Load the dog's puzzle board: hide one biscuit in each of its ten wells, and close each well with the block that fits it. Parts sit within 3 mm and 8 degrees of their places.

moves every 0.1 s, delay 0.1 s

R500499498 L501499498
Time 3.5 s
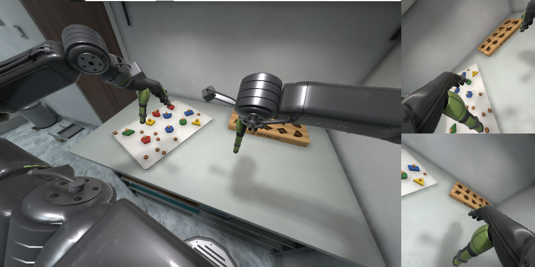C544 R534577327499600500550500587096t515488623i521606624m504606625r487607622l472604602e593526271 L465565345500600500449500414096t515512623i521394624m504394625r487393622l472396602e386540294 E530545

B501502503
B503506510
R500499500 B505513520
L498499501 B507519531
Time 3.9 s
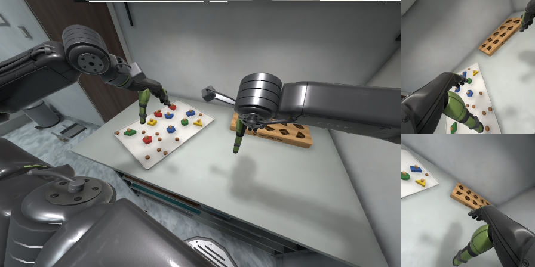C544 R534577327499600500550500587096t515488623i521606624m504606625r487607622l472604602e592526270 L464565345500600500449500414096t515512623i521394624m504394625r487393622l472396602e386540295 E530545

B510525541
B512531550
B513536556
B515541563
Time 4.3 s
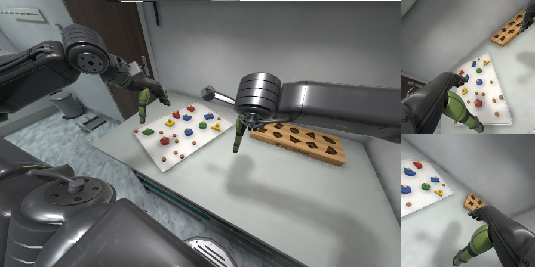C544 R534577327499600500550501587096t515488623i521606624m504606625r487607622l472604602e594526267 L464565345500600499450500414096t515512623i521394624m504394625r487393622l472396602e388539294 E530545

B516544569
B516547575
B517549577
B518551580
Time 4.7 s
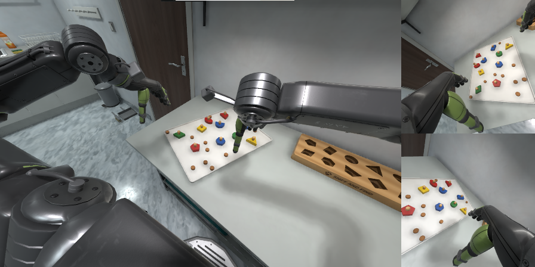C544 R534577327499600500550501587096t515488623i521606624m504606625r487607622l472604602e595526265 L464565345500600499449500414096t515512623i521394624m504394625r487393622l472396602e389539294 E530545

B517551581
B517551580
B517549577
B516547574
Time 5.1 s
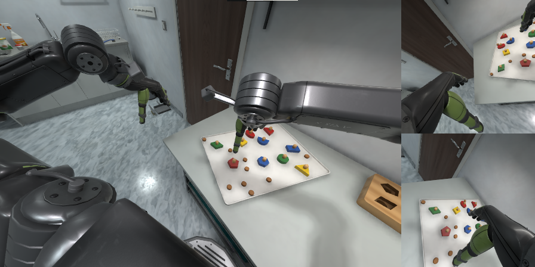C544 R534577326499600500550501587096t515488623i521606624m504606625r487607622l472604602e595526265 L464565344501600499449500414096t515512623i521394624m504394625r487393622l472396602e389539293 E530545

B515544570
B515540564
B513535556
B512531549
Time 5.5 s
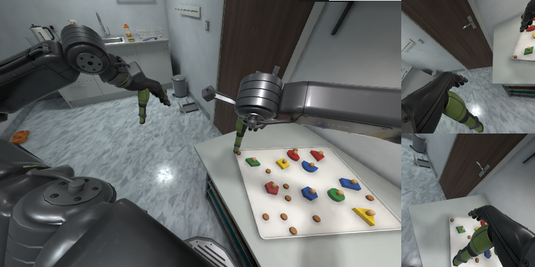C544 R535577326499600500550501587096t515488623i521606624m504606625r487607622l472604602e595526266 L465565344501600499449500414096t515512623i521394624m504394625r487393622l472396602e389539293 E530545

B510525540
B507519531
B505513521
B503506511
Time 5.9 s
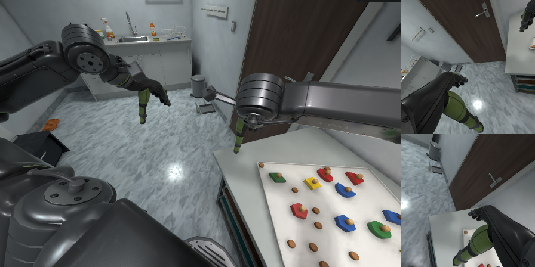C544 R535577326499600500550501587096t515488623i521606624m504606625r487607622l472604602e594526268 L465565344501600499449500414096t515512623i521394624m504394625r487393622l472396602e387539293 E530545

hold
hold
hold
hold
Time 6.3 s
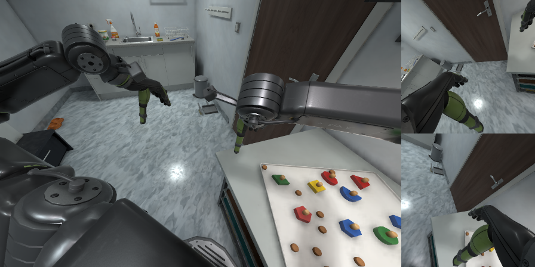C544 R535577327499600500550501587096t515488623i521606624m504606625r487607622l472604602e593526271 L465565344500600500449500414096t515512623i521394624m504394625r487393622l472396602e385540294 E530545

hold
hold
hold
L502498498
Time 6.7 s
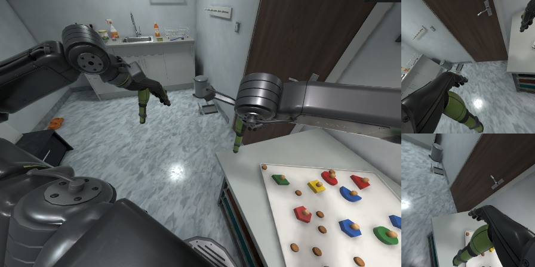C544 R534577327499600500550501587096t515488623i521606624m504606625r487607622l472604602e593526271 L465565345501600499450500414096t515512623i521394624m504394625r487393622l472396602e386539293 E530545

hold
hold
E492500
E471498
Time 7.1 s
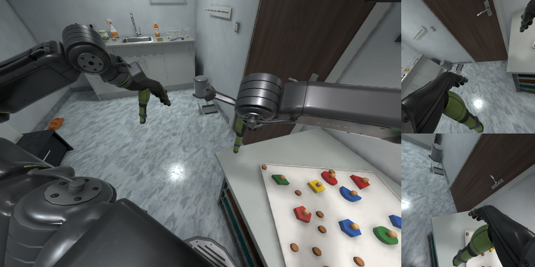C544 R534577327499600500550501587096t515488623i521606624m504606625r487607622l472604602e592526271 L464565345500600499450500414096t515512623i521394624m504394625r487393622l472396602e386540294 E530545

E440497
E408495
E379494
E359492
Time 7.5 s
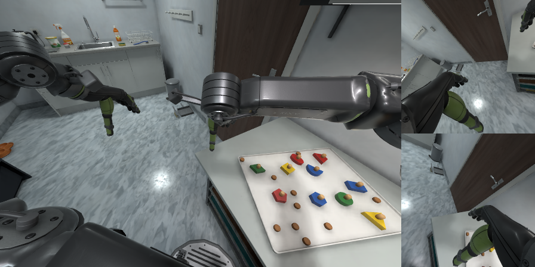C544 R508577332499600500525501597096t515488623i521606624m504606625r487607622l472604602e579526293 L436565330501600500475500403096t515512623i521394624m504394625r487393622l472396602e373540260 E515544

E349492
E349492
E360492
E381493
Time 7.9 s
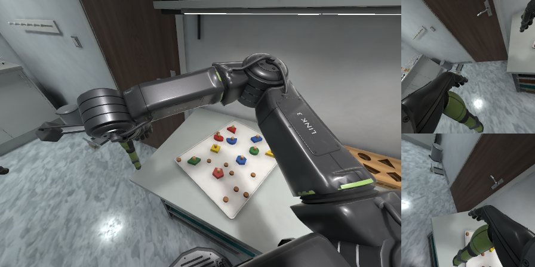C541 R446578315500600499462501592096t515488623i521606624m504606625r487607622l472604602e526527326 L389566270501600500537500407096t515512623i521394624m504394625r487393622l472396602e381541177 E478542

E410495
E445497
hold
hold
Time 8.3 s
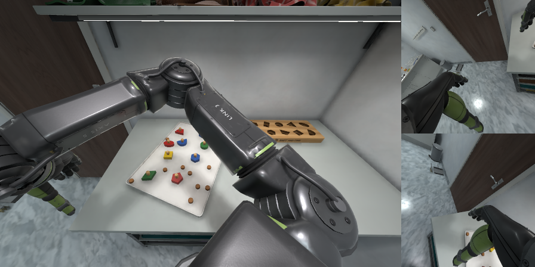C540 R419578288500600499431501572096t515488623i521606624m504606625r487607622l472604602e489527328 L383566226501600500569500428096t515512623i521394624m504394625r487393622l472396602e410541136 E456541

hold
hold
hold
hold
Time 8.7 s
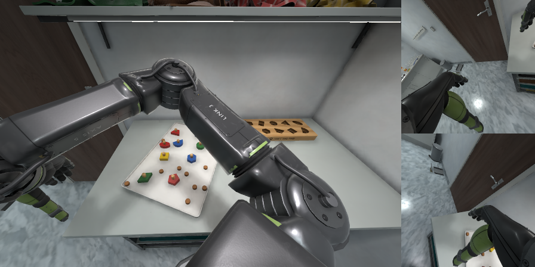C540 R418578286500600499429501571096t515488623i521606624m504606625r487607622l472604602e487527328 L383566223501600500570500429096t515512623i521394624m504394625r487393622l472396602e412541134 E455540

hold
Rr500499500
Ri501500500m501500500r500482501l500495503
Ri502500500r501452490l503467506
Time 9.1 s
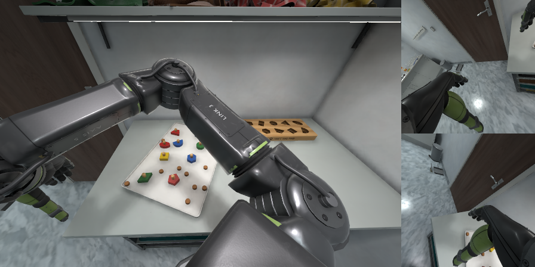C540 R418578286500600499429501571096t515488623i521606624m504606625r487605622l472604602e487527328 L383566223501600500570500429096t515512623i521394624m504394625r487393622l472396602e412541134 E455540

Ri502500500m502500500r502439461l507440489
Rr502458450l507444459
Rr501484463l502473455
Rr501498482l501496474
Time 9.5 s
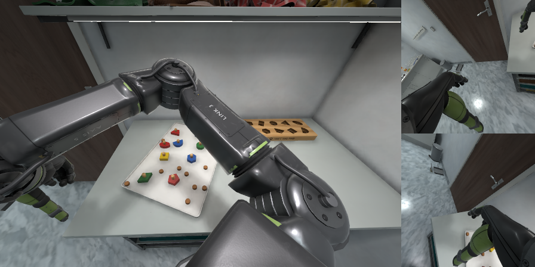C540 R418578286500600499429501571096t515488623i523606624m506606625r489541578l479538578e487527328 L383566223501600500570500429096t515512623i521394624m504394625r487393622l472396602e412541134 E455540

hold
Rt500504501i500494501m500495500r500500495l501500496
R503501503t500512501i500485501m500488500
R506502507500501500500t500512501i501486501m500488500
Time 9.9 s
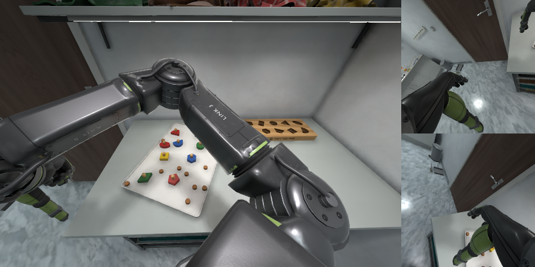C540 R418578286500600499429501571096t515490624i523601625m506603625r490540567l479539562e487527328 L383566223501600500570500429096t515512623i521394624m504394625r487393622l472396602e412541134 E455540

R511506513500503500500t500513500i501489500m500488500l500500499
R516509520500504500500t500512500i500489500m500488500
R521513528500504500500t500513500i500489500m500488500
R524515533500505500500t500513500i500489500m500488500
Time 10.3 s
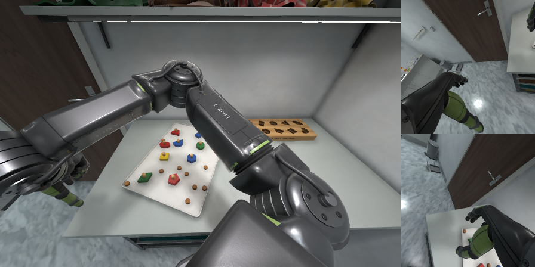C540 R423582293500600499432501573062t515508624i524584626m506586625r490540566l479539560e491529332 L383566223501600500570500429096t515512623i521394624m504394625r487393622l472396602e412541134 E455540

R527518537501507500500t500511500i500489500m500488500
R528518538501507500500t500509500i500494500m500495500
R528519539500507500500t500502500i500496500m500495500
R528519539500507500500t500503500m500497500
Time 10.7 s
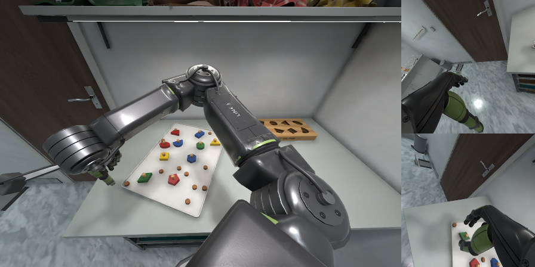C540 R434590310499600500440500580038t515521624i524572626m506575625r490540566l479539560e504533342 L383566223501600500570500429096t515512623i521394624m504394625r487393622l472396602e412541134 E455540

R528520538500507500500t500505499i499495499m500496499l500500499
R527521537500506499500t500502500i500499500m500498500
R526524536500506499500i500501500
R525526535500506500500
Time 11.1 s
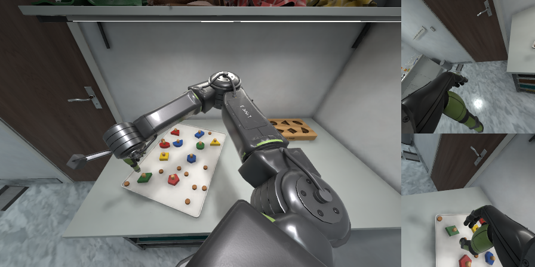C540 R444599326500600500448500585032t515524624i523569625m506571625r490540566l478539559e519539349 L383566223501600500570500429096t515512623i521394624m504394625r487393622l472396602e412541134 E455540

R524531531501506500500l501500500
R520533526501505500500
R514531518500503500500
R508527511500502500500
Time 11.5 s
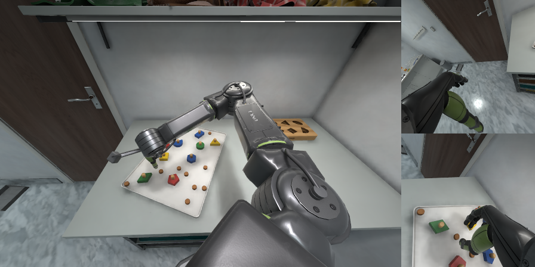C540 R453613339500600500455500589033t515523624i524571625m506571625r490540566l479539559e531547352 L383566223501600500570500429096t515512623i521394624m504394625r487393622l472396602e412541134 E455540

R505521505
R502515501
R501509500
R501504500
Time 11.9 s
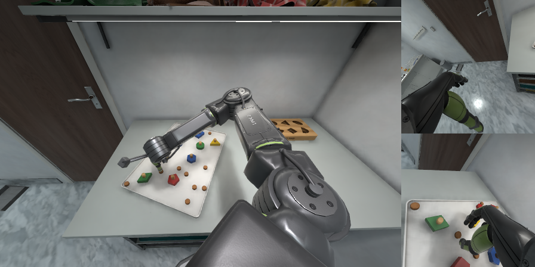C540 R455622341500600500456500590033t515523624i524571625m506571625r490540566l479539559e533552352 L383566223501600500570500429096t515512623i521394624m504394625r487393622l472396602e412541134 E455540

R501501500
hold
hold
hold
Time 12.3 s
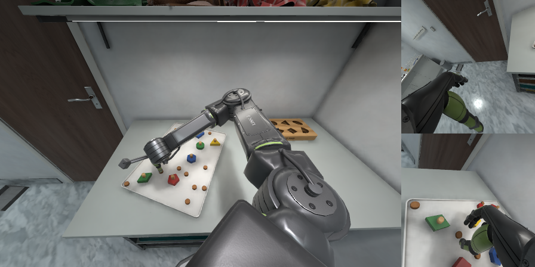C540 R454623341500600500456500590033t515523624i524571625m506571625r490540566l479539559e533553352 L383566223501600500570500429096t515512623i521394624m504394625r487393622l472396602e412541134 E455540

hold
R502501499
R502505500
R502509500
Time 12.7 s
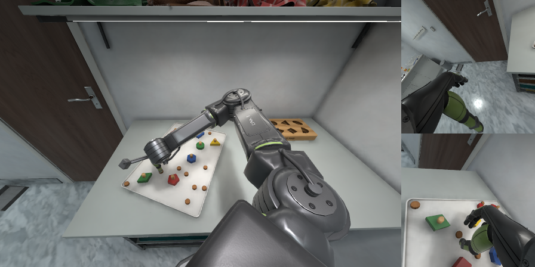C540 R455623341500600500456500590033t515523624i524571625m506571625r490540566l479539559e533553352 L383566223501600500570500429096t515512623i521394624m504394625r487393622l472396602e412541134 E455540

R502508500
R501505500
R501502500
hold
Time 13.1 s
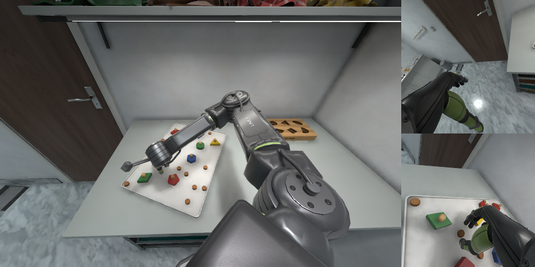C540 R455627341500600500456500590033t515523624i524571625m506571625r490540566l479539559e532555352 L383566223501600500570500429096t515512623i521394624m504394625r487393622l472396602e412541134 E455540

hold
hold
hold
R501500500
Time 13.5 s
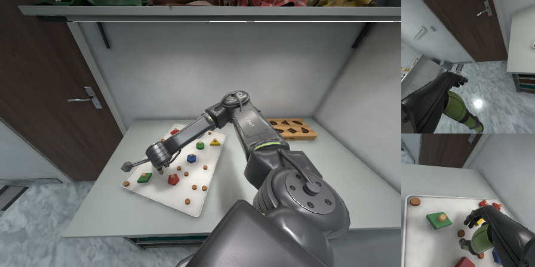C540 R455627341500600500456500590033t515523624i524571625m506571625r490540566l479539559e532555352 L383566223501600500570500429096t515512623i521394624m504394625r487393622l472396602e412541134 E455540

R501502500
R501504500
R501505500
R502505500
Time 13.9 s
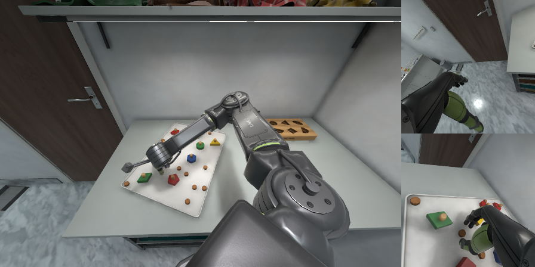C540 R455628341500600500456500590033t515523624i524571625m506571625r490540566l479539559e532556352 L383566223501600500570500429096t515512623i521394624m504394625r487393622l472396602e412541134 E455540

R502504500
R501504500
R501504500
R501504500
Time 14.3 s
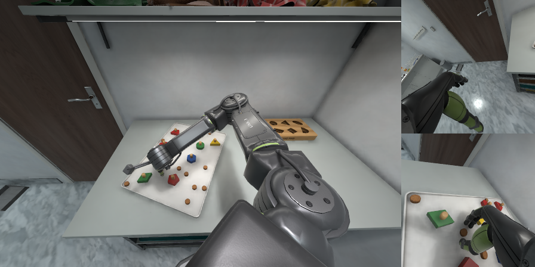C540 R455631341500600500456500590033t515523624i524571625m506571625r490540566l479539559e532557352 L383566223501600500570500429096t515512623i521394624m504394625r487393622l472396602e412541134 E455540

R501504500
R501505499
R501505500
R502499500
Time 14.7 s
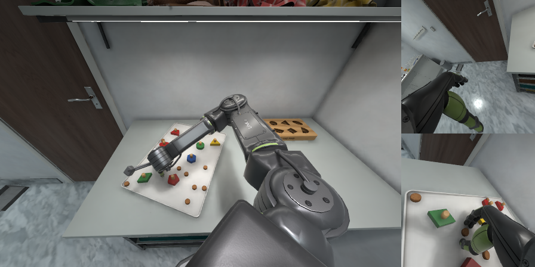C540 R455632341500600500456500590033t515523624i523571625m506571625r490540566l479539559e531558352 L383566223501600500570500429096t515512623i521394624m504394625r487393622l472396602e411541134 E455540

hold
hold
hold
hold
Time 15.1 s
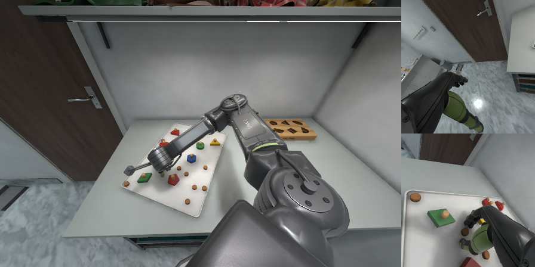C540 R455632341500600500456500590033t515523624i524571625m506571625r490540566l479539559e532558352 L383566223501600500570500429096t515512623i521394624m504394625r487393622l472396602e412541134 E455540

hold
Rt500505500i500495500m500495500
hold
Rt500505500i500495500m500495500
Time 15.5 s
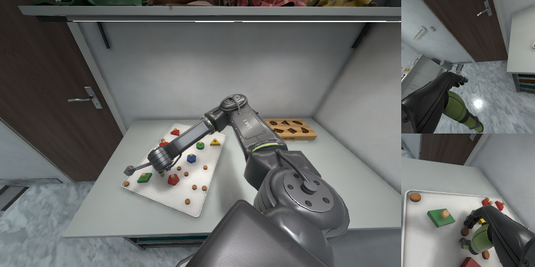C540 R455632341500600500456500590028t515525624i524568626m506568625r490540566l479539559e531558352 L383566223501600500570500429096t515512623i521394624m504394625r487393622l472396602e412541134 E455540

R500500500t500505500i500495500m500495500
Rt500505500i500495500m500495500
R501500500t500505500i500494500m500495500
Rt500505500i500494500m500495500
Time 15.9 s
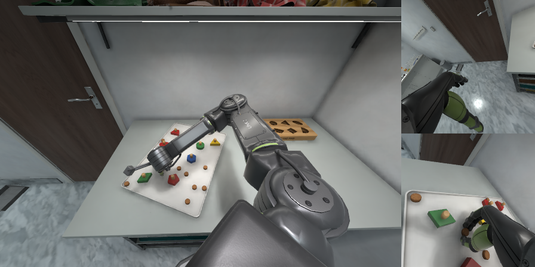C540 R455632341500600500456500590017t515530625i524562626m506562626r490540566l479539559e531558352 L383566223501600500570500429096t515512623i521394624m504394625r487393622l472396602e412541134 E455540

Rt500506500i500494500m500495500
Rt500502499i500498499m500499499
Rt501507497i499497498m500498498r500501499l500500499
Rr500500497l500500498
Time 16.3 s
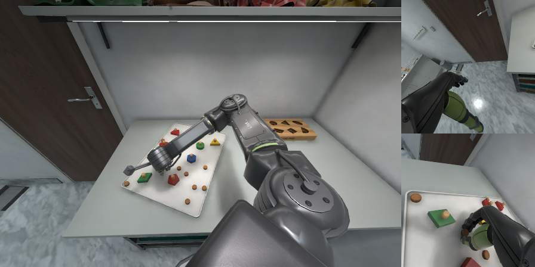C540 R455632341500600500456500590013t515531625i524559626m506559626r490540566l479539559e531558352 L383566223501600500570500429096t515512623i521394624m504394625r487393622l472396602e412541134 E455540

R501498500t500507498m500497499l501500497
R502494500i499496499r500500497
R503487501l500501498
R508479503500502501500
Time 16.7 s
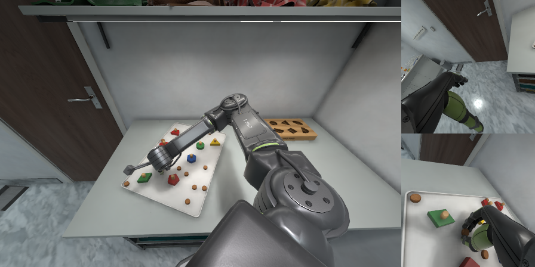C540 R455630341500600500456500590012t515532624i524559625m506559625r490540562l479539556e532558352 L383566223501600500570500429096t515512623i521394624m504394625r487393622l472396602e412541134 E455540

R516475507500504501500t501506499r500501498l500501498
R528476512500506500500
R537481516500508500500
R544486519500510500500
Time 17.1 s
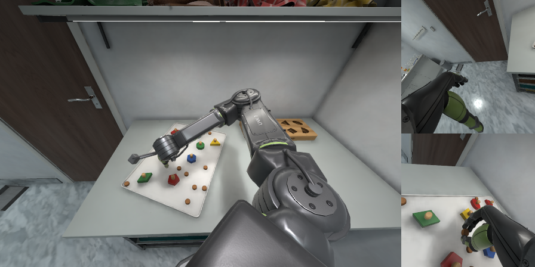C540 R464621345500600500462500593012t514531624i523559625m506559625r490541560l479540554e540553352 L383566223501600500570500429096t515512623i521394624m504394625r487393622l472396602e412541134 E455540

R548492521500511500500
R550496522500511500500
R549498521500511500500
R548499521500512500500
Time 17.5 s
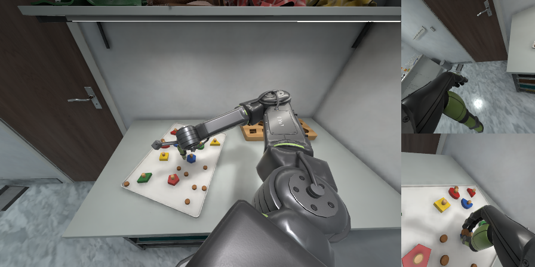C540 R484618355499600500478500598012t515532625i523559625m506559625r490541560l479540554e561553349 L383566223501600500570500429096t515512623i521394624m504394625r487393622l472396602e411541134 E455540

R548500522500512499500
R549500522500511499500
R549500522500511500500
R549500522500512500500
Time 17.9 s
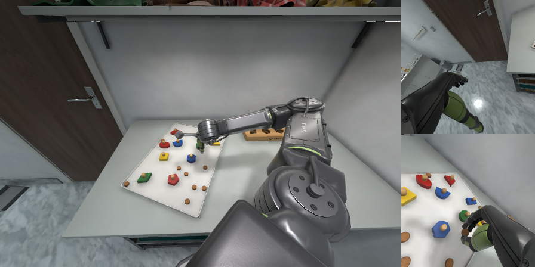C540 R505618365500600500495500600012t515532625i523559625m506559625r490541560l479540554e580554340 L383566223501600500570500429096t515512623i521394624m504394625r487393622l472396602e411541134 E455540

R549500522500512500500
R548499521500511500500
R547499522500511499500
R548500522500512499500
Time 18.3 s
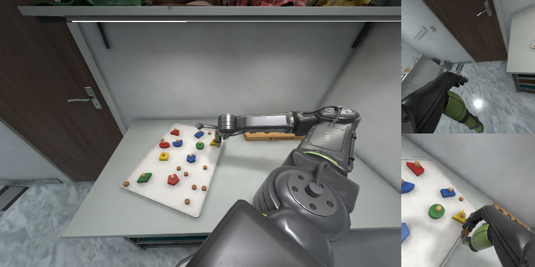C540 R526618374499600500513500599012t515532625i523559625m506559625r490541560l479540554e594556328 L382566223501600500570500429096t515512623i521394624m504394625r487393622l472396602e411541134 E455540

R548500522500512500500
R547500521500511500500
R548500522500512500500
R548499523501512500500
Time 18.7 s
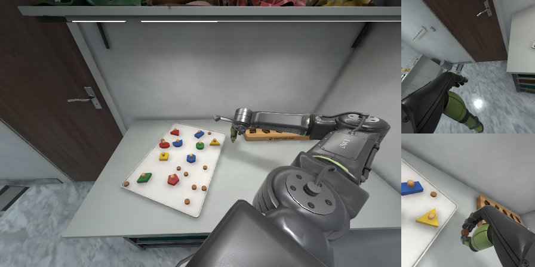C540 R547618384499600499530501596012t515532625i523559625m506559625r490541560l479540554e602556318 L382566223501600500570500429096t515512623i521394624m504394625r487393622l472396602e411541134 E455540

R548499522501511499500
R548499522500511499500
R549499522500512500500
R548500522500512500500
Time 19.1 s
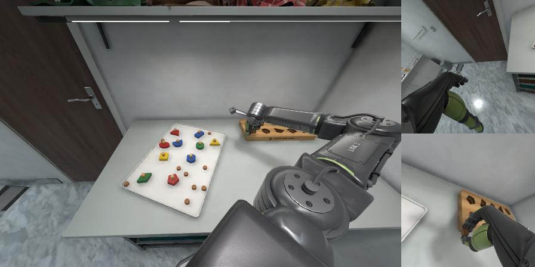C540 R568618394499600500546501589012t515532625i523559625m506559625r490541560l479540554e605555314 L382566223500600500570500429096t515512623i521394624m504394625r487393622l472396602e411541134 E455540

R547500522500511499500
R546500522501511499500
R543500520501511499500
R536501516500509499500
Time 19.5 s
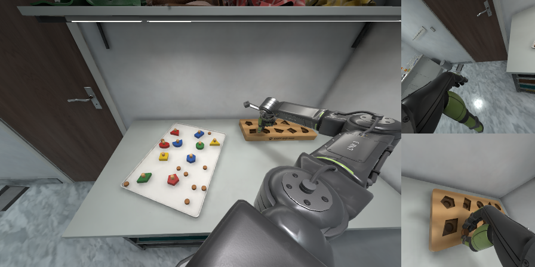C540 R588619404499600500560501580012t515532625i523559625m506559625r490541560l479540554e605554314 L382566223500600500570500429096t515512623i521394624m504394625r487393622l472396602e411541134 E455540

R527502512500506499500
R517504508501504500500
R509505504501503500500
R503505501
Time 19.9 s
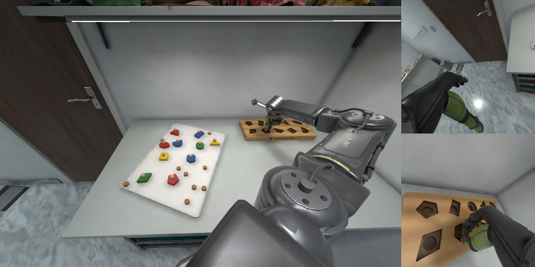C540 R599621409499600500567501574012t515532625i523559625m506559625r490541560l479540554e603553317 L382566223500600500570500429096t515512623i521394624m504394625r487393622l472396602e411541133 E455540

R499503500
hold
R499499500
hold
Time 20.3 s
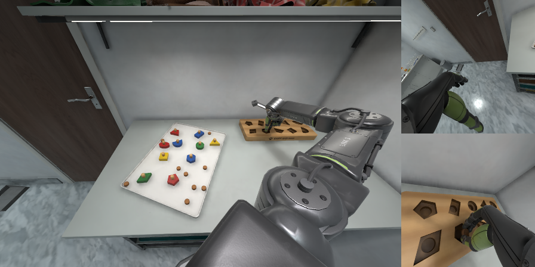C540 R600622409499600500568500574012t515532625i523559625m506559625r490541560l479540554e602553318 L382566223500600500570500429096t515512623i521394624m504394625r487393622l472396602e411541134 E455540

hold
hold
R499500500t501504499i500498499m500498499
R498502501t500501500i500499500m500499500
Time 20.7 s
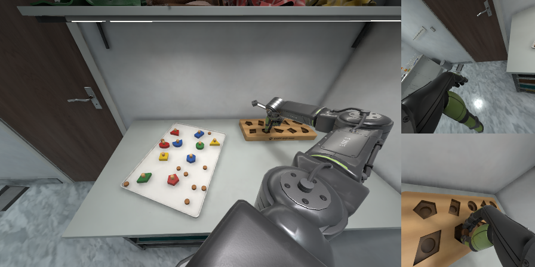C540 R600622409499600500568500574012t515531625i524559625m506559625r490541560l479540554e602553318 L382566223500600500570500429096t515512623i521394624m504394625r487393622l472396602e411541134 E455540

R498503502t500498500i500502500m500502500
R499502501500500499500t500496500i500504500m500504500
Rm500504500
Rt500499500i500504500m500504500r500500501l500500501
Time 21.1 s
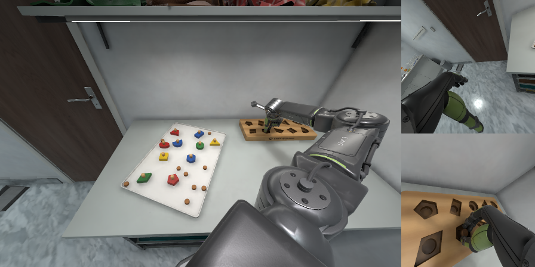C540 R599624410500600500568500574018t515529625i524561625m506562625r490541560l479540554e601554319 L382566223500600500570500429096t515512623i521394624m504394625r487393622l472396602e411541134 E455540

R499497499m500502500r500500502l500500502
R499491500t500501500r500500504
R499487500r500500504l500500502
Rr500500502
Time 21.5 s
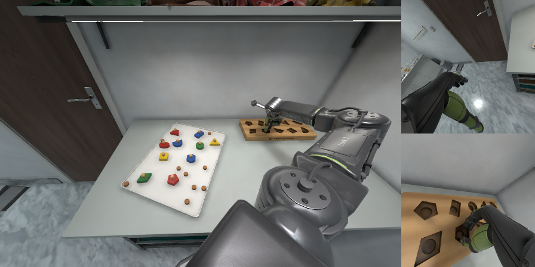C540 R599621410500600500568500574021t515528625i524564625m506564625r490541563l478540556e602553319 L382566223500600500570500429096t515512623i521394624m504394625r487393622l472396602e411541134 E455540

Rr500500502l500500502
hold
hold
R498498499t500494500i500506500m500507500l501499501
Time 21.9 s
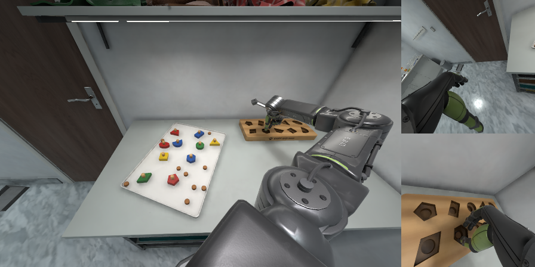C540 R599620410500600500568500574021t515529625i524565625m506564625r490540566l478540558e602553318 L382566223500600500570500429096t515512623i521394624m504394625r487393622l472396602e411541134 E455540

R495496498
R490494495i500505500
R482494491500499500500l500500501
R472495486
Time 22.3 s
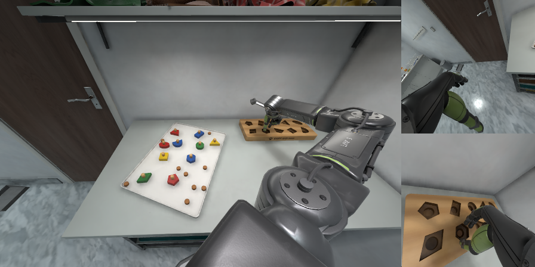C540 R596619408500600500568500574033t514523625i524571625m506571625r490540566l479539559e602553318 L382566223500600500570500429096t515512623i521394624m504394625r487393622l472396602e411541134 E455540

R462497481500498500500
R457498478
R454498477499498500500
R451498477499497500500
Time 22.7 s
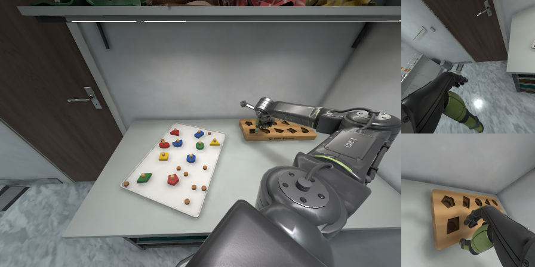C540 R580618400500600501566499575033t514523625i524571625m506571625r490540566l478539560e603552316 L382566223500600500570500429096t515512623i521394624m504394625r487393622l472396602e411541134 E455540

R451499477
R452499477500498501500
R452499476500498501500
R453499476500498500500
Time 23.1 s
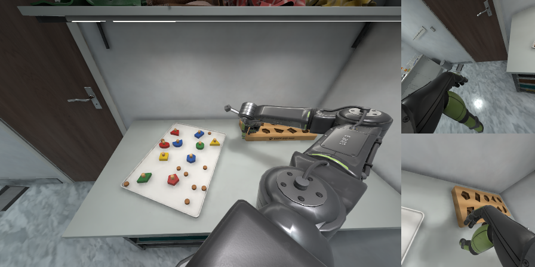C540 R559618389500600501563500578033t514523625i524571625m506571625r490540566l478539560e601552319 L382566223500600500570500429096t515512623i521394624m504394625r487393622l472396602e411541134 E455540

R452499476499497500500
R451500476
R452500477499498500500
R453500477500498500500
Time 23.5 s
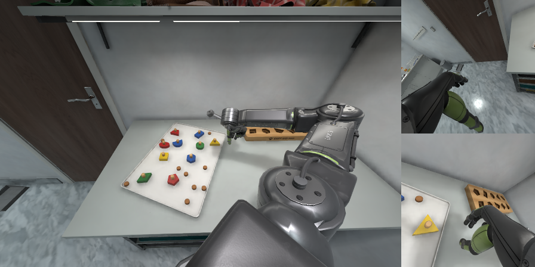C540 R539618379500600500561500580033t514523625i524571625m506571625r490540566l478539560e595554328 L382566223500600500570500429096t515512623i521394624m504394625r487393622l472396602e411541134 E455540

R452499476500498500500
R452499476500497500500
R452499476
R453499476499498500500
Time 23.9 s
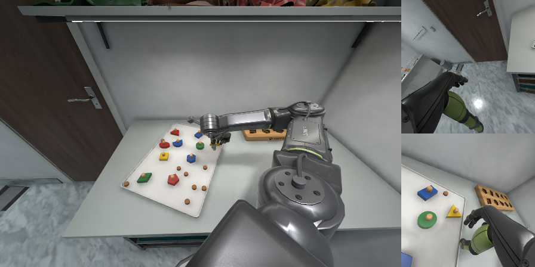C540 R518618368500600501558499582033t514523625i524571625m506571625r490540566l478539560e581558339 L382566223500600500570500429096t515512623i521394624m504394625r487393622l472396602e411541134 E455540

R453500477499498500500
R453500477500498500500
R453501477500498500500
R454502476500497501500
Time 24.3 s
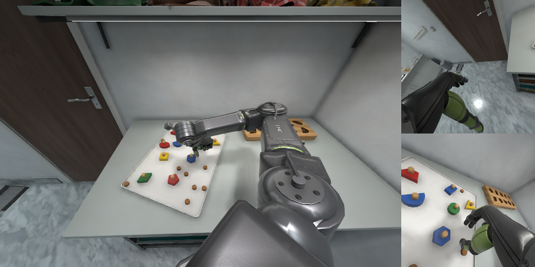C540 R498618357500600500555500583033t514523625i524571625m506571625r490540566l478539560e561563348 L383566223500600500570500429096t515512623i521394624m504394625r487393622l472396602e411541134 E455540

R456505477
R460508479500498500500
R468512484
R478514489
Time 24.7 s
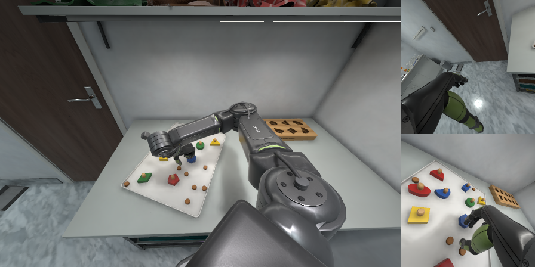C540 R479621348500600500553499585033t514523625i524571625m506571625r490540566l478539560e539565352 L383566223501600500570500429096t515512623i521394624m504394625r487393622l472396602e412541134 E455540

R490514494500499501500
R498512498
R501508500
R501504500
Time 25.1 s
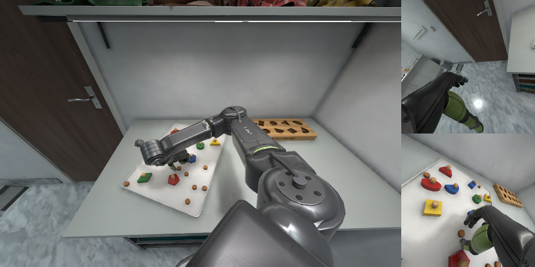C540 R475627345500600500552500585033t514523625i524571625m506571625r490540566l478539560e532568351 L383566223501600500570500429096t515512623i521394624m504394625r487393622l472396602e412541134 E455540

hold
hold
hold
hold
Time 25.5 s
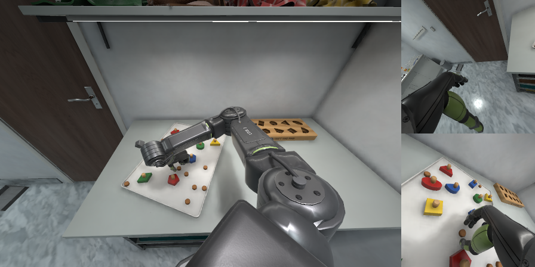C540 R475628345500600500552500585033t514523625i524571625m506571625r490540566l478539560e532569351 L383566223501600500570500429096t515512623i521394624m504394625r487393622l472396602e412541134 E455540

hold
R502500500t501506500i500495500m500495500
R502503500
R503507500t500506500i500495500m500495500
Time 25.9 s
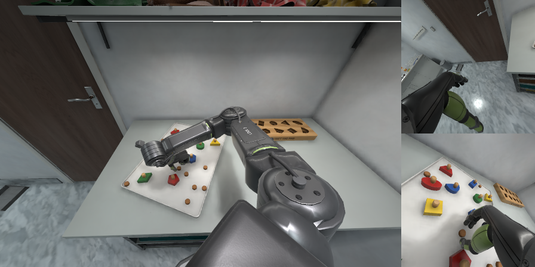C540 R475628345500600500552500585028t515526625i524568625m506569625r490540566l478539560e532569351 L383566223501600500570500429096t515512623i521394624m504394625r487393622l472396602e412541134 E455540

R502509501t500505500i500495500m500495500
R501508501t500505500i500495500m500495500
R501506500t500505500i500495500m500495500
R501503499t500505500i500495500m500495500
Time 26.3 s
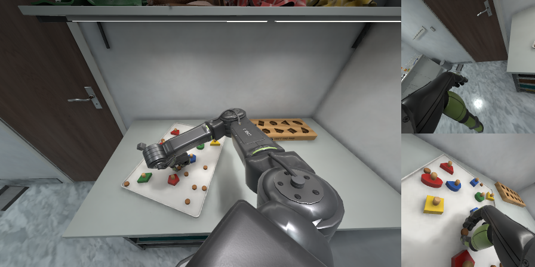C540 R475632346500600500552500585015t515532625i524562625m506562625r490540566l478539560e532570350 L383566223501600500570500429096t515512623i521394624m504394625r487393622l472396602e412541134 E455540

Rt500500499i500499500m500497500
Rt500504498i499498499m500498499r500500499l500500499
Rt500506498i499498499m500498498r500500497l500500497
Ri499497499
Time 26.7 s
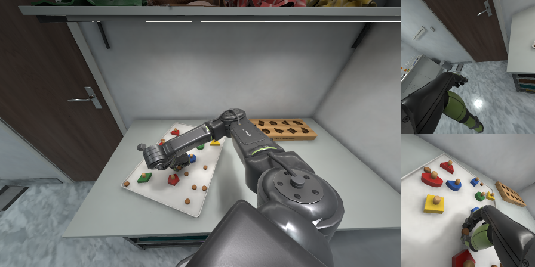C540 R475632346500600500552500585013t515533624i524560625m506560626r490540565l478539559e532571350 L383566223501600500570500429096t515512623i521394624m504394625r487393622l472396602e412541134 E455540

Rr500500497l501500497
Rr500500497
R502498501
R502494501r500501498l500501498
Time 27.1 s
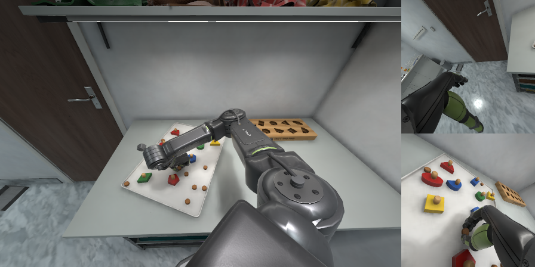C540 R475632346500600500552500585012t515533624i523560625m506561625r490540561l479539556e532571350 L383566223501600500570500429096t515512623i521394624m504394625r487393622l472396602e412541134 E455540

R501487503
R502478508
R504474518
R507476531500499500500
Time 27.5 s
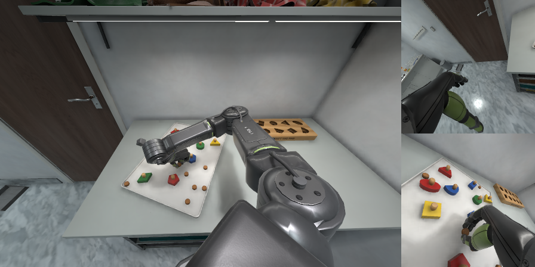C540 R476625348500600500552500586012t515533624i523560625m506561625r490541560l479540554e533568351 L383566223501600500570500429096t515512623i521394624m504394625r487393622l472396602e412541134 E455540

R512481541499498500500
R516487547500498500500
R520492549500498500500
R524496549500498500500
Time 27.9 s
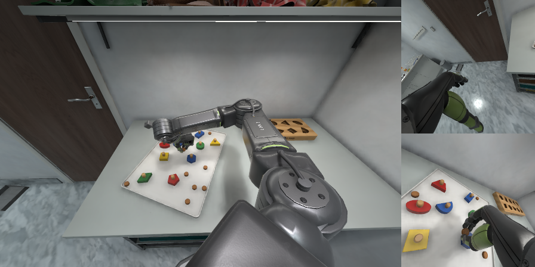C540 R480618367500600500550500587012t515533624i523560625m506561625r490541560l479540554e542562352 L383566223501600500570500429096t515512623i521394624m504394625r487393622l472396602e412541134 E455540

R527498547
R531499546501498500500
R533499544501498500500
R536499542501498500500
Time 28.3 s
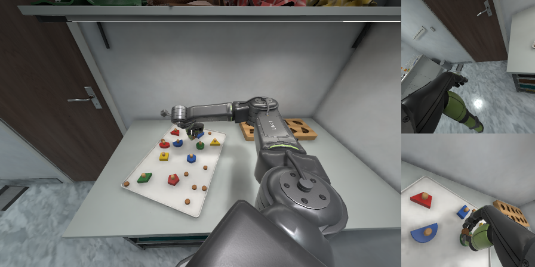C540 R492618387500600499547501588012t515533624i523560625m506561625r490541560l479540554e554559350 L383566223501600500570500429096t515512623i521394624m504394625r487393622l472396602e412541133 E455540

R538499539
R541499537500499500500
R542499534500498500500
R544499531
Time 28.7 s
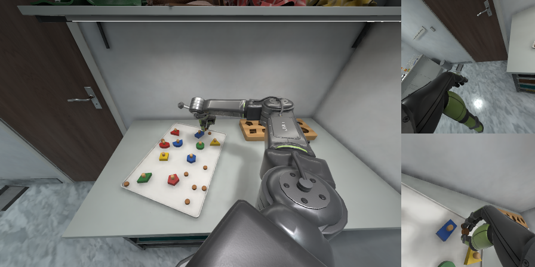C540 R509618405500600499545501589012t515533624i523560625m506561625r490541560l479540554e564558347 L383566223501600500570500429096t515512623i521394624m504394625r487393622l472396602e411541133 E455540

R546499529501498500500
R548499526
R549499524501499500500
R550498522500498500500
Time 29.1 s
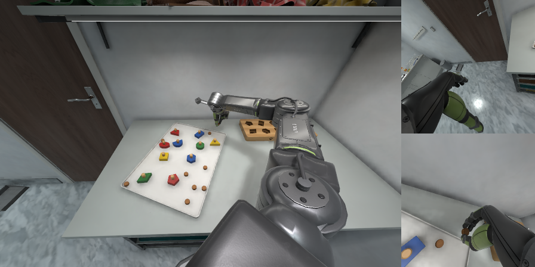C540 R529618418500600500543500590012t515533624i523560625m506561625r490541560l479540554e573558343 L382566223501600500570500429096t515512623i521394624m504394625r487393622l472396602e411541133 E455540

R550499518
R551499516501499500500
R553498514501499500500
R553498511500498500500
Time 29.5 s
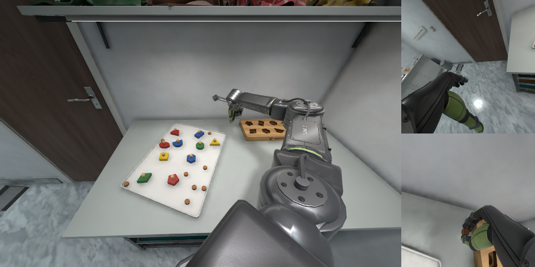C540 R551618426500600500541500591012t515533624i523560625m506561625r490541560l479540554e581557339 L382566223501600500570500429096t515512623i521394624m504394625r487393622l472396602e411541133 E455540

R553499508
R554499505501499500500
R555499503501499500500
R553500501500498500500
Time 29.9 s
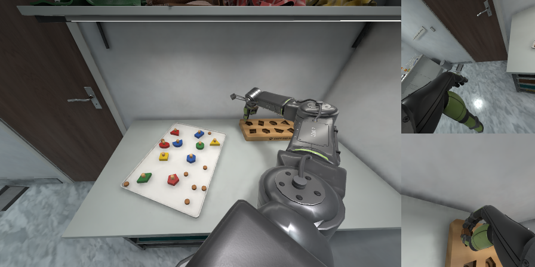C540 R575618430500600500539500592012t515533624i523560625m506561625r490541560l479540554e586556335 L382566223501600500570500429096t515512623i521394624m504394625r487393622l472396602e411541133 E455540

R549501499
R543501497
R531502497
R519505497500499500500
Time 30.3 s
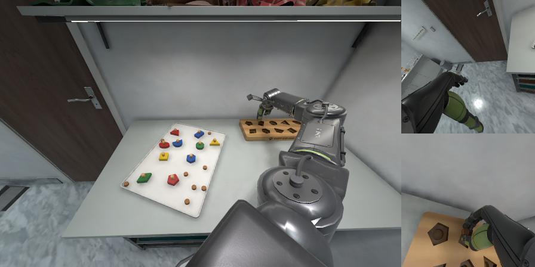C540 R595619430500600500537501593012t515533624i523560625m506561625r490541560l479540554e589555332 L382566223500600500570500429096t515512623i521394624m504394625r487393622l472396602e411541133 E455540

R509506498
R503505499
R500503500
hold
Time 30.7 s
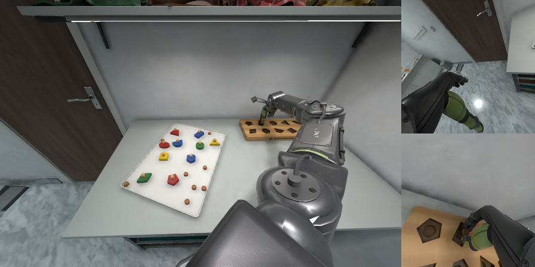C540 R599622429499600499536501593012t515533624i523560625m506561625r490541560l479540554e589556332 L382566223500600500570500429096t515512623i521394624m504394625r487393622l472396602e411541133 E455540

hold
R498499499
hold
hold
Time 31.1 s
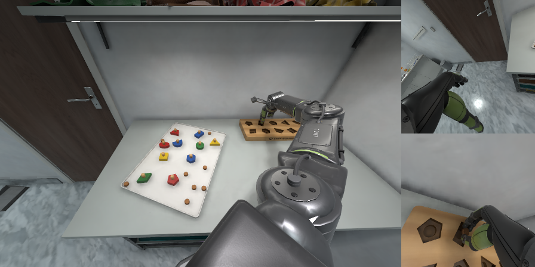C540 R599623429499600499536501593012t515533624i523560625m506561625r490541560l479540554e589556332 L382566223500600500570500429096t515512623i521394624m504394625r487393622l472396602e411541133 E455540

Rt500505499i500498499
R498503499t500502500i500499500m500499500
R497508499501500499500t500499500i500501500m500501500
R497508499t500497500i500503500m500503500
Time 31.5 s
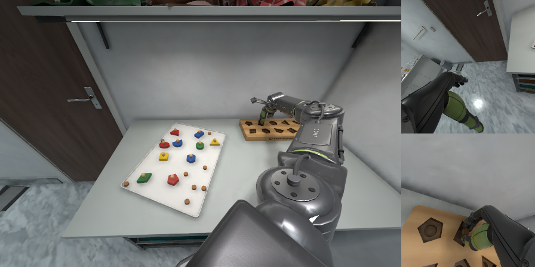C540 R599624429500600500537500593013t515533625i524561626m506561625r490541560l479540554e589556332 L382566223500600500570500429096t515512623i521394624m504394625r487393622l472396602e411541133 E455540

R498504499500500500500i500503500m500503500
Rt500498500
Rr500500502l500500502
R500494499l500499502
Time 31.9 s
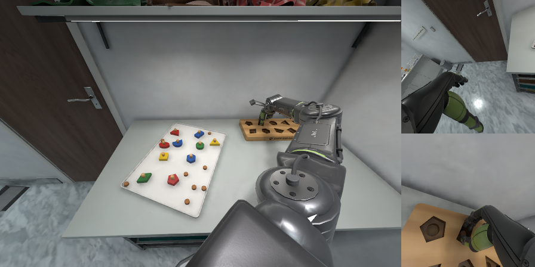C540 R598626429500600500536500593019t515530625i524564626m506564625r490541560l479540554e589556333 L382566223500600500570500429096t515512623i521394624m504394625r487393622l472396602e411541133 E455540

R500489499r500499503l500499502
R499487499t500499500r500499503l501499503
R499487499
R499491500r500500502l500500502
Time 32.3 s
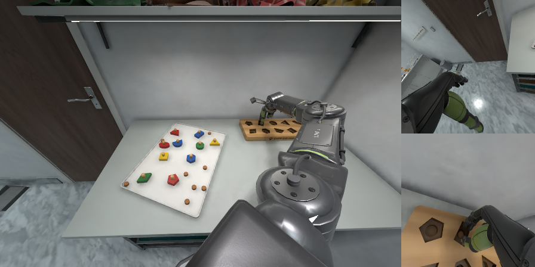C540 R598622429500600500536500593020t515530625i524564626m506564625r490540564l479539558e590556332 L382566223500600500570500429096t515512623i521394624m504394625r487393622l472396602e411541133 E455540

Rr500500502
Rl500500501
hold
R499498499t500497500i500503500m500503500
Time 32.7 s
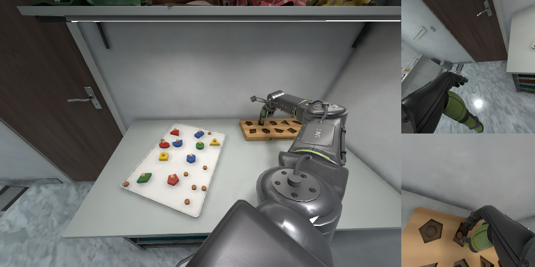C540 R598621429500600500536500593020t515529625i524564626m506564625r490540566l479539559e590555332 L382566223500600500570500429096t515512623i521394624m504394625r487393622l472396602e411541133 E455540

R497496499t500494500i500507500m500507500
R494493500
R485493500
R474494500500501500500
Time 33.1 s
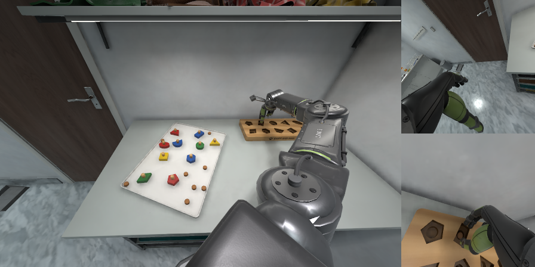C540 R596619429500600500536500593032t514524625i524570626m506570625r490540566l479539559e590555331 L382566223500600500570500429096t515512623i521394624m504394625r487393622l472396602e411541133 E455540

R461495501
R452496501500501500500
R446498500
R444499499500501500500
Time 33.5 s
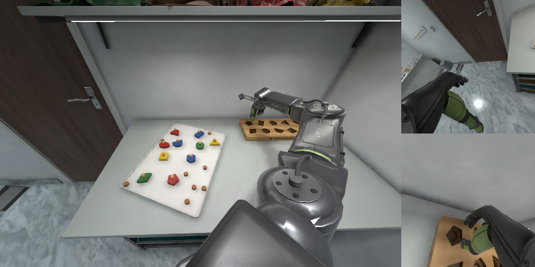C540 R579618430500600500538500593033t514523624i524571626m506571625r490540566l479539559e589555333 L382566223500600500570500429096t515512623i521394624m504394625r487393622l472396602e411541133 E455540

R443499497
R443499496500501500500
R444498495500502500500
R444499495
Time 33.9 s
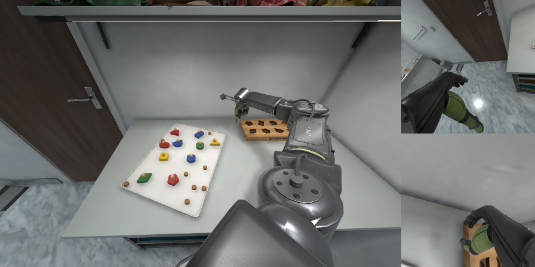C540 R555618428500600500539500592033t514523624i524571626m506571625r490540566l479539559e583557337 L382566223500600500570500429096t515512623i521394624m504394625r487393622l472396602e411541133 E455540

R444499493500501500500
R444499492500501500500
R445499491500501500500
R445499490500501500500
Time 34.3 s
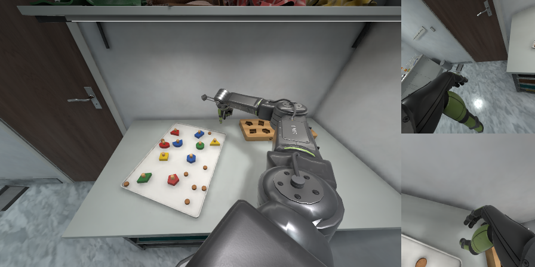C540 R531618425500600500541500591033t514523624i524571626m506571625r490540566l479539559e573560343 L382566223500600500570500429096t515512623i521394624m504394625r487393622l472396602e411541133 E455540

R446499489500501500500
R446499488500501500500
R447499486500501500500
R447499485500501500500
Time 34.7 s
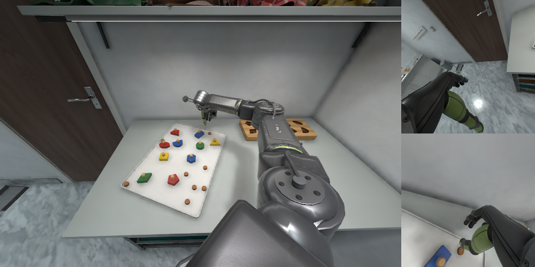C540 R507618420500600500543500590033t514523624i524571626m506571625r490540566l479539559e559563349 L383566223501600500570500429096t515512623i521394624m504394625r487393622l472396602e411541133 E455540

R446499484500501500500
R447499483500501500500
R448499482500501500500
R448498482500501500500
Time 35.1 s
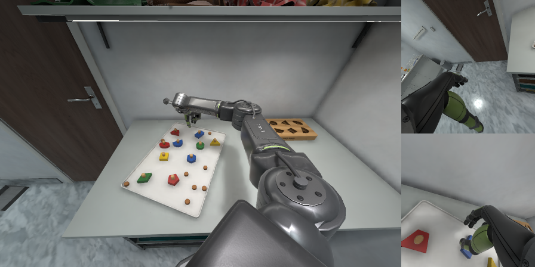C540 R484618413500600500544500590033t514523624i524571626m506571625r490540566l479539559e542564351 L383566223501600500570500429096t515512623i521394624m504394625r487393622l472396602e411541133 E455540

R448499480501502500500
R449500479
R450502479500501501500
R452505479
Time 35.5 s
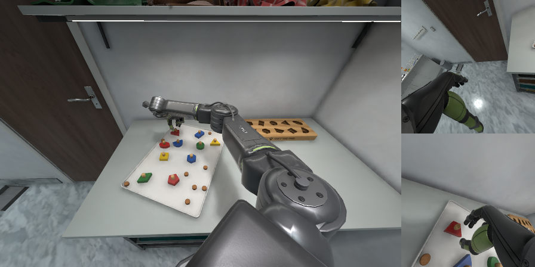C540 R461618404501600500546500589033t514523624i524571626m506571625r490540566l479539559e522565350 L383566223501600500570500429096t515512623i521394624m504394625r487393622l472396602e412541133 E455540

R459510481500501500500
R468513484
R481515490
R493515496
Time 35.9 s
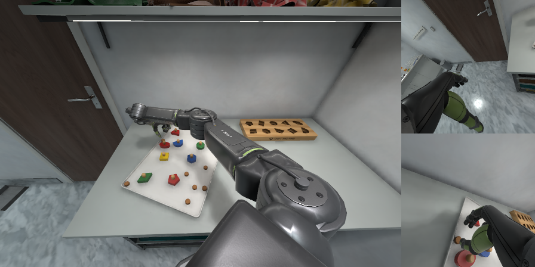C540 R445623397501600500547500588033t514523624i524571626m506571625r490540566l479539559e505567344 L383566223501600500570500429096t515512623i521394624m504394625r487393622l472396602e412541133 E455540

R500511499
R501506500
hold
hold
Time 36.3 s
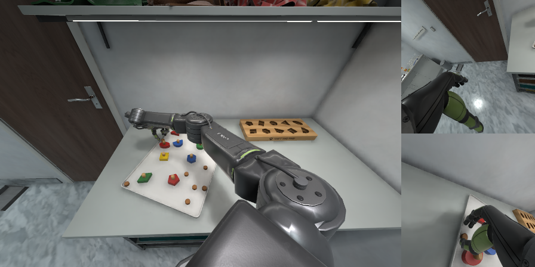C540 R443628396500600500547500588033t514523624i524571626m506571625r490540566l479539559e501569342 L383566223501600500570500429096t515512623i521394624m504394625r487393622l472396602e412541133 E455540

hold
hold
R502500500
hold
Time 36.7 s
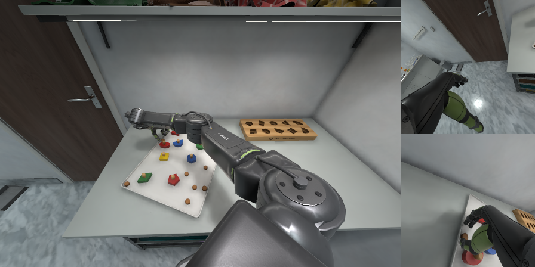C540 R443628396500600500547500588033t514523624i524571626m506571625r490540566l479539559e501570342 L383566223501600500570500429096t515512623i521394624m504394625r487393622l472396602e412541133 E455540

hold
hold
hold
R502501499
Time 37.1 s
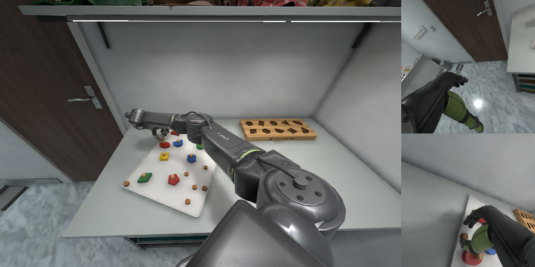C540 R443628396500600500547500588033t514523624i524571626m506571625r490540566l479539559e501570342 L383566223501600500570500429096t515512623i521394624m504394625r487393622l472396602e412541133 E455540

R503502499
R503503499
R502503500
R501503500
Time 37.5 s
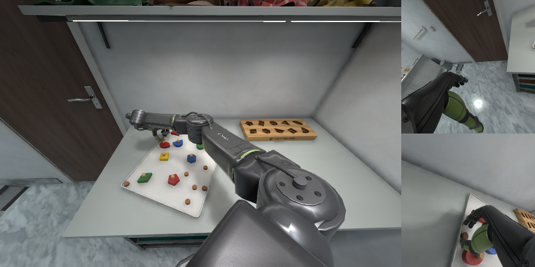C540 R444629396500600500547500588033t514523624i524571626m506571625r490540566l479539559e502570342 L383566223501600500570500429096t515512623i521394624m504394625r487393622l472396602e412541133 E455540

R501502500
hold
R501499500
hold
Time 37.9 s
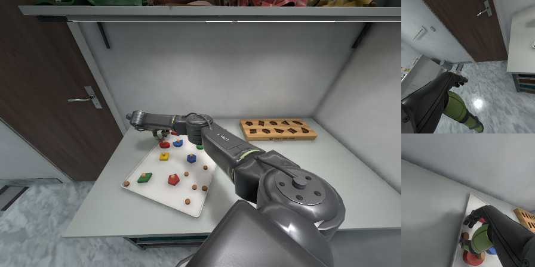C540 R444630396500600500547500588033t514523624i524571625m506571625r490540566l479539559e502571342 L383566223501600500570500429096t515512623i521394624m504394625r487393622l472396602e412541134 E455540

hold
hold
hold
Rt501499500
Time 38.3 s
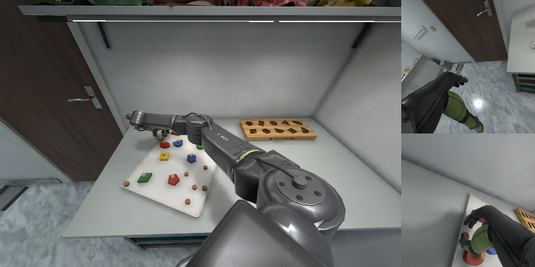C540 R444630396500600500547500588033t514523624i524571625m506571625r490540566l479539559e502571342 L383566223501600500570500429096t515512623i521394624m504394625r487393622l472396602e412541133 E455540

R503499501
R507499503
R510499506
R512499507
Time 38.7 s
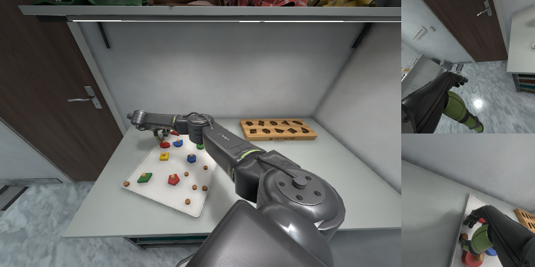C540 R445630397500600500547500588033t515523624i524571626m506571625r490540566l479539559e503571342 L383566223501600500570500429096t515512623i521394624m504394625r487393622l472396602e412541133 E455540

R511499507
R508499505
R505498501
R503496496
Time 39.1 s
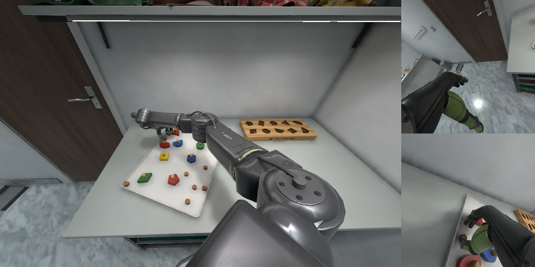C540 R449630399500600500547500588033t515523624i524571626m506571625r490540566l479539559e506570344 L383566223501600500570500429096t515512623i521394624m504394625r487393622l472396602e412541133 E455540

R501495493
R500496492
R501497493
hold
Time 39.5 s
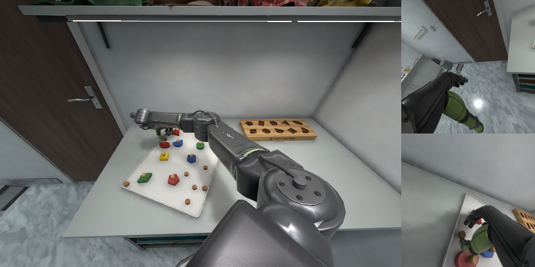C540 R449629397500600500547500588033t515523624i524571626m506571625r490540566l479539559e508570344 L383566223501600500570500429096t515512623i521394624m504394625r487393622l472396602e412541133 E455540

hold
R501499500
hold
hold
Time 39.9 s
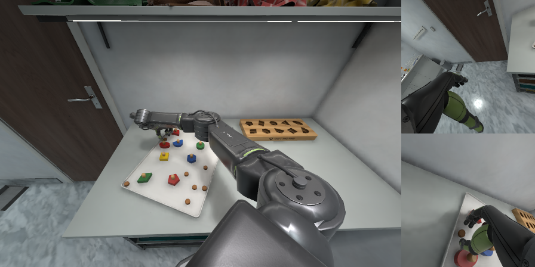C540 R449629396500600500547500588033t515523624i524571626m506571625r490540566l479539559e508570345 L383566223501600500570500429096t515512623i521394624m504394625r487393622l472396602e412541133 E455540

hold
hold
hold
R502498500
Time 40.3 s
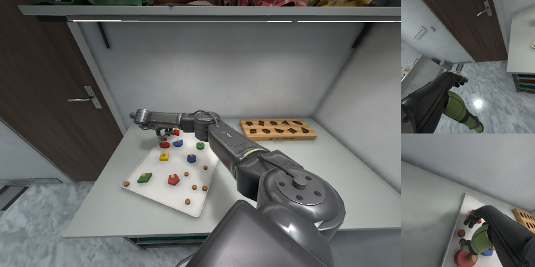C540 R449628396500600500547500588033t515523624i524571626m506571625r490540566l479539559e508570345 L383566223501600500570500429096t515512623i521394624m504394625r487393622l472396602e412541133 E455540

hold
hold
hold
R501501500t500505500i500495500m500495500
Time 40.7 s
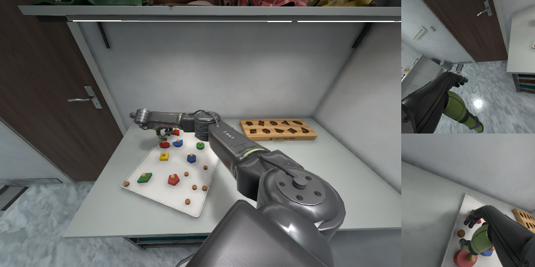C540 R449628396500600500547500588033t515523624i524571626m506571625r490540566l479539559e508570345 L383566223501600500570500429096t515512623i521394624m504394625r487393622l472396602e412541133 E455540

R500503500
R500506499t500505500i500494500m500495500
R500507499t500505500i500494500m500495500
R501507500t500504500i500494500m500495500
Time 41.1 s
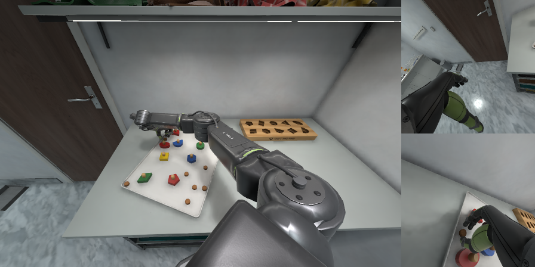C540 R449630396500600500547500588022t515528624i524565626m506566625r490540566l479539559e508571344 L383566223501600500570500429096t515512623i521394624m504394625r487393622l472396602e412541133 E455540

R501505500t500504500i500494500m500495500
Rt500504500i500494500m500495500
Rt499500500i500499500m500495500
Rt500501499i500498499m500499499
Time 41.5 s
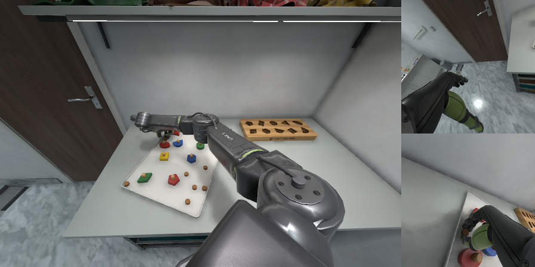C540 R448632396500600500547500588013t515531625i524559626m506560626r490540566l479539559e507572344 L383566223501600500570500429096t515512623i521394624m504394625r487393622l472396602e412541133 E455540

Rt500506498i499496498m500498498r500500499l500500499
Ri499496499r500500497l500500498
R502500500l501500497
Rr500500497
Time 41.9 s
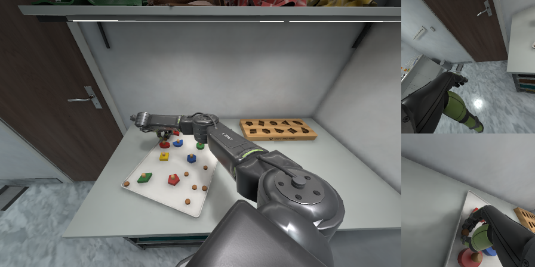C540 R448632396500600500547500588012t515531624i524558626m506559625r491540564l479539558e507572344 L383566223501600500570500429096t515512623i521394624m504394625r487393622l472396602e412541133 E455540

R502498500l500501498
R502494500
R504487501r499501499
R509478502
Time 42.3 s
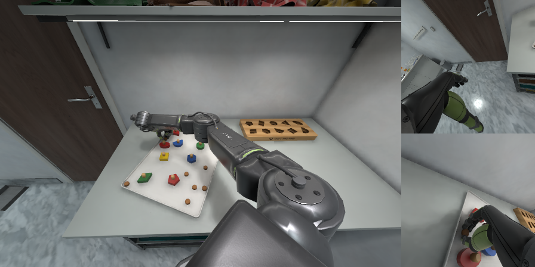C540 R449631396500600500547500588012t515531624i524558626m506559625r491540562l479540556e508571344 L383566223501600500570500429096t515512623i521394624m504394625r487393622l472396602e412541133 E455540

R518474504
R531475507500501501500
R542481509
R549487511499501500500
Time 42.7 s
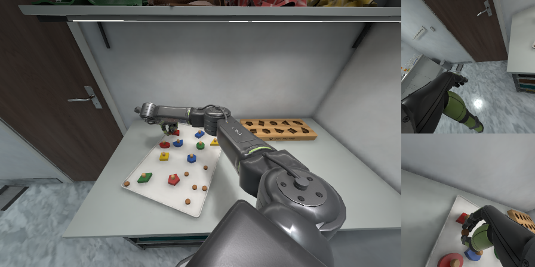C540 R458621399500600500548500588012t514531624i524558626m506559625r490541561l478540555e517567348 L383566223501600500570500429096t515512623i521394624m504394625r487393622l472396602e412541133 E455540

R551492512
R552496512500501500500
R552499511500501500500
R552499511r500501499l501500499
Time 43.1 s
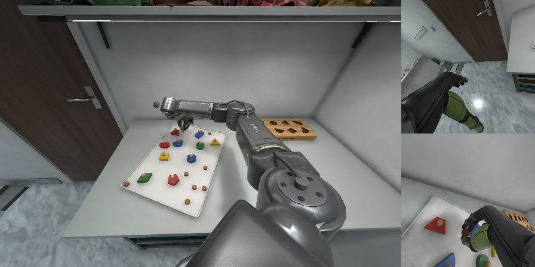C540 R480618404500600500549500587012t514531624i524558626m506559625r490541561l478540555e537564351 L383566223501600500570500429096t515512623i521394624m504394625r487393622l472396602e412541133 E455540

R552499512500501500500
R552499512t501506499
R552499512499501500500r500500499
R552499511499501500500
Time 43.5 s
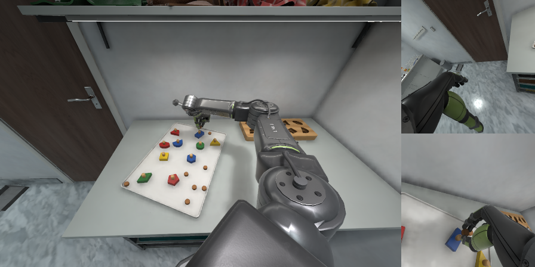C540 R502618409500600500550500587012t515531624i524558626m506559625r490541560l479540555e555563350 L383566223501600500570500429096t515512623i521394624m504394625r487393622l472396602e411541133 E455540

R552499511500501500500
R551499511
R551499512500501500500
R551499512
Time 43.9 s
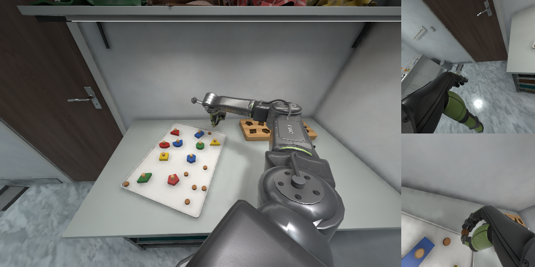C540 R524618415500600500551501586012t515532624i524558626m506559625r490541560l479540554e570561345 L382566223501600500570500429096t515512623i521394624m504394625r487393622l472396602e411541133 E455540

R552499512500501500500
R551499511500501500500
R552499511
R551499511501501500500
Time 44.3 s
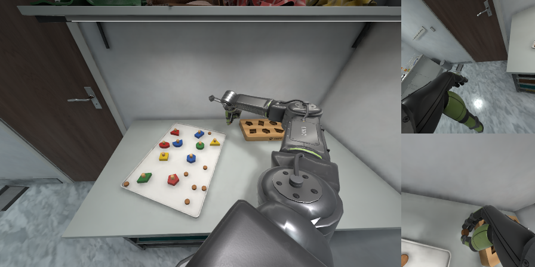C540 R547618421499600499552501585012t515532624i524558626m506559625r490541560l479540554e580558339 L382566223501600500570500429096t515512623i521394624m504394625r487393622l472396602e411541133 E455540

R551499511
R549500511500501500500
R545501511
R537503509500501499500
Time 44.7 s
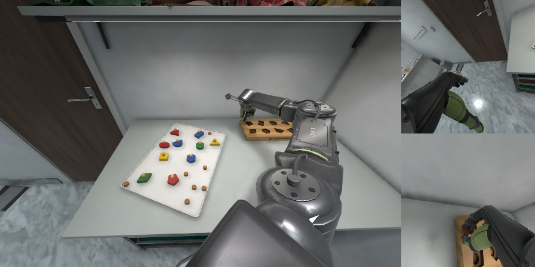C540 R569619426499600500553501585012t515532624i524558626m506559625r490541560l479540554e586557335 L382566223500600500570500429096t515512623i521394624m504394625r487393622l472396602e411541133 E455540

R527504506
R516506503
R507507501
R501505500
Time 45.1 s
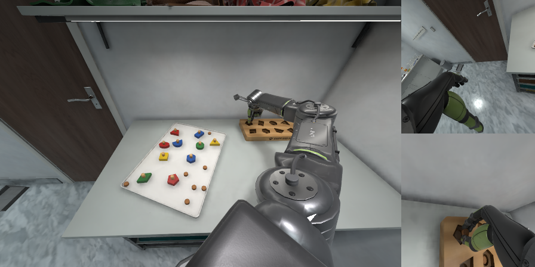C540 R579622429500600499554501584012t515532624i524558626m506559625r490541560l479540554e586557335 L382566223500600500570500429096t515512623i521394624m504394625r487393622l472396602e411541133 E455540

R499502499
R499500499
hold
hold
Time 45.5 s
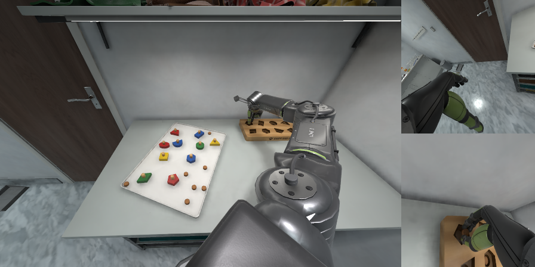C540 R579623429500600500554500584012t515532624i524558626m506559625r490541560l479540554e586557335 L382566223500600500570500429096t515512623i521394624m504394625r487393622l472396602e411541133 E455540

hold
hold
R499499500t500503499i500498499m500499499
R498500500t500501500i500499500m500499500
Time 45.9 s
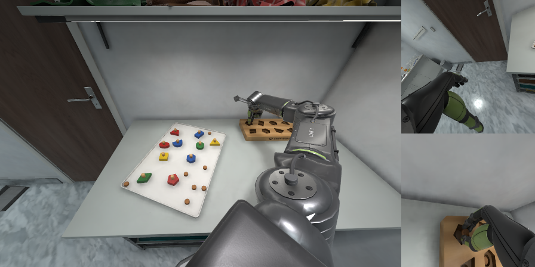C540 R579623429500600500554500584012t515532624i524558626m506559625r490541560l479540554e586557335 L382566223500600500570500429096t515512623i521394624m504394625r487393622l472396602e411541133 E455540

R498501500t500498500i500502500m500502500
Rt500496500i500504500m500504500
R499499499m500504500
Rt500499500i500505500r500500501l500500501
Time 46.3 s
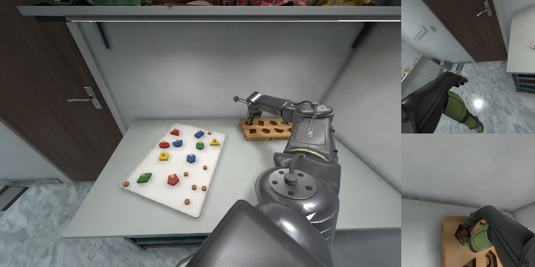C540 R579624429500600500554500584018t514529625i524561626m506562625r490541560l479540554e585558335 L382566223500600500570500429096t515512623i521394624m504394625r487393622l472396602e411541133 E455540

R500496499r500499503l500499502
R500490499t501501500r500499504l500499504
R499488499r500499504
Rm500501500r500500502
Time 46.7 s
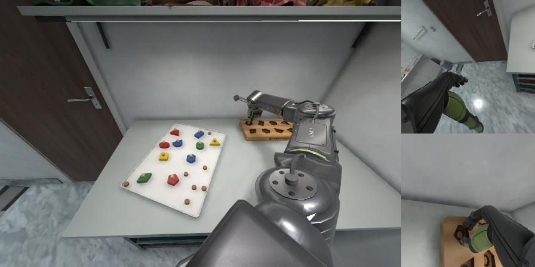C540 R579622429500600500554500584021t515528625i524565626m506564625r490540563l479539557e586557335 L382566223500600500570500429096t515512623i521394624m504394625r487393622l472396602e411541133 E455540

Rr500500502l500500501
R500499500i500499500
hold
Rl501500501
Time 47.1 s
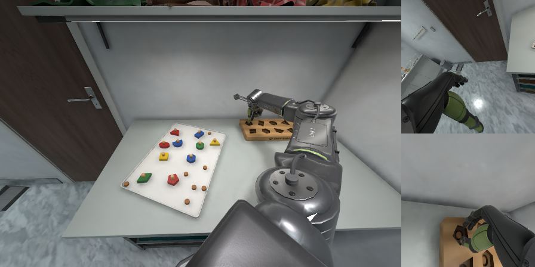C540 R579621429500600500554500584021t515529624i524565626m506565625r490540566l478539559e586557335 L382566223500600500570500429096t515512623i521394624m504394625r487393622l472396602e411541133 E455540

R498497499t500494500i500507500m500506500
R496495497
R491493494
R483494488
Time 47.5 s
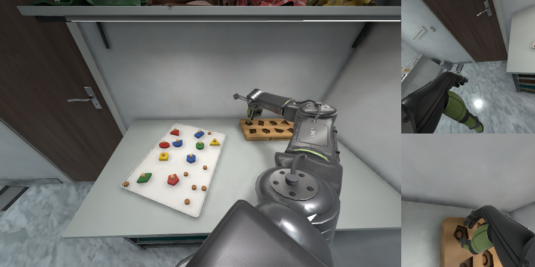C540 R578620428500600500554500584032t515524625i524570626m506570625r490540566l479539560e586557335 L382566223500600500570500429096t515512623i521394624m504394625r487393622l472396602e411541133 E455540

R474495482
R465497477
R458497473
R455498471
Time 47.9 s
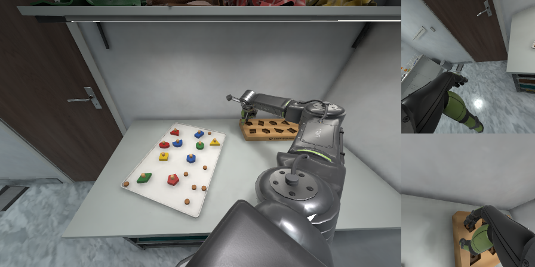C540 R565618420500600500554500584033t515523624i524571626m506571625r490540566l479539560e589555333 L382566223500600500570500429096t515512623i521394624m504394625r487393622l472396602e411541133 E455540

R454499471
R454499471500499500500
R454499471
R455499471
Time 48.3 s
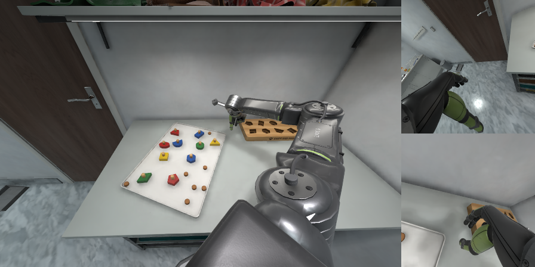C540 R546618407500600501553499585033t515523624i524571626m506571625r490540566l479539560e588556333 L382566223500600500570500429096t515512623i521394624m504394625r487393622l472396602e411541134 E455540

R455500471
R455500471
R455500471
R455499471500499501500
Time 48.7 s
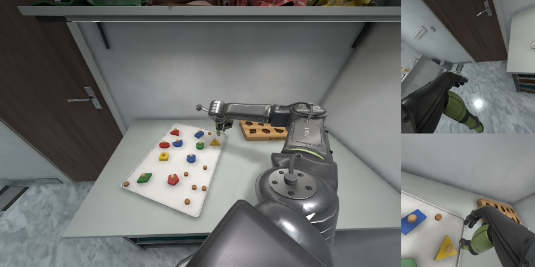C540 R526618395500600500553499585033t515523624i524571626m506571625r490540566l479539560e582559338 L382566223501600500570500429096t515512623i521394624m504394625r487393622l472396602e411541134 E455540

R455499471
R455499471
R454500471
R455500472
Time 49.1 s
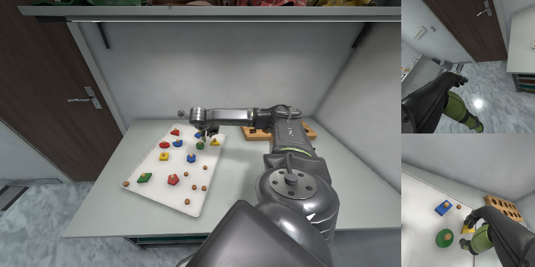C540 R507618382500600501553500585033t515523624i524571626m506571625r490540566l479539560e571564344 L383566223501600500570500429096t515512623i521394624m504394625r487393622l472396602e411541134 E455540

R455499471
R455499471500499500500
R455499471
R456500471
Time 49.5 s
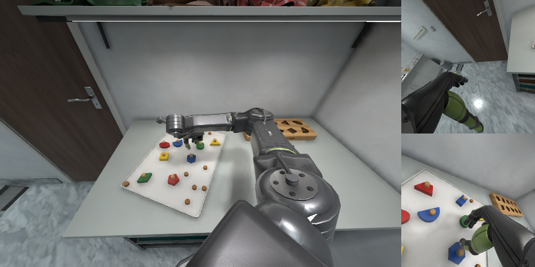C540 R487618369500600501552499585033t515523624i524571626m506571625r490540566l479539560e553569349 L383566223501600500570500429096t515512623i521394624m504394625r487393622l472396602e411541134 E455540

R456500471
R456499471
R456499471
R456499471499499500500
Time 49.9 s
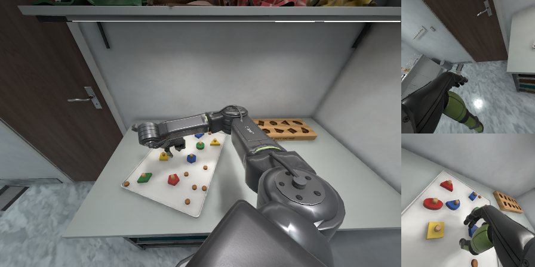C540 R467618356500600501552499585033t515523624i524571626m506571625r490540566l479539560e532568351 L383566223501600500570500429096t515512623i521394624m504394625r487393622l472396602e412541134 E455540

R457499472
R456499471
R456499471
R457500472
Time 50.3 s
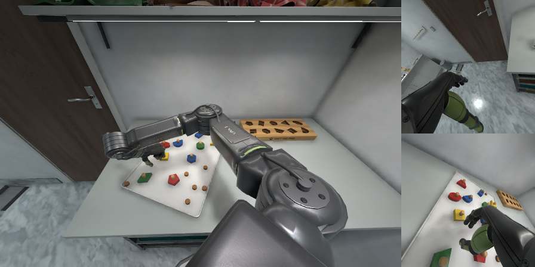C540 R448618343501600500551500586033t515523624i524571626m506571625r490540566l479539560e509564346 L383566223501600500570500429096t515512623i521394624m504394625r487393622l472396602e412541134 E455540

R457502472500499501500
R458505472
R463509475
R471513480
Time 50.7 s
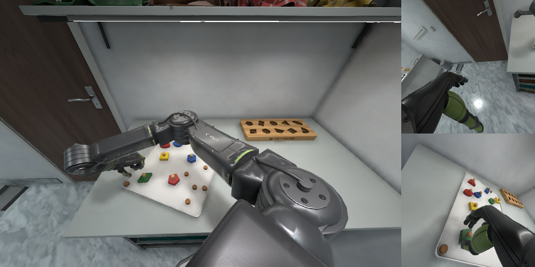C540 R429620331500600500551500586033t515523624i524571626m506571625r490540566l479539560e490564336 L383566223501600500570500429096t515512623i521394624m504394625r487393622l472396602e412541134 E455540

R481514487
R491514494
R498512498
R501508500
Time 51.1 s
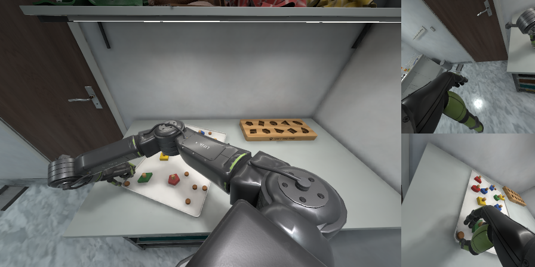C540 R422626326500600500551500586033t515523624i524571626m506571625r490540566l479539560e481567327 L383566223501600500570500429096t515512623i521394624m504394625r487393622l472396602e412541134 E455540

hold
R502500500
hold
hold
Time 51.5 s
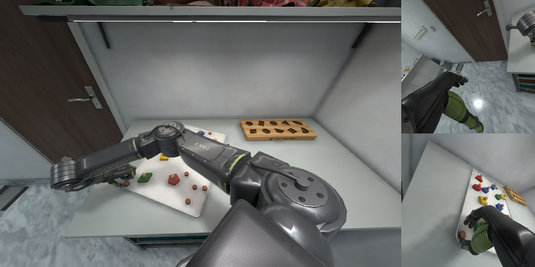C540 R422628326500600500551500586033t515523624i524571626m506571625r490540566l479539560e481568327 L383566223501600500570500429096t515512623i521394624m504394625r487393622l472396602e412541134 E455540

hold
hold
R502500500
R503501500
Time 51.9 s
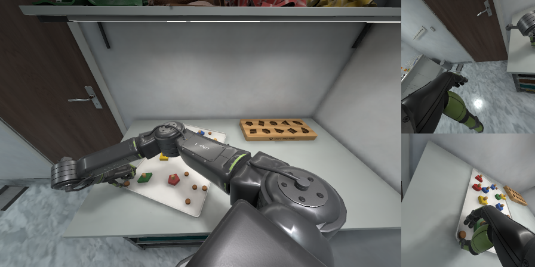C540 R422628326500600500551500586033t515523624i524571626m506571625r490540566l479539560e481568327 L383566223501600500570500429096t515512623i521394624m504394625r487393622l472396602e412541134 E455540

R503503500e499496500
R503503500e499495500
R502502500e498495499
R501503500e497495498
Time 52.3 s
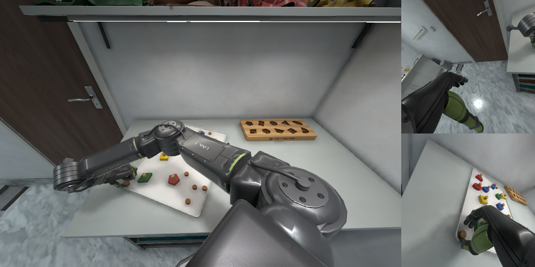C540 R422630326500600500551500586033t515523624i524571626m506571625r490540566l479539560e481567327 L383566223501600500570500429096t515512623i521394624m504394625r487393622l472396602e412541134 E455540

R501502500e497496498
hold
hold
hold
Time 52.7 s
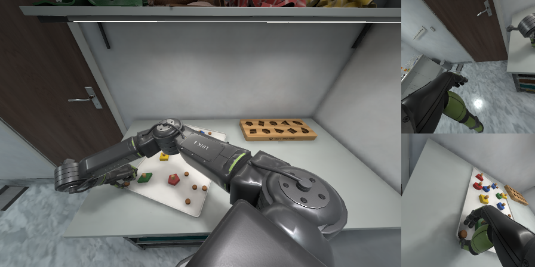C540 R422631326500600500551500586033t515523624i524571626m506571625r490540566l479539560e481566327 L383566223501600500570500429096t515512623i521394624m504394625r487393622l472396602e412541134 E455540

hold
hold
hold
hold
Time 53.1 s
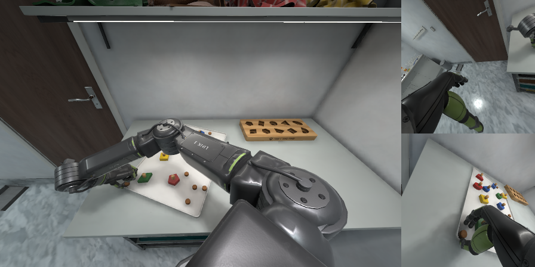C540 R422631326500600500551500586033t515523624i524571626m506571625r490540566l479539560e481566327 L383566223501600500570500429096t515512623i521394624m504394625r487393622l472396602e412541134 E455540

R505500506e502496503
R508500511e504491506
R508500511e505493506
R506500508e502497503
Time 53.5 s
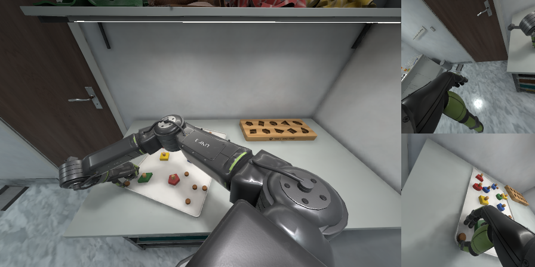C540 R424631329500600500551501586038t515518625i524571626m506571625r490540566l479539560e482564329 L383567223501600500570500429096t515512623i521394624m504394625r487393622l472396602e412541134 E455540

R503499502t500505499
R500497498t500507499
R498496495
R498495495t500506499
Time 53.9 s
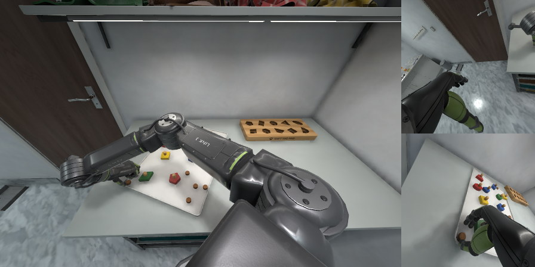C540 R424630329500600500551500586035t515521624i524571626m506571625r490540566l479539560e482562329 L383566223501600500570500429096t515512623i521394624m504394625r487393622l472396602e412541134 E455540

R499496496t500501500
Rt500499500
hold
Rt500498500
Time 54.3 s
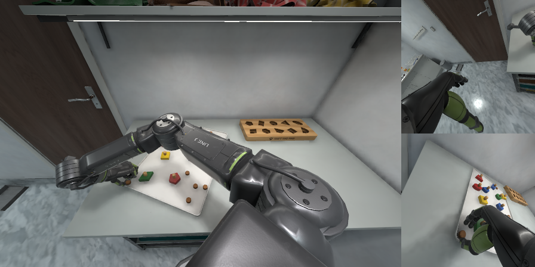C540 R423629328500600500551500586032t515524624i524571626m506571625r490540566l479539560e481562328 L383566223501600500570500429096t515512623i521394624m504394625r487393622l472396602e412541134 E455540

hold
hold
hold
R501499500501501500500
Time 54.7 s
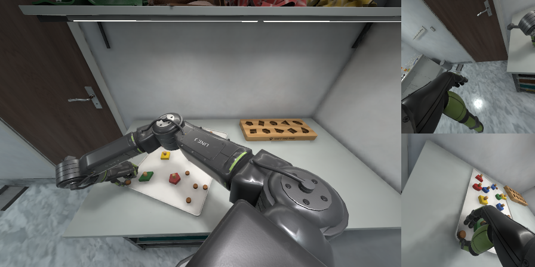C540 R423629328500600500551500586034t515523624i524571626m506571625r490540566l479539560e481562328 L383566223501600500570500429096t515512623i521394624m504394625r487393622l472396602e412541134 E455540

R501499499501503500500
R500498498500506500500
R500498498500506500500
R500498499500505500500
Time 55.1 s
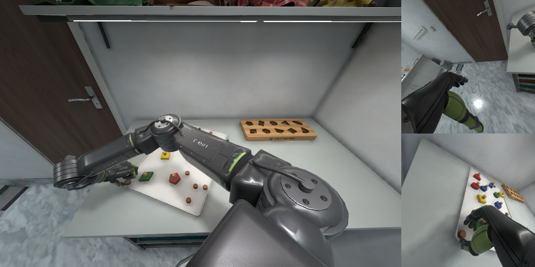C540 R423629327500600500556500583034t515522624i524571626m506571625r490540566l479539560e480562327 L383566223501600500570500429096t515512623i521394624m504394625r487393622l472396602e412541134 E455540

R501498499500503500500
R501498499500502500500
hold
hold
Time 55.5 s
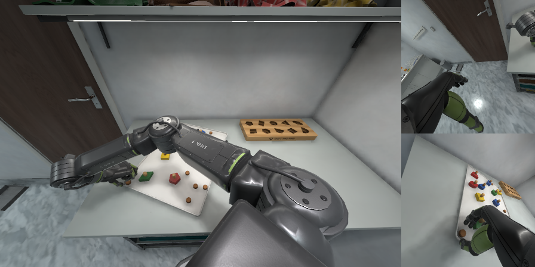C540 R423628327501600501559499580034t515522624i524571626m506571625r490540566l479539560e479563326 L383566223501600500570500429096t515512623i521394624m504394625r487393622l472396602e412541134 E455540

hold
hold
hold
hold
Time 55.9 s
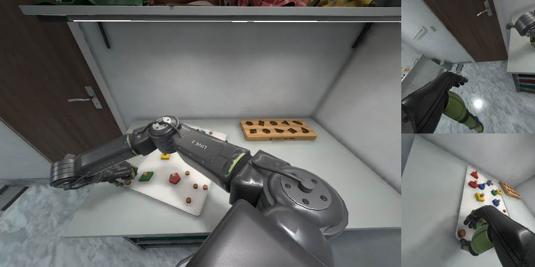C540 R423628327501600501559499580034t515522624i524571626m506571625r490540566l479539560e479563325 L383566223501600500570500429096t515512623i521394624m504394625r487393622l472396602e412541134 E455540

R502500501
R503502503500501501500
R503503503e500496500
R502503502e497494498
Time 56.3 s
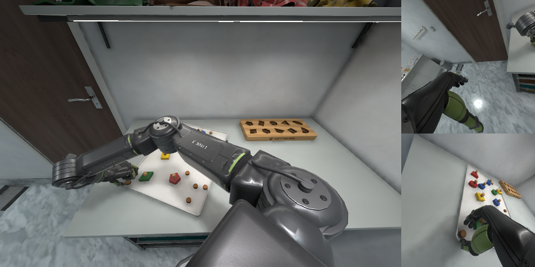C540 R423629327500600500560500580034t515522624i524571626m506571625r490540566l479539560e479563326 L383566223501600500570500429096t515512623i521394624m504394625r487393622l472396602e412541134 E455540

R502502500e497497498
R502502499e500500499
R502499501
R503499503t500500501
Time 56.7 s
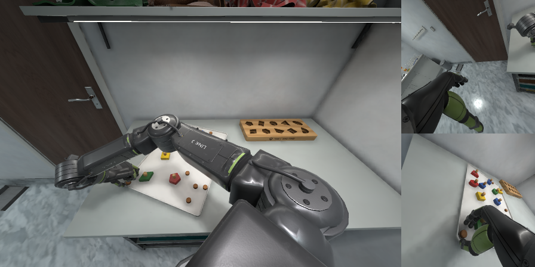C540 R423631328500600501560500580033t515523624i524571626m506571625r490540566l479539560e479562326 L383567223501600500570500429096t515512623i521394624m504394625r487393622l472396602e412541134 E455540

R505500504
R501499500
Rt500502500
hold
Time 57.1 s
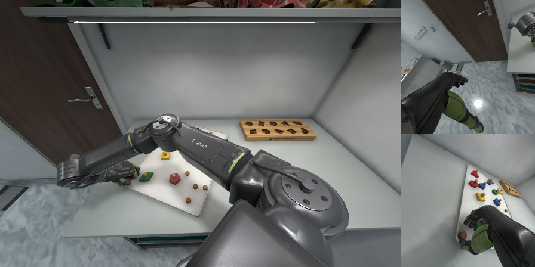C540 R423631328500600500560500580034t515522625i524571626m506571625r490540566l479539560e479562326 L383567223501600500570500429096t515512623i521394624m504394625r487393622l472396602e412541134 E455540

hold
hold
hold
R505500505t500500499
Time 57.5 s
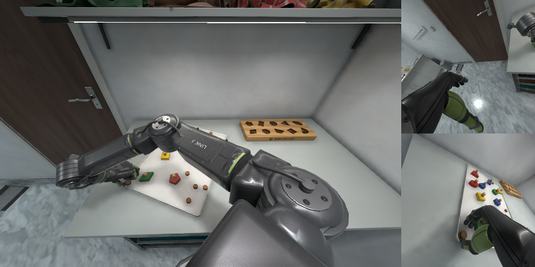C540 R423631328500600500560500580033t515523625i524571626m506571625r490540566l479539560e479562326 L383567223501600500570500429096t515512623i521394624m504394625r487393622l472396602e412541134 E455540

R509500509
R509500509t501501499
R506500506500500500500t501505499
R502498501t501505500
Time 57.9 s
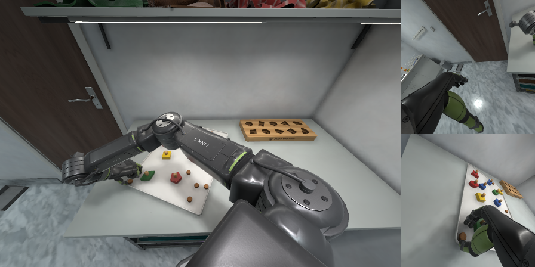C540 R425631331500600500560500580037t515519624i524571626m506571625r490540566l479539560e481561328 L383567223501600500570500429096t515512623i521394624m504394625r487393622l472396602e412541134 E455540

R499496497t500506500
R497495495
R497495495
Rt500499500
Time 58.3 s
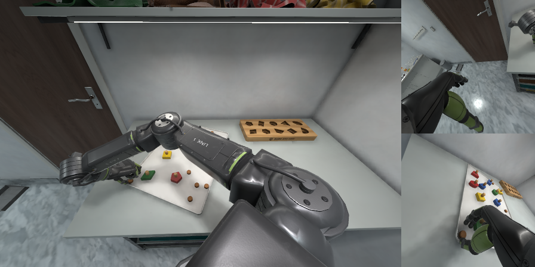C540 R424630329500600500560500580031t515525624i524571626m506571625r490540566l479539560e481561328 L383567223501600500570500429096t515512623i521394624m504394625r487393622l472396602e412541134 E455540

R500498499t500498500
hold
hold
hold
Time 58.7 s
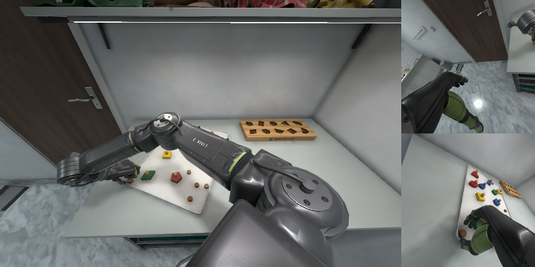C540 R424629329500600500560500580033t515523624i524571626m506571625r490540566l479539560e480561327 L383567223501600500570500429096t515512623i521394624m504394625r487393622l472396602e412541134 E455540

R502499499500499500500
R501498499500498500500
R500498499500497500500
R500498499500496500500
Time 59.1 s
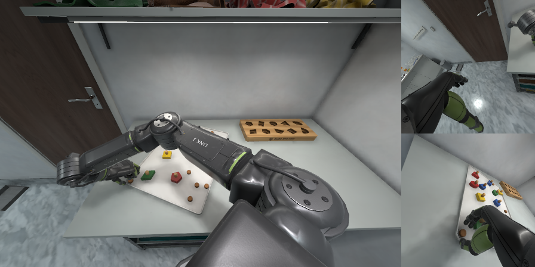C540 R424629329500600500558500581033t515523624i524571626m506571625r490540566l479539560e480561327 L383567223501600500570500429096t515512623i521394624m504394625r487393622l472396602e412541134 E455540

R500498499500495500500
R500498499500495500500
R500498499
R501498499500498500500
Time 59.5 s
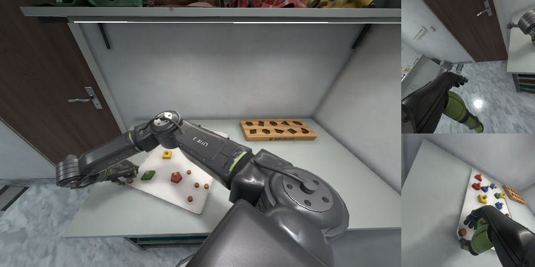C540 R423629328500600500553500585033t515523624i524571626m506571625r490540566l479539560e480560327 L383567223501600500570500429096t515512623i521394624m504394625r487393622l472396602e412541134 E455540

hold
hold
hold
hold
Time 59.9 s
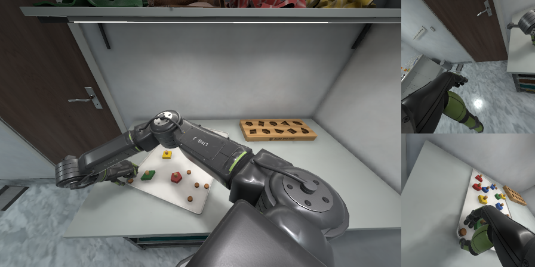C540 R423629328500600500552500586033t515523624i524571626m506571625r490540566l479539560e480560327 L383567223501600500570500429096t515512623i521394624m504394625r487393622l472396602e412541134 E455540

hold
hold
R502499501
R503500503
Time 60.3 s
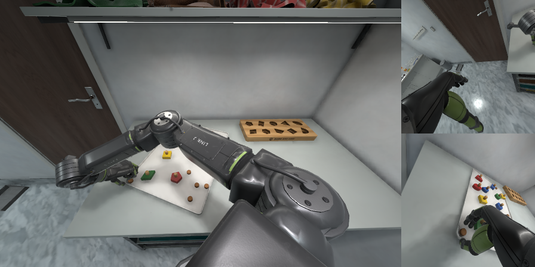C540 R423629328500600500552500586033t515523624i524571626m506571625r490540566l479539560e480560327 L383567223501600500570500429096t515512623i521394624m504394625r487393622l472396602e412541134 E455540

R504500505
R505500505
R505500505
R504501505
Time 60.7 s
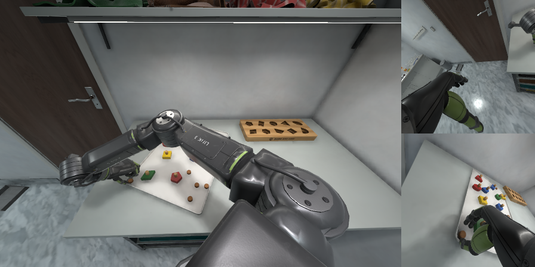C540 R424629330500600500552500586033t515523624i524571626m506571625r490540566l479539560e481560329 L383567223501600500570500429096t515512623i521394624m504394625r487393622l472396602e412541134 E455540

R503501503
R502501501
R502501500
hold
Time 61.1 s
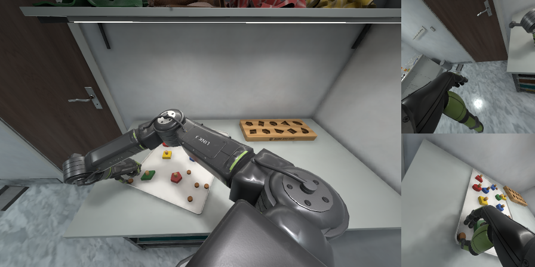C540 R425630331500600500552500586033t515523624i524571626m506571625r490540566l479539560e482560329 L383567223501600500570500429096t515512623i521394624m504394625r487393622l472396602e412541134 E455540

R501500500
R501500500
hold
R501500500
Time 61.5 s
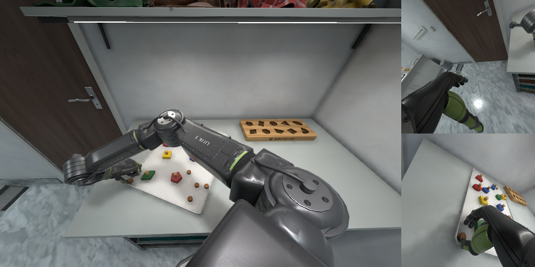C540 R425630331500600500552500586033t515523624i524571626m506571625r490540566l479539560e482560329 L383567223501600500570500429096t515512623i521394624m504394625r487393622l472396602e412541134 E455540

R501501500
R501499500
hold
hold
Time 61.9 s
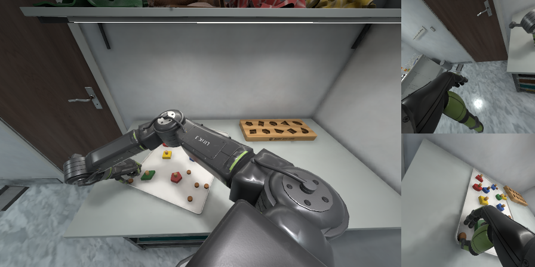C540 R425630331500600500552500586033t515523624i524571626m506571625r490540566l479539560e482560329 L383567223501600500570500429096t515512623i521394624m504394625r487393622l472396602e412541134 E455540

hold
hold
R502499500
hold
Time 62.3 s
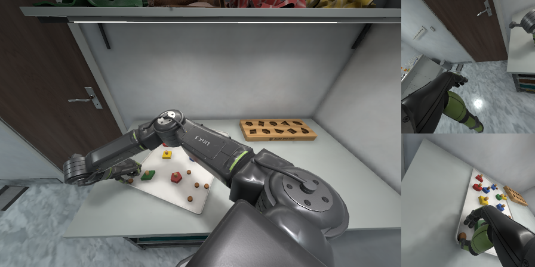C540 R425630331500600500552500586033t515523624i524571626m506571625r490540566l479539560e482560329 L383567223501600500570500429096t515512623i521394624m504394625r487393622l472396602e412541134 E455540

hold
R502499501499501500500
R503499502t500499501
R504500503
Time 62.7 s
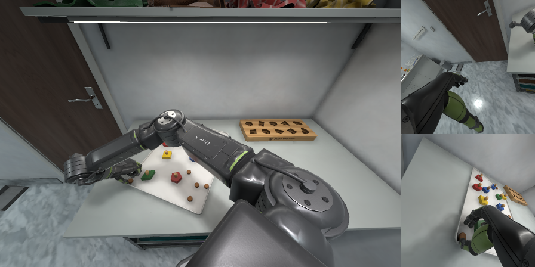C540 R425630331500600499552500585033t515523624i524571626m506571625r490540566l479539560e482560330 L383567223501600500570500429096t515512623i521394624m504394625r487393622l472396602e412541134 E455540

R504500504
R501499499t500501499
hold
R500499498
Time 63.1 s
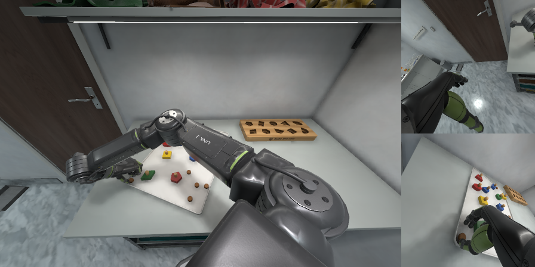C540 R425630331500600499552501585034t515522624i524571626m506571625r490540566l479539560e483560330 L383567223501600500570500429096t515512623i521394624m504394625r487393622l472396602e412541134 E455540

hold
hold
hold
hold
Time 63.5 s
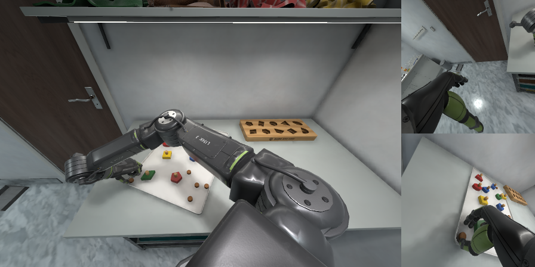C540 R425630331500600499552500585033t516523624i524571626m506571625r490540566l479539560e483560330 L383567223501600500570500429096t515512623i521394624m504394625r487393622l472396602e412541134 E455540

R502499501501499501500
R503499503
R504499504
R504499504
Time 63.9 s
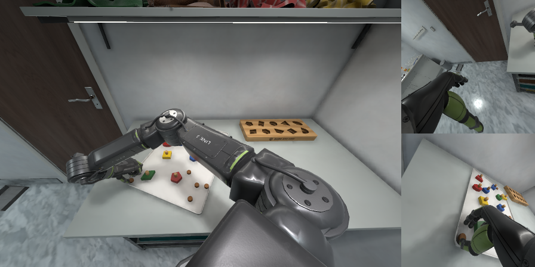C540 R426630332500600500552500586033t516523624i524571626m506571625r490540566l479539560e483560330 L383567223501600500570500429096t515512623i521394624m504394625r487393622l472396602e412541134 E455540

R504499504
R505499504
R505499504
R504499505
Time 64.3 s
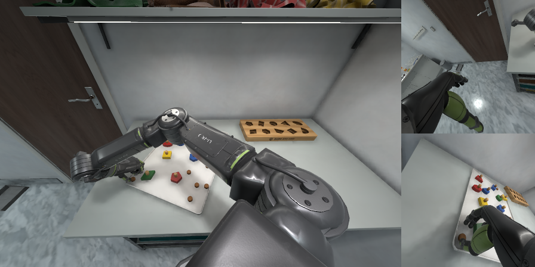C540 R427631334500600500552500586033t515523624i524571626m506571625r490540566l479539560e485560332 L383567223501600500570500429096t515512623i521394624m504394625r487393622l472396602e412541134 E455540

R503499504
R502498501
R501497498
R500496496
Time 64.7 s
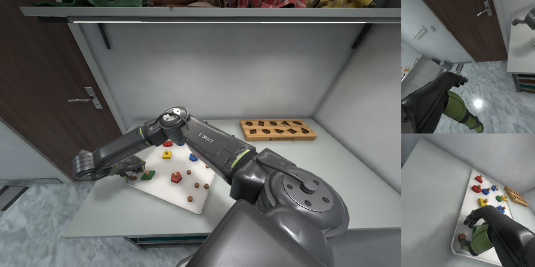C540 R428630335500600500552500586034t515523624i524571626m506571625r490540566l479539560e486559332 L383567223501600500570500429096t515512623i521394624m504394625r487393622l472396602e412541134 E455540

R499497495
R498498495
R499498496
hold
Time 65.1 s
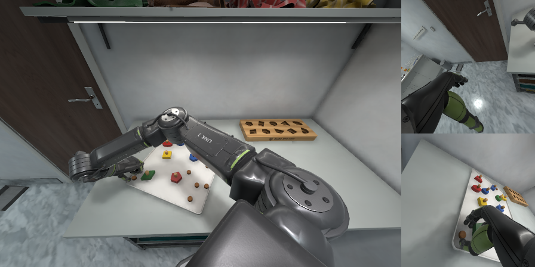C540 R427630333500600500552500586034t515523624i524571626m506571625r490540566l479539560e485559332 L383567223501600500570500429096t515512623i521394624m504394625r487393622l472396602e412541134 E455540

hold
Rt500501500i500496499m500498500
R501500499t500504500i500494499m500496500
R500502497m500496500
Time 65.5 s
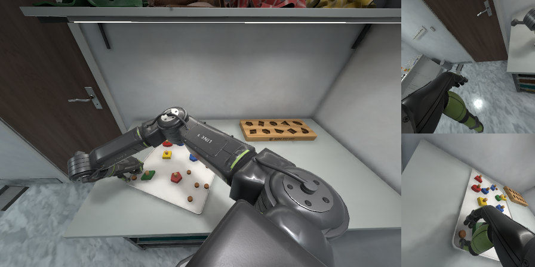C540 R427629333500600500552500586031t516523624i524569625m506570625r490540566l479539560e484559331 L383567223501600500570500429096t515512623i521394624m504394625r487393622l472396602e412541134 E455540

R500505497500501500500i500496500m500495500
R501507499t499503500i500497500m500496500
R501507500500500500500i500497500m500495500
R501505500t500503500i500496500m500495500
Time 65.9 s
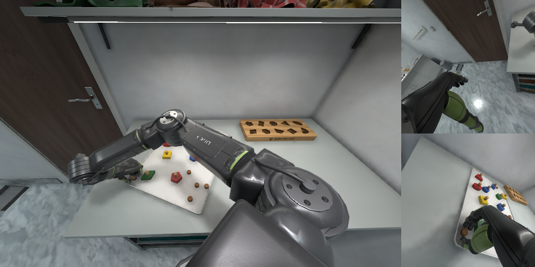C540 R427632332500600500552500585022t515527624i524564625m506564625r490540566l479539560e484561331 L383567223501600500570500429096t515512623i521394624m504394625r487393622l472396602e412541134 E455540

Rt500503500m500495500
R502501500t500503500i500496500m500495500
Rt500504500i500496500m500495500
Rt500504500i500496500m500495500
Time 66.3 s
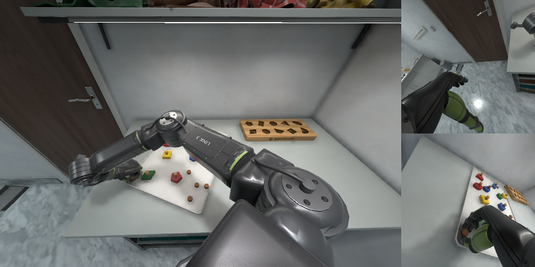C540 R426633332499600500552500585014t515529624i524559625m506558625r490540566l479539560e483561330 L383567223501600500570500429096t515512623i521394624m504394625r487393622l472396602e412541134 E455540

Rt500501500i499500500m500499500
Rt501505499i499499500m500498499r500500499l500500499
Ri499499499r500500497l500500497
R502498500t501507498i500497499m500497498
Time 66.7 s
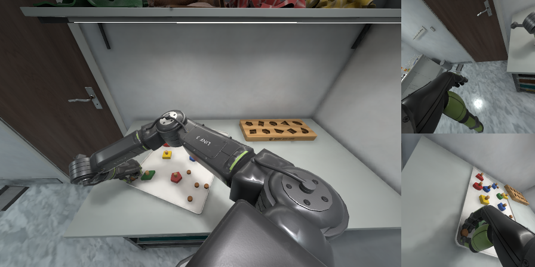C540 R426633332499600500552500585013t515529624i524559625m506556626r490540566l479539559e483561331 L383567223501600500570500429096t515512623i521394624m504394625r487393622l472396602e412541134 E455540

R502493500m500497499r500500497l500500497
R506484502t500506499r500500497l500501498
R511476504t500505499r500501498
R521474509500501500500
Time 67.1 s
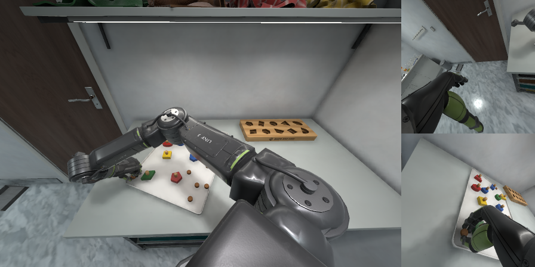C540 R428628333500600500552500585012t515530624i524558625m507556626r490540561l479540555e484559331 L383567223501600500570500429096t515512623i521394624m504394625r487393622l472396602e412541134 E455540

R531476515500502500500
R540482520500502500500
R546488522499503500500
R549493523499503500500r500501499
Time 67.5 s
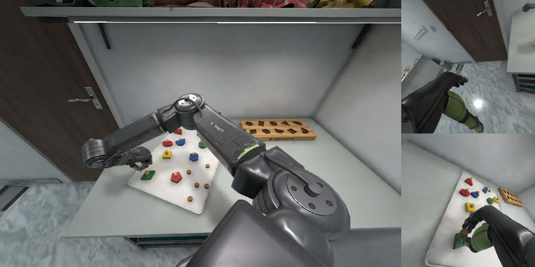C540 R441620340499600501554500584012t515530624i524558625m507556626r490541561l479540555e496553340 L383567223501600500570500429096t515512623i521394624m504394625r487393622l472396602e412541134 E455540

R549496523500502499500t500506499l500500499
R549498523500502499500
R549500523500503500500
R549500523500503500500
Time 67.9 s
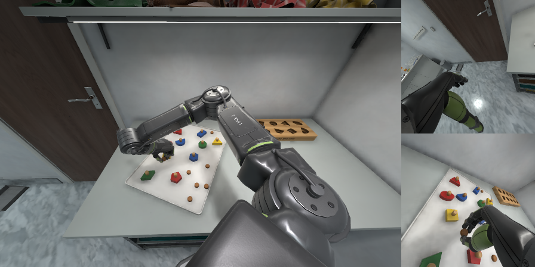C540 R462618350500600500557500582012t515530625i524558625m507556626r490542560l478540554e516550349 L383567223501600500570500429096t515512623i521394624m504394625r487393622l472396602e412541133 E455540

R550499523500503499500
R549499523500503499500
R549500523500502500500
R549499523500502500500
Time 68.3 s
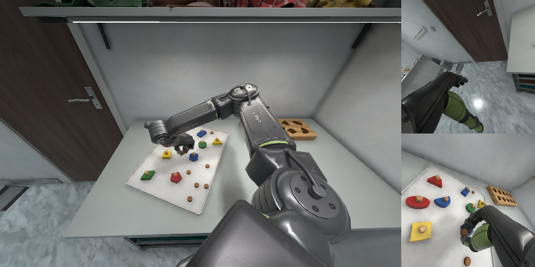C540 R483618360500600500561500580012t515530625i524558625m507556626r490542560l478540554e537549352 L383567223501600500570500429096t515512623i521394624m504394625r487393622l472396602e412541133 E455540

R549499522500503500500
R549500523500503500500
R549499523500503500500
R548499523
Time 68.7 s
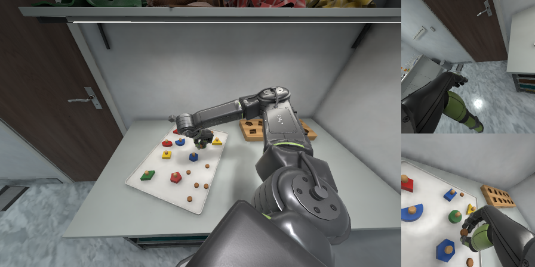C540 R504618371499600500564500577012t515530625i524558625m507556626r490542560l478540554e559550349 L383567223501600500570500429096t515512623i521394624m504394625r487393622l472396602e412541133 E455540

R549500523500502499500
R549500523500503499500
R548499523500503500500
R548499523501503500500
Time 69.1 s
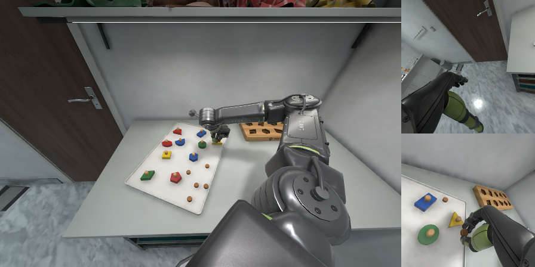C540 R525619381500600499567501575012t515530625i524558625m507556626r490542560l478540554e578553341 L382567223501600500570500429096t515512623i521394624m504394625r487393622l472396602e412541133 E455540

R548499523501503500500
R548499523
R548499523500502500500
R549499523500503499500
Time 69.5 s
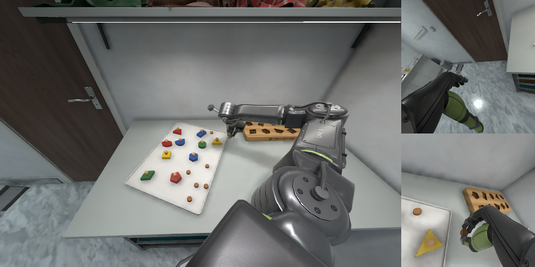C540 R546618392499600500569501572012t515530625i524558625m507556626r490542560l478540554e590555332 L382567223501600500570500429096t515512623i521394624m504394625r487393622l472396602e411541133 E455540

R548500523500503499500
R546501523501503500500
R545501522
R540502519500502500500
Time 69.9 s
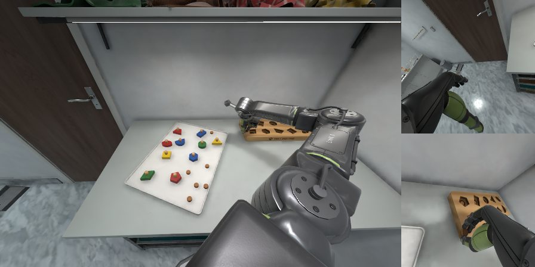C540 R566619402500600500572501569012t515530625i524558625m507556626r490542560l478540554e596556326 L382567223501600500570500429096t515512623i521394624m504394625r487393622l472396602e411541133 E455540

R533502516
R523504511501501499500
R512507506501501499500
R505507502
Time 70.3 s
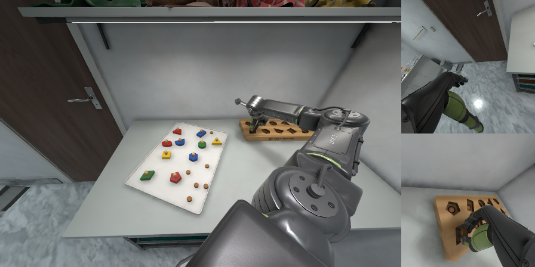C540 R579621408500600500573500568012t515530625i524558625m507556626r490542560l478540554e597556324 L382567223500600500570500429096t515512623i521394624m504394625r487393622l472396602e411541133 E455540

R501505500
hold
hold
hold
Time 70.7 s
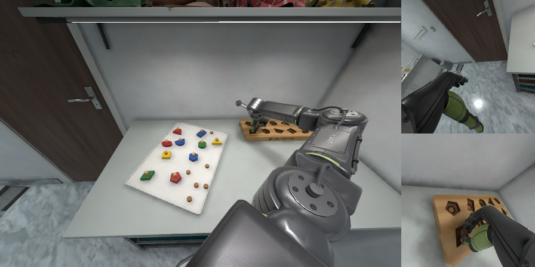C540 R580623409500600500574500568012t515530625i524558625m507556626r490542560l478540554e597556325 L382567223500600500570500429096t515512623i521394624m504394625r487393622l472396602e411541133 E455540

hold
hold
R499499500t500503499i499498500m500498499
R498501500t500501500i500499500m500499500
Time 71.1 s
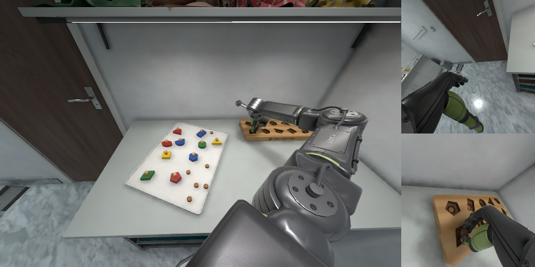C540 R580623409500600500574500568012t515530625i524558625m507556626r490542560l478540554e597556325 L382567223500600500570500429096t515512623i521394624m504394625r487393622l472396602e411541133 E455540

R497502500t500498500i500502500m500502500
Rt500497500i500504500m500504500
Rt500496500i500505500m500505500
Rt500498500m500507500r500500501l500500501
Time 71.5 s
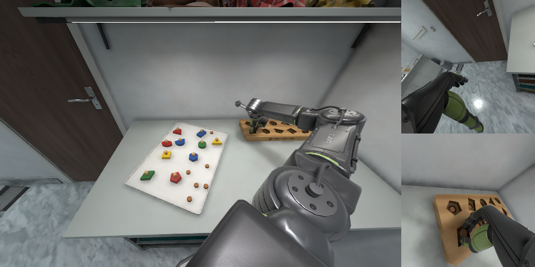C540 R580624409500600500574500568017t515528625i524561626m507559626r490542560l478540554e596556325 L382567223500600500570500429096t515512623i521394624m504394625r487393622l472396602e411541133 E455540

R500497500t500502500r500500502l500500502
R499492500
R499489499r500500502l500500502
R499492499r500500502
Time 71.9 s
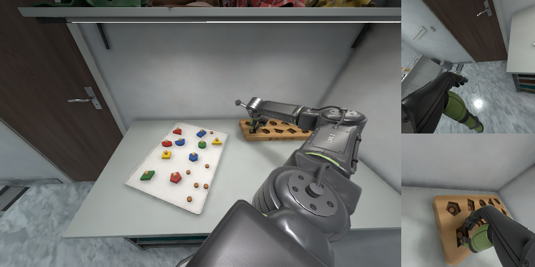C540 R579622409500600500574500568021t515528625i524564626m507565626r490542562l478540556e596556325 L382567223500600500570500429096t515512623i521394624m504394625r487393622l472396602e411541133 E455540

Rl500500502
Rr500500502
hold
R500498500r500499501
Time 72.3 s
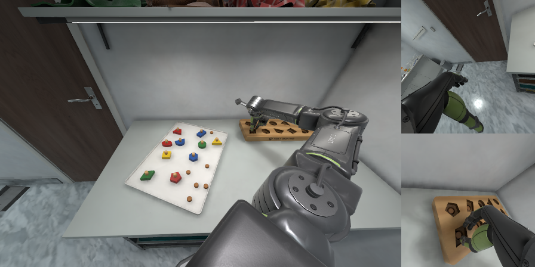C540 R580621409500600500574500568021t515529625i524564626m507565626r490541564l478540558e597556325 L382567223500600500570500429096t515512623i521394624m504394625r487393622l472396602e411541133 E455540

R500495499r500499501l501499501
R500491499
R499489500
R499489500
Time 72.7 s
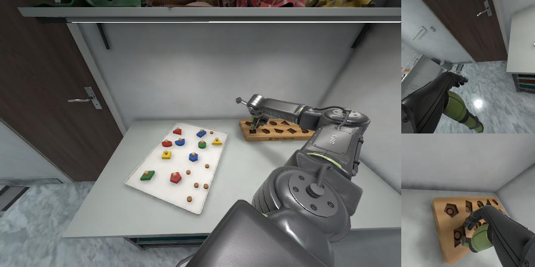C540 R580619409500600500574500568021t515529625i524564626m507565626r490540566l479539559e597556325 L382567223500600500570500429096t515512623i521394624m504394625r487393622l472396602e411541133 E455540

R499491499
R499495499
R499497500
hold
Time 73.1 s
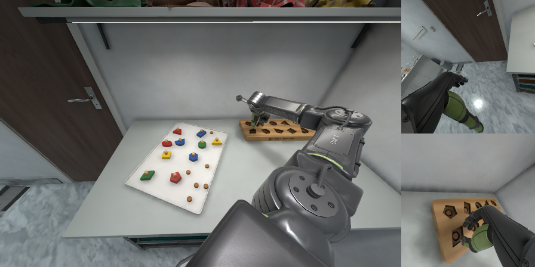C540 R580616409500600500574500568021t515529625i524564626m507565626r490540566l479539559e597556324 L382567223500600500570500429096t515512623i521394624m504394625r487393622l472396602e411541133 E455540

hold
hold
B496496502
B489487508
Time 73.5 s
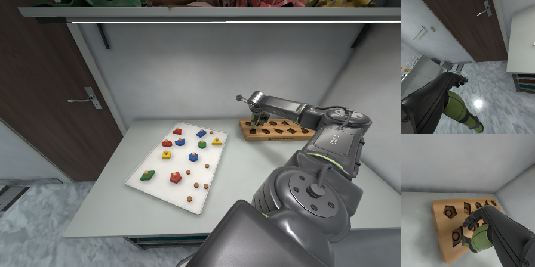C540 R580616409500600500574500568021t515529625i524564626m507565626r490540566l479539559e597556324 L382567223501600500570500429096t515512623i521394624m504394625r487393622l472396602e411541133 E455540

B479476515
B470466521
B464459524
B461456526
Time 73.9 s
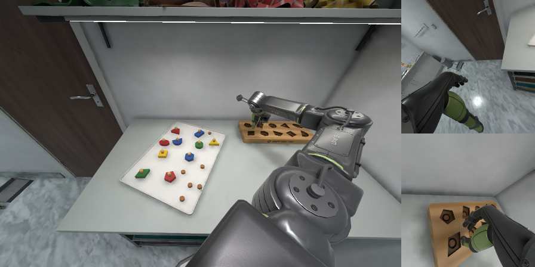C540 R581615409500600500574500568021t515529625i524564626m507565626r490540566l479539559e597556323 L384567223501600500570500429096t515512623i521394624m504394625r487393622l472396602e409540134 E455540

B463457526
B466461524
B473469519
B482479513
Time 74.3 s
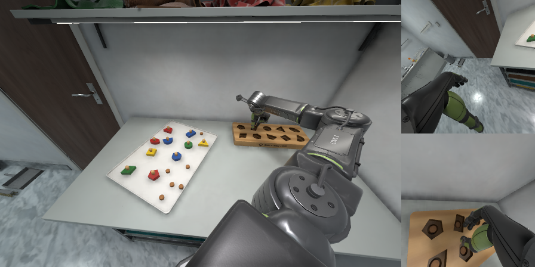C540 R579616409500600500574500568021t515529625i524564626m507565626r490540566l479539559e594556323 L382566223500600500570500429096t515512623i521394624m504394625r487393622l472396602e407541134 E455540

B492490506
hold
hold
hold
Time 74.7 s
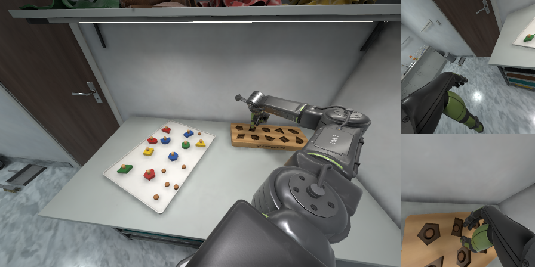C540 R578616409500600500573500568021t515529625i524564626m507565626r490540566l479539559e596556324 L381567223500600500571500429096t515512623i521394624m504394625r487393622l472396602e411541133 E455540

hold
hold
hold
hold
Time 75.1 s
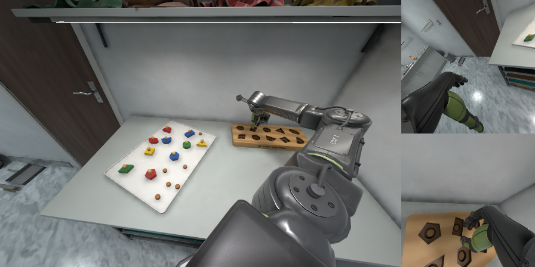C540 R580616409500600500574500568021t515529625i524564626m507565626r490540566l479539559e597556324 L382566223500600500570500429096t515512623i521394624m504394625r487393622l472396602e411541133 E455540

hold
Rt500498500i499503500m500502500
R496499497t500494500i499507500m500506500
R493499494i500506500
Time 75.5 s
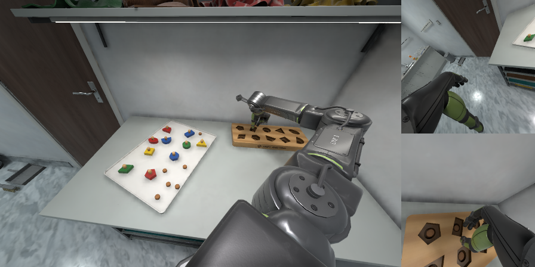C540 R579616409500600500574500568023t515528625i524566626m507566626r490540566l479539559e597556324 L382567223500600500570500429096t515512623i521394624m504394625r487393622l472396602e411541133 E455540

R486499489
R477499483
R468500476
R463500471500499500500
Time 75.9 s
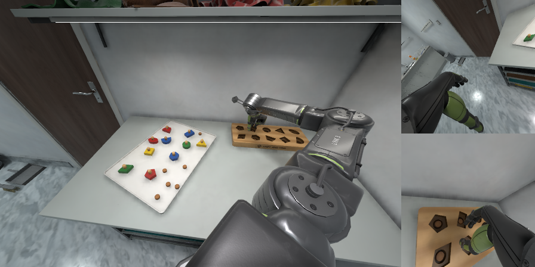C540 R572616403500600500574500568033t515523625i524571626m507571626r490540566l479539559e598556323 L382567223500600500570500429096t515512623i521394624m504394625r487393622l472396602e411541133 E455540

R459500468
R457500466
R456500466
R457500467
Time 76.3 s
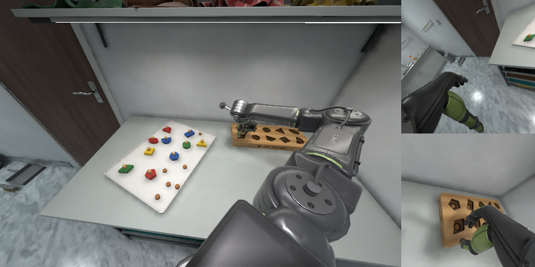C540 R555616389500600501573499568033t515523625i524571626m507571626r490540566l479539559e597555325 L382567223500600500570500429096t515512623i521394624m504394625r487393622l472396602e411541133 E455540

R456501467499499500500
R457500467
R457500467
R457500467
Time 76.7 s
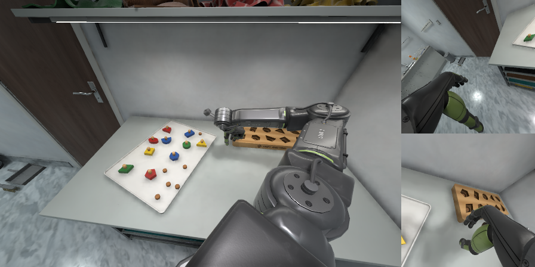C540 R536617374500600500572499569033t515523625i524571626m507571626r490540566l479539559e591555331 L382567223500600500570500429096t515512623i521394624m504394625r487393622l472396602e411541133 E455540

R458500467500499500500
R458501467
R457501467
R457500467
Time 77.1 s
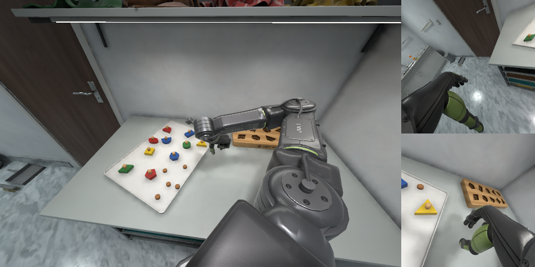C540 R518617360500600501572499570033t515523625i524571626m507571626r490540566l479539559e577556342 L382567223500600500570500429096t515512623i521394624m504394625r487393622l472396602e411541133 E455540

R457500467499499500500
R458501467
R458501467
R458500468
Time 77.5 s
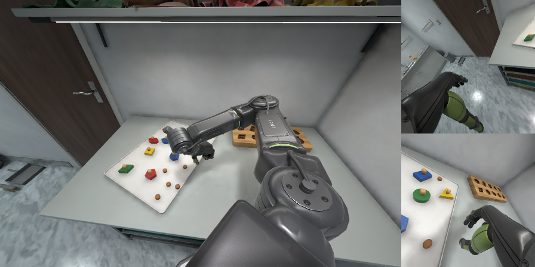C540 R499618345501600500571499570033t515523625i524571626m507571626r490540566l479539559e554558350 L383567223500600500570500429096t515512623i521394624m504394625r487393622l472396602e412541133 E455540

R458500467500499501500
R458500467
R458501467
R459502467
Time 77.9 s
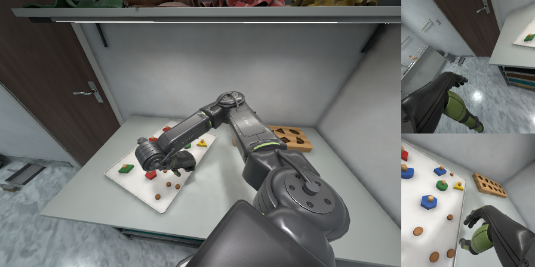C540 R481618330500600501571499571033t515523625i524571626m507571626r490540566l479539559e528555352 L383567223501600500570500429096t515512623i521394624m504394625r487393622l472396602e412541133 E455540

R460504468499499500500
R461507469
R468511474500499501500
R476515480
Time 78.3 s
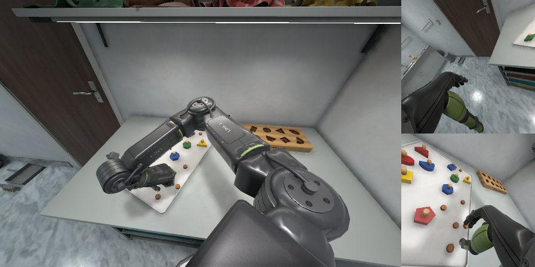C540 R463621316501600500570499571033t515523625i524571626m507571626r490540566l479539559e504557345 L383567223501600500570500429096t515512623i521394624m504394625r487393622l472396602e412541134 E455540

R486515488
R495514496
R500510500
R502506500
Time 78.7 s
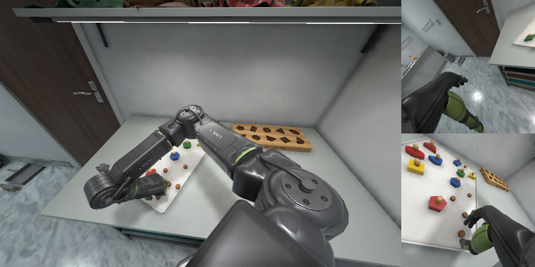C540 R458627312500600500570500572033t515523625i524571626m507571626r490540566l479539559e496562340 L383567223501600500570500429096t515512623i521394624m504394625r487393622l472396602e412541134 E455540

hold
R501500500
R501500500
hold
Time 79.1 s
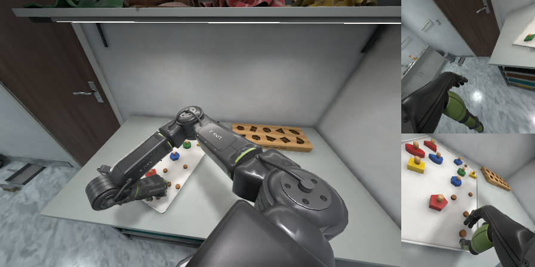C540 R458629312500600500570500572033t515523625i524571626m507571626r490540566l479539559e495563340 L383567223501600500570500429096t515512623i521394624m504394625r487393622l472396602e412541134 E455540

hold
hold
R502500500t500507500i500494500m500494500
R503503499
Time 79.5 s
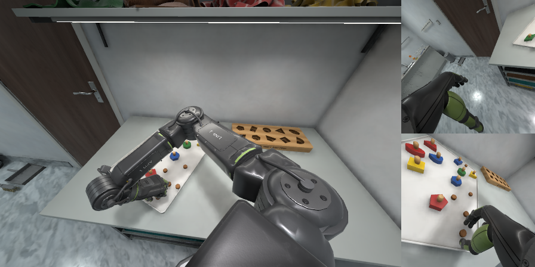C540 R458629312500600500570500572032t515523625i524570626m507570626r490540566l479539559e495563340 L383567223501600500570500429096t515512623i521394624m504394625r487393622l472396602e412541134 E455540

R503506499t500507500i500494500m500494500
R502507500t500505500i500494500m500494500
R502507500t500505500i500494500m500494500
R502505500t500505500i500494500m500494500
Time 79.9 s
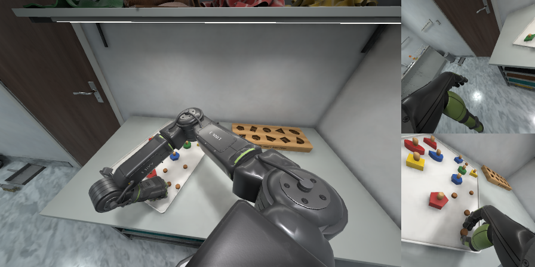C540 R458632312500600500570500572015t515532625i524562626m507562626r490540566l479539559e496564340 L383567223501600500570500429096t515512623i521394624m504394625r487393622l472396602e412541134 E455540

R501503500t500501499i500497499m500498499
R501502500t501505498i499497499m499497498r500500499l500500499
Rt501506498r500500497l500500498
Rl500500497
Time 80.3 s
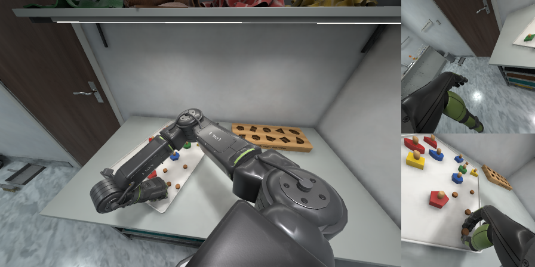C540 R458633312500600500570500572012t515532624i524560626m506559625r490540565l479539559e495565340 L383567223501600500570500429096t515512623i521394624m504394625r487393622l472396602e412541134 E455540

Ri499497499r500500497
Rr500500497l501501498
hold
R502500500
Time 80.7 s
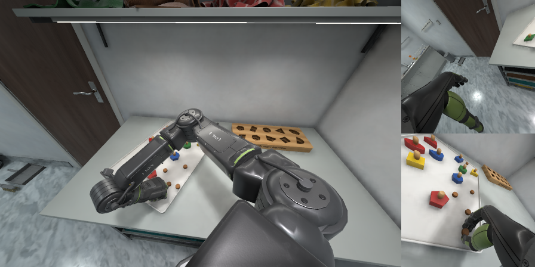C540 R458633312500600500570500572012t515533624i524560626m506559625r491540561l479540556e495565340 L383567223501600500570500429096t515512623i521394624m504394625r487393622l472396602e412541134 E455540

R502495501r499501499l500500499
R503487503
R506478506
R512473513
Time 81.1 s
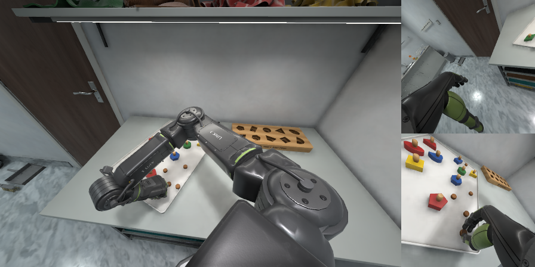C540 R459629313500600500570500572006t516537623i523557625m506558625r490541560l479540555e496564340 L383567223501600500570500429096t515512623i521394624m504394625r487393622l472396602e412541134 E455540

R520474524
R499503498t499501501i501497501m501497501r500499506l500499505
R490514485
Rt499501501i500495500m500496500
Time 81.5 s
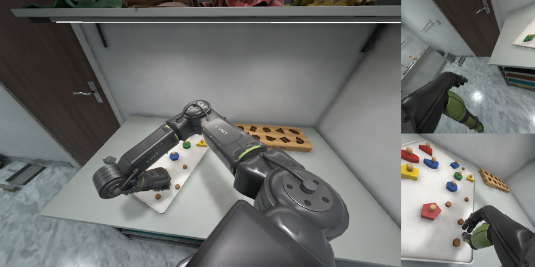C540 R460626314500600500570500572003t515538624i524556626m506556625r490540563l479539557e500559343 L383567223500600500570500429096t515512623i521394624m504394625r487393622l472396602e411541133 E455540

Rt500503500i500495499m500495500
Rt500504500
Rt500501500i499500500m500501500
R501501499t500497500i500505501m500506500
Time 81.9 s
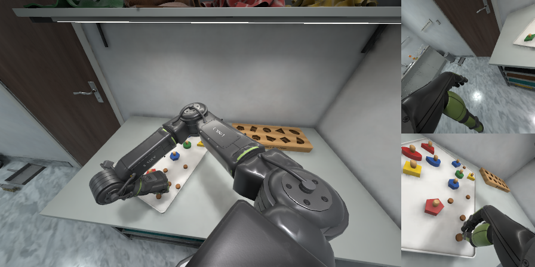C540 R460626314500600500570500572000t515540624i524551625m507551626r490540566l478539560e498561342 L383567223501600500570500429096t515512623i521394624m504394625r487393622l472396602e412541134 E455540

R499503498t500489500i501513501m500513500
R499502498t500484500i500517500m500516500
R500501499t500486500i500514499m500513500
R500502498500501501500
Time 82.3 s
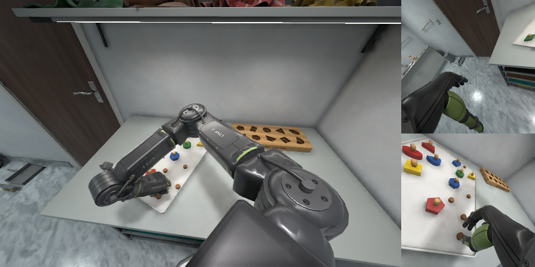C540 R460627314500600500570500572023t515528625i524565626m507566625r490540566l478539560e498561341 L383567223501600500570500429096t515512623i521394624m504394625r487393622l472396602e412541134 E455540

R500504497
R500504497
R500503498
R500501499
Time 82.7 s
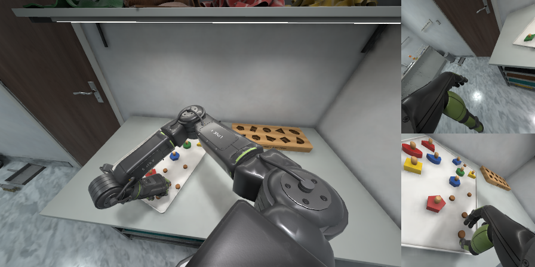C540 R459628313499600500570500571033t515523624i524570625m507571625r490540566l478539560e497563341 L383567223501600500570500429096t515512623i521394624m504394625r487393622l472396602e412541134 E455540

hold
hold
hold
hold
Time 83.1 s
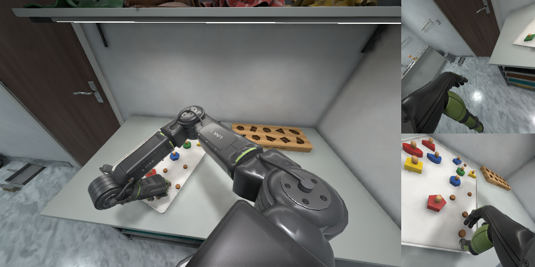C540 R459629312499600500570500571033t515523624i524570625m507571625r490540566l478539560e496563340 L383567223501600500570500429096t515512623i521394624m504394625r487393622l472396602e412541134 E455540

R501500500t500506500i500496500m500495500
R501503500499501500500
R501506499t500506500i500496500m500495500
R502508500t500505500i500496500m500495500
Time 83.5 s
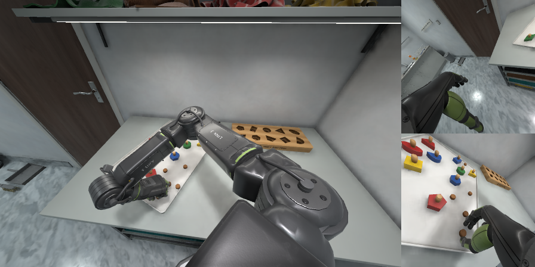C540 R459630312500600499571501570024t515528624i524567625m507566625r490540566l478539560e497563340 L383567223501600500570500429096t515512623i521394624m504394625r487393622l472396602e412541134 E455540

R502507500t500504500i500496500m500495500
R502505500t500504500i500496500m500495500
R501502500t500504500i500496500m500494500
Rt500502500i500496500m500494500
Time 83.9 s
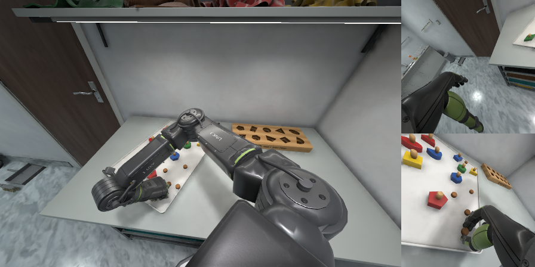C540 R459633312499600499571501570014t515532625i524562625m507561626r490540566l478539560e497565340 L383567223501600500570500429096t515512623i521394624m504394625r487393622l472396602e412541134 E455540

R501501500i499500500m500499499
Rt500506498i499499499m499498498r500500499l501500499
Rr500500497l501500497
Ri500498500m500496499
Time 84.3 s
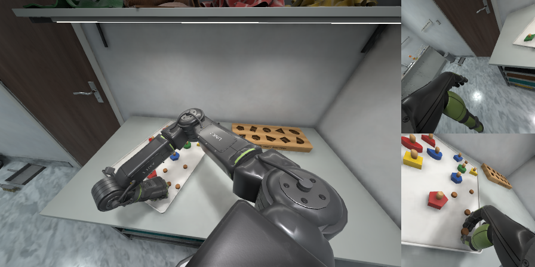C540 R459633312499600499571501570013t515533625i524562625m506560625r490540565l479539559e496565340 L383567223501600500570500429096t515512623i521394624m504394625r487393622l472396602e412541134 E455540

Rt501506499r500500497l500500497
R502498500
R502494501r500501498l500501498
R503486503
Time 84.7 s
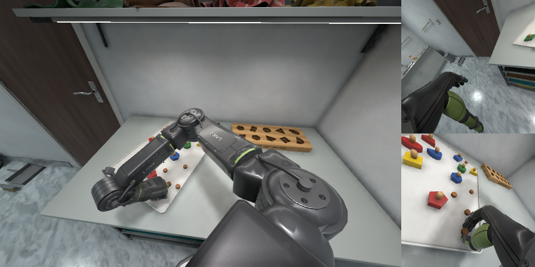C540 R459632312499600499571501570012t515533625i524562626m507559626r490540562l479539556e496565340 L383567223501600500570500429096t515512623i521394624m504394625r487393622l472396602e412541134 E455540

R506476507
R513472514
R521475524
R528481533
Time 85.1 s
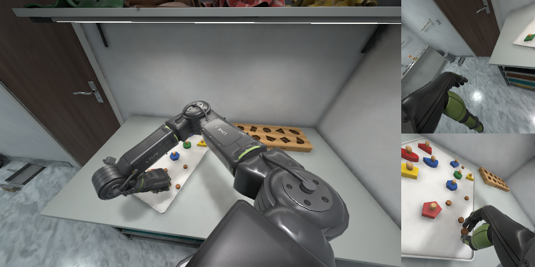C540 R463623317499600500571501570012t515533625i524562626m507559626r490541561l478540555e501560343 L383567223501600500570500429096t515512623i521394624m504394625r487393622l472396602e412541134 E455540

R534487538
R538493540
R539497539
R540499538501500499500
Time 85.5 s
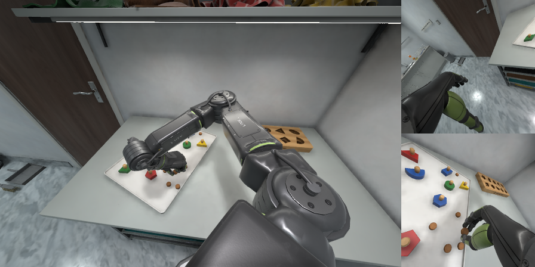C540 R477618333499600499571501571012t515533625i524562626m507559626r490541561l478540555e520554350 L383567223501600500570500429096t515512623i521394624m504394625r487393622l472396602e412541133 E455540

R542499538
R543499536
R544499535
R545500533
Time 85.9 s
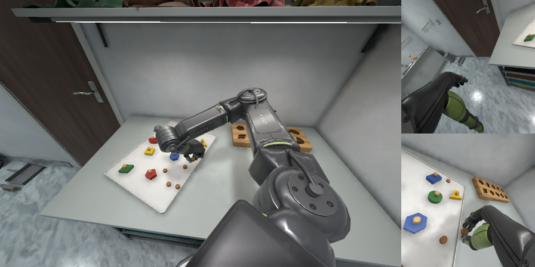C540 R494618350500600500571500571012t515533625i524562626m507559626r490541561l478540555e544553352 L383567223501600500570500429096t515512623i521394624m504394625r487393622l472396602e412541133 E455540

R546500532
R547499530500501500500
R548499529
R549499528
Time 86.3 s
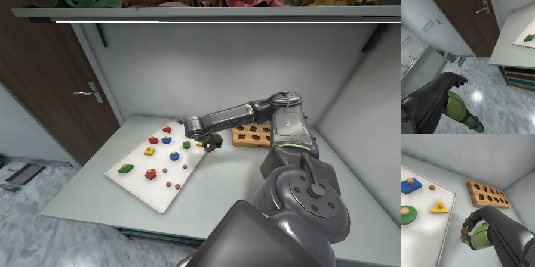C540 R514618364500600500571501570012t515533625i524562626m507559626r490541561l478540555e568553346 L383567223501600500570500429096t515512623i521394624m504394625r487393622l472396602e412541133 E455540

R549499526
R549499524
R550500523
R551500521
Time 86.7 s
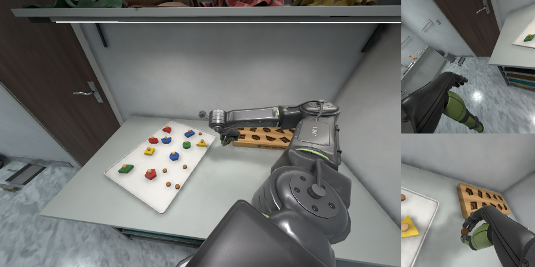C540 R535618376499600500571501570012t515533625i524562626m507559626r490541561l478540555e587555335 L382567223501600500570500429096t515512623i521394624m504394625r487393622l472396602e411541133 E455540

R552499519
R552499518
R552499516
R553499515
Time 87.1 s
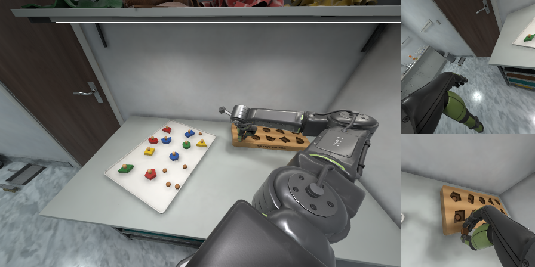C540 R558618384499600500571501570012t515533625i524562626m507559626r490541561l478540555e599556322 L382567223501600500570500429096t515512623i521394624m504394625r487393622l472396602e411541133 E455540

R553500513
R554500511
R553501509
R549502507
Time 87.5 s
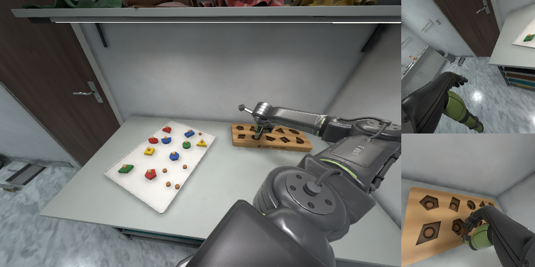C540 R582618390499600500571501570012t515533625i524562626m507559626r490541561l478540555e606555311 L382567223500600500570500429096t515512623i521394624m504394625r487393622l472396602e411541133 E455540

R542502505
R532504503
R520506501
R509507500
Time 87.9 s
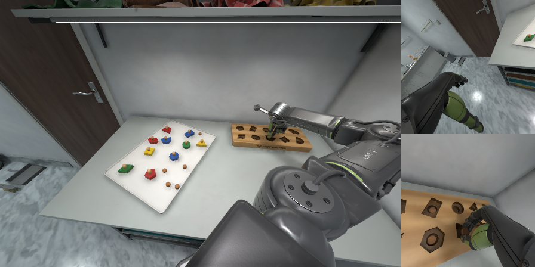C540 R598620392499600500572500570012t515533625i524562626m507559626r490541561l478540555e609554305 L382567223500600500570500429096t515512623i521394624m504394625r487393622l472396602e411541134 E455540

R502506500
R499504500
hold
hold
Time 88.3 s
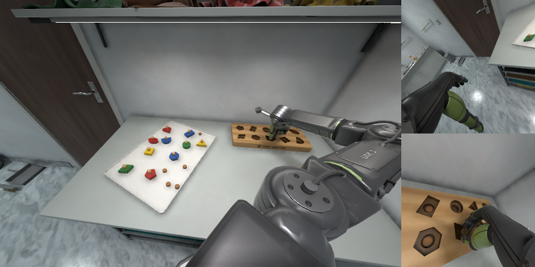C540 R600623392500600500571500570012t515533625i524562626m507559626r490541561l478540555e609554305 L382567223500600500570500429096t515512623i521394624m504394625r487393622l472396602e411541133 E455540

hold
hold
hold
R499500501t500503499m500498499r500500499
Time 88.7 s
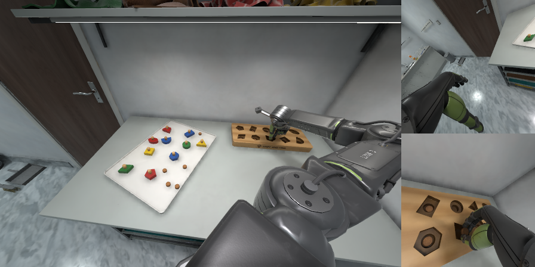C540 R600623392500600500572500570012t515533625i524562626m507559626r490541561l478540555e609554305 L382567223500600500570500429096t515512623i521394624m504394625r487393622l472396602e411541133 E455540

R498501502t500501500i500499500m500499500r500500499
R498501503t500498500i500502500m500502500r500500501
Rt500496500i500505500m500504500r500500501
R499500500t500496500m500504500
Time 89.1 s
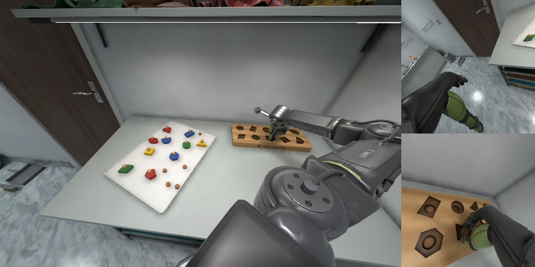C540 R600624393500600500572500570015t515532625i524563626m507561626r490541561l478540555e609554306 L382567223500600500570500429096t515512623i521394624m504394625r487393622l472396602e411541133 E455540

Ri500501500m500504500r500500501l500500501
R499497499t500499500r500500502l500499502
R499491500l501499503
R499489500m500500499r500500502
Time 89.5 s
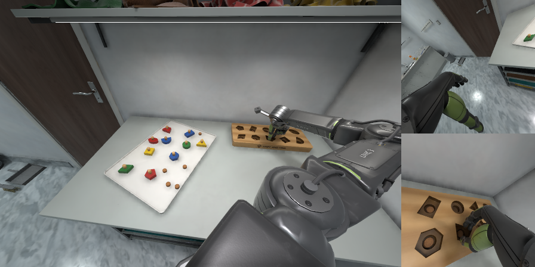C540 R600623393500600500572500570022t515529625i524565626m507565626r490541562l478539556e609554306 L382567223500600500570500429096t515512623i521394624m504394625r487393622l472396602e411541133 E455540

R499493500r500500502l500500502
R499497500499500499500t500501500r500500502l500500502
Rr500500502
R499499500500500500500
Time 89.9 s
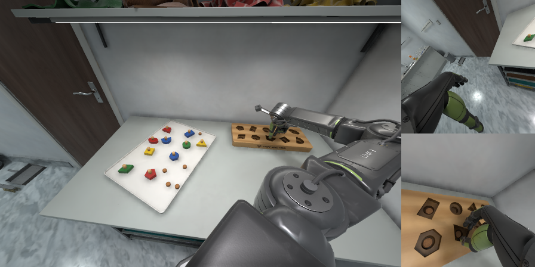C540 R600621393500600500572500570021t515529625i524565626m507565625r490541565l479539559e609554305 L382567223500600500570500429096t515512623i521394624m504394625r487393622l472396602e411541134 E455540

R498498499t500493500i500506500m500506501
R495496498
R488495495m500505500
R477495490
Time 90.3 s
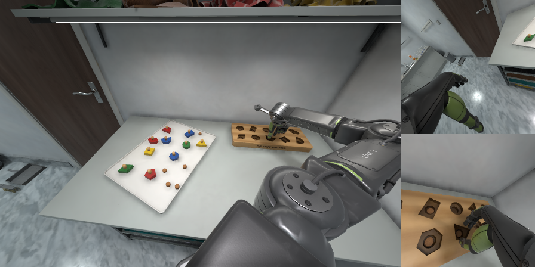C540 R598620392500600500572500570032t515523625i524570626m507570626r490541566l479539559e609554305 L382567223500600500570500429096t515512623i521394624m504394625r487393622l472396602e411541133 E455540

R467496484
R458496480500499500500
R452497477
R449498476
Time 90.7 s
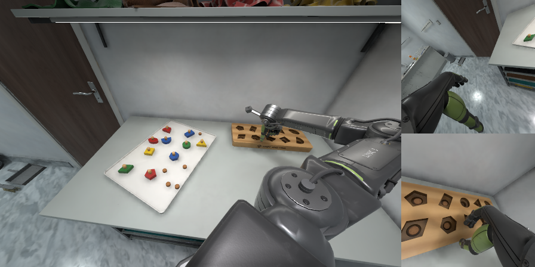C540 R583618385500600500571500570034t515522625i524571626m507571625r490541566l479539559e609552305 L382567223500600500570500429096t515512623i521394624m504394625r487393622l472396602e411541134 E455540

R449499476
R449500476
R450500476499499500500
R449499476
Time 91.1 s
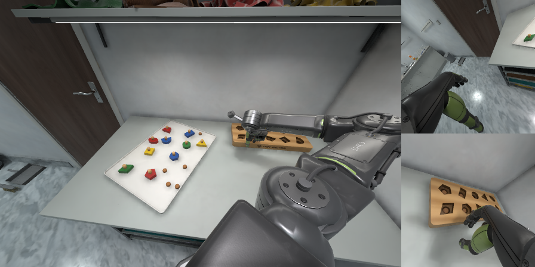C540 R562618374500600500571500571034t515522625i524571626m507571625r490541566l479539559e606552312 L382567223500600500570500429096t515512623i521394624m504394625r487393622l472396602e411541134 E455540

R449499476
R449500476500499500500
R450500476
R450500476
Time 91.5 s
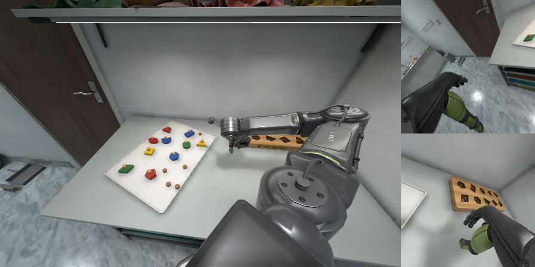C540 R540618363500600501570499572034t515522625i524571626m507571625r490541566l479539559e596554326 L382567223500600500570500429096t515512623i521394624m504394625r487393622l472396602e411541134 E455540

R450499476
R450499475499499500500
R450500475
R449500476
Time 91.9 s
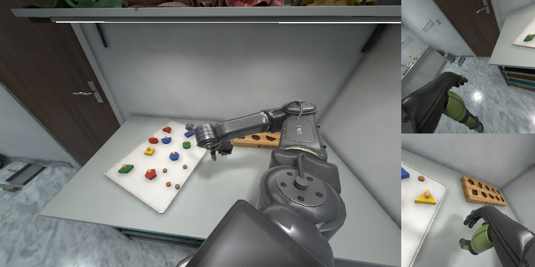C540 R518618352501600500569500572034t515522625i524571626m507571625r490541566l479539559e578558341 L382567223500600500570500429096t515512623i521394624m504394625r487393622l472396602e411541133 E455540

R449500476500499501500
R450499476
R451499476
R451500476
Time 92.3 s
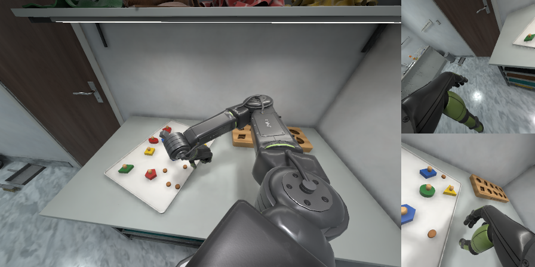C540 R496618341500600500569500573034t515522625i524571626m507571625r490541566l479539559e550558351 L383567223500600500570500429096t515512623i521394624m504394625r487393622l472396602e412541133 E455540

R452502475
R452505476500499500500
R456508478
R465513482
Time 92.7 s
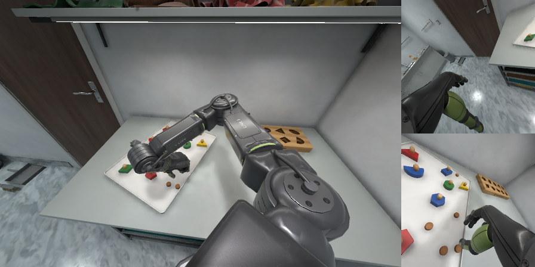C540 R475620330501600500568499573034t515522625i524571626m507571625r490541566l479539559e522557351 L383567223501600500570500429096t515512623i521394624m504394625r487393622l472396602e412541134 E455540

R477515488
R489516494
R497513498
R501508500500499501500
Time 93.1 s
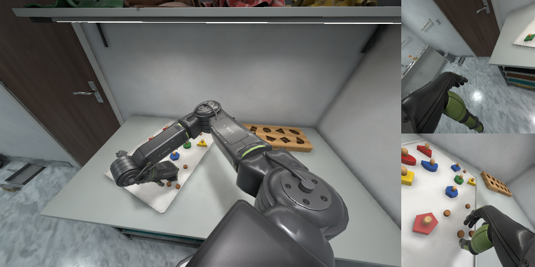C540 R466627326501600500568499573034t515522625i524571626m507571625r490541566l479539559e510561347 L383567223501600500570500429096t515512623i521394624m504394625r487393622l472396602e412541134 E455540

R501504500
R501501500
hold
hold
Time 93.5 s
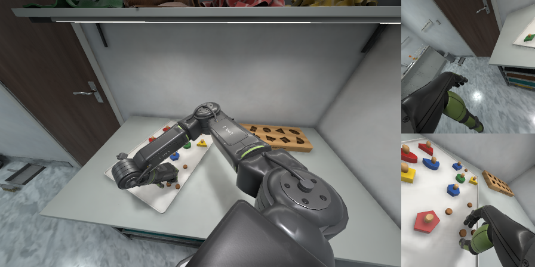C540 R466629326500600500568500574034t515522625i524571626m507571625r490541566l479539559e509563347 L383567223501600500570500429096t515512623i521394624m504394625r487393622l472396602e412541134 E455540

hold
hold
R502500500t500508500i500494500m500495500
R503503500
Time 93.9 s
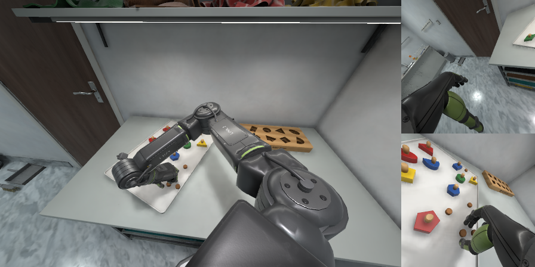C540 R466629326500600500568500574033t515523625i524571626m507571625r490541566l479539559e509563347 L383567223501600500570500429096t515512623i521394624m504394625r487393622l472396602e412541134 E455540

R503506500t500508500i500494500m500495500
R502508500t500506500i500494500m500495500
R502507500t500506500i500494500m500495500
R502505500t500506500i500493500m500495500
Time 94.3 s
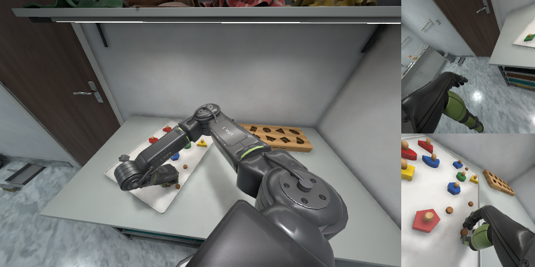C540 R466632326500600500568500574016t515532625i524562626m507564625r490541566l479539559e509564346 L383567223501600500570500429096t515512623i521394624m504394625r487393622l472396602e412541134 E455540

Rt500502500i500497500m500495500
R501501500t500505498i499497499m499498499
Rt500507497i499497498r500500497l500501498
Rl501500497
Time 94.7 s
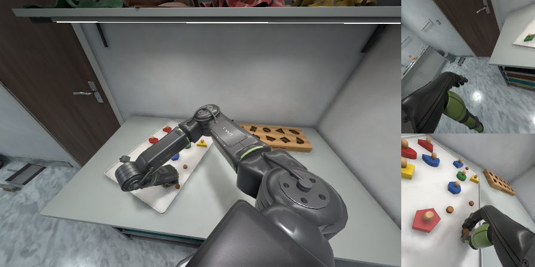C540 R466632326500600500568500574012t515533625i524559626m506562626r490541566l479539559e509565347 L383567223501600500570500429096t515512623i521394624m504394625r487393622l472396602e412541134 E455540

Rm500498499r500500497l501500497
Rr500500497l500500498
hold
R502498500
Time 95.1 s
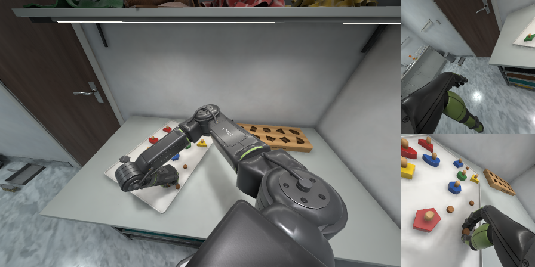C540 R466633326500600500568500574012t514534624i524559625m506562625r490541561l479539556e509565346 L383567223501600500570500429096t515512623i521394624m504394625r487393622l472396602e412541134 E455540

R502494500r500501499l500501499
R503487502
R506478505500501500500
R513474512500502500500
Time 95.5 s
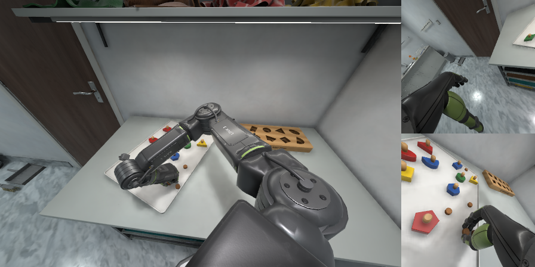C540 R467629326500600500568500574012t514534624i524559625m506562625r490541560l478540555e510563347 L383567223501600500570500429096t515512623i521394624m504394625r487393622l472396602e412541134 E455540

R521475520500502500500
R530480527500503500500
R536487532500504500500
R540492535500504500500
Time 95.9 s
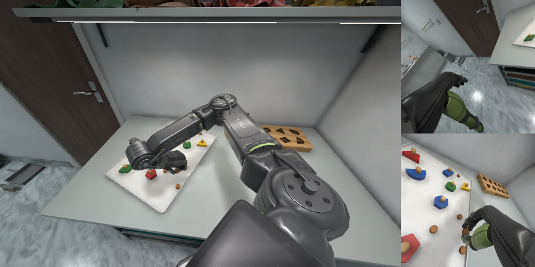C540 R477619336500600500571500571012t514534624i524559625m506562625r490541560l478540555e522557351 L383567223501600500570500429096t515512623i521394624m504394625r487393622l472396602e412541134 E455540

R542496535500504500500
R543498534500504500500
R544500531500503500500
R545500530500503500500
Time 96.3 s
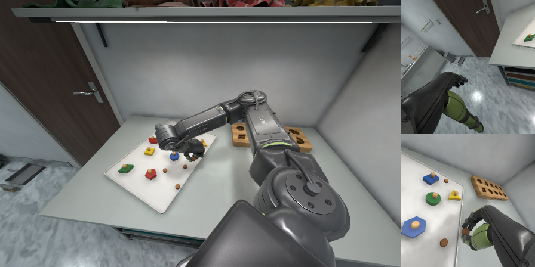C540 R494618351500600500575500567012t514534624i524559625m506562625r490541560l478540555e544554352 L383567223501600500570500429096t515512623i521394624m504394625r487393622l472396602e412541133 E455540

R546499529500504500500
R546499528500504500500
R546500526501503500500
R548500525501503499500
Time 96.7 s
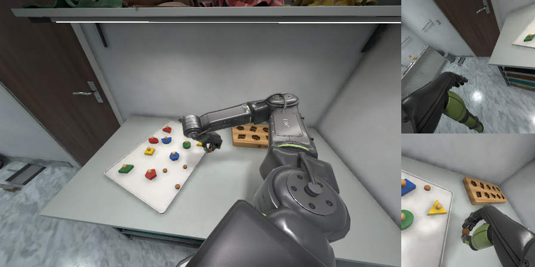C540 R514618364499600499578501563012t514534624i524559625m506562625r490541560l478540555e566554347 L383567223501600500570500429096t515512623i521394624m504394625r487393622l472396602e412541133 E455540

R547499524500504499500
R548499523500504500500
R549499521501503500500
R550499520501503500500
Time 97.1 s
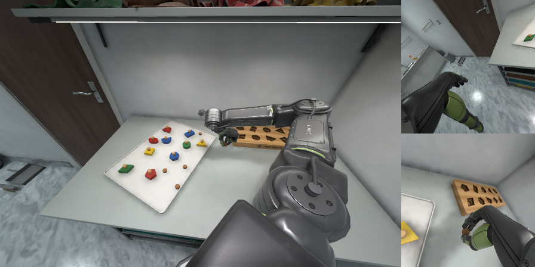C540 R535618375500600499581501559012t514534624i524559625m506562625r490541560l478540555e583555337 L382567223501600500570500429096t515512623i521394624m504394625r487393622l472396602e412541133 E455540

R550499518500504500500
R550499516500504500500
R551499515501503500500
R552500514501503499500
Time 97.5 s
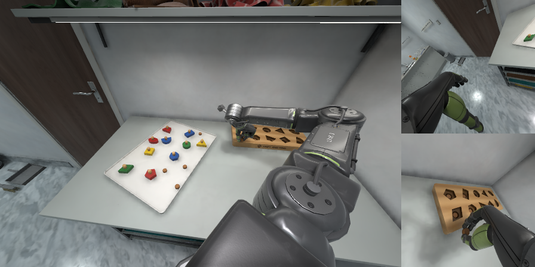C540 R557618383499600499584501554012t514534624i524559625m506562625r490541560l478540555e596555326 L382567223501600500570500429096t515512623i521394624m504394625r487393622l472396602e411541133 E455540

R552500513500503499500
R551499511500503500500
R552499509500504500500
R552499507501504500500
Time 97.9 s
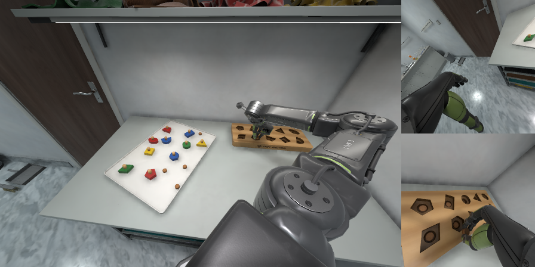C540 R579618388500600499586501550012t514534624i524559625m506562625r490541560l478540555e603554317 L382567223501600500570500429096t515512623i521394624m504394625r487393622l472396602e411541133 E455540

R552499506501503500500
R552500504500503499500
R552500502500503499500
R547501501501503499500
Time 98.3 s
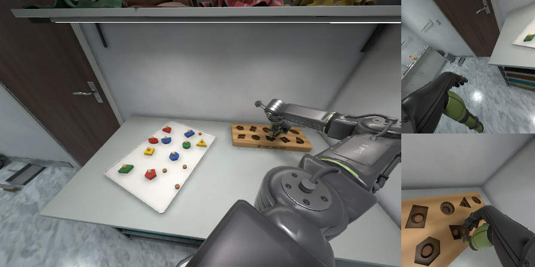C540 R603619391500600499589501546012t514534624i524559625m506562625r490541560l478540555e607553310 L382567223500600500570500429096t515512623i521394624m504394625r487393622l472396602e411541134 E455540

R539502500
R528504499500502500500
R516506500
R507506500
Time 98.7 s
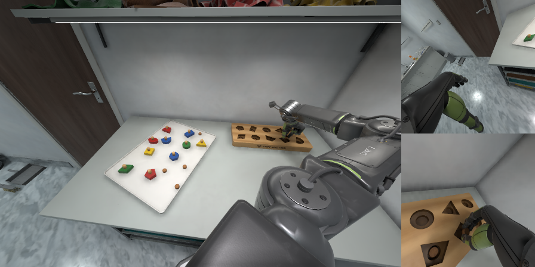C540 R618621391499600500590501543012t514534624i524559625m506562625r490541560l478540555e609552306 L382567223500600500570500429096t515512623i521394624m504394625r487393622l472396602e411541134 E455540

R501505500
R499503500
hold
hold
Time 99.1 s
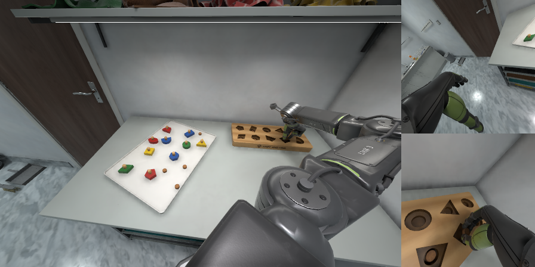C540 R620623391500600500590501543012t514534624i524559625m506562625r490541560l478540555e608552307 L382567223500600500570500429096t515512623i521394624m504394625r487393622l472396602e411541133 E455540

hold
hold
hold
R498500500t501503499i499498499m500499499
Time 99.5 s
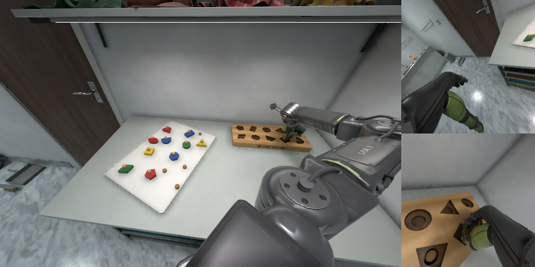C540 R619623391500600500590500543012t514534624i524559625m506562625r490541560l478540555e608552307 L382567223500600500570500429096t515512623i521394624m504394625r487393622l472396602e411541133 E455540

R497502500t500501500i500499500m500499500
R497502500t500498500i500502500m500502500
R498501500t500496500i500504500m500504500
hold
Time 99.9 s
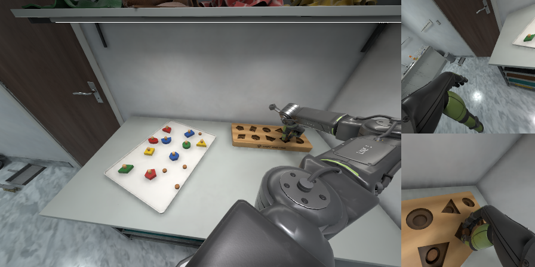C540 R619624391500600500590500543015t514533624i524561625m506564625r490541560l478540555e608552307 L382567223500600500570500429096t515512623i521394624m504394625r487393622l472396602e411541133 E455540

Ri500503500m500501500r500500501l500500501
R499496500m500499500r500500502l500500502
R499490500r500500503
R499489499l500500502
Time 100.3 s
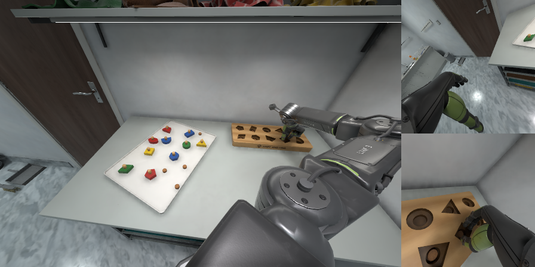C540 R619623391500600500590500543020t514530624i524564625m506565625r490541562l478540556e608552307 L382567223500600500570500429096t515512623i521394624m504394625r487393622l472396602e411541133 E455540

R499493500r500500502
Rr499500502l500500501
Rl500500501
Rr500499501
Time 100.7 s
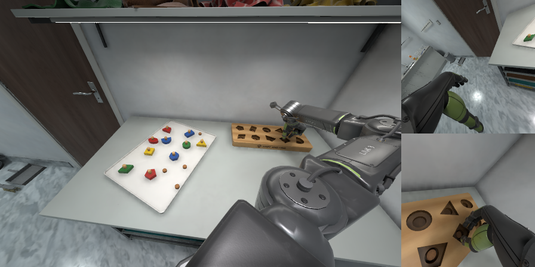C540 R619621391500600500590500543020t514530624i524565625m506565625r490541564l478540558e608552307 L382567223500600500570500429096t515512623i521394624m504394625r487393622l472396602e411541134 E455540

R497498499t501493500i500506500m500506500r500499501
R495495498l501499501
R489494497
R478494494500499500500
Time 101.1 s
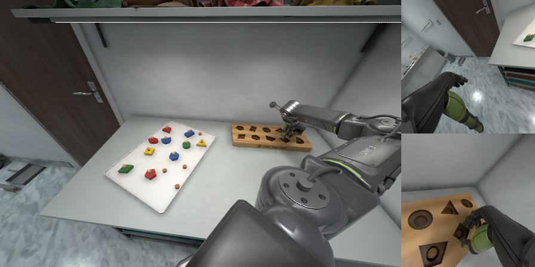C540 R618620391500600500590500543031t515524624i524570625m506570625r490540566l478540559e609551306 L382567223500600500570500429096t515512623i521394624m504394625r487393622l472396602e411541133 E455540

R467495491500498500500t500499500
R458496488500498500500
R451497486500498500500
R448499486500497500500
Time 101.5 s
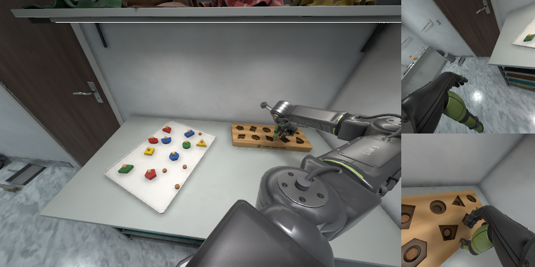C540 R603618386500600500589500545033t515523624i524570625m506571625r490540566l479539559e609550305 L382567223500600500570500429096t515512623i521394624m504394625r487393622l472396602e411541134 E455540

R447499486500497500500
R448499485499497500500
R446499485499497500500
R447500485500497500500
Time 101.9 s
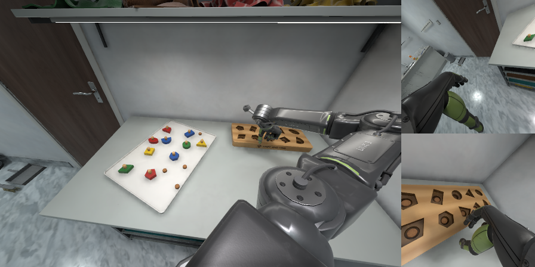C540 R580618379500600500587500549033t515523624i524570625m506571625r490540566l479539559e607549310 L382567223500600500570500429096t515512623i521394624m504394625r487393622l472396602e411541134 E455540

R447500485500497500500
R448499486
R447499485499497501500
R447500485499497501500
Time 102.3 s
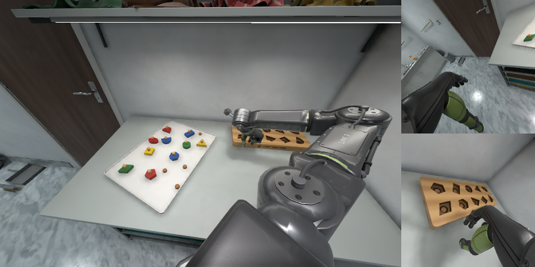C540 R557618373500600501585499552033t515523624i524570625m506571625r490540566l479539559e601551320 L382567223500600500570500429096t515512623i521394624m504394625r487393622l472396602e411541134 E455540

R448500485500497500500
R448500485500497500500
R448499485499497500500
R447499486500497500500
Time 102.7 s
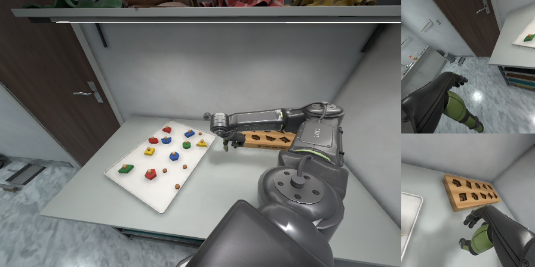C540 R535618366500600500583500556033t515523624i524570625m506571625r490540566l479539559e589555333 L382567223500600500570500429096t515512623i521394624m504394625r487393622l472396602e411541133 E455540

R448499486500497500500
R448500485
R448500484499498501500
R448500485500497501500
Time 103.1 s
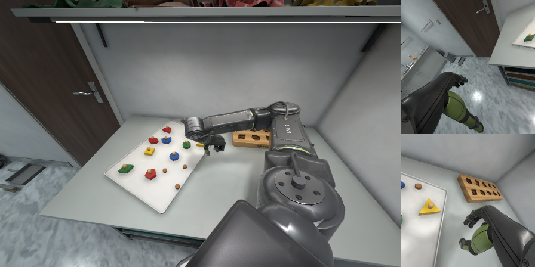C540 R512618359500600500581500559033t515523624i524570625m506571625r490540566l479539559e569561345 L383567223500600500570500429096t515512623i521394624m504394625r487393622l472396602e412541133 E455540

R448499485500497500500
R449499485500497500500
R449499485500497500500
R449501485500497501500
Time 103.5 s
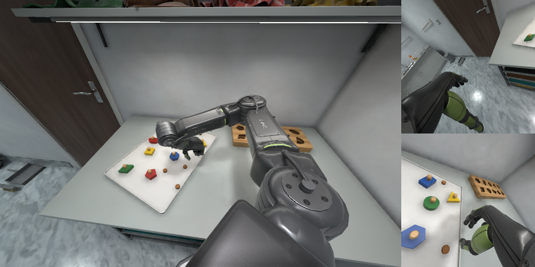C540 R489618352501600500578499563033t515523624i524570625m506571625r490540566l479539559e545558352 L383567223501600500570500429096t515512623i521394624m504394625r487393622l472396602e412541133 E455540

R450502485500497501500
R450505485500497501500
R455509487500497500500
R465513489
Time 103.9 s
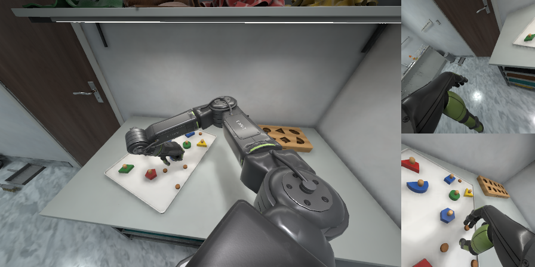C540 R467620345500600500575500566033t515523624i524570625m506571625r490540566l479539559e522559350 L383567223501600500570500429096t515512623i521394624m504394625r487393622l472396602e412541133 E455540

R477515493500499501500
R490515496
R498512499500499501500
R501507500
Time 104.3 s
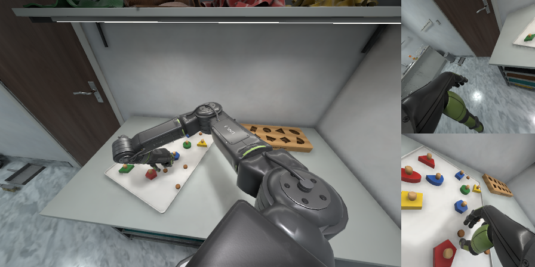C540 R459627343501600500574500567033t515523624i524570625m506571625r490540566l479539559e510563347 L383567223501600500570500429096t515512623i521394624m504394625r487393622l472396602e412541133 E455540

R502504500
hold
hold
hold
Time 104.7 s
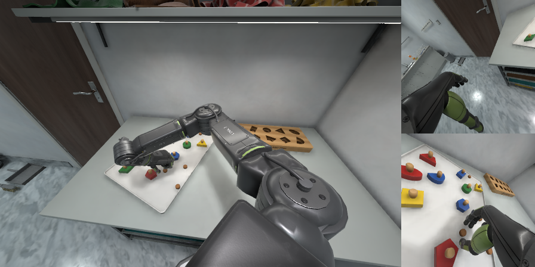C540 R458629342500600500574500568033t515523624i524570625m506571625r490540566l479539559e510564347 L383567223501600500570500429096t515512623i521394624m504394625r487393622l472396602e412541133 E455540

hold
hold
R501501500t500505500i500495500m500495500
R502503501
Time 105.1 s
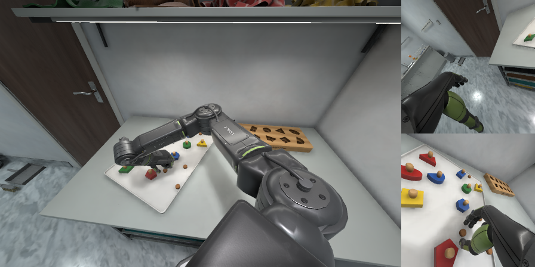C540 R458629343500600500574500568033t515523624i524570625m506571625r490540566l479539559e510564347 L383567223501600500570500429096t515512623i521394624m504394625r487393622l472396602e412541133 E455540

R503506501t500505500i499495500m500495500
R503507501t500504500i499495500m500495500
R502506500t500504500i500495500m500495500
R501504500t500504500i500495500m500495500
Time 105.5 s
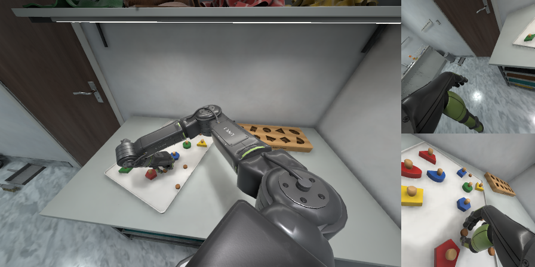C540 R459632343500600500574500567019t515529624i523563625m506564625r490540566l479539559e510565347 L383567223501600500570500429096t515512623i521394624m504394625r487393622l472396602e412541133 E455540

R501502500t500504500i500495500m500495500
R501501500t500504500i500495500m500495500
Rt500502499i500499499m500500499
Rt500505499i499498499m500499499r500500498l500500499
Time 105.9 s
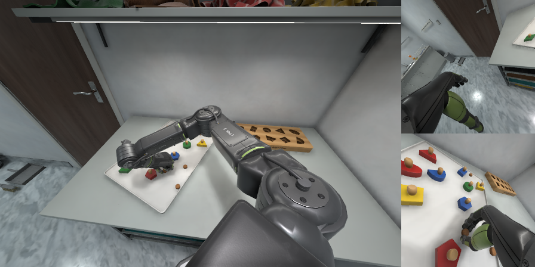C540 R459632343500600500574500567012t515532625i524559626m506559626r490540566l479539559e510566347 L383567223501600500570500429096t515512623i521394624m504394625r487393622l472396602e412541134 E455540

Rt500505498r500500497l500500497
Rt500506498i499497499m500497499
Rr500500497l501500498
R502498500l501501498
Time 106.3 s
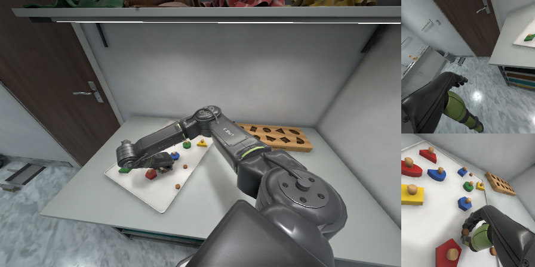C540 R459633343500600500574500567012t515532624i523559625m506560625r490540563l478540556e510566347 L383567223501600500570500429096t515512623i521394624m504394625r487393622l472396602e412541134 E455540

R502493500
R504486501r500501498
R508478503
R517475508
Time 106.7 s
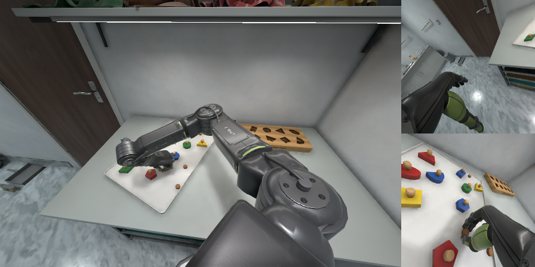C540 R460629343500600500574500567012t515532624i523559625m506560625r490541561l479541555e511564347 L383567223501600500570500429096t515512623i521394624m504394625r487393622l472396602e412541133 E455540

R529476514
R539480518
R545487520
R548493522
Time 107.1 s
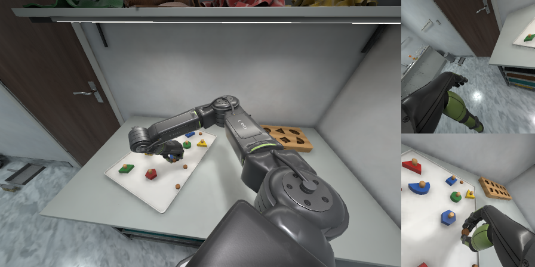C540 R473620350500600500574500568012t515532624i523559625m506560625r490541560l479541555e524559351 L383567223501600500570500429096t515512623i521394624m504394625r487393622l472396602e412541133 E455540

R550496523
R549498523500501500500
R548499522
R548499522
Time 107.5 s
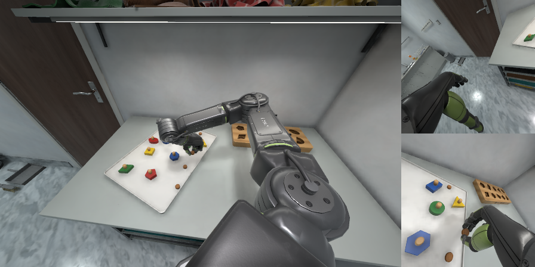C540 R493618360499600500574500567012t515532624i523559625m506560625r490541560l479541555e546556352 L383567223501600500570500429096t515512623i521394624m504394625r487393622l472396602e412541133 E455540

R549499523
R549499523
R549499522
R549499522
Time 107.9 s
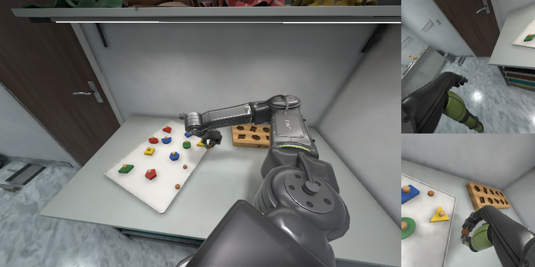C540 R514618370500600500574500567012t515532624i523559625m506560625r490541560l479541555e568555346 L383567223501600500570500429096t515512623i521394624m504394625r487393622l472396602e412541133 E455540

R547499522
R548500523
R548500523
R548499522500501499500
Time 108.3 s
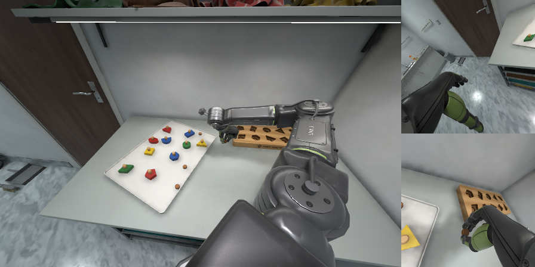C540 R535618381500600500574500567012t515532624i523559625m506560625r490541560l479541555e585555336 L382567223501600500570500429096t515512623i521394624m504394625r487393622l472396602e411541133 E455540

R547499522
R547499522500500500500
R547499523
R547499523
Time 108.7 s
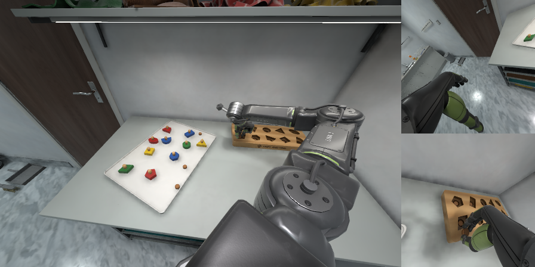C540 R556618391500600499575501567012t515532624i523559625m506560625r490541560l479541555e595555327 L382567223501600500570500429096t515512623i521394624m504394625r487393622l472396602e411541133 E455540

R548499522
R548499522
R548499523
R547500523
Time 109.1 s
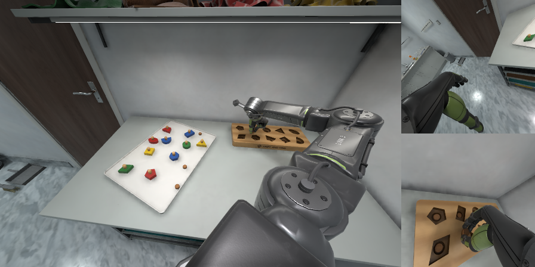C540 R577618401500600500574501567012t515532624i523559625m506560625r490541560l479541555e600554321 L382567223500600500570500429096t515512623i521394624m504394625r487393622l472396602e411541133 E455540

R546500522
R542501520
R535502517
R524504512
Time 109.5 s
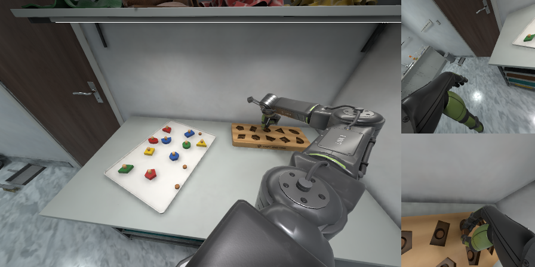C540 R596619410499600500575501567012t515532624i523559625m506560625r490541560l479541555e600553321 L382567223500600500570500429096t515512623i521394624m504394625r487393622l472396602e411541133 E455540

R514506507
R506507503500501499500
R502505500
R499502500
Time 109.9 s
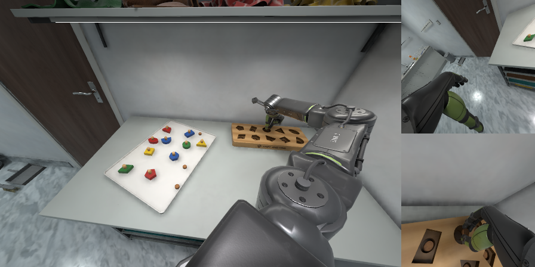C540 R602622413500600499575501566012t515532624i523559625m506560625r490541560l479541555e598553323 L382567223500600500570500429096t515512623i521394624m504394625r487393622l472396602e411541133 E455540

hold
hold
R499499499
hold
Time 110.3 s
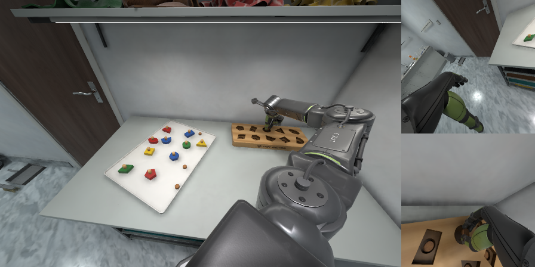C540 R602623413500600500575500566012t515532624i523559625m506560625r490541560l479541555e598554323 L382567223500600500570500429096t515512623i521394624m504394625r487393622l472396602e411541133 E455540

hold
Rt500504499
R498501499t500502500i500499500m500499500
R497504499t500499500i500501500m500501500
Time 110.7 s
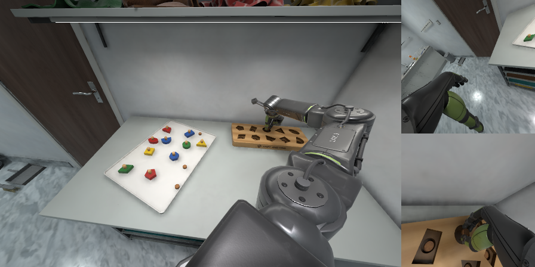C540 R602623413500600500575500566012t515532624i523559625m506560625r490541560l479541555e598554323 L382567223500600500570500429096t515512623i521394624m504394625r487393622l472396602e411541133 E455540

R497503499t500497500i500503500m500503500
R498501499
Rm500502500
R500498500t500501500i500503500m500502500r500500502l500500502
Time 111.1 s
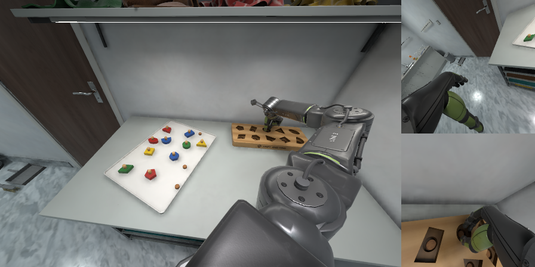C540 R601625413500600500575500566018t515529624i523562625m506562625r490541560l479541555e598554324 L382567223500600500570500429096t515512623i521394624m504394625r487393622l472396602e411541133 E455540

R499493500t500501500r500500503l500498503
R499487500r500501503
R499489499t500499500r500500502l500499503
Rr500500502
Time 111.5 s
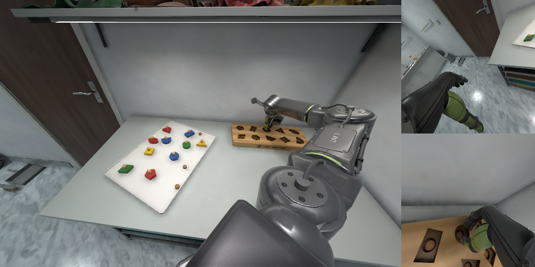C540 R602621413500600500575500566019t515530624i523564625m506564625r490541563l479539558e598553323 L382567223500600500570500429096t515512623i521394624m504394625r487393622l472396602e411541133 E455540

hold
Rr500500502
Rt500495500i500505500m500505500r500499501
R497497499t500494500i500506500m500507500
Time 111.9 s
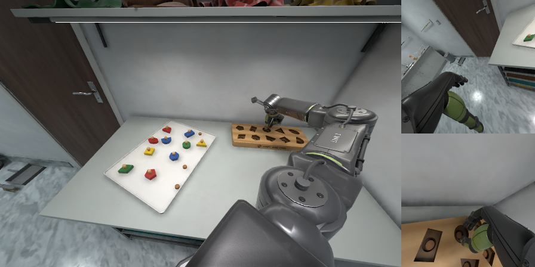C540 R601621413500600500575500566021t515529624i523565625m506564625r490541565l478539559e598553323 L382567223500600500570500429096t515512623i521394624m504394625r487393622l472396602e411541133 E455540

R494494497i500505500
R486493492501499500500
R476494487t500499500
R465495482500499500500
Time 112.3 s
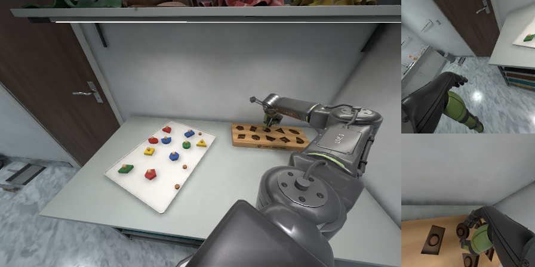C540 R597619410500600500575500567032t515523624i523571625m506571625r490540566l478539559e599553321 L382567223500600500570500429096t515512623i521394624m504394625r487393622l472396602e411541133 E455540

R457497478
R451498475499499500500
R450499474499498500500
R449499474
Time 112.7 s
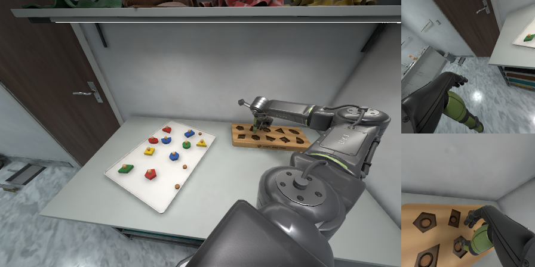C540 R579618401500600500574500568033t515523624i523571625m506571625r490540566l478539559e601552320 L382567223500600500570500429096t515512623i521394624m504394625r487393622l472396602e411541133 E455540

R449499474500498500500
R450499474
R450500474500499501500
R450500474499499501500
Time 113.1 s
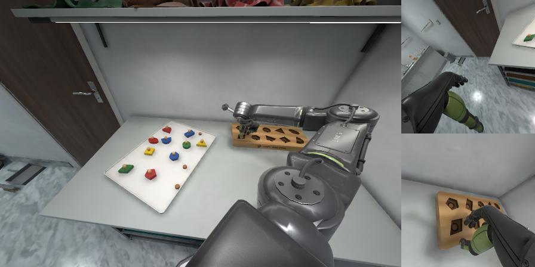C540 R557618389500600501572499569033t515523624i523571625m506571625r490540566l478539559e598552323 L382567223500600500570500429096t515512623i521394624m504394625r487393622l472396602e411541133 E455540

R450499474499498500500
R450499474
R451500475500499500500
R450500474500498500500
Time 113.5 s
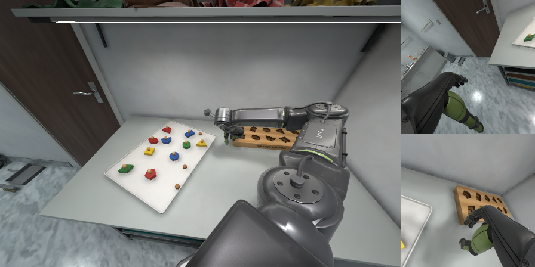C540 R536618378500600501571499571033t515523624i523571625m506571625r490540566l478539559e590555332 L382567223500600500570500429096t515512623i521394624m504394625r487393622l472396602e411541133 E455540

R450500474499498500500
R451499474
R451499475500499500500
R451500474500498501500
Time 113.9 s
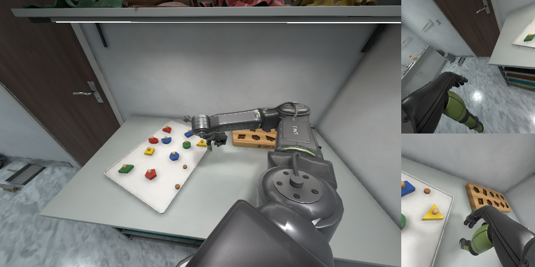C540 R514618366500600500569499572033t515523624i523571625m506571625r490540566l478539559e575560343 L383567223500600500570500429096t515512623i521394624m504394625r487393622l472396602e412541133 E455540

R451502474499498501500
R451504474499498500500
R453506475
R462509479500499500500
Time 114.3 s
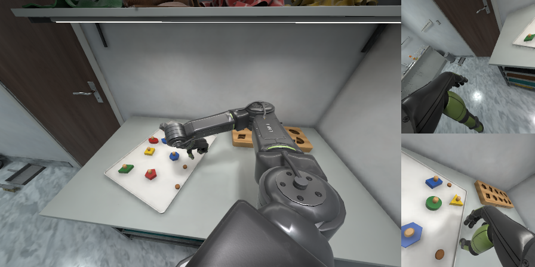C540 R493620354500600500567500574033t515523624i523571625m506571625r490540566l478539559e552563350 L383567223500600500570500429096t515512623i521394624m504394625r487393622l472396602e412541133 E455540

R471514484
R483516491
R493515496
R500510499
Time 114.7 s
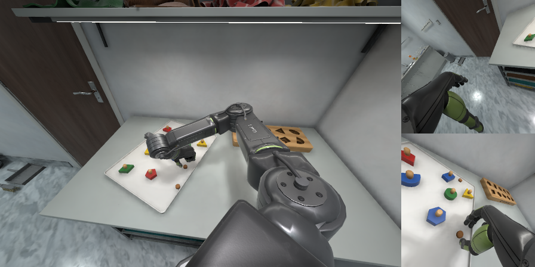C540 R482626348501600500567500574033t515523624i523571625m506571625r490540566l478539559e536565351 L383567223501600500570500429096t515512623i521394624m504394625r487393622l472396602e412541133 E455540

R501506499
hold
R501500500
hold
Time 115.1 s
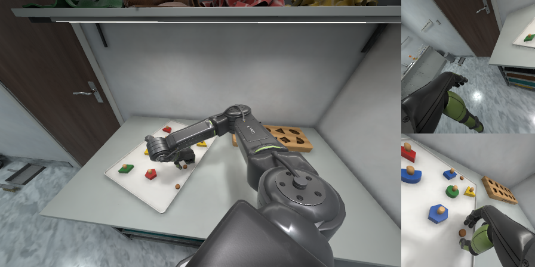C540 R482628348500600500567500574033t515523624i523571625m506571625r490540566l478539559e535567351 L383567223501600500570500429096t515512623i521394624m504394625r487393622l472396602e412541133 E455540

hold
hold
R502501500t500505500i500495500m500495500
R502504500
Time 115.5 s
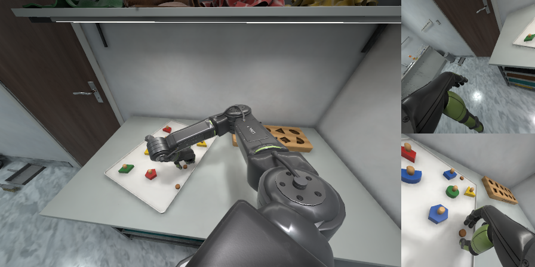C540 R482629348500600500567500575033t515523624i523570625m506571625r490540566l478539559e536567351 L383567223501600500570500429096t515512623i521394624m504394625r487393622l472396602e412541133 E455540

R502506500i500495500m500495500
R501507500t500504500i500495500m500495500
R501507500i500495500m500495500
R501505500t500504500i500495500m500495500
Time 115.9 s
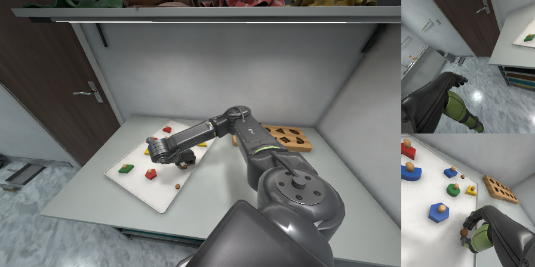C540 R482632348500600500567500575020t515529624i524563626m506564625r490540566l478539559e536568351 L383567223501600500570500429096t515512623i521394624m504394625r487393622l472396602e412541133 E455540

R501503500t500504500i500495500m500495500
Rt500504500i500495500m500495500
Rt500499500m501500500
Rt500504499i500498499m500498499
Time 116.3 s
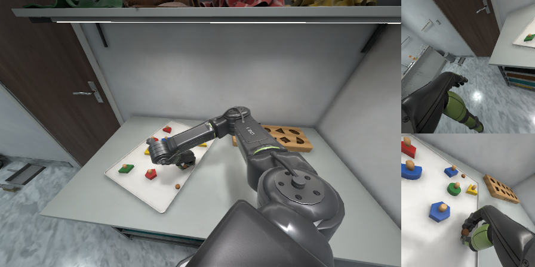C540 R482633349500600500567500574013t515531625i524559626m506559626r490540566l478539559e536569351 L383567223501600500570500429096t515512623i521394624m504394625r487393622l472396602e412541134 E455540

Rt501505498i499498498m500498498r500500497l501501498
Rt501507499i499497499m500496499
Rr500500497l501500497
R502498500r500500497l500500498
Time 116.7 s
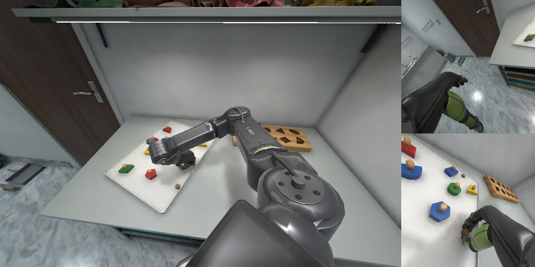C540 R482633348500600500567500575012t515532624i524559626m507559625r490540563l479540557e536569351 L383567223501600500570500429096t515512623i521394624m504394625r487393622l472396602e412541134 E455540

R502494500
R504486502r500501498l500501498
R509478504
R519475507
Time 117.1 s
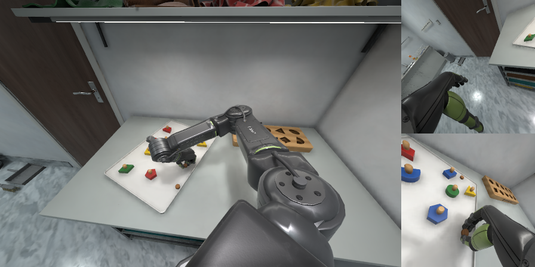C540 R483629349500600500567500575012t515531625i524558626m507559626r490540560l479540555e537567351 L383567223501600500570500429096t515512623i521394624m504394625r487393622l472396602e412541133 E455540

R531476513
R541480517
R547487520
R551492521
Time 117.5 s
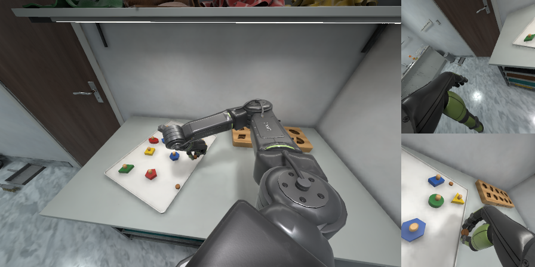C540 R497620355500600500567500575012t515531625i524558626m507559626r490541560l479541554e551562351 L383567223501600500570500429096t515512623i521394624m504394625r487393622l472396602e412541133 E455540

R552497521
R551499521
R550499521500501500500
R550499522
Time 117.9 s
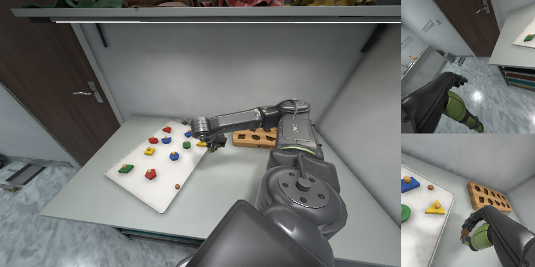C540 R518618365500600500567500575012t515531625i524558626m507559626r490541560l479541554e574558343 L382567223501600500570500429096t515512623i521394624m504394625r487393622l472396602e412541133 E455540

R551499522
R550499521
R549499521
R550499522
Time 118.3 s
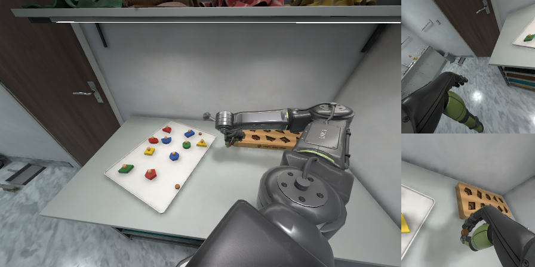C540 R540618375500600500567500574012t515531625i524558626m507559626r490541560l479541554e592555330 L382567223501600500570500429096t515512623i521394624m504394625r487393622l472396602e411541133 E455540

R550499521
R550499522
R550499522
R549500521500501500500
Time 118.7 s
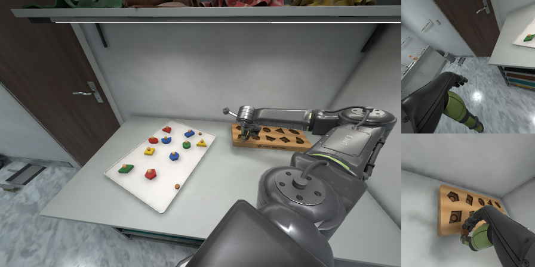C540 R562618384500600500567500574012t515531625i524558626m507559626r490541560l479541554e602551318 L382567223500600500570500429096t515512623i521394624m504394625r487393622l472396602e411541133 E455540

R549499522
R549499522
R549499521
R550499521
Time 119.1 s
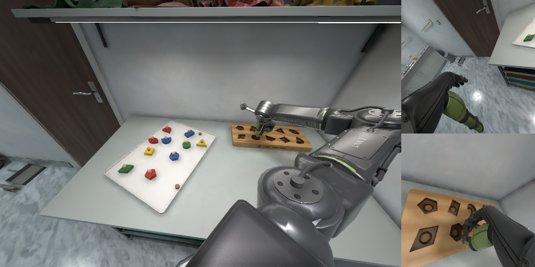C540 R584618394499600499568501574012t515531625i524558626m507559626r490541560l479541554e605548313 L382567223500600500570500429096t515512623i521394624m504394625r487393622l472396602e411541133 E455540

R550499522501501499500
R549500522
R548500521
R543501519
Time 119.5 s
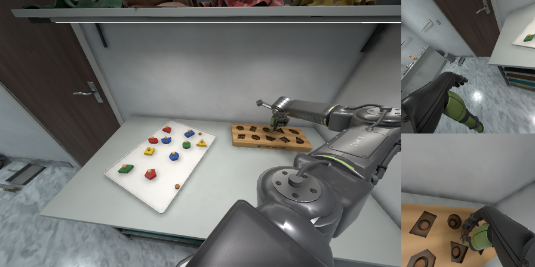C540 R606619404500600500568500573012t515531625i524558626m507559626r490541560l479541554e605548313 L382567223500600500570500429096t515512623i521394624m504394625r487393622l472396602e411541133 E455540

R537502517
R527504513
R516506508
R507507503
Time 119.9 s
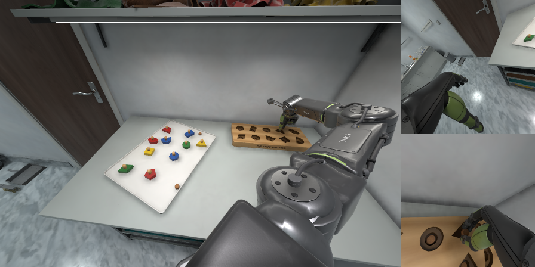C540 R621621410500600500568500573012t515531625i524558626m507559626r490541560l479541554e602550318 L382566223500600500570500429096t515512623i521394624m504394625r487393622l472396602e411541133 E455540

R501506501
R499503500
hold
hold
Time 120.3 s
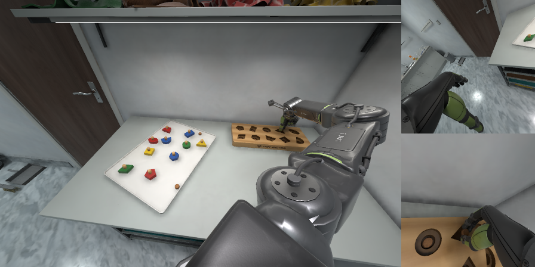C540 R622623411500600500568500573012t515531625i524558626m507559626r490541560l479541554e601550320 L382567223500600500570500429096t515512623i521394624m504394625r487393622l472396602e411541133 E455540

hold
hold
hold
Rt500503499i500498499m500498499
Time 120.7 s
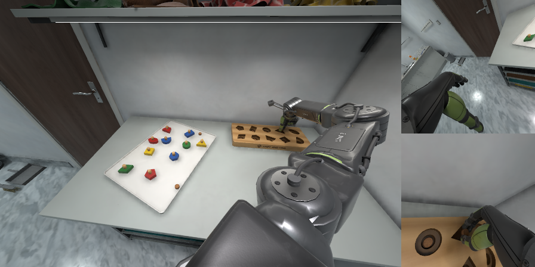C540 R622623411500600500568500573012t515531625i524558626m507559626r490541560l479541554e601550320 L382567223500600500570500429096t515512623i521394624m504394625r487393622l472396602e411541133 E455540

R498501499t500501500i500499500m500499500
R497502499t500498500i500502500m500502500
Rt500496500i500504500m500504500
Rt500495500i500505500m500505500
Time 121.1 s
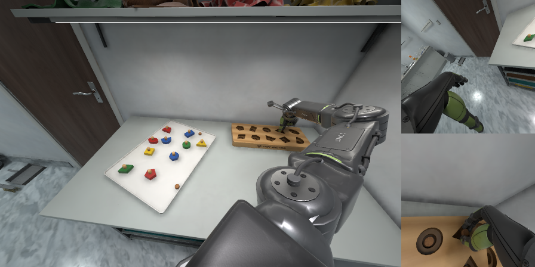C540 R621624411500600500568500573015t515530625i524560626m507560626r490541560l479541554e601550320 L382567223500600500570500429096t515512623i521394624m504394625r487393622l472396602e411541133 E455540

Rt500498500i500505500m500505500r500500501l500500501
R499496500t500501500m500502500r500500502l500500502
R499491500r500501503
R499489499r499501503l500500502
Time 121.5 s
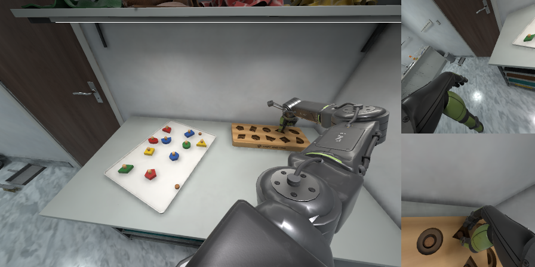C540 R621623411500600500568500573023t515527625i524565626m507565626r490541561l478541556e601550320 L382567223500600500570500429096t515512623i521394624m504394625r487393622l472396602e411541133 E455540

Rt500501499m500500499r500500502
Rr500500502l500500502
R499498500i500499500
Rr500499501l500499501
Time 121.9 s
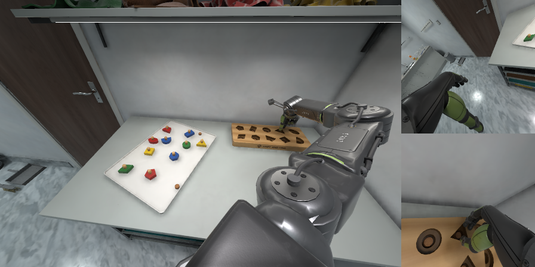C540 R621621411500600500568500573021t515529624i524565626m507565625r490541564l478540558e601550319 L382567223500600500570500429096t515512623i521394624m504394625r487393622l472396602e411541133 E455540

R498497500t500494500i500506499m500506500r500499501
R497495501
R492493505500497500500i500505500r500500501l501500501
R483494510500494500500
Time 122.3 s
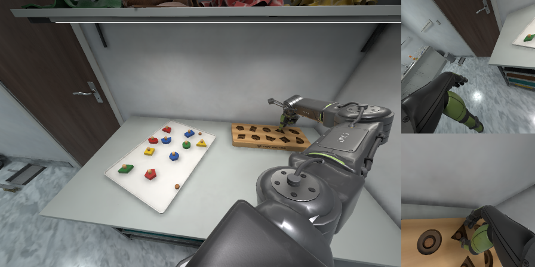C540 R621620411500600500568500573031t515524624i524570625m507570625r490540565l478540559e601550319 L382567223500600500570500429096t515512623i521394624m504394625r487393622l472396602e411541133 E455540

R473495515500491500500l501500501
R464497519500487500500
R456497522500485500500
R451497522500484500500
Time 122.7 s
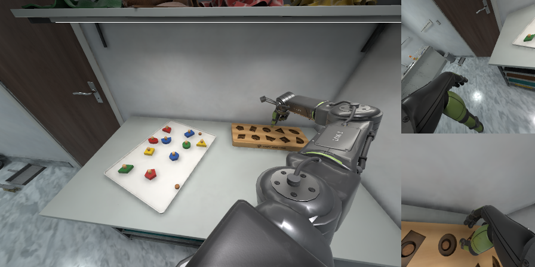C540 R608619418500600500555500583033t515523624i524571625m507571625r490540566l479540560e599551322 L382567223500600500570500429096t515512623i521394624m504394625r487393622l472396602e411541133 E455540

R449498519500483500500
R448499517500483500500
R446499514500483500500
R446499511500483500500
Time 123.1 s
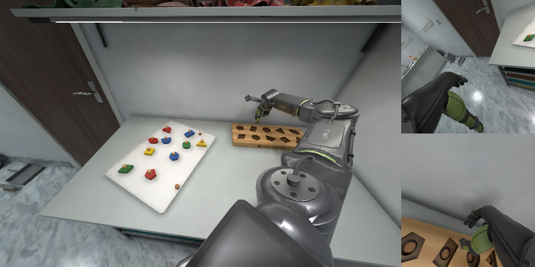C540 R586618426500600500533500594033t515523624i524571625m507571625r490540566l479540560e593553329 L382567223500600500570500429096t515512623i521394624m504394625r487393622l472396602e411541133 E455540

R446498508500483500500
R446498505500483500500
R445499502500483500500
R446499499501483500500
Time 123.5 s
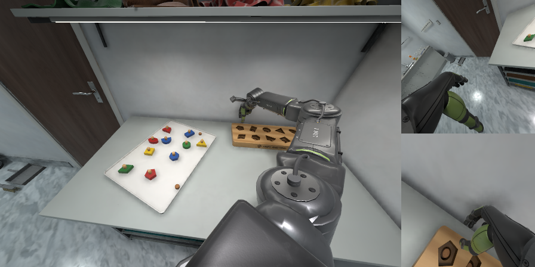C540 R563618429500600499508501600033t515523624i524571625m507571625r490540566l479540560e588556334 L382567223500600500570500429096t515512623i521394624m504394625r487393622l472396602e411541133 E455540

R445499496501482500500
R446499494500482501500
R446499491500483501500
R447499487500483500500
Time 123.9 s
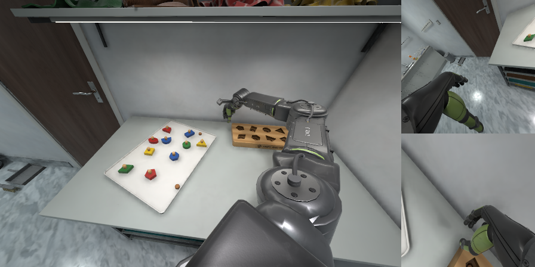C540 R539618428500600500481500598033t515523624i524571625m507571625r490540566l479540560e582558338 L382567223500600500570500429096t515512623i521394624m504394625r487393622l472396602e411541133 E455540

R448499484500482500500
R449500481500482500500
R450502478500483500500
R454505477499483500500
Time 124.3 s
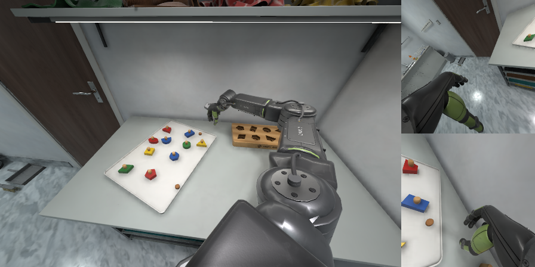C540 R516619420501600501456500590033t515523624i524571625m507571625r490540566l479540560e578560341 L382567223501600500570500429096t515512623i521394624m504394625r487393622l472396602e411541133 E455540

R460509478499485501500
R469513481500488501500
R481514486500492500500
R490514492500496500500
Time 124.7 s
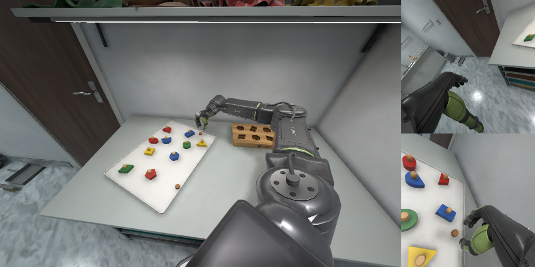C540 R501623412500600500438500579033t515523624i524571625m507571625r490540566l479540560e573562343 L383567223501600500570500429096t515512623i521394624m504394625r487393622l472396602e412541133 E455540

R498511497
R500508499
hold
R500501499
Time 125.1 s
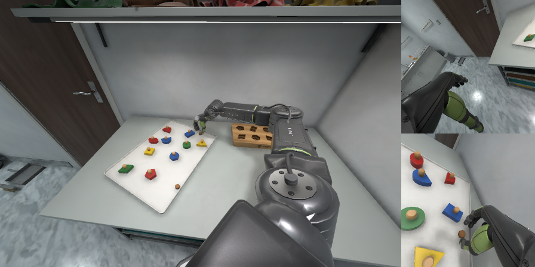C540 R499628410500600500437500577033t515523624i524571625m507571625r490540566l479540560e572564343 L383567223501600500570500429096t515512623i521394624m504394625r487393622l472396602e412541133 E455540

hold
hold
hold
hold
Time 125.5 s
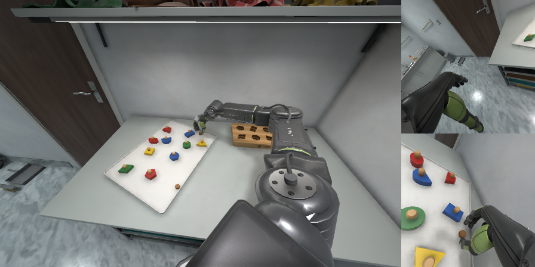C540 R499628410500600500437500577033t515523624i524571625m507571625r490540566l479540560e572564343 L383567223501600500570500429096t515512623i521394624m504394625r487393622l472396602e412541133 E455540

R501500499t500504500i500495500m500496500
R502502498
R502505498500499500500t500504500i500494500m500496500
R501507499t500503500i500494500m500495500
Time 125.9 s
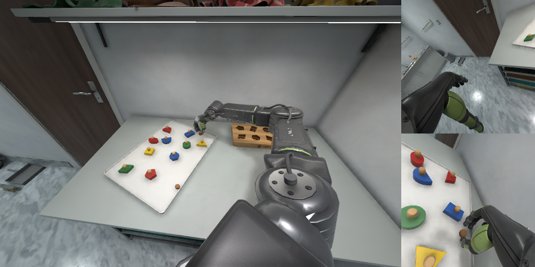C540 R500629410500600500437500577026t515526624i524566626m507567625r490540566l479540560e572564343 L383567223501600500570500429096t515512623i521394624m504394625r487393622l472396602e412541133 E455540

R501506499t500503500i500494500
R500504499t500503500i500494500m500495500
R500502500t500504500i500494500m500495500
Rt500504500i500494500m500495500
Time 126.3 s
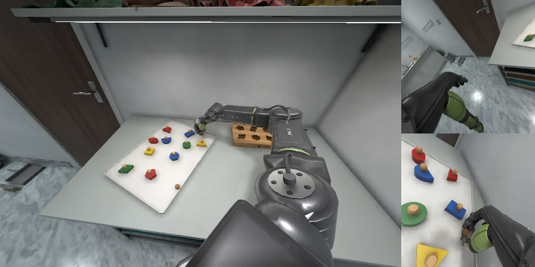C540 R500632410500600500436500577016t515530624i524559626m507562625r490540566l479540560e572565343 L383567223501600500570500429096t515512623i521394624m504394625r487393622l472396602e412541133 E455540

Rt500499500i500494499m500495500
R501499499t500503499i499498499m499499499r500500499
Rt500505499i499498499m499499499r500500497l500500498
Rt500507499i499498499m500498499
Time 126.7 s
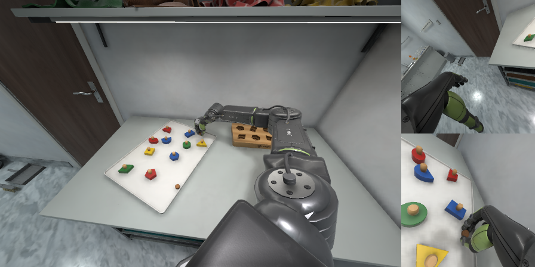C540 R500632410500600500436500577013t515529624i524555625m506559625r490540566l479540560e572565343 L383567223501600500570500429096t515512623i521394624m504394625r487393622l472396602e412541133 E455540

Rr500500497l500500497
R500497500r500500497
R500493500
R503486502500501500500r500501498l500501498
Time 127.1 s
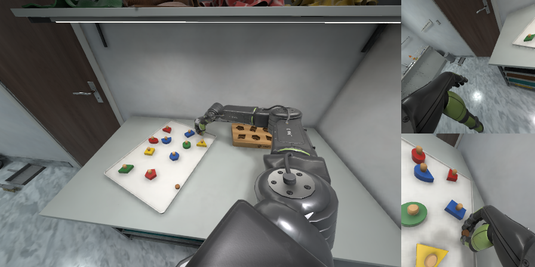C540 R500632410500600500436500577012t515530625i524555625m507559625r490540562l479540556e572565343 L383567223501600500570500429096t515512623i521394624m504394625r487393622l472396602e412541133 E455540

R508478505500503500500
R515474510500505500500
R525476516500508500500
R535482521500511500500
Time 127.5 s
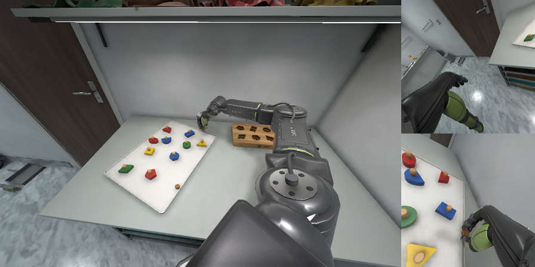C540 R504623413500600500440500580012t515530625i524555625m507559625r490541560l479541555e574562343 L383567223501600500570500429096t515512623i521394624m504394625r487393622l472396602e412541133 E455540

R544487524500514500500
R549492523500515500500
R550496521501514500500
R551498519501514500500
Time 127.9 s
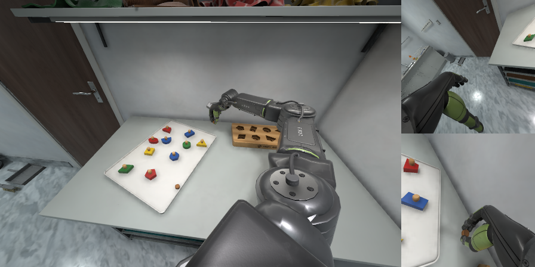C540 R524618424500600500458500591012t515530625i524555625m507559625r490541560l479541555e577560341 L382567223501600500570500429096t515512623i521394624m504394625r487393622l472396602e411541133 E455540

R552498516500514500500
R553498513500514500500
R553498510501514500500t501506498r499500499
R554498507501514500500
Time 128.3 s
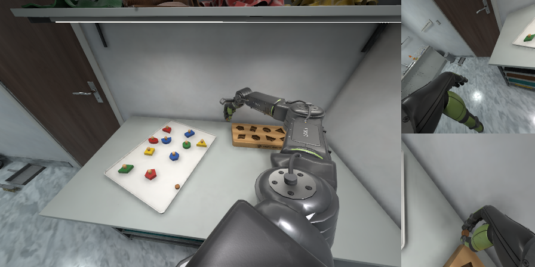C540 R546618431500600500478500598012t515530625i524555625m507559625r490541560l479541555e581559338 L382567223501600500570500429096t515512623i521394624m504394625r487393622l472396602e411541133 E455540

R553498504500514500500
R555499502500514499500
R554499499500514499500
R555498496500514499500
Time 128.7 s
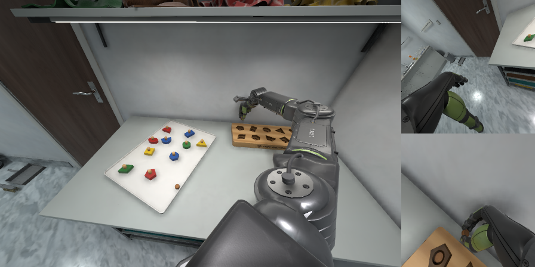C540 R570618433500600500499500600012t515531624i524556625m507559625r490541560l478541555e585557335 L382567223500600500570500429096t515512623i521394624m504394625r487393622l472396602e411541133 E455540

R554498494500514500500
R554498492500514500500
R552499489500513500500
R551499486501513499500
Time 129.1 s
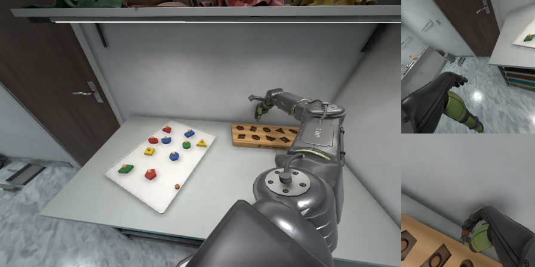C540 R594618431499600500520500598012t515531624i524556625m507559625r490541560l478541555e589555332 L382567223500600500570500429096t515512623i521394624m504394625r487393622l472396602e411541133 E455540

R552498483501514499500
R550498481500513500500
R550498478500513500500
R548499477500513500500
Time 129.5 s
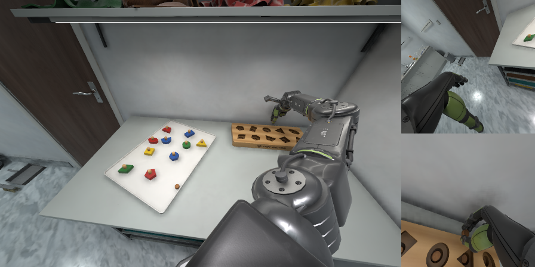C540 R616619423499600500539500592012t515531624i524556625m507559625r490541560l478541555e593552328 L382567223500600500570500429096t515512623i521394624m504394625r487393622l472396602e411541133 E455540

R546500475500513500500
R542501475500512499500
R534502478500510499500
R524504483499508500500
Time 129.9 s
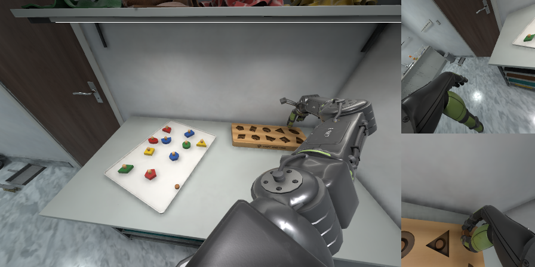C540 R636619413500600501556500583012t515531624i524556625m507559625r490541560l478541555e597549325 L382567223500600500570500429096t515512623i521394624m504394625r487393622l472396602e411541133 E455540

R514506490499505500500
R505507495
R501506498
R499503500
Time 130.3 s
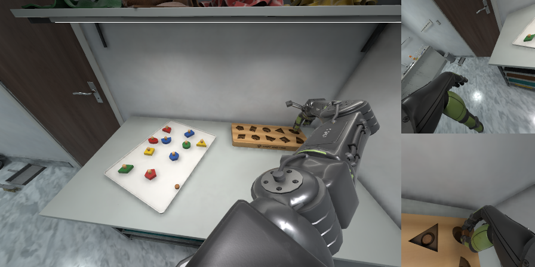C540 R642622409499600500561500580012t515531624i524556625m507559625r490541560l478541555e597550324 L382566223500600500570500429096t515512623i521394624m504394625r487393622l472396602e411541133 E455540

Rt502505499m499496498
R498499500
hold
hold
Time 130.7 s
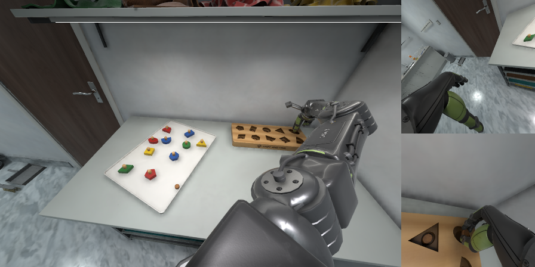C540 R642623409500600500560501580011t516530624i524555625m506558625r490541560l478541555e597550325 L382567223500600500570500429096t515512623i521394624m504394625r487393622l472396602e411541133 E455540

hold
R499500499t500503500i500499500m500499500
R497502499t500501500i500499500m500499500
R497502499t500498500i500502500m500502500
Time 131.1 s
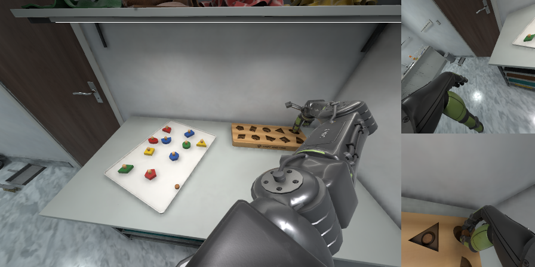C540 R642624409500600500560500580012t517530625i524556626m506558625r490541560l478541555e597550325 L382567223500600500570500429096t515512623i521394624m504394625r487393622l472396602e411541133 E455540

R498501499t500496500i500504500m500504500
hold
Rt500499500i500507500m500503500r500500501l500500501
R498497500t499502500m500502500r500500502l500500502
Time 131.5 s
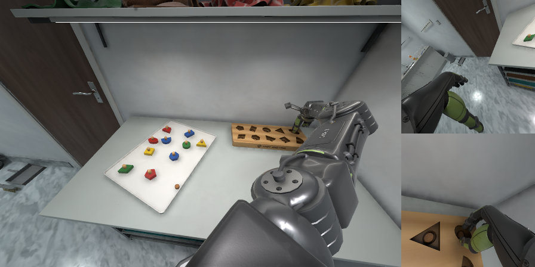C540 R641625409500600500560500580019t516527625i524560626m506562625r490541560l478541555e597550324 L382567223500600500570500429096t515512623i521394624m504394625r487393622l472396602e411541133 E455540

R498491500m500502500r500501503
R499489500r500501503l500500502
R500492500r500500502
Rr500500502l500500501
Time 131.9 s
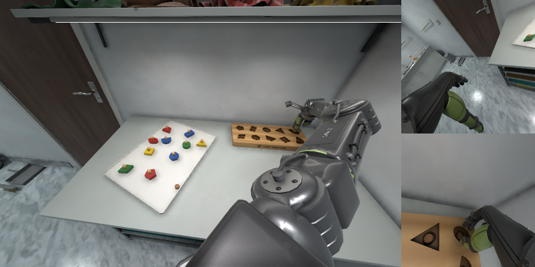C540 R641622409500600500560501580021t516529625i524564626m506564625r490542563l478541557e597549324 L382567223500600500570500429096t515512623i521394624m504394625r487393622l472396602e411541133 E455540

hold
Rr500500501l501499501
R497497500t499494500i500506500m500507500r500499501
R495494501
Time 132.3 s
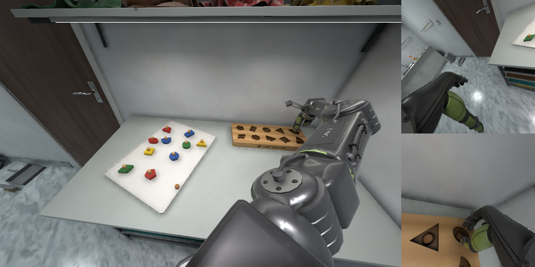C540 R641622409500600500560501580021t516529625i524565626m506565625r490541565l478540558e597549324 L382567223500600500570500429096t515512623i521394624m504394625r487393622l472396602e411541133 E455540

R491493503i500505500r500499501l500499501
R481493508
R470495514501499500500
R460496518501498500500
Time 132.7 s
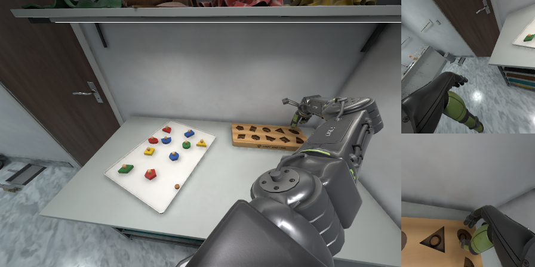C540 R636619412500600500560500580033t515523625i524571626m506571625r490540566l478539559e597547324 L382567223500600500570500429096t515512623i521394624m504394625r487393622l472396602e411541133 E455540

R452497519500497500500l501500500
R449497518
R447498516500498500500
R446498514500497500500
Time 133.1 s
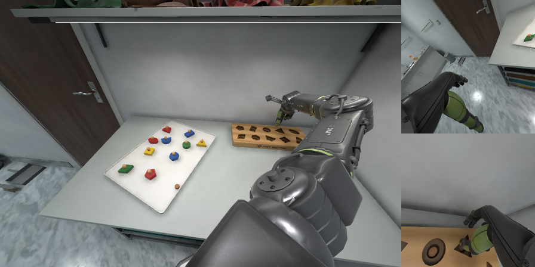C540 R615618419500600500558500582033t515523625i524571626m506571625r490540566l479539559e595547326 L382567223500600500570500429096t515512623i521394624m504394625r487393622l472396602e411541133 E455540

R446499512500497500500
R446499509500498500500
R445499506500498500500
R444499504501497500500
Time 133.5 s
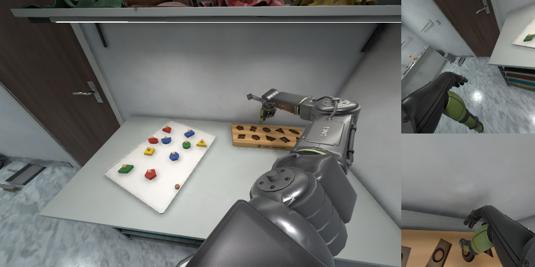C540 R592618424500600500555500584034t515523625i524571626m506571625r490540566l479539559e592551329 L382567223500600500570500429096t515512623i521394624m504394625r487393622l472396602e411541133 E455540

R445499501500497500500
R445499499500498500500
R445499496500498500500
R445500493500497500500
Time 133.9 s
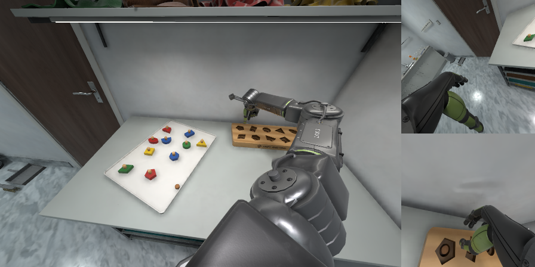C540 R568618424500600500552500586034t515523625i524571626m506571625r490540566l479539559e588556333 L382567223500600500570500429096t515512623i521394624m504394625r487393622l472396602e411541133 E455540

R446499490500497500500
R446499487500497501500
R447499485500497501500
R448500482500497500500
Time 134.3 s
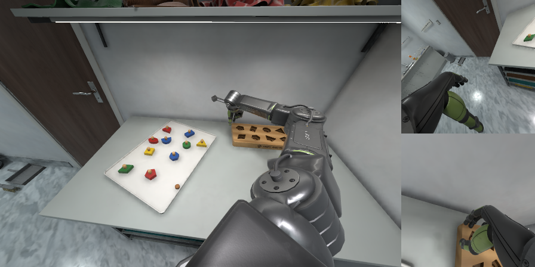C540 R545618420500600500548500588034t515523625i524571626m506571625r490540566l479539559e583562337 L382567223500600500570500429096t515512623i521394624m504394625r487393622l472396602e411541133 E455540

R449500479
R450500477500498500500
R451499474500497500500
R453499471499497500500
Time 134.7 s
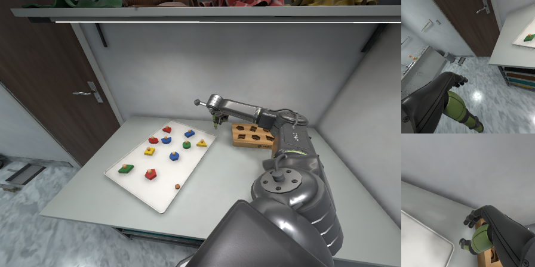C540 R523618410500600501545499589034t515523625i524571626m506571625r490540566l479539559e575568341 L383567223501600500570500429096t515512623i521394624m504394625r487393622l472396602e411541133 E455540

R456500469499497500500
R457500466500497500500
R459499463500497500500
R462499461500497500500
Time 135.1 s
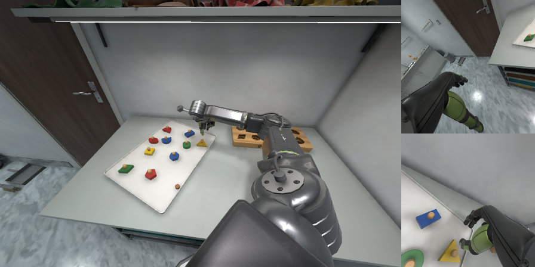C540 R504618396500600501541499591034t515523625i524571626m506571625r490540566l479539559e566573344 L383567223501600500570500429096t515512623i521394624m504394625r487393622l472396602e412541133 E455540

R464500459499497501500
R467500457499497501500
R470499455500497500500
R473499453500497500500
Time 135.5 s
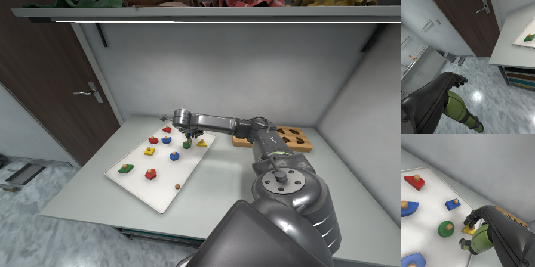C540 R488618378500600500537500593034t515523625i524571626m506571625r490540566l479539559e557578346 L383567223501600500570500429096t515512623i521394624m504394625r487393622l472396602e412541133 E455540

R476500451499497500500
R479500448499497500500
R484500448499497500500
R489500448499498500500
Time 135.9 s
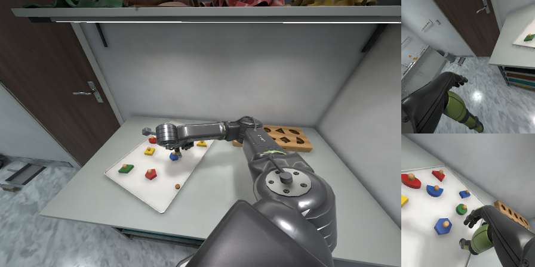C540 R478618356500600501532499595034t515523625i524571626m506571625r490540566l479539559e546578348 L383567223501600500570500429096t515512623i521394624m504394625r487393622l472396602e412541133 E455540

R493502446499497500500
R497505448499497500500
R500509453499498500500
R503513462499498500500
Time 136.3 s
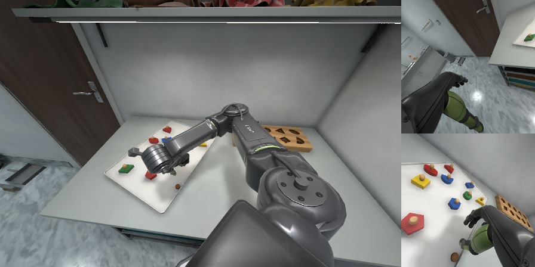C540 R475620334500600501528499596034t515523625i524571626m506571625r490540566l479539559e533566351 L383567223501600500570500429096t515512623i521394624m504394625r487393622l472396602e412541134 E455540

R504516473
R503516486
R502513495
R502508500
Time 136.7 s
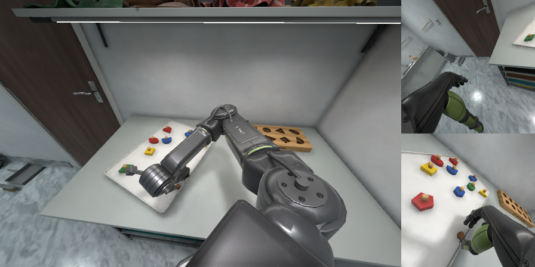C540 R476627324500600501527499596034t515523625i524571626m506571625r490540566l479539559e524567350 L383567223501600500570500429096t515512623i521394624m504394625r487393622l472396602e412541134 E455540

R501504500
hold
R501500500
hold
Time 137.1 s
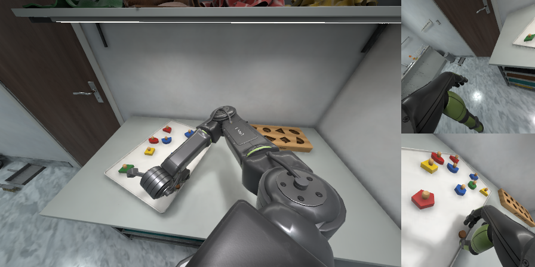C540 R476629324500600500527500596034t515523625i524571626m506571625r490540566l479539559e524568350 L383567223501600500570500429096t515512623i521394624m504394625r487393622l472396602e412541134 E455540

hold
hold
hold
R502502501e499494501
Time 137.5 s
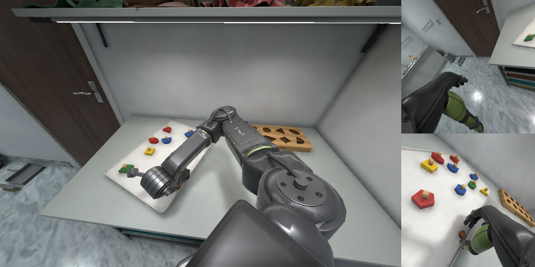C540 R476629324500600500527500596034t515523625i524571626m506571625r490540566l479539559e524568350 L383567223501600500570500429096t515512623i521394624m504394625r487393622l472396602e412541134 E455540

R503504501e499491502
R502504501e497494500
R501503500e497496500
R501503500e497496500
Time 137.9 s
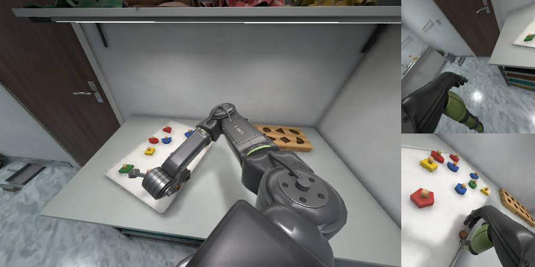C540 R477630324500600500527500596034t515523625i524571626m506571625r490540566l479539559e523566350 L383567223501600500570500429096t515512623i521394624m504394625r487393622l472396602e412541134 E455540

R502503500e498496500
hold
R501500501
R502500503
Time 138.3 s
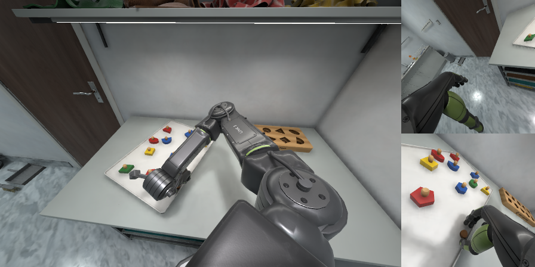C540 R477632324500600500527500596034t515523625i524571626m506571625r490540566l479539559e522564350 L383567223501600500570500429096t515512623i521394624m504394625r487393622l472396602e412541133 E455540

R503499505e504494502
R503499506e504492502
R503499506e505494502
R502499506e504493502
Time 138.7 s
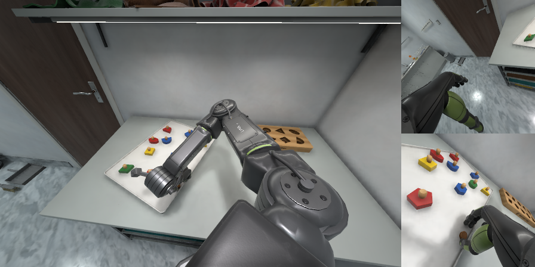C540 R477632326500600500527500596034t515523625i524571626m506571625r490540566l479539559e524562351 L383567223501600500570500429096t515512623i521394624m504394625r487393622l472396602e412541134 E455540

R502499506e503494501
R503499506e504495501
R503500505e503495501
R503499505e503494501
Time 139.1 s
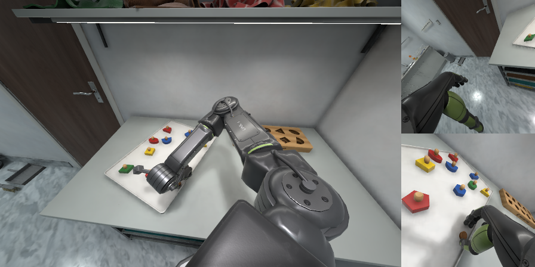C540 R478632329500600500527500596034t515523625i524571626m506571625r490540566l479539559e525560351 L383567223501600500570500429096t515512623i521394624m504394625r487393622l472396602e412540133 E455540

R503499505e503494501
R503499506e503495500
R502500505
R501498503
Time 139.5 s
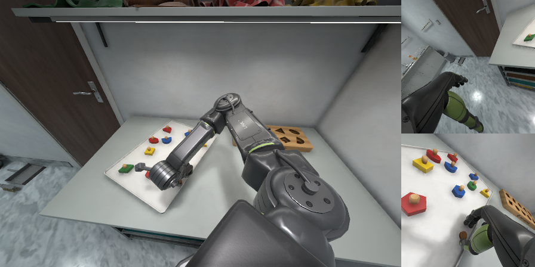C540 R479632331500600500527500596034t515523625i524571626m506571625r490540566l479539559e527558352 L383567223501600500570500429096t515512623i521394624m504394625r487393622l472396602e412541134 E455540

R501497499
R500495496
R500495495
R500496495e495495500
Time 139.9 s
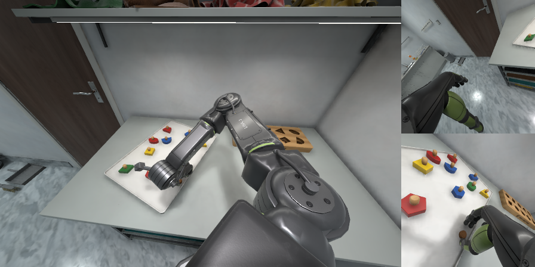C540 R479631330500600500527500596034t515523625i524571626m506571625r490540566l479539559e527557351 L383567223501600500570500429096t515512623i521394624m504394625r487393622l472396602e412541133 E455540

R500496496e493492499
R500497497e495496499
hold
hold
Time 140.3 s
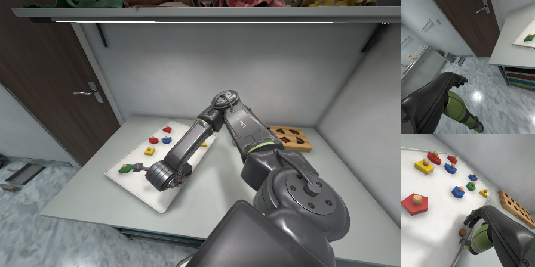C540 R478629329500600500527500596034t515523625i524571626m506571625r490540566l479539559e524555351 L383567223501600500570500429096t515512623i521394624m504394625r487393622l472396602e412541134 E455540

hold
R501501501t500506500i500494500m500495500
R501503501
R501505501t500506500i500494500m500495500
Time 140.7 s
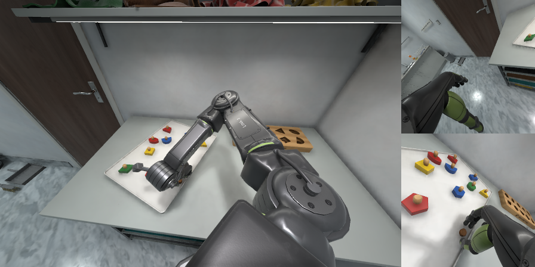C540 R478630329500600500527500596028t515526625i524568626m506569625r490540566l479539559e524555351 L383567223501600500570500429096t515512623i521394624m504394625r487393622l472396602e412541134 E455540

R501506500t500505500i500494500m500495500
R501506500t500505500i500494500m500495500
R501504500t500505500i500493500m500495500
Rt500505500i500493500m500495500
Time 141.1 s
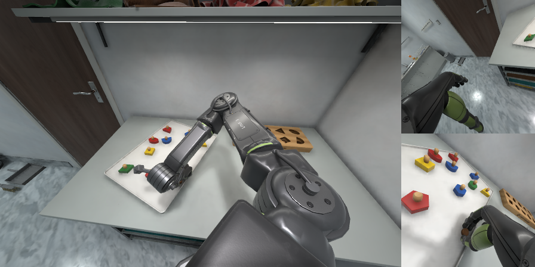C540 R478632329500600500527500596015t515532625i524560626m506562625r490540566l479539559e524557351 L383567223501600500570500429096t515512623i521394624m504394625r487393622l472396602e412541134 E455540

Rt500501499i499498499m501500500
R501501500t501506498i499497498m500498499r500500499l500500499
Ri499497498r500500497l500500498
Rl501500497
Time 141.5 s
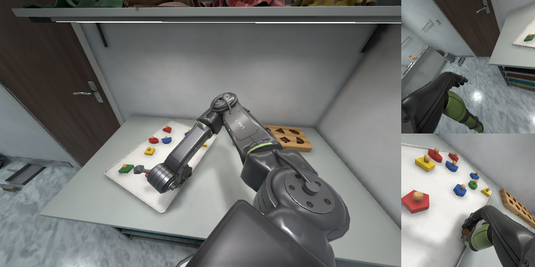C540 R478632329500600500527500596012t514532624i524558626m506561625r490540565l479539559e524557351 L383567223501600500570500429096t515512623i521394624m504394625r487393622l472396602e412541134 E455540

Rr500500497
Rr500501497l500501498
R501498501
R502493501
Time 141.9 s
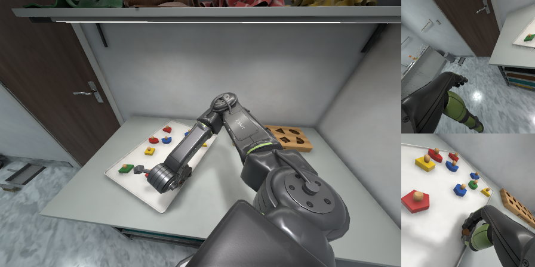C540 R478632329500600500527500596012t514533624i524558625m506561625r490541561l479540556e524557351 L383567223501600500570500429096t515512623i521394624m504394625r487393622l472396602e412541134 E455540

R503486503
R507478506499501500500
R514474512499503500500
R523475521500506500500
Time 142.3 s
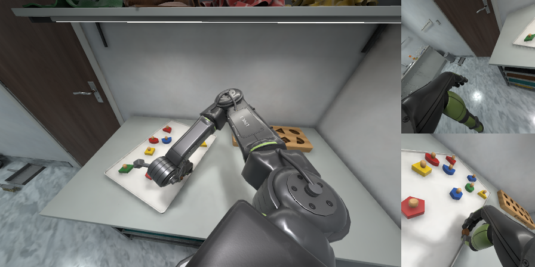C540 R480626331500600499528501596012t515533624i524558625m506561625r490541561l478540555e527553352 L383567223501600500570500429096t515512623i521394624m504394625r487393622l472396602e412541134 E455540

R531481528500508500500
R539488533500510500500
R543494534500510500500
R544498534500510500500
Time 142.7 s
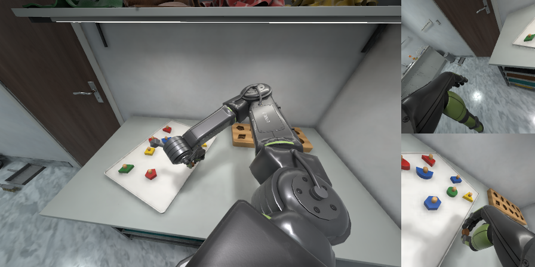C540 R494619344500600499540501592012t515533624i524558625m506561625r490541561l478540555e547549352 L383567223501600500570500429096t515512623i521394624m504394625r487393622l472396602e412541133 E455540

R545499533501509500500
R545499531501509499500
R546499529500509499500
R548500528500509500500
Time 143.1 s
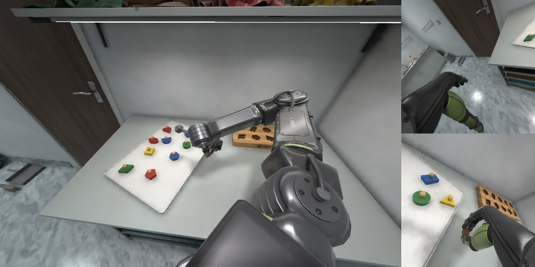C540 R513618358500600499552500585012t515533624i524558625m506561625r490541561l478540555e571551345 L382567223501600500570500429096t515512623i521394624m504394625r487393622l472396602e412541133 E455540

R549500528501509500500
R549500526501509500500
R549500524500509500500
R549499522500509499500
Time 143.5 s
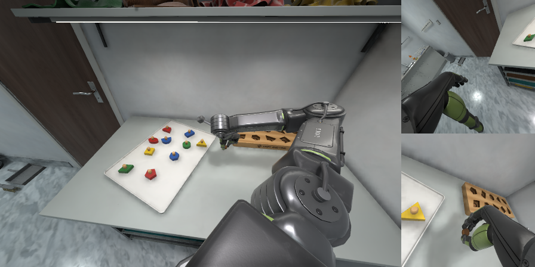C540 R534619370500600499563501577012t515533624i524558625m506561625r490541561l478540555e589555333 L382567223501600500570500429096t515512623i521394624m504394625r487393622l472396602e411541133 E455540

R550499521500509499500
R551500520501508500500
R551499518501508500500
R552499516500508499500
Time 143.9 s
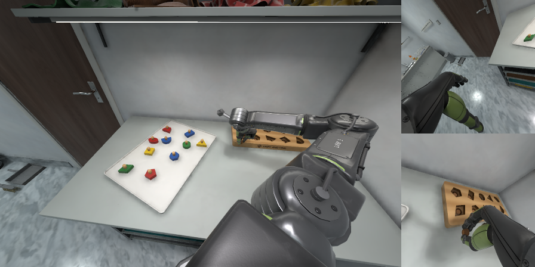C540 R556619380500600499573501569012t515533624i524558625m506561625r490541561l478540555e600558321 L382567223501600500570500429096t515512623i521394624m504394625r487393622l472396602e411541133 E455540

R553500515500508499500
R553499514501508500500
R553499512501508500500
R553499510500508499500
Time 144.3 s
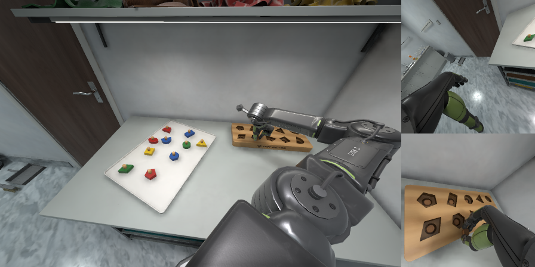C540 R579618386500600499580501559012t515533624i524558625m506561625r490541561l478540555e606558312 L382567223500600500570500429096t515512623i521394624m504394625r487393622l472396602e411541133 E455540

R554499508500509499500
R554499507501508499500
R555499505501508500500
R555499503500508500500
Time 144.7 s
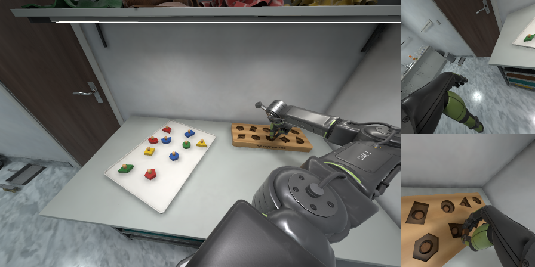C540 R603619390500600499587500549012t515533624i524558625m506561625r490541561l478540555e608557307 L382566223500600500570500429096t515512623i521394624m504394625r487393622l472396602e411541133 E455540

R554500502500508499500
R552500500501508499500
R549501498501507499500
R541502497500506499500
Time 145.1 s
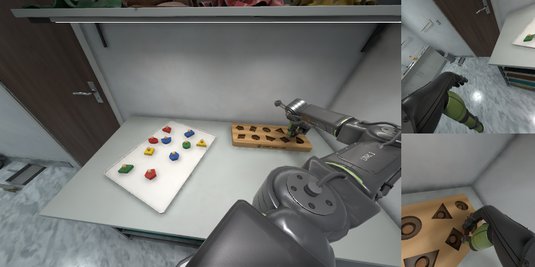C540 R627619391500600500592501538012t515533624i524558625m506561625r490541561l478540555e609556305 L382566223500600500570500429096t515512623i521394624m504394625r487393622l472396602e411541133 E455540

R529504498500505499500
R518506499
R508507499
R502505499500501500500
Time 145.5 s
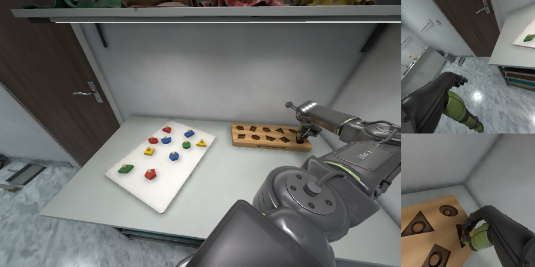C540 R639622390500600499594500533012t515533624i524558625m506561625r490541561l478540555e609556306 L382566223500600500570500429096t515512623i521394624m504394625r487393622l472396602e411541133 E455540

R499503500
hold
hold
hold
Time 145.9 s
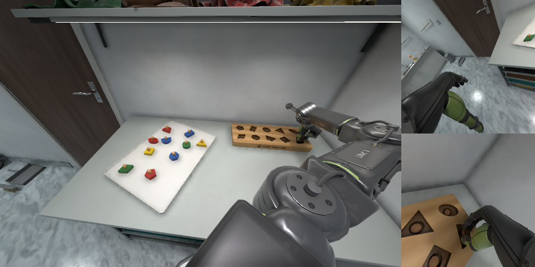C540 R639623390500600499595500532012t515533624i524558625m506561625r490541561l478540555e608556307 L382566223500600500570500429096t515512623i521394624m504394625r487393622l472396602e411541133 E455540

hold
hold
R499499499t500503499i499498499m500499499l500500499
R498500498t500501500i500499500m500499500l500500499
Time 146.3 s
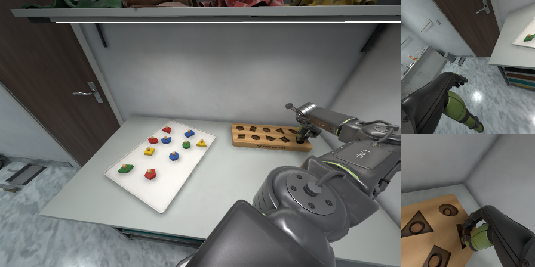C540 R639623390500600499595500532012t515533624i524558625m506561625r490541561l478540555e608556307 L382566223500600500570500429096t515512623i521394624m504394625r487393622l472396602e411541134 E455540

R498500498t500498500i500502500m500502500l500500501
Rt500496500i500504500m500504500l500500501
Rm500504500
R499499500i500504500m500502500r500500501
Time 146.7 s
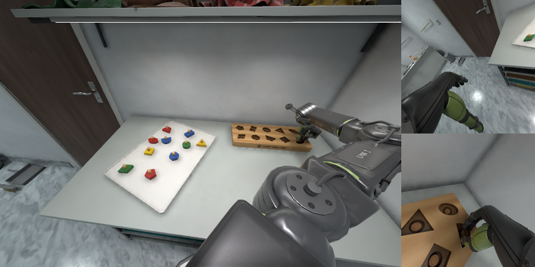C540 R639624389500600499595500532018t514530625i524561625m506564625r490541561l478540555e609556306 L382566223500600500570500429096t515512623i521394624m504394625r487393622l472396602e411541134 E455540

R499496500t501500500r500500502l501500502
R499491500m500499500r500499503l501499503
R499489500r500499503
R499493500r500500502l500500502
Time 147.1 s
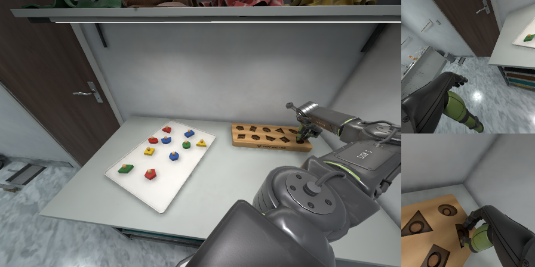C540 R639622389500600499595500532021t515529624i524564625m506565625r490540563l479539558e609556306 L382566223500600500570500429096t515512623i521394624m504394625r487393622l472396602e411541133 E455540

Rr500500502
hold
hold
R497497499t500497500i500503500m500503500
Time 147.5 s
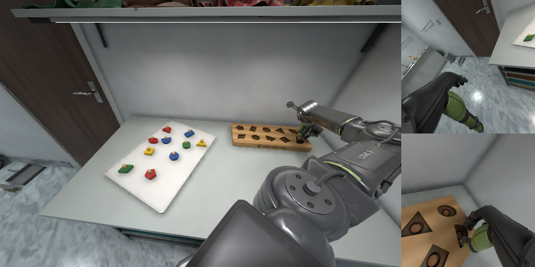C540 R639621389500600499595500532020t515529625i524564625m506564625r490540566l478539559e609556306 L382566223500600500570500429096t515512623i521394624m504394625r487393622l472396602e411541134 E455540

R494495499
R488494498500499499500
R478494496500497499500
R467495494500496500500
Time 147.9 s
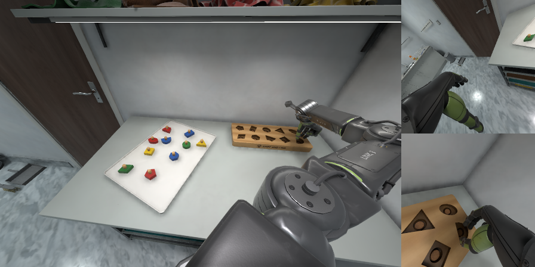C540 R635619389500600500594500533026t515526625i524567625m506567625r490540566l478539559e609555305 L382566223500600500570500429096t515512623i521394624m504394625r487393622l472396602e411541133 E455540

R456497492500496501500
R450497491500495500500
R447498490500494500500
R445499490500494500500
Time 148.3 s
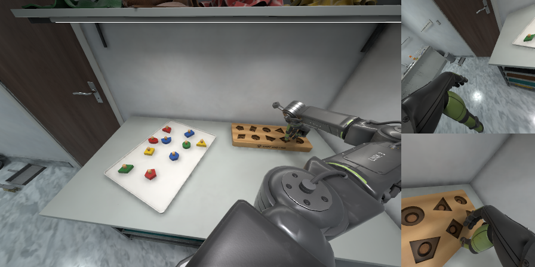C540 R617618385501600500592499540026t515526625i524567625m506567625r490540566l478539559e611553302 L382566223500600500570500429096t515512623i521394624m504394625r487393622l472396602e411541134 E455540

R445499490500495500500
R445499490500495501500
R445499490499494501500
R445499490499494501500
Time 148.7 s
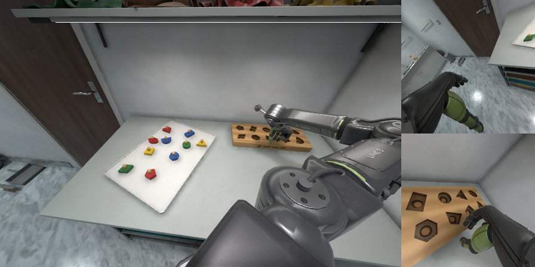C540 R593618380500600501588499547026t515526625i524567625m506567625r490540566l478539559e610551303 L382566223500600500570500429096t515512623i521394624m504394625r487393622l472396602e411541134 E455540

R445500490500494500500
R446500490500494500500
R446499490499495500500
R446499490499495500500
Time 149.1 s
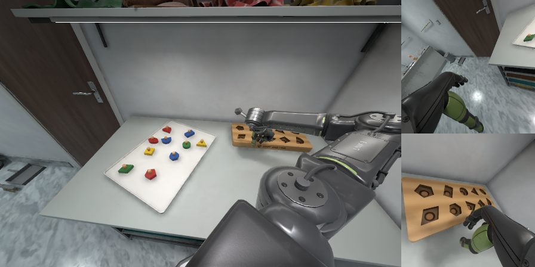C540 R570618375501600500584499555026t515526625i524567625m506567625r490540566l478539559e606551311 L382567223500600500570500429096t515512623i521394624m504394625r487393622l472396602e411541134 E455540

R446500491500494501500
R446500490500494501500
R446500490500494500500
R446499490500494500500
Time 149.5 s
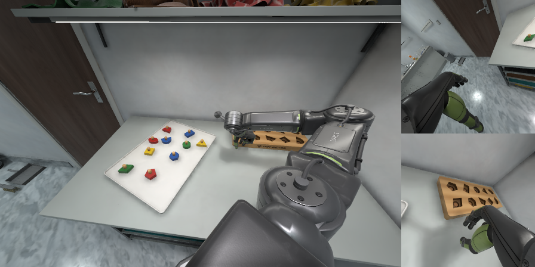C540 R547618370500600500579500562026t515526625i524567625m506567625r490540566l478539559e597553324 L382567223500600500570500429096t515512623i521394624m504394625r487393622l472396602e411541134 E455540

R446499490499495500500
R447500490499495500500
R447500490500494500500
R446500490500494500500
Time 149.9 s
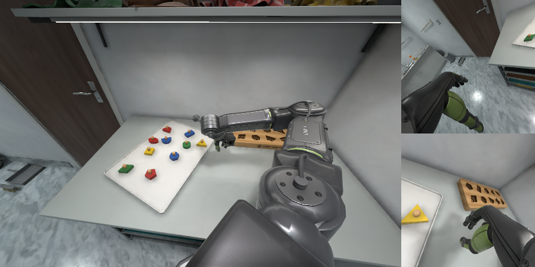C540 R524618366501600500573500568026t515526625i524567625m506567625r490540566l478539559e582557338 L382567223500600500570500429096t515512623i521394624m504394625r487393622l472396602e411541133 E455540

R447500490500494500500
R447499490500495501500
R447499489500495501500
R448499489500494500500
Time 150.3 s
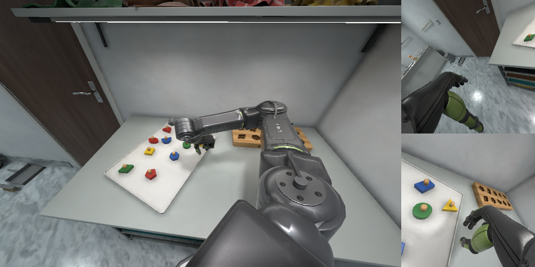C540 R500618361500600500567500574026t515526625i524567625m506567625r490540566l478539559e561562348 L383567223501600500570500429096t515512623i521394624m504394625r487393622l472396602e412541133 E455540

R448499490500494500500
R447499490500494501500
R448500490500494501500
R448500489500494500500
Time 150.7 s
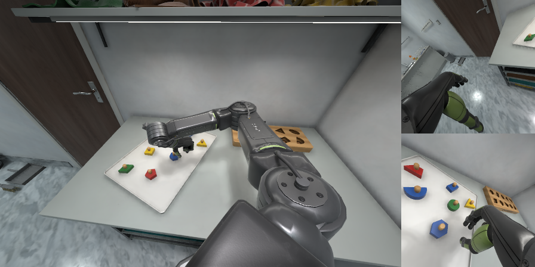C540 R477619356501600500560500580026t515526625i524567625m506567625r490540566l478539559e538564352 L383567223501600500570500429096t515512623i521394624m504394625r487393622l472396602e412541133 E455540

R448499489500494500500
R448499490501495501500
R448499490501495501500
R447499489500494501500
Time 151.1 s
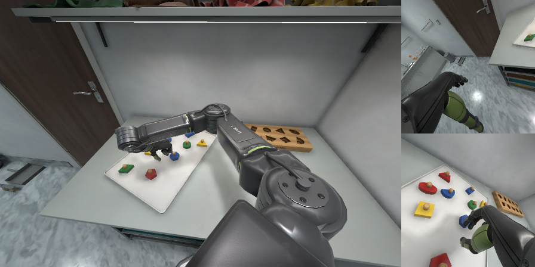C540 R454619352501600500554500584026t515526625i524567625m506567625r490540566l478539559e516565349 L383567223501600500570500429096t515512623i521394624m504394625r487393622l472396602e412541133 E455540

R448499490500494501500
R449499490500494501500
R450500490500494501500
R454500491501495501500
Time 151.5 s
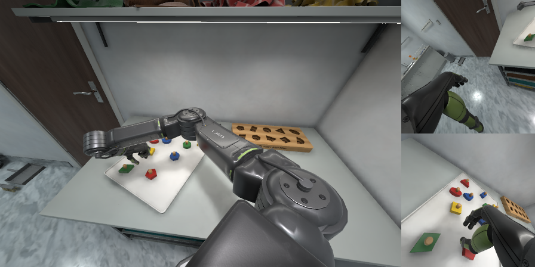C540 R431619347501600499546500589026t515526625i524567625m506567625r490540566l478539559e496564340 L383567223501600500570500429096t515512623i521394624m504394625r487393622l472396602e412541133 E455540

R461501493501496501500
R470502495500496501500
R481503497
R490504498
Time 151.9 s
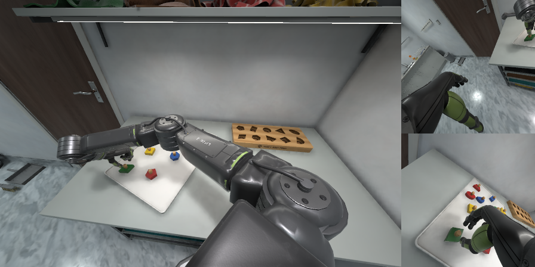C540 R415620344501600499541500591026t515526625i524567625m506567625r490540566l478539559e482563328 L383567223501600500570500429096t515512623i521394624m504394625r487393622l472396602e413541134 E455540

R497504499
R501503500
hold
R502500500500499500500
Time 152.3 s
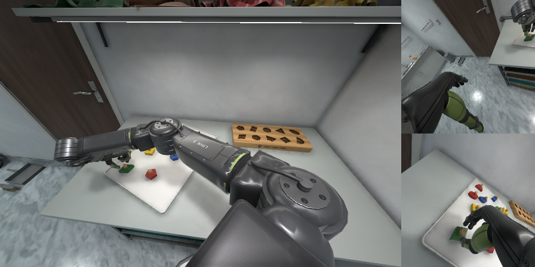C540 R413622343500600500541500591026t515526625i524567625m506567625r490540566l478539559e479564325 L383567223501600500570500429096t515512623i521394624m504394625r487393622l472396602e412541134 E455540

R501499500
hold
hold
hold
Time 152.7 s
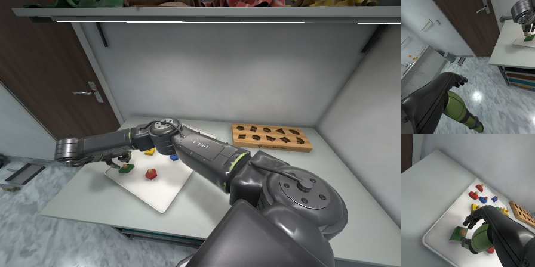C540 R413622343501600500540500592026t515526625i524567625m506567625r490540566l478539559e479564325 L383567223501600500570500429096t515512623i521394624m504394625r487393622l472396602e412541134 E455540

R502500500t500506500i500495500m500495500
R504502501
R505506501t500506500i500494500m500495500
R503511501t500505500i499494500m500495500
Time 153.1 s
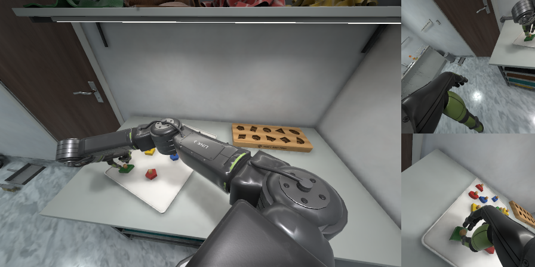C540 R413623343500600500540500592017t515531625i524563626m506563625r490540566l478539559e479564326 L383567223501600500570500429096t515512623i521394624m504394625r487393622l472396602e412541134 E455540

R502512501t500505500i499494500m500495500
R501509500t500505500i500494500m500495500
R501506499t500503499i500498499m500499499
Rt501507497i499497498m500498498r500500499l501500499
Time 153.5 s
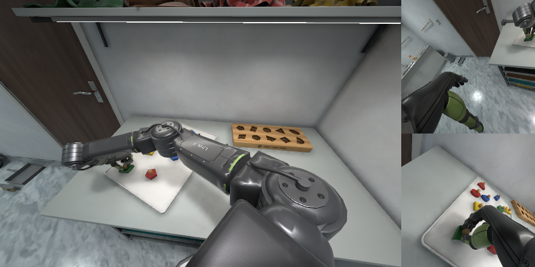C540 R413628344500600500540500592009t515534625i524557626m506559626r490540566l478539559e479567325 L383567223501600500570500429096t515512623i521394624m504394625r487393622l472396602e412541134 E455540

Rt501511496i498495498m500496497r500500497l501500497
R502500500t501512496i499494498m500495498
Rr500500497l501500497
Rr500500497
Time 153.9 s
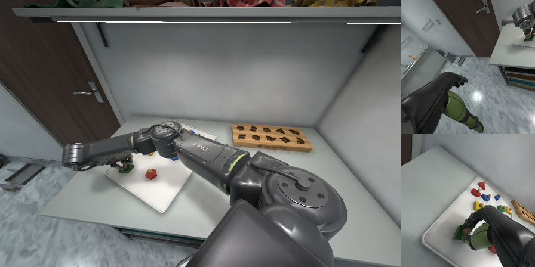C540 R413628343500600500540500592008t515535624i524558625m506559625r490540563l479539557e479567325 L383567223501600500570500429096t515512623i521394624m504394625r487393622l472396602e412541134 E455540

Rl500500498
R502497500r500500497l500500498
R502493500
R504485502r500501497l500501498
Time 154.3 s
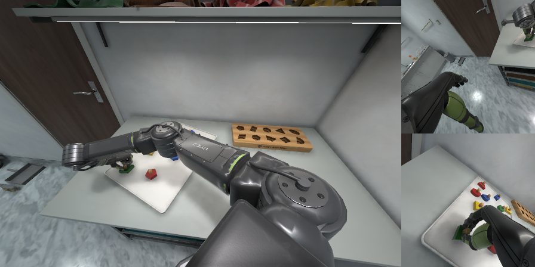C540 R414627343501600499540500592008t515535624i524557625m506559625r490540559l479540554e479567325 L383567223501600500570500429096t515512623i521394624m504394625r487393622l472396602e412541134 E455540

R510477504
R521473507
R533475511r499501499l500501499
R543481515
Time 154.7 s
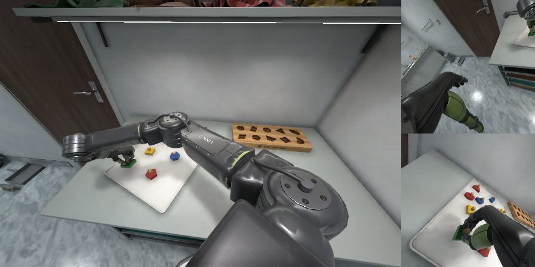C540 R420618346500600500540500592008t515535624i524557625m506559625r490541557l479541552e484562331 L383567223501600500570500429096t515512623i521394624m504394625r487393622l472396602e413541134 E455540

R550488517
R553492518r500502499l500501499
R553496518
R553499517
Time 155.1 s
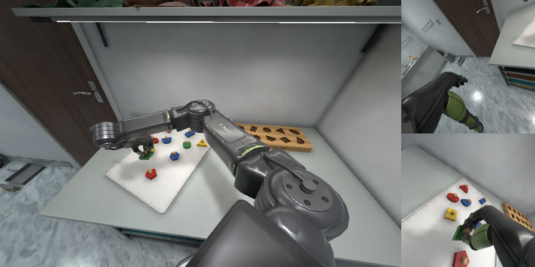C540 R440613353500600500540500592008t515535624i524557625m506559625r490542556l478542551e503559344 L383567223501600500570500429096t515512623i521394624m504394625r487393622l472396602e412541133 E455540

R554499518
R553499518
R554500518
R553500518500499500500
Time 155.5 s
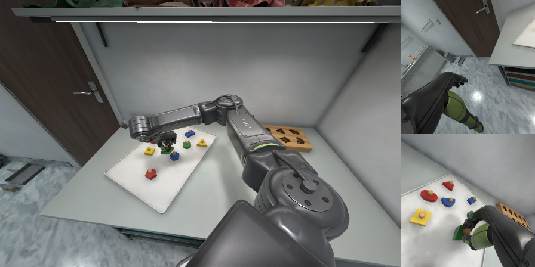C540 R463613361500600500540500592008t515535624i524557625m506559625r490543556l478542551e526558351 L383567223501600500570500429096t515512623i521394624m504394625r487393622l472396602e412541133 E455540

R553499519
R553499518
R553499518
R553499518
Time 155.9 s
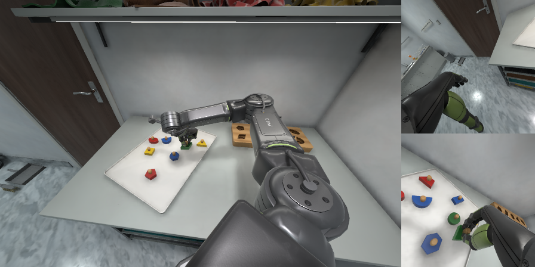C540 R486614370500600500539500592008t515535624i524557625m506559625r490543556l478542551e550557351 L383567223501600500570500429096t515512623i521394624m504394625r487393622l472396602e412541133 E455540

R553499518
R553499518
R553499518499499499500
R552499517
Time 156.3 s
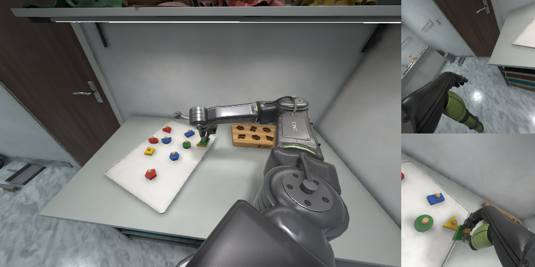C540 R508613378500600500539500592008t515535624i524557625m506559625r490543556l478542551e572556344 L382567223501600500570500429096t515512623i521394624m504394625r487393622l472396602e412541133 E455540

R553499518500500500500
R552499518
R552499518
R552500518
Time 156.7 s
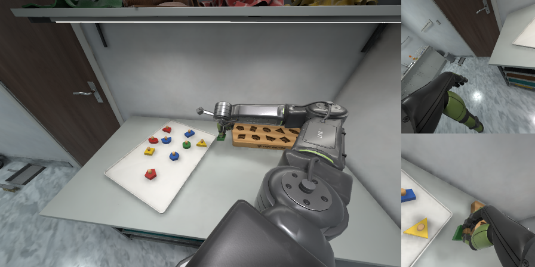C540 R531613386500600500538500592008t515535624i524557625m506559625r490543556l478542551e590555332 L382567223501600500570500429096t515512623i521394624m504394625r487393622l472396602e411541133 E455540

R552501518
R548501517
R541502514
R529504510500499500500
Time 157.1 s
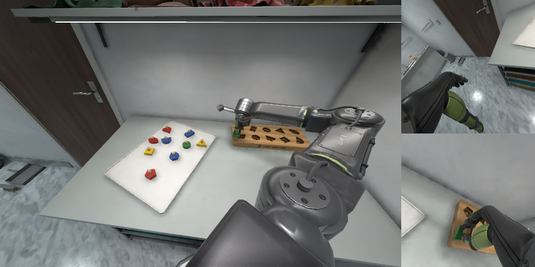C540 R553614394500600500538500592008t515535624i524557625m506559625r490543556l478542551e600553321 L382566223500600500570500429096t515512623i521394624m504394625r487393622l472396602e411541133 E455540

R518507507
R509507504
R503506501
R500504499
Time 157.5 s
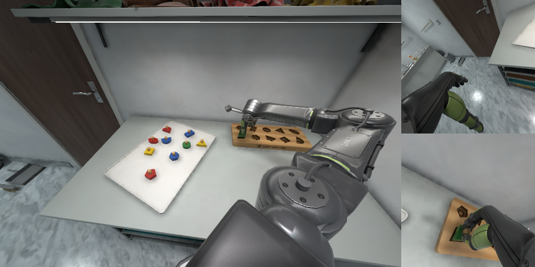C540 R560617397500600500537500593008t515535624i524557625m506559625r490543556l478542551e602552318 L382566223500600500570500429096t515512623i521394624m504394625r487393622l472396602e411541133 E455540

hold
hold
hold
hold
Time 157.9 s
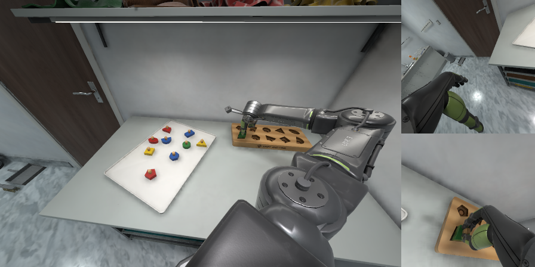C540 R560618397500600500537500593008t515535624i524557625m506559625r490543556l478542551e602552318 L382567223500600500570500429096t515512623i521394624m504394625r487393622l472396602e411541133 E455540

hold
R499499501
R498500501500501500500
R498501501
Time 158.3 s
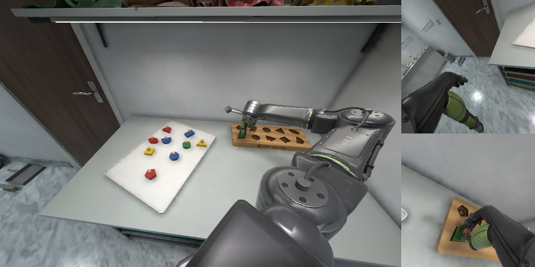C540 R560618397500600500537500593008t515535624i524557625m506559625r490543556l478542551e602552318 L382567223500600500570500429096t515512623i521394624m504394625r487393622l472396602e411541133 E455540

R499502500500501500500
R500502500
R500503500
R500503500
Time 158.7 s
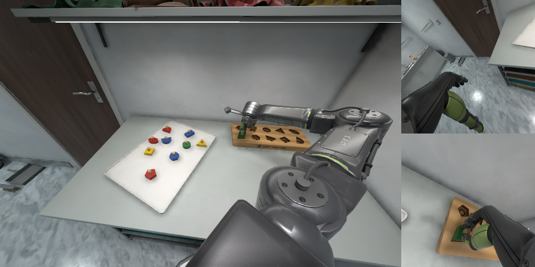C540 R560619397500600500539500592008t515535624i524557625m506559625r490543556l478542551e601552319 L382567223500600500570500429096t515512623i521394624m504394625r487393622l472396602e411541133 E455540

R499504500
R499505500
R500506500
R500504500
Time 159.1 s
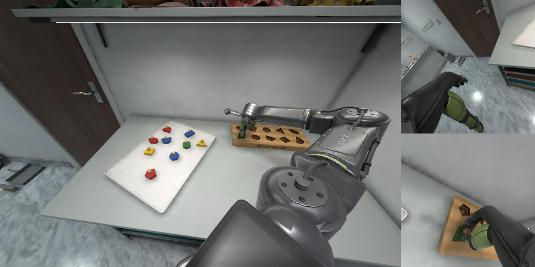C540 R559621397500600500539500592008t515535624i524557625m506559625r490543556l478542551e601552320 L382567223500600500570500429096t515512623i521394624m504394625r487393622l472396602e411541134 E455540

R499503500
R499502500
hold
R500500500
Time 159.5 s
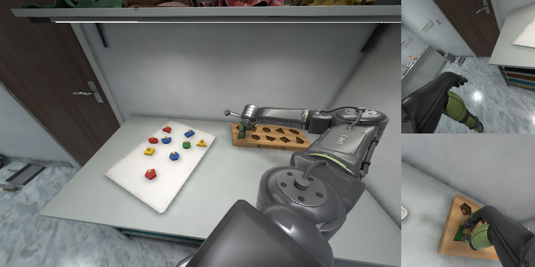C540 R559623397500600500539500592008t515535624i524557625m506559625r490543556l478542551e601552320 L382567223500600500570500429096t515512623i521394624m504394625r487393622l472396602e411541134 E455540

hold
hold
Rt501506498i499498499m500497499
Rt500501500i500499500m500499500
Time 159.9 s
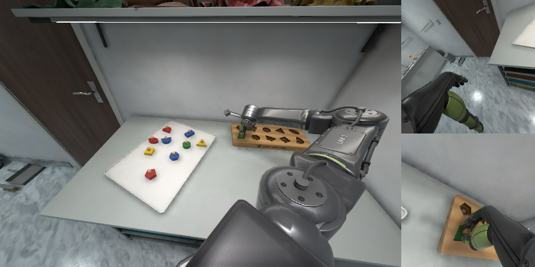C540 R559623397500600500539500592008t515535624i524557625m506559625r490543556l478542551e601552320 L382567223500600500570500429096t515512623i521394624m504394625r487393622l472396602e411541134 E455540

Rt500498500i500502500m500502500
Rt500496500i500504500m500504500
Rt500492500i500510500m500509500r500499502l500499501
Rt500491500i500510500m500507500r500498504l500499502
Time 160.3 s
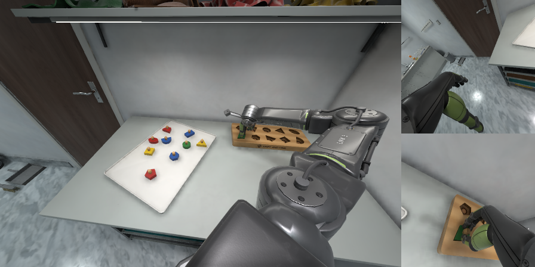C540 R560623397500600500539500592014t515532624i524560625m506562625r490543556l478542551e601552320 L382567223500600500570500429096t515512623i521394624m504394625r487393622l472396602e411541133 E455540

Rt500492500i499509500r500497505l501498505
Rt500497500i499503500r500499506l501499503
Rt500501500i500499500l501499505
Rt500502500r500501503
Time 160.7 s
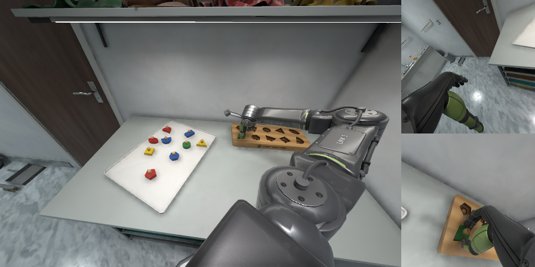C540 R560623397500600500539500592029t515524624i523569625m506567625r490540562l478540555e601552320 L382567223500600500570500429096t515512623i521394624m504394625r487393622l472396602e411541133 E455540

R499498500r500500502l501499503
Ri500499500r500500502l500500502
R499496500l500500501
R500493500r500500501l500500501
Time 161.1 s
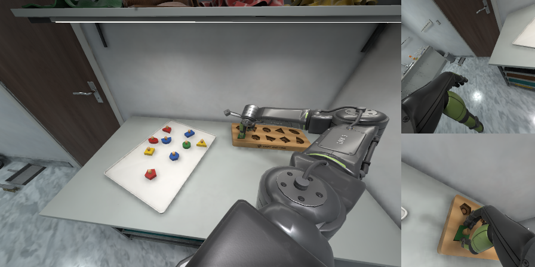C540 R559623397500600500539500592027t515526624i524567625m506567625r490541566l479539559e601552320 L382567223500600500570500429096t515512623i521394624m504394625r487393622l472396602e411541133 E455540

R499488499
R497484498
R491483497
R481487493
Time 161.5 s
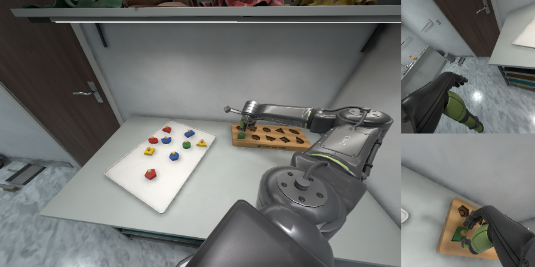C540 R559617397500600500539500592027t515526624i524567625m506567625r490541566l479539560e601552319 L382566223500600500570500429096t515512623i521394624m504394625r487393622l472396602e411541133 E455540

R469491490
R458494486
R451496483
R448498482
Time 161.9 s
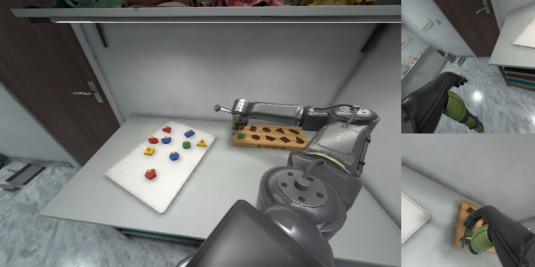C540 R544614392500600500539500592027t515526624i524567625m506568625r490541566l479539560e598553323 L382566223500600500570500429096t515512623i521394624m504394625r487393622l472396602e411541133 E455540

R448498482
R447499482
R448499482
R448499482500499500500
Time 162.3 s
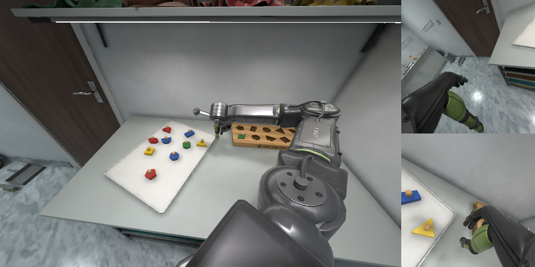C540 R522614384500600500539500592027t515526624i524567625m506568625r490541566l479539560e587555334 L382567223500600500570500429096t515512623i521394624m504394625r487393622l472396602e411541133 E455540

R448500481
R448500482
R448499482500500500500
R449499482
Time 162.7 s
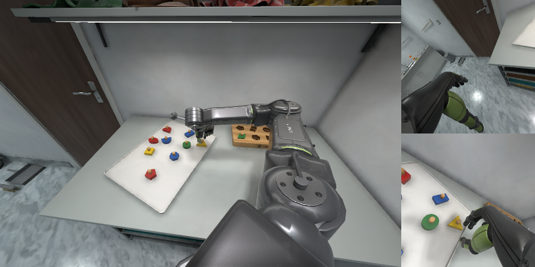C540 R499614375500600500538500593027t515526624i524567625m506568625r490541566l479539560e569559345 L383567223500600500570500429096t515512623i521394624m504394625r487393622l472396602e412541133 E455540

R449501482
R449503482
R454505483
R462508485
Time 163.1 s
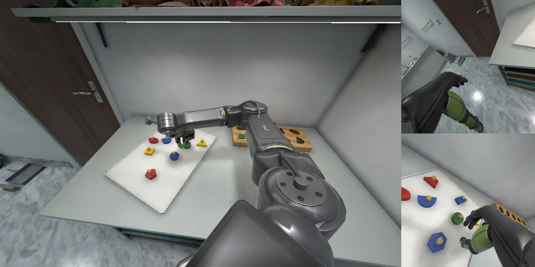C540 R477615367500600500538500592027t515526624i524567625m506568625r490541566l479539560e547563351 L383567223501600500570500429096t515512623i521394624m504394625r487393622l472396602e412541133 E455540

R473510489
R486512494
R496511498
R500508500
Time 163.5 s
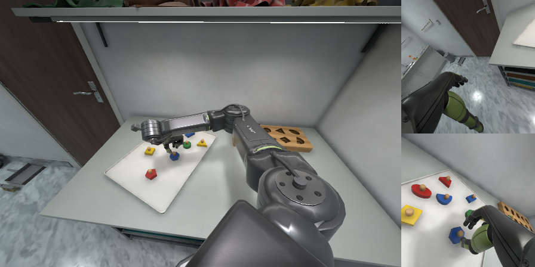C540 R467620363500600499538500592027t515526624i524567625m506568625r490541566l479539560e534567351 L383567223501600500570500429096t515512623i521394624m504394625r487393622l472396602e412541133 E455540

R501504500
hold
hold
hold
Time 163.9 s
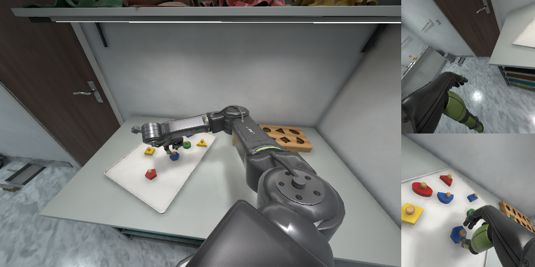C540 R467622363500600500538500592027t515526624i524567625m506568625r490541566l479539560e533568351 L383567223501600500570500429096t515512623i521394624m504394625r487393622l472396602e412541133 E455540

hold
hold
R502501500501500500500t500504500i500496500m500496500
R502505500
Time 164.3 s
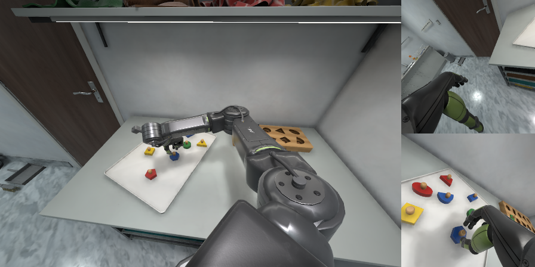C540 R467622363500600500538500592026t515526624i524567625m506567625r490541566l479539560e533568351 L383567223501600500570500429096t515512623i521394624m504394625r487393622l472396602e412541133 E455540

R502509500t500504500i500495500m500495500
R502512500t500504500i500495500m500495500
R501511500t500504500i500495500m500495500
R501508499t500504500i500495500m500495500
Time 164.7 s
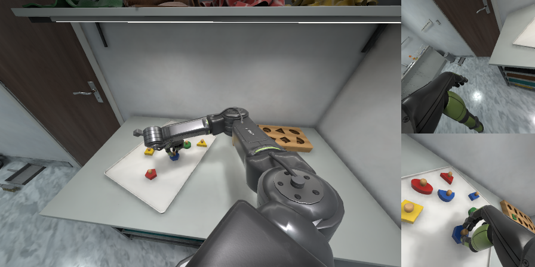C540 R467626364500600500538500592014t515531624i524561625m506561625r490541566l479539560e533569351 L383567223501600500570500429096t515512623i521394624m504394625r487393622l472396602e412541133 E455540

R501504499t500504500i500495500m500495500
Rt499500500i500499500m500499500
Rt500504499i499498499m500499499r500500499l500500499
Rt501509497i499496498m500497498r500500497l500500497
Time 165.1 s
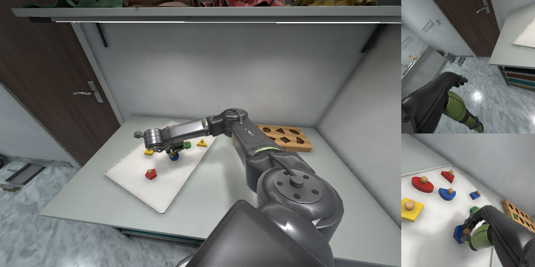C540 R467628364500600500538500592010t515533625i524558626m506558626r490541566l479539560e533570350 L383567223501600500570500429096t515512623i521394624m504394625r487393622l472396602e412541134 E455540

Rt501511496i499495498m500495497l501500497
Rr500500497
Rt501511497i498494498m500495498r500500497l501501498
R501497500l500500498
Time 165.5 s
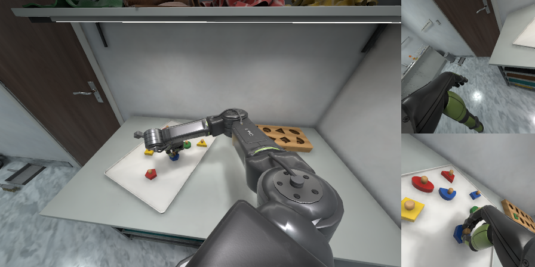C540 R467628363500600500538500592008t515534624i524557625m506558625r490541563l479539557e533570350 L383567223501600500570500429096t515512623i521394624m504394625r487393622l472396602e412541133 E455540

R502493500r500500497l500500498
R503486501i499494498l500500498
R506477501r500501497l500501498
R512471503
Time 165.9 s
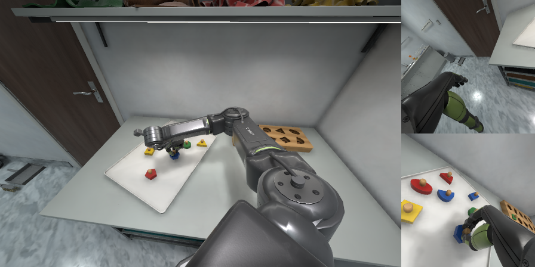C540 R468624364500600500538500592008t515535624i524558625m506558625r490540559l479540554e534569351 L383567223501600500570500429096t515512623i521394624m504394625r487393622l472396602e412541133 E455540

R522469506500501500500r500501498l500501498
R533472508499502500500
R543479511499503500500r499501498
R549486513500503500500
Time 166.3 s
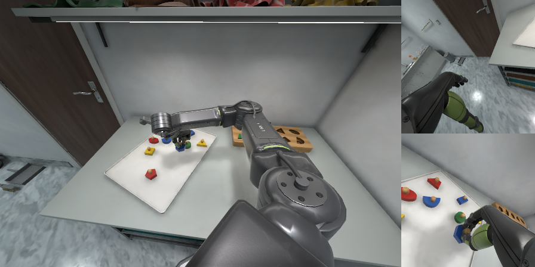C540 R478612367500600500540500592008t515535624i524558625m506558625r490542557l478541552e543563352 L383567223501600500570500429096t515512623i521394624m504394625r487393622l472396602e412541133 E455540

R551492513500503500500
R552496513500503500500
R552498513500503500500
R551499513500503500500
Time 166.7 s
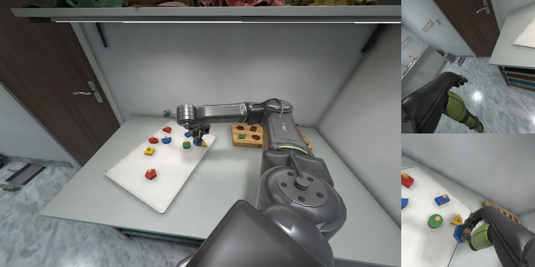C540 R500609373500600500544500590008t515535624i524558625m507558625r490542556l478541551e563560347 L383567223501600500570500429096t515512623i521394624m504394625r487393622l472396602e412541133 E455540

R551499513500503500500
R551499513500503500500
R551499514500503499500
R551499514500503499500
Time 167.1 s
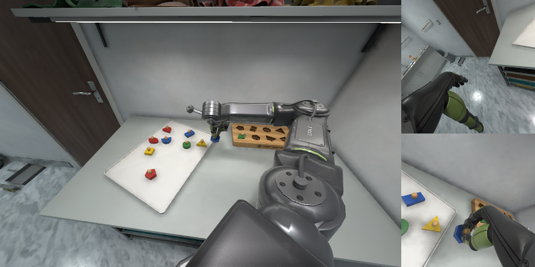C540 R522609379500600500548500588008t515535624i524558625m506558625r490542556l478541551e583556338 L382567223501600500570500429096t515512623i521394624m504394625r487393622l472396602e411541133 E455540

R551499514500503500500
R551499513500503500500
R551499513500503500500
R551499513500503500500
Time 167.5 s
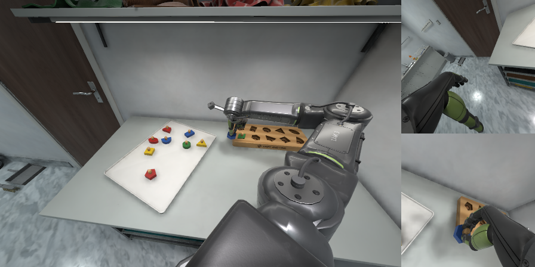C540 R544609385500600500552500586008t515535624i524558625m507558625r490542556l478541551e596552326 L382567223501600500570500429096t515512623i521394624m504394625r487393622l472396602e411541133 E455540

R550500513500503500500
R550502513500503500500
R549505513501503500500
R543508512501503499500
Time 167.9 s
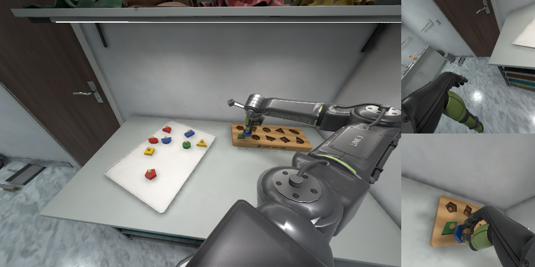C540 R566610391499600500555501583008t515535624i524558625m507558625r490542556l478541551e604548315 L382567223500600500570500429096t515512623i521394624m504394625r487393622l472396602e411541133 E455540

R534511509500502499500
R523512507
R511513503
R503511501
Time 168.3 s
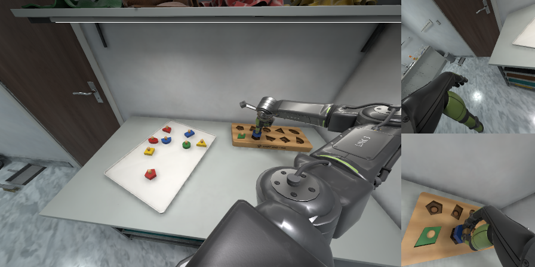C540 R580615395500600500557500582008t515535624i524558625m507558625r490542556l478541551e605546312 L382566223500600500570500429096t515512623i521394624m504394625r487393622l472396602e411541133 E455540

R500507500
R499503500
hold
hold
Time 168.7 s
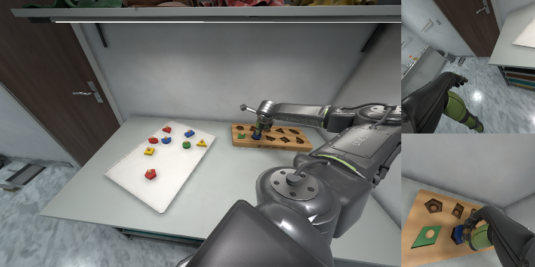C540 R580618395500600500557500582008t515535624i524558625m507558625r490542556l478541551e605546312 L382566223500600500570500429096t515512623i521394624m504394625r487393622l472396602e411541133 E455540

hold
hold
hold
R498500499
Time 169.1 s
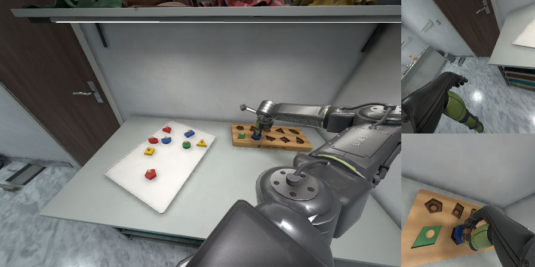C540 R580618395500600500557500582008t515535624i524558625m507558625r490542556l478541551e605546312 L382566223500600500570500429096t515512623i521394624m504394625r487393622l472396602e411541133 E455540

R497501499
R497501499
R498502499
R499503499
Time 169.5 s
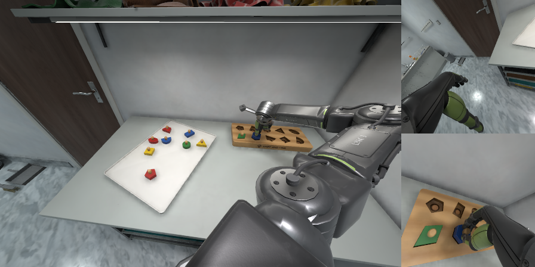C540 R579619395500600500557500582008t515535624i524558625m507558625r490542556l478541551e605546313 L382566223500600500570500429096t515512623i521394624m504394625r487393622l472396602e411541133 E455540

R499503500
R499503500
R500503500
R500503500
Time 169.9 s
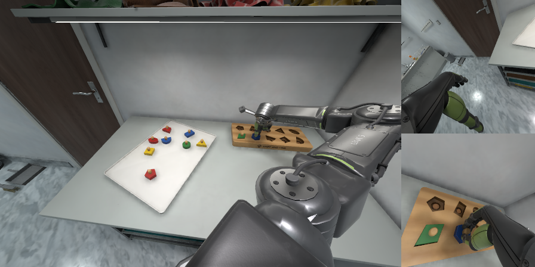C540 R579621395500600500557500582008t515535624i524558625m507558625r490542556l478541551e605546313 L382566223500600500570500429096t515512623i521394624m504394625r487393622l472396602e411541133 E455540

R499504500
R499504500
R500503500
R500502499
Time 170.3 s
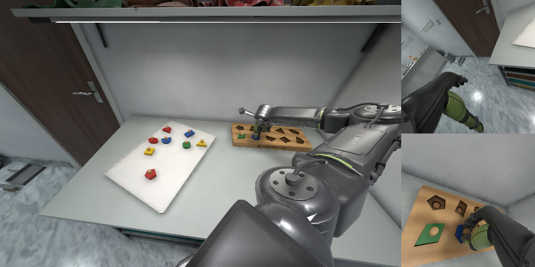C540 R579623395500600500557500582008t515535624i524558625m507558625r490542556l478541551e604546314 L382566223500600500570500429096t515512623i521394624m504394625r487393622l472396602e411541133 E455540

R499501499
hold
hold
Rt500506498i499497499m500497499
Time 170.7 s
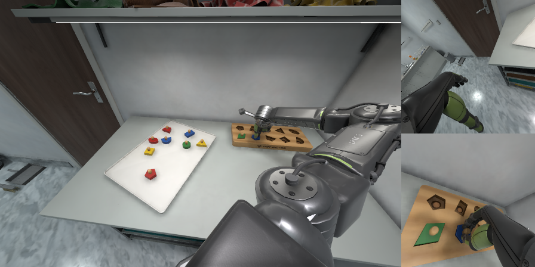C540 R579623395500600500557500582008t515535624i524558625m507558625r490542556l478541551e604546314 L382567223500600500570500429096t515512623i521394624m504394625r487393622l472396602e411541134 E455540

Rt500501500i500499500m500499500
R499500500t500498500i500502500m500502500
Rt500496500i500504500m500504500
Rt500492500i500509500m500509500r500499502l500500502
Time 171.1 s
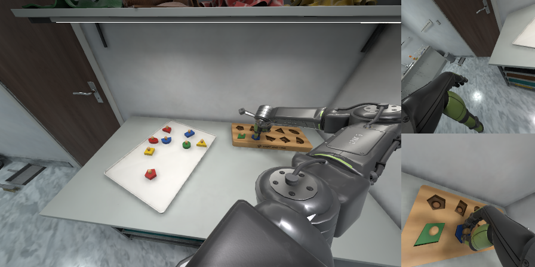C540 R579623395500600500557500582011t515533624i524559625m507560625r490542556l478541551e604546314 L382567223500600500570500429096t515512623i521394624m504394625r487393622l472396602e411541134 E455540

Rt500491500i500510500m500508500r500500504
Rt500491500i500509500m500505500r500499503l501498505
Rt500496500i500506500m500501500r500499506l500499503
Rt500501500i500504500l500500503
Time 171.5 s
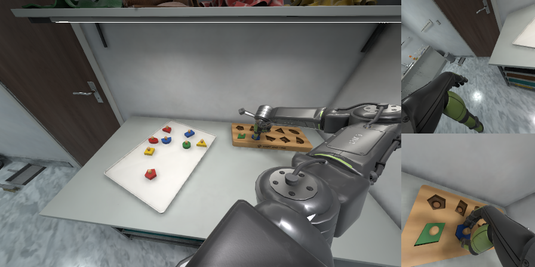C540 R579623395500600500557500582029t515524624i524568625m507567625r490541560l478540555e604546314 L382567223500600500570500429096t515512623i521394624m504394625r487393622l472396602e411541134 E455540

Rr500500505l500500503
Rr500500502l501500502
R499499500t500501500i499500500r500500502
R499497500i499499500l501500501
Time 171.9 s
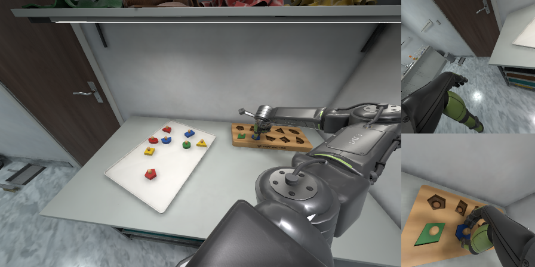C540 R579623395500600500557500582029t515525624i524571625m507567625r490540565l478540558e604546314 L382567223500600500570500429096t515512623i521394624m504394625r487393622l472396602e411541134 E455540

R499493500i500497500
R499488500l500499501
R497483499i501497500
R490482499
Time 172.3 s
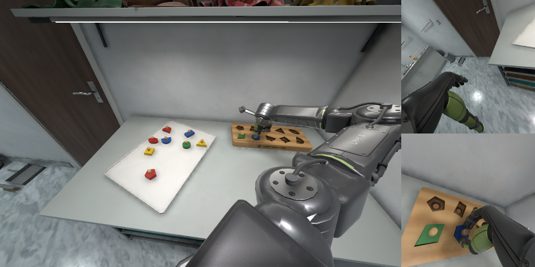C540 R579620395500600500557500582027t515526624i524568625m507567625r490540566l478539559e605546313 L382566223500600500570500429096t515512623i521394624m504394625r487393622l472396602e411541133 E455540

R479486497500498500500
R466491495500497500500
R456494494500496500500
R449496493500495500500
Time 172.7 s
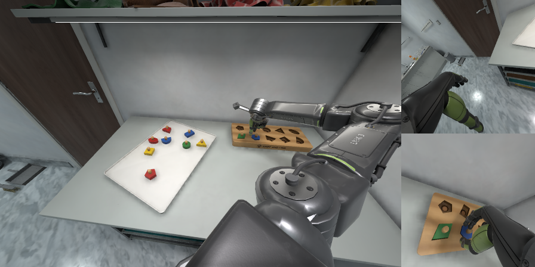C540 R568615393500600500555500584026t515526624i524567625m507567625r490540566l478539559e604546314 L382566223500600500570500429096t515512623i521394624m504394625r487393622l472396602e411541134 E455540

R445498492500495500500
R444499492500495500500
R444499492500495500500
R444499492500495500500
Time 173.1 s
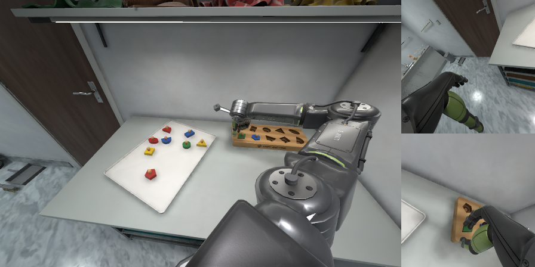C540 R545614389500600500548500588026t515526624i524567625m507567625r490540566l478539559e598550324 L382567223500600500570500429096t515512623i521394624m504394625r487393622l472396602e411541133 E455540

R444499492500494500500
R445499492500494500500
R444500491500495500500
R445500491500495500500
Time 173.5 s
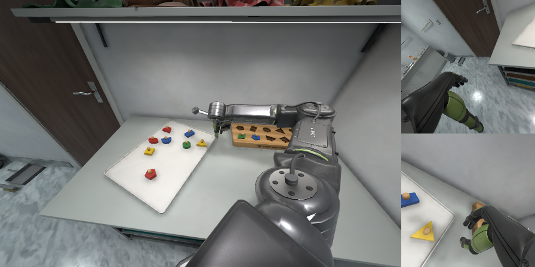C540 R521614386500600500541500591026t515526624i524567625m507567625r490540566l478539559e585557336 L382567223500600500570500429096t515512623i521394624m504394625r487393622l472396602e411541133 E455540

R445499492500495500500
R445499492500495500500
R445500492500495500500
R445499491500494501500
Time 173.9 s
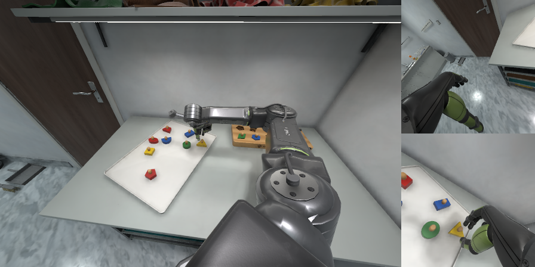C540 R497614382501600500534500594026t515526624i524567625m507567625r490540566l478539559e567564346 L383567223501600500570500429096t515512623i521394624m504394625r487393622l472396602e412541133 E455540

R445499491500494501500
R446499491500495500500
R446499491500495500500
R446499492501495500500
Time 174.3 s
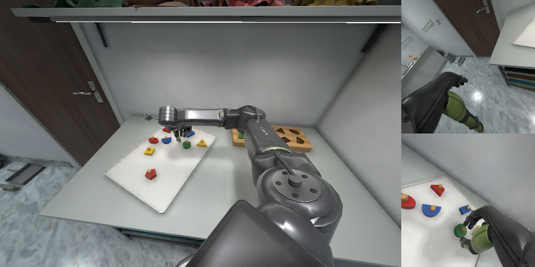C540 R473614378500600500526500597026t515526624i524567625m507567625r490540566l478539559e546568350 L383567223501600500570500429096t515512623i521394624m504394625r487393622l472396602e412541133 E455540

R446500492501495501500
R447500491500495501500
R448502491500494500500
R451504492500495501500
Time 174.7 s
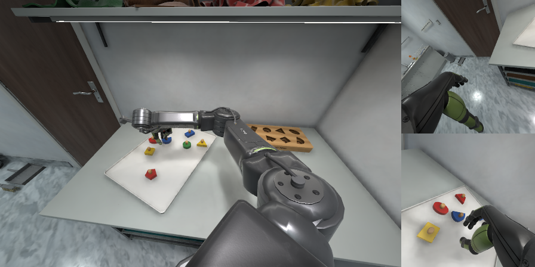C540 R449614374500600500519500598026t515526624i524567625m507567625r490540566l478539559e525570349 L383567223501600500570500429096t515512623i521394624m504394625r487393622l472396602e412541133 E455540

R460508494501496501500
R471510495501497501500
R485511498
R495511499500499500500
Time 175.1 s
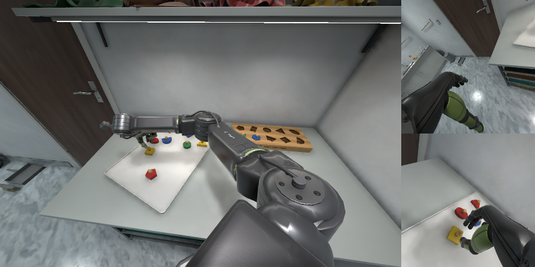C540 R433618371500600500513500599026t515526624i524567625m507567625r490540566l478539559e508570345 L383567223501600500570500429096t515512623i521394624m504394625r487393622l472396602e412541133 E455540

R500508500
R502504500
R502501500
hold
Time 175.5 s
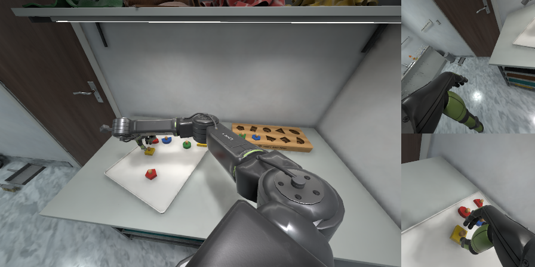C540 R432622371501600500513500599026t515526624i524567625m507567625r490540566l478539559e506572344 L383567223501600500570500429096t515512623i521394624m504394625r487393622l472396602e412541133 E455540

hold
hold
hold
R502501500t500504500i500496500m500495500
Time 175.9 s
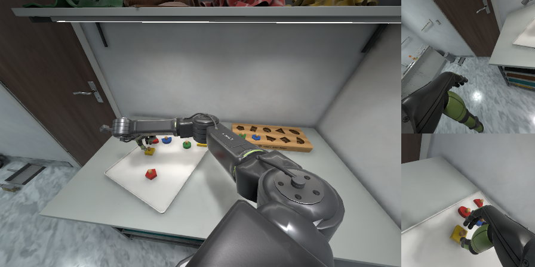C540 R432622371500600500513500599026t515526624i524567625m507567625r490540566l478539559e507572344 L383567223501600500570500429096t515512623i521394624m504394625r487393622l472396602e412541133 E455540

R503506500
R503510500t500504500i500496500m500495500
R502511500t500503500i500496500m500495500
R502510500t500503500i500496500m500495500
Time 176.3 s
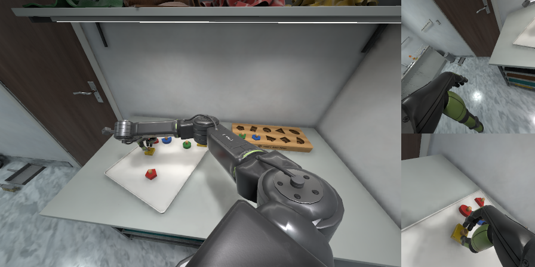C540 R433625371501600500513500599017t515530624i524563625m507562625r490540566l478539559e507573344 L383567223501600500570500429096t515512623i521394624m504394625r487393622l472396602e412541133 E455540

R502508500t499503500i500496500m500495500
R501505500t499503500i500496500m500495500
Rt500499500i500496500m500495500
Rt501502500i499500500m500499499
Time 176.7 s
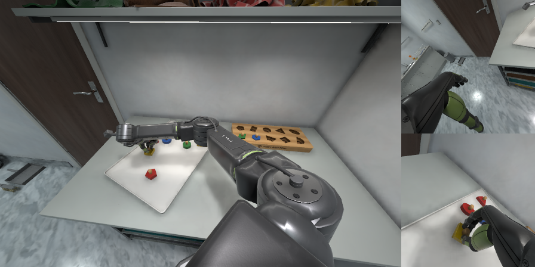C540 R433628371500600500513500599010t515532624i524558625m507557626r490540566l478539559e507575343 L383567223501600500570500429096t515512623i521394624m504394625r487393622l472396602e412541133 E455540

Rt501507498i499498499m499498498r500500498l501500499
Rt501511497i499497498m499496497r500500497l501500497
Rt501511496i499496498
Rt501511497i499495498m500495498r500500497l501501497
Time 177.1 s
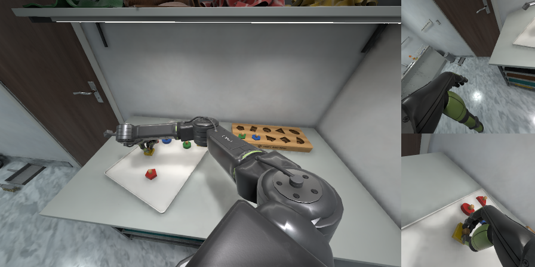C540 R433628371500600500513500599008t515534624i524558625m506555625r490540564l479539557e507575343 L383567223501600500570500429096t515512623i521394624m504394625r487393622l472396602e412541134 E455540

R502498500r500500497
R502493500r500500497l501501498
R503484500r500500497l500500498
R507474501500501501500
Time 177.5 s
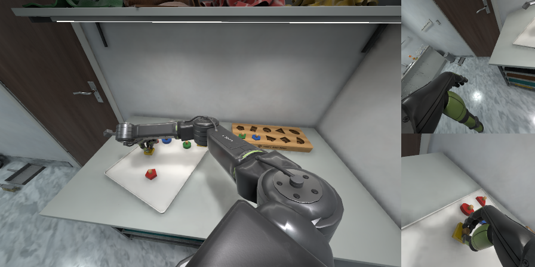C540 R433626371501600500513500599007t515534624i524559625m506555625r490540561l479540555e507574343 L383567223501600500570500429096t515512623i521394624m504394625r487393622l472396602e412541133 E455540

R516468501500503501500t501509497r500501497l500500498
R528468502500504500500
R539473504500506500500
R548480505499508500500r500501498l500501499
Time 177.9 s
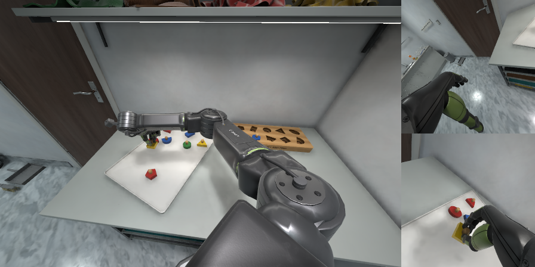C540 R441614372500600501517499599007t515534624i524559625m506555625r490541558l479540552e513569347 L383567223501600500570500429096t515512623i521394624m504394625r487393622l472396602e412540133 E455540

R554487505499509500500
R556494505500509499500
R558498505500509499500r500501499l500501499
R557499505499509500500
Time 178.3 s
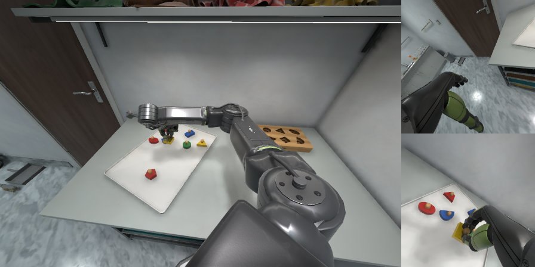C540 R464609374500600501530499595007t515534624i524559625m506554625r490542556l478541551e531567351 L383567223501600500570500429096t515512623i521394624m504394625r487393622l472396602e412541133 E455540

R557499505499509500500
R557500505500509500500
R556499505500509500500
R556499505500509499500
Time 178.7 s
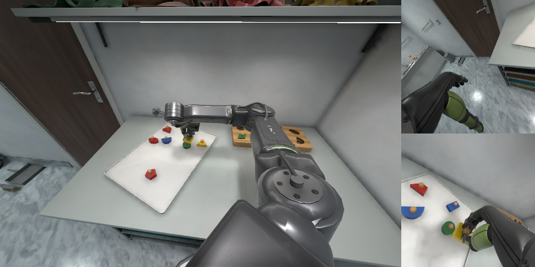C540 R488609377499600500543500590007t515534624i524559625m506554625r490542556l478542551e552565350 L383567223501600500570500429096t515512623i521394624m504394625r487393622l472396602e412541133 E455540

R557499505499509499500
R556499504499509500500
R557499505500509500500
R556499505500509500500
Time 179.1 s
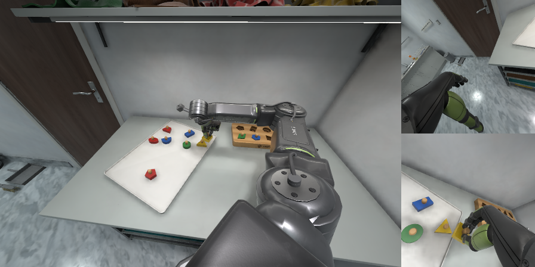C540 R513609379500600500554500584007t515534624i524559625m506554625r490542556l478542551e572561344 L383567223501600500570500429096t515512623i521394624m504394625r487393622l472396602e412541133 E455540

R556499505500509500500
R555499504500509500500
R556499504500509499500
R556499505500509499500
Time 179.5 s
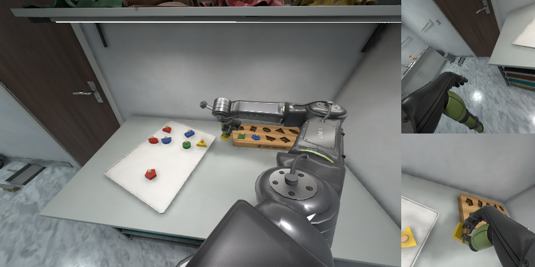C540 R537609382499600500565500576007t515534624i524559625m506554625r490542556l478542551e589555333 L382567223501600500570500429096t515512623i521394624m504394625r487393622l472396602e411541133 E455540

R556499505500509500500
R556499505500509500500
R555499505500509500500
R556499505500509500500
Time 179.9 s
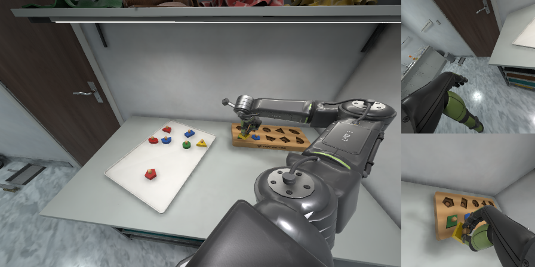C540 R561609385500600500575500566007t515534624i524559625m506554625r490542556l478542551e600547321 L382567223501600500570500429096t515512623i521394624m504394625r487393622l472396602e411541133 E455540

R555499505500509499500
R555499505500509499500
R555499505500509500500
R555499505500509500500
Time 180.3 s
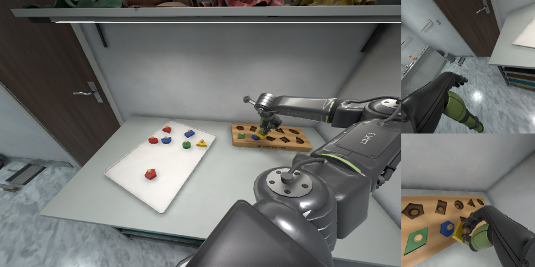C540 R586609387500600500583500555007t515534624i524559625m506554625r490542556l478542551e605542311 L382567223500600500570500429096t515512623i521394624m504394625r487393622l472396602e411541133 E455540

R554501505500509499500
R554503505500509499500
R549506505501508500500
R541510504501507500500
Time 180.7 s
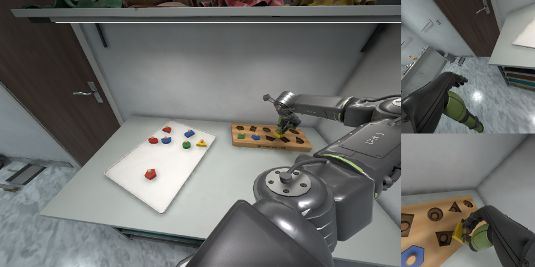C540 R609611390499600499590501544007t515534624i524559625m506554625r490542556l478542551e607539307 L382566223500600500570500429096t515512623i521394624m504394625r487393622l472396602e411541134 E455540

R528513503500504499500
R514514502500502499500
R505512501
R500507500
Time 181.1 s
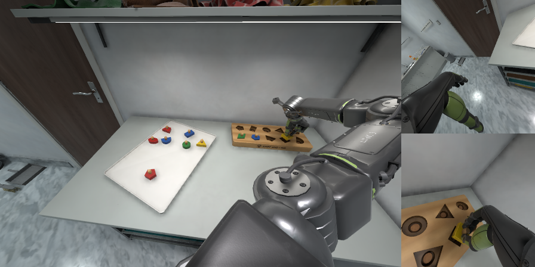C540 R620617391499600500592501539007t515534624i524559625m506554625r490542556l478542551e606540309 L382566223500600500570500429096t515512623i521394624m504394625r487393622l472396602e411541133 E455540

R498503499
hold
hold
R499499500
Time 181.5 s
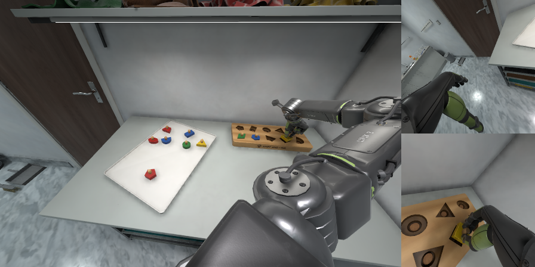C540 R620619391500600500592500539007t515534624i524559625m506554625r490542556l478542551e606541310 L382566223500600500570500429096t515512623i521394624m504394625r487393622l472396602e411541133 E455540

hold
hold
hold
R497499500500501500500
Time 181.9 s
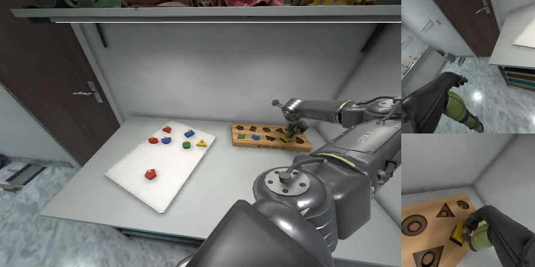C540 R620619391500600500592500539007t515534624i524559625m506554625r490542556l478542551e606541310 L382566223500600500570500429096t515512623i521394624m504394625r487393622l472396602e411541133 E455540

R495500499500502500500
R496501499
R498501500
R499502500
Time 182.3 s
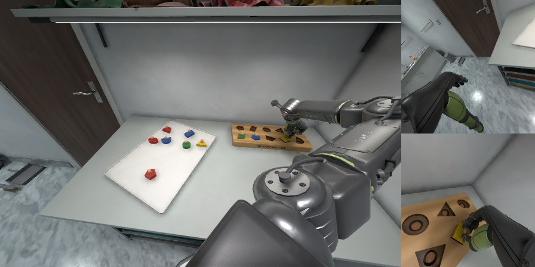C540 R619619390500600500593500537007t515534624i524559625m506554625r490542556l478542551e605541310 L382566223500600500570500429096t515512623i521394624m504394625r487393622l472396602e411541133 E455540

R499503500
R499503500
R499503500
R499503500
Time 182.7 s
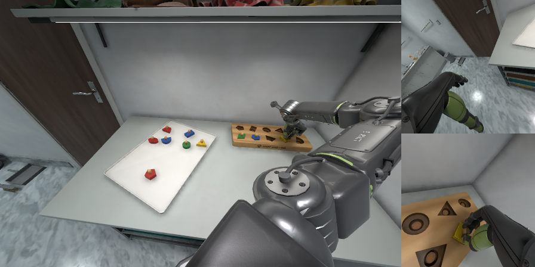C540 R619621391500600500593500537007t515534624i524559625m506554625r490542556l478542551e605541311 L382566223500600500570500429096t515512623i521394624m504394625r487393622l472396602e411541133 E455540

R499504500
R499504500
R499503500
R499501500
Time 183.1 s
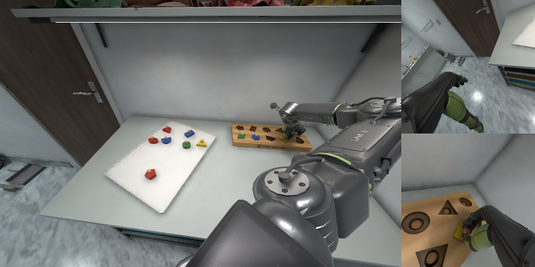C540 R619623391500600500593500537007t515534624i524559625m506554625r490542556l478542551e605542312 L382566223500600500570500429096t515512623i521394624m504394625r487393622l472396602e411541133 E455540

hold
hold
Rt500509497r499501500
hold
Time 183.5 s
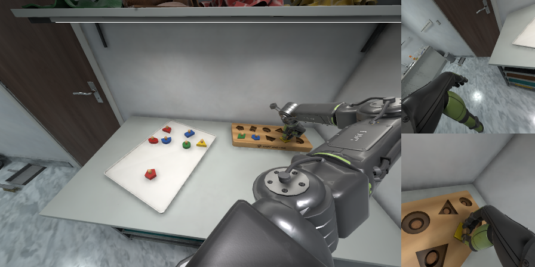C540 R619623391500600500593500537007t515534624i524559625m506554624r490543556l478542551e605542312 L382566223500600500570500429096t515512623i521394624m504394625r487393622l472396602e411541134 E455540

R497500500
hold
hold
hold
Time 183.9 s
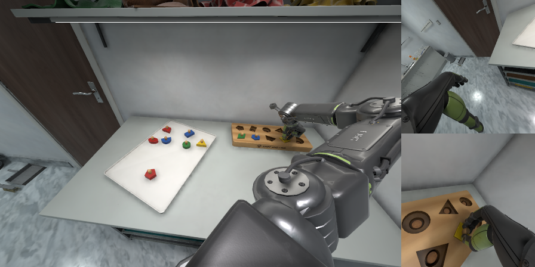C540 R619624391500600500593500537007t515534623i524559625m506554625r490543556l478542551e605542312 L382566223500600500570500429096t515512623i521394624m504394625r487393622l472396602e411541134 E455540

Rt500506499i499496499m500498499
Rt500501500i500499500m500499500
Rt500498500i500502500m500502500
Rt500496500i500504500m500504500
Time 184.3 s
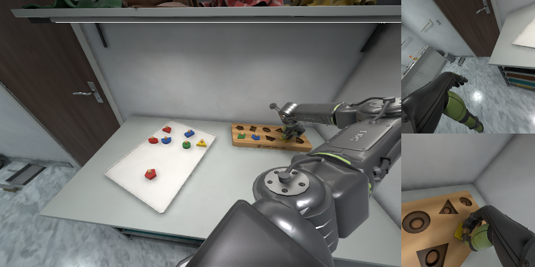C540 R619623391500600500593500537008t515534624i524559625m506555625r490543556l478542551e605542312 L382566223500600500570500429096t515512623i521394624m504394625r487393622l472396602e411541134 E455540

Rt500493500i500507500m500511500r500499501l500499501
Rt500491500i500508500m500512500r500500503
Rt500491500i500508500m500508500r500499504l501498505
Rt500498501i499507501l501499504
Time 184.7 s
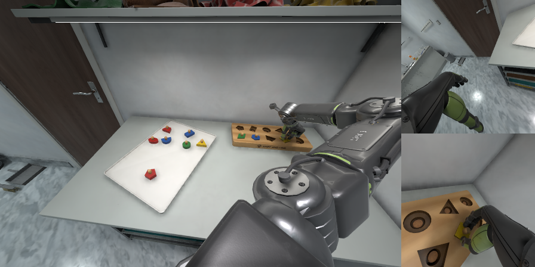C540 R619624391500600500593500537025t515526624i524565625m506567625r490543558l478541552e605542312 L382566223500600500570500429096t515512623i521394624m504394625r487393622l472396602e411541134 E455540

R500499500t500501501i499505501m500500501r500498506l501499506
hold
R500499500r500498503l500499503
Rt500501500i501499500r500500502
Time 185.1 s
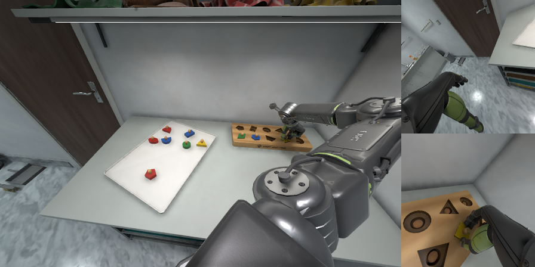C540 R619623391500600500593500537029t515525625i523571625m506567625r490541564l479539558e605542312 L382566223500600500570500429096t515512623i521394624m504394625r487393622l472396602e411541134 E455540

R499497500i501497500
R499493500r500500501l501500501
R498488500i500498500
R497483499
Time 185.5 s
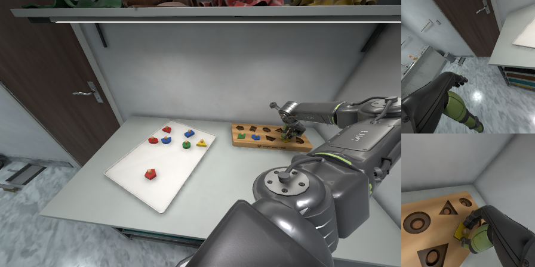C540 R619622391500600500593500537027t515526625i524568625m506567626r490540566l479539559e605541311 L382566223500600500570500429096t515512623i521394624m504394625r487393622l472396602e411541133 E455540

R491482497500499500500
R481485494500497500500
R470489492500495500500
R459493488500494500500
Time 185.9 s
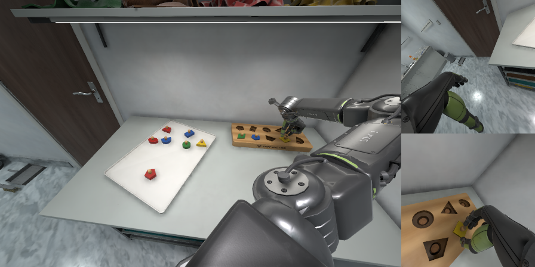C540 R613615389500600500592500540026t515526625i524568625m506567626r490540566l479539560e606539309 L382566223500600500570500429096t515512623i521394624m504394625r487393622l472396602e411541133 E455540

R451496486500493500500
R447497485500493500500
R446498485500493500500
R446499485499492500500
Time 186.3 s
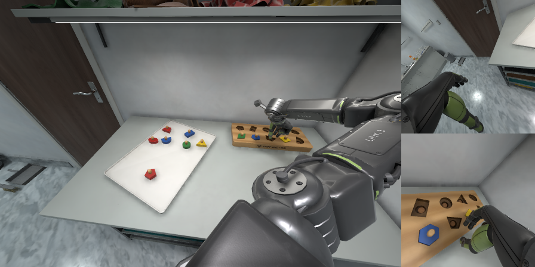C540 R593614383500600501587500549026t515526625i524568625m506567626r490540566l479539560e606536307 L382566223500600500570500429096t515512623i521394624m504394625r487393622l472396602e411541134 E455540

R446500484499492500500
R447500485500492500500
R446500485500492501500
R445499484499492501500
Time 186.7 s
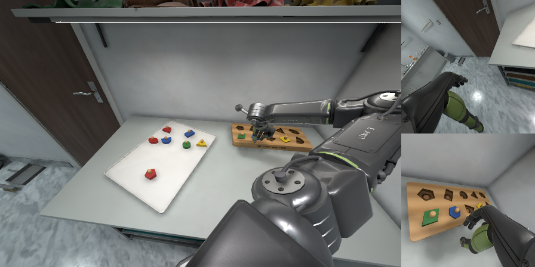C540 R570614376500600501581499559026t515526625i524568625m506567626r490540566l479539560e604538312 L382567223500600500570500429096t515512623i521394624m504394625r487393622l472396602e411541134 E455540

R446499484499492500500
R447500485500492500500
R446500485500492500500
R447500485500492500500
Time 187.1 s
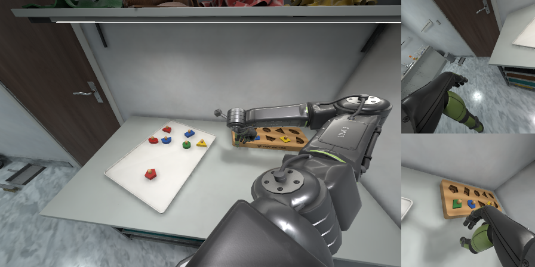C540 R546614368500600500573500568026t515526625i524568625m506567626r490540566l479539560e598545323 L382567223500600500570500429096t515512623i521394624m504394625r487393622l472396602e411541134 E455540

R446500485500492500500
R447500485500492500500
R446500484499492501500
R446500484499493501500
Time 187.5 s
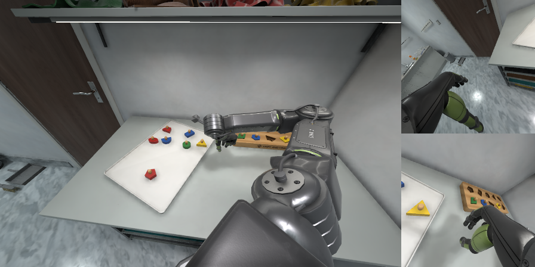C540 R523614361500600500564499577026t515526625i524568625m506567626r490540566l479539560e585559336 L382567223500600500570500429096t515512623i521394624m504394625r487393622l472396602e411541133 E455540

R447500484500493500500
R447499485500492500500
R448499485500492500500
R447500484500492500500
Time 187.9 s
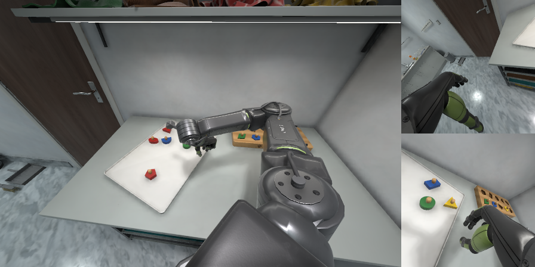C540 R500614354500600500555500583026t515526625i524568625m506567626r490540566l479539560e564562347 L383567223500600500570500429096t515512623i521394624m504394625r487393622l472396602e412541133 E455540

R448499484500492501500
R448499484500492501500
R449499484500492500500
R449500485500492500500
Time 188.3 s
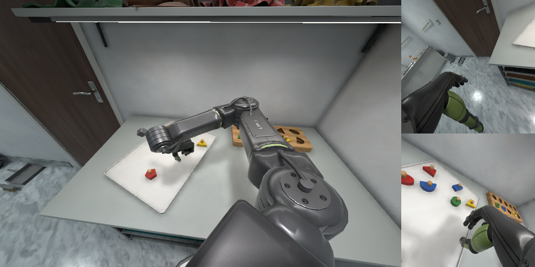C540 R477614347500600500545499589026t515526625i524568625m506567626r490540566l479539560e539560352 L383567223501600500570500429096t515512623i521394624m504394625r487393622l472396602e412541133 E455540

R448501485500492501500
R449502484500492501500
R453504485500493501500
R462507488500494501500
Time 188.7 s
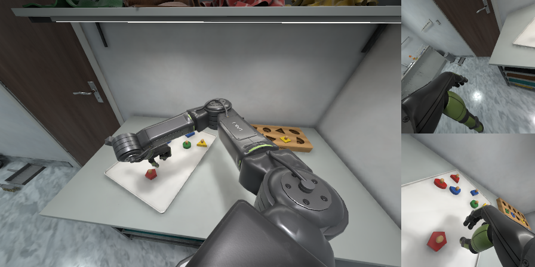C540 R455615340501600500534499594026t515526625i524568625m506567626r490540566l479539560e517560349 L383567223501600500570500429096t515512623i521394624m504394625r487393622l472396602e412541134 E455540

R472510491500496501500
R485512495500497501500
R494512498
R500508500
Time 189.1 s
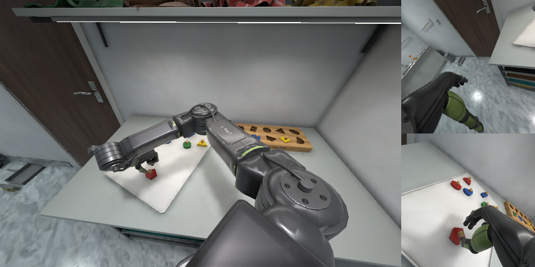C540 R444620337500600500529500596026t515526625i524568625m506567626r490540566l479539560e506562345 L383567223501600500570500429096t515512623i521394624m504394625r487393622l472396602e412541134 E455540

R501504501
hold
hold
R502499499
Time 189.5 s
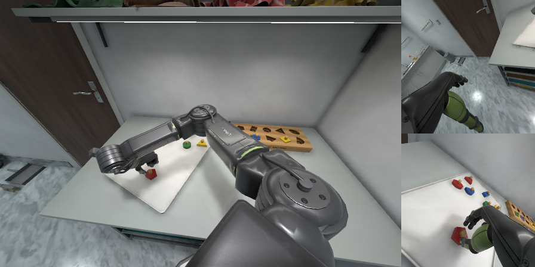C540 R443621337500600500529500596026t515526625i524568625m506567626r490540566l479539560e505564345 L383567223501600500570500429096t515512623i521394624m504394625r487393622l472396602e412541134 E455540

hold
hold
hold
R502500500t500506500i500495500m500494500
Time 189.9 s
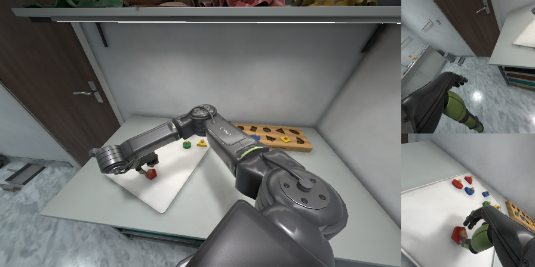C540 R444621337500600500529500596026t515526625i524568625m506567626r490540566l479539560e505564345 L383567223501600500570500429096t515512623i521394624m504394625r487393622l472396602e412541134 E455540

R504503500
R506506500t500505500i500495500m500494500
R504511500t500505500i500495500m500494500
R502513500t500505500i500495500m500494500
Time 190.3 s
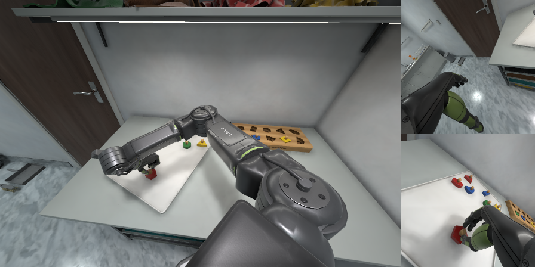C540 R445624337500600500529500596014t515532625i524562625m506561626r490540566l479539560e506564345 L383567223501600500570500429096t515512623i521394624m504394625r487393622l472396602e412541134 E455540

R501510500t500505500i500494500m500494500
R501507500t500503499i500498499m500498499
Rt500507497i499497498m500498497r500500499l500501499
Rt501511496i498495498m500496497r500500497l501500497
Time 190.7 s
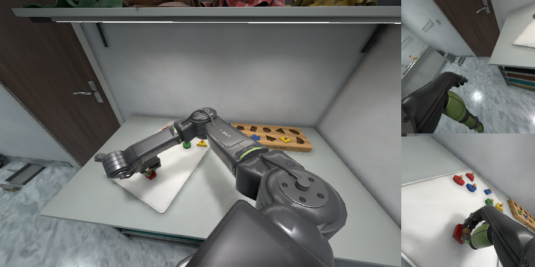C540 R445628337500600500529500596009t515534625i524559626m506556626r490540566l479539560e506567345 L383567223501600500570500429096t515512623i521394624m504394625r487393622l472396602e412541134 E455540

Rt501512496l501500497
Ri499494498r500500497l501500497
Rr500500497l501500497
hold
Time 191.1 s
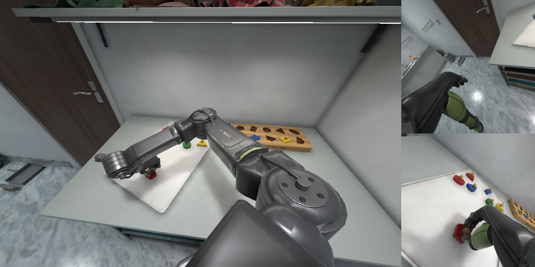C540 R445628337500600500529500596007t515535624i524559625m506556625r490540562l479539556e506567345 L383567223501600500570500429096t515512623i521394624m504394625r487393622l472396602e412541134 E455540

R502499500r500500497l500500498
R502495500
R503487501r500501497l500501498
R505477503500501500500
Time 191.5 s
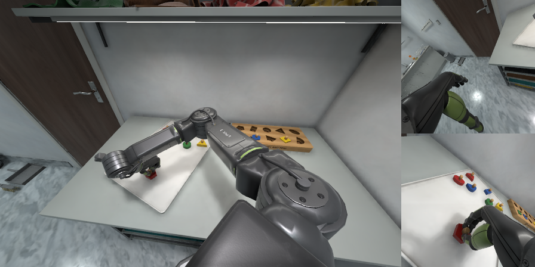C540 R445627337500600500529500596007t515535624i524560625m506556625r490540559l479539554e506566345 L383567223501600500570500429096t515512623i521394624m504394625r487393622l472396602e412541134 E455540

R511471506
R519468511500502500500r500501499l500501499
R528472518500504500500
R536479524499505500500
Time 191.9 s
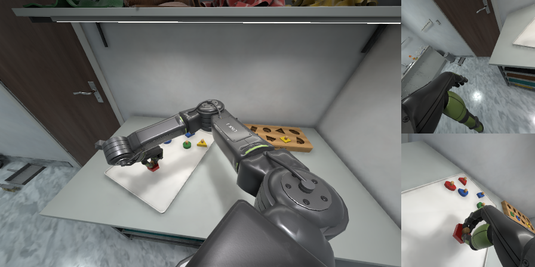C540 R451615341500600500531500595007t515535624i524560625m506556625r490541557l479541552e511560347 L383567223501600500570500429096t515512623i521394624m504394625r487393622l472396602e412541134 E455540

R542485527499505500500r499501499l500501499
R545491529500505500500
R546495529500506500500
R545498529500506499500
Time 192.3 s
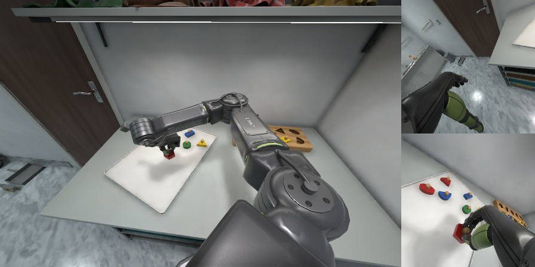C540 R468609353499600500538500592007t515535624i524560625m506556625r490542556l478542551e529556352 L383567223501600500570500429096t515512623i521394624m504394625r487393622l472396602e412541133 E455540

R545499529500506499500
R545500529500506500500
R545500529500506500500
R546499529500506500500
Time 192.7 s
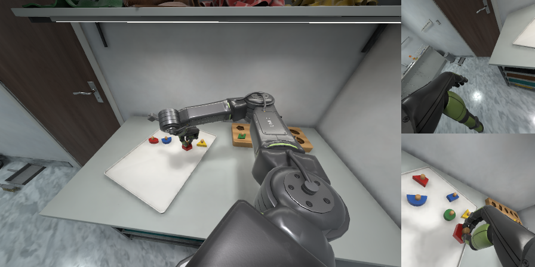C540 R487609366500600499547501589007t515535624i524560625m506556625r490542556l478542551e550555351 L383567223501600500570500429096t515512623i521394624m504394625r487393622l472396602e412541133 E455540

R545499529501506500500
R545499529501506500500
R544499528500505500500
R544499529500505500500
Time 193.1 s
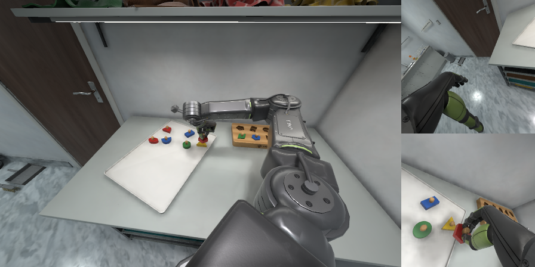C540 R506609379500600500554500584007t515535624i524560625m506556625r490542556l478542551e567555346 L383567223501600500570500429096t515512623i521394624m504394625r487393622l472396602e412541133 E455540

R545499530500506499500
R545499529500506499500
R544499528501506500500
R544499529501506500500
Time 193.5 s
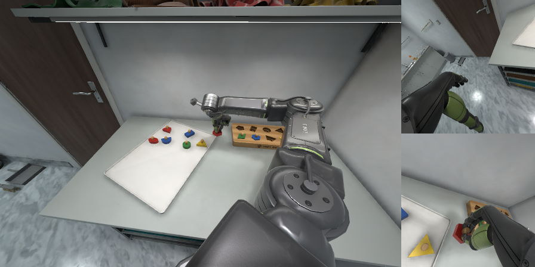C540 R526609392500600499561501579007t515535624i524560625m506556625r490542556l478542551e579555340 L382567223501600500570500429096t515512623i521394624m504394625r487393622l472396602e411541133 E455540

R545499529501506500500
R545500529500506500500
R544501529500506500500
R542504528501505500500
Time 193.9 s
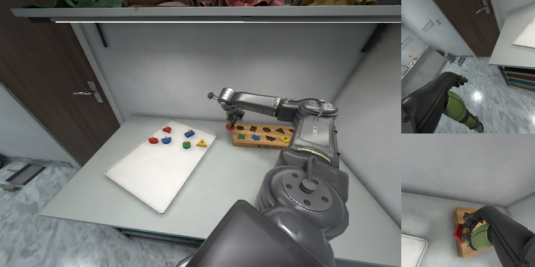C540 R545610405500600499568501573007t515535624i524560625m506556625r490542556l478542551e586555336 L382567223501600500570500429096t515512623i521394624m504394625r487393622l472396602e411541133 E455540

R539507525501505499500
R531511520501504499500
R521513514501503500500
R511513507
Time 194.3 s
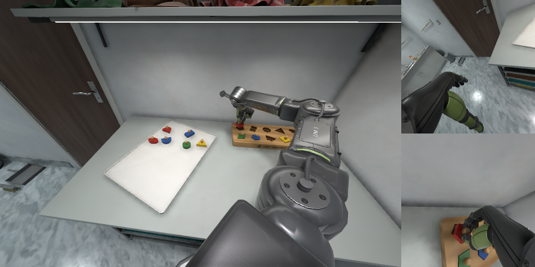C540 R560614415500600500573500569007t515535624i524560625m506556625r490542556l478542551e586555335 L382566223500600500570500429096t515512623i521394624m504394625r487393622l472396602e411541133 E455540

R504511502
R500507500
R499503499
hold
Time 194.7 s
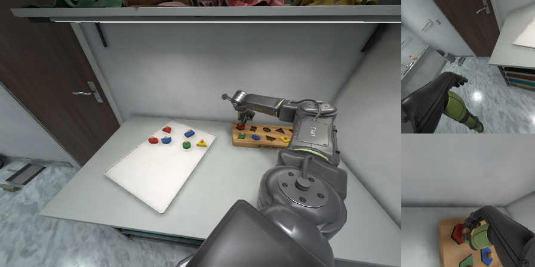C540 R562618417500600500573500568007t515535624i524560625m506556625r490542556l478542551e586556335 L382567223500600500570500429096t515512623i521394624m504394625r487393622l472396602e411541133 E455540

hold
hold
hold
hold
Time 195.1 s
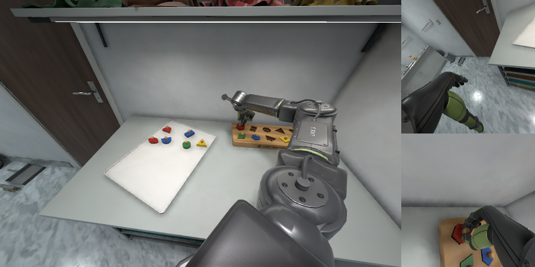C540 R562619416500600500573500568007t515535624i524560625m506556625r490542556l478542551e586556335 L382567223500600500570500429096t515512623i521394624m504394625r487393622l472396602e411541133 E455540

hold
R499500499
R499501499
R499501499
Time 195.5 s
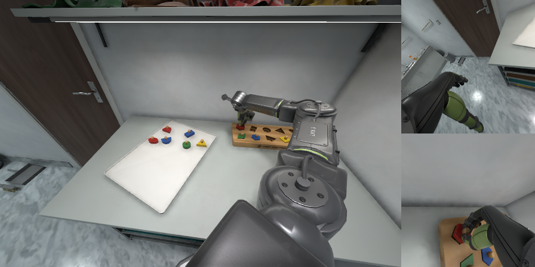C540 R562619416500600500573500568007t515535624i524560625m506556625r490542556l478542551e586556335 L382567223500600500570500429096t515512623i521394624m504394625r487393622l472396602e411541133 E455540

R500501499
R500503499
R500503499
R500503500
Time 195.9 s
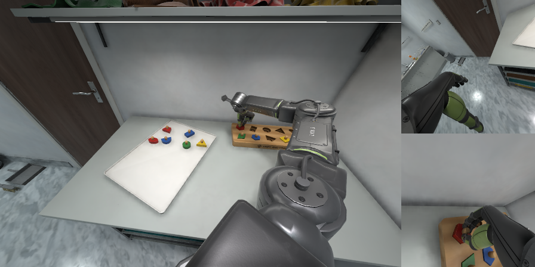C540 R562620416500600500573500568007t515535624i524560625m506556625r490542556l478542551e586556335 L382567223501600500570500429096t515512623i521394624m504394625r487393622l472396602e411541133 E455540

R500503500
R499504499
R499504499
R500503499
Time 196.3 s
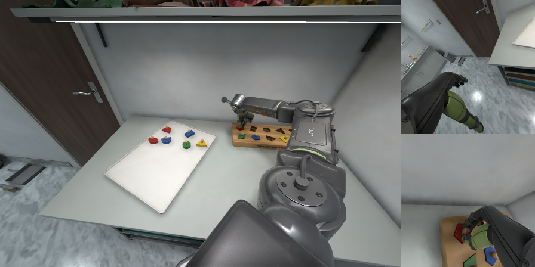C540 R562622416500600500573500568007t515535624i524560625m506556625r490542556l478542551e585556336 L382567223500600500570500429096t515512623i521394624m504394625r487393622l472396602e411541133 E455540

R500502500
hold
hold
hold
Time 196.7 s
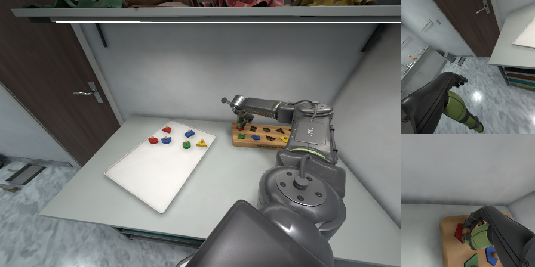C540 R562623417500600500573500568007t515536624i524559625m506556625r490542556l478542551e585556336 L382567223501600500570500429096t515512623i521394624m504394625r487393622l472396602e411541134 E455540

Rt501506498i499497499m500497499
Rt500501500i500499500m500499500
Rt500498500i500502500m500502500
Rt500496500i500504500m500504500
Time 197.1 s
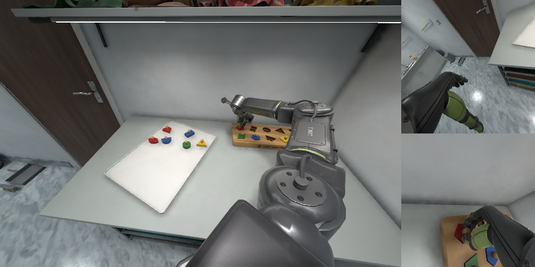C540 R562623417500600500573500568009t515535624i524560625m506556625r490542556l478542551e585556336 L382567223500600500570500429096t515512623i521394624m504394625r487393622l472396602e411541133 E455540

Rt500492500i500508500m500510500r500499501l500499501
Rt500491500i500509500m500511500r501498503
Rt501491500i499508500m500507500r500499506l501498505
Rm500502500l501499504
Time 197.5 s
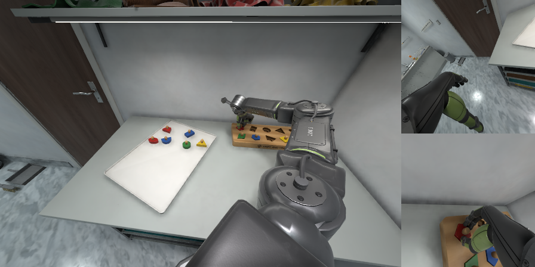C540 R562623417500600500573500568025t515527624i524567625m506567625r490540558l478541552e585556336 L382567223500600500570500429096t515512623i521394624m504394625r487393622l472396602e411541133 E455540

Rt500500501i499504500r500500503
R500499499r500500502l501499503
Rt500502500i501497500r500500502
R500498499m500500501r500500502l500499502
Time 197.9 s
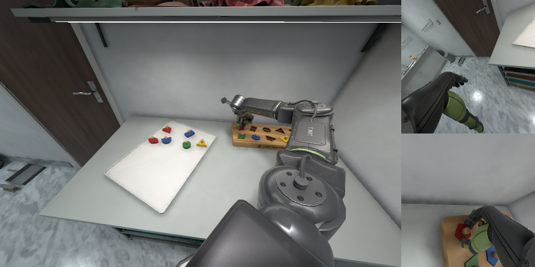C540 R562623416500600500573500568030t515525625i523572625m506567625r490540563l479539557e585556336 L382567223500600500570500429096t515512623i521394624m504394625r487393622l472396602e411541133 E455540

R500497500t500504499i500501500r500500502l500500502
R500494500t500507499i499500500m500497499r500500501l500501500
R499489500t501509498m500496498r500500497l501501498
R498484499t500497501i500499501m500501500r500500501l500500501
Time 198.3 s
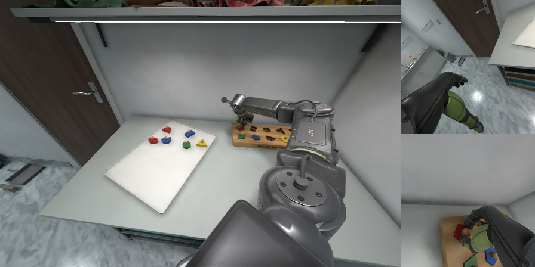C540 R562622416500600500573500568023t515531624i523570625m506566625r490540565l479539558e585556336 L382567223500600500570500429096t515512623i521394624m504394625r487393622l472396602e411541133 E455540

R493482499i501497500
R485486498
R473490497t500498500
R462493496500501499500
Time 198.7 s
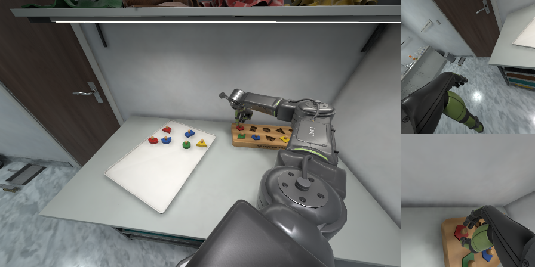C540 R557616416500600500573500568026t515527625i524567625m506568625r490540566l478539560e585556336 L382566223500600500570500429096t515512623i521394624m504394625r487393622l472396602e411541133 E455540

R455495496
R449496495500501500500
R448498495
R447499495500501500500
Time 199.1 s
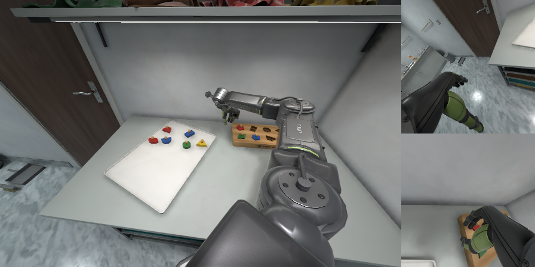C540 R538614414500600500574500567026t515526624i524567625m506568625r490540566l478539560e576557342 L382567223500600500570500429096t515512623i521394624m504394625r487393622l472396602e411541133 E455540

R448499495500502500500
R448498495
R448499495
R448500495500501500500
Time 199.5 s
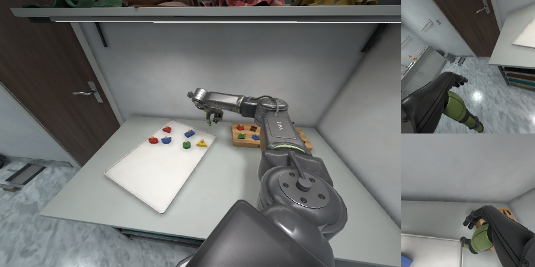C540 R515614412500600500575500566026t515526624i524567625m506568625r490540566l478539560e560559348 L383567223501600500570500429096t515512623i521394624m504394625r487393622l472396602e412541133 E455540

R449500495
R450502495500501500500
R456505495
R463508495501501501500
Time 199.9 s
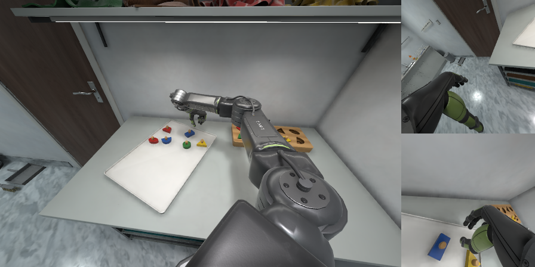C540 R493615410501600499576500565026t515526624i524567625m506568625r490540566l478539560e541561352 L383567223501600500570500429096t515512623i521394624m504394625r487393622l472396602e412541133 E455540

R474509497
R487510499
R496510499500500500500
R500508499
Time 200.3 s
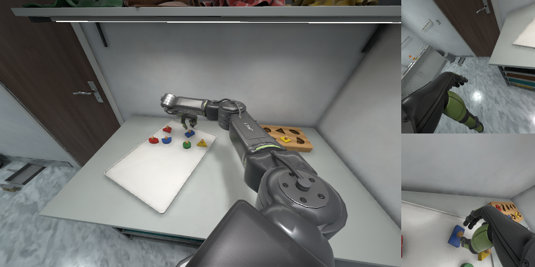C540 R483620409500600500577500564026t515526624i524567625m506568625r490540566l478539560e529563351 L383567223501600500570500429096t515512623i521394624m504394625r487393622l472396602e412541133 E455540

R501504500
hold
hold
hold
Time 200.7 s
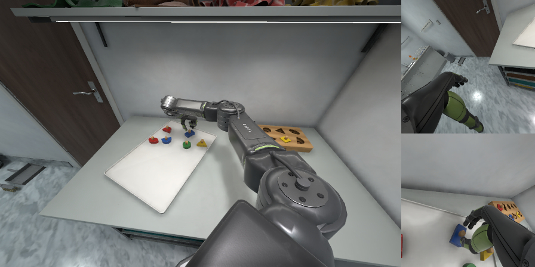C540 R483622408500600500577500564026t515526624i524567625m506568625r490540566l478539560e528564351 L383567223501600500570500429096t515512623i521394624m504394625r487393622l472396602e412541133 E455540

hold
hold
R502501499t500505500i500496500m500495500
R502505498
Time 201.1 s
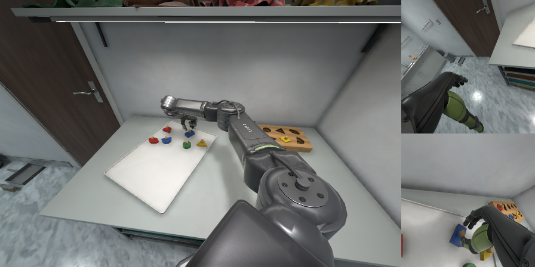C540 R483622408500600500577500564026t515527624i524567625m506567625r490540566l478539560e528564351 L383567223501600500570500429096t515512623i521394624m504394625r487393622l472396602e412541133 E455540

R501509498t500505500i500496500m500495500
R501511499t500504500i500496500m500495500
R501511499t500504500i500496500m500495500
R501508499t500504500i500495500m500495500
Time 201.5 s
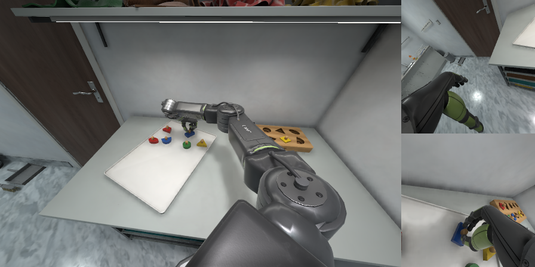C540 R483626408500600500577500564013t515533624i524561625m506560625r490540566l478539560e528566351 L383567223501600500570500429096t515512623i521394624m504394625r487393622l472396602e412541133 E455540

R500504499t500504500i500495500m500495500
Rt500502499i499499499m500499499
Rt501507498i499498499m500498498r500500498l501500499
R501500500t501511496i498496498m500496497r500500497l501500497
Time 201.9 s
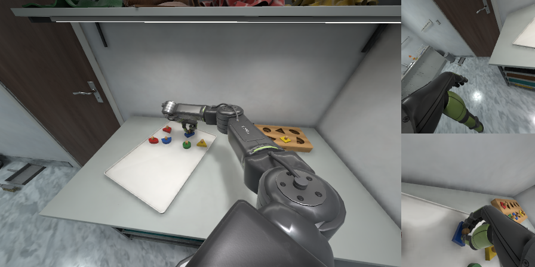C540 R483628408500600500577500564010t515534625i524559625m506557625r490540566l478539560e528567351 L383567223501600500570500429096t515512623i521394624m504394625r487393622l472396602e412541133 E455540

R501500500t501511496r500500497
Ri499494498m500495498r500500497l501500497
Rt501511497r500500497
R501497499r500500497l501501498
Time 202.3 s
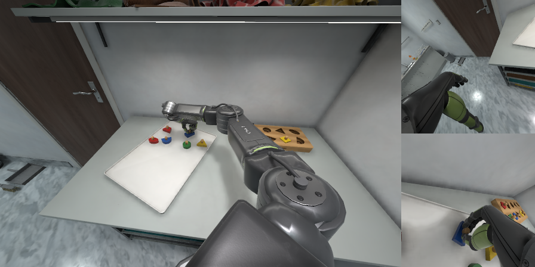C540 R483628408500600500577500564008t515535624i524560625m507557625r490540562l479539556e528567350 L383567223501600500570500429096t515512623i521394624m504394625r487393622l472396602e412541133 E455540

R501493499r500500497l500500498
R503486500
R506476500r500501497l500500498
R514470500500499500500
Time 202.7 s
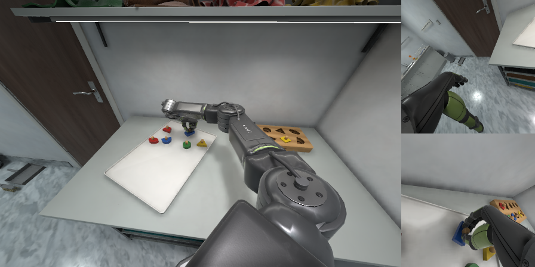C540 R484624408500600500577500564008t515536624i524560625m507557625r490540559l479539554e529566351 L383567223501600500570500429096t515512623i521394624m504394625r487393622l472396602e412541133 E455540

R525469501500497500500
R536473502500496500500r500501499l500501499
R546479502500496500500
R552486502499496500500
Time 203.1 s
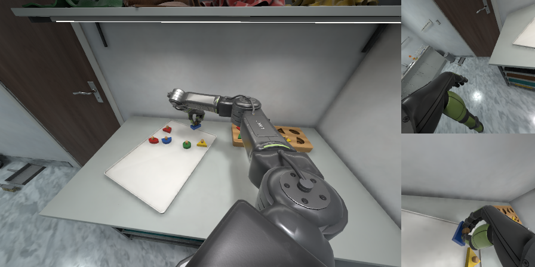C540 R496612409500600501574500567008t515536624i524560625m507557625r490541557l479540552e541560352 L383567223501600500570500429096t515512623i521394624m504394625r487393622l472396602e412540133 E455540

R554492502499495500500r499501499l500501499
R555496502500494500500
R556498502500495500500
R556499502500495500500
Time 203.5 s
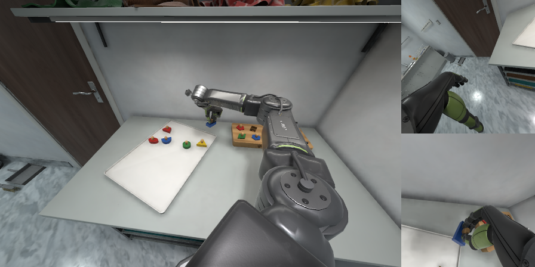C540 R519609410500600500569500573008t515536624i524560625m507557625r490542556l478541551e562557348 L383567223501600500570500429096t515512623i521394624m504394625r487393622l472396602e412541133 E455540

R554499502500495500500
R554499502500495500500
R554499502499495500500
R554499502499495500500
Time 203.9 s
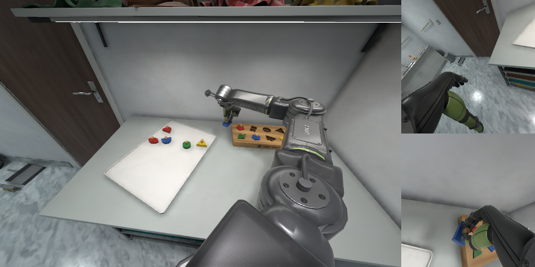C540 R543609412500600500563500578008t515536624i524560625m507557625r490542556l478541551e580556339 L382567223501600500570500429096t515512623i521394624m504394625r487393622l472396602e411541133 E455540

R555499502500495500500
R554501502501495500500
R553504502500495500500
R547507502500495500500
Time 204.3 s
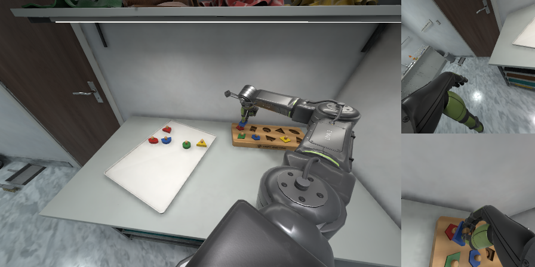C540 R566610413500600500557500582008t515536624i524560625m507557625r490542556l478541551e593554329 L382567223501600500570500429096t515512623i521394624m504394625r487393622l472396602e411541133 E455540

R540510502500496500500
R528513501500497500500
R515514500
R505511500
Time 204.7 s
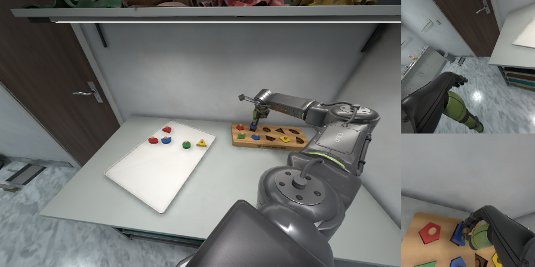C540 R581615414500600499552501586008t515536624i524560625m507557625r490542556l478541551e598552323 L382566223500600500570500429096t515512623i521394624m504394625r487393622l472396602e411541133 E455540

R500507500
R498504500
R499501499
hold
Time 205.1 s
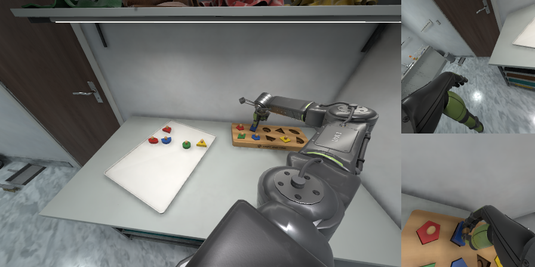C540 R582619414500600499552501586008t515536624i524560625m507557625r490542556l478541551e598552323 L382566223500600500570500429096t515512623i521394624m504394625r487393622l472396602e411541133 E455540

hold
hold
hold
R499499500
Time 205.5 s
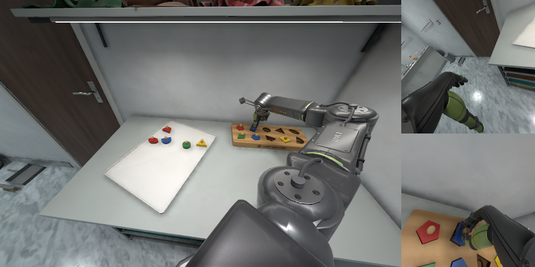C540 R582619414500600500552501585008t515536624i524560625m507557625r490542556l478541551e598552323 L382566223500600500570500429096t515512623i521394624m504394625r487393622l472396602e411541133 E455540

R498500500500499500500
hold
R499501500
R499501500t502511496r500501499l500501500
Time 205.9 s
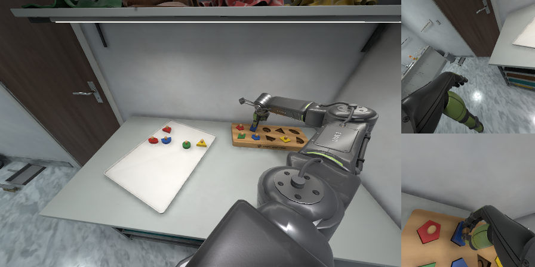C540 R582619414500600499551501586008t515536624i524560625m507557625r490542556l478541551e598552323 L382566223500600500570500429096t515512623i521394624m504394625r487393622l472396602e411541133 E455540

R499502500
R499503500
R499504500
R499504500
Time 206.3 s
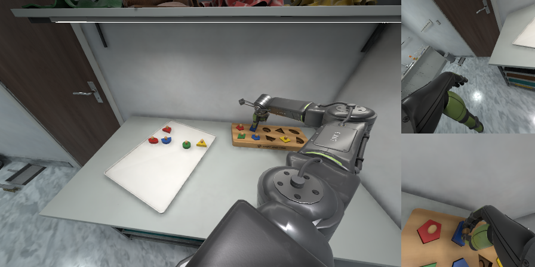C540 R582620415500600500551501586008t516535624i524559625m507556625r490543556l478542551e598552324 L382567223500600500570500429096t515512623i521394624m504394625r487393622l472396602e411541134 E455540

R500504500
R500504500
R499504499
R499502499
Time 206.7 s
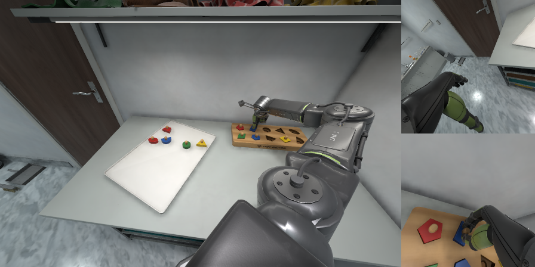C540 R582623415500600499551501586008t516535624i524559625m507557625r490543556l478542551e597552324 L382566223500600500570500429096t515512623i521394624m504394625r487393622l472396602e411541133 E455540

hold
R500500500
hold
hold
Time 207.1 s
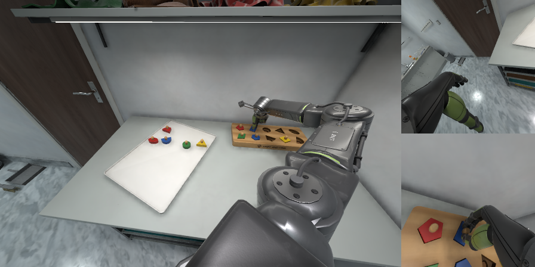C540 R582623415500600500551501586008t516535624i524559625m507557625r490543556l478542551e597552324 L382567223500600500570500429096t515512623i521394624m504394625r487393622l472396602e411541133 E455540

Rt501507498i499497499m500498499
Rt500501500i500499500m500499500
Rt500498500i500502500m500502500
Rt500496500i500504500m500504500
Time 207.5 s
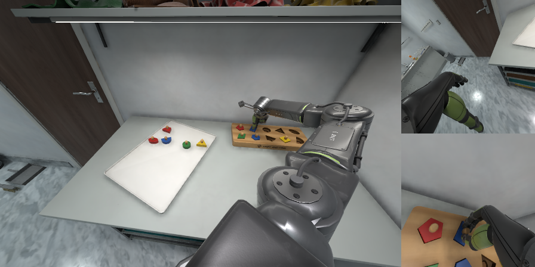C540 R582623415500600500551501586009t516534624i524560625m507557625r490543556l478542551e597552325 L382567223500600500570500429096t515512623i521394624m504394625r487393622l472396602e411541134 E455540

Rt500493500i500507500m500510500r500499501l500499501
Rt500492500i500508500r500499502l501497503
Rt499492500i500508500r500498506l500499503
Rt499494500r500499504l501499505
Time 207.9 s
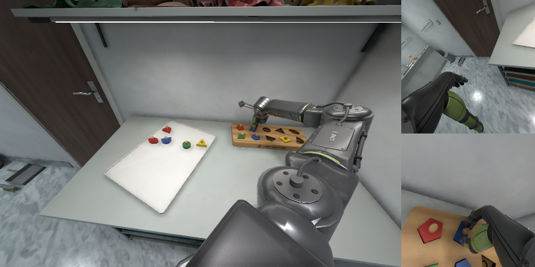C540 R582623415500600499551501586025t516527624i524567625m507566625r490542557l478540553e597552324 L382567223500600500570500429096t515512623i521394624m504394625r487393622l472396602e411541133 E455540

Ri499504500r500497504l501499504
R499499500t500501500r500499506l501499505
Rt501507499i500498500m500498499r500500504l501500503
R499498500t501512498i500495500m499496499r500502499l500501499
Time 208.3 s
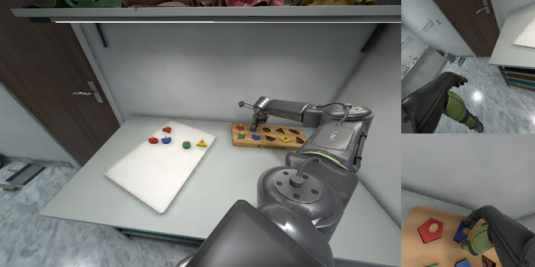C540 R582623415500600499551501586030t515524624i523571625m507567625r490539564l479539558e597552324 L382567223500600500570500429096t515512623i521394624m504394625r487393622l472396602e411541133 E455540

R499497499t501512498i500494500m499496499r500500497l501500497
R499493499i500496499r500500497l501500497
R499489500t499492502i500501501m500504502r500500502l500500502
R497484499t499489503r500501503
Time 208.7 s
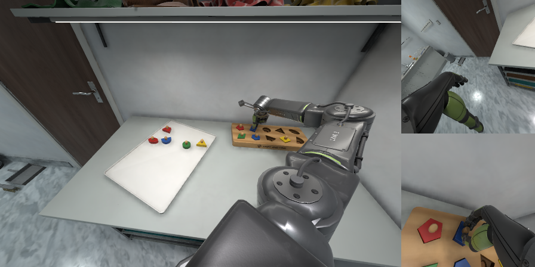C540 R582621414500600499551501586013t516536622i523565624m506563624r490540562l479539556e597552324 L382566223500600500570500429096t515512623i521394624m504394625r487393622l472396602e411541133 E455540

R492482498t499492502l500500502
R483486495r500500502l500500501
R473490492
R461493489
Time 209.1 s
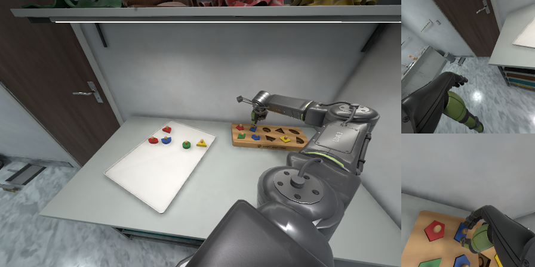C540 R577616413500600500551501586026t515526625i523568626m506568626r490541566l479540559e598552323 L382566223500600500570500429096t515512623i521394624m504394625r487393622l472396602e411541133 E455540

R454495487
R450497486500501500500
R449498485
R448499485
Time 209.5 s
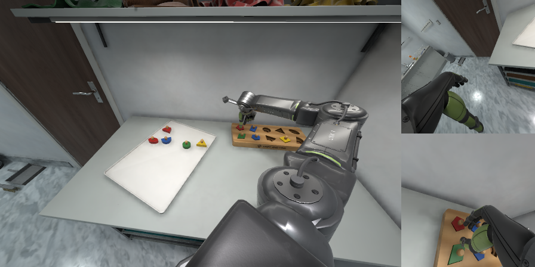C540 R557614407500600500552500585026t515526625i523568626m506568626r490540566l478540559e595553327 L382567223500600500570500429096t515512623i521394624m504394625r487393622l472396602e411541133 E455540

R448499485500500500500
R448499485500501500500
R448499485
R448500485
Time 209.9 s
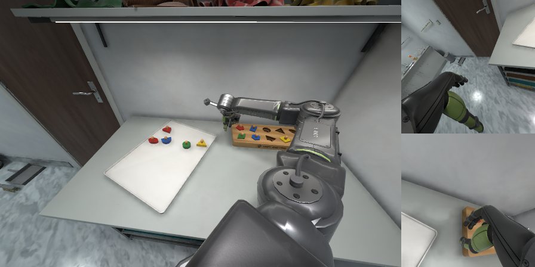C540 R535614400500600500553500585026t515526625i523568626m506568626r490540566l478540559e587556334 L382567223500600500570500429096t515512623i521394624m504394625r487393622l472396602e411541133 E455540

R448499484500500500500
R449499485500501500500
R449499485
R449500485
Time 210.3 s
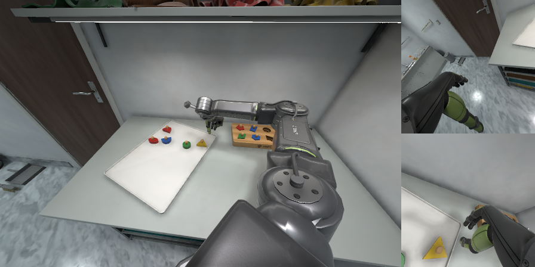C540 R513614394500600500554500584026t515526625i523568626m506568626r490540566l478540559e573560343 L383567223501600500570500429096t515512623i521394624m504394625r487393622l472396602e411541133 E455540

R449501485
R450503485500501500500
R454505486
R462507488
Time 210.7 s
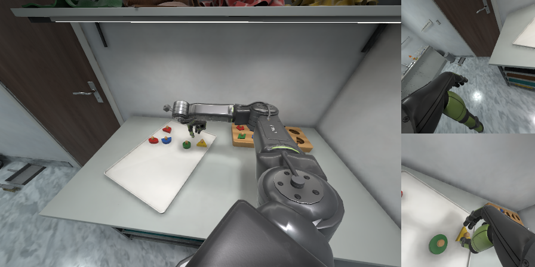C540 R491615387500600500554500584026t515526625i523568626m506568626r490540566l478540559e555564349 L383567223501600500570500429096t515512623i521394624m504394625r487393622l472396602e412541133 E455540

R474509492
R487511496
R495511498
R500508499
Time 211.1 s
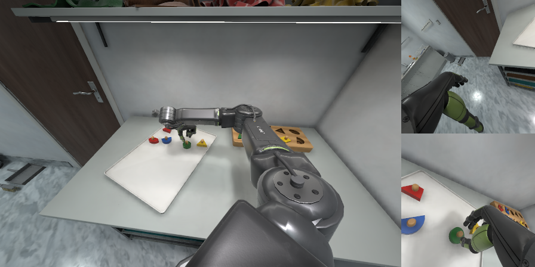C540 R481619384500600500555500584026t515526625i523567626m506568626r490540566l478540559e544567351 L383567223501600500570500429096t515512623i521394624m504394625r487393622l472396602e412541133 E455540

R501505499
hold
hold
hold
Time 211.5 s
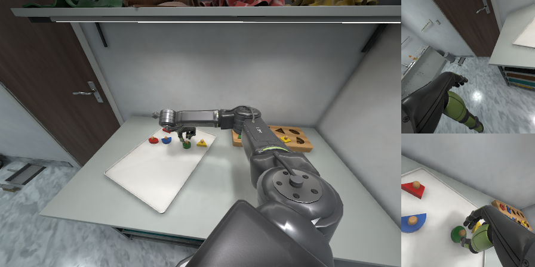C540 R481622384500600500554500584026t515526625i523567626m506568626r490540566l478540559e543569351 L383567223501600500570500429096t515512623i521394624m504394625r487393622l472396602e412541133 E455540

hold
hold
R501500500t500507500i500494500m500494500
R502504500
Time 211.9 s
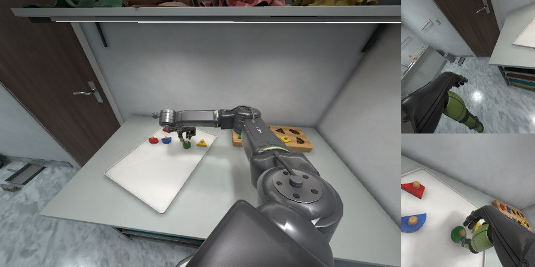C540 R481622384500600500554500584026t515526625i523567626m506567626r490540566l478540559e543568351 L383567223501600500570500429096t515512623i521394624m504394625r487393622l472396602e412541133 E455540

R502509499i500493499m500494499
R502512499t500506499i500493499m500494499
R501511500t500505500m501495500
R501508500t500501500i500498500m501498500
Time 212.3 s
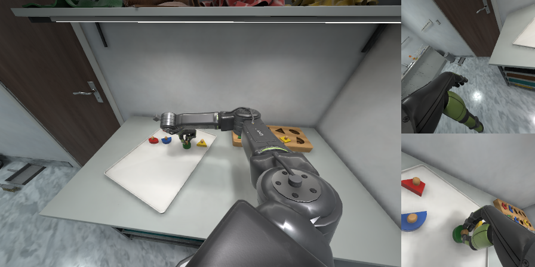C540 R481626384500600500554500584010t515534625i524559625m506559625r490540566l478540559e543570350 L383567223501600500570500429096t515512623i521394624m504394625r487393622l472396602e412541133 E455540

R501505499t501504499m500499499r500500499
R501502499t501509497i499498499m499497498r500500497l500500498
Rt501512495i499496498m499495497l501500497
Rt501511496r500500497
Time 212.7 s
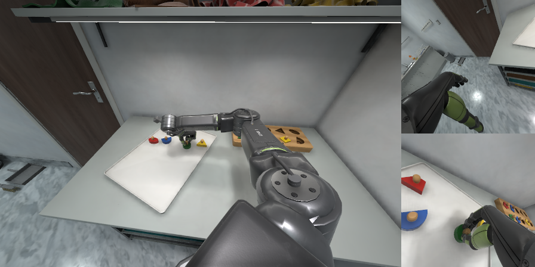C540 R481628384500600500554500584009t515535624i523558625m506559625r490540564l478540558e543571350 L383567223501600500570500429096t515512623i521394624m504394625r487393622l472396602e412541133 E455540

Rt501512496i499494498m500494498r500500497l501501498
Rr500500497l500500498
Rr500500497l500500498
R501497500
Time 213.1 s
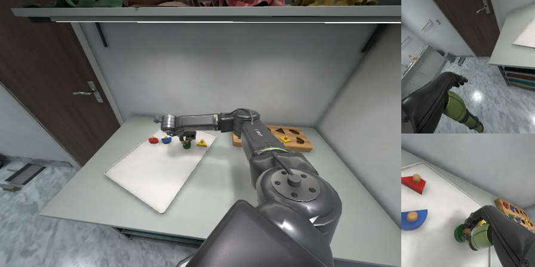C540 R481628384500600500554500584008t515535624i523558625m506559625r490540561l479540555e543571350 L383567223501600500570500429096t515512623i521394624m504394625r487393622l472396602e412541133 E455540

R501493500r500501497l500501498
R503486500
R506476501
R513470503500501500500r500501498l500501498
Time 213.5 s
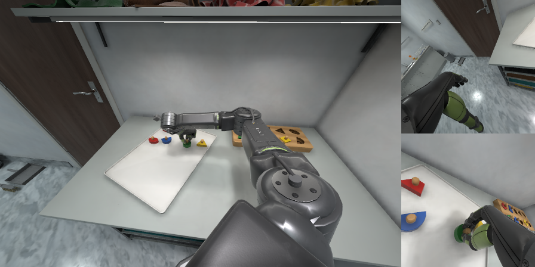C540 R482624384500600500554500584008t515535624i523558625m506559625r490541558l479541553e543570350 L383567223501600500570500429096t515512623i521394624m504394625r487393622l472396602e412541133 E455540

R524469505
R536472507500502500500
R546478509r499501499
R551486511500502500500
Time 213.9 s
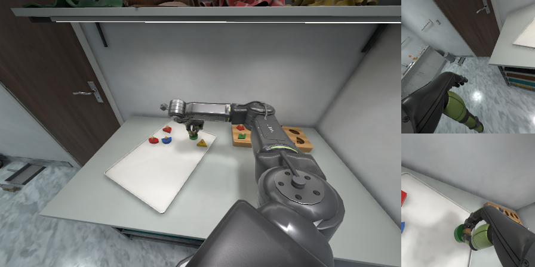C540 R493611387500600500556500583008t515535624i523558625m506559625r490542556l478542551e552564350 L383567223501600500570500429096t515512623i521394624m504394625r487393622l472396602e412541133 E455540

R553493512500502500500
R554497512500502500500
R554498511500502500500
R553499511500502500500
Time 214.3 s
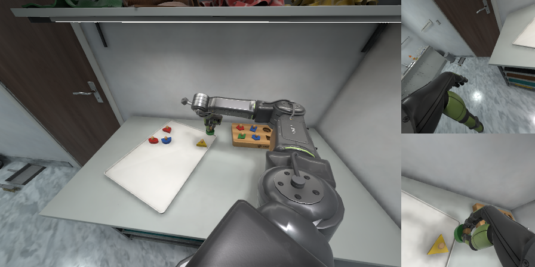C540 R516609392500600500558500581008t515535624i523558625m506559625r490542556l478542551e571560344 L382567223501600500570500429096t515512623i521394624m504394625r487393622l472396602e412541133 E455540

R553499511500502500500
R553499511500502500500
R554499512500503500500
R554499512
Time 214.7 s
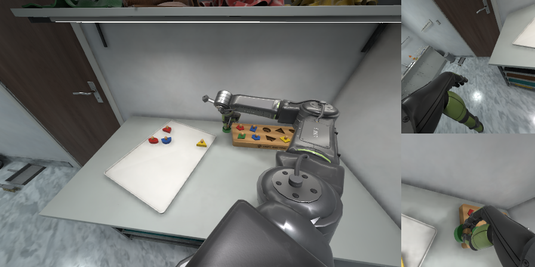C540 R539609398500600500561500579008t515535624i523558625m506559625r490542556l478542551e586556335 L382567223501600500570500429096t515512623i521394624m504394625r487393622l472396602e411541133 E455540

R553499511500502500500
R553498511500502500500
R553499512500502499500
R553499512500503499500
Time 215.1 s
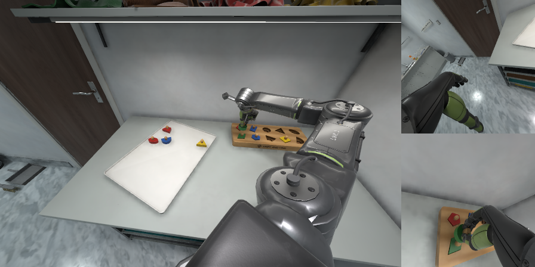C540 R563609403500600499563501577008t515535624i523558625m506559625r490542556l478542551e596551326 L382567223501600500570500429096t515512623i521394624m504394625r487393622l472396602e411541133 E455540

R553499512
R553501511501502500500
R551503511501502500500
R547506510500502500500
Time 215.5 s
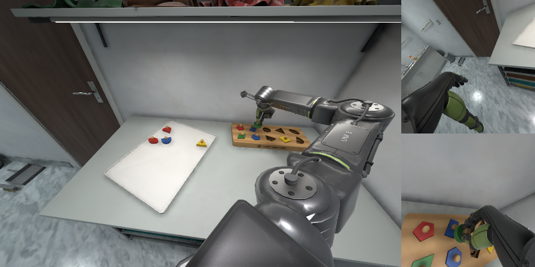C540 R586610409500600500566500575008t515535624i523558625m506559625r490542556l478542551e600548321 L382566223500600500570500429096t515512623i521394624m504394625r487393622l472396602e411541133 E455540

R538510508500502500500
R527513506
R514514503
R504512501
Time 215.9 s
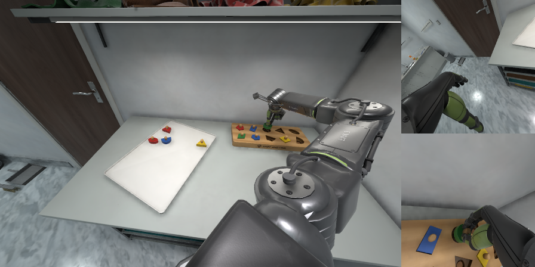C540 R601615412499600499567501574008t515535624i523558625m506559625r490542556l478542551e600548320 L382566223500600500570500429096t515512623i521394624m504394625r487393622l472396602e411541133 E455540

R500507500
R499503500
hold
hold
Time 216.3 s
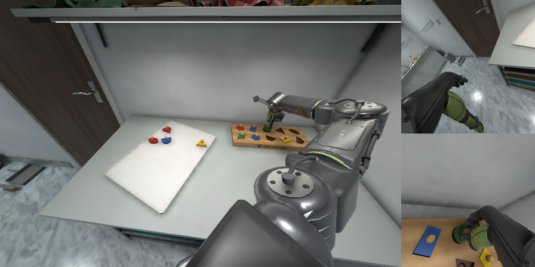C540 R602618413499600500568501574008t515535624i523558625m506559625r490542556l478542551e599548321 L382566223500600500570500429096t515512623i521394624m504394625r487393622l472396602e411541133 E455540

R499499499
hold
hold
hold
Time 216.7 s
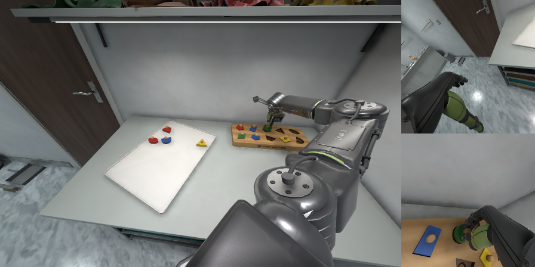C540 R602619413499600500568501574008t515535624i523558625m506559625r490542556l478542551e599548321 L382566223500600500570500429096t515512623i521394624m504394625r487393622l472396602e411541133 E455540

hold
R498500499
R498501499
R499502500
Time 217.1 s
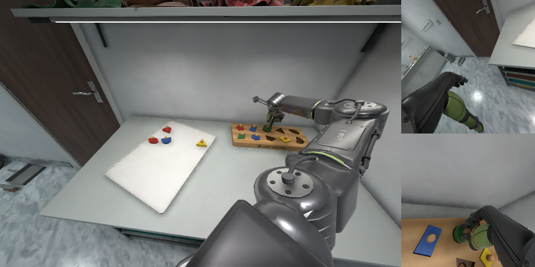C540 R601619412499600500568501574008t515535624i523558625m506559625r490542556l478542551e599548321 L382566223500600500570500429096t515512623i521394624m504394625r487393622l472396602e411541133 E455540

R499502500
R499503499
R499503499
R499503500
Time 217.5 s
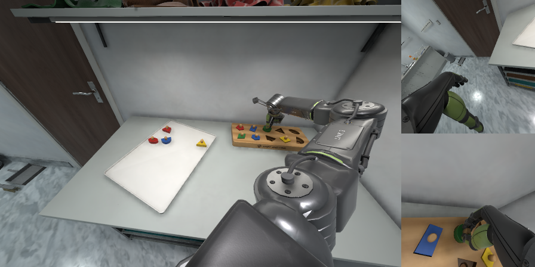C540 R601621412499600500568501574008t515535624i523558625m506559625r490542556l478542551e599549322 L382566223500600500570500429096t515512623i521394624m504394625r487393622l472396602e411541133 E455540

R499503500
R499503500
R499503499
R499503499
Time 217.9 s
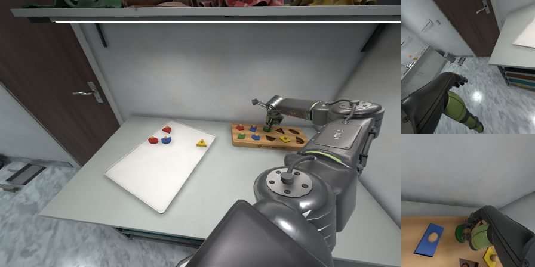C540 R601623413499600500568501574008t515535624i523558625m506559625r490542556l478542551e599549322 L382566223500600500570500429096t515512623i521394624m504394625r487393622l472396602e411541133 E455540

hold
R500500500
hold
hold
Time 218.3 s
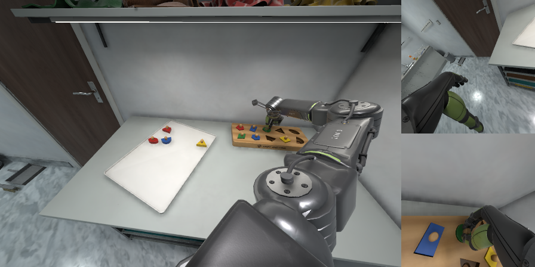C540 R601623413499600500568500574008t515535624i523558625m506558625r490542556l478542551e599549323 L382567223500600500570500429096t515512623i521394624m504394625r487393622l472396602e411541133 E455540

Rt501510497i499496499m500496498
Rt500504499i500498499m500498499
Rt500499500i500501500m500501500
Rt500497500i500503500m500503500
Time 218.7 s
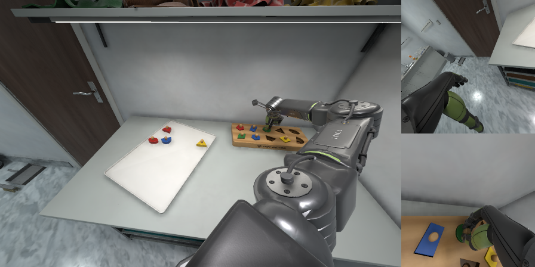C540 R601623413500600500568500574009t516535624i524558625m506559625r490542556l478542551e599549323 L382567223500600500570500429096t515512623i521394624m504394625r487393622l472396602e411541133 E455540

Rt500496500i500505500m500505500
Rt500492500i500508500m500508500r500500503l501498502
Rt499491500i500506500m500506500r500499503l501497503
Rt499492500r500498507l500498505
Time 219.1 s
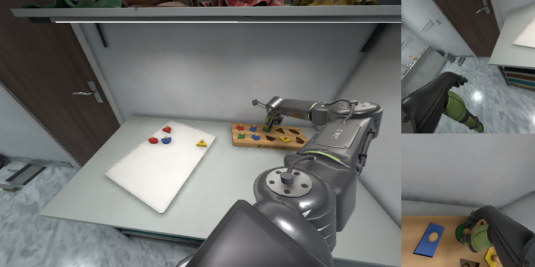C540 R601623413499600500568501574021t516529624i524565625m506566625r490542557l479540552e598549323 L382566223500600500570500429096t515512623i521394624m504394625r487393622l472396602e411541133 E455540

Rt499495500i500502500r500500504
Rt500500501r500500504
Rt500502500i500502501r500500502l501500502
R499498500t500503500r500500502
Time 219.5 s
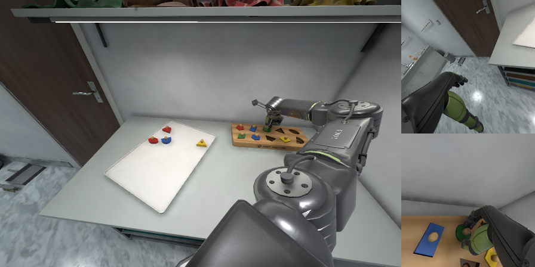C540 R601623413499600500568501574028t515524624i523567625m506568625r490541563l478539556e598549323 L382566223500600500570500429096t515512623i521394624m504394625r487393622l472396602e411541133 E455540

Ri501502501r500500502l501500502
R499496500l500500502
R499492499i501500500
R498486499i500499499r500499501
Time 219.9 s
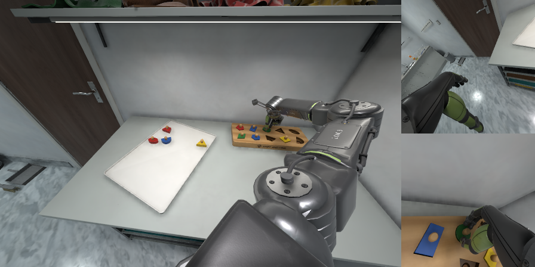C540 R601622413499600500568501574027t515526624i524568626m506568625r490541565l479539559e599549322 L382566223500600500570500429096t515512623i521394624m504394625r487393622l472396602e411541133 E455540

R496481499
R489483497i499500500
R480487495500499500500
R468492492500498500500
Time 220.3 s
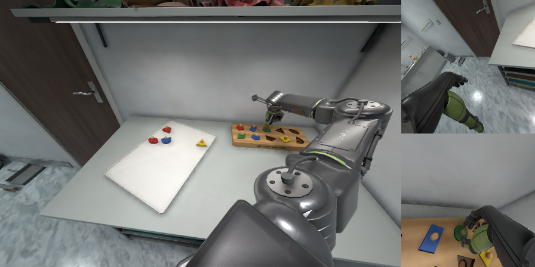C540 R598616412499600500567501574026t515526624i524568625m506568625r490540566l478539559e600548321 L382566223500600500570500429096t515512623i521394624m504394625r487393622l472396602e411541133 E455540

R458494490500497500500
R452495489500497499500
R449497488500497500500
R448499487500497500500
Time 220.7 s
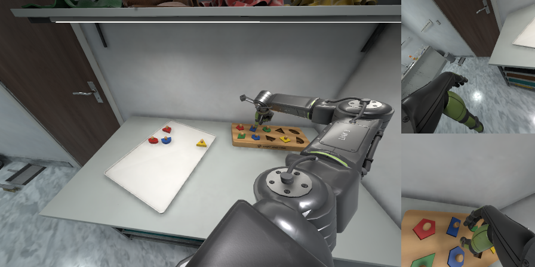C540 R580614407500600500564500577026t515526624i523568625m506568625r490540566l478539559e600547321 L382566223500600500570500429096t515512623i521394624m504394625r487393622l472396602e411541133 E455540

R449499487500497500500
R449499487500497500500
R449500487499497500500
R449500488499497500500
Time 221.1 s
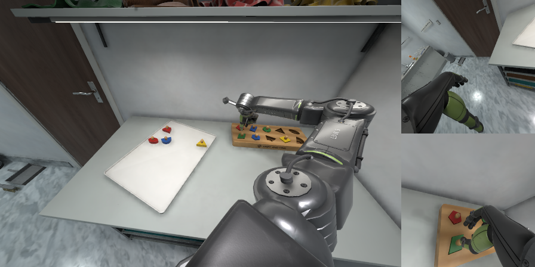C540 R558614401500600500561499579026t515526624i523568625m506568625r490540566l478539559e596550325 L382567223500600500570500429096t515512623i521394624m504394625r487393622l472396602e411541133 E455540

R449499488500497500500
R449499487500497501500
R448500487500497500500
R449500488500497500500
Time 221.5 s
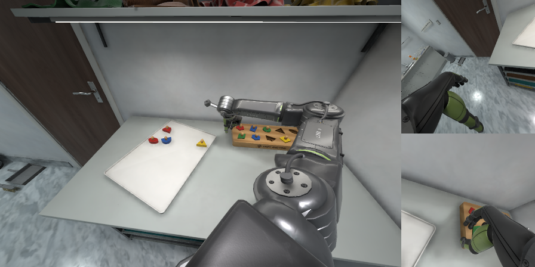C540 R536614396500600500557500582026t515526624i523568625m506568625r490540566l478539559e588555333 L382567223500600500570500429096t515512623i521394624m504394625r487393622l472396602e411541133 E455540

R449501487500497500500
R451502487500497500500
R451503488500497500500
R459506490500498500500
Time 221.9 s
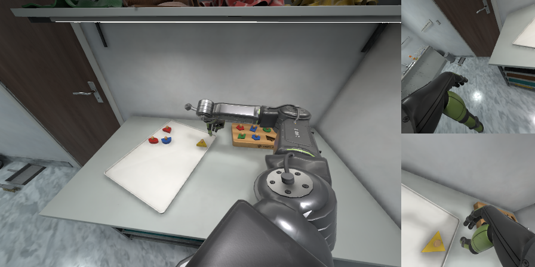C540 R514615390500600500554499584026t515526624i523568625m506568625r490540566l478539559e575563342 L383567223501600500570500429096t515512623i521394624m504394625r487393622l472396602e412541133 E455540

R468509492500498500500
R482511495
R492512497
R499509499
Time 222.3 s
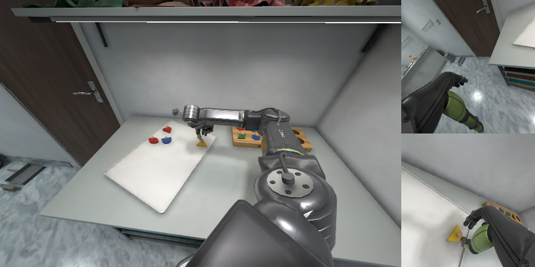C540 R503619387501600500552499585026t515526624i523568625m506568625r490540566l478539559e564568346 L383567223501600500570500429096t515512623i521394624m504394625r487393622l472396602e412541133 E455540

R500505499
R501502499
hold
hold
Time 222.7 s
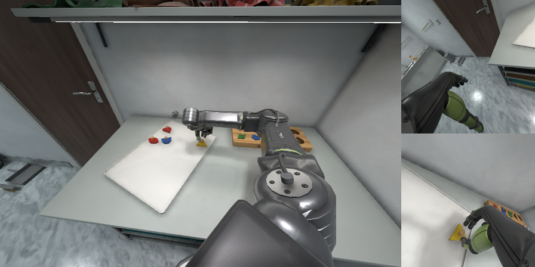C540 R502621387500600500552500585026t515526624i523568625m506568625r490540566l478539559e564569346 L383567223501600500570500429096t515512623i521394624m504394625r487393622l472396602e412541133 E455540

R500499500
hold
hold
hold
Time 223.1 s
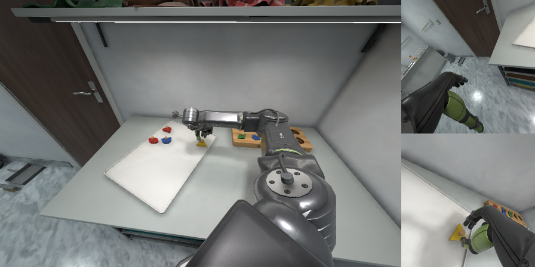C540 R502621387500600500552500585026t515526624i523568625m506568625r490540566l478539559e564569346 L383567223501600500570500429096t515512623i521394624m504394625r487393622l472396602e412541133 E455540

R501501499t500504500i500495500m500496500
R501505500
R501509500t500504500i500495500m500496500
R501512500t500504500i500495500m500496500
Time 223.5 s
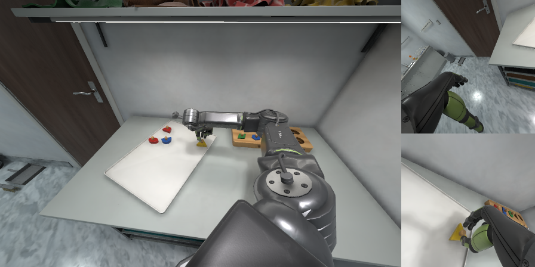C540 R502623387500600500552500585019t515530624i523563626m506564625r490540566l478539559e564570346 L383567223501600500570500429096t515512623i521394624m504394625r487393622l472396602e412541133 E455540

R501512499i500495500m500496500
R500509499t500504500i500494500m500496500
R500505500t500504500i500494500m500495500
Rt500499500i500494500m501500500
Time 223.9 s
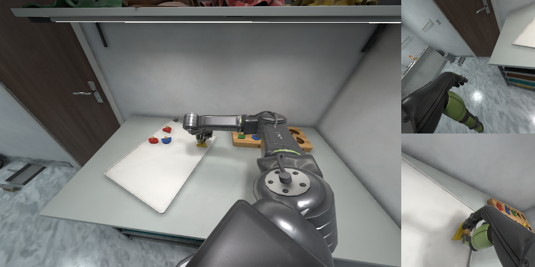C540 R502628387500600500552500585011t515533624i524557626m506560625r490540566l478539559e563571346 L383567223501600500570500429096t515512623i521394624m504394625r487393622l472396602e412541133 E455540

Rt500503499i500498499m500499499
Rt501508498i499497498m500497498r500500498l501500498
Rr500500497
Rt501508498r500500497l501501497
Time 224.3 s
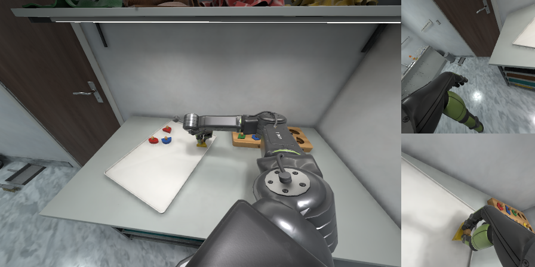C540 R502628387500600500552500585008t515534624i524555625m506559625r490540565l479539558e563571346 L383567223501600500570500429096t515512623i521394624m504394625r487393622l472396602e412541133 E455540

Rt501509498i499496499m500495499r500500497
R501498500t501508498m500496499r500500497l501500498
R501494500r500500497l500500498
R502486500
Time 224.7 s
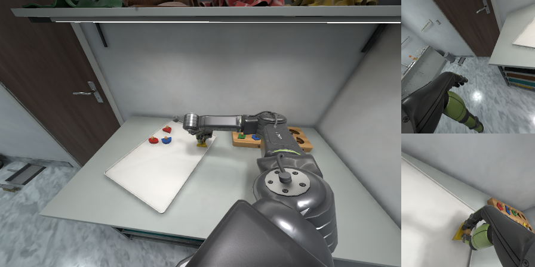C540 R502627387500600500552500585008t515534624i524555626m507560626r490540561l479540555e563571346 L383567223501600500570500429096t515512623i521394624m504394625r487393622l472396602e412541133 E455540

R505476500r500501497l500500498
R512470502500501501500
R523469504500502501500m499495498r500501498l500501498
R534472506500503500500
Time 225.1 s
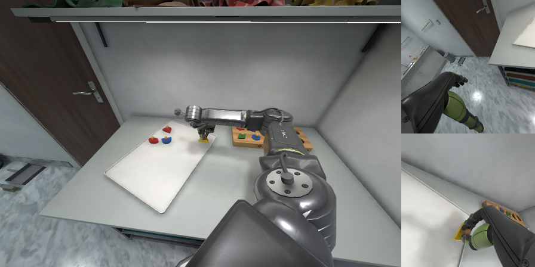C540 R506618388500600500553500585008t515534624i524555626m507560626r490541558l479540553e566568345 L383567223501600500570500429096t515512623i521394624m504394625r487393622l472396602e412541133 E455540

R544478508500504500500
R550486509500505500500r500501499l500501499
R553492509500506500500
R554496509499506500500
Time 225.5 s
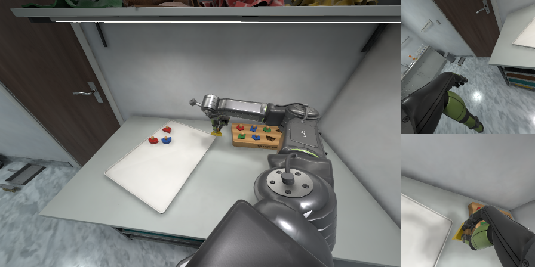C540 R525610392500600500558500581008t515534624i524555625m506559625r490542557l478541552e579561340 L383567223501600500570500429096t515512623i521394624m504394625r487393622l472396602e411541133 E455540

R554498510500505500500
R553498510500505500500
R553499509500505499500
R553499510500506499500
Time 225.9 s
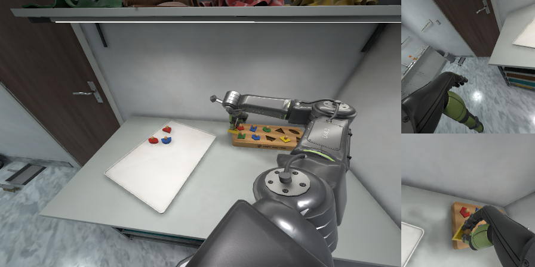C540 R548609396499600500564501576008t515534624i524555625m506559625r490542557l478541551e591553330 L382567223501600500570500429096t515512623i521394624m504394625r487393622l472396602e411541133 E455540

R552499510500506500500
R553499510500505500500
R553499509500505500500
R553498510501505500500
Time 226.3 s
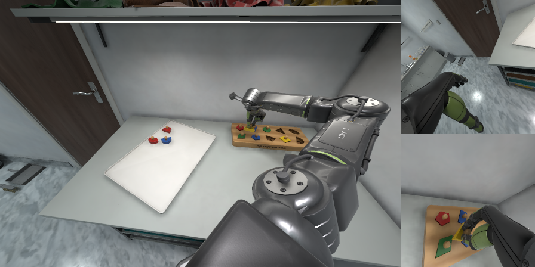C540 R571609401500600499570501571008t515534624i524555625m506559625r490542557l478541551e598546323 L382567223500600500570500429096t515512623i521394624m504394625r487393622l472396602e411541133 E455540

R552499510501505499500
R552499510500506499500
R552499510500506500500t500509497i499496498r499501499
R551501509500505500500t500510497i499495498m500494497
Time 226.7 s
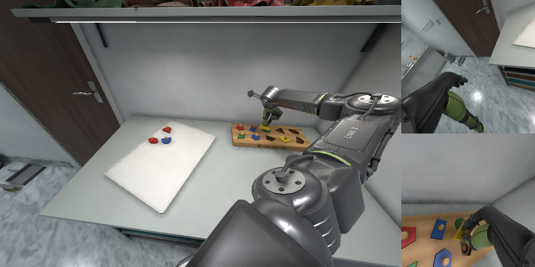C540 R595609406500600500576501565008t515535624i524555625m506559625r490542557l478541551e601543319 L382566223500600500570500429096t515512623i521394624m504394625r487393622l472396602e411541133 E455540

R551504509500505499500t500511496
R546507509501505499500
R537510507501504499500
R525512505
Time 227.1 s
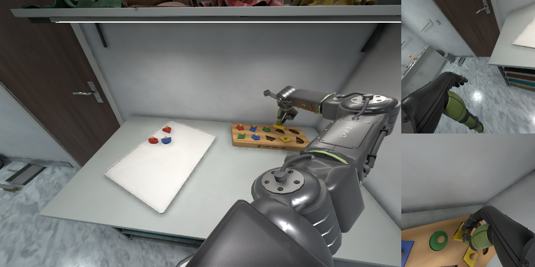C540 R616612410500600500581500559007t515535624i524554625m506559625r490543556l478542551e600544320 L382566223500600500570500429096t515512623i521394624m504394625r487393622l472396602e411541133 E455540

R512513502500501500500
R504511500
R500507500
R499504500
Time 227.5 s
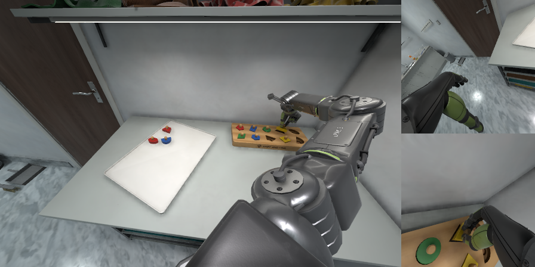C540 R621618411499600500582501558007t515535624i524554625m506559625r490543556l478542551e598546322 L382566223500600500570500429096t515512623i521394624m504394625r487393622l472396602e411541133 E455540

hold
hold
hold
hold
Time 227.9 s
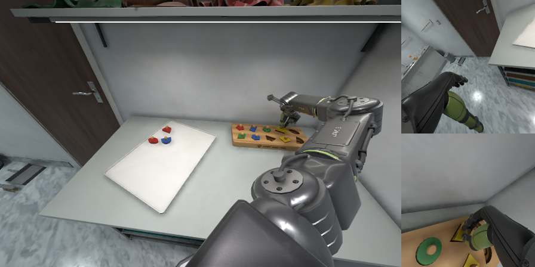C540 R621619411500600500582500558007t515535624i524554625m506559625r490543556l478542551e598547323 L382566223500600500570500429096t515512623i521394624m504394625r487393622l472396602e411541133 E455540

hold
hold
R498499500500498500500
R497500500500497500500
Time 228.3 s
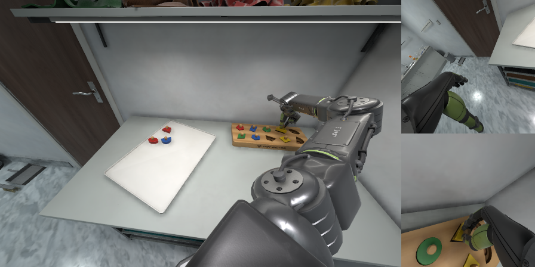C540 R621619411500600500581500558007t515535624i524554625m506559625r490543556l478542551e598547323 L382566223500600500570500429096t515512623i521394624m504394625r487393622l472396602e411541133 E455540

R497501499
R499501499
R499502499
R499503500
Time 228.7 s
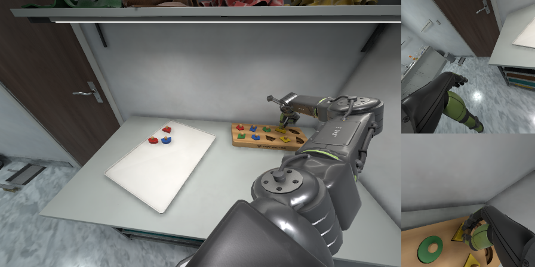C540 R621620411499600500580500560007t515535624i524554625m506559625r490543556l478542551e598547323 L382566223500600500570500429096t515512623i521394624m504394625r487393622l472396602e411541133 E455540

R499503500
R499503500
R499503499
R499503499
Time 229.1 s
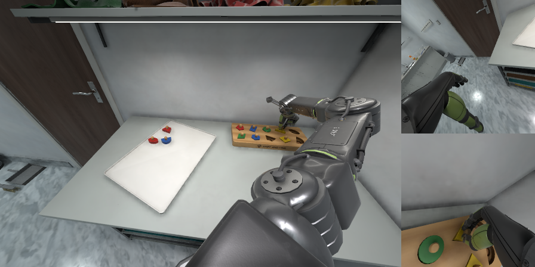C540 R621622411499600500580501560007t515535624i524554625m506559625r490543556l478542551e597547323 L382566223500600500570500429096t515512623i521394624m504394625r487393622l472396602e411541133 E455540

R499503500
R499503500
hold
hold
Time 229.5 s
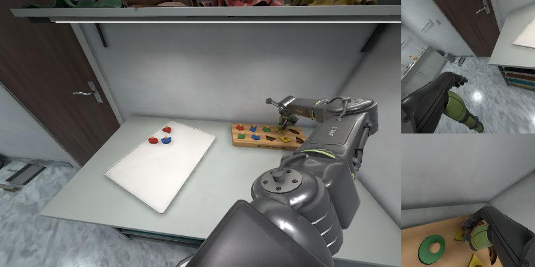C540 R621624411499600500580501560007t515535624i524554625m506559625r490543556l478542551e597548324 L382566223500600500570500429096t515512623i521394624m504394625r487393622l472396602e411541133 E455540

Rt500509498i499497499
Rt500504499i500499499m500498499
Rt500499500i500501500m500501500
Rt500497500i500503500m500503500
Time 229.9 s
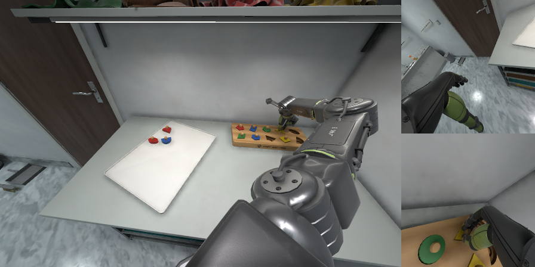C540 R621624411499600500580500560008t514534624i524554625m506560625r490543556l478542551e597548324 L382566223500600500570500429096t515512623i521394624m504394625r487393622l472396602e411541133 E455540

Rt500495500i500505500m500504500
Rt500491500i501512500m500508500r500499502l500499501
Rt500491500i500511500m500505500r500498506l501497503
Rt501494500i500507500r500500505l501498505
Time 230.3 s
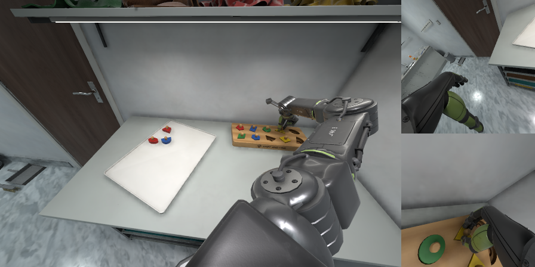C540 R621624411499600500580501560022t514527624i524563625m506566625r490542557l478541552e597548324 L382566223500600500570500429096t515512623i521394624m504394625r487393622l472396602e411541133 E455540

Rt501500500r500500502l501499503
Ri500501501r500500502l500500502
R499498500m501500500r500500502l500500502
Rt500501500r500500502
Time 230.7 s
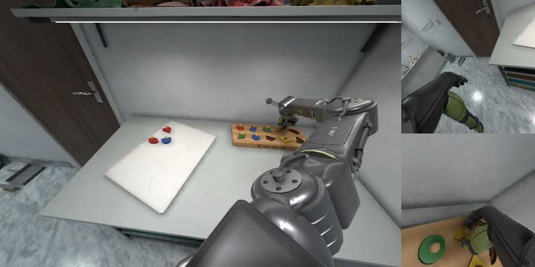C540 R621624411499600500580500560027t515525624i524567625m506567625r490541562l478539556e597548324 L382566223500600500570500429096t515512623i521394624m504394625r487393622l472396602e411541133 E455540

R499498500r500500502l501500502
R499495499l501500502
R499491499r500500501
R498485499r500499501l500500501
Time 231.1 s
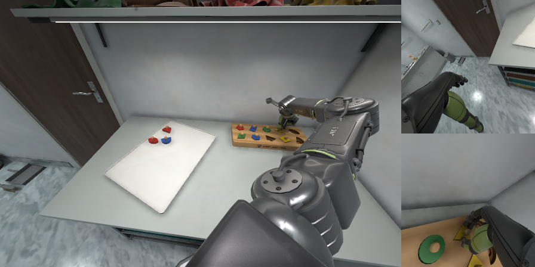C540 R621622411500600500580500560027t515526624i524568626m507567625r490541564l479539559e597547324 L382566223500600500570500429096t515512623i521394624m504394625r487393622l472396602e411541133 E455540

R495481500
R487483499500499500500r500499501
R476487497500498500500
R463491496500496500500
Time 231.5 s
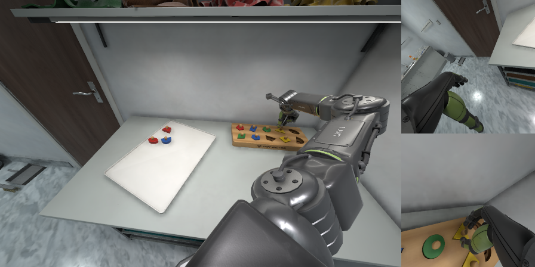C540 R617616411499600500579500561026t515526624i524568626m507567625r490540566l478539559e598545322 L382566223500600500570500429096t515512623i521394624m504394625r487393622l472396602e411541133 E455540

R454493496500496500500
R448496495500495500500
R445498495500495500500
R446499495500495500500
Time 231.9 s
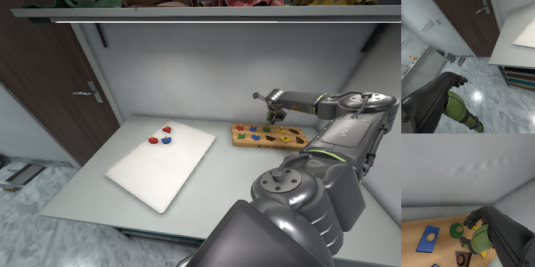C540 R597614409500600500575500566026t515526624i524568626m507567625r490540566l478539559e599543321 L382566223500600500570500429096t515512623i521394624m504394625r487393622l472396602e411541133 E455540

R445499495500495500500
R445499495500495500500
R445500495499495500500
R445500495499495500500
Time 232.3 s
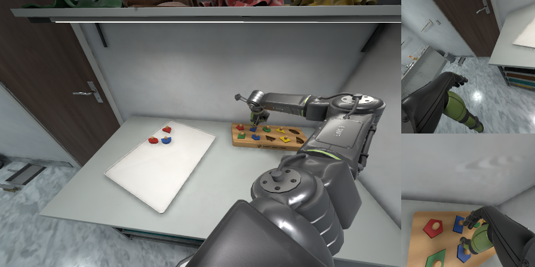C540 R574614406500600500570500571026t515526624i524568626m507567625r490540566l478539559e597546324 L382567223500600500570500429096t515512623i521394624m504394625r487393622l472396602e411541133 E455540

R445499495500495500500
R445499495500495501500
R445499495500495501500
R446499495500495500500
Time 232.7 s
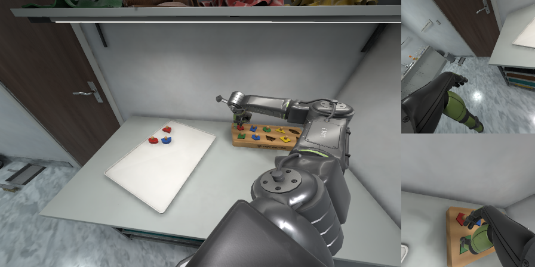C540 R550614404500600500565500576026t515526624i524568626m507567625r490540566l478539559e591553331 L382567223500600500570500429096t515512623i521394624m504394625r487393622l472396602e411541133 E455540

R446500495500495500500
R446500495500495500500
R446500495500495500500
R446499494500495500500
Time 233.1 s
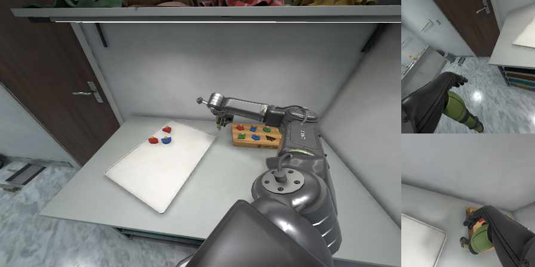C540 R527614402500600500559500581026t515526624i524568626m507567625r490540566l478539559e580563339 L382567223500600500570500429096t515512623i521394624m504394625r487393622l472396602e411541133 E455540

R446499494500495500500
R446499495500495500500
R446500495500495500500
R447500495500495500500
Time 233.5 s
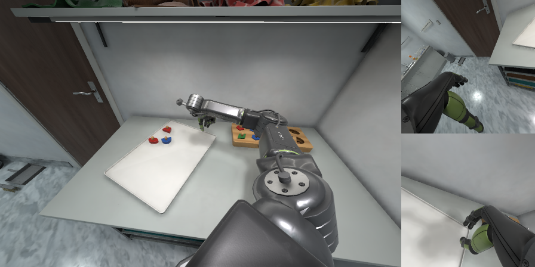C540 R503614399500600500553500585026t515526624i524568626m507567625r490540566l478539559e563571346 L383567223501600500570500429096t515512623i521394624m504394625r487393622l472396602e412541133 E455540

R447499494500495500500
R447499494501495500500
R447499495501495501500
R447499495500495501500
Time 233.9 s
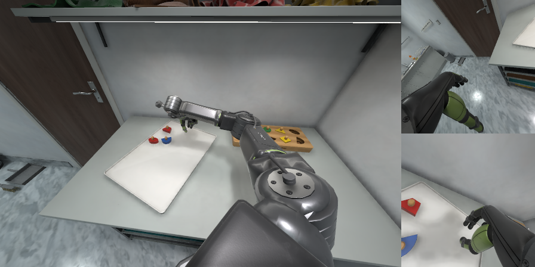C540 R480614397501600500546500589026t515526624i524568626m507567625r490540566l478539559e543575349 L383567223501600500570500429096t515512623i521394624m504394625r487393622l472396602e412541133 E455540

R447498494500495501500
R447499494500495500500
R447500495501495500500
R448501495501495501500
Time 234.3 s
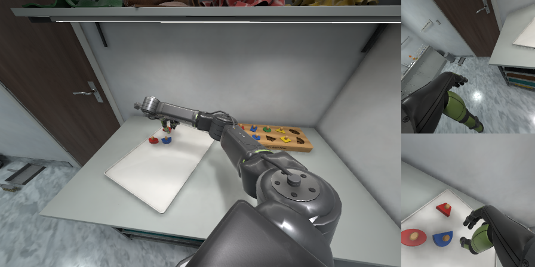C540 R457614395501600499540500592026t515526624i524568626m507567625r490540566l478539559e522574348 L383567223501600500570500429096t515512623i521394624m504394625r487393622l472396602e412541133 E455540

R449503495501495501500
R458506496501496500500
R466508496500497500500
R479510498500498501500
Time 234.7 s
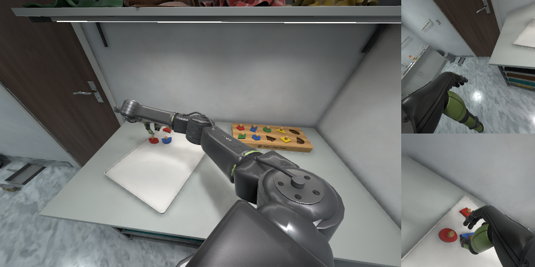C540 R436616392501600500533500594026t515526624i524568626m507567625r490540566l478539559e502571341 L383567223501600500570500429096t515512623i521394624m504394625r487393622l472396602e412540133 E455540

R491512499
R499510500
R501506500
R502503500
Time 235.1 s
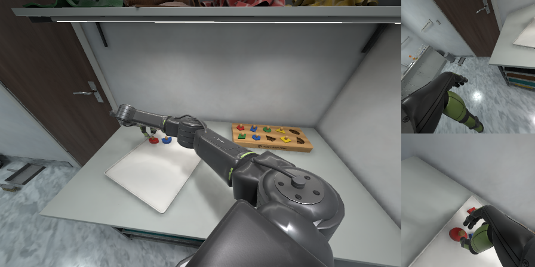C540 R431621392500600500532500595026t515526624i524568626m507567625r490540566l478539559e495572337 L383567223501600500570500429096t515512623i521394624m504394625r487393622l472396602e412540133 E455540

hold
hold
hold
hold
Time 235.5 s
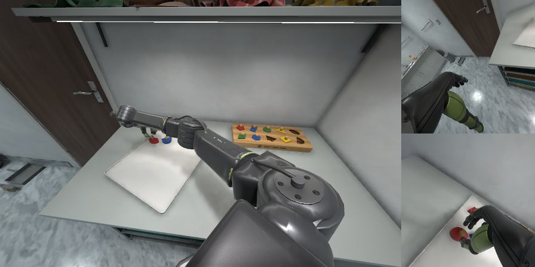C540 R431621392500600500532500595026t515526624i524568626m507567625r490540566l478539559e495572337 L383567223501600500570500429096t515512623i521394624m504394625r487393622l472396602e412540133 E455540

R502500500t500504500i500494499m500495500
R503505500
R503510500500499500500t500504500i500494500m500495500
R502512501t500503500i500496500m500495500
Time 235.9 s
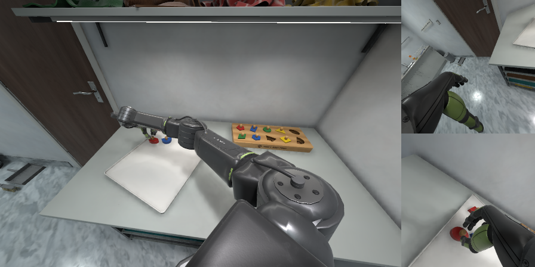C540 R432623392500600500532500595018t515529624i524563625m507563625r490540566l478539559e495573337 L383567223501600500570500429096t515512623i521394624m504394625r487393622l472396602e412540133 E455540

R502511501t500503500i500496500m500495500
R502508500t499503500i500495500m500495500
R501505499t499504500i500496500m500495500
Rt500501500i499500500m500499500
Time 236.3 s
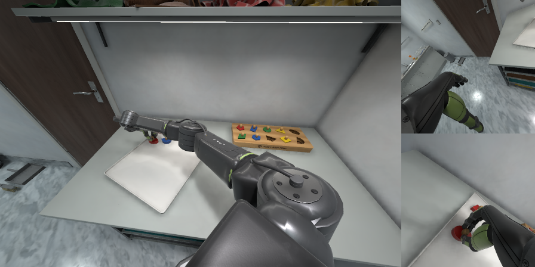C540 R432628392500600500532500595011t515532624i524558626m507557625r490540566l478539559e495575337 L383567223501600500570500429096t515512623i521394624m504394625r487393622l472396602e412540133 E455540

Rt501505499i499499499m499498499r500500499
Rt501509497i499496498m499496497r500500497l501500498
Rt501511496i499495498
Rt501510497m500496498r500500497l501501497
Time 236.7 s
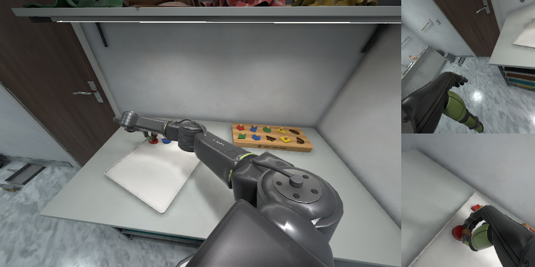C540 R432628392500600500531500595008t515534624i524558625m506556625r490540564l479539558e495575336 L383567223501600500570500429096t515512623i521394624m504394625r487393622l472396602e412541133 E455540

Rt501510497i499494498m500495498r500500497
R502497500l501501498
R502492500r500500497l500500498
R503485500
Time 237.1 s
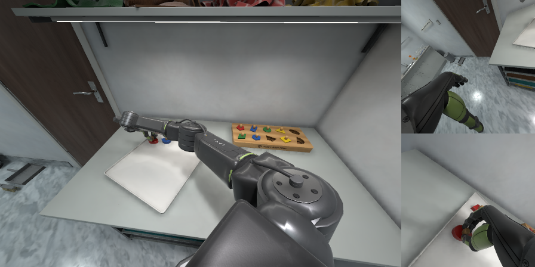C540 R432628392500600500532500595008t515534624i524558625m506556624r490540561l479540555e495575337 L383567223501600500570500429096t515512623i521394624m504394625r487393622l472396602e412541133 E455540

R507476500500501500500r500501497l500500498
R515470501
R527468502500502500500t501511497r500501498l500501498
R538473503500503500500
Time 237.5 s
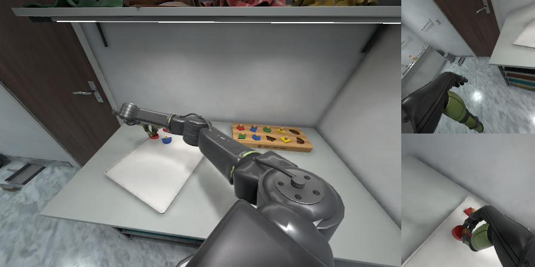C540 R436617392500600500532500595008t515534624i524558625m506556624r490541558l479540553e500572340 L383567223501600500570500429096t515512623i521394624m504394625r487393622l472396602e413540133 E455540

R548480503499504500500
R553487503499504500500r500501499l500501499
R556493503499504500500
R557497503499504500500
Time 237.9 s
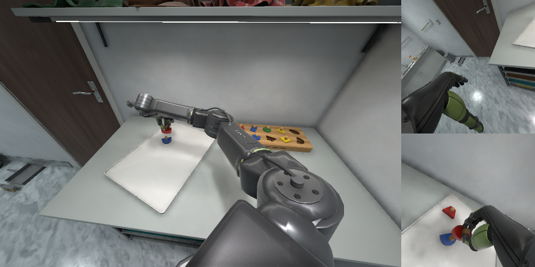C540 R456609394500600500538500593008t515534624i524558625m506556625r490542557l478541551e518570348 L383567223501600500570500429096t515512623i521394624m504394625r487393622l472396602e412540133 E455540

R557499504500504500500
R557499504500504500500
R556500503499504499500
R556499503499505499500
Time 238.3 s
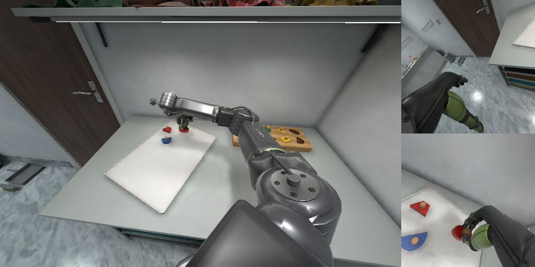C540 R481609396500600500543500590008t515534624i524558625m506556625r490542556l478542551e541571350 L383567223501600500570500429096t515512623i521394624m504394625r487393622l472396602e412541133 E455540

R556499504500505500500
R557499504500504500500
R556499503499504500500
R555498503500504500500
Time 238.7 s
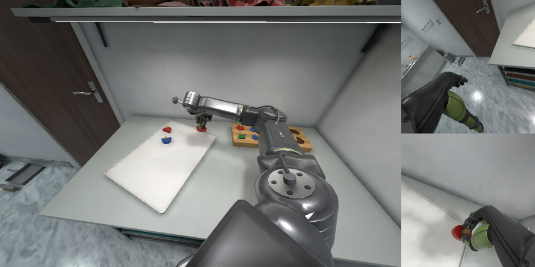C540 R505609398500600500549500587008t515534624i524558625m506556625r490542556l478542551e561568347 L383567223501600500570500429096t515512623i521394624m504394625r487393622l472396602e412541133 E455540

R556499503500504500500
R556499503500504500500
R555499503500504500500
R556499503500505500500
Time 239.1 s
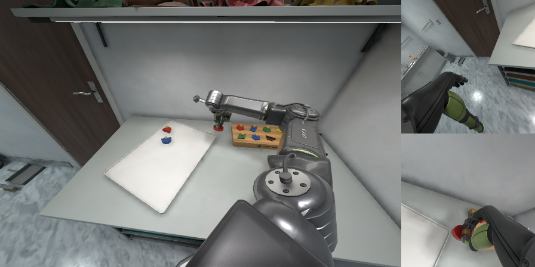C540 R529609400500600500554500584008t515534624i524558625m506556625r490542556l478542551e580561339 L382567223501600500570500429096t515512623i521394624m504394625r487393622l472396602e411541133 E455540

R555499503499504500500
R555498503500504499500
R556498503500504499500
R556499503500504500500
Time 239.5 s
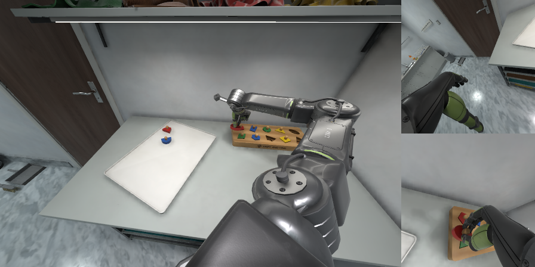C540 R553609402500600500560500580008t515534624i524558625m506556625r490542556l478542551e592552330 L382567223501600500570500429096t515512623i521394624m504394625r487393622l472396602e411541133 E455540

R555499504500505500500
R555499504500505500500
R554499503500504500500
R555498503500504500500
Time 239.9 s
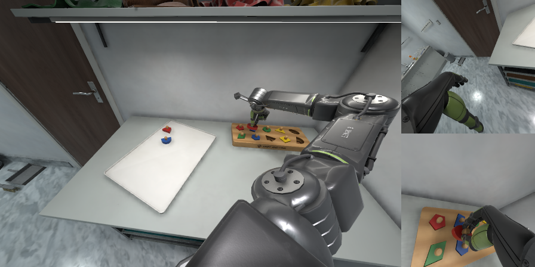C540 R577609404500600500565500576008t515534624i524558625m506556625r490542556l478542551e599544321 L382566223500600500570500429096t515512623i521394624m504394625r487393622l472396602e411541133 E455540

R554498503500504500500
R555498503500504499500
R554499504500504499500
R554499504501504500500
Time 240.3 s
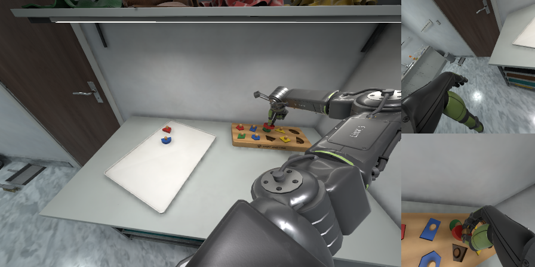C540 R601609405500600499569501572008t515534624i524558625m506556625r490542556l478542551e602539316 L382566223500600500570500429096t515512623i521394624m504394625r487393622l472396602e411541133 E455540

R553499504501504500500
R555500503500505499500
R552503503500504499500
R548507503500504499500
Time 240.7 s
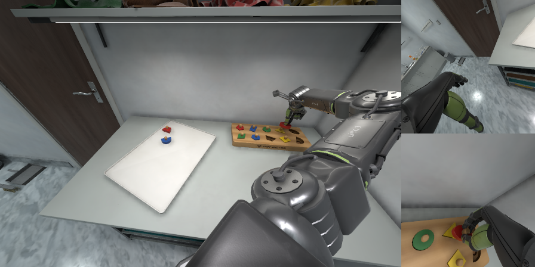C540 R625610407500600499574501568008t515534624i524558625m506556625r490542556l478542551e602540316 L382566223500600500570500429096t515512623i521394624m504394625r487393622l472396602e411541133 E455540

R540511503
R528513502500502500500
R515513501
R505511500501501499500
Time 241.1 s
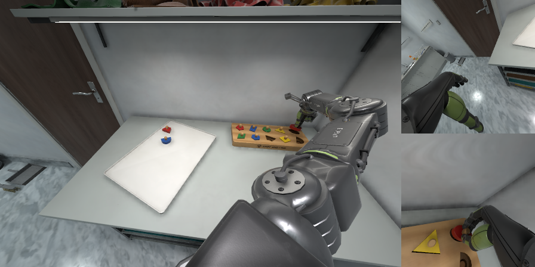C540 R641615408499600499576501565008t515534624i524558625m506556625r490542556l478542551e599547321 L382566223500600500570500429096t515512623i521394624m504394625r487393622l472396602e411541133 E455540

R500508500
R499504499
hold
R499499500
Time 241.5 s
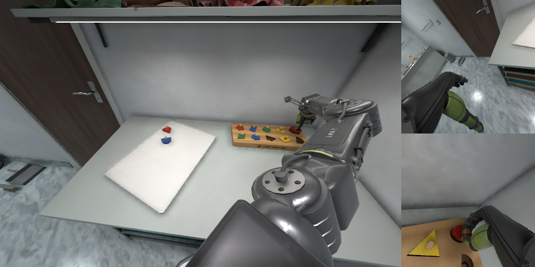C540 R642619408500600500576500564008t515534624i524558625m506556625r490542556l478542551e598548323 L382566223500600500570500429096t515512623i521394624m504394625r487393622l472396602e411541133 E455540

hold
hold
hold
R498499499
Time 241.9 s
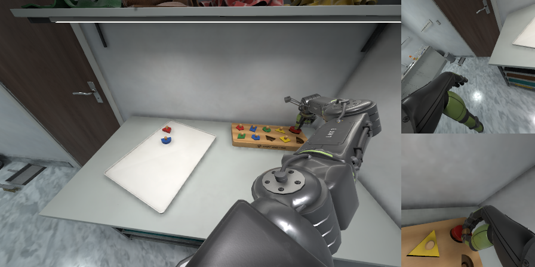C540 R642619409500600500576500564008t515534624i524558625m506556625r490542556l478542551e598549323 L382566223500600500570500429096t515512623i521394624m504394625r487393622l472396602e411541133 E455540

R498499499500501500500
R498500498
R498501499
R499501500t502511497r499501499
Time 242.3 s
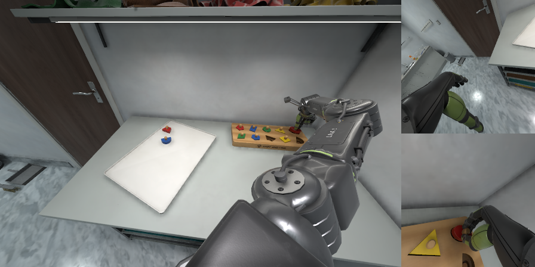C540 R641619408500600500577500564008t515534624i524558625m506556625r490542556l478542551e598548323 L382566223500600500570500429096t515512623i521394624m504394625r487393622l472396602e411541133 E455540

R499502500
R499503499
R499503499
R499504500
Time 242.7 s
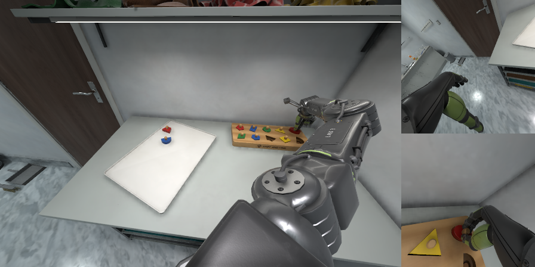C540 R641621408500600500577500564007t516534624i524558625m506555624r489543556l478542551e598549323 L382566223500600500570500429096t515512623i521394624m504394625r487393622l472396602e411541133 E455540

R499503500
R499503500
R499503500
R499502500
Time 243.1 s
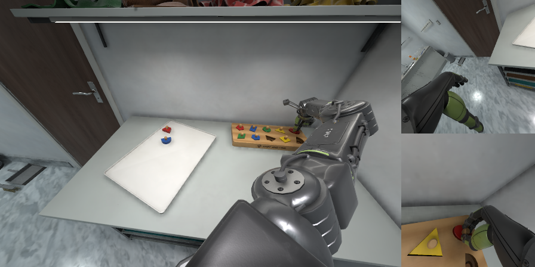C540 R641623408500600500577500564007t516534624i524558625m506555624r489543556l478542551e597550324 L382566223500600500570500429096t515512623i521394624m504394625r487393622l472396602e411541133 E455540

hold
hold
Rt501509497i499495499m500497499
Rt500504499i499498500m500499500
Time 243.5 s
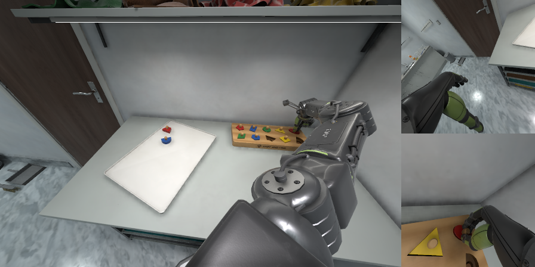C540 R642624408500600500577500564008t516534624i524558625m506555624r489543556l478542551e597550325 L382566223500600500570500429096t515512623i521394624m504394625r487393622l472396602e411541133 E455540

Rt500499500i500501500m500501500
Rt500497500i500503500m500503500
Rt500496500i500505500m500505500
Rt500492500i500509500m500511500r500499504l501498502
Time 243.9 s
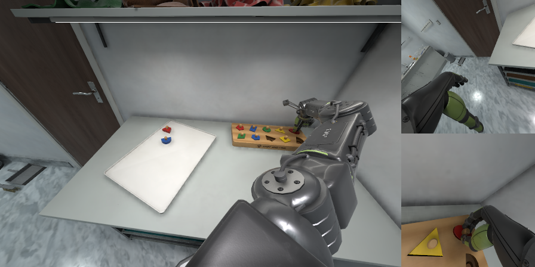C540 R641624408500600500577500564012t516532624i524560625m506558625r489543556l478542551e597550325 L382566223500600500570500429096t515512623i521394624m504394625r487393622l472396602e411541133 E455540

Rt500495500i500510500l501498503
Ri500508500m500505500r500498507l501498505
Ri500502500
R499498499i500498500r500500503
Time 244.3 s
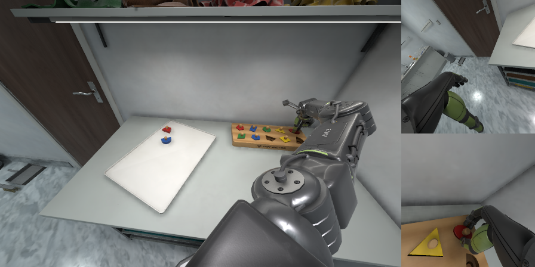C540 R641624408500600500577500564027t515526624i524570625m506567625r490541562l479539555e597550325 L382566223500600500570500429096t515512623i521394624m504394625r487393622l472396602e411541133 E455540

Rm500501501r500500502l500500502
Rr500500502
R498497500l500500502
R498494500r500500502
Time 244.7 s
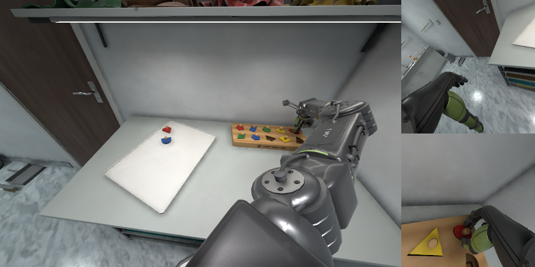C540 R641624408500600500577500564027t515526624i524567625m506568625r490541565l478539558e597550324 L382566223500600500570500429096t515512623i521394624m504394625r487393622l472396602e411541133 E455540

R499491500l501500501
R498486500
R496481501500499500500
R487482504500497500500
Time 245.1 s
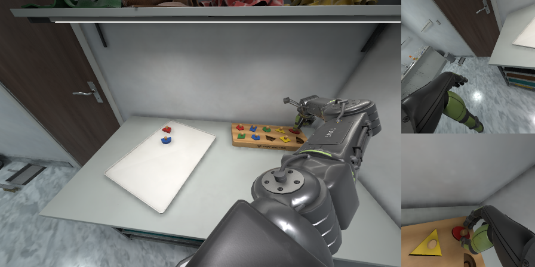C540 R641619408500600500577500564027t515526624i524567625m506568626r490541566l479539559e598549323 L382566223500600500570500429096t515512623i521394624m504394625r487393622l472396602e411541133 E455540

R476487508500495500500
R464491512500492500500
R454494516500490500500
R447496517500489500500
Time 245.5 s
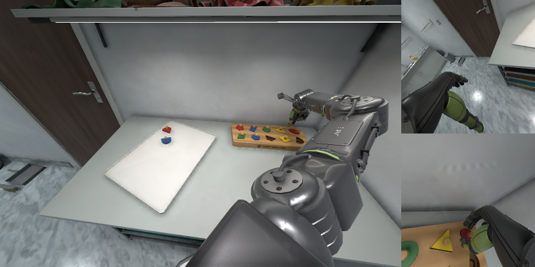C540 R629614413500600500571500571027t515526624i524567625m506568626r490541566l479539559e598546322 L382566223500600500570500429096t515512623i521394624m504394625r487393622l472396602e411541133 E455540

R446498516500488500500
R445499515500488500500
R445499514500488500500
R444499513500488500500
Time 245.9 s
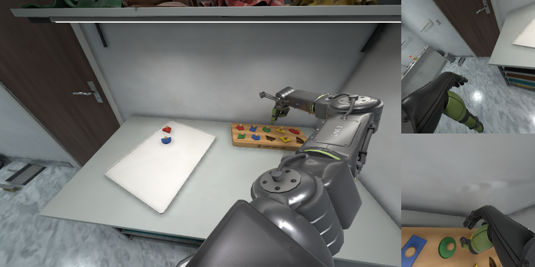C540 R606614419500600500557500582027t515526624i524567625m506568626r490541566l479539559e597546324 L382566223500600500570500429096t515512623i521394624m504394625r487393622l472396602e411541133 E455540

R445499511500489500500
R444499510500489500500
R445499510500488500500
R444499509500488501500
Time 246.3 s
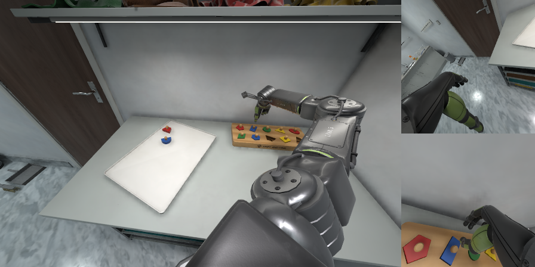C540 R582614424501600500542500591027t515526624i524567625m506568626r490541566l479539559e594550328 L382566223500600500570500429096t515512623i521394624m504394625r487393622l472396602e411541133 E455540

R443499508500488501500
R444499506500489500500
R444499505500489500500
R444499504500488500500
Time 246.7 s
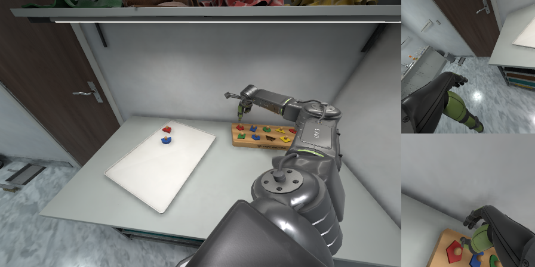C540 R558614427500600500526500597027t515526624i524567625m506568626r490541566l479539559e587556334 L382567223500600500570500429096t515512623i521394624m504394625r487393622l472396602e411541133 E455540

R444500503500488500500
R444499502500489500500
R444499501500489500500
R444499500500488500500
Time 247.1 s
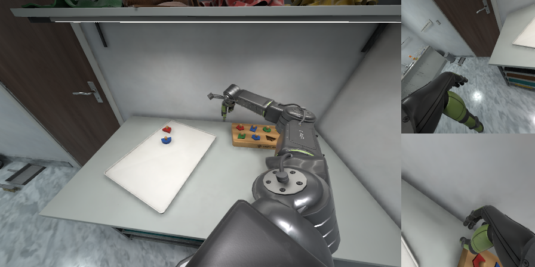C540 R534614428500600499508501600027t515526624i524567625m506568626r490541566l479539559e578563340 L382567223500600500570500429096t515512623i521394624m504394625r487393622l472396602e411541133 E455540

R445499499501489500500
R445499498501489501500
R445499497500488501500
R445499496500488500500
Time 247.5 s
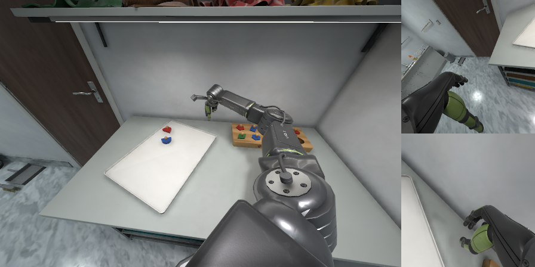C540 R510614428500600500491500600027t515526624i524567625m506568626r490541566l479539559e565568345 L383567223501600500570500429096t515512623i521394624m504394625r487393622l472396602e412541133 E455540

R445499494500489500500
R445499493500489500500
R445499492500489500500
R446499491501488500500
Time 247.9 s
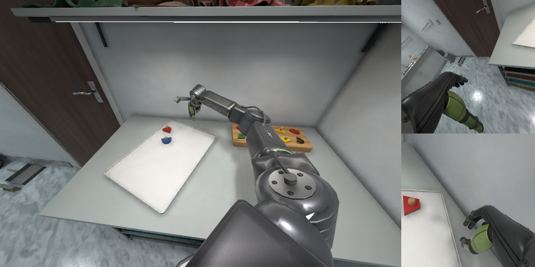C540 R485614425500600499474501596027t515526624i524567625m506568626r490541566l479539559e550571349 L383567223501600500570500429096t515512623i521394624m504394625r487393622l472396602e412541133 E455540

R447499491501488501500
R447500490500488501500
R447502489500489500500
R454505489500490500500
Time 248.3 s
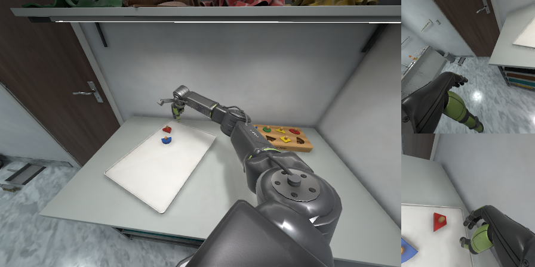C540 R462614421500600499457501590027t515526624i524567625m506568626r490541566l479539559e533571350 L383567223501600500570500429096t515512623i521394624m504394625r487393622l472396602e412541133 E455540

R465508491501492500500
R478511494501495500500
R489511496500497501500
R497509498500499501500
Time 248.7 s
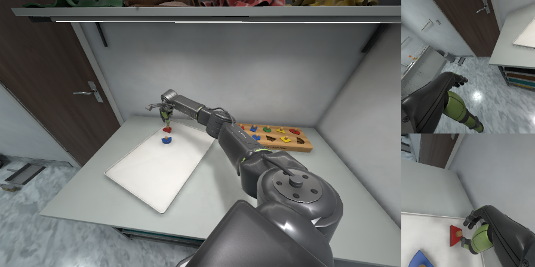C540 R448619418501600500448500585027t515526624i524567625m506568626r490541566l479539559e520571348 L383567223501600500570500429096t515512623i521394624m504394625r487393622l472396602e412540133 E455540

R500506499
R501503500
hold
hold
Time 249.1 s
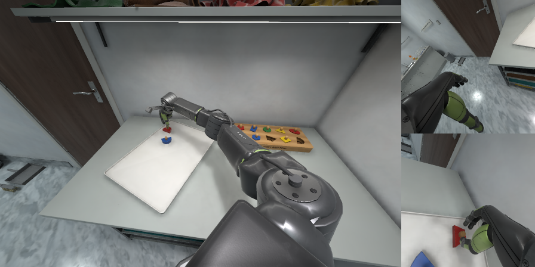C540 R447621418500600500447500585027t515526624i524567625m506568626r490541566l479539559e519573347 L383567223501600500570500429096t515512623i521394624m504394625r487393622l472396602e412540133 E455540

hold
R502499499
hold
hold
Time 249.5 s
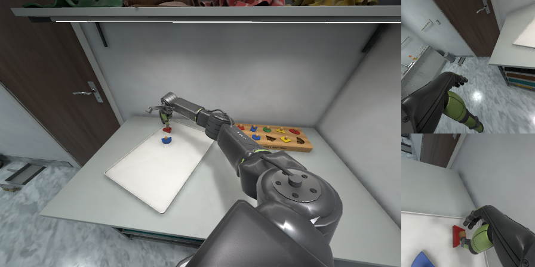C540 R447621418500600500447500585027t515526624i524567625m506568626r490541566l479539559e519573348 L383567223501600500570500429096t515512623i521394624m504394625r487393622l472396602e412540133 E455540

hold
R501500500t500504500i500495500m500494500
R503502500
R504506499t499504500i500495500m500494499
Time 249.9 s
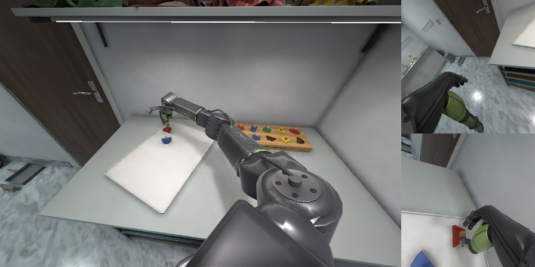C540 R447622418500600500447500585022t516528624i524565625m506565626r490541566l479539559e519573348 L383567223501600500570500429096t515512623i521394624m504394625r487393622l472396602e412540133 E455540

R504510499t499504500i500495500m500494499
R502512499i500495500m500495500
R501511500t500504500i500495500m500496500
R500507499t500504500i500495500m500495500
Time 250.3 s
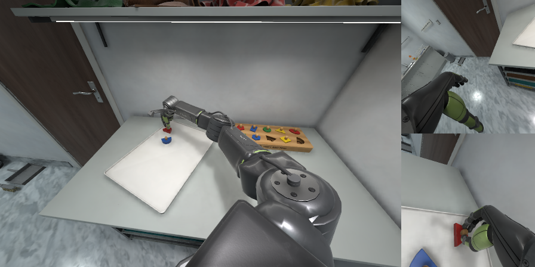C540 R448626418500600500447500585011t515532624i524559626m506558625r490541566l479539559e520575347 L383567223501600500570500429096t515512623i521394624m504394625r487393622l472396602e412540133 E455540

Rt500502499i499499499m500499499
R501500500t501506498i499498499m500498499r500500498l500500499
Rt501511497i498496498m500496498r500500497l500500497
Rt501511497i499495498m500496498l501500497
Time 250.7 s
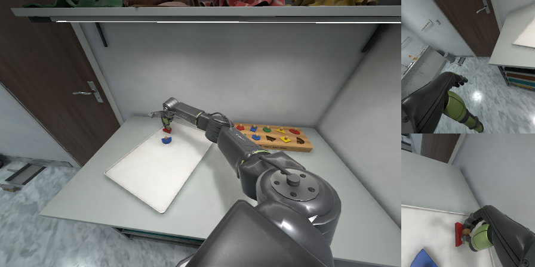C540 R448628418500600500447500585009t515533624i524558625m506556625r490541565l479539559e519575347 L383567223501600500570500429096t515512623i521394624m504394625r487393622l472396602e412541133 E455540

Rt501511497i499494498m500495498r500500497
R501499499r500500497l501501498
Rl501501498
Rr500500497l500500498
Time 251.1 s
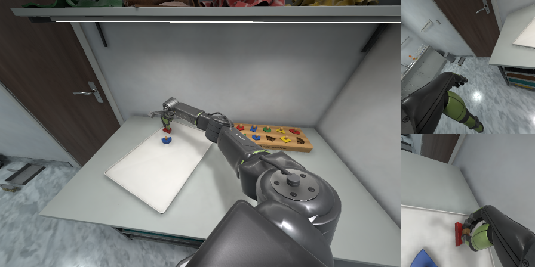C540 R448628418500600500447500585008t515534624i524557625m507556625r490541561l479539555e519575347 L383567223501600500570500429096t515512623i521394624m504394625r487393622l472396602e412541133 E455540

R501497500l500500498
R501494500
R502488498500501500500r500501497l500501498
R503480494500502500500
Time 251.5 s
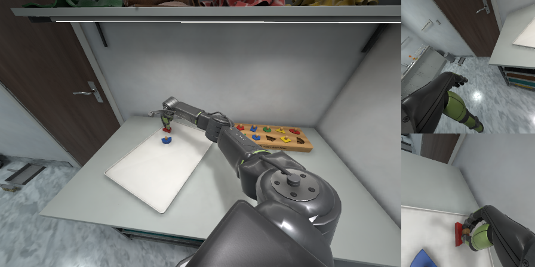C540 R448627418500600500447500585008t515534624i524557625m507556625r490540559l479540553e519575347 L383567223501600500570500429096t515512623i521394624m504394625r487393622l472396602e412540133 E455540

R505476488500504500500
R508476480500508500500
R511480471500511500500r500501499l500501499
R513486463500514500500
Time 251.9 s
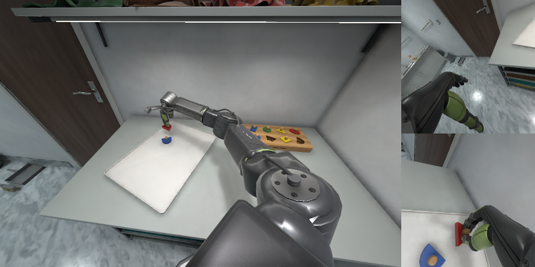C540 R451617411500600500455500590008t515534624i524557625m507556625r490541557l478541551e526573349 L383567223501600500570500429096t515512623i521394624m504394625r487393622l472396602e412540133 E455540

R515491458499517500500
R516495455499518500500
R516499455499518500500
R516503455499518500500
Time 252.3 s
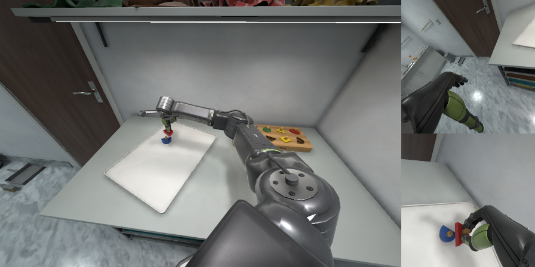C540 R457614393500600501479499598008t515534624i524557625m507556625r490542556l478541551e537574350 L383567223501600500570500429096t515512623i521394624m504394625r487393622l472396602e412541133 E455540

R516507457500517500500
R515513461500516499500
R512517468499513499500
R507520478499509500500
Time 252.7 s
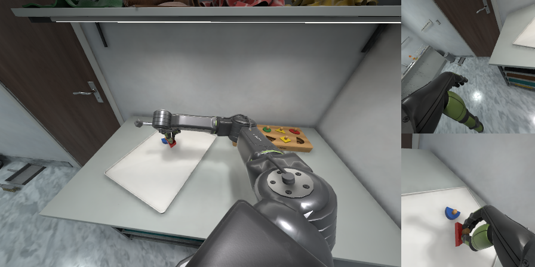C540 R463618376500600501503499600008t515534624i524557625m507556625r490542556l478541551e540577349 L383567223501600500570500429096t515512623i521394624m504394625r487393622l472396602e412541133 E455540

R505521488499505500500
R503518494
R501512498
R501507499
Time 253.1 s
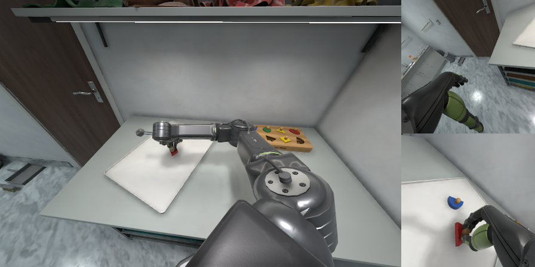C540 R465626371500600500510500600008t515534624i524557625m507556625r490542556l478541551e540581347 L383567223501600500570500429096t515512623i521394624m504394625r487393622l472396602e412541133 E455540

R501504499
hold
hold
hold
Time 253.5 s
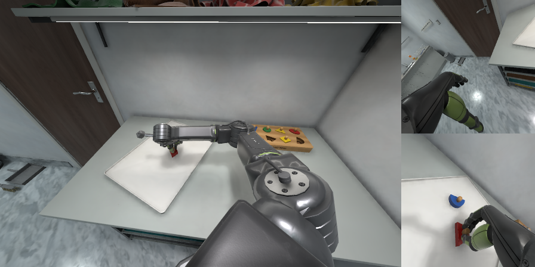C540 R465628371500600500510500600008t515534624i524557625m507556625r490542556l478541551e540582347 L383567223501600500570500429096t515512623i521394624m504394625r487393622l472396602e412541133 E455540

Rt501506498i499497499m500497499
Rt500501500i500499500m500499500
Rt500498500i500502500m500502500
Rt500496500i500504500m500504500
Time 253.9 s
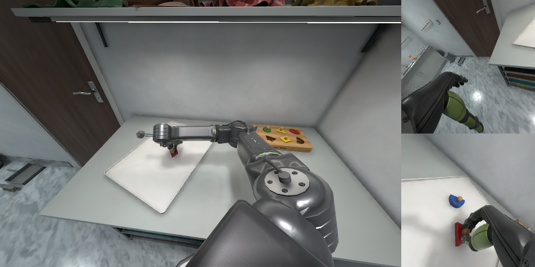C540 R465628371500600500510500600010t515533624i524558626m507557625r490542556l478541551e540582347 L383567223501600500570500429096t515512623i521394624m504394625r487393622l472396602e412541133 E455540

Rt500493500i500509500m500511500r500499501l500499501
Ri500508500r500497503l501497503
Rt500497500r500499506l501498505
Rr500500505
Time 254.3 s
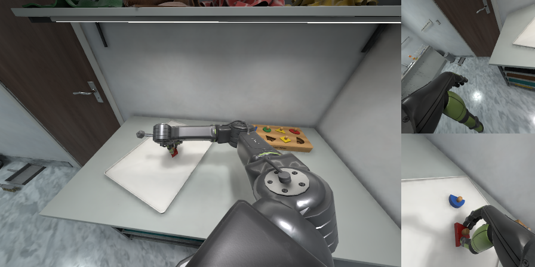C540 R465628371500600500510500600026t515526624i524567625m507567625r490540559l479539553e540582347 L383567223501600500570500429096t515512623i521394624m504394625r487393622l472396602e412541133 E455540

Rr500499503
Rr500500502l500501503
R501498500r500500502
Rr500501503l500500503
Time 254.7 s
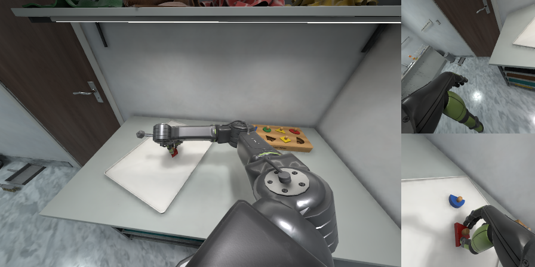C540 R465628371500600500510500600027t515526624i524568625m507568625r490540563l479540557e540582347 L383567223501600500570500429096t515512623i521394624m504394625r487393622l472396602e412541133 E455540

R501497500r500500502
R501494500
R501491500500499500500
R501488499500497500500
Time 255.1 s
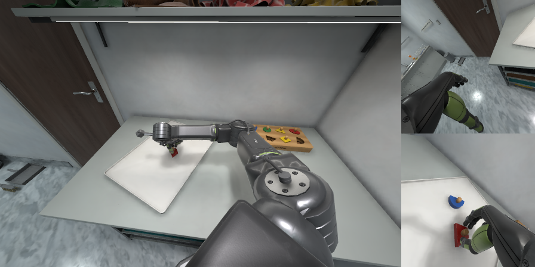C540 R465626371500600500509500600027t515526624i524568625m507568625r490540566l479539559e540582347 L383567223501600500570500429096t515512623i521394624m504394625r487393622l472396602e412541133 E455540

R502487499500494500500
R502489500500491500500
R501492500500488500500
R501495499500484500500
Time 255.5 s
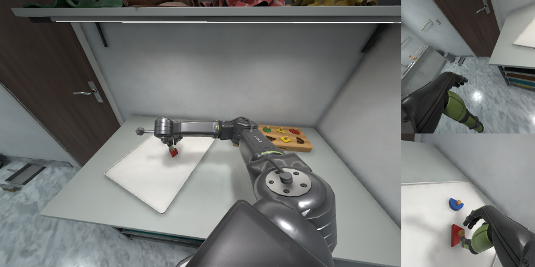C540 R465622371500600500499500600027t515526624i524568625m507568625r490540566l479539559e542579348 L383567223501600500570500429096t515512623i521394624m504394625r487393622l472396602e412541133 E455540

R501497499500483500500
R501499499500483500500
R501500499500484501500
R502500499499487501500
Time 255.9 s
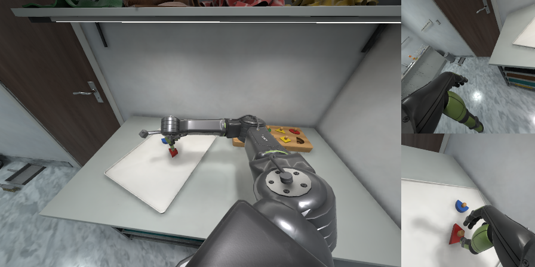C540 R465621371501600500474500596027t515526624i524568625m507568625r490540566l479539559e548577348 L383567223501600500570500429096t515512623i521394624m504394625r487393622l472396602e412541133 E455540

R501500499499490500500
R501499499500493500500
R501499500500496500500
R501500500500497500500
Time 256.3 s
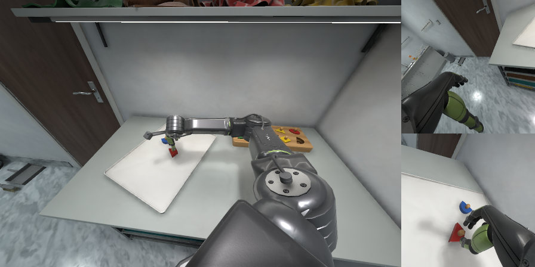C540 R465621371500600500461500592027t515526624i524568625m507568625r490540566l479539559e552575348 L383567223501600500570500429096t515512623i521394624m504394625r487393622l472396602e412541133 E455540

hold
hold
hold
hold
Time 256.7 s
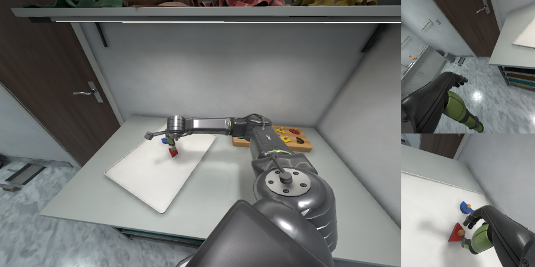C540 R465621371500600500459500591027t515526624i524568625m507568625r490540566l479539559e553575348 L383567223501600500570500429096t515512623i521394624m504394625r487393622l472396602e412541133 E455540

hold
hold
R500501499t500505500i500495500m500495500
R500505499
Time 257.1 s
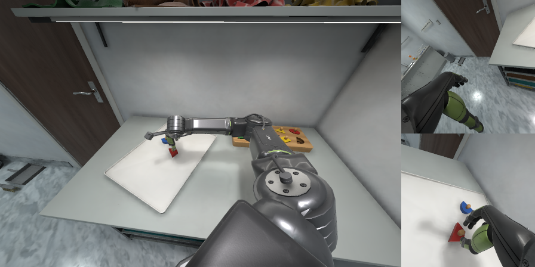C540 R465621371500600500459500591026t515526624i524567625m507568625r490540566l479539559e553575348 L383567223501600500570500429096t515512623i521394624m504394625r487393622l472396602e412541133 E455540

R500509499t500505500i500495500m500495500
R500512499t500504500i500495500m500494500
R500511499t500504500i500495500m500495500
R501508500t500504500i500494500m500494500
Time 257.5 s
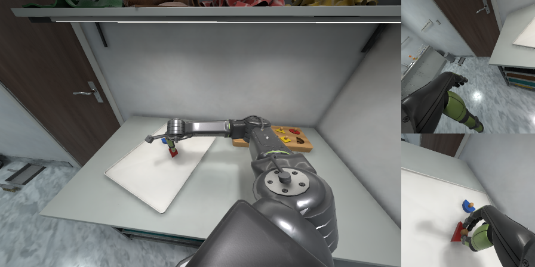C540 R465626371500600500459500591013t515532624i524560626m507560626r490540566l479539559e553577347 L383567223501600500570500429096t515512623i521394624m504394625r487393622l472396602e412541133 E455540

R501504500t500499500i499494500m500497500
Rt500503499i499498499m500498499
Rt501508498i499497498m499497498r500500498l500500499
R501500500t501509497r500500497l501500497
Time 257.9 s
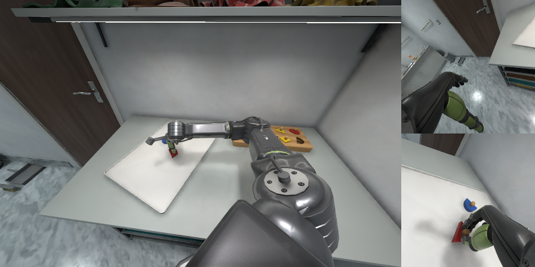C540 R465627371500600500459500591010t515532625i524557626m507557625r490540566l479539559e553578347 L383567223501600500570500429096t515512623i521394624m504394625r487393622l472396602e412541133 E455540

hold
Rt501509498i499495499m500496499r500500497l501501497
Rr500500497
R501497500t501509498l500500498
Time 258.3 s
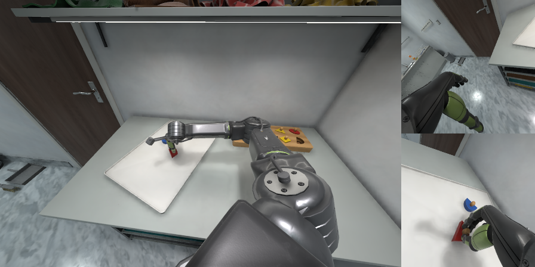C540 R465628371500600500459500591008t515534624i524558626m506557625r491540562l479540556e553578347 L383567223501600500570500429096t515512623i521394624m504394625r487393622l472396602e412541133 E455540

R501493500m500496498r500500497l500500498
R501487501l500500498
R502477504500502501500t501510497r499501497l500501498
R503471509500504500500l500501498
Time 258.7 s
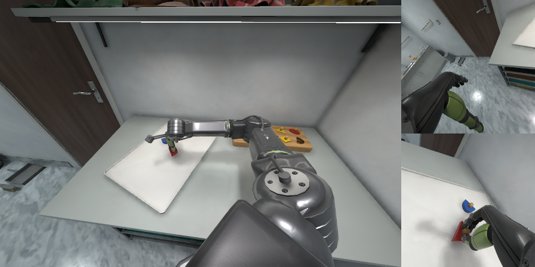C540 R465624371500600500459500591008t515534624i524558626m506556625r491540558l479540553e553577347 L383567223501600500570500429096t515512623i521394624m504394625r487393622l472396602e412541133 E455540

R506471516500507500500
R509473524500511500500i498494498r500501499l500501499
R514479532500515500500t501510497r500502499
R517485536500517500500
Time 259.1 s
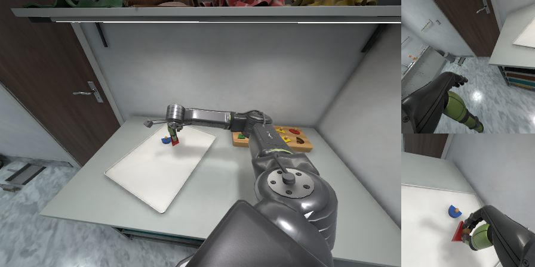C540 R468612380500600500472500596008t515534624i524558626m506557625r490541556l478542551e552572349 L383567223501600500570500429096t515512623i521394624m504394625r487393622l472396602e412541133 E455540

R521491537501518500500t501511497m500495498
R523495537501519500500
R526498535501519500500
R528499533501519500500i499493497
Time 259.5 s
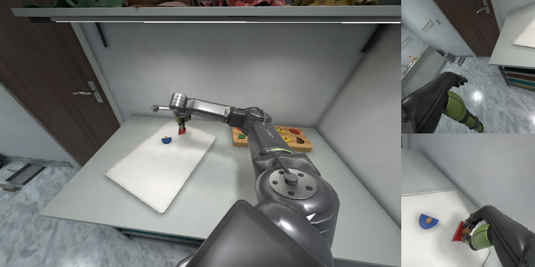C540 R476609396500600500499500600008t515534624i524558626m506556625r490542556l478542551e551570349 L383567223501600500570500429096t515512623i521394624m504394625r487393622l472396602e412541133 E455540

R531498532500519500500
R532498529500519500500
R533498526501518500500
R536499525501519500500
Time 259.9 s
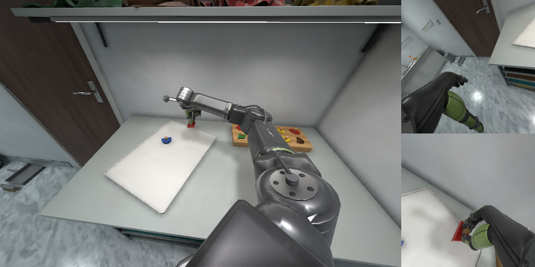C540 R489609410500600499527501596008t515534624i524558625m506556625r490542556l478542551e551569349 L383567223501600500570500429096t515512623i521394624m504394625r487393622l472396602e412541133 E455540

R538499523501519500500
R538499520501518500500
R540498518500519500500
R541498515500519500500
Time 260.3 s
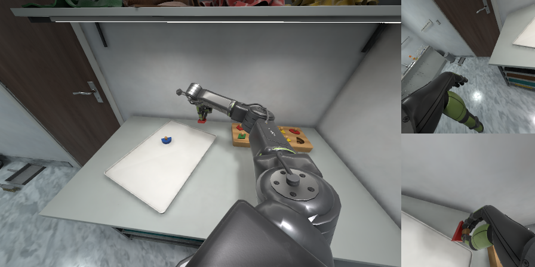C540 R506609420499600500553500585008t515534624i524558625m506556625r490542556l478542551e552568349 L383567223501600500570500429096t515512623i521394624m504394625r487393622l472396602e412541133 E455540

R541498512501519499500
R542498510501519499500
R543498507500519500500
R543499504500518500500
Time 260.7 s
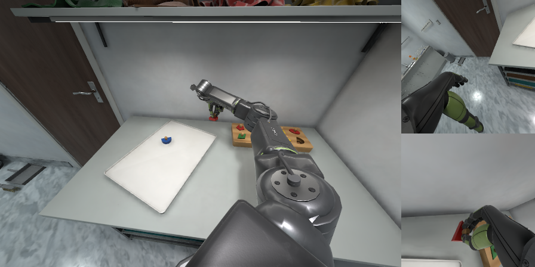C540 R523609425500600500575500566008t515534624i524558625m506556625r490542556l478542551e554566349 L383567223501600500570500429096t515512623i521394624m504394625r487393622l472396602e412541133 E455540

R544499502500518500500t501512496i499495498
R543498499500519500500
R543498496501519500500
R543498494501519499500
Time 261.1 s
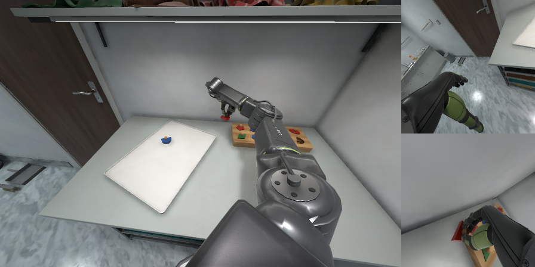C540 R542609426499600500591501542008t515535624i524558625m506557626r490542556l478542551e557565348 L383567223501600500570500429096t515512623i521394624m504394625r487393622l472396602e412541133 E455540

R542499491500518499500
R542499488500519500500
R542499486500519500500
R541498483500519500500
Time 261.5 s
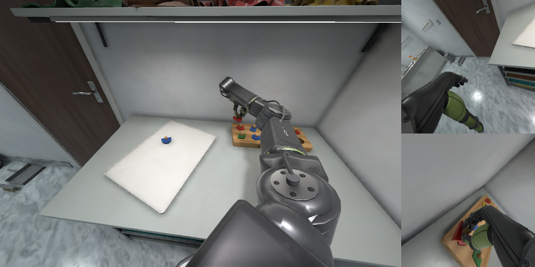C540 R561609422500600500599500515008t515535624i524558625m506557626r490542556l478542551e563564347 L383567223501600500570500429096t515512623i521394624m504394625r487393622l472396602e412541133 E455540

R539498481500519500500
R537498478500518500500
R536498476500518500500
R535499474500519500500
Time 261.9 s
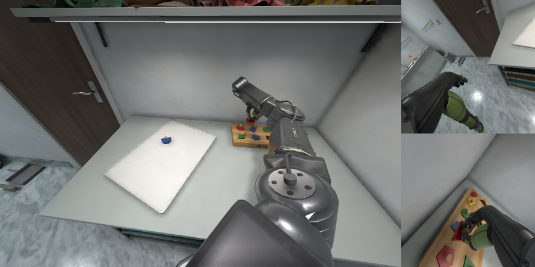C540 R578609414500600500599500487008t515535624i524558625m506557626r490542556l478542551e571563344 L382567223501600500570500429096t515512623i521394624m504394625r487393622l472396602e411541133 E455540

R533500471500519500500
R531501469500519500500
R528503469500518500500
R524506470499516500500
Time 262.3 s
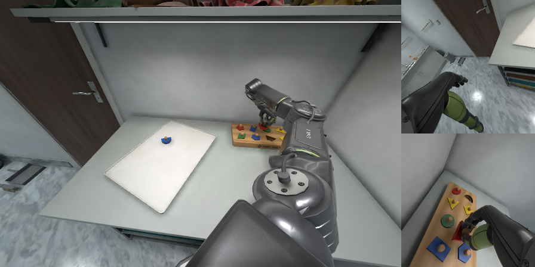C540 R592610402500600501591501459008t515535624i524558625m506557626r490542556l478542551e582560338 L382567223501600500570500429096t515512623i521394624m504394625r487393622l472396602e411541133 E455540

R518509475499513500500
R512511482500509500500
R506513490500505500500
R502511496
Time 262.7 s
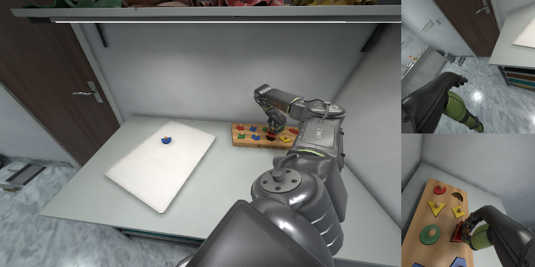C540 R599615393500600500583500444008t515535624i524558625m506557626r490542556l478542551e589555333 L382566223500600500570500429096t515512623i521394624m504394625r487393622l472396602e411541133 E455540

R499508499
R499504500
hold
hold
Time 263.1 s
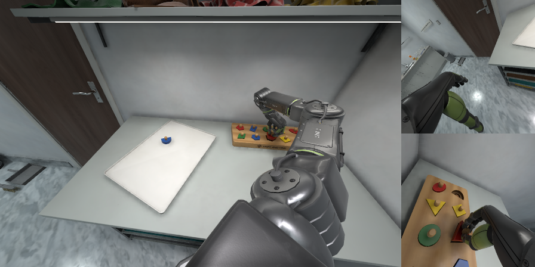C540 R599619393500600500583500444008t515535624i524558625m506557626r490542556l478542551e589556333 L382566223500600500570500429096t515512623i521394624m504394625r487393622l472396602e411541133 E455540

Rt501510497m499494497
hold
hold
R499499499500499500500
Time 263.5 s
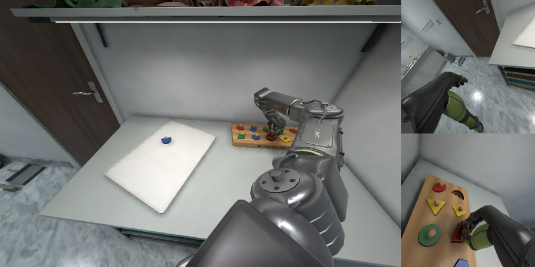C540 R599619393500600500583500444007t516535624i524558625m505556625r490542556l478542551e589556333 L382566223500600500570500429096t515512623i521394624m504394625r487393622l472396602e411541133 E455540

R498500498500497500500
R498501497500496500500
R499501498500497500500
R500502499
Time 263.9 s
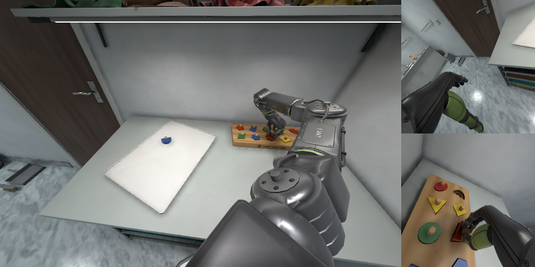C540 R599619392500600500585500447007t516535624i524558625m505556625r490542556l478542551e590555332 L382566223500600500570500429096t515512623i521394624m504394625r487393622l472396602e411541133 E455540

R499503500
R499504500
R499503499t500511497
R499503499
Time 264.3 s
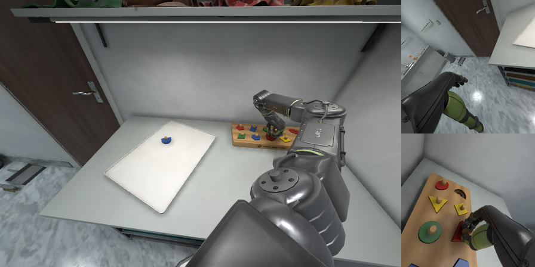C540 R599621392500600500585500448007t516535624i524558625m505556625r490542556l478542551e589555332 L382567223500600500570500429096t515512623i521394624m504394625r487393622l472396602e411541133 E455540

R499503499
R500503499
R500503500
R499503500
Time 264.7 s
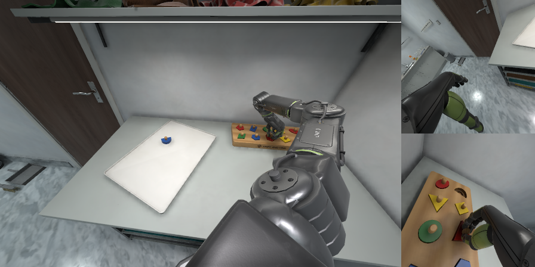C540 R599623392500600500585500448007t515535624i524558625m505556625r490542556l478542551e589555332 L382566223500600500570500429096t515512623i521394624m504394625r487393622l472396602e411541133 E455540

hold
hold
Rt500509497i499495499m500496498
Rt500504499i499498500m500498500
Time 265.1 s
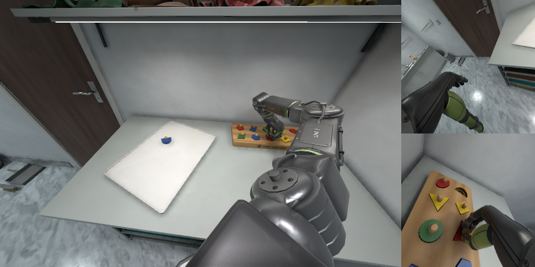C540 R599624392500600500585500448007t515535624i524558625m505556625r490542556l478542551e589556333 L382567223500600500570500429096t515512623i521394624m504394625r487393622l472396602e411541133 E455540

Rt500499500i500501500m500501500
Rt500497500i500503500m500503500
Rt500495500i500504500m500505500
Rt500491500i500508500m500511500r500500503l501498502
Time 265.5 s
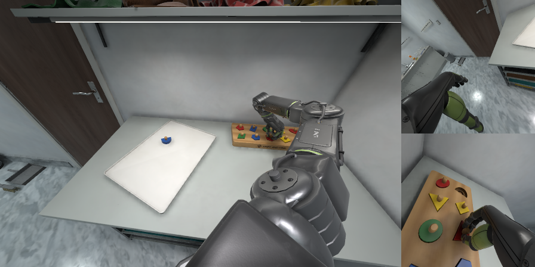C540 R599624392500600500585500448012t515533624i525561626m505558625r490542556l478542551e589556333 L382567223500600500570500429096t515512623i521394624m504394625r487393622l472396602e411541133 E455540

Rt500491500i499509499m501508500r500499504l500499503
Rt500493500r500497504l500498506
Rt500499500i499501500r500499505
Rt500502500i500498500r500499504l500500503
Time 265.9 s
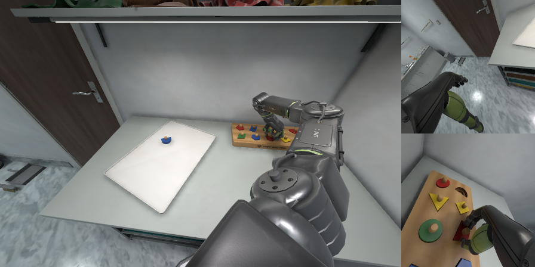C540 R599624392500600500585500448030t515524624i524570625m506567625r490540561l478540556e589556333 L382566223500600500570500429096t515512623i521394624m504394625r487393622l472396602e411541133 E455540

Rr500500504l501500502
Ri500499500r500500502
R500498499r500500502
Rl500500501
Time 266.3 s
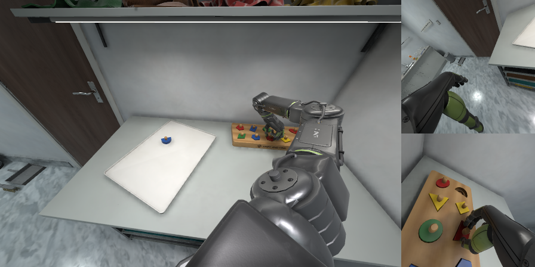C540 R599624392500600500585500448026t515526624i524568625m506567625r490540565l479539559e589556333 L382566223500600500570500429096t515512623i521394624m504394625r487393622l472396602e411541133 E455540

hold
R499495500
R499491500
R499484499
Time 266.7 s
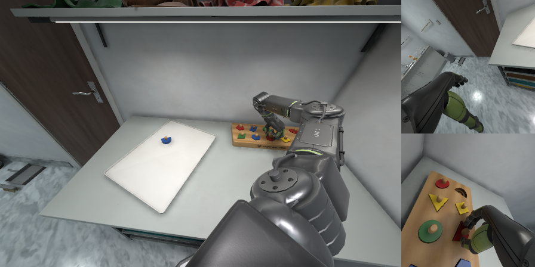C540 R599622392500600500585500448027t515526624i524568625m506567625r490540566l478539559e589556332 L382566223500600500570500429096t515512623i521394624m504394625r487393622l472396602e411541133 E455540

R499479499
R494481501500499500500
R486488503500497500500
R475494506500494500500
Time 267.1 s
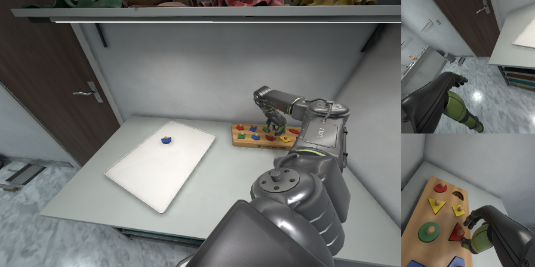C540 R597615393500600500586500449027t515526624i524568625m506567625r490540566l478539560e590554332 L382566223500600500570500429096t515512623i521394624m504394625r487393622l472396602e411541133 E455540

R465496509500492500500
R456497511500490500500
R450498512500488500500
R446499511500487500500
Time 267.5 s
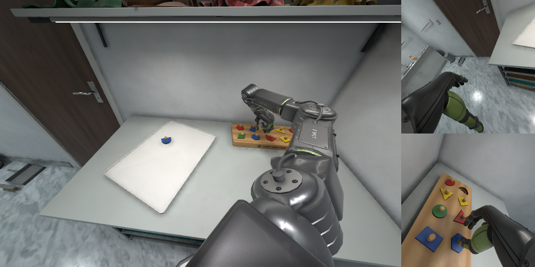C540 R582614397500600500592500460027t515526624i524568625m506567625r490540566l478539560e586558335 L382566223500600500570500429096t515512623i521394624m504394625r487393622l472396602e411541133 E455540

R445500509500488500500
R446500508500488500500
R446499508500488500500
R446499506500488500500
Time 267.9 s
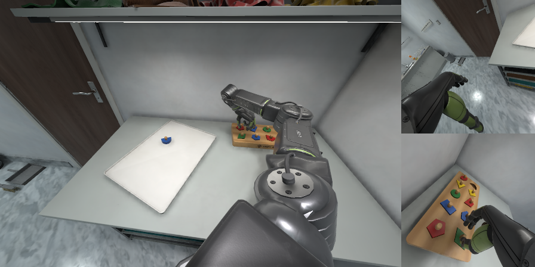C540 R558614401500600500598500478027t515526624i523568625m506567625r490540566l478539560e576562341 L382567223500600500570500429096t515512623i521394624m504394625r487393622l472396602e411541133 E455540

R446499504500488500500
R445499503500487500500
R446499503500488500500
R446499502500488501500
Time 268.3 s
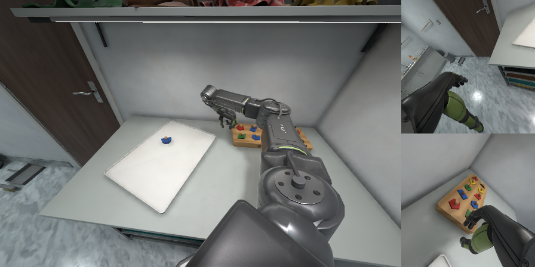C540 R534614403501600500600499497027t515526624i523568625m506567625r490540566l478539560e563562347 L383567223501600500570500429096t515512623i521394624m504394625r487393622l472396602e411541133 E455540

R447499500500488501500
R447499498501488500500
R446499497501488500500
R445499496500488501500
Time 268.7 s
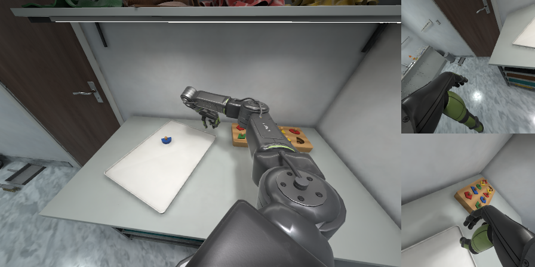C540 R511614402500600500599500515027t515526624i523568625m506567625r490540566l478539560e547563351 L383567223501600500570500429096t515512623i521394624m504394625r487393622l472396602e412541133 E455540

R446499496500488501500
R446499494500488500500
R447499492500488500500
R447499491501488500500
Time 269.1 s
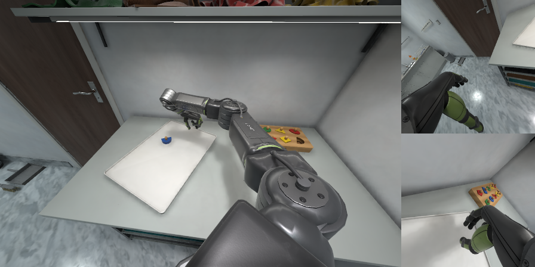C540 R487614400500600499594500533027t515526624i523568625m506567625r490540566l478539560e529563351 L383567223501600500570500429096t515512623i521394624m504394625r487393622l472396602e412541133 E455540

R447500491501488501500
R448501489500488501500
R451503489500488500500
R457506490500489500500
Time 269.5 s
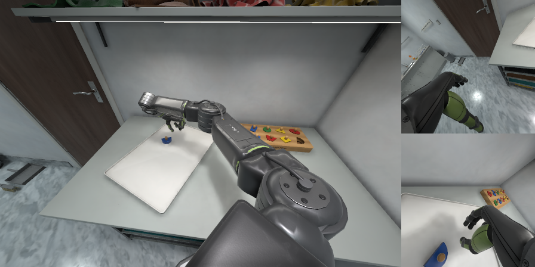C540 R464614396500600500587500549026t515526624i523568625m506567625r490540566l478539560e511562347 L383567223501600500570500429096t515512623i521394624m504394625r487393622l472396602e412541133 E455540

R467509491500492500500
R480511494501495500500
R491512497
R498510499500499501500
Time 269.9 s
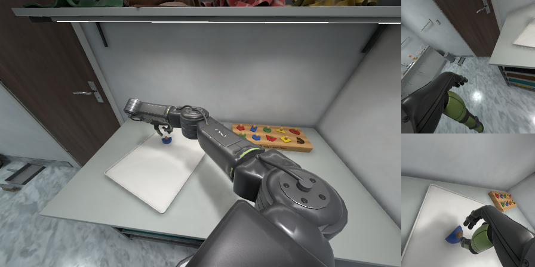C540 R451619393501600500581499558026t515526624i523568625m506567625r490540566l478539560e498563341 L383567223501600500570500429096t515512623i521394624m504394625r487393622l472396602e413540133 E455540

R501506500
R502502500
hold
hold
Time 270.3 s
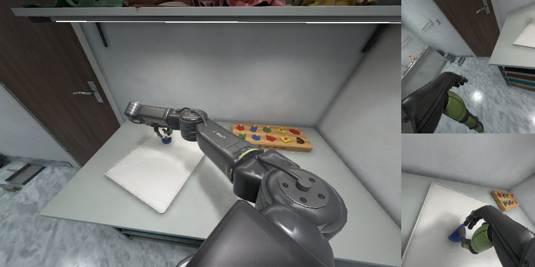C540 R450622392500600500581500559026t515526624i523568625m506567625r490540566l478539560e497565340 L383567223501600500570500429096t515512623i521394624m504394625r487393622l472396602e412540133 E455540

hold
hold
R502501500t500505500i500496500m500495500
R503505500
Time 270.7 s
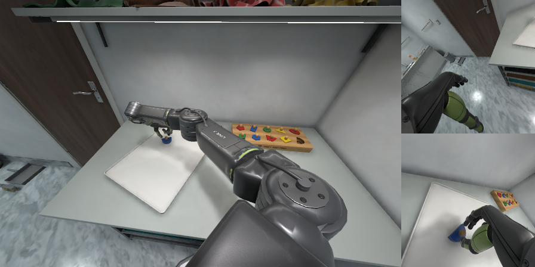C540 R450622392500600500581500559026t515526624i523567625m506567625r490540566l478539560e497565340 L383567223501600500570500429096t515512623i521394624m504394625r487393622l472396602e412540133 E455540

R503509500t500505500i500496500m500495500
R503512500t500504500i500496500m500495500
R502512500t500504500i500496500m500495500
R501508500t500504500i500495500m500495500
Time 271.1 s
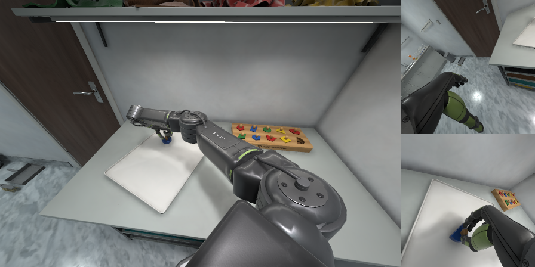C540 R451626392500600500581500559014t515532624i524562625m506560625r490540566l478539560e497567340 L383567223501600500570500429096t515512623i521394624m504394625r487393622l472396602e412540133 E455540

R501504499t500505500i500495500m500495500
Rt500502499i500499499m500499499
Rt500506498i499498499m500498499r500500499l501500499
Rt501511496i499496498m500496497r500500497l501500497
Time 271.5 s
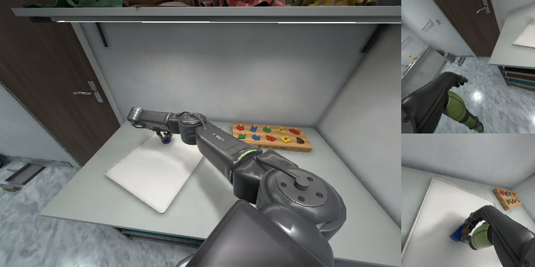C540 R451628392500600500581500559010t515534625i524560625m506557625r490540566l478539559e496568339 L383567223501600500570500429096t515512623i521394624m504394625r487393622l472396602e412540133 E455540

Rt501511496i499495498
Rt501511497m499495498r500500497l501500497
Ri499494498r500500497
R502498500r500500497l500500498
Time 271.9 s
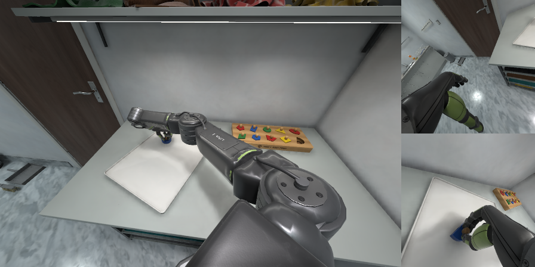C540 R451628392500600500581500559008t515536624i524560625m506556625r490540562l479539556e496568339 L383567223501600500570500429096t515512623i521394624m504394625r487393622l472396602e412540133 E455540

R502494500r500500497l500500498
R503488500
R507481500500498500500r500501497l500501498
R513477499500496500500
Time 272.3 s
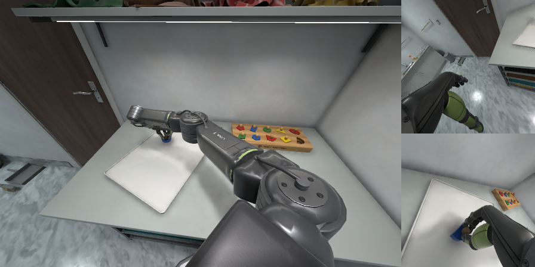C540 R452625392500600500581500559007t515536624i524560625m505555624r490540559l479540554e497567340 L383567223501600500570500429096t515512623i521394624m504394625r487393622l472396602e412540133 E455540

R522476498500493500500
R532479497499490500500r499501499l500501499
R542484496499486500500
R548490495499484500500
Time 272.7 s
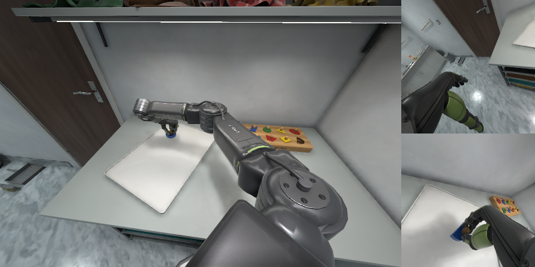C540 R462615392500600500573500569007t515536624i524560625m505555624r490541557l478541552e513563348 L383567223501600500570500429096t515512623i521394624m504394625r487393622l472396602e412540133 E455540

R550495495499483500500m501497499r500501499l500501499
R551499495499482500500
R551504494499482500500
R547508494499483500500
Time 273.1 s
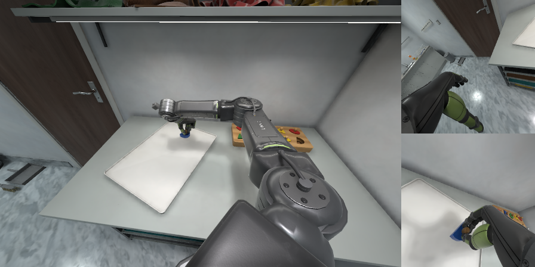C540 R483614390500600500553500585007t515536624i524560625m506555625r490542556l478542551e542561352 L383567223501600500570500429096t515512623i521394624m504394625r487393622l472396602e412540133 E455540

R542512495500485500500
R533516497500489500500
R522519498500493500500
R513519498500496500500
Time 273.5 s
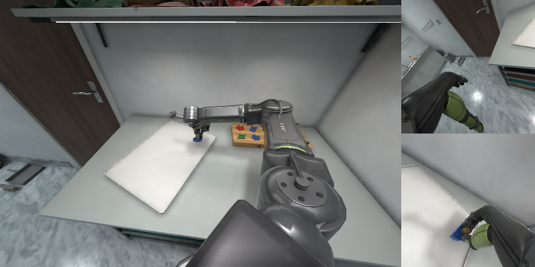C540 R499620389500600500535500594007t515536624i524560625m507555625r490542556l478542551e564560347 L382567223501600500570500429096t515512623i521394624m504394625r487393622l472396602e411541133 E455540

R505516499500498500500
R502512500
R500506500
R500503499
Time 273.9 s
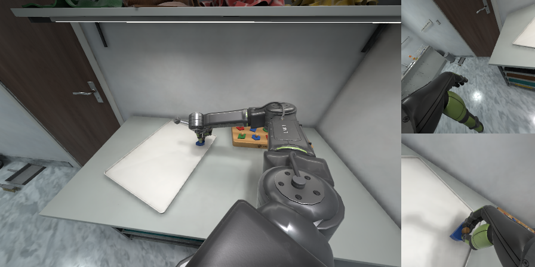C540 R502627388500600500532500595007t515536624i524560625m507555625r490542556l478542551e567562346 L383567223501600500570500429096t515512623i521394624m504394625r487393622l472396602e412541133 E455540

hold
hold
hold
Rt500506498i499496499m500498499r500501500
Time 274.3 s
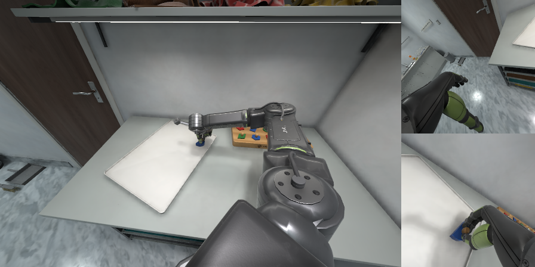C540 R502628388500600500532500595007t515536624i524560625m507555625r490542556l478542551e567562346 L383567223501600500570500429096t515512623i521394624m504394625r487393622l472396602e412541133 E455540

Rt500501500i500499500m500499500r500501500
Rt500498500i500502500m500502500r500499500
Rt500496500i500504500m500504500r500499500
Rt500492500i500508500m500511500r500499501l500499501
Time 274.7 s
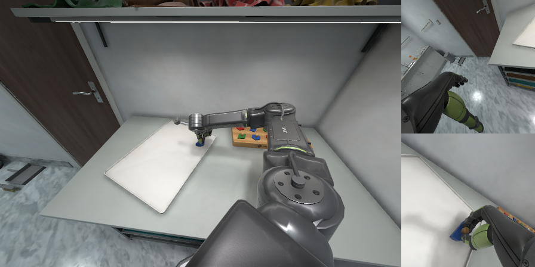C540 R502627388500600500532500595010t515534624i524562625m507557625r490542556l478542551e567562346 L383567223501600500570500429096t515512623i521394624m504394625r487393622l472396602e412541133 E455540

Rm500511500r500499502l500500503
Ri499502500m500507500r500499506l500499504
Rr500499504l501498506
Rr500500503
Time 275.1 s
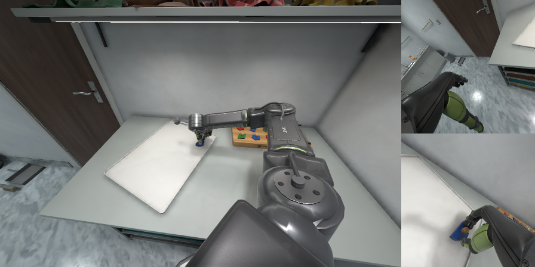C540 R502627388500600500532500595026t515527624i524568625m507567625r490540560l478541555e567562346 L383567223501600500570500429096t515512623i521394624m504394625r487393622l472396602e412541133 E455540

Rr500500502l500500502
Rr500500502l500500502
R501498500r500500502
R501497500r500500502
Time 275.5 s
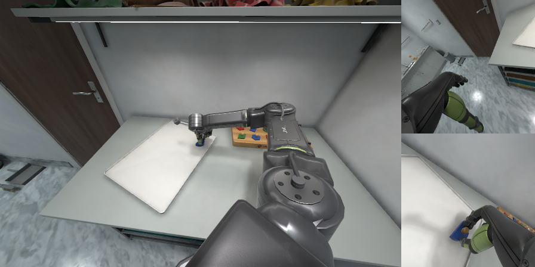C540 R502627388500600500532500595026t515526624i523567625m507567625r490540563l478540559e567562346 L383567223501600500570500429096t515512623i521394624m504394625r487393622l472396602e412541133 E455540

R501494499r500500502l501499501
R500491499500501500500r500500502
R500489500500503500500
R500489500500507500500
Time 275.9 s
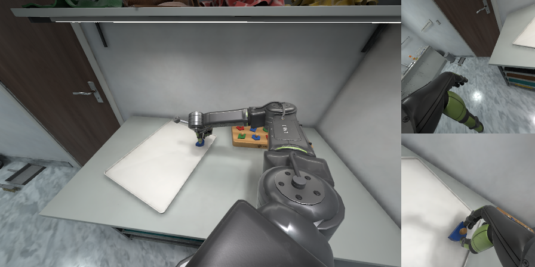C540 R502625388500600500533500594026t515526624i523567625m507567625r490540566l479539560e567561346 L383567223501600500570500429096t515512623i521394624m504394625r487393622l472396602e412541133 E455540

R500490500500510500500
R499492500500513500500
R500495500500516500500
R500497500500518500500
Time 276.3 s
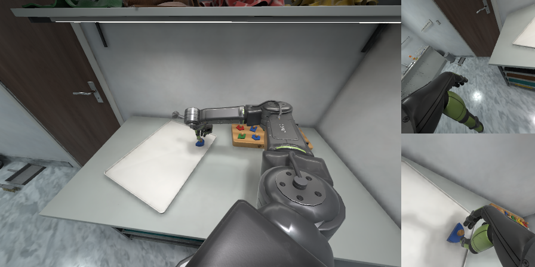C540 R501621388500600500548500587026t515526624i523567625m507567625r490540566l479539560e564561347 L383567223501600500570500429096t515512623i521394624m504394625r487393622l472396602e412541133 E455540

R500498500500518500500
R500499500500518500500
R500499500500517500500
R500499500500517500500
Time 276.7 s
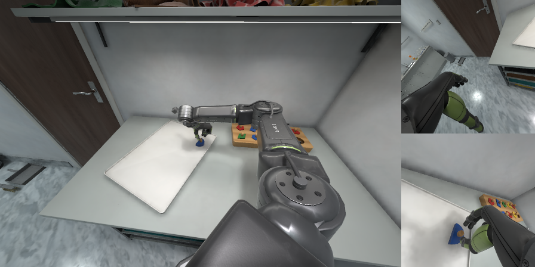C540 R501621389500600500570500571026t515526624i523567625m507567625r490540566l479539560e558562349 L383567223501600500570500429096t515512623i521394624m504394625r487393622l472396602e412541133 E455540

R500499499500518500500
R500499499500518500500
R500499500500517500500
R500499500500516500500
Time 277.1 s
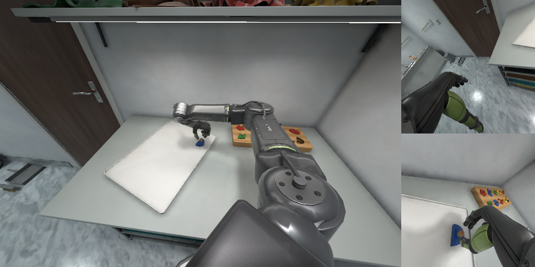C540 R501621388500600500587500550026t515526624i523567625m507567625r490540566l479539560e552564350 L383567223501600500570500429096t515512623i521394624m504394625r487393622l472396602e412541133 E455540

R500499500500513500500
R500500500500510500500
R501500500500507500500
R501500499501505500500
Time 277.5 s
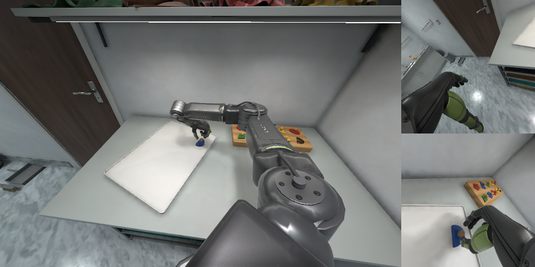C540 R501621389500600500594500533026t515526624i523567625m507567625r490540566l479539560e547565351 L383567223501600500570500429096t515512623i521394624m504394625r487393622l472396602e412541133 E455540

R501500499501503500500
hold
hold
hold
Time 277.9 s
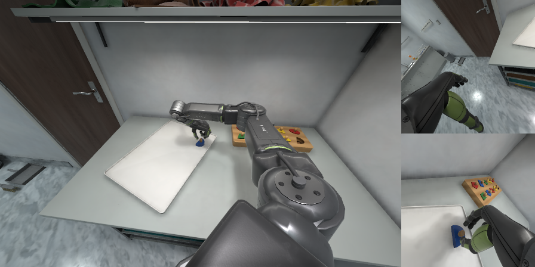C540 R501621389500600500595500530026t515526624i523567625m507567625r490540566l479539560e546565351 L383567223501600500570500429096t515512623i521394624m504394625r487393622l472396602e412541133 E455540

hold
hold
hold
R501501500t500505500i500495500m500496500
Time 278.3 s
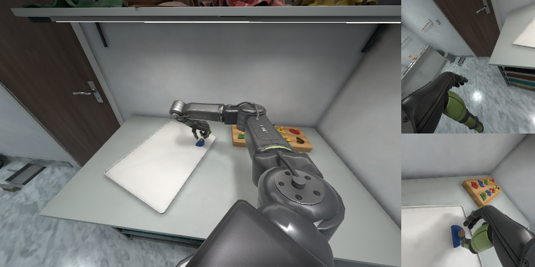C540 R501621389500600500595500530026t515526624i523567625m507567625r490540566l479539560e546565351 L383567223501600500570500429096t515512623i521394624m504394625r487393622l472396602e412541133 E455540

R500505500
R500509499t500505500i500495500m500496500
R500511499t500505500i500495500m500495500
R500511500t500504500i500495500
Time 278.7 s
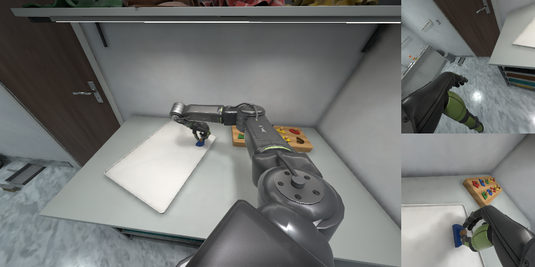C540 R501625389500600500595500530016t515532624i523562626m507563625r490540566l479539560e546566351 L383567223501600500570500429096t515512623i521394624m504394625r487393622l472396602e412541133 E455540

R501508500t500504500i500494500m500495500
R501505499t499500500i500494500m499500500
Rt500504499i500498499m500499499
Rt500508497i499497498m500497498r500500498l500500498
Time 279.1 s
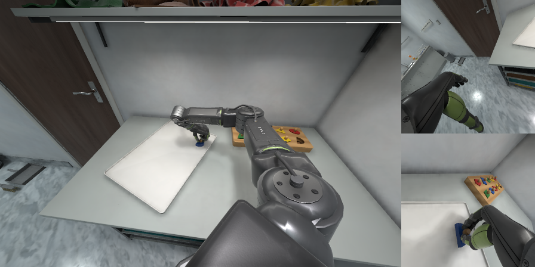C540 R501628389500600500595500530010t515533625i524557626m506560625r490540566l479539560e545568351 L383567223501600500570500429096t515512623i521394624m504394625r487393622l472396602e412541133 E455540

Rt501511496m500496498r500500497
Rt501508498m500497499r500500497l501500497
Rr500500497
Rr500500497l501500497
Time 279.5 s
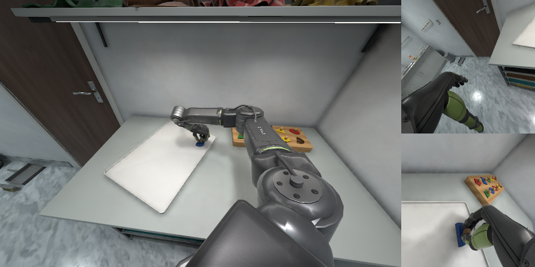C540 R501628389500600500595500530008t515535624i524557625m506560625r490540563l479539557e545568351 L383567223501600500570500429096t515512623i521394624m504394625r487393622l472396602e412541133 E455540

R501497500r500500497
R501493500
R502486500r500501497l500500498
R505477502
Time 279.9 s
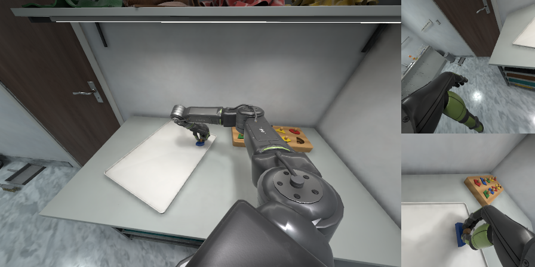C540 R501626389500600500595500530009t515535624i524557625m507560625r491540560l479539555e545567350 L383567223501600500570500429096t515512623i521394624m504394625r487393622l472396602e412541133 E455540

R511470505
R520469510r499501499l500501499
R530472515499499500500
R540479519
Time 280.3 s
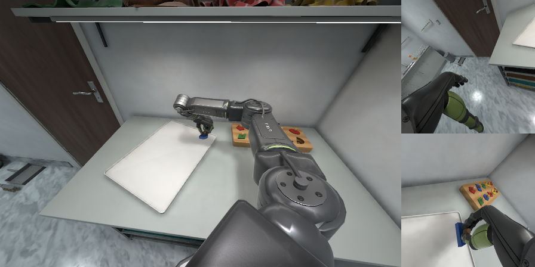C540 R507614392500600500595500530009t515535624i524557625m507560625r490541558l479540553e550563351 L383567223501600500570500429096t515512623i521394624m504394625r487393622l472396602e412541133 E455540

R547486520500499500500r500501499l500501499
R550492519501498500500
R551496517
R552498514500498499500
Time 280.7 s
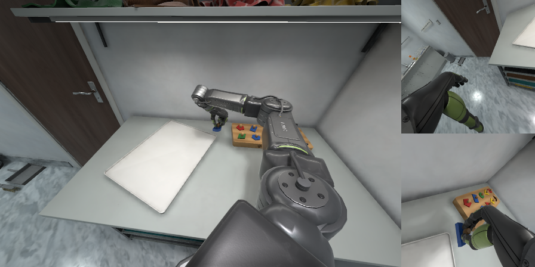C540 R527609401499600500595500532009t515535624i524557625m507560625r490542557l478541552e563559348 L383567223501600500570500429096t515512623i521394624m504394625r487393622l472396602e412541133 E455540

R554499511
R554499509500499500500
R554499507500499500500
R553499504500498500500
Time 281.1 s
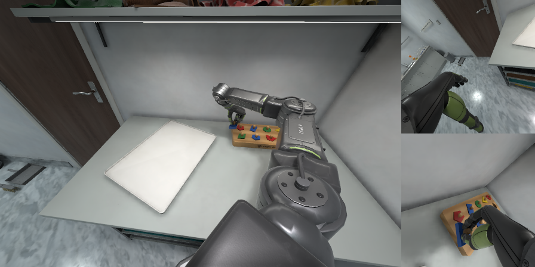C540 R550609407500600499594500534009t515535624i524557625m507560625r490542557l478541552e576557342 L382567223501600500570500429096t515512623i521394624m504394625r487393622l472396602e411541133 E455540

R554499502
R554498500501498500500
R553498497
R554499495500499500500
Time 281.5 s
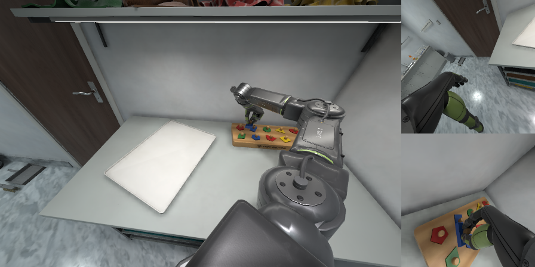C540 R573609408500600500593500537009t515535624i524557625m507560625r490542557l478541552e588555333 L382567223501600500570500429096t515512623i521394624m504394625r487393622l472396602e411541133 E455540

R553499493500499500500
R553498490500499500500
R552498488500498499500
R551499486
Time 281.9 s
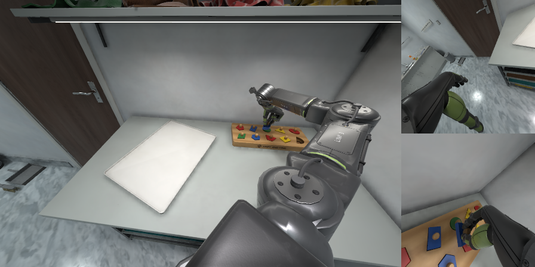C540 R597609405500600500592501539009t515535624i524557625m507560625r490542557l478541552e598551323 L382566223500600500570500429096t515512623i521394624m504394625r487393622l472396602e411541133 E455540

R551499484500499500500
R550500482500499500500
R548502481500499500500
R547504479500498500500
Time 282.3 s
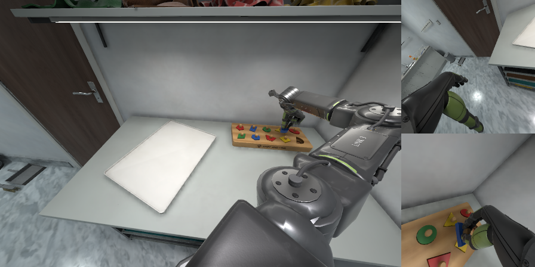C540 R619610398500600499591500541009t515535624i524557625m507560625r490542557l478541552e605547313 L382566223500600500570500429096t515512623i521394624m504394625r487393622l472396602e411541133 E455540

R543506479
R534510482
R523513487
R511513493
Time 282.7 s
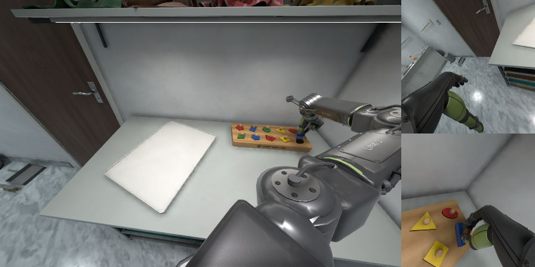C540 R637614390500600499591501542009t515535624i524557625m507560625r490542557l478541552e608545306 L382566223500600500570500429096t515512623i521394624m504394625r487393622l472396602e411541134 E455540

R503511497
R499508499
R499504500
hold
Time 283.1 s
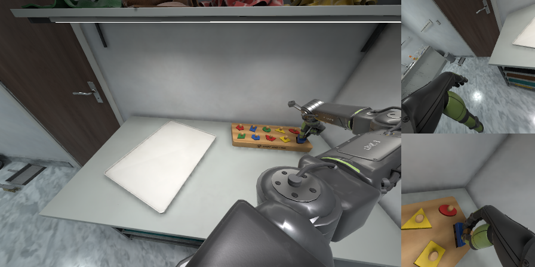C540 R639619389500600500591500542009t515535624i524557625m507560625r490542557l478541552e609545305 L382566223500600500570500429096t515512623i521394624m504394625r487393622l472396602e411541133 E455540

R498498500500499500500
R498498500
hold
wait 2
R497498501500499500500
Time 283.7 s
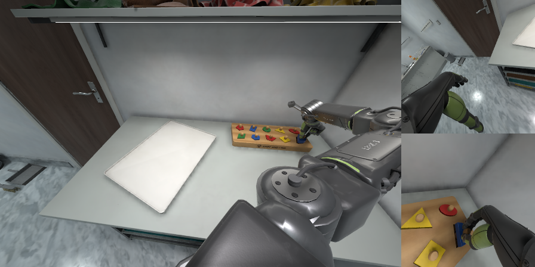C540 R639619389500600500590501543009t515535624i524557625m507560625r490542557l478541552e609545305 L382566223500600500570500429096t515512623i521394624m504394625r487393622l472396602e411541134 E455540

R497499502
R498500501
R498501500
R498502500
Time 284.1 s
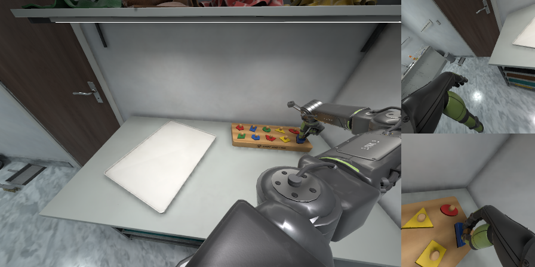C540 R639619389499600500590501544009t515535624i524557625m507560625r490542557l478541552e608545306 L382566223500600500570500429096t515512623i521394624m504394625r487393622l472396602e411541133 E455540

R498503500
R499503500
R499503500
R499503500
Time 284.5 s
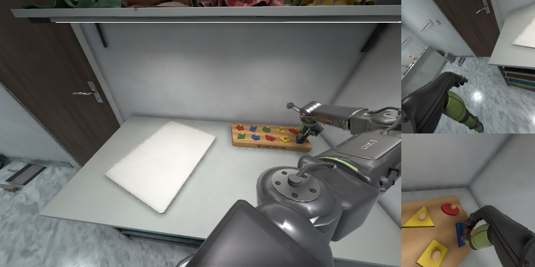C540 R638621389499600500590501544009t515535624i524557625m507560625r490542557l478541552e608546306 L382566223500600500570500429096t515512623i521394624m504394625r487393622l472396602e411541134 E455540

R499503500
R499503500
R499502500
hold
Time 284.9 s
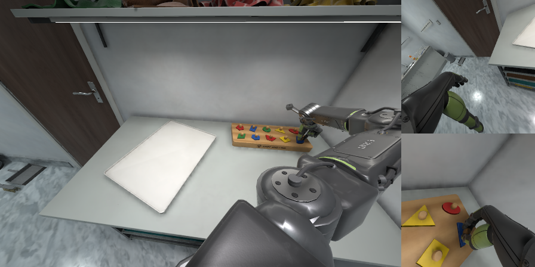C540 R638623389499600500590501544009t515535624i524557625m507560625r490542557l478541552e608546307 L382566223500600500570500429096t515512623i521394624m504394625r487393622l472396602e411541133 E455540

hold
Rt500504498i500498499m500498499
Rt500501500i500499500m500499500
Rt500498500i500502500m500502500
Rt500496500i500504500m500504500
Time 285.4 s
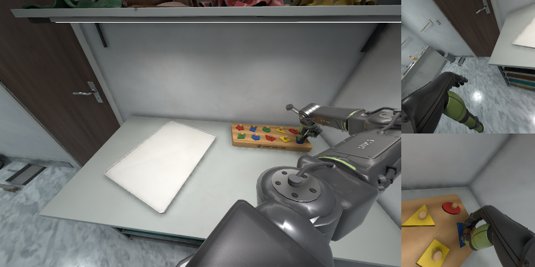C540 R638623389499600500590501544010t515534624i524558625m507561625r490542557l478541552e608546307 L382566223500600500570500429096t515512623i521394624m504394625r487393622l472396602e411541134 E455540

Rt500492500i500509500m500508500r500500501l500500501
R499498500t500480500i500520500m500519500r500500503l500500503
R498496500t500479500i500521500m500518500r500499503l500499503
R499494500t500486500r500498507l501497504
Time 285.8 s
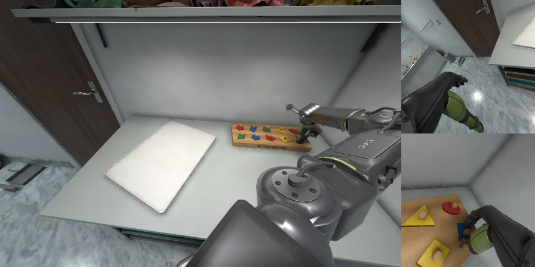C540 R638623389499600500590501544039t515520625i524573626m507575625r490542559l478541554e608546307 L382566223500600500570500429096t515512623i521394624m504394625r487393622l472396602e411541133 E455540

R499489500r500499505l501498503
R499481499r500500504l501499503
R497474498r500500502
R494470495r500500502
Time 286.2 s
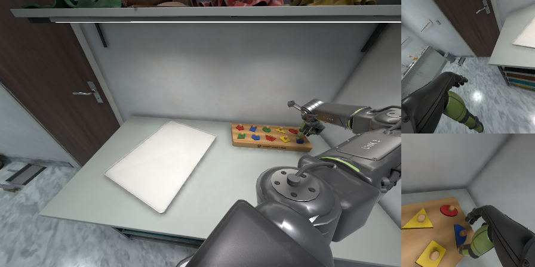C540 R638617389499600500590501544057t515511625i524583625m507583625r490540565l479538558e608545305 L382566223500600500570500429096t515512623i521394624m504394625r487393622l472396602e411541133 E455540

R492468492l500501501
R490471491
R488474489
R485473485
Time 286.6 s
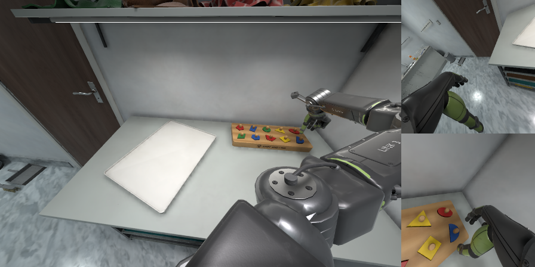C540 R635605386500600500590500544057t515511625i524583625m507583625r490540566l479539559e610540300 L382566223500600500570500429096t515512623i521394624m504394625r487393622l472396602e411541134 E455540

R484474483
R484476483500500500500
R487480486
R490486491
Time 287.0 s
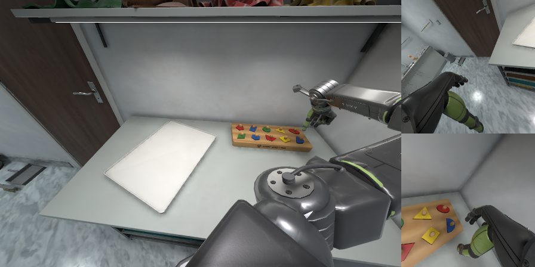C540 R629594379500600500590500544057t515511625i524583625m507583625r490540566l479539559e611534292 L382566223500600500570500429096t515512623i521394624m504394625r487393622l472396602e411541134 E455540

R493491495
R495494497
hold
R499498499
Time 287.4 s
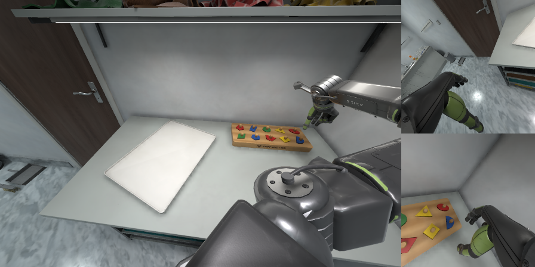C540 R627591376500600500590500544057t515511625i524583625m507583625r490540566l479539559e611532289 L382566223500600500570500429096t515512623i521394624m504394625r487393622l472396602e411541134 E455540

hold
hold
hold
hold
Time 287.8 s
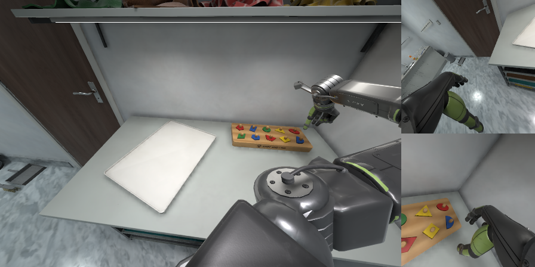C540 R627591376500600500590500544057t515511625i524583625m507583625r490540566l479539559e611531288 L382566223500600500570500429096t515512623i521394624m504394625r487393622l472396602e411541134 E455540

hold
R498499501
hold
hold
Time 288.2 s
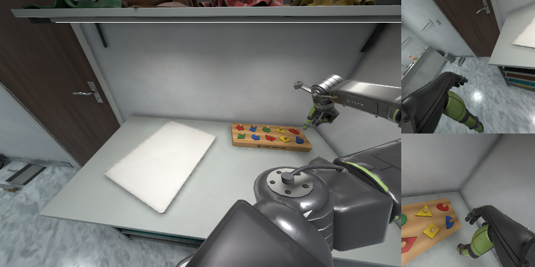C540 R627591376500600500590500544057t515511625i524583625m507583625r490540566l479539559e611532289 L382566223500600500570500429096t515512623i521394624m504394625r487393622l472396602e411541134 E455540

hold
hold
hold
hold
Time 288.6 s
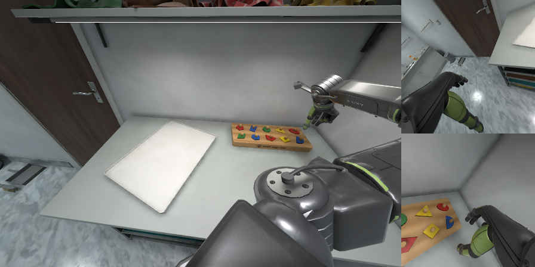C540 R627591376500600500590500544057t515511625i524583625m507583625r490540566l479539559e611531289 L382566223500600500570500429096t515512623i521394624m504394625r487393622l472396602e411541134 E455540

done
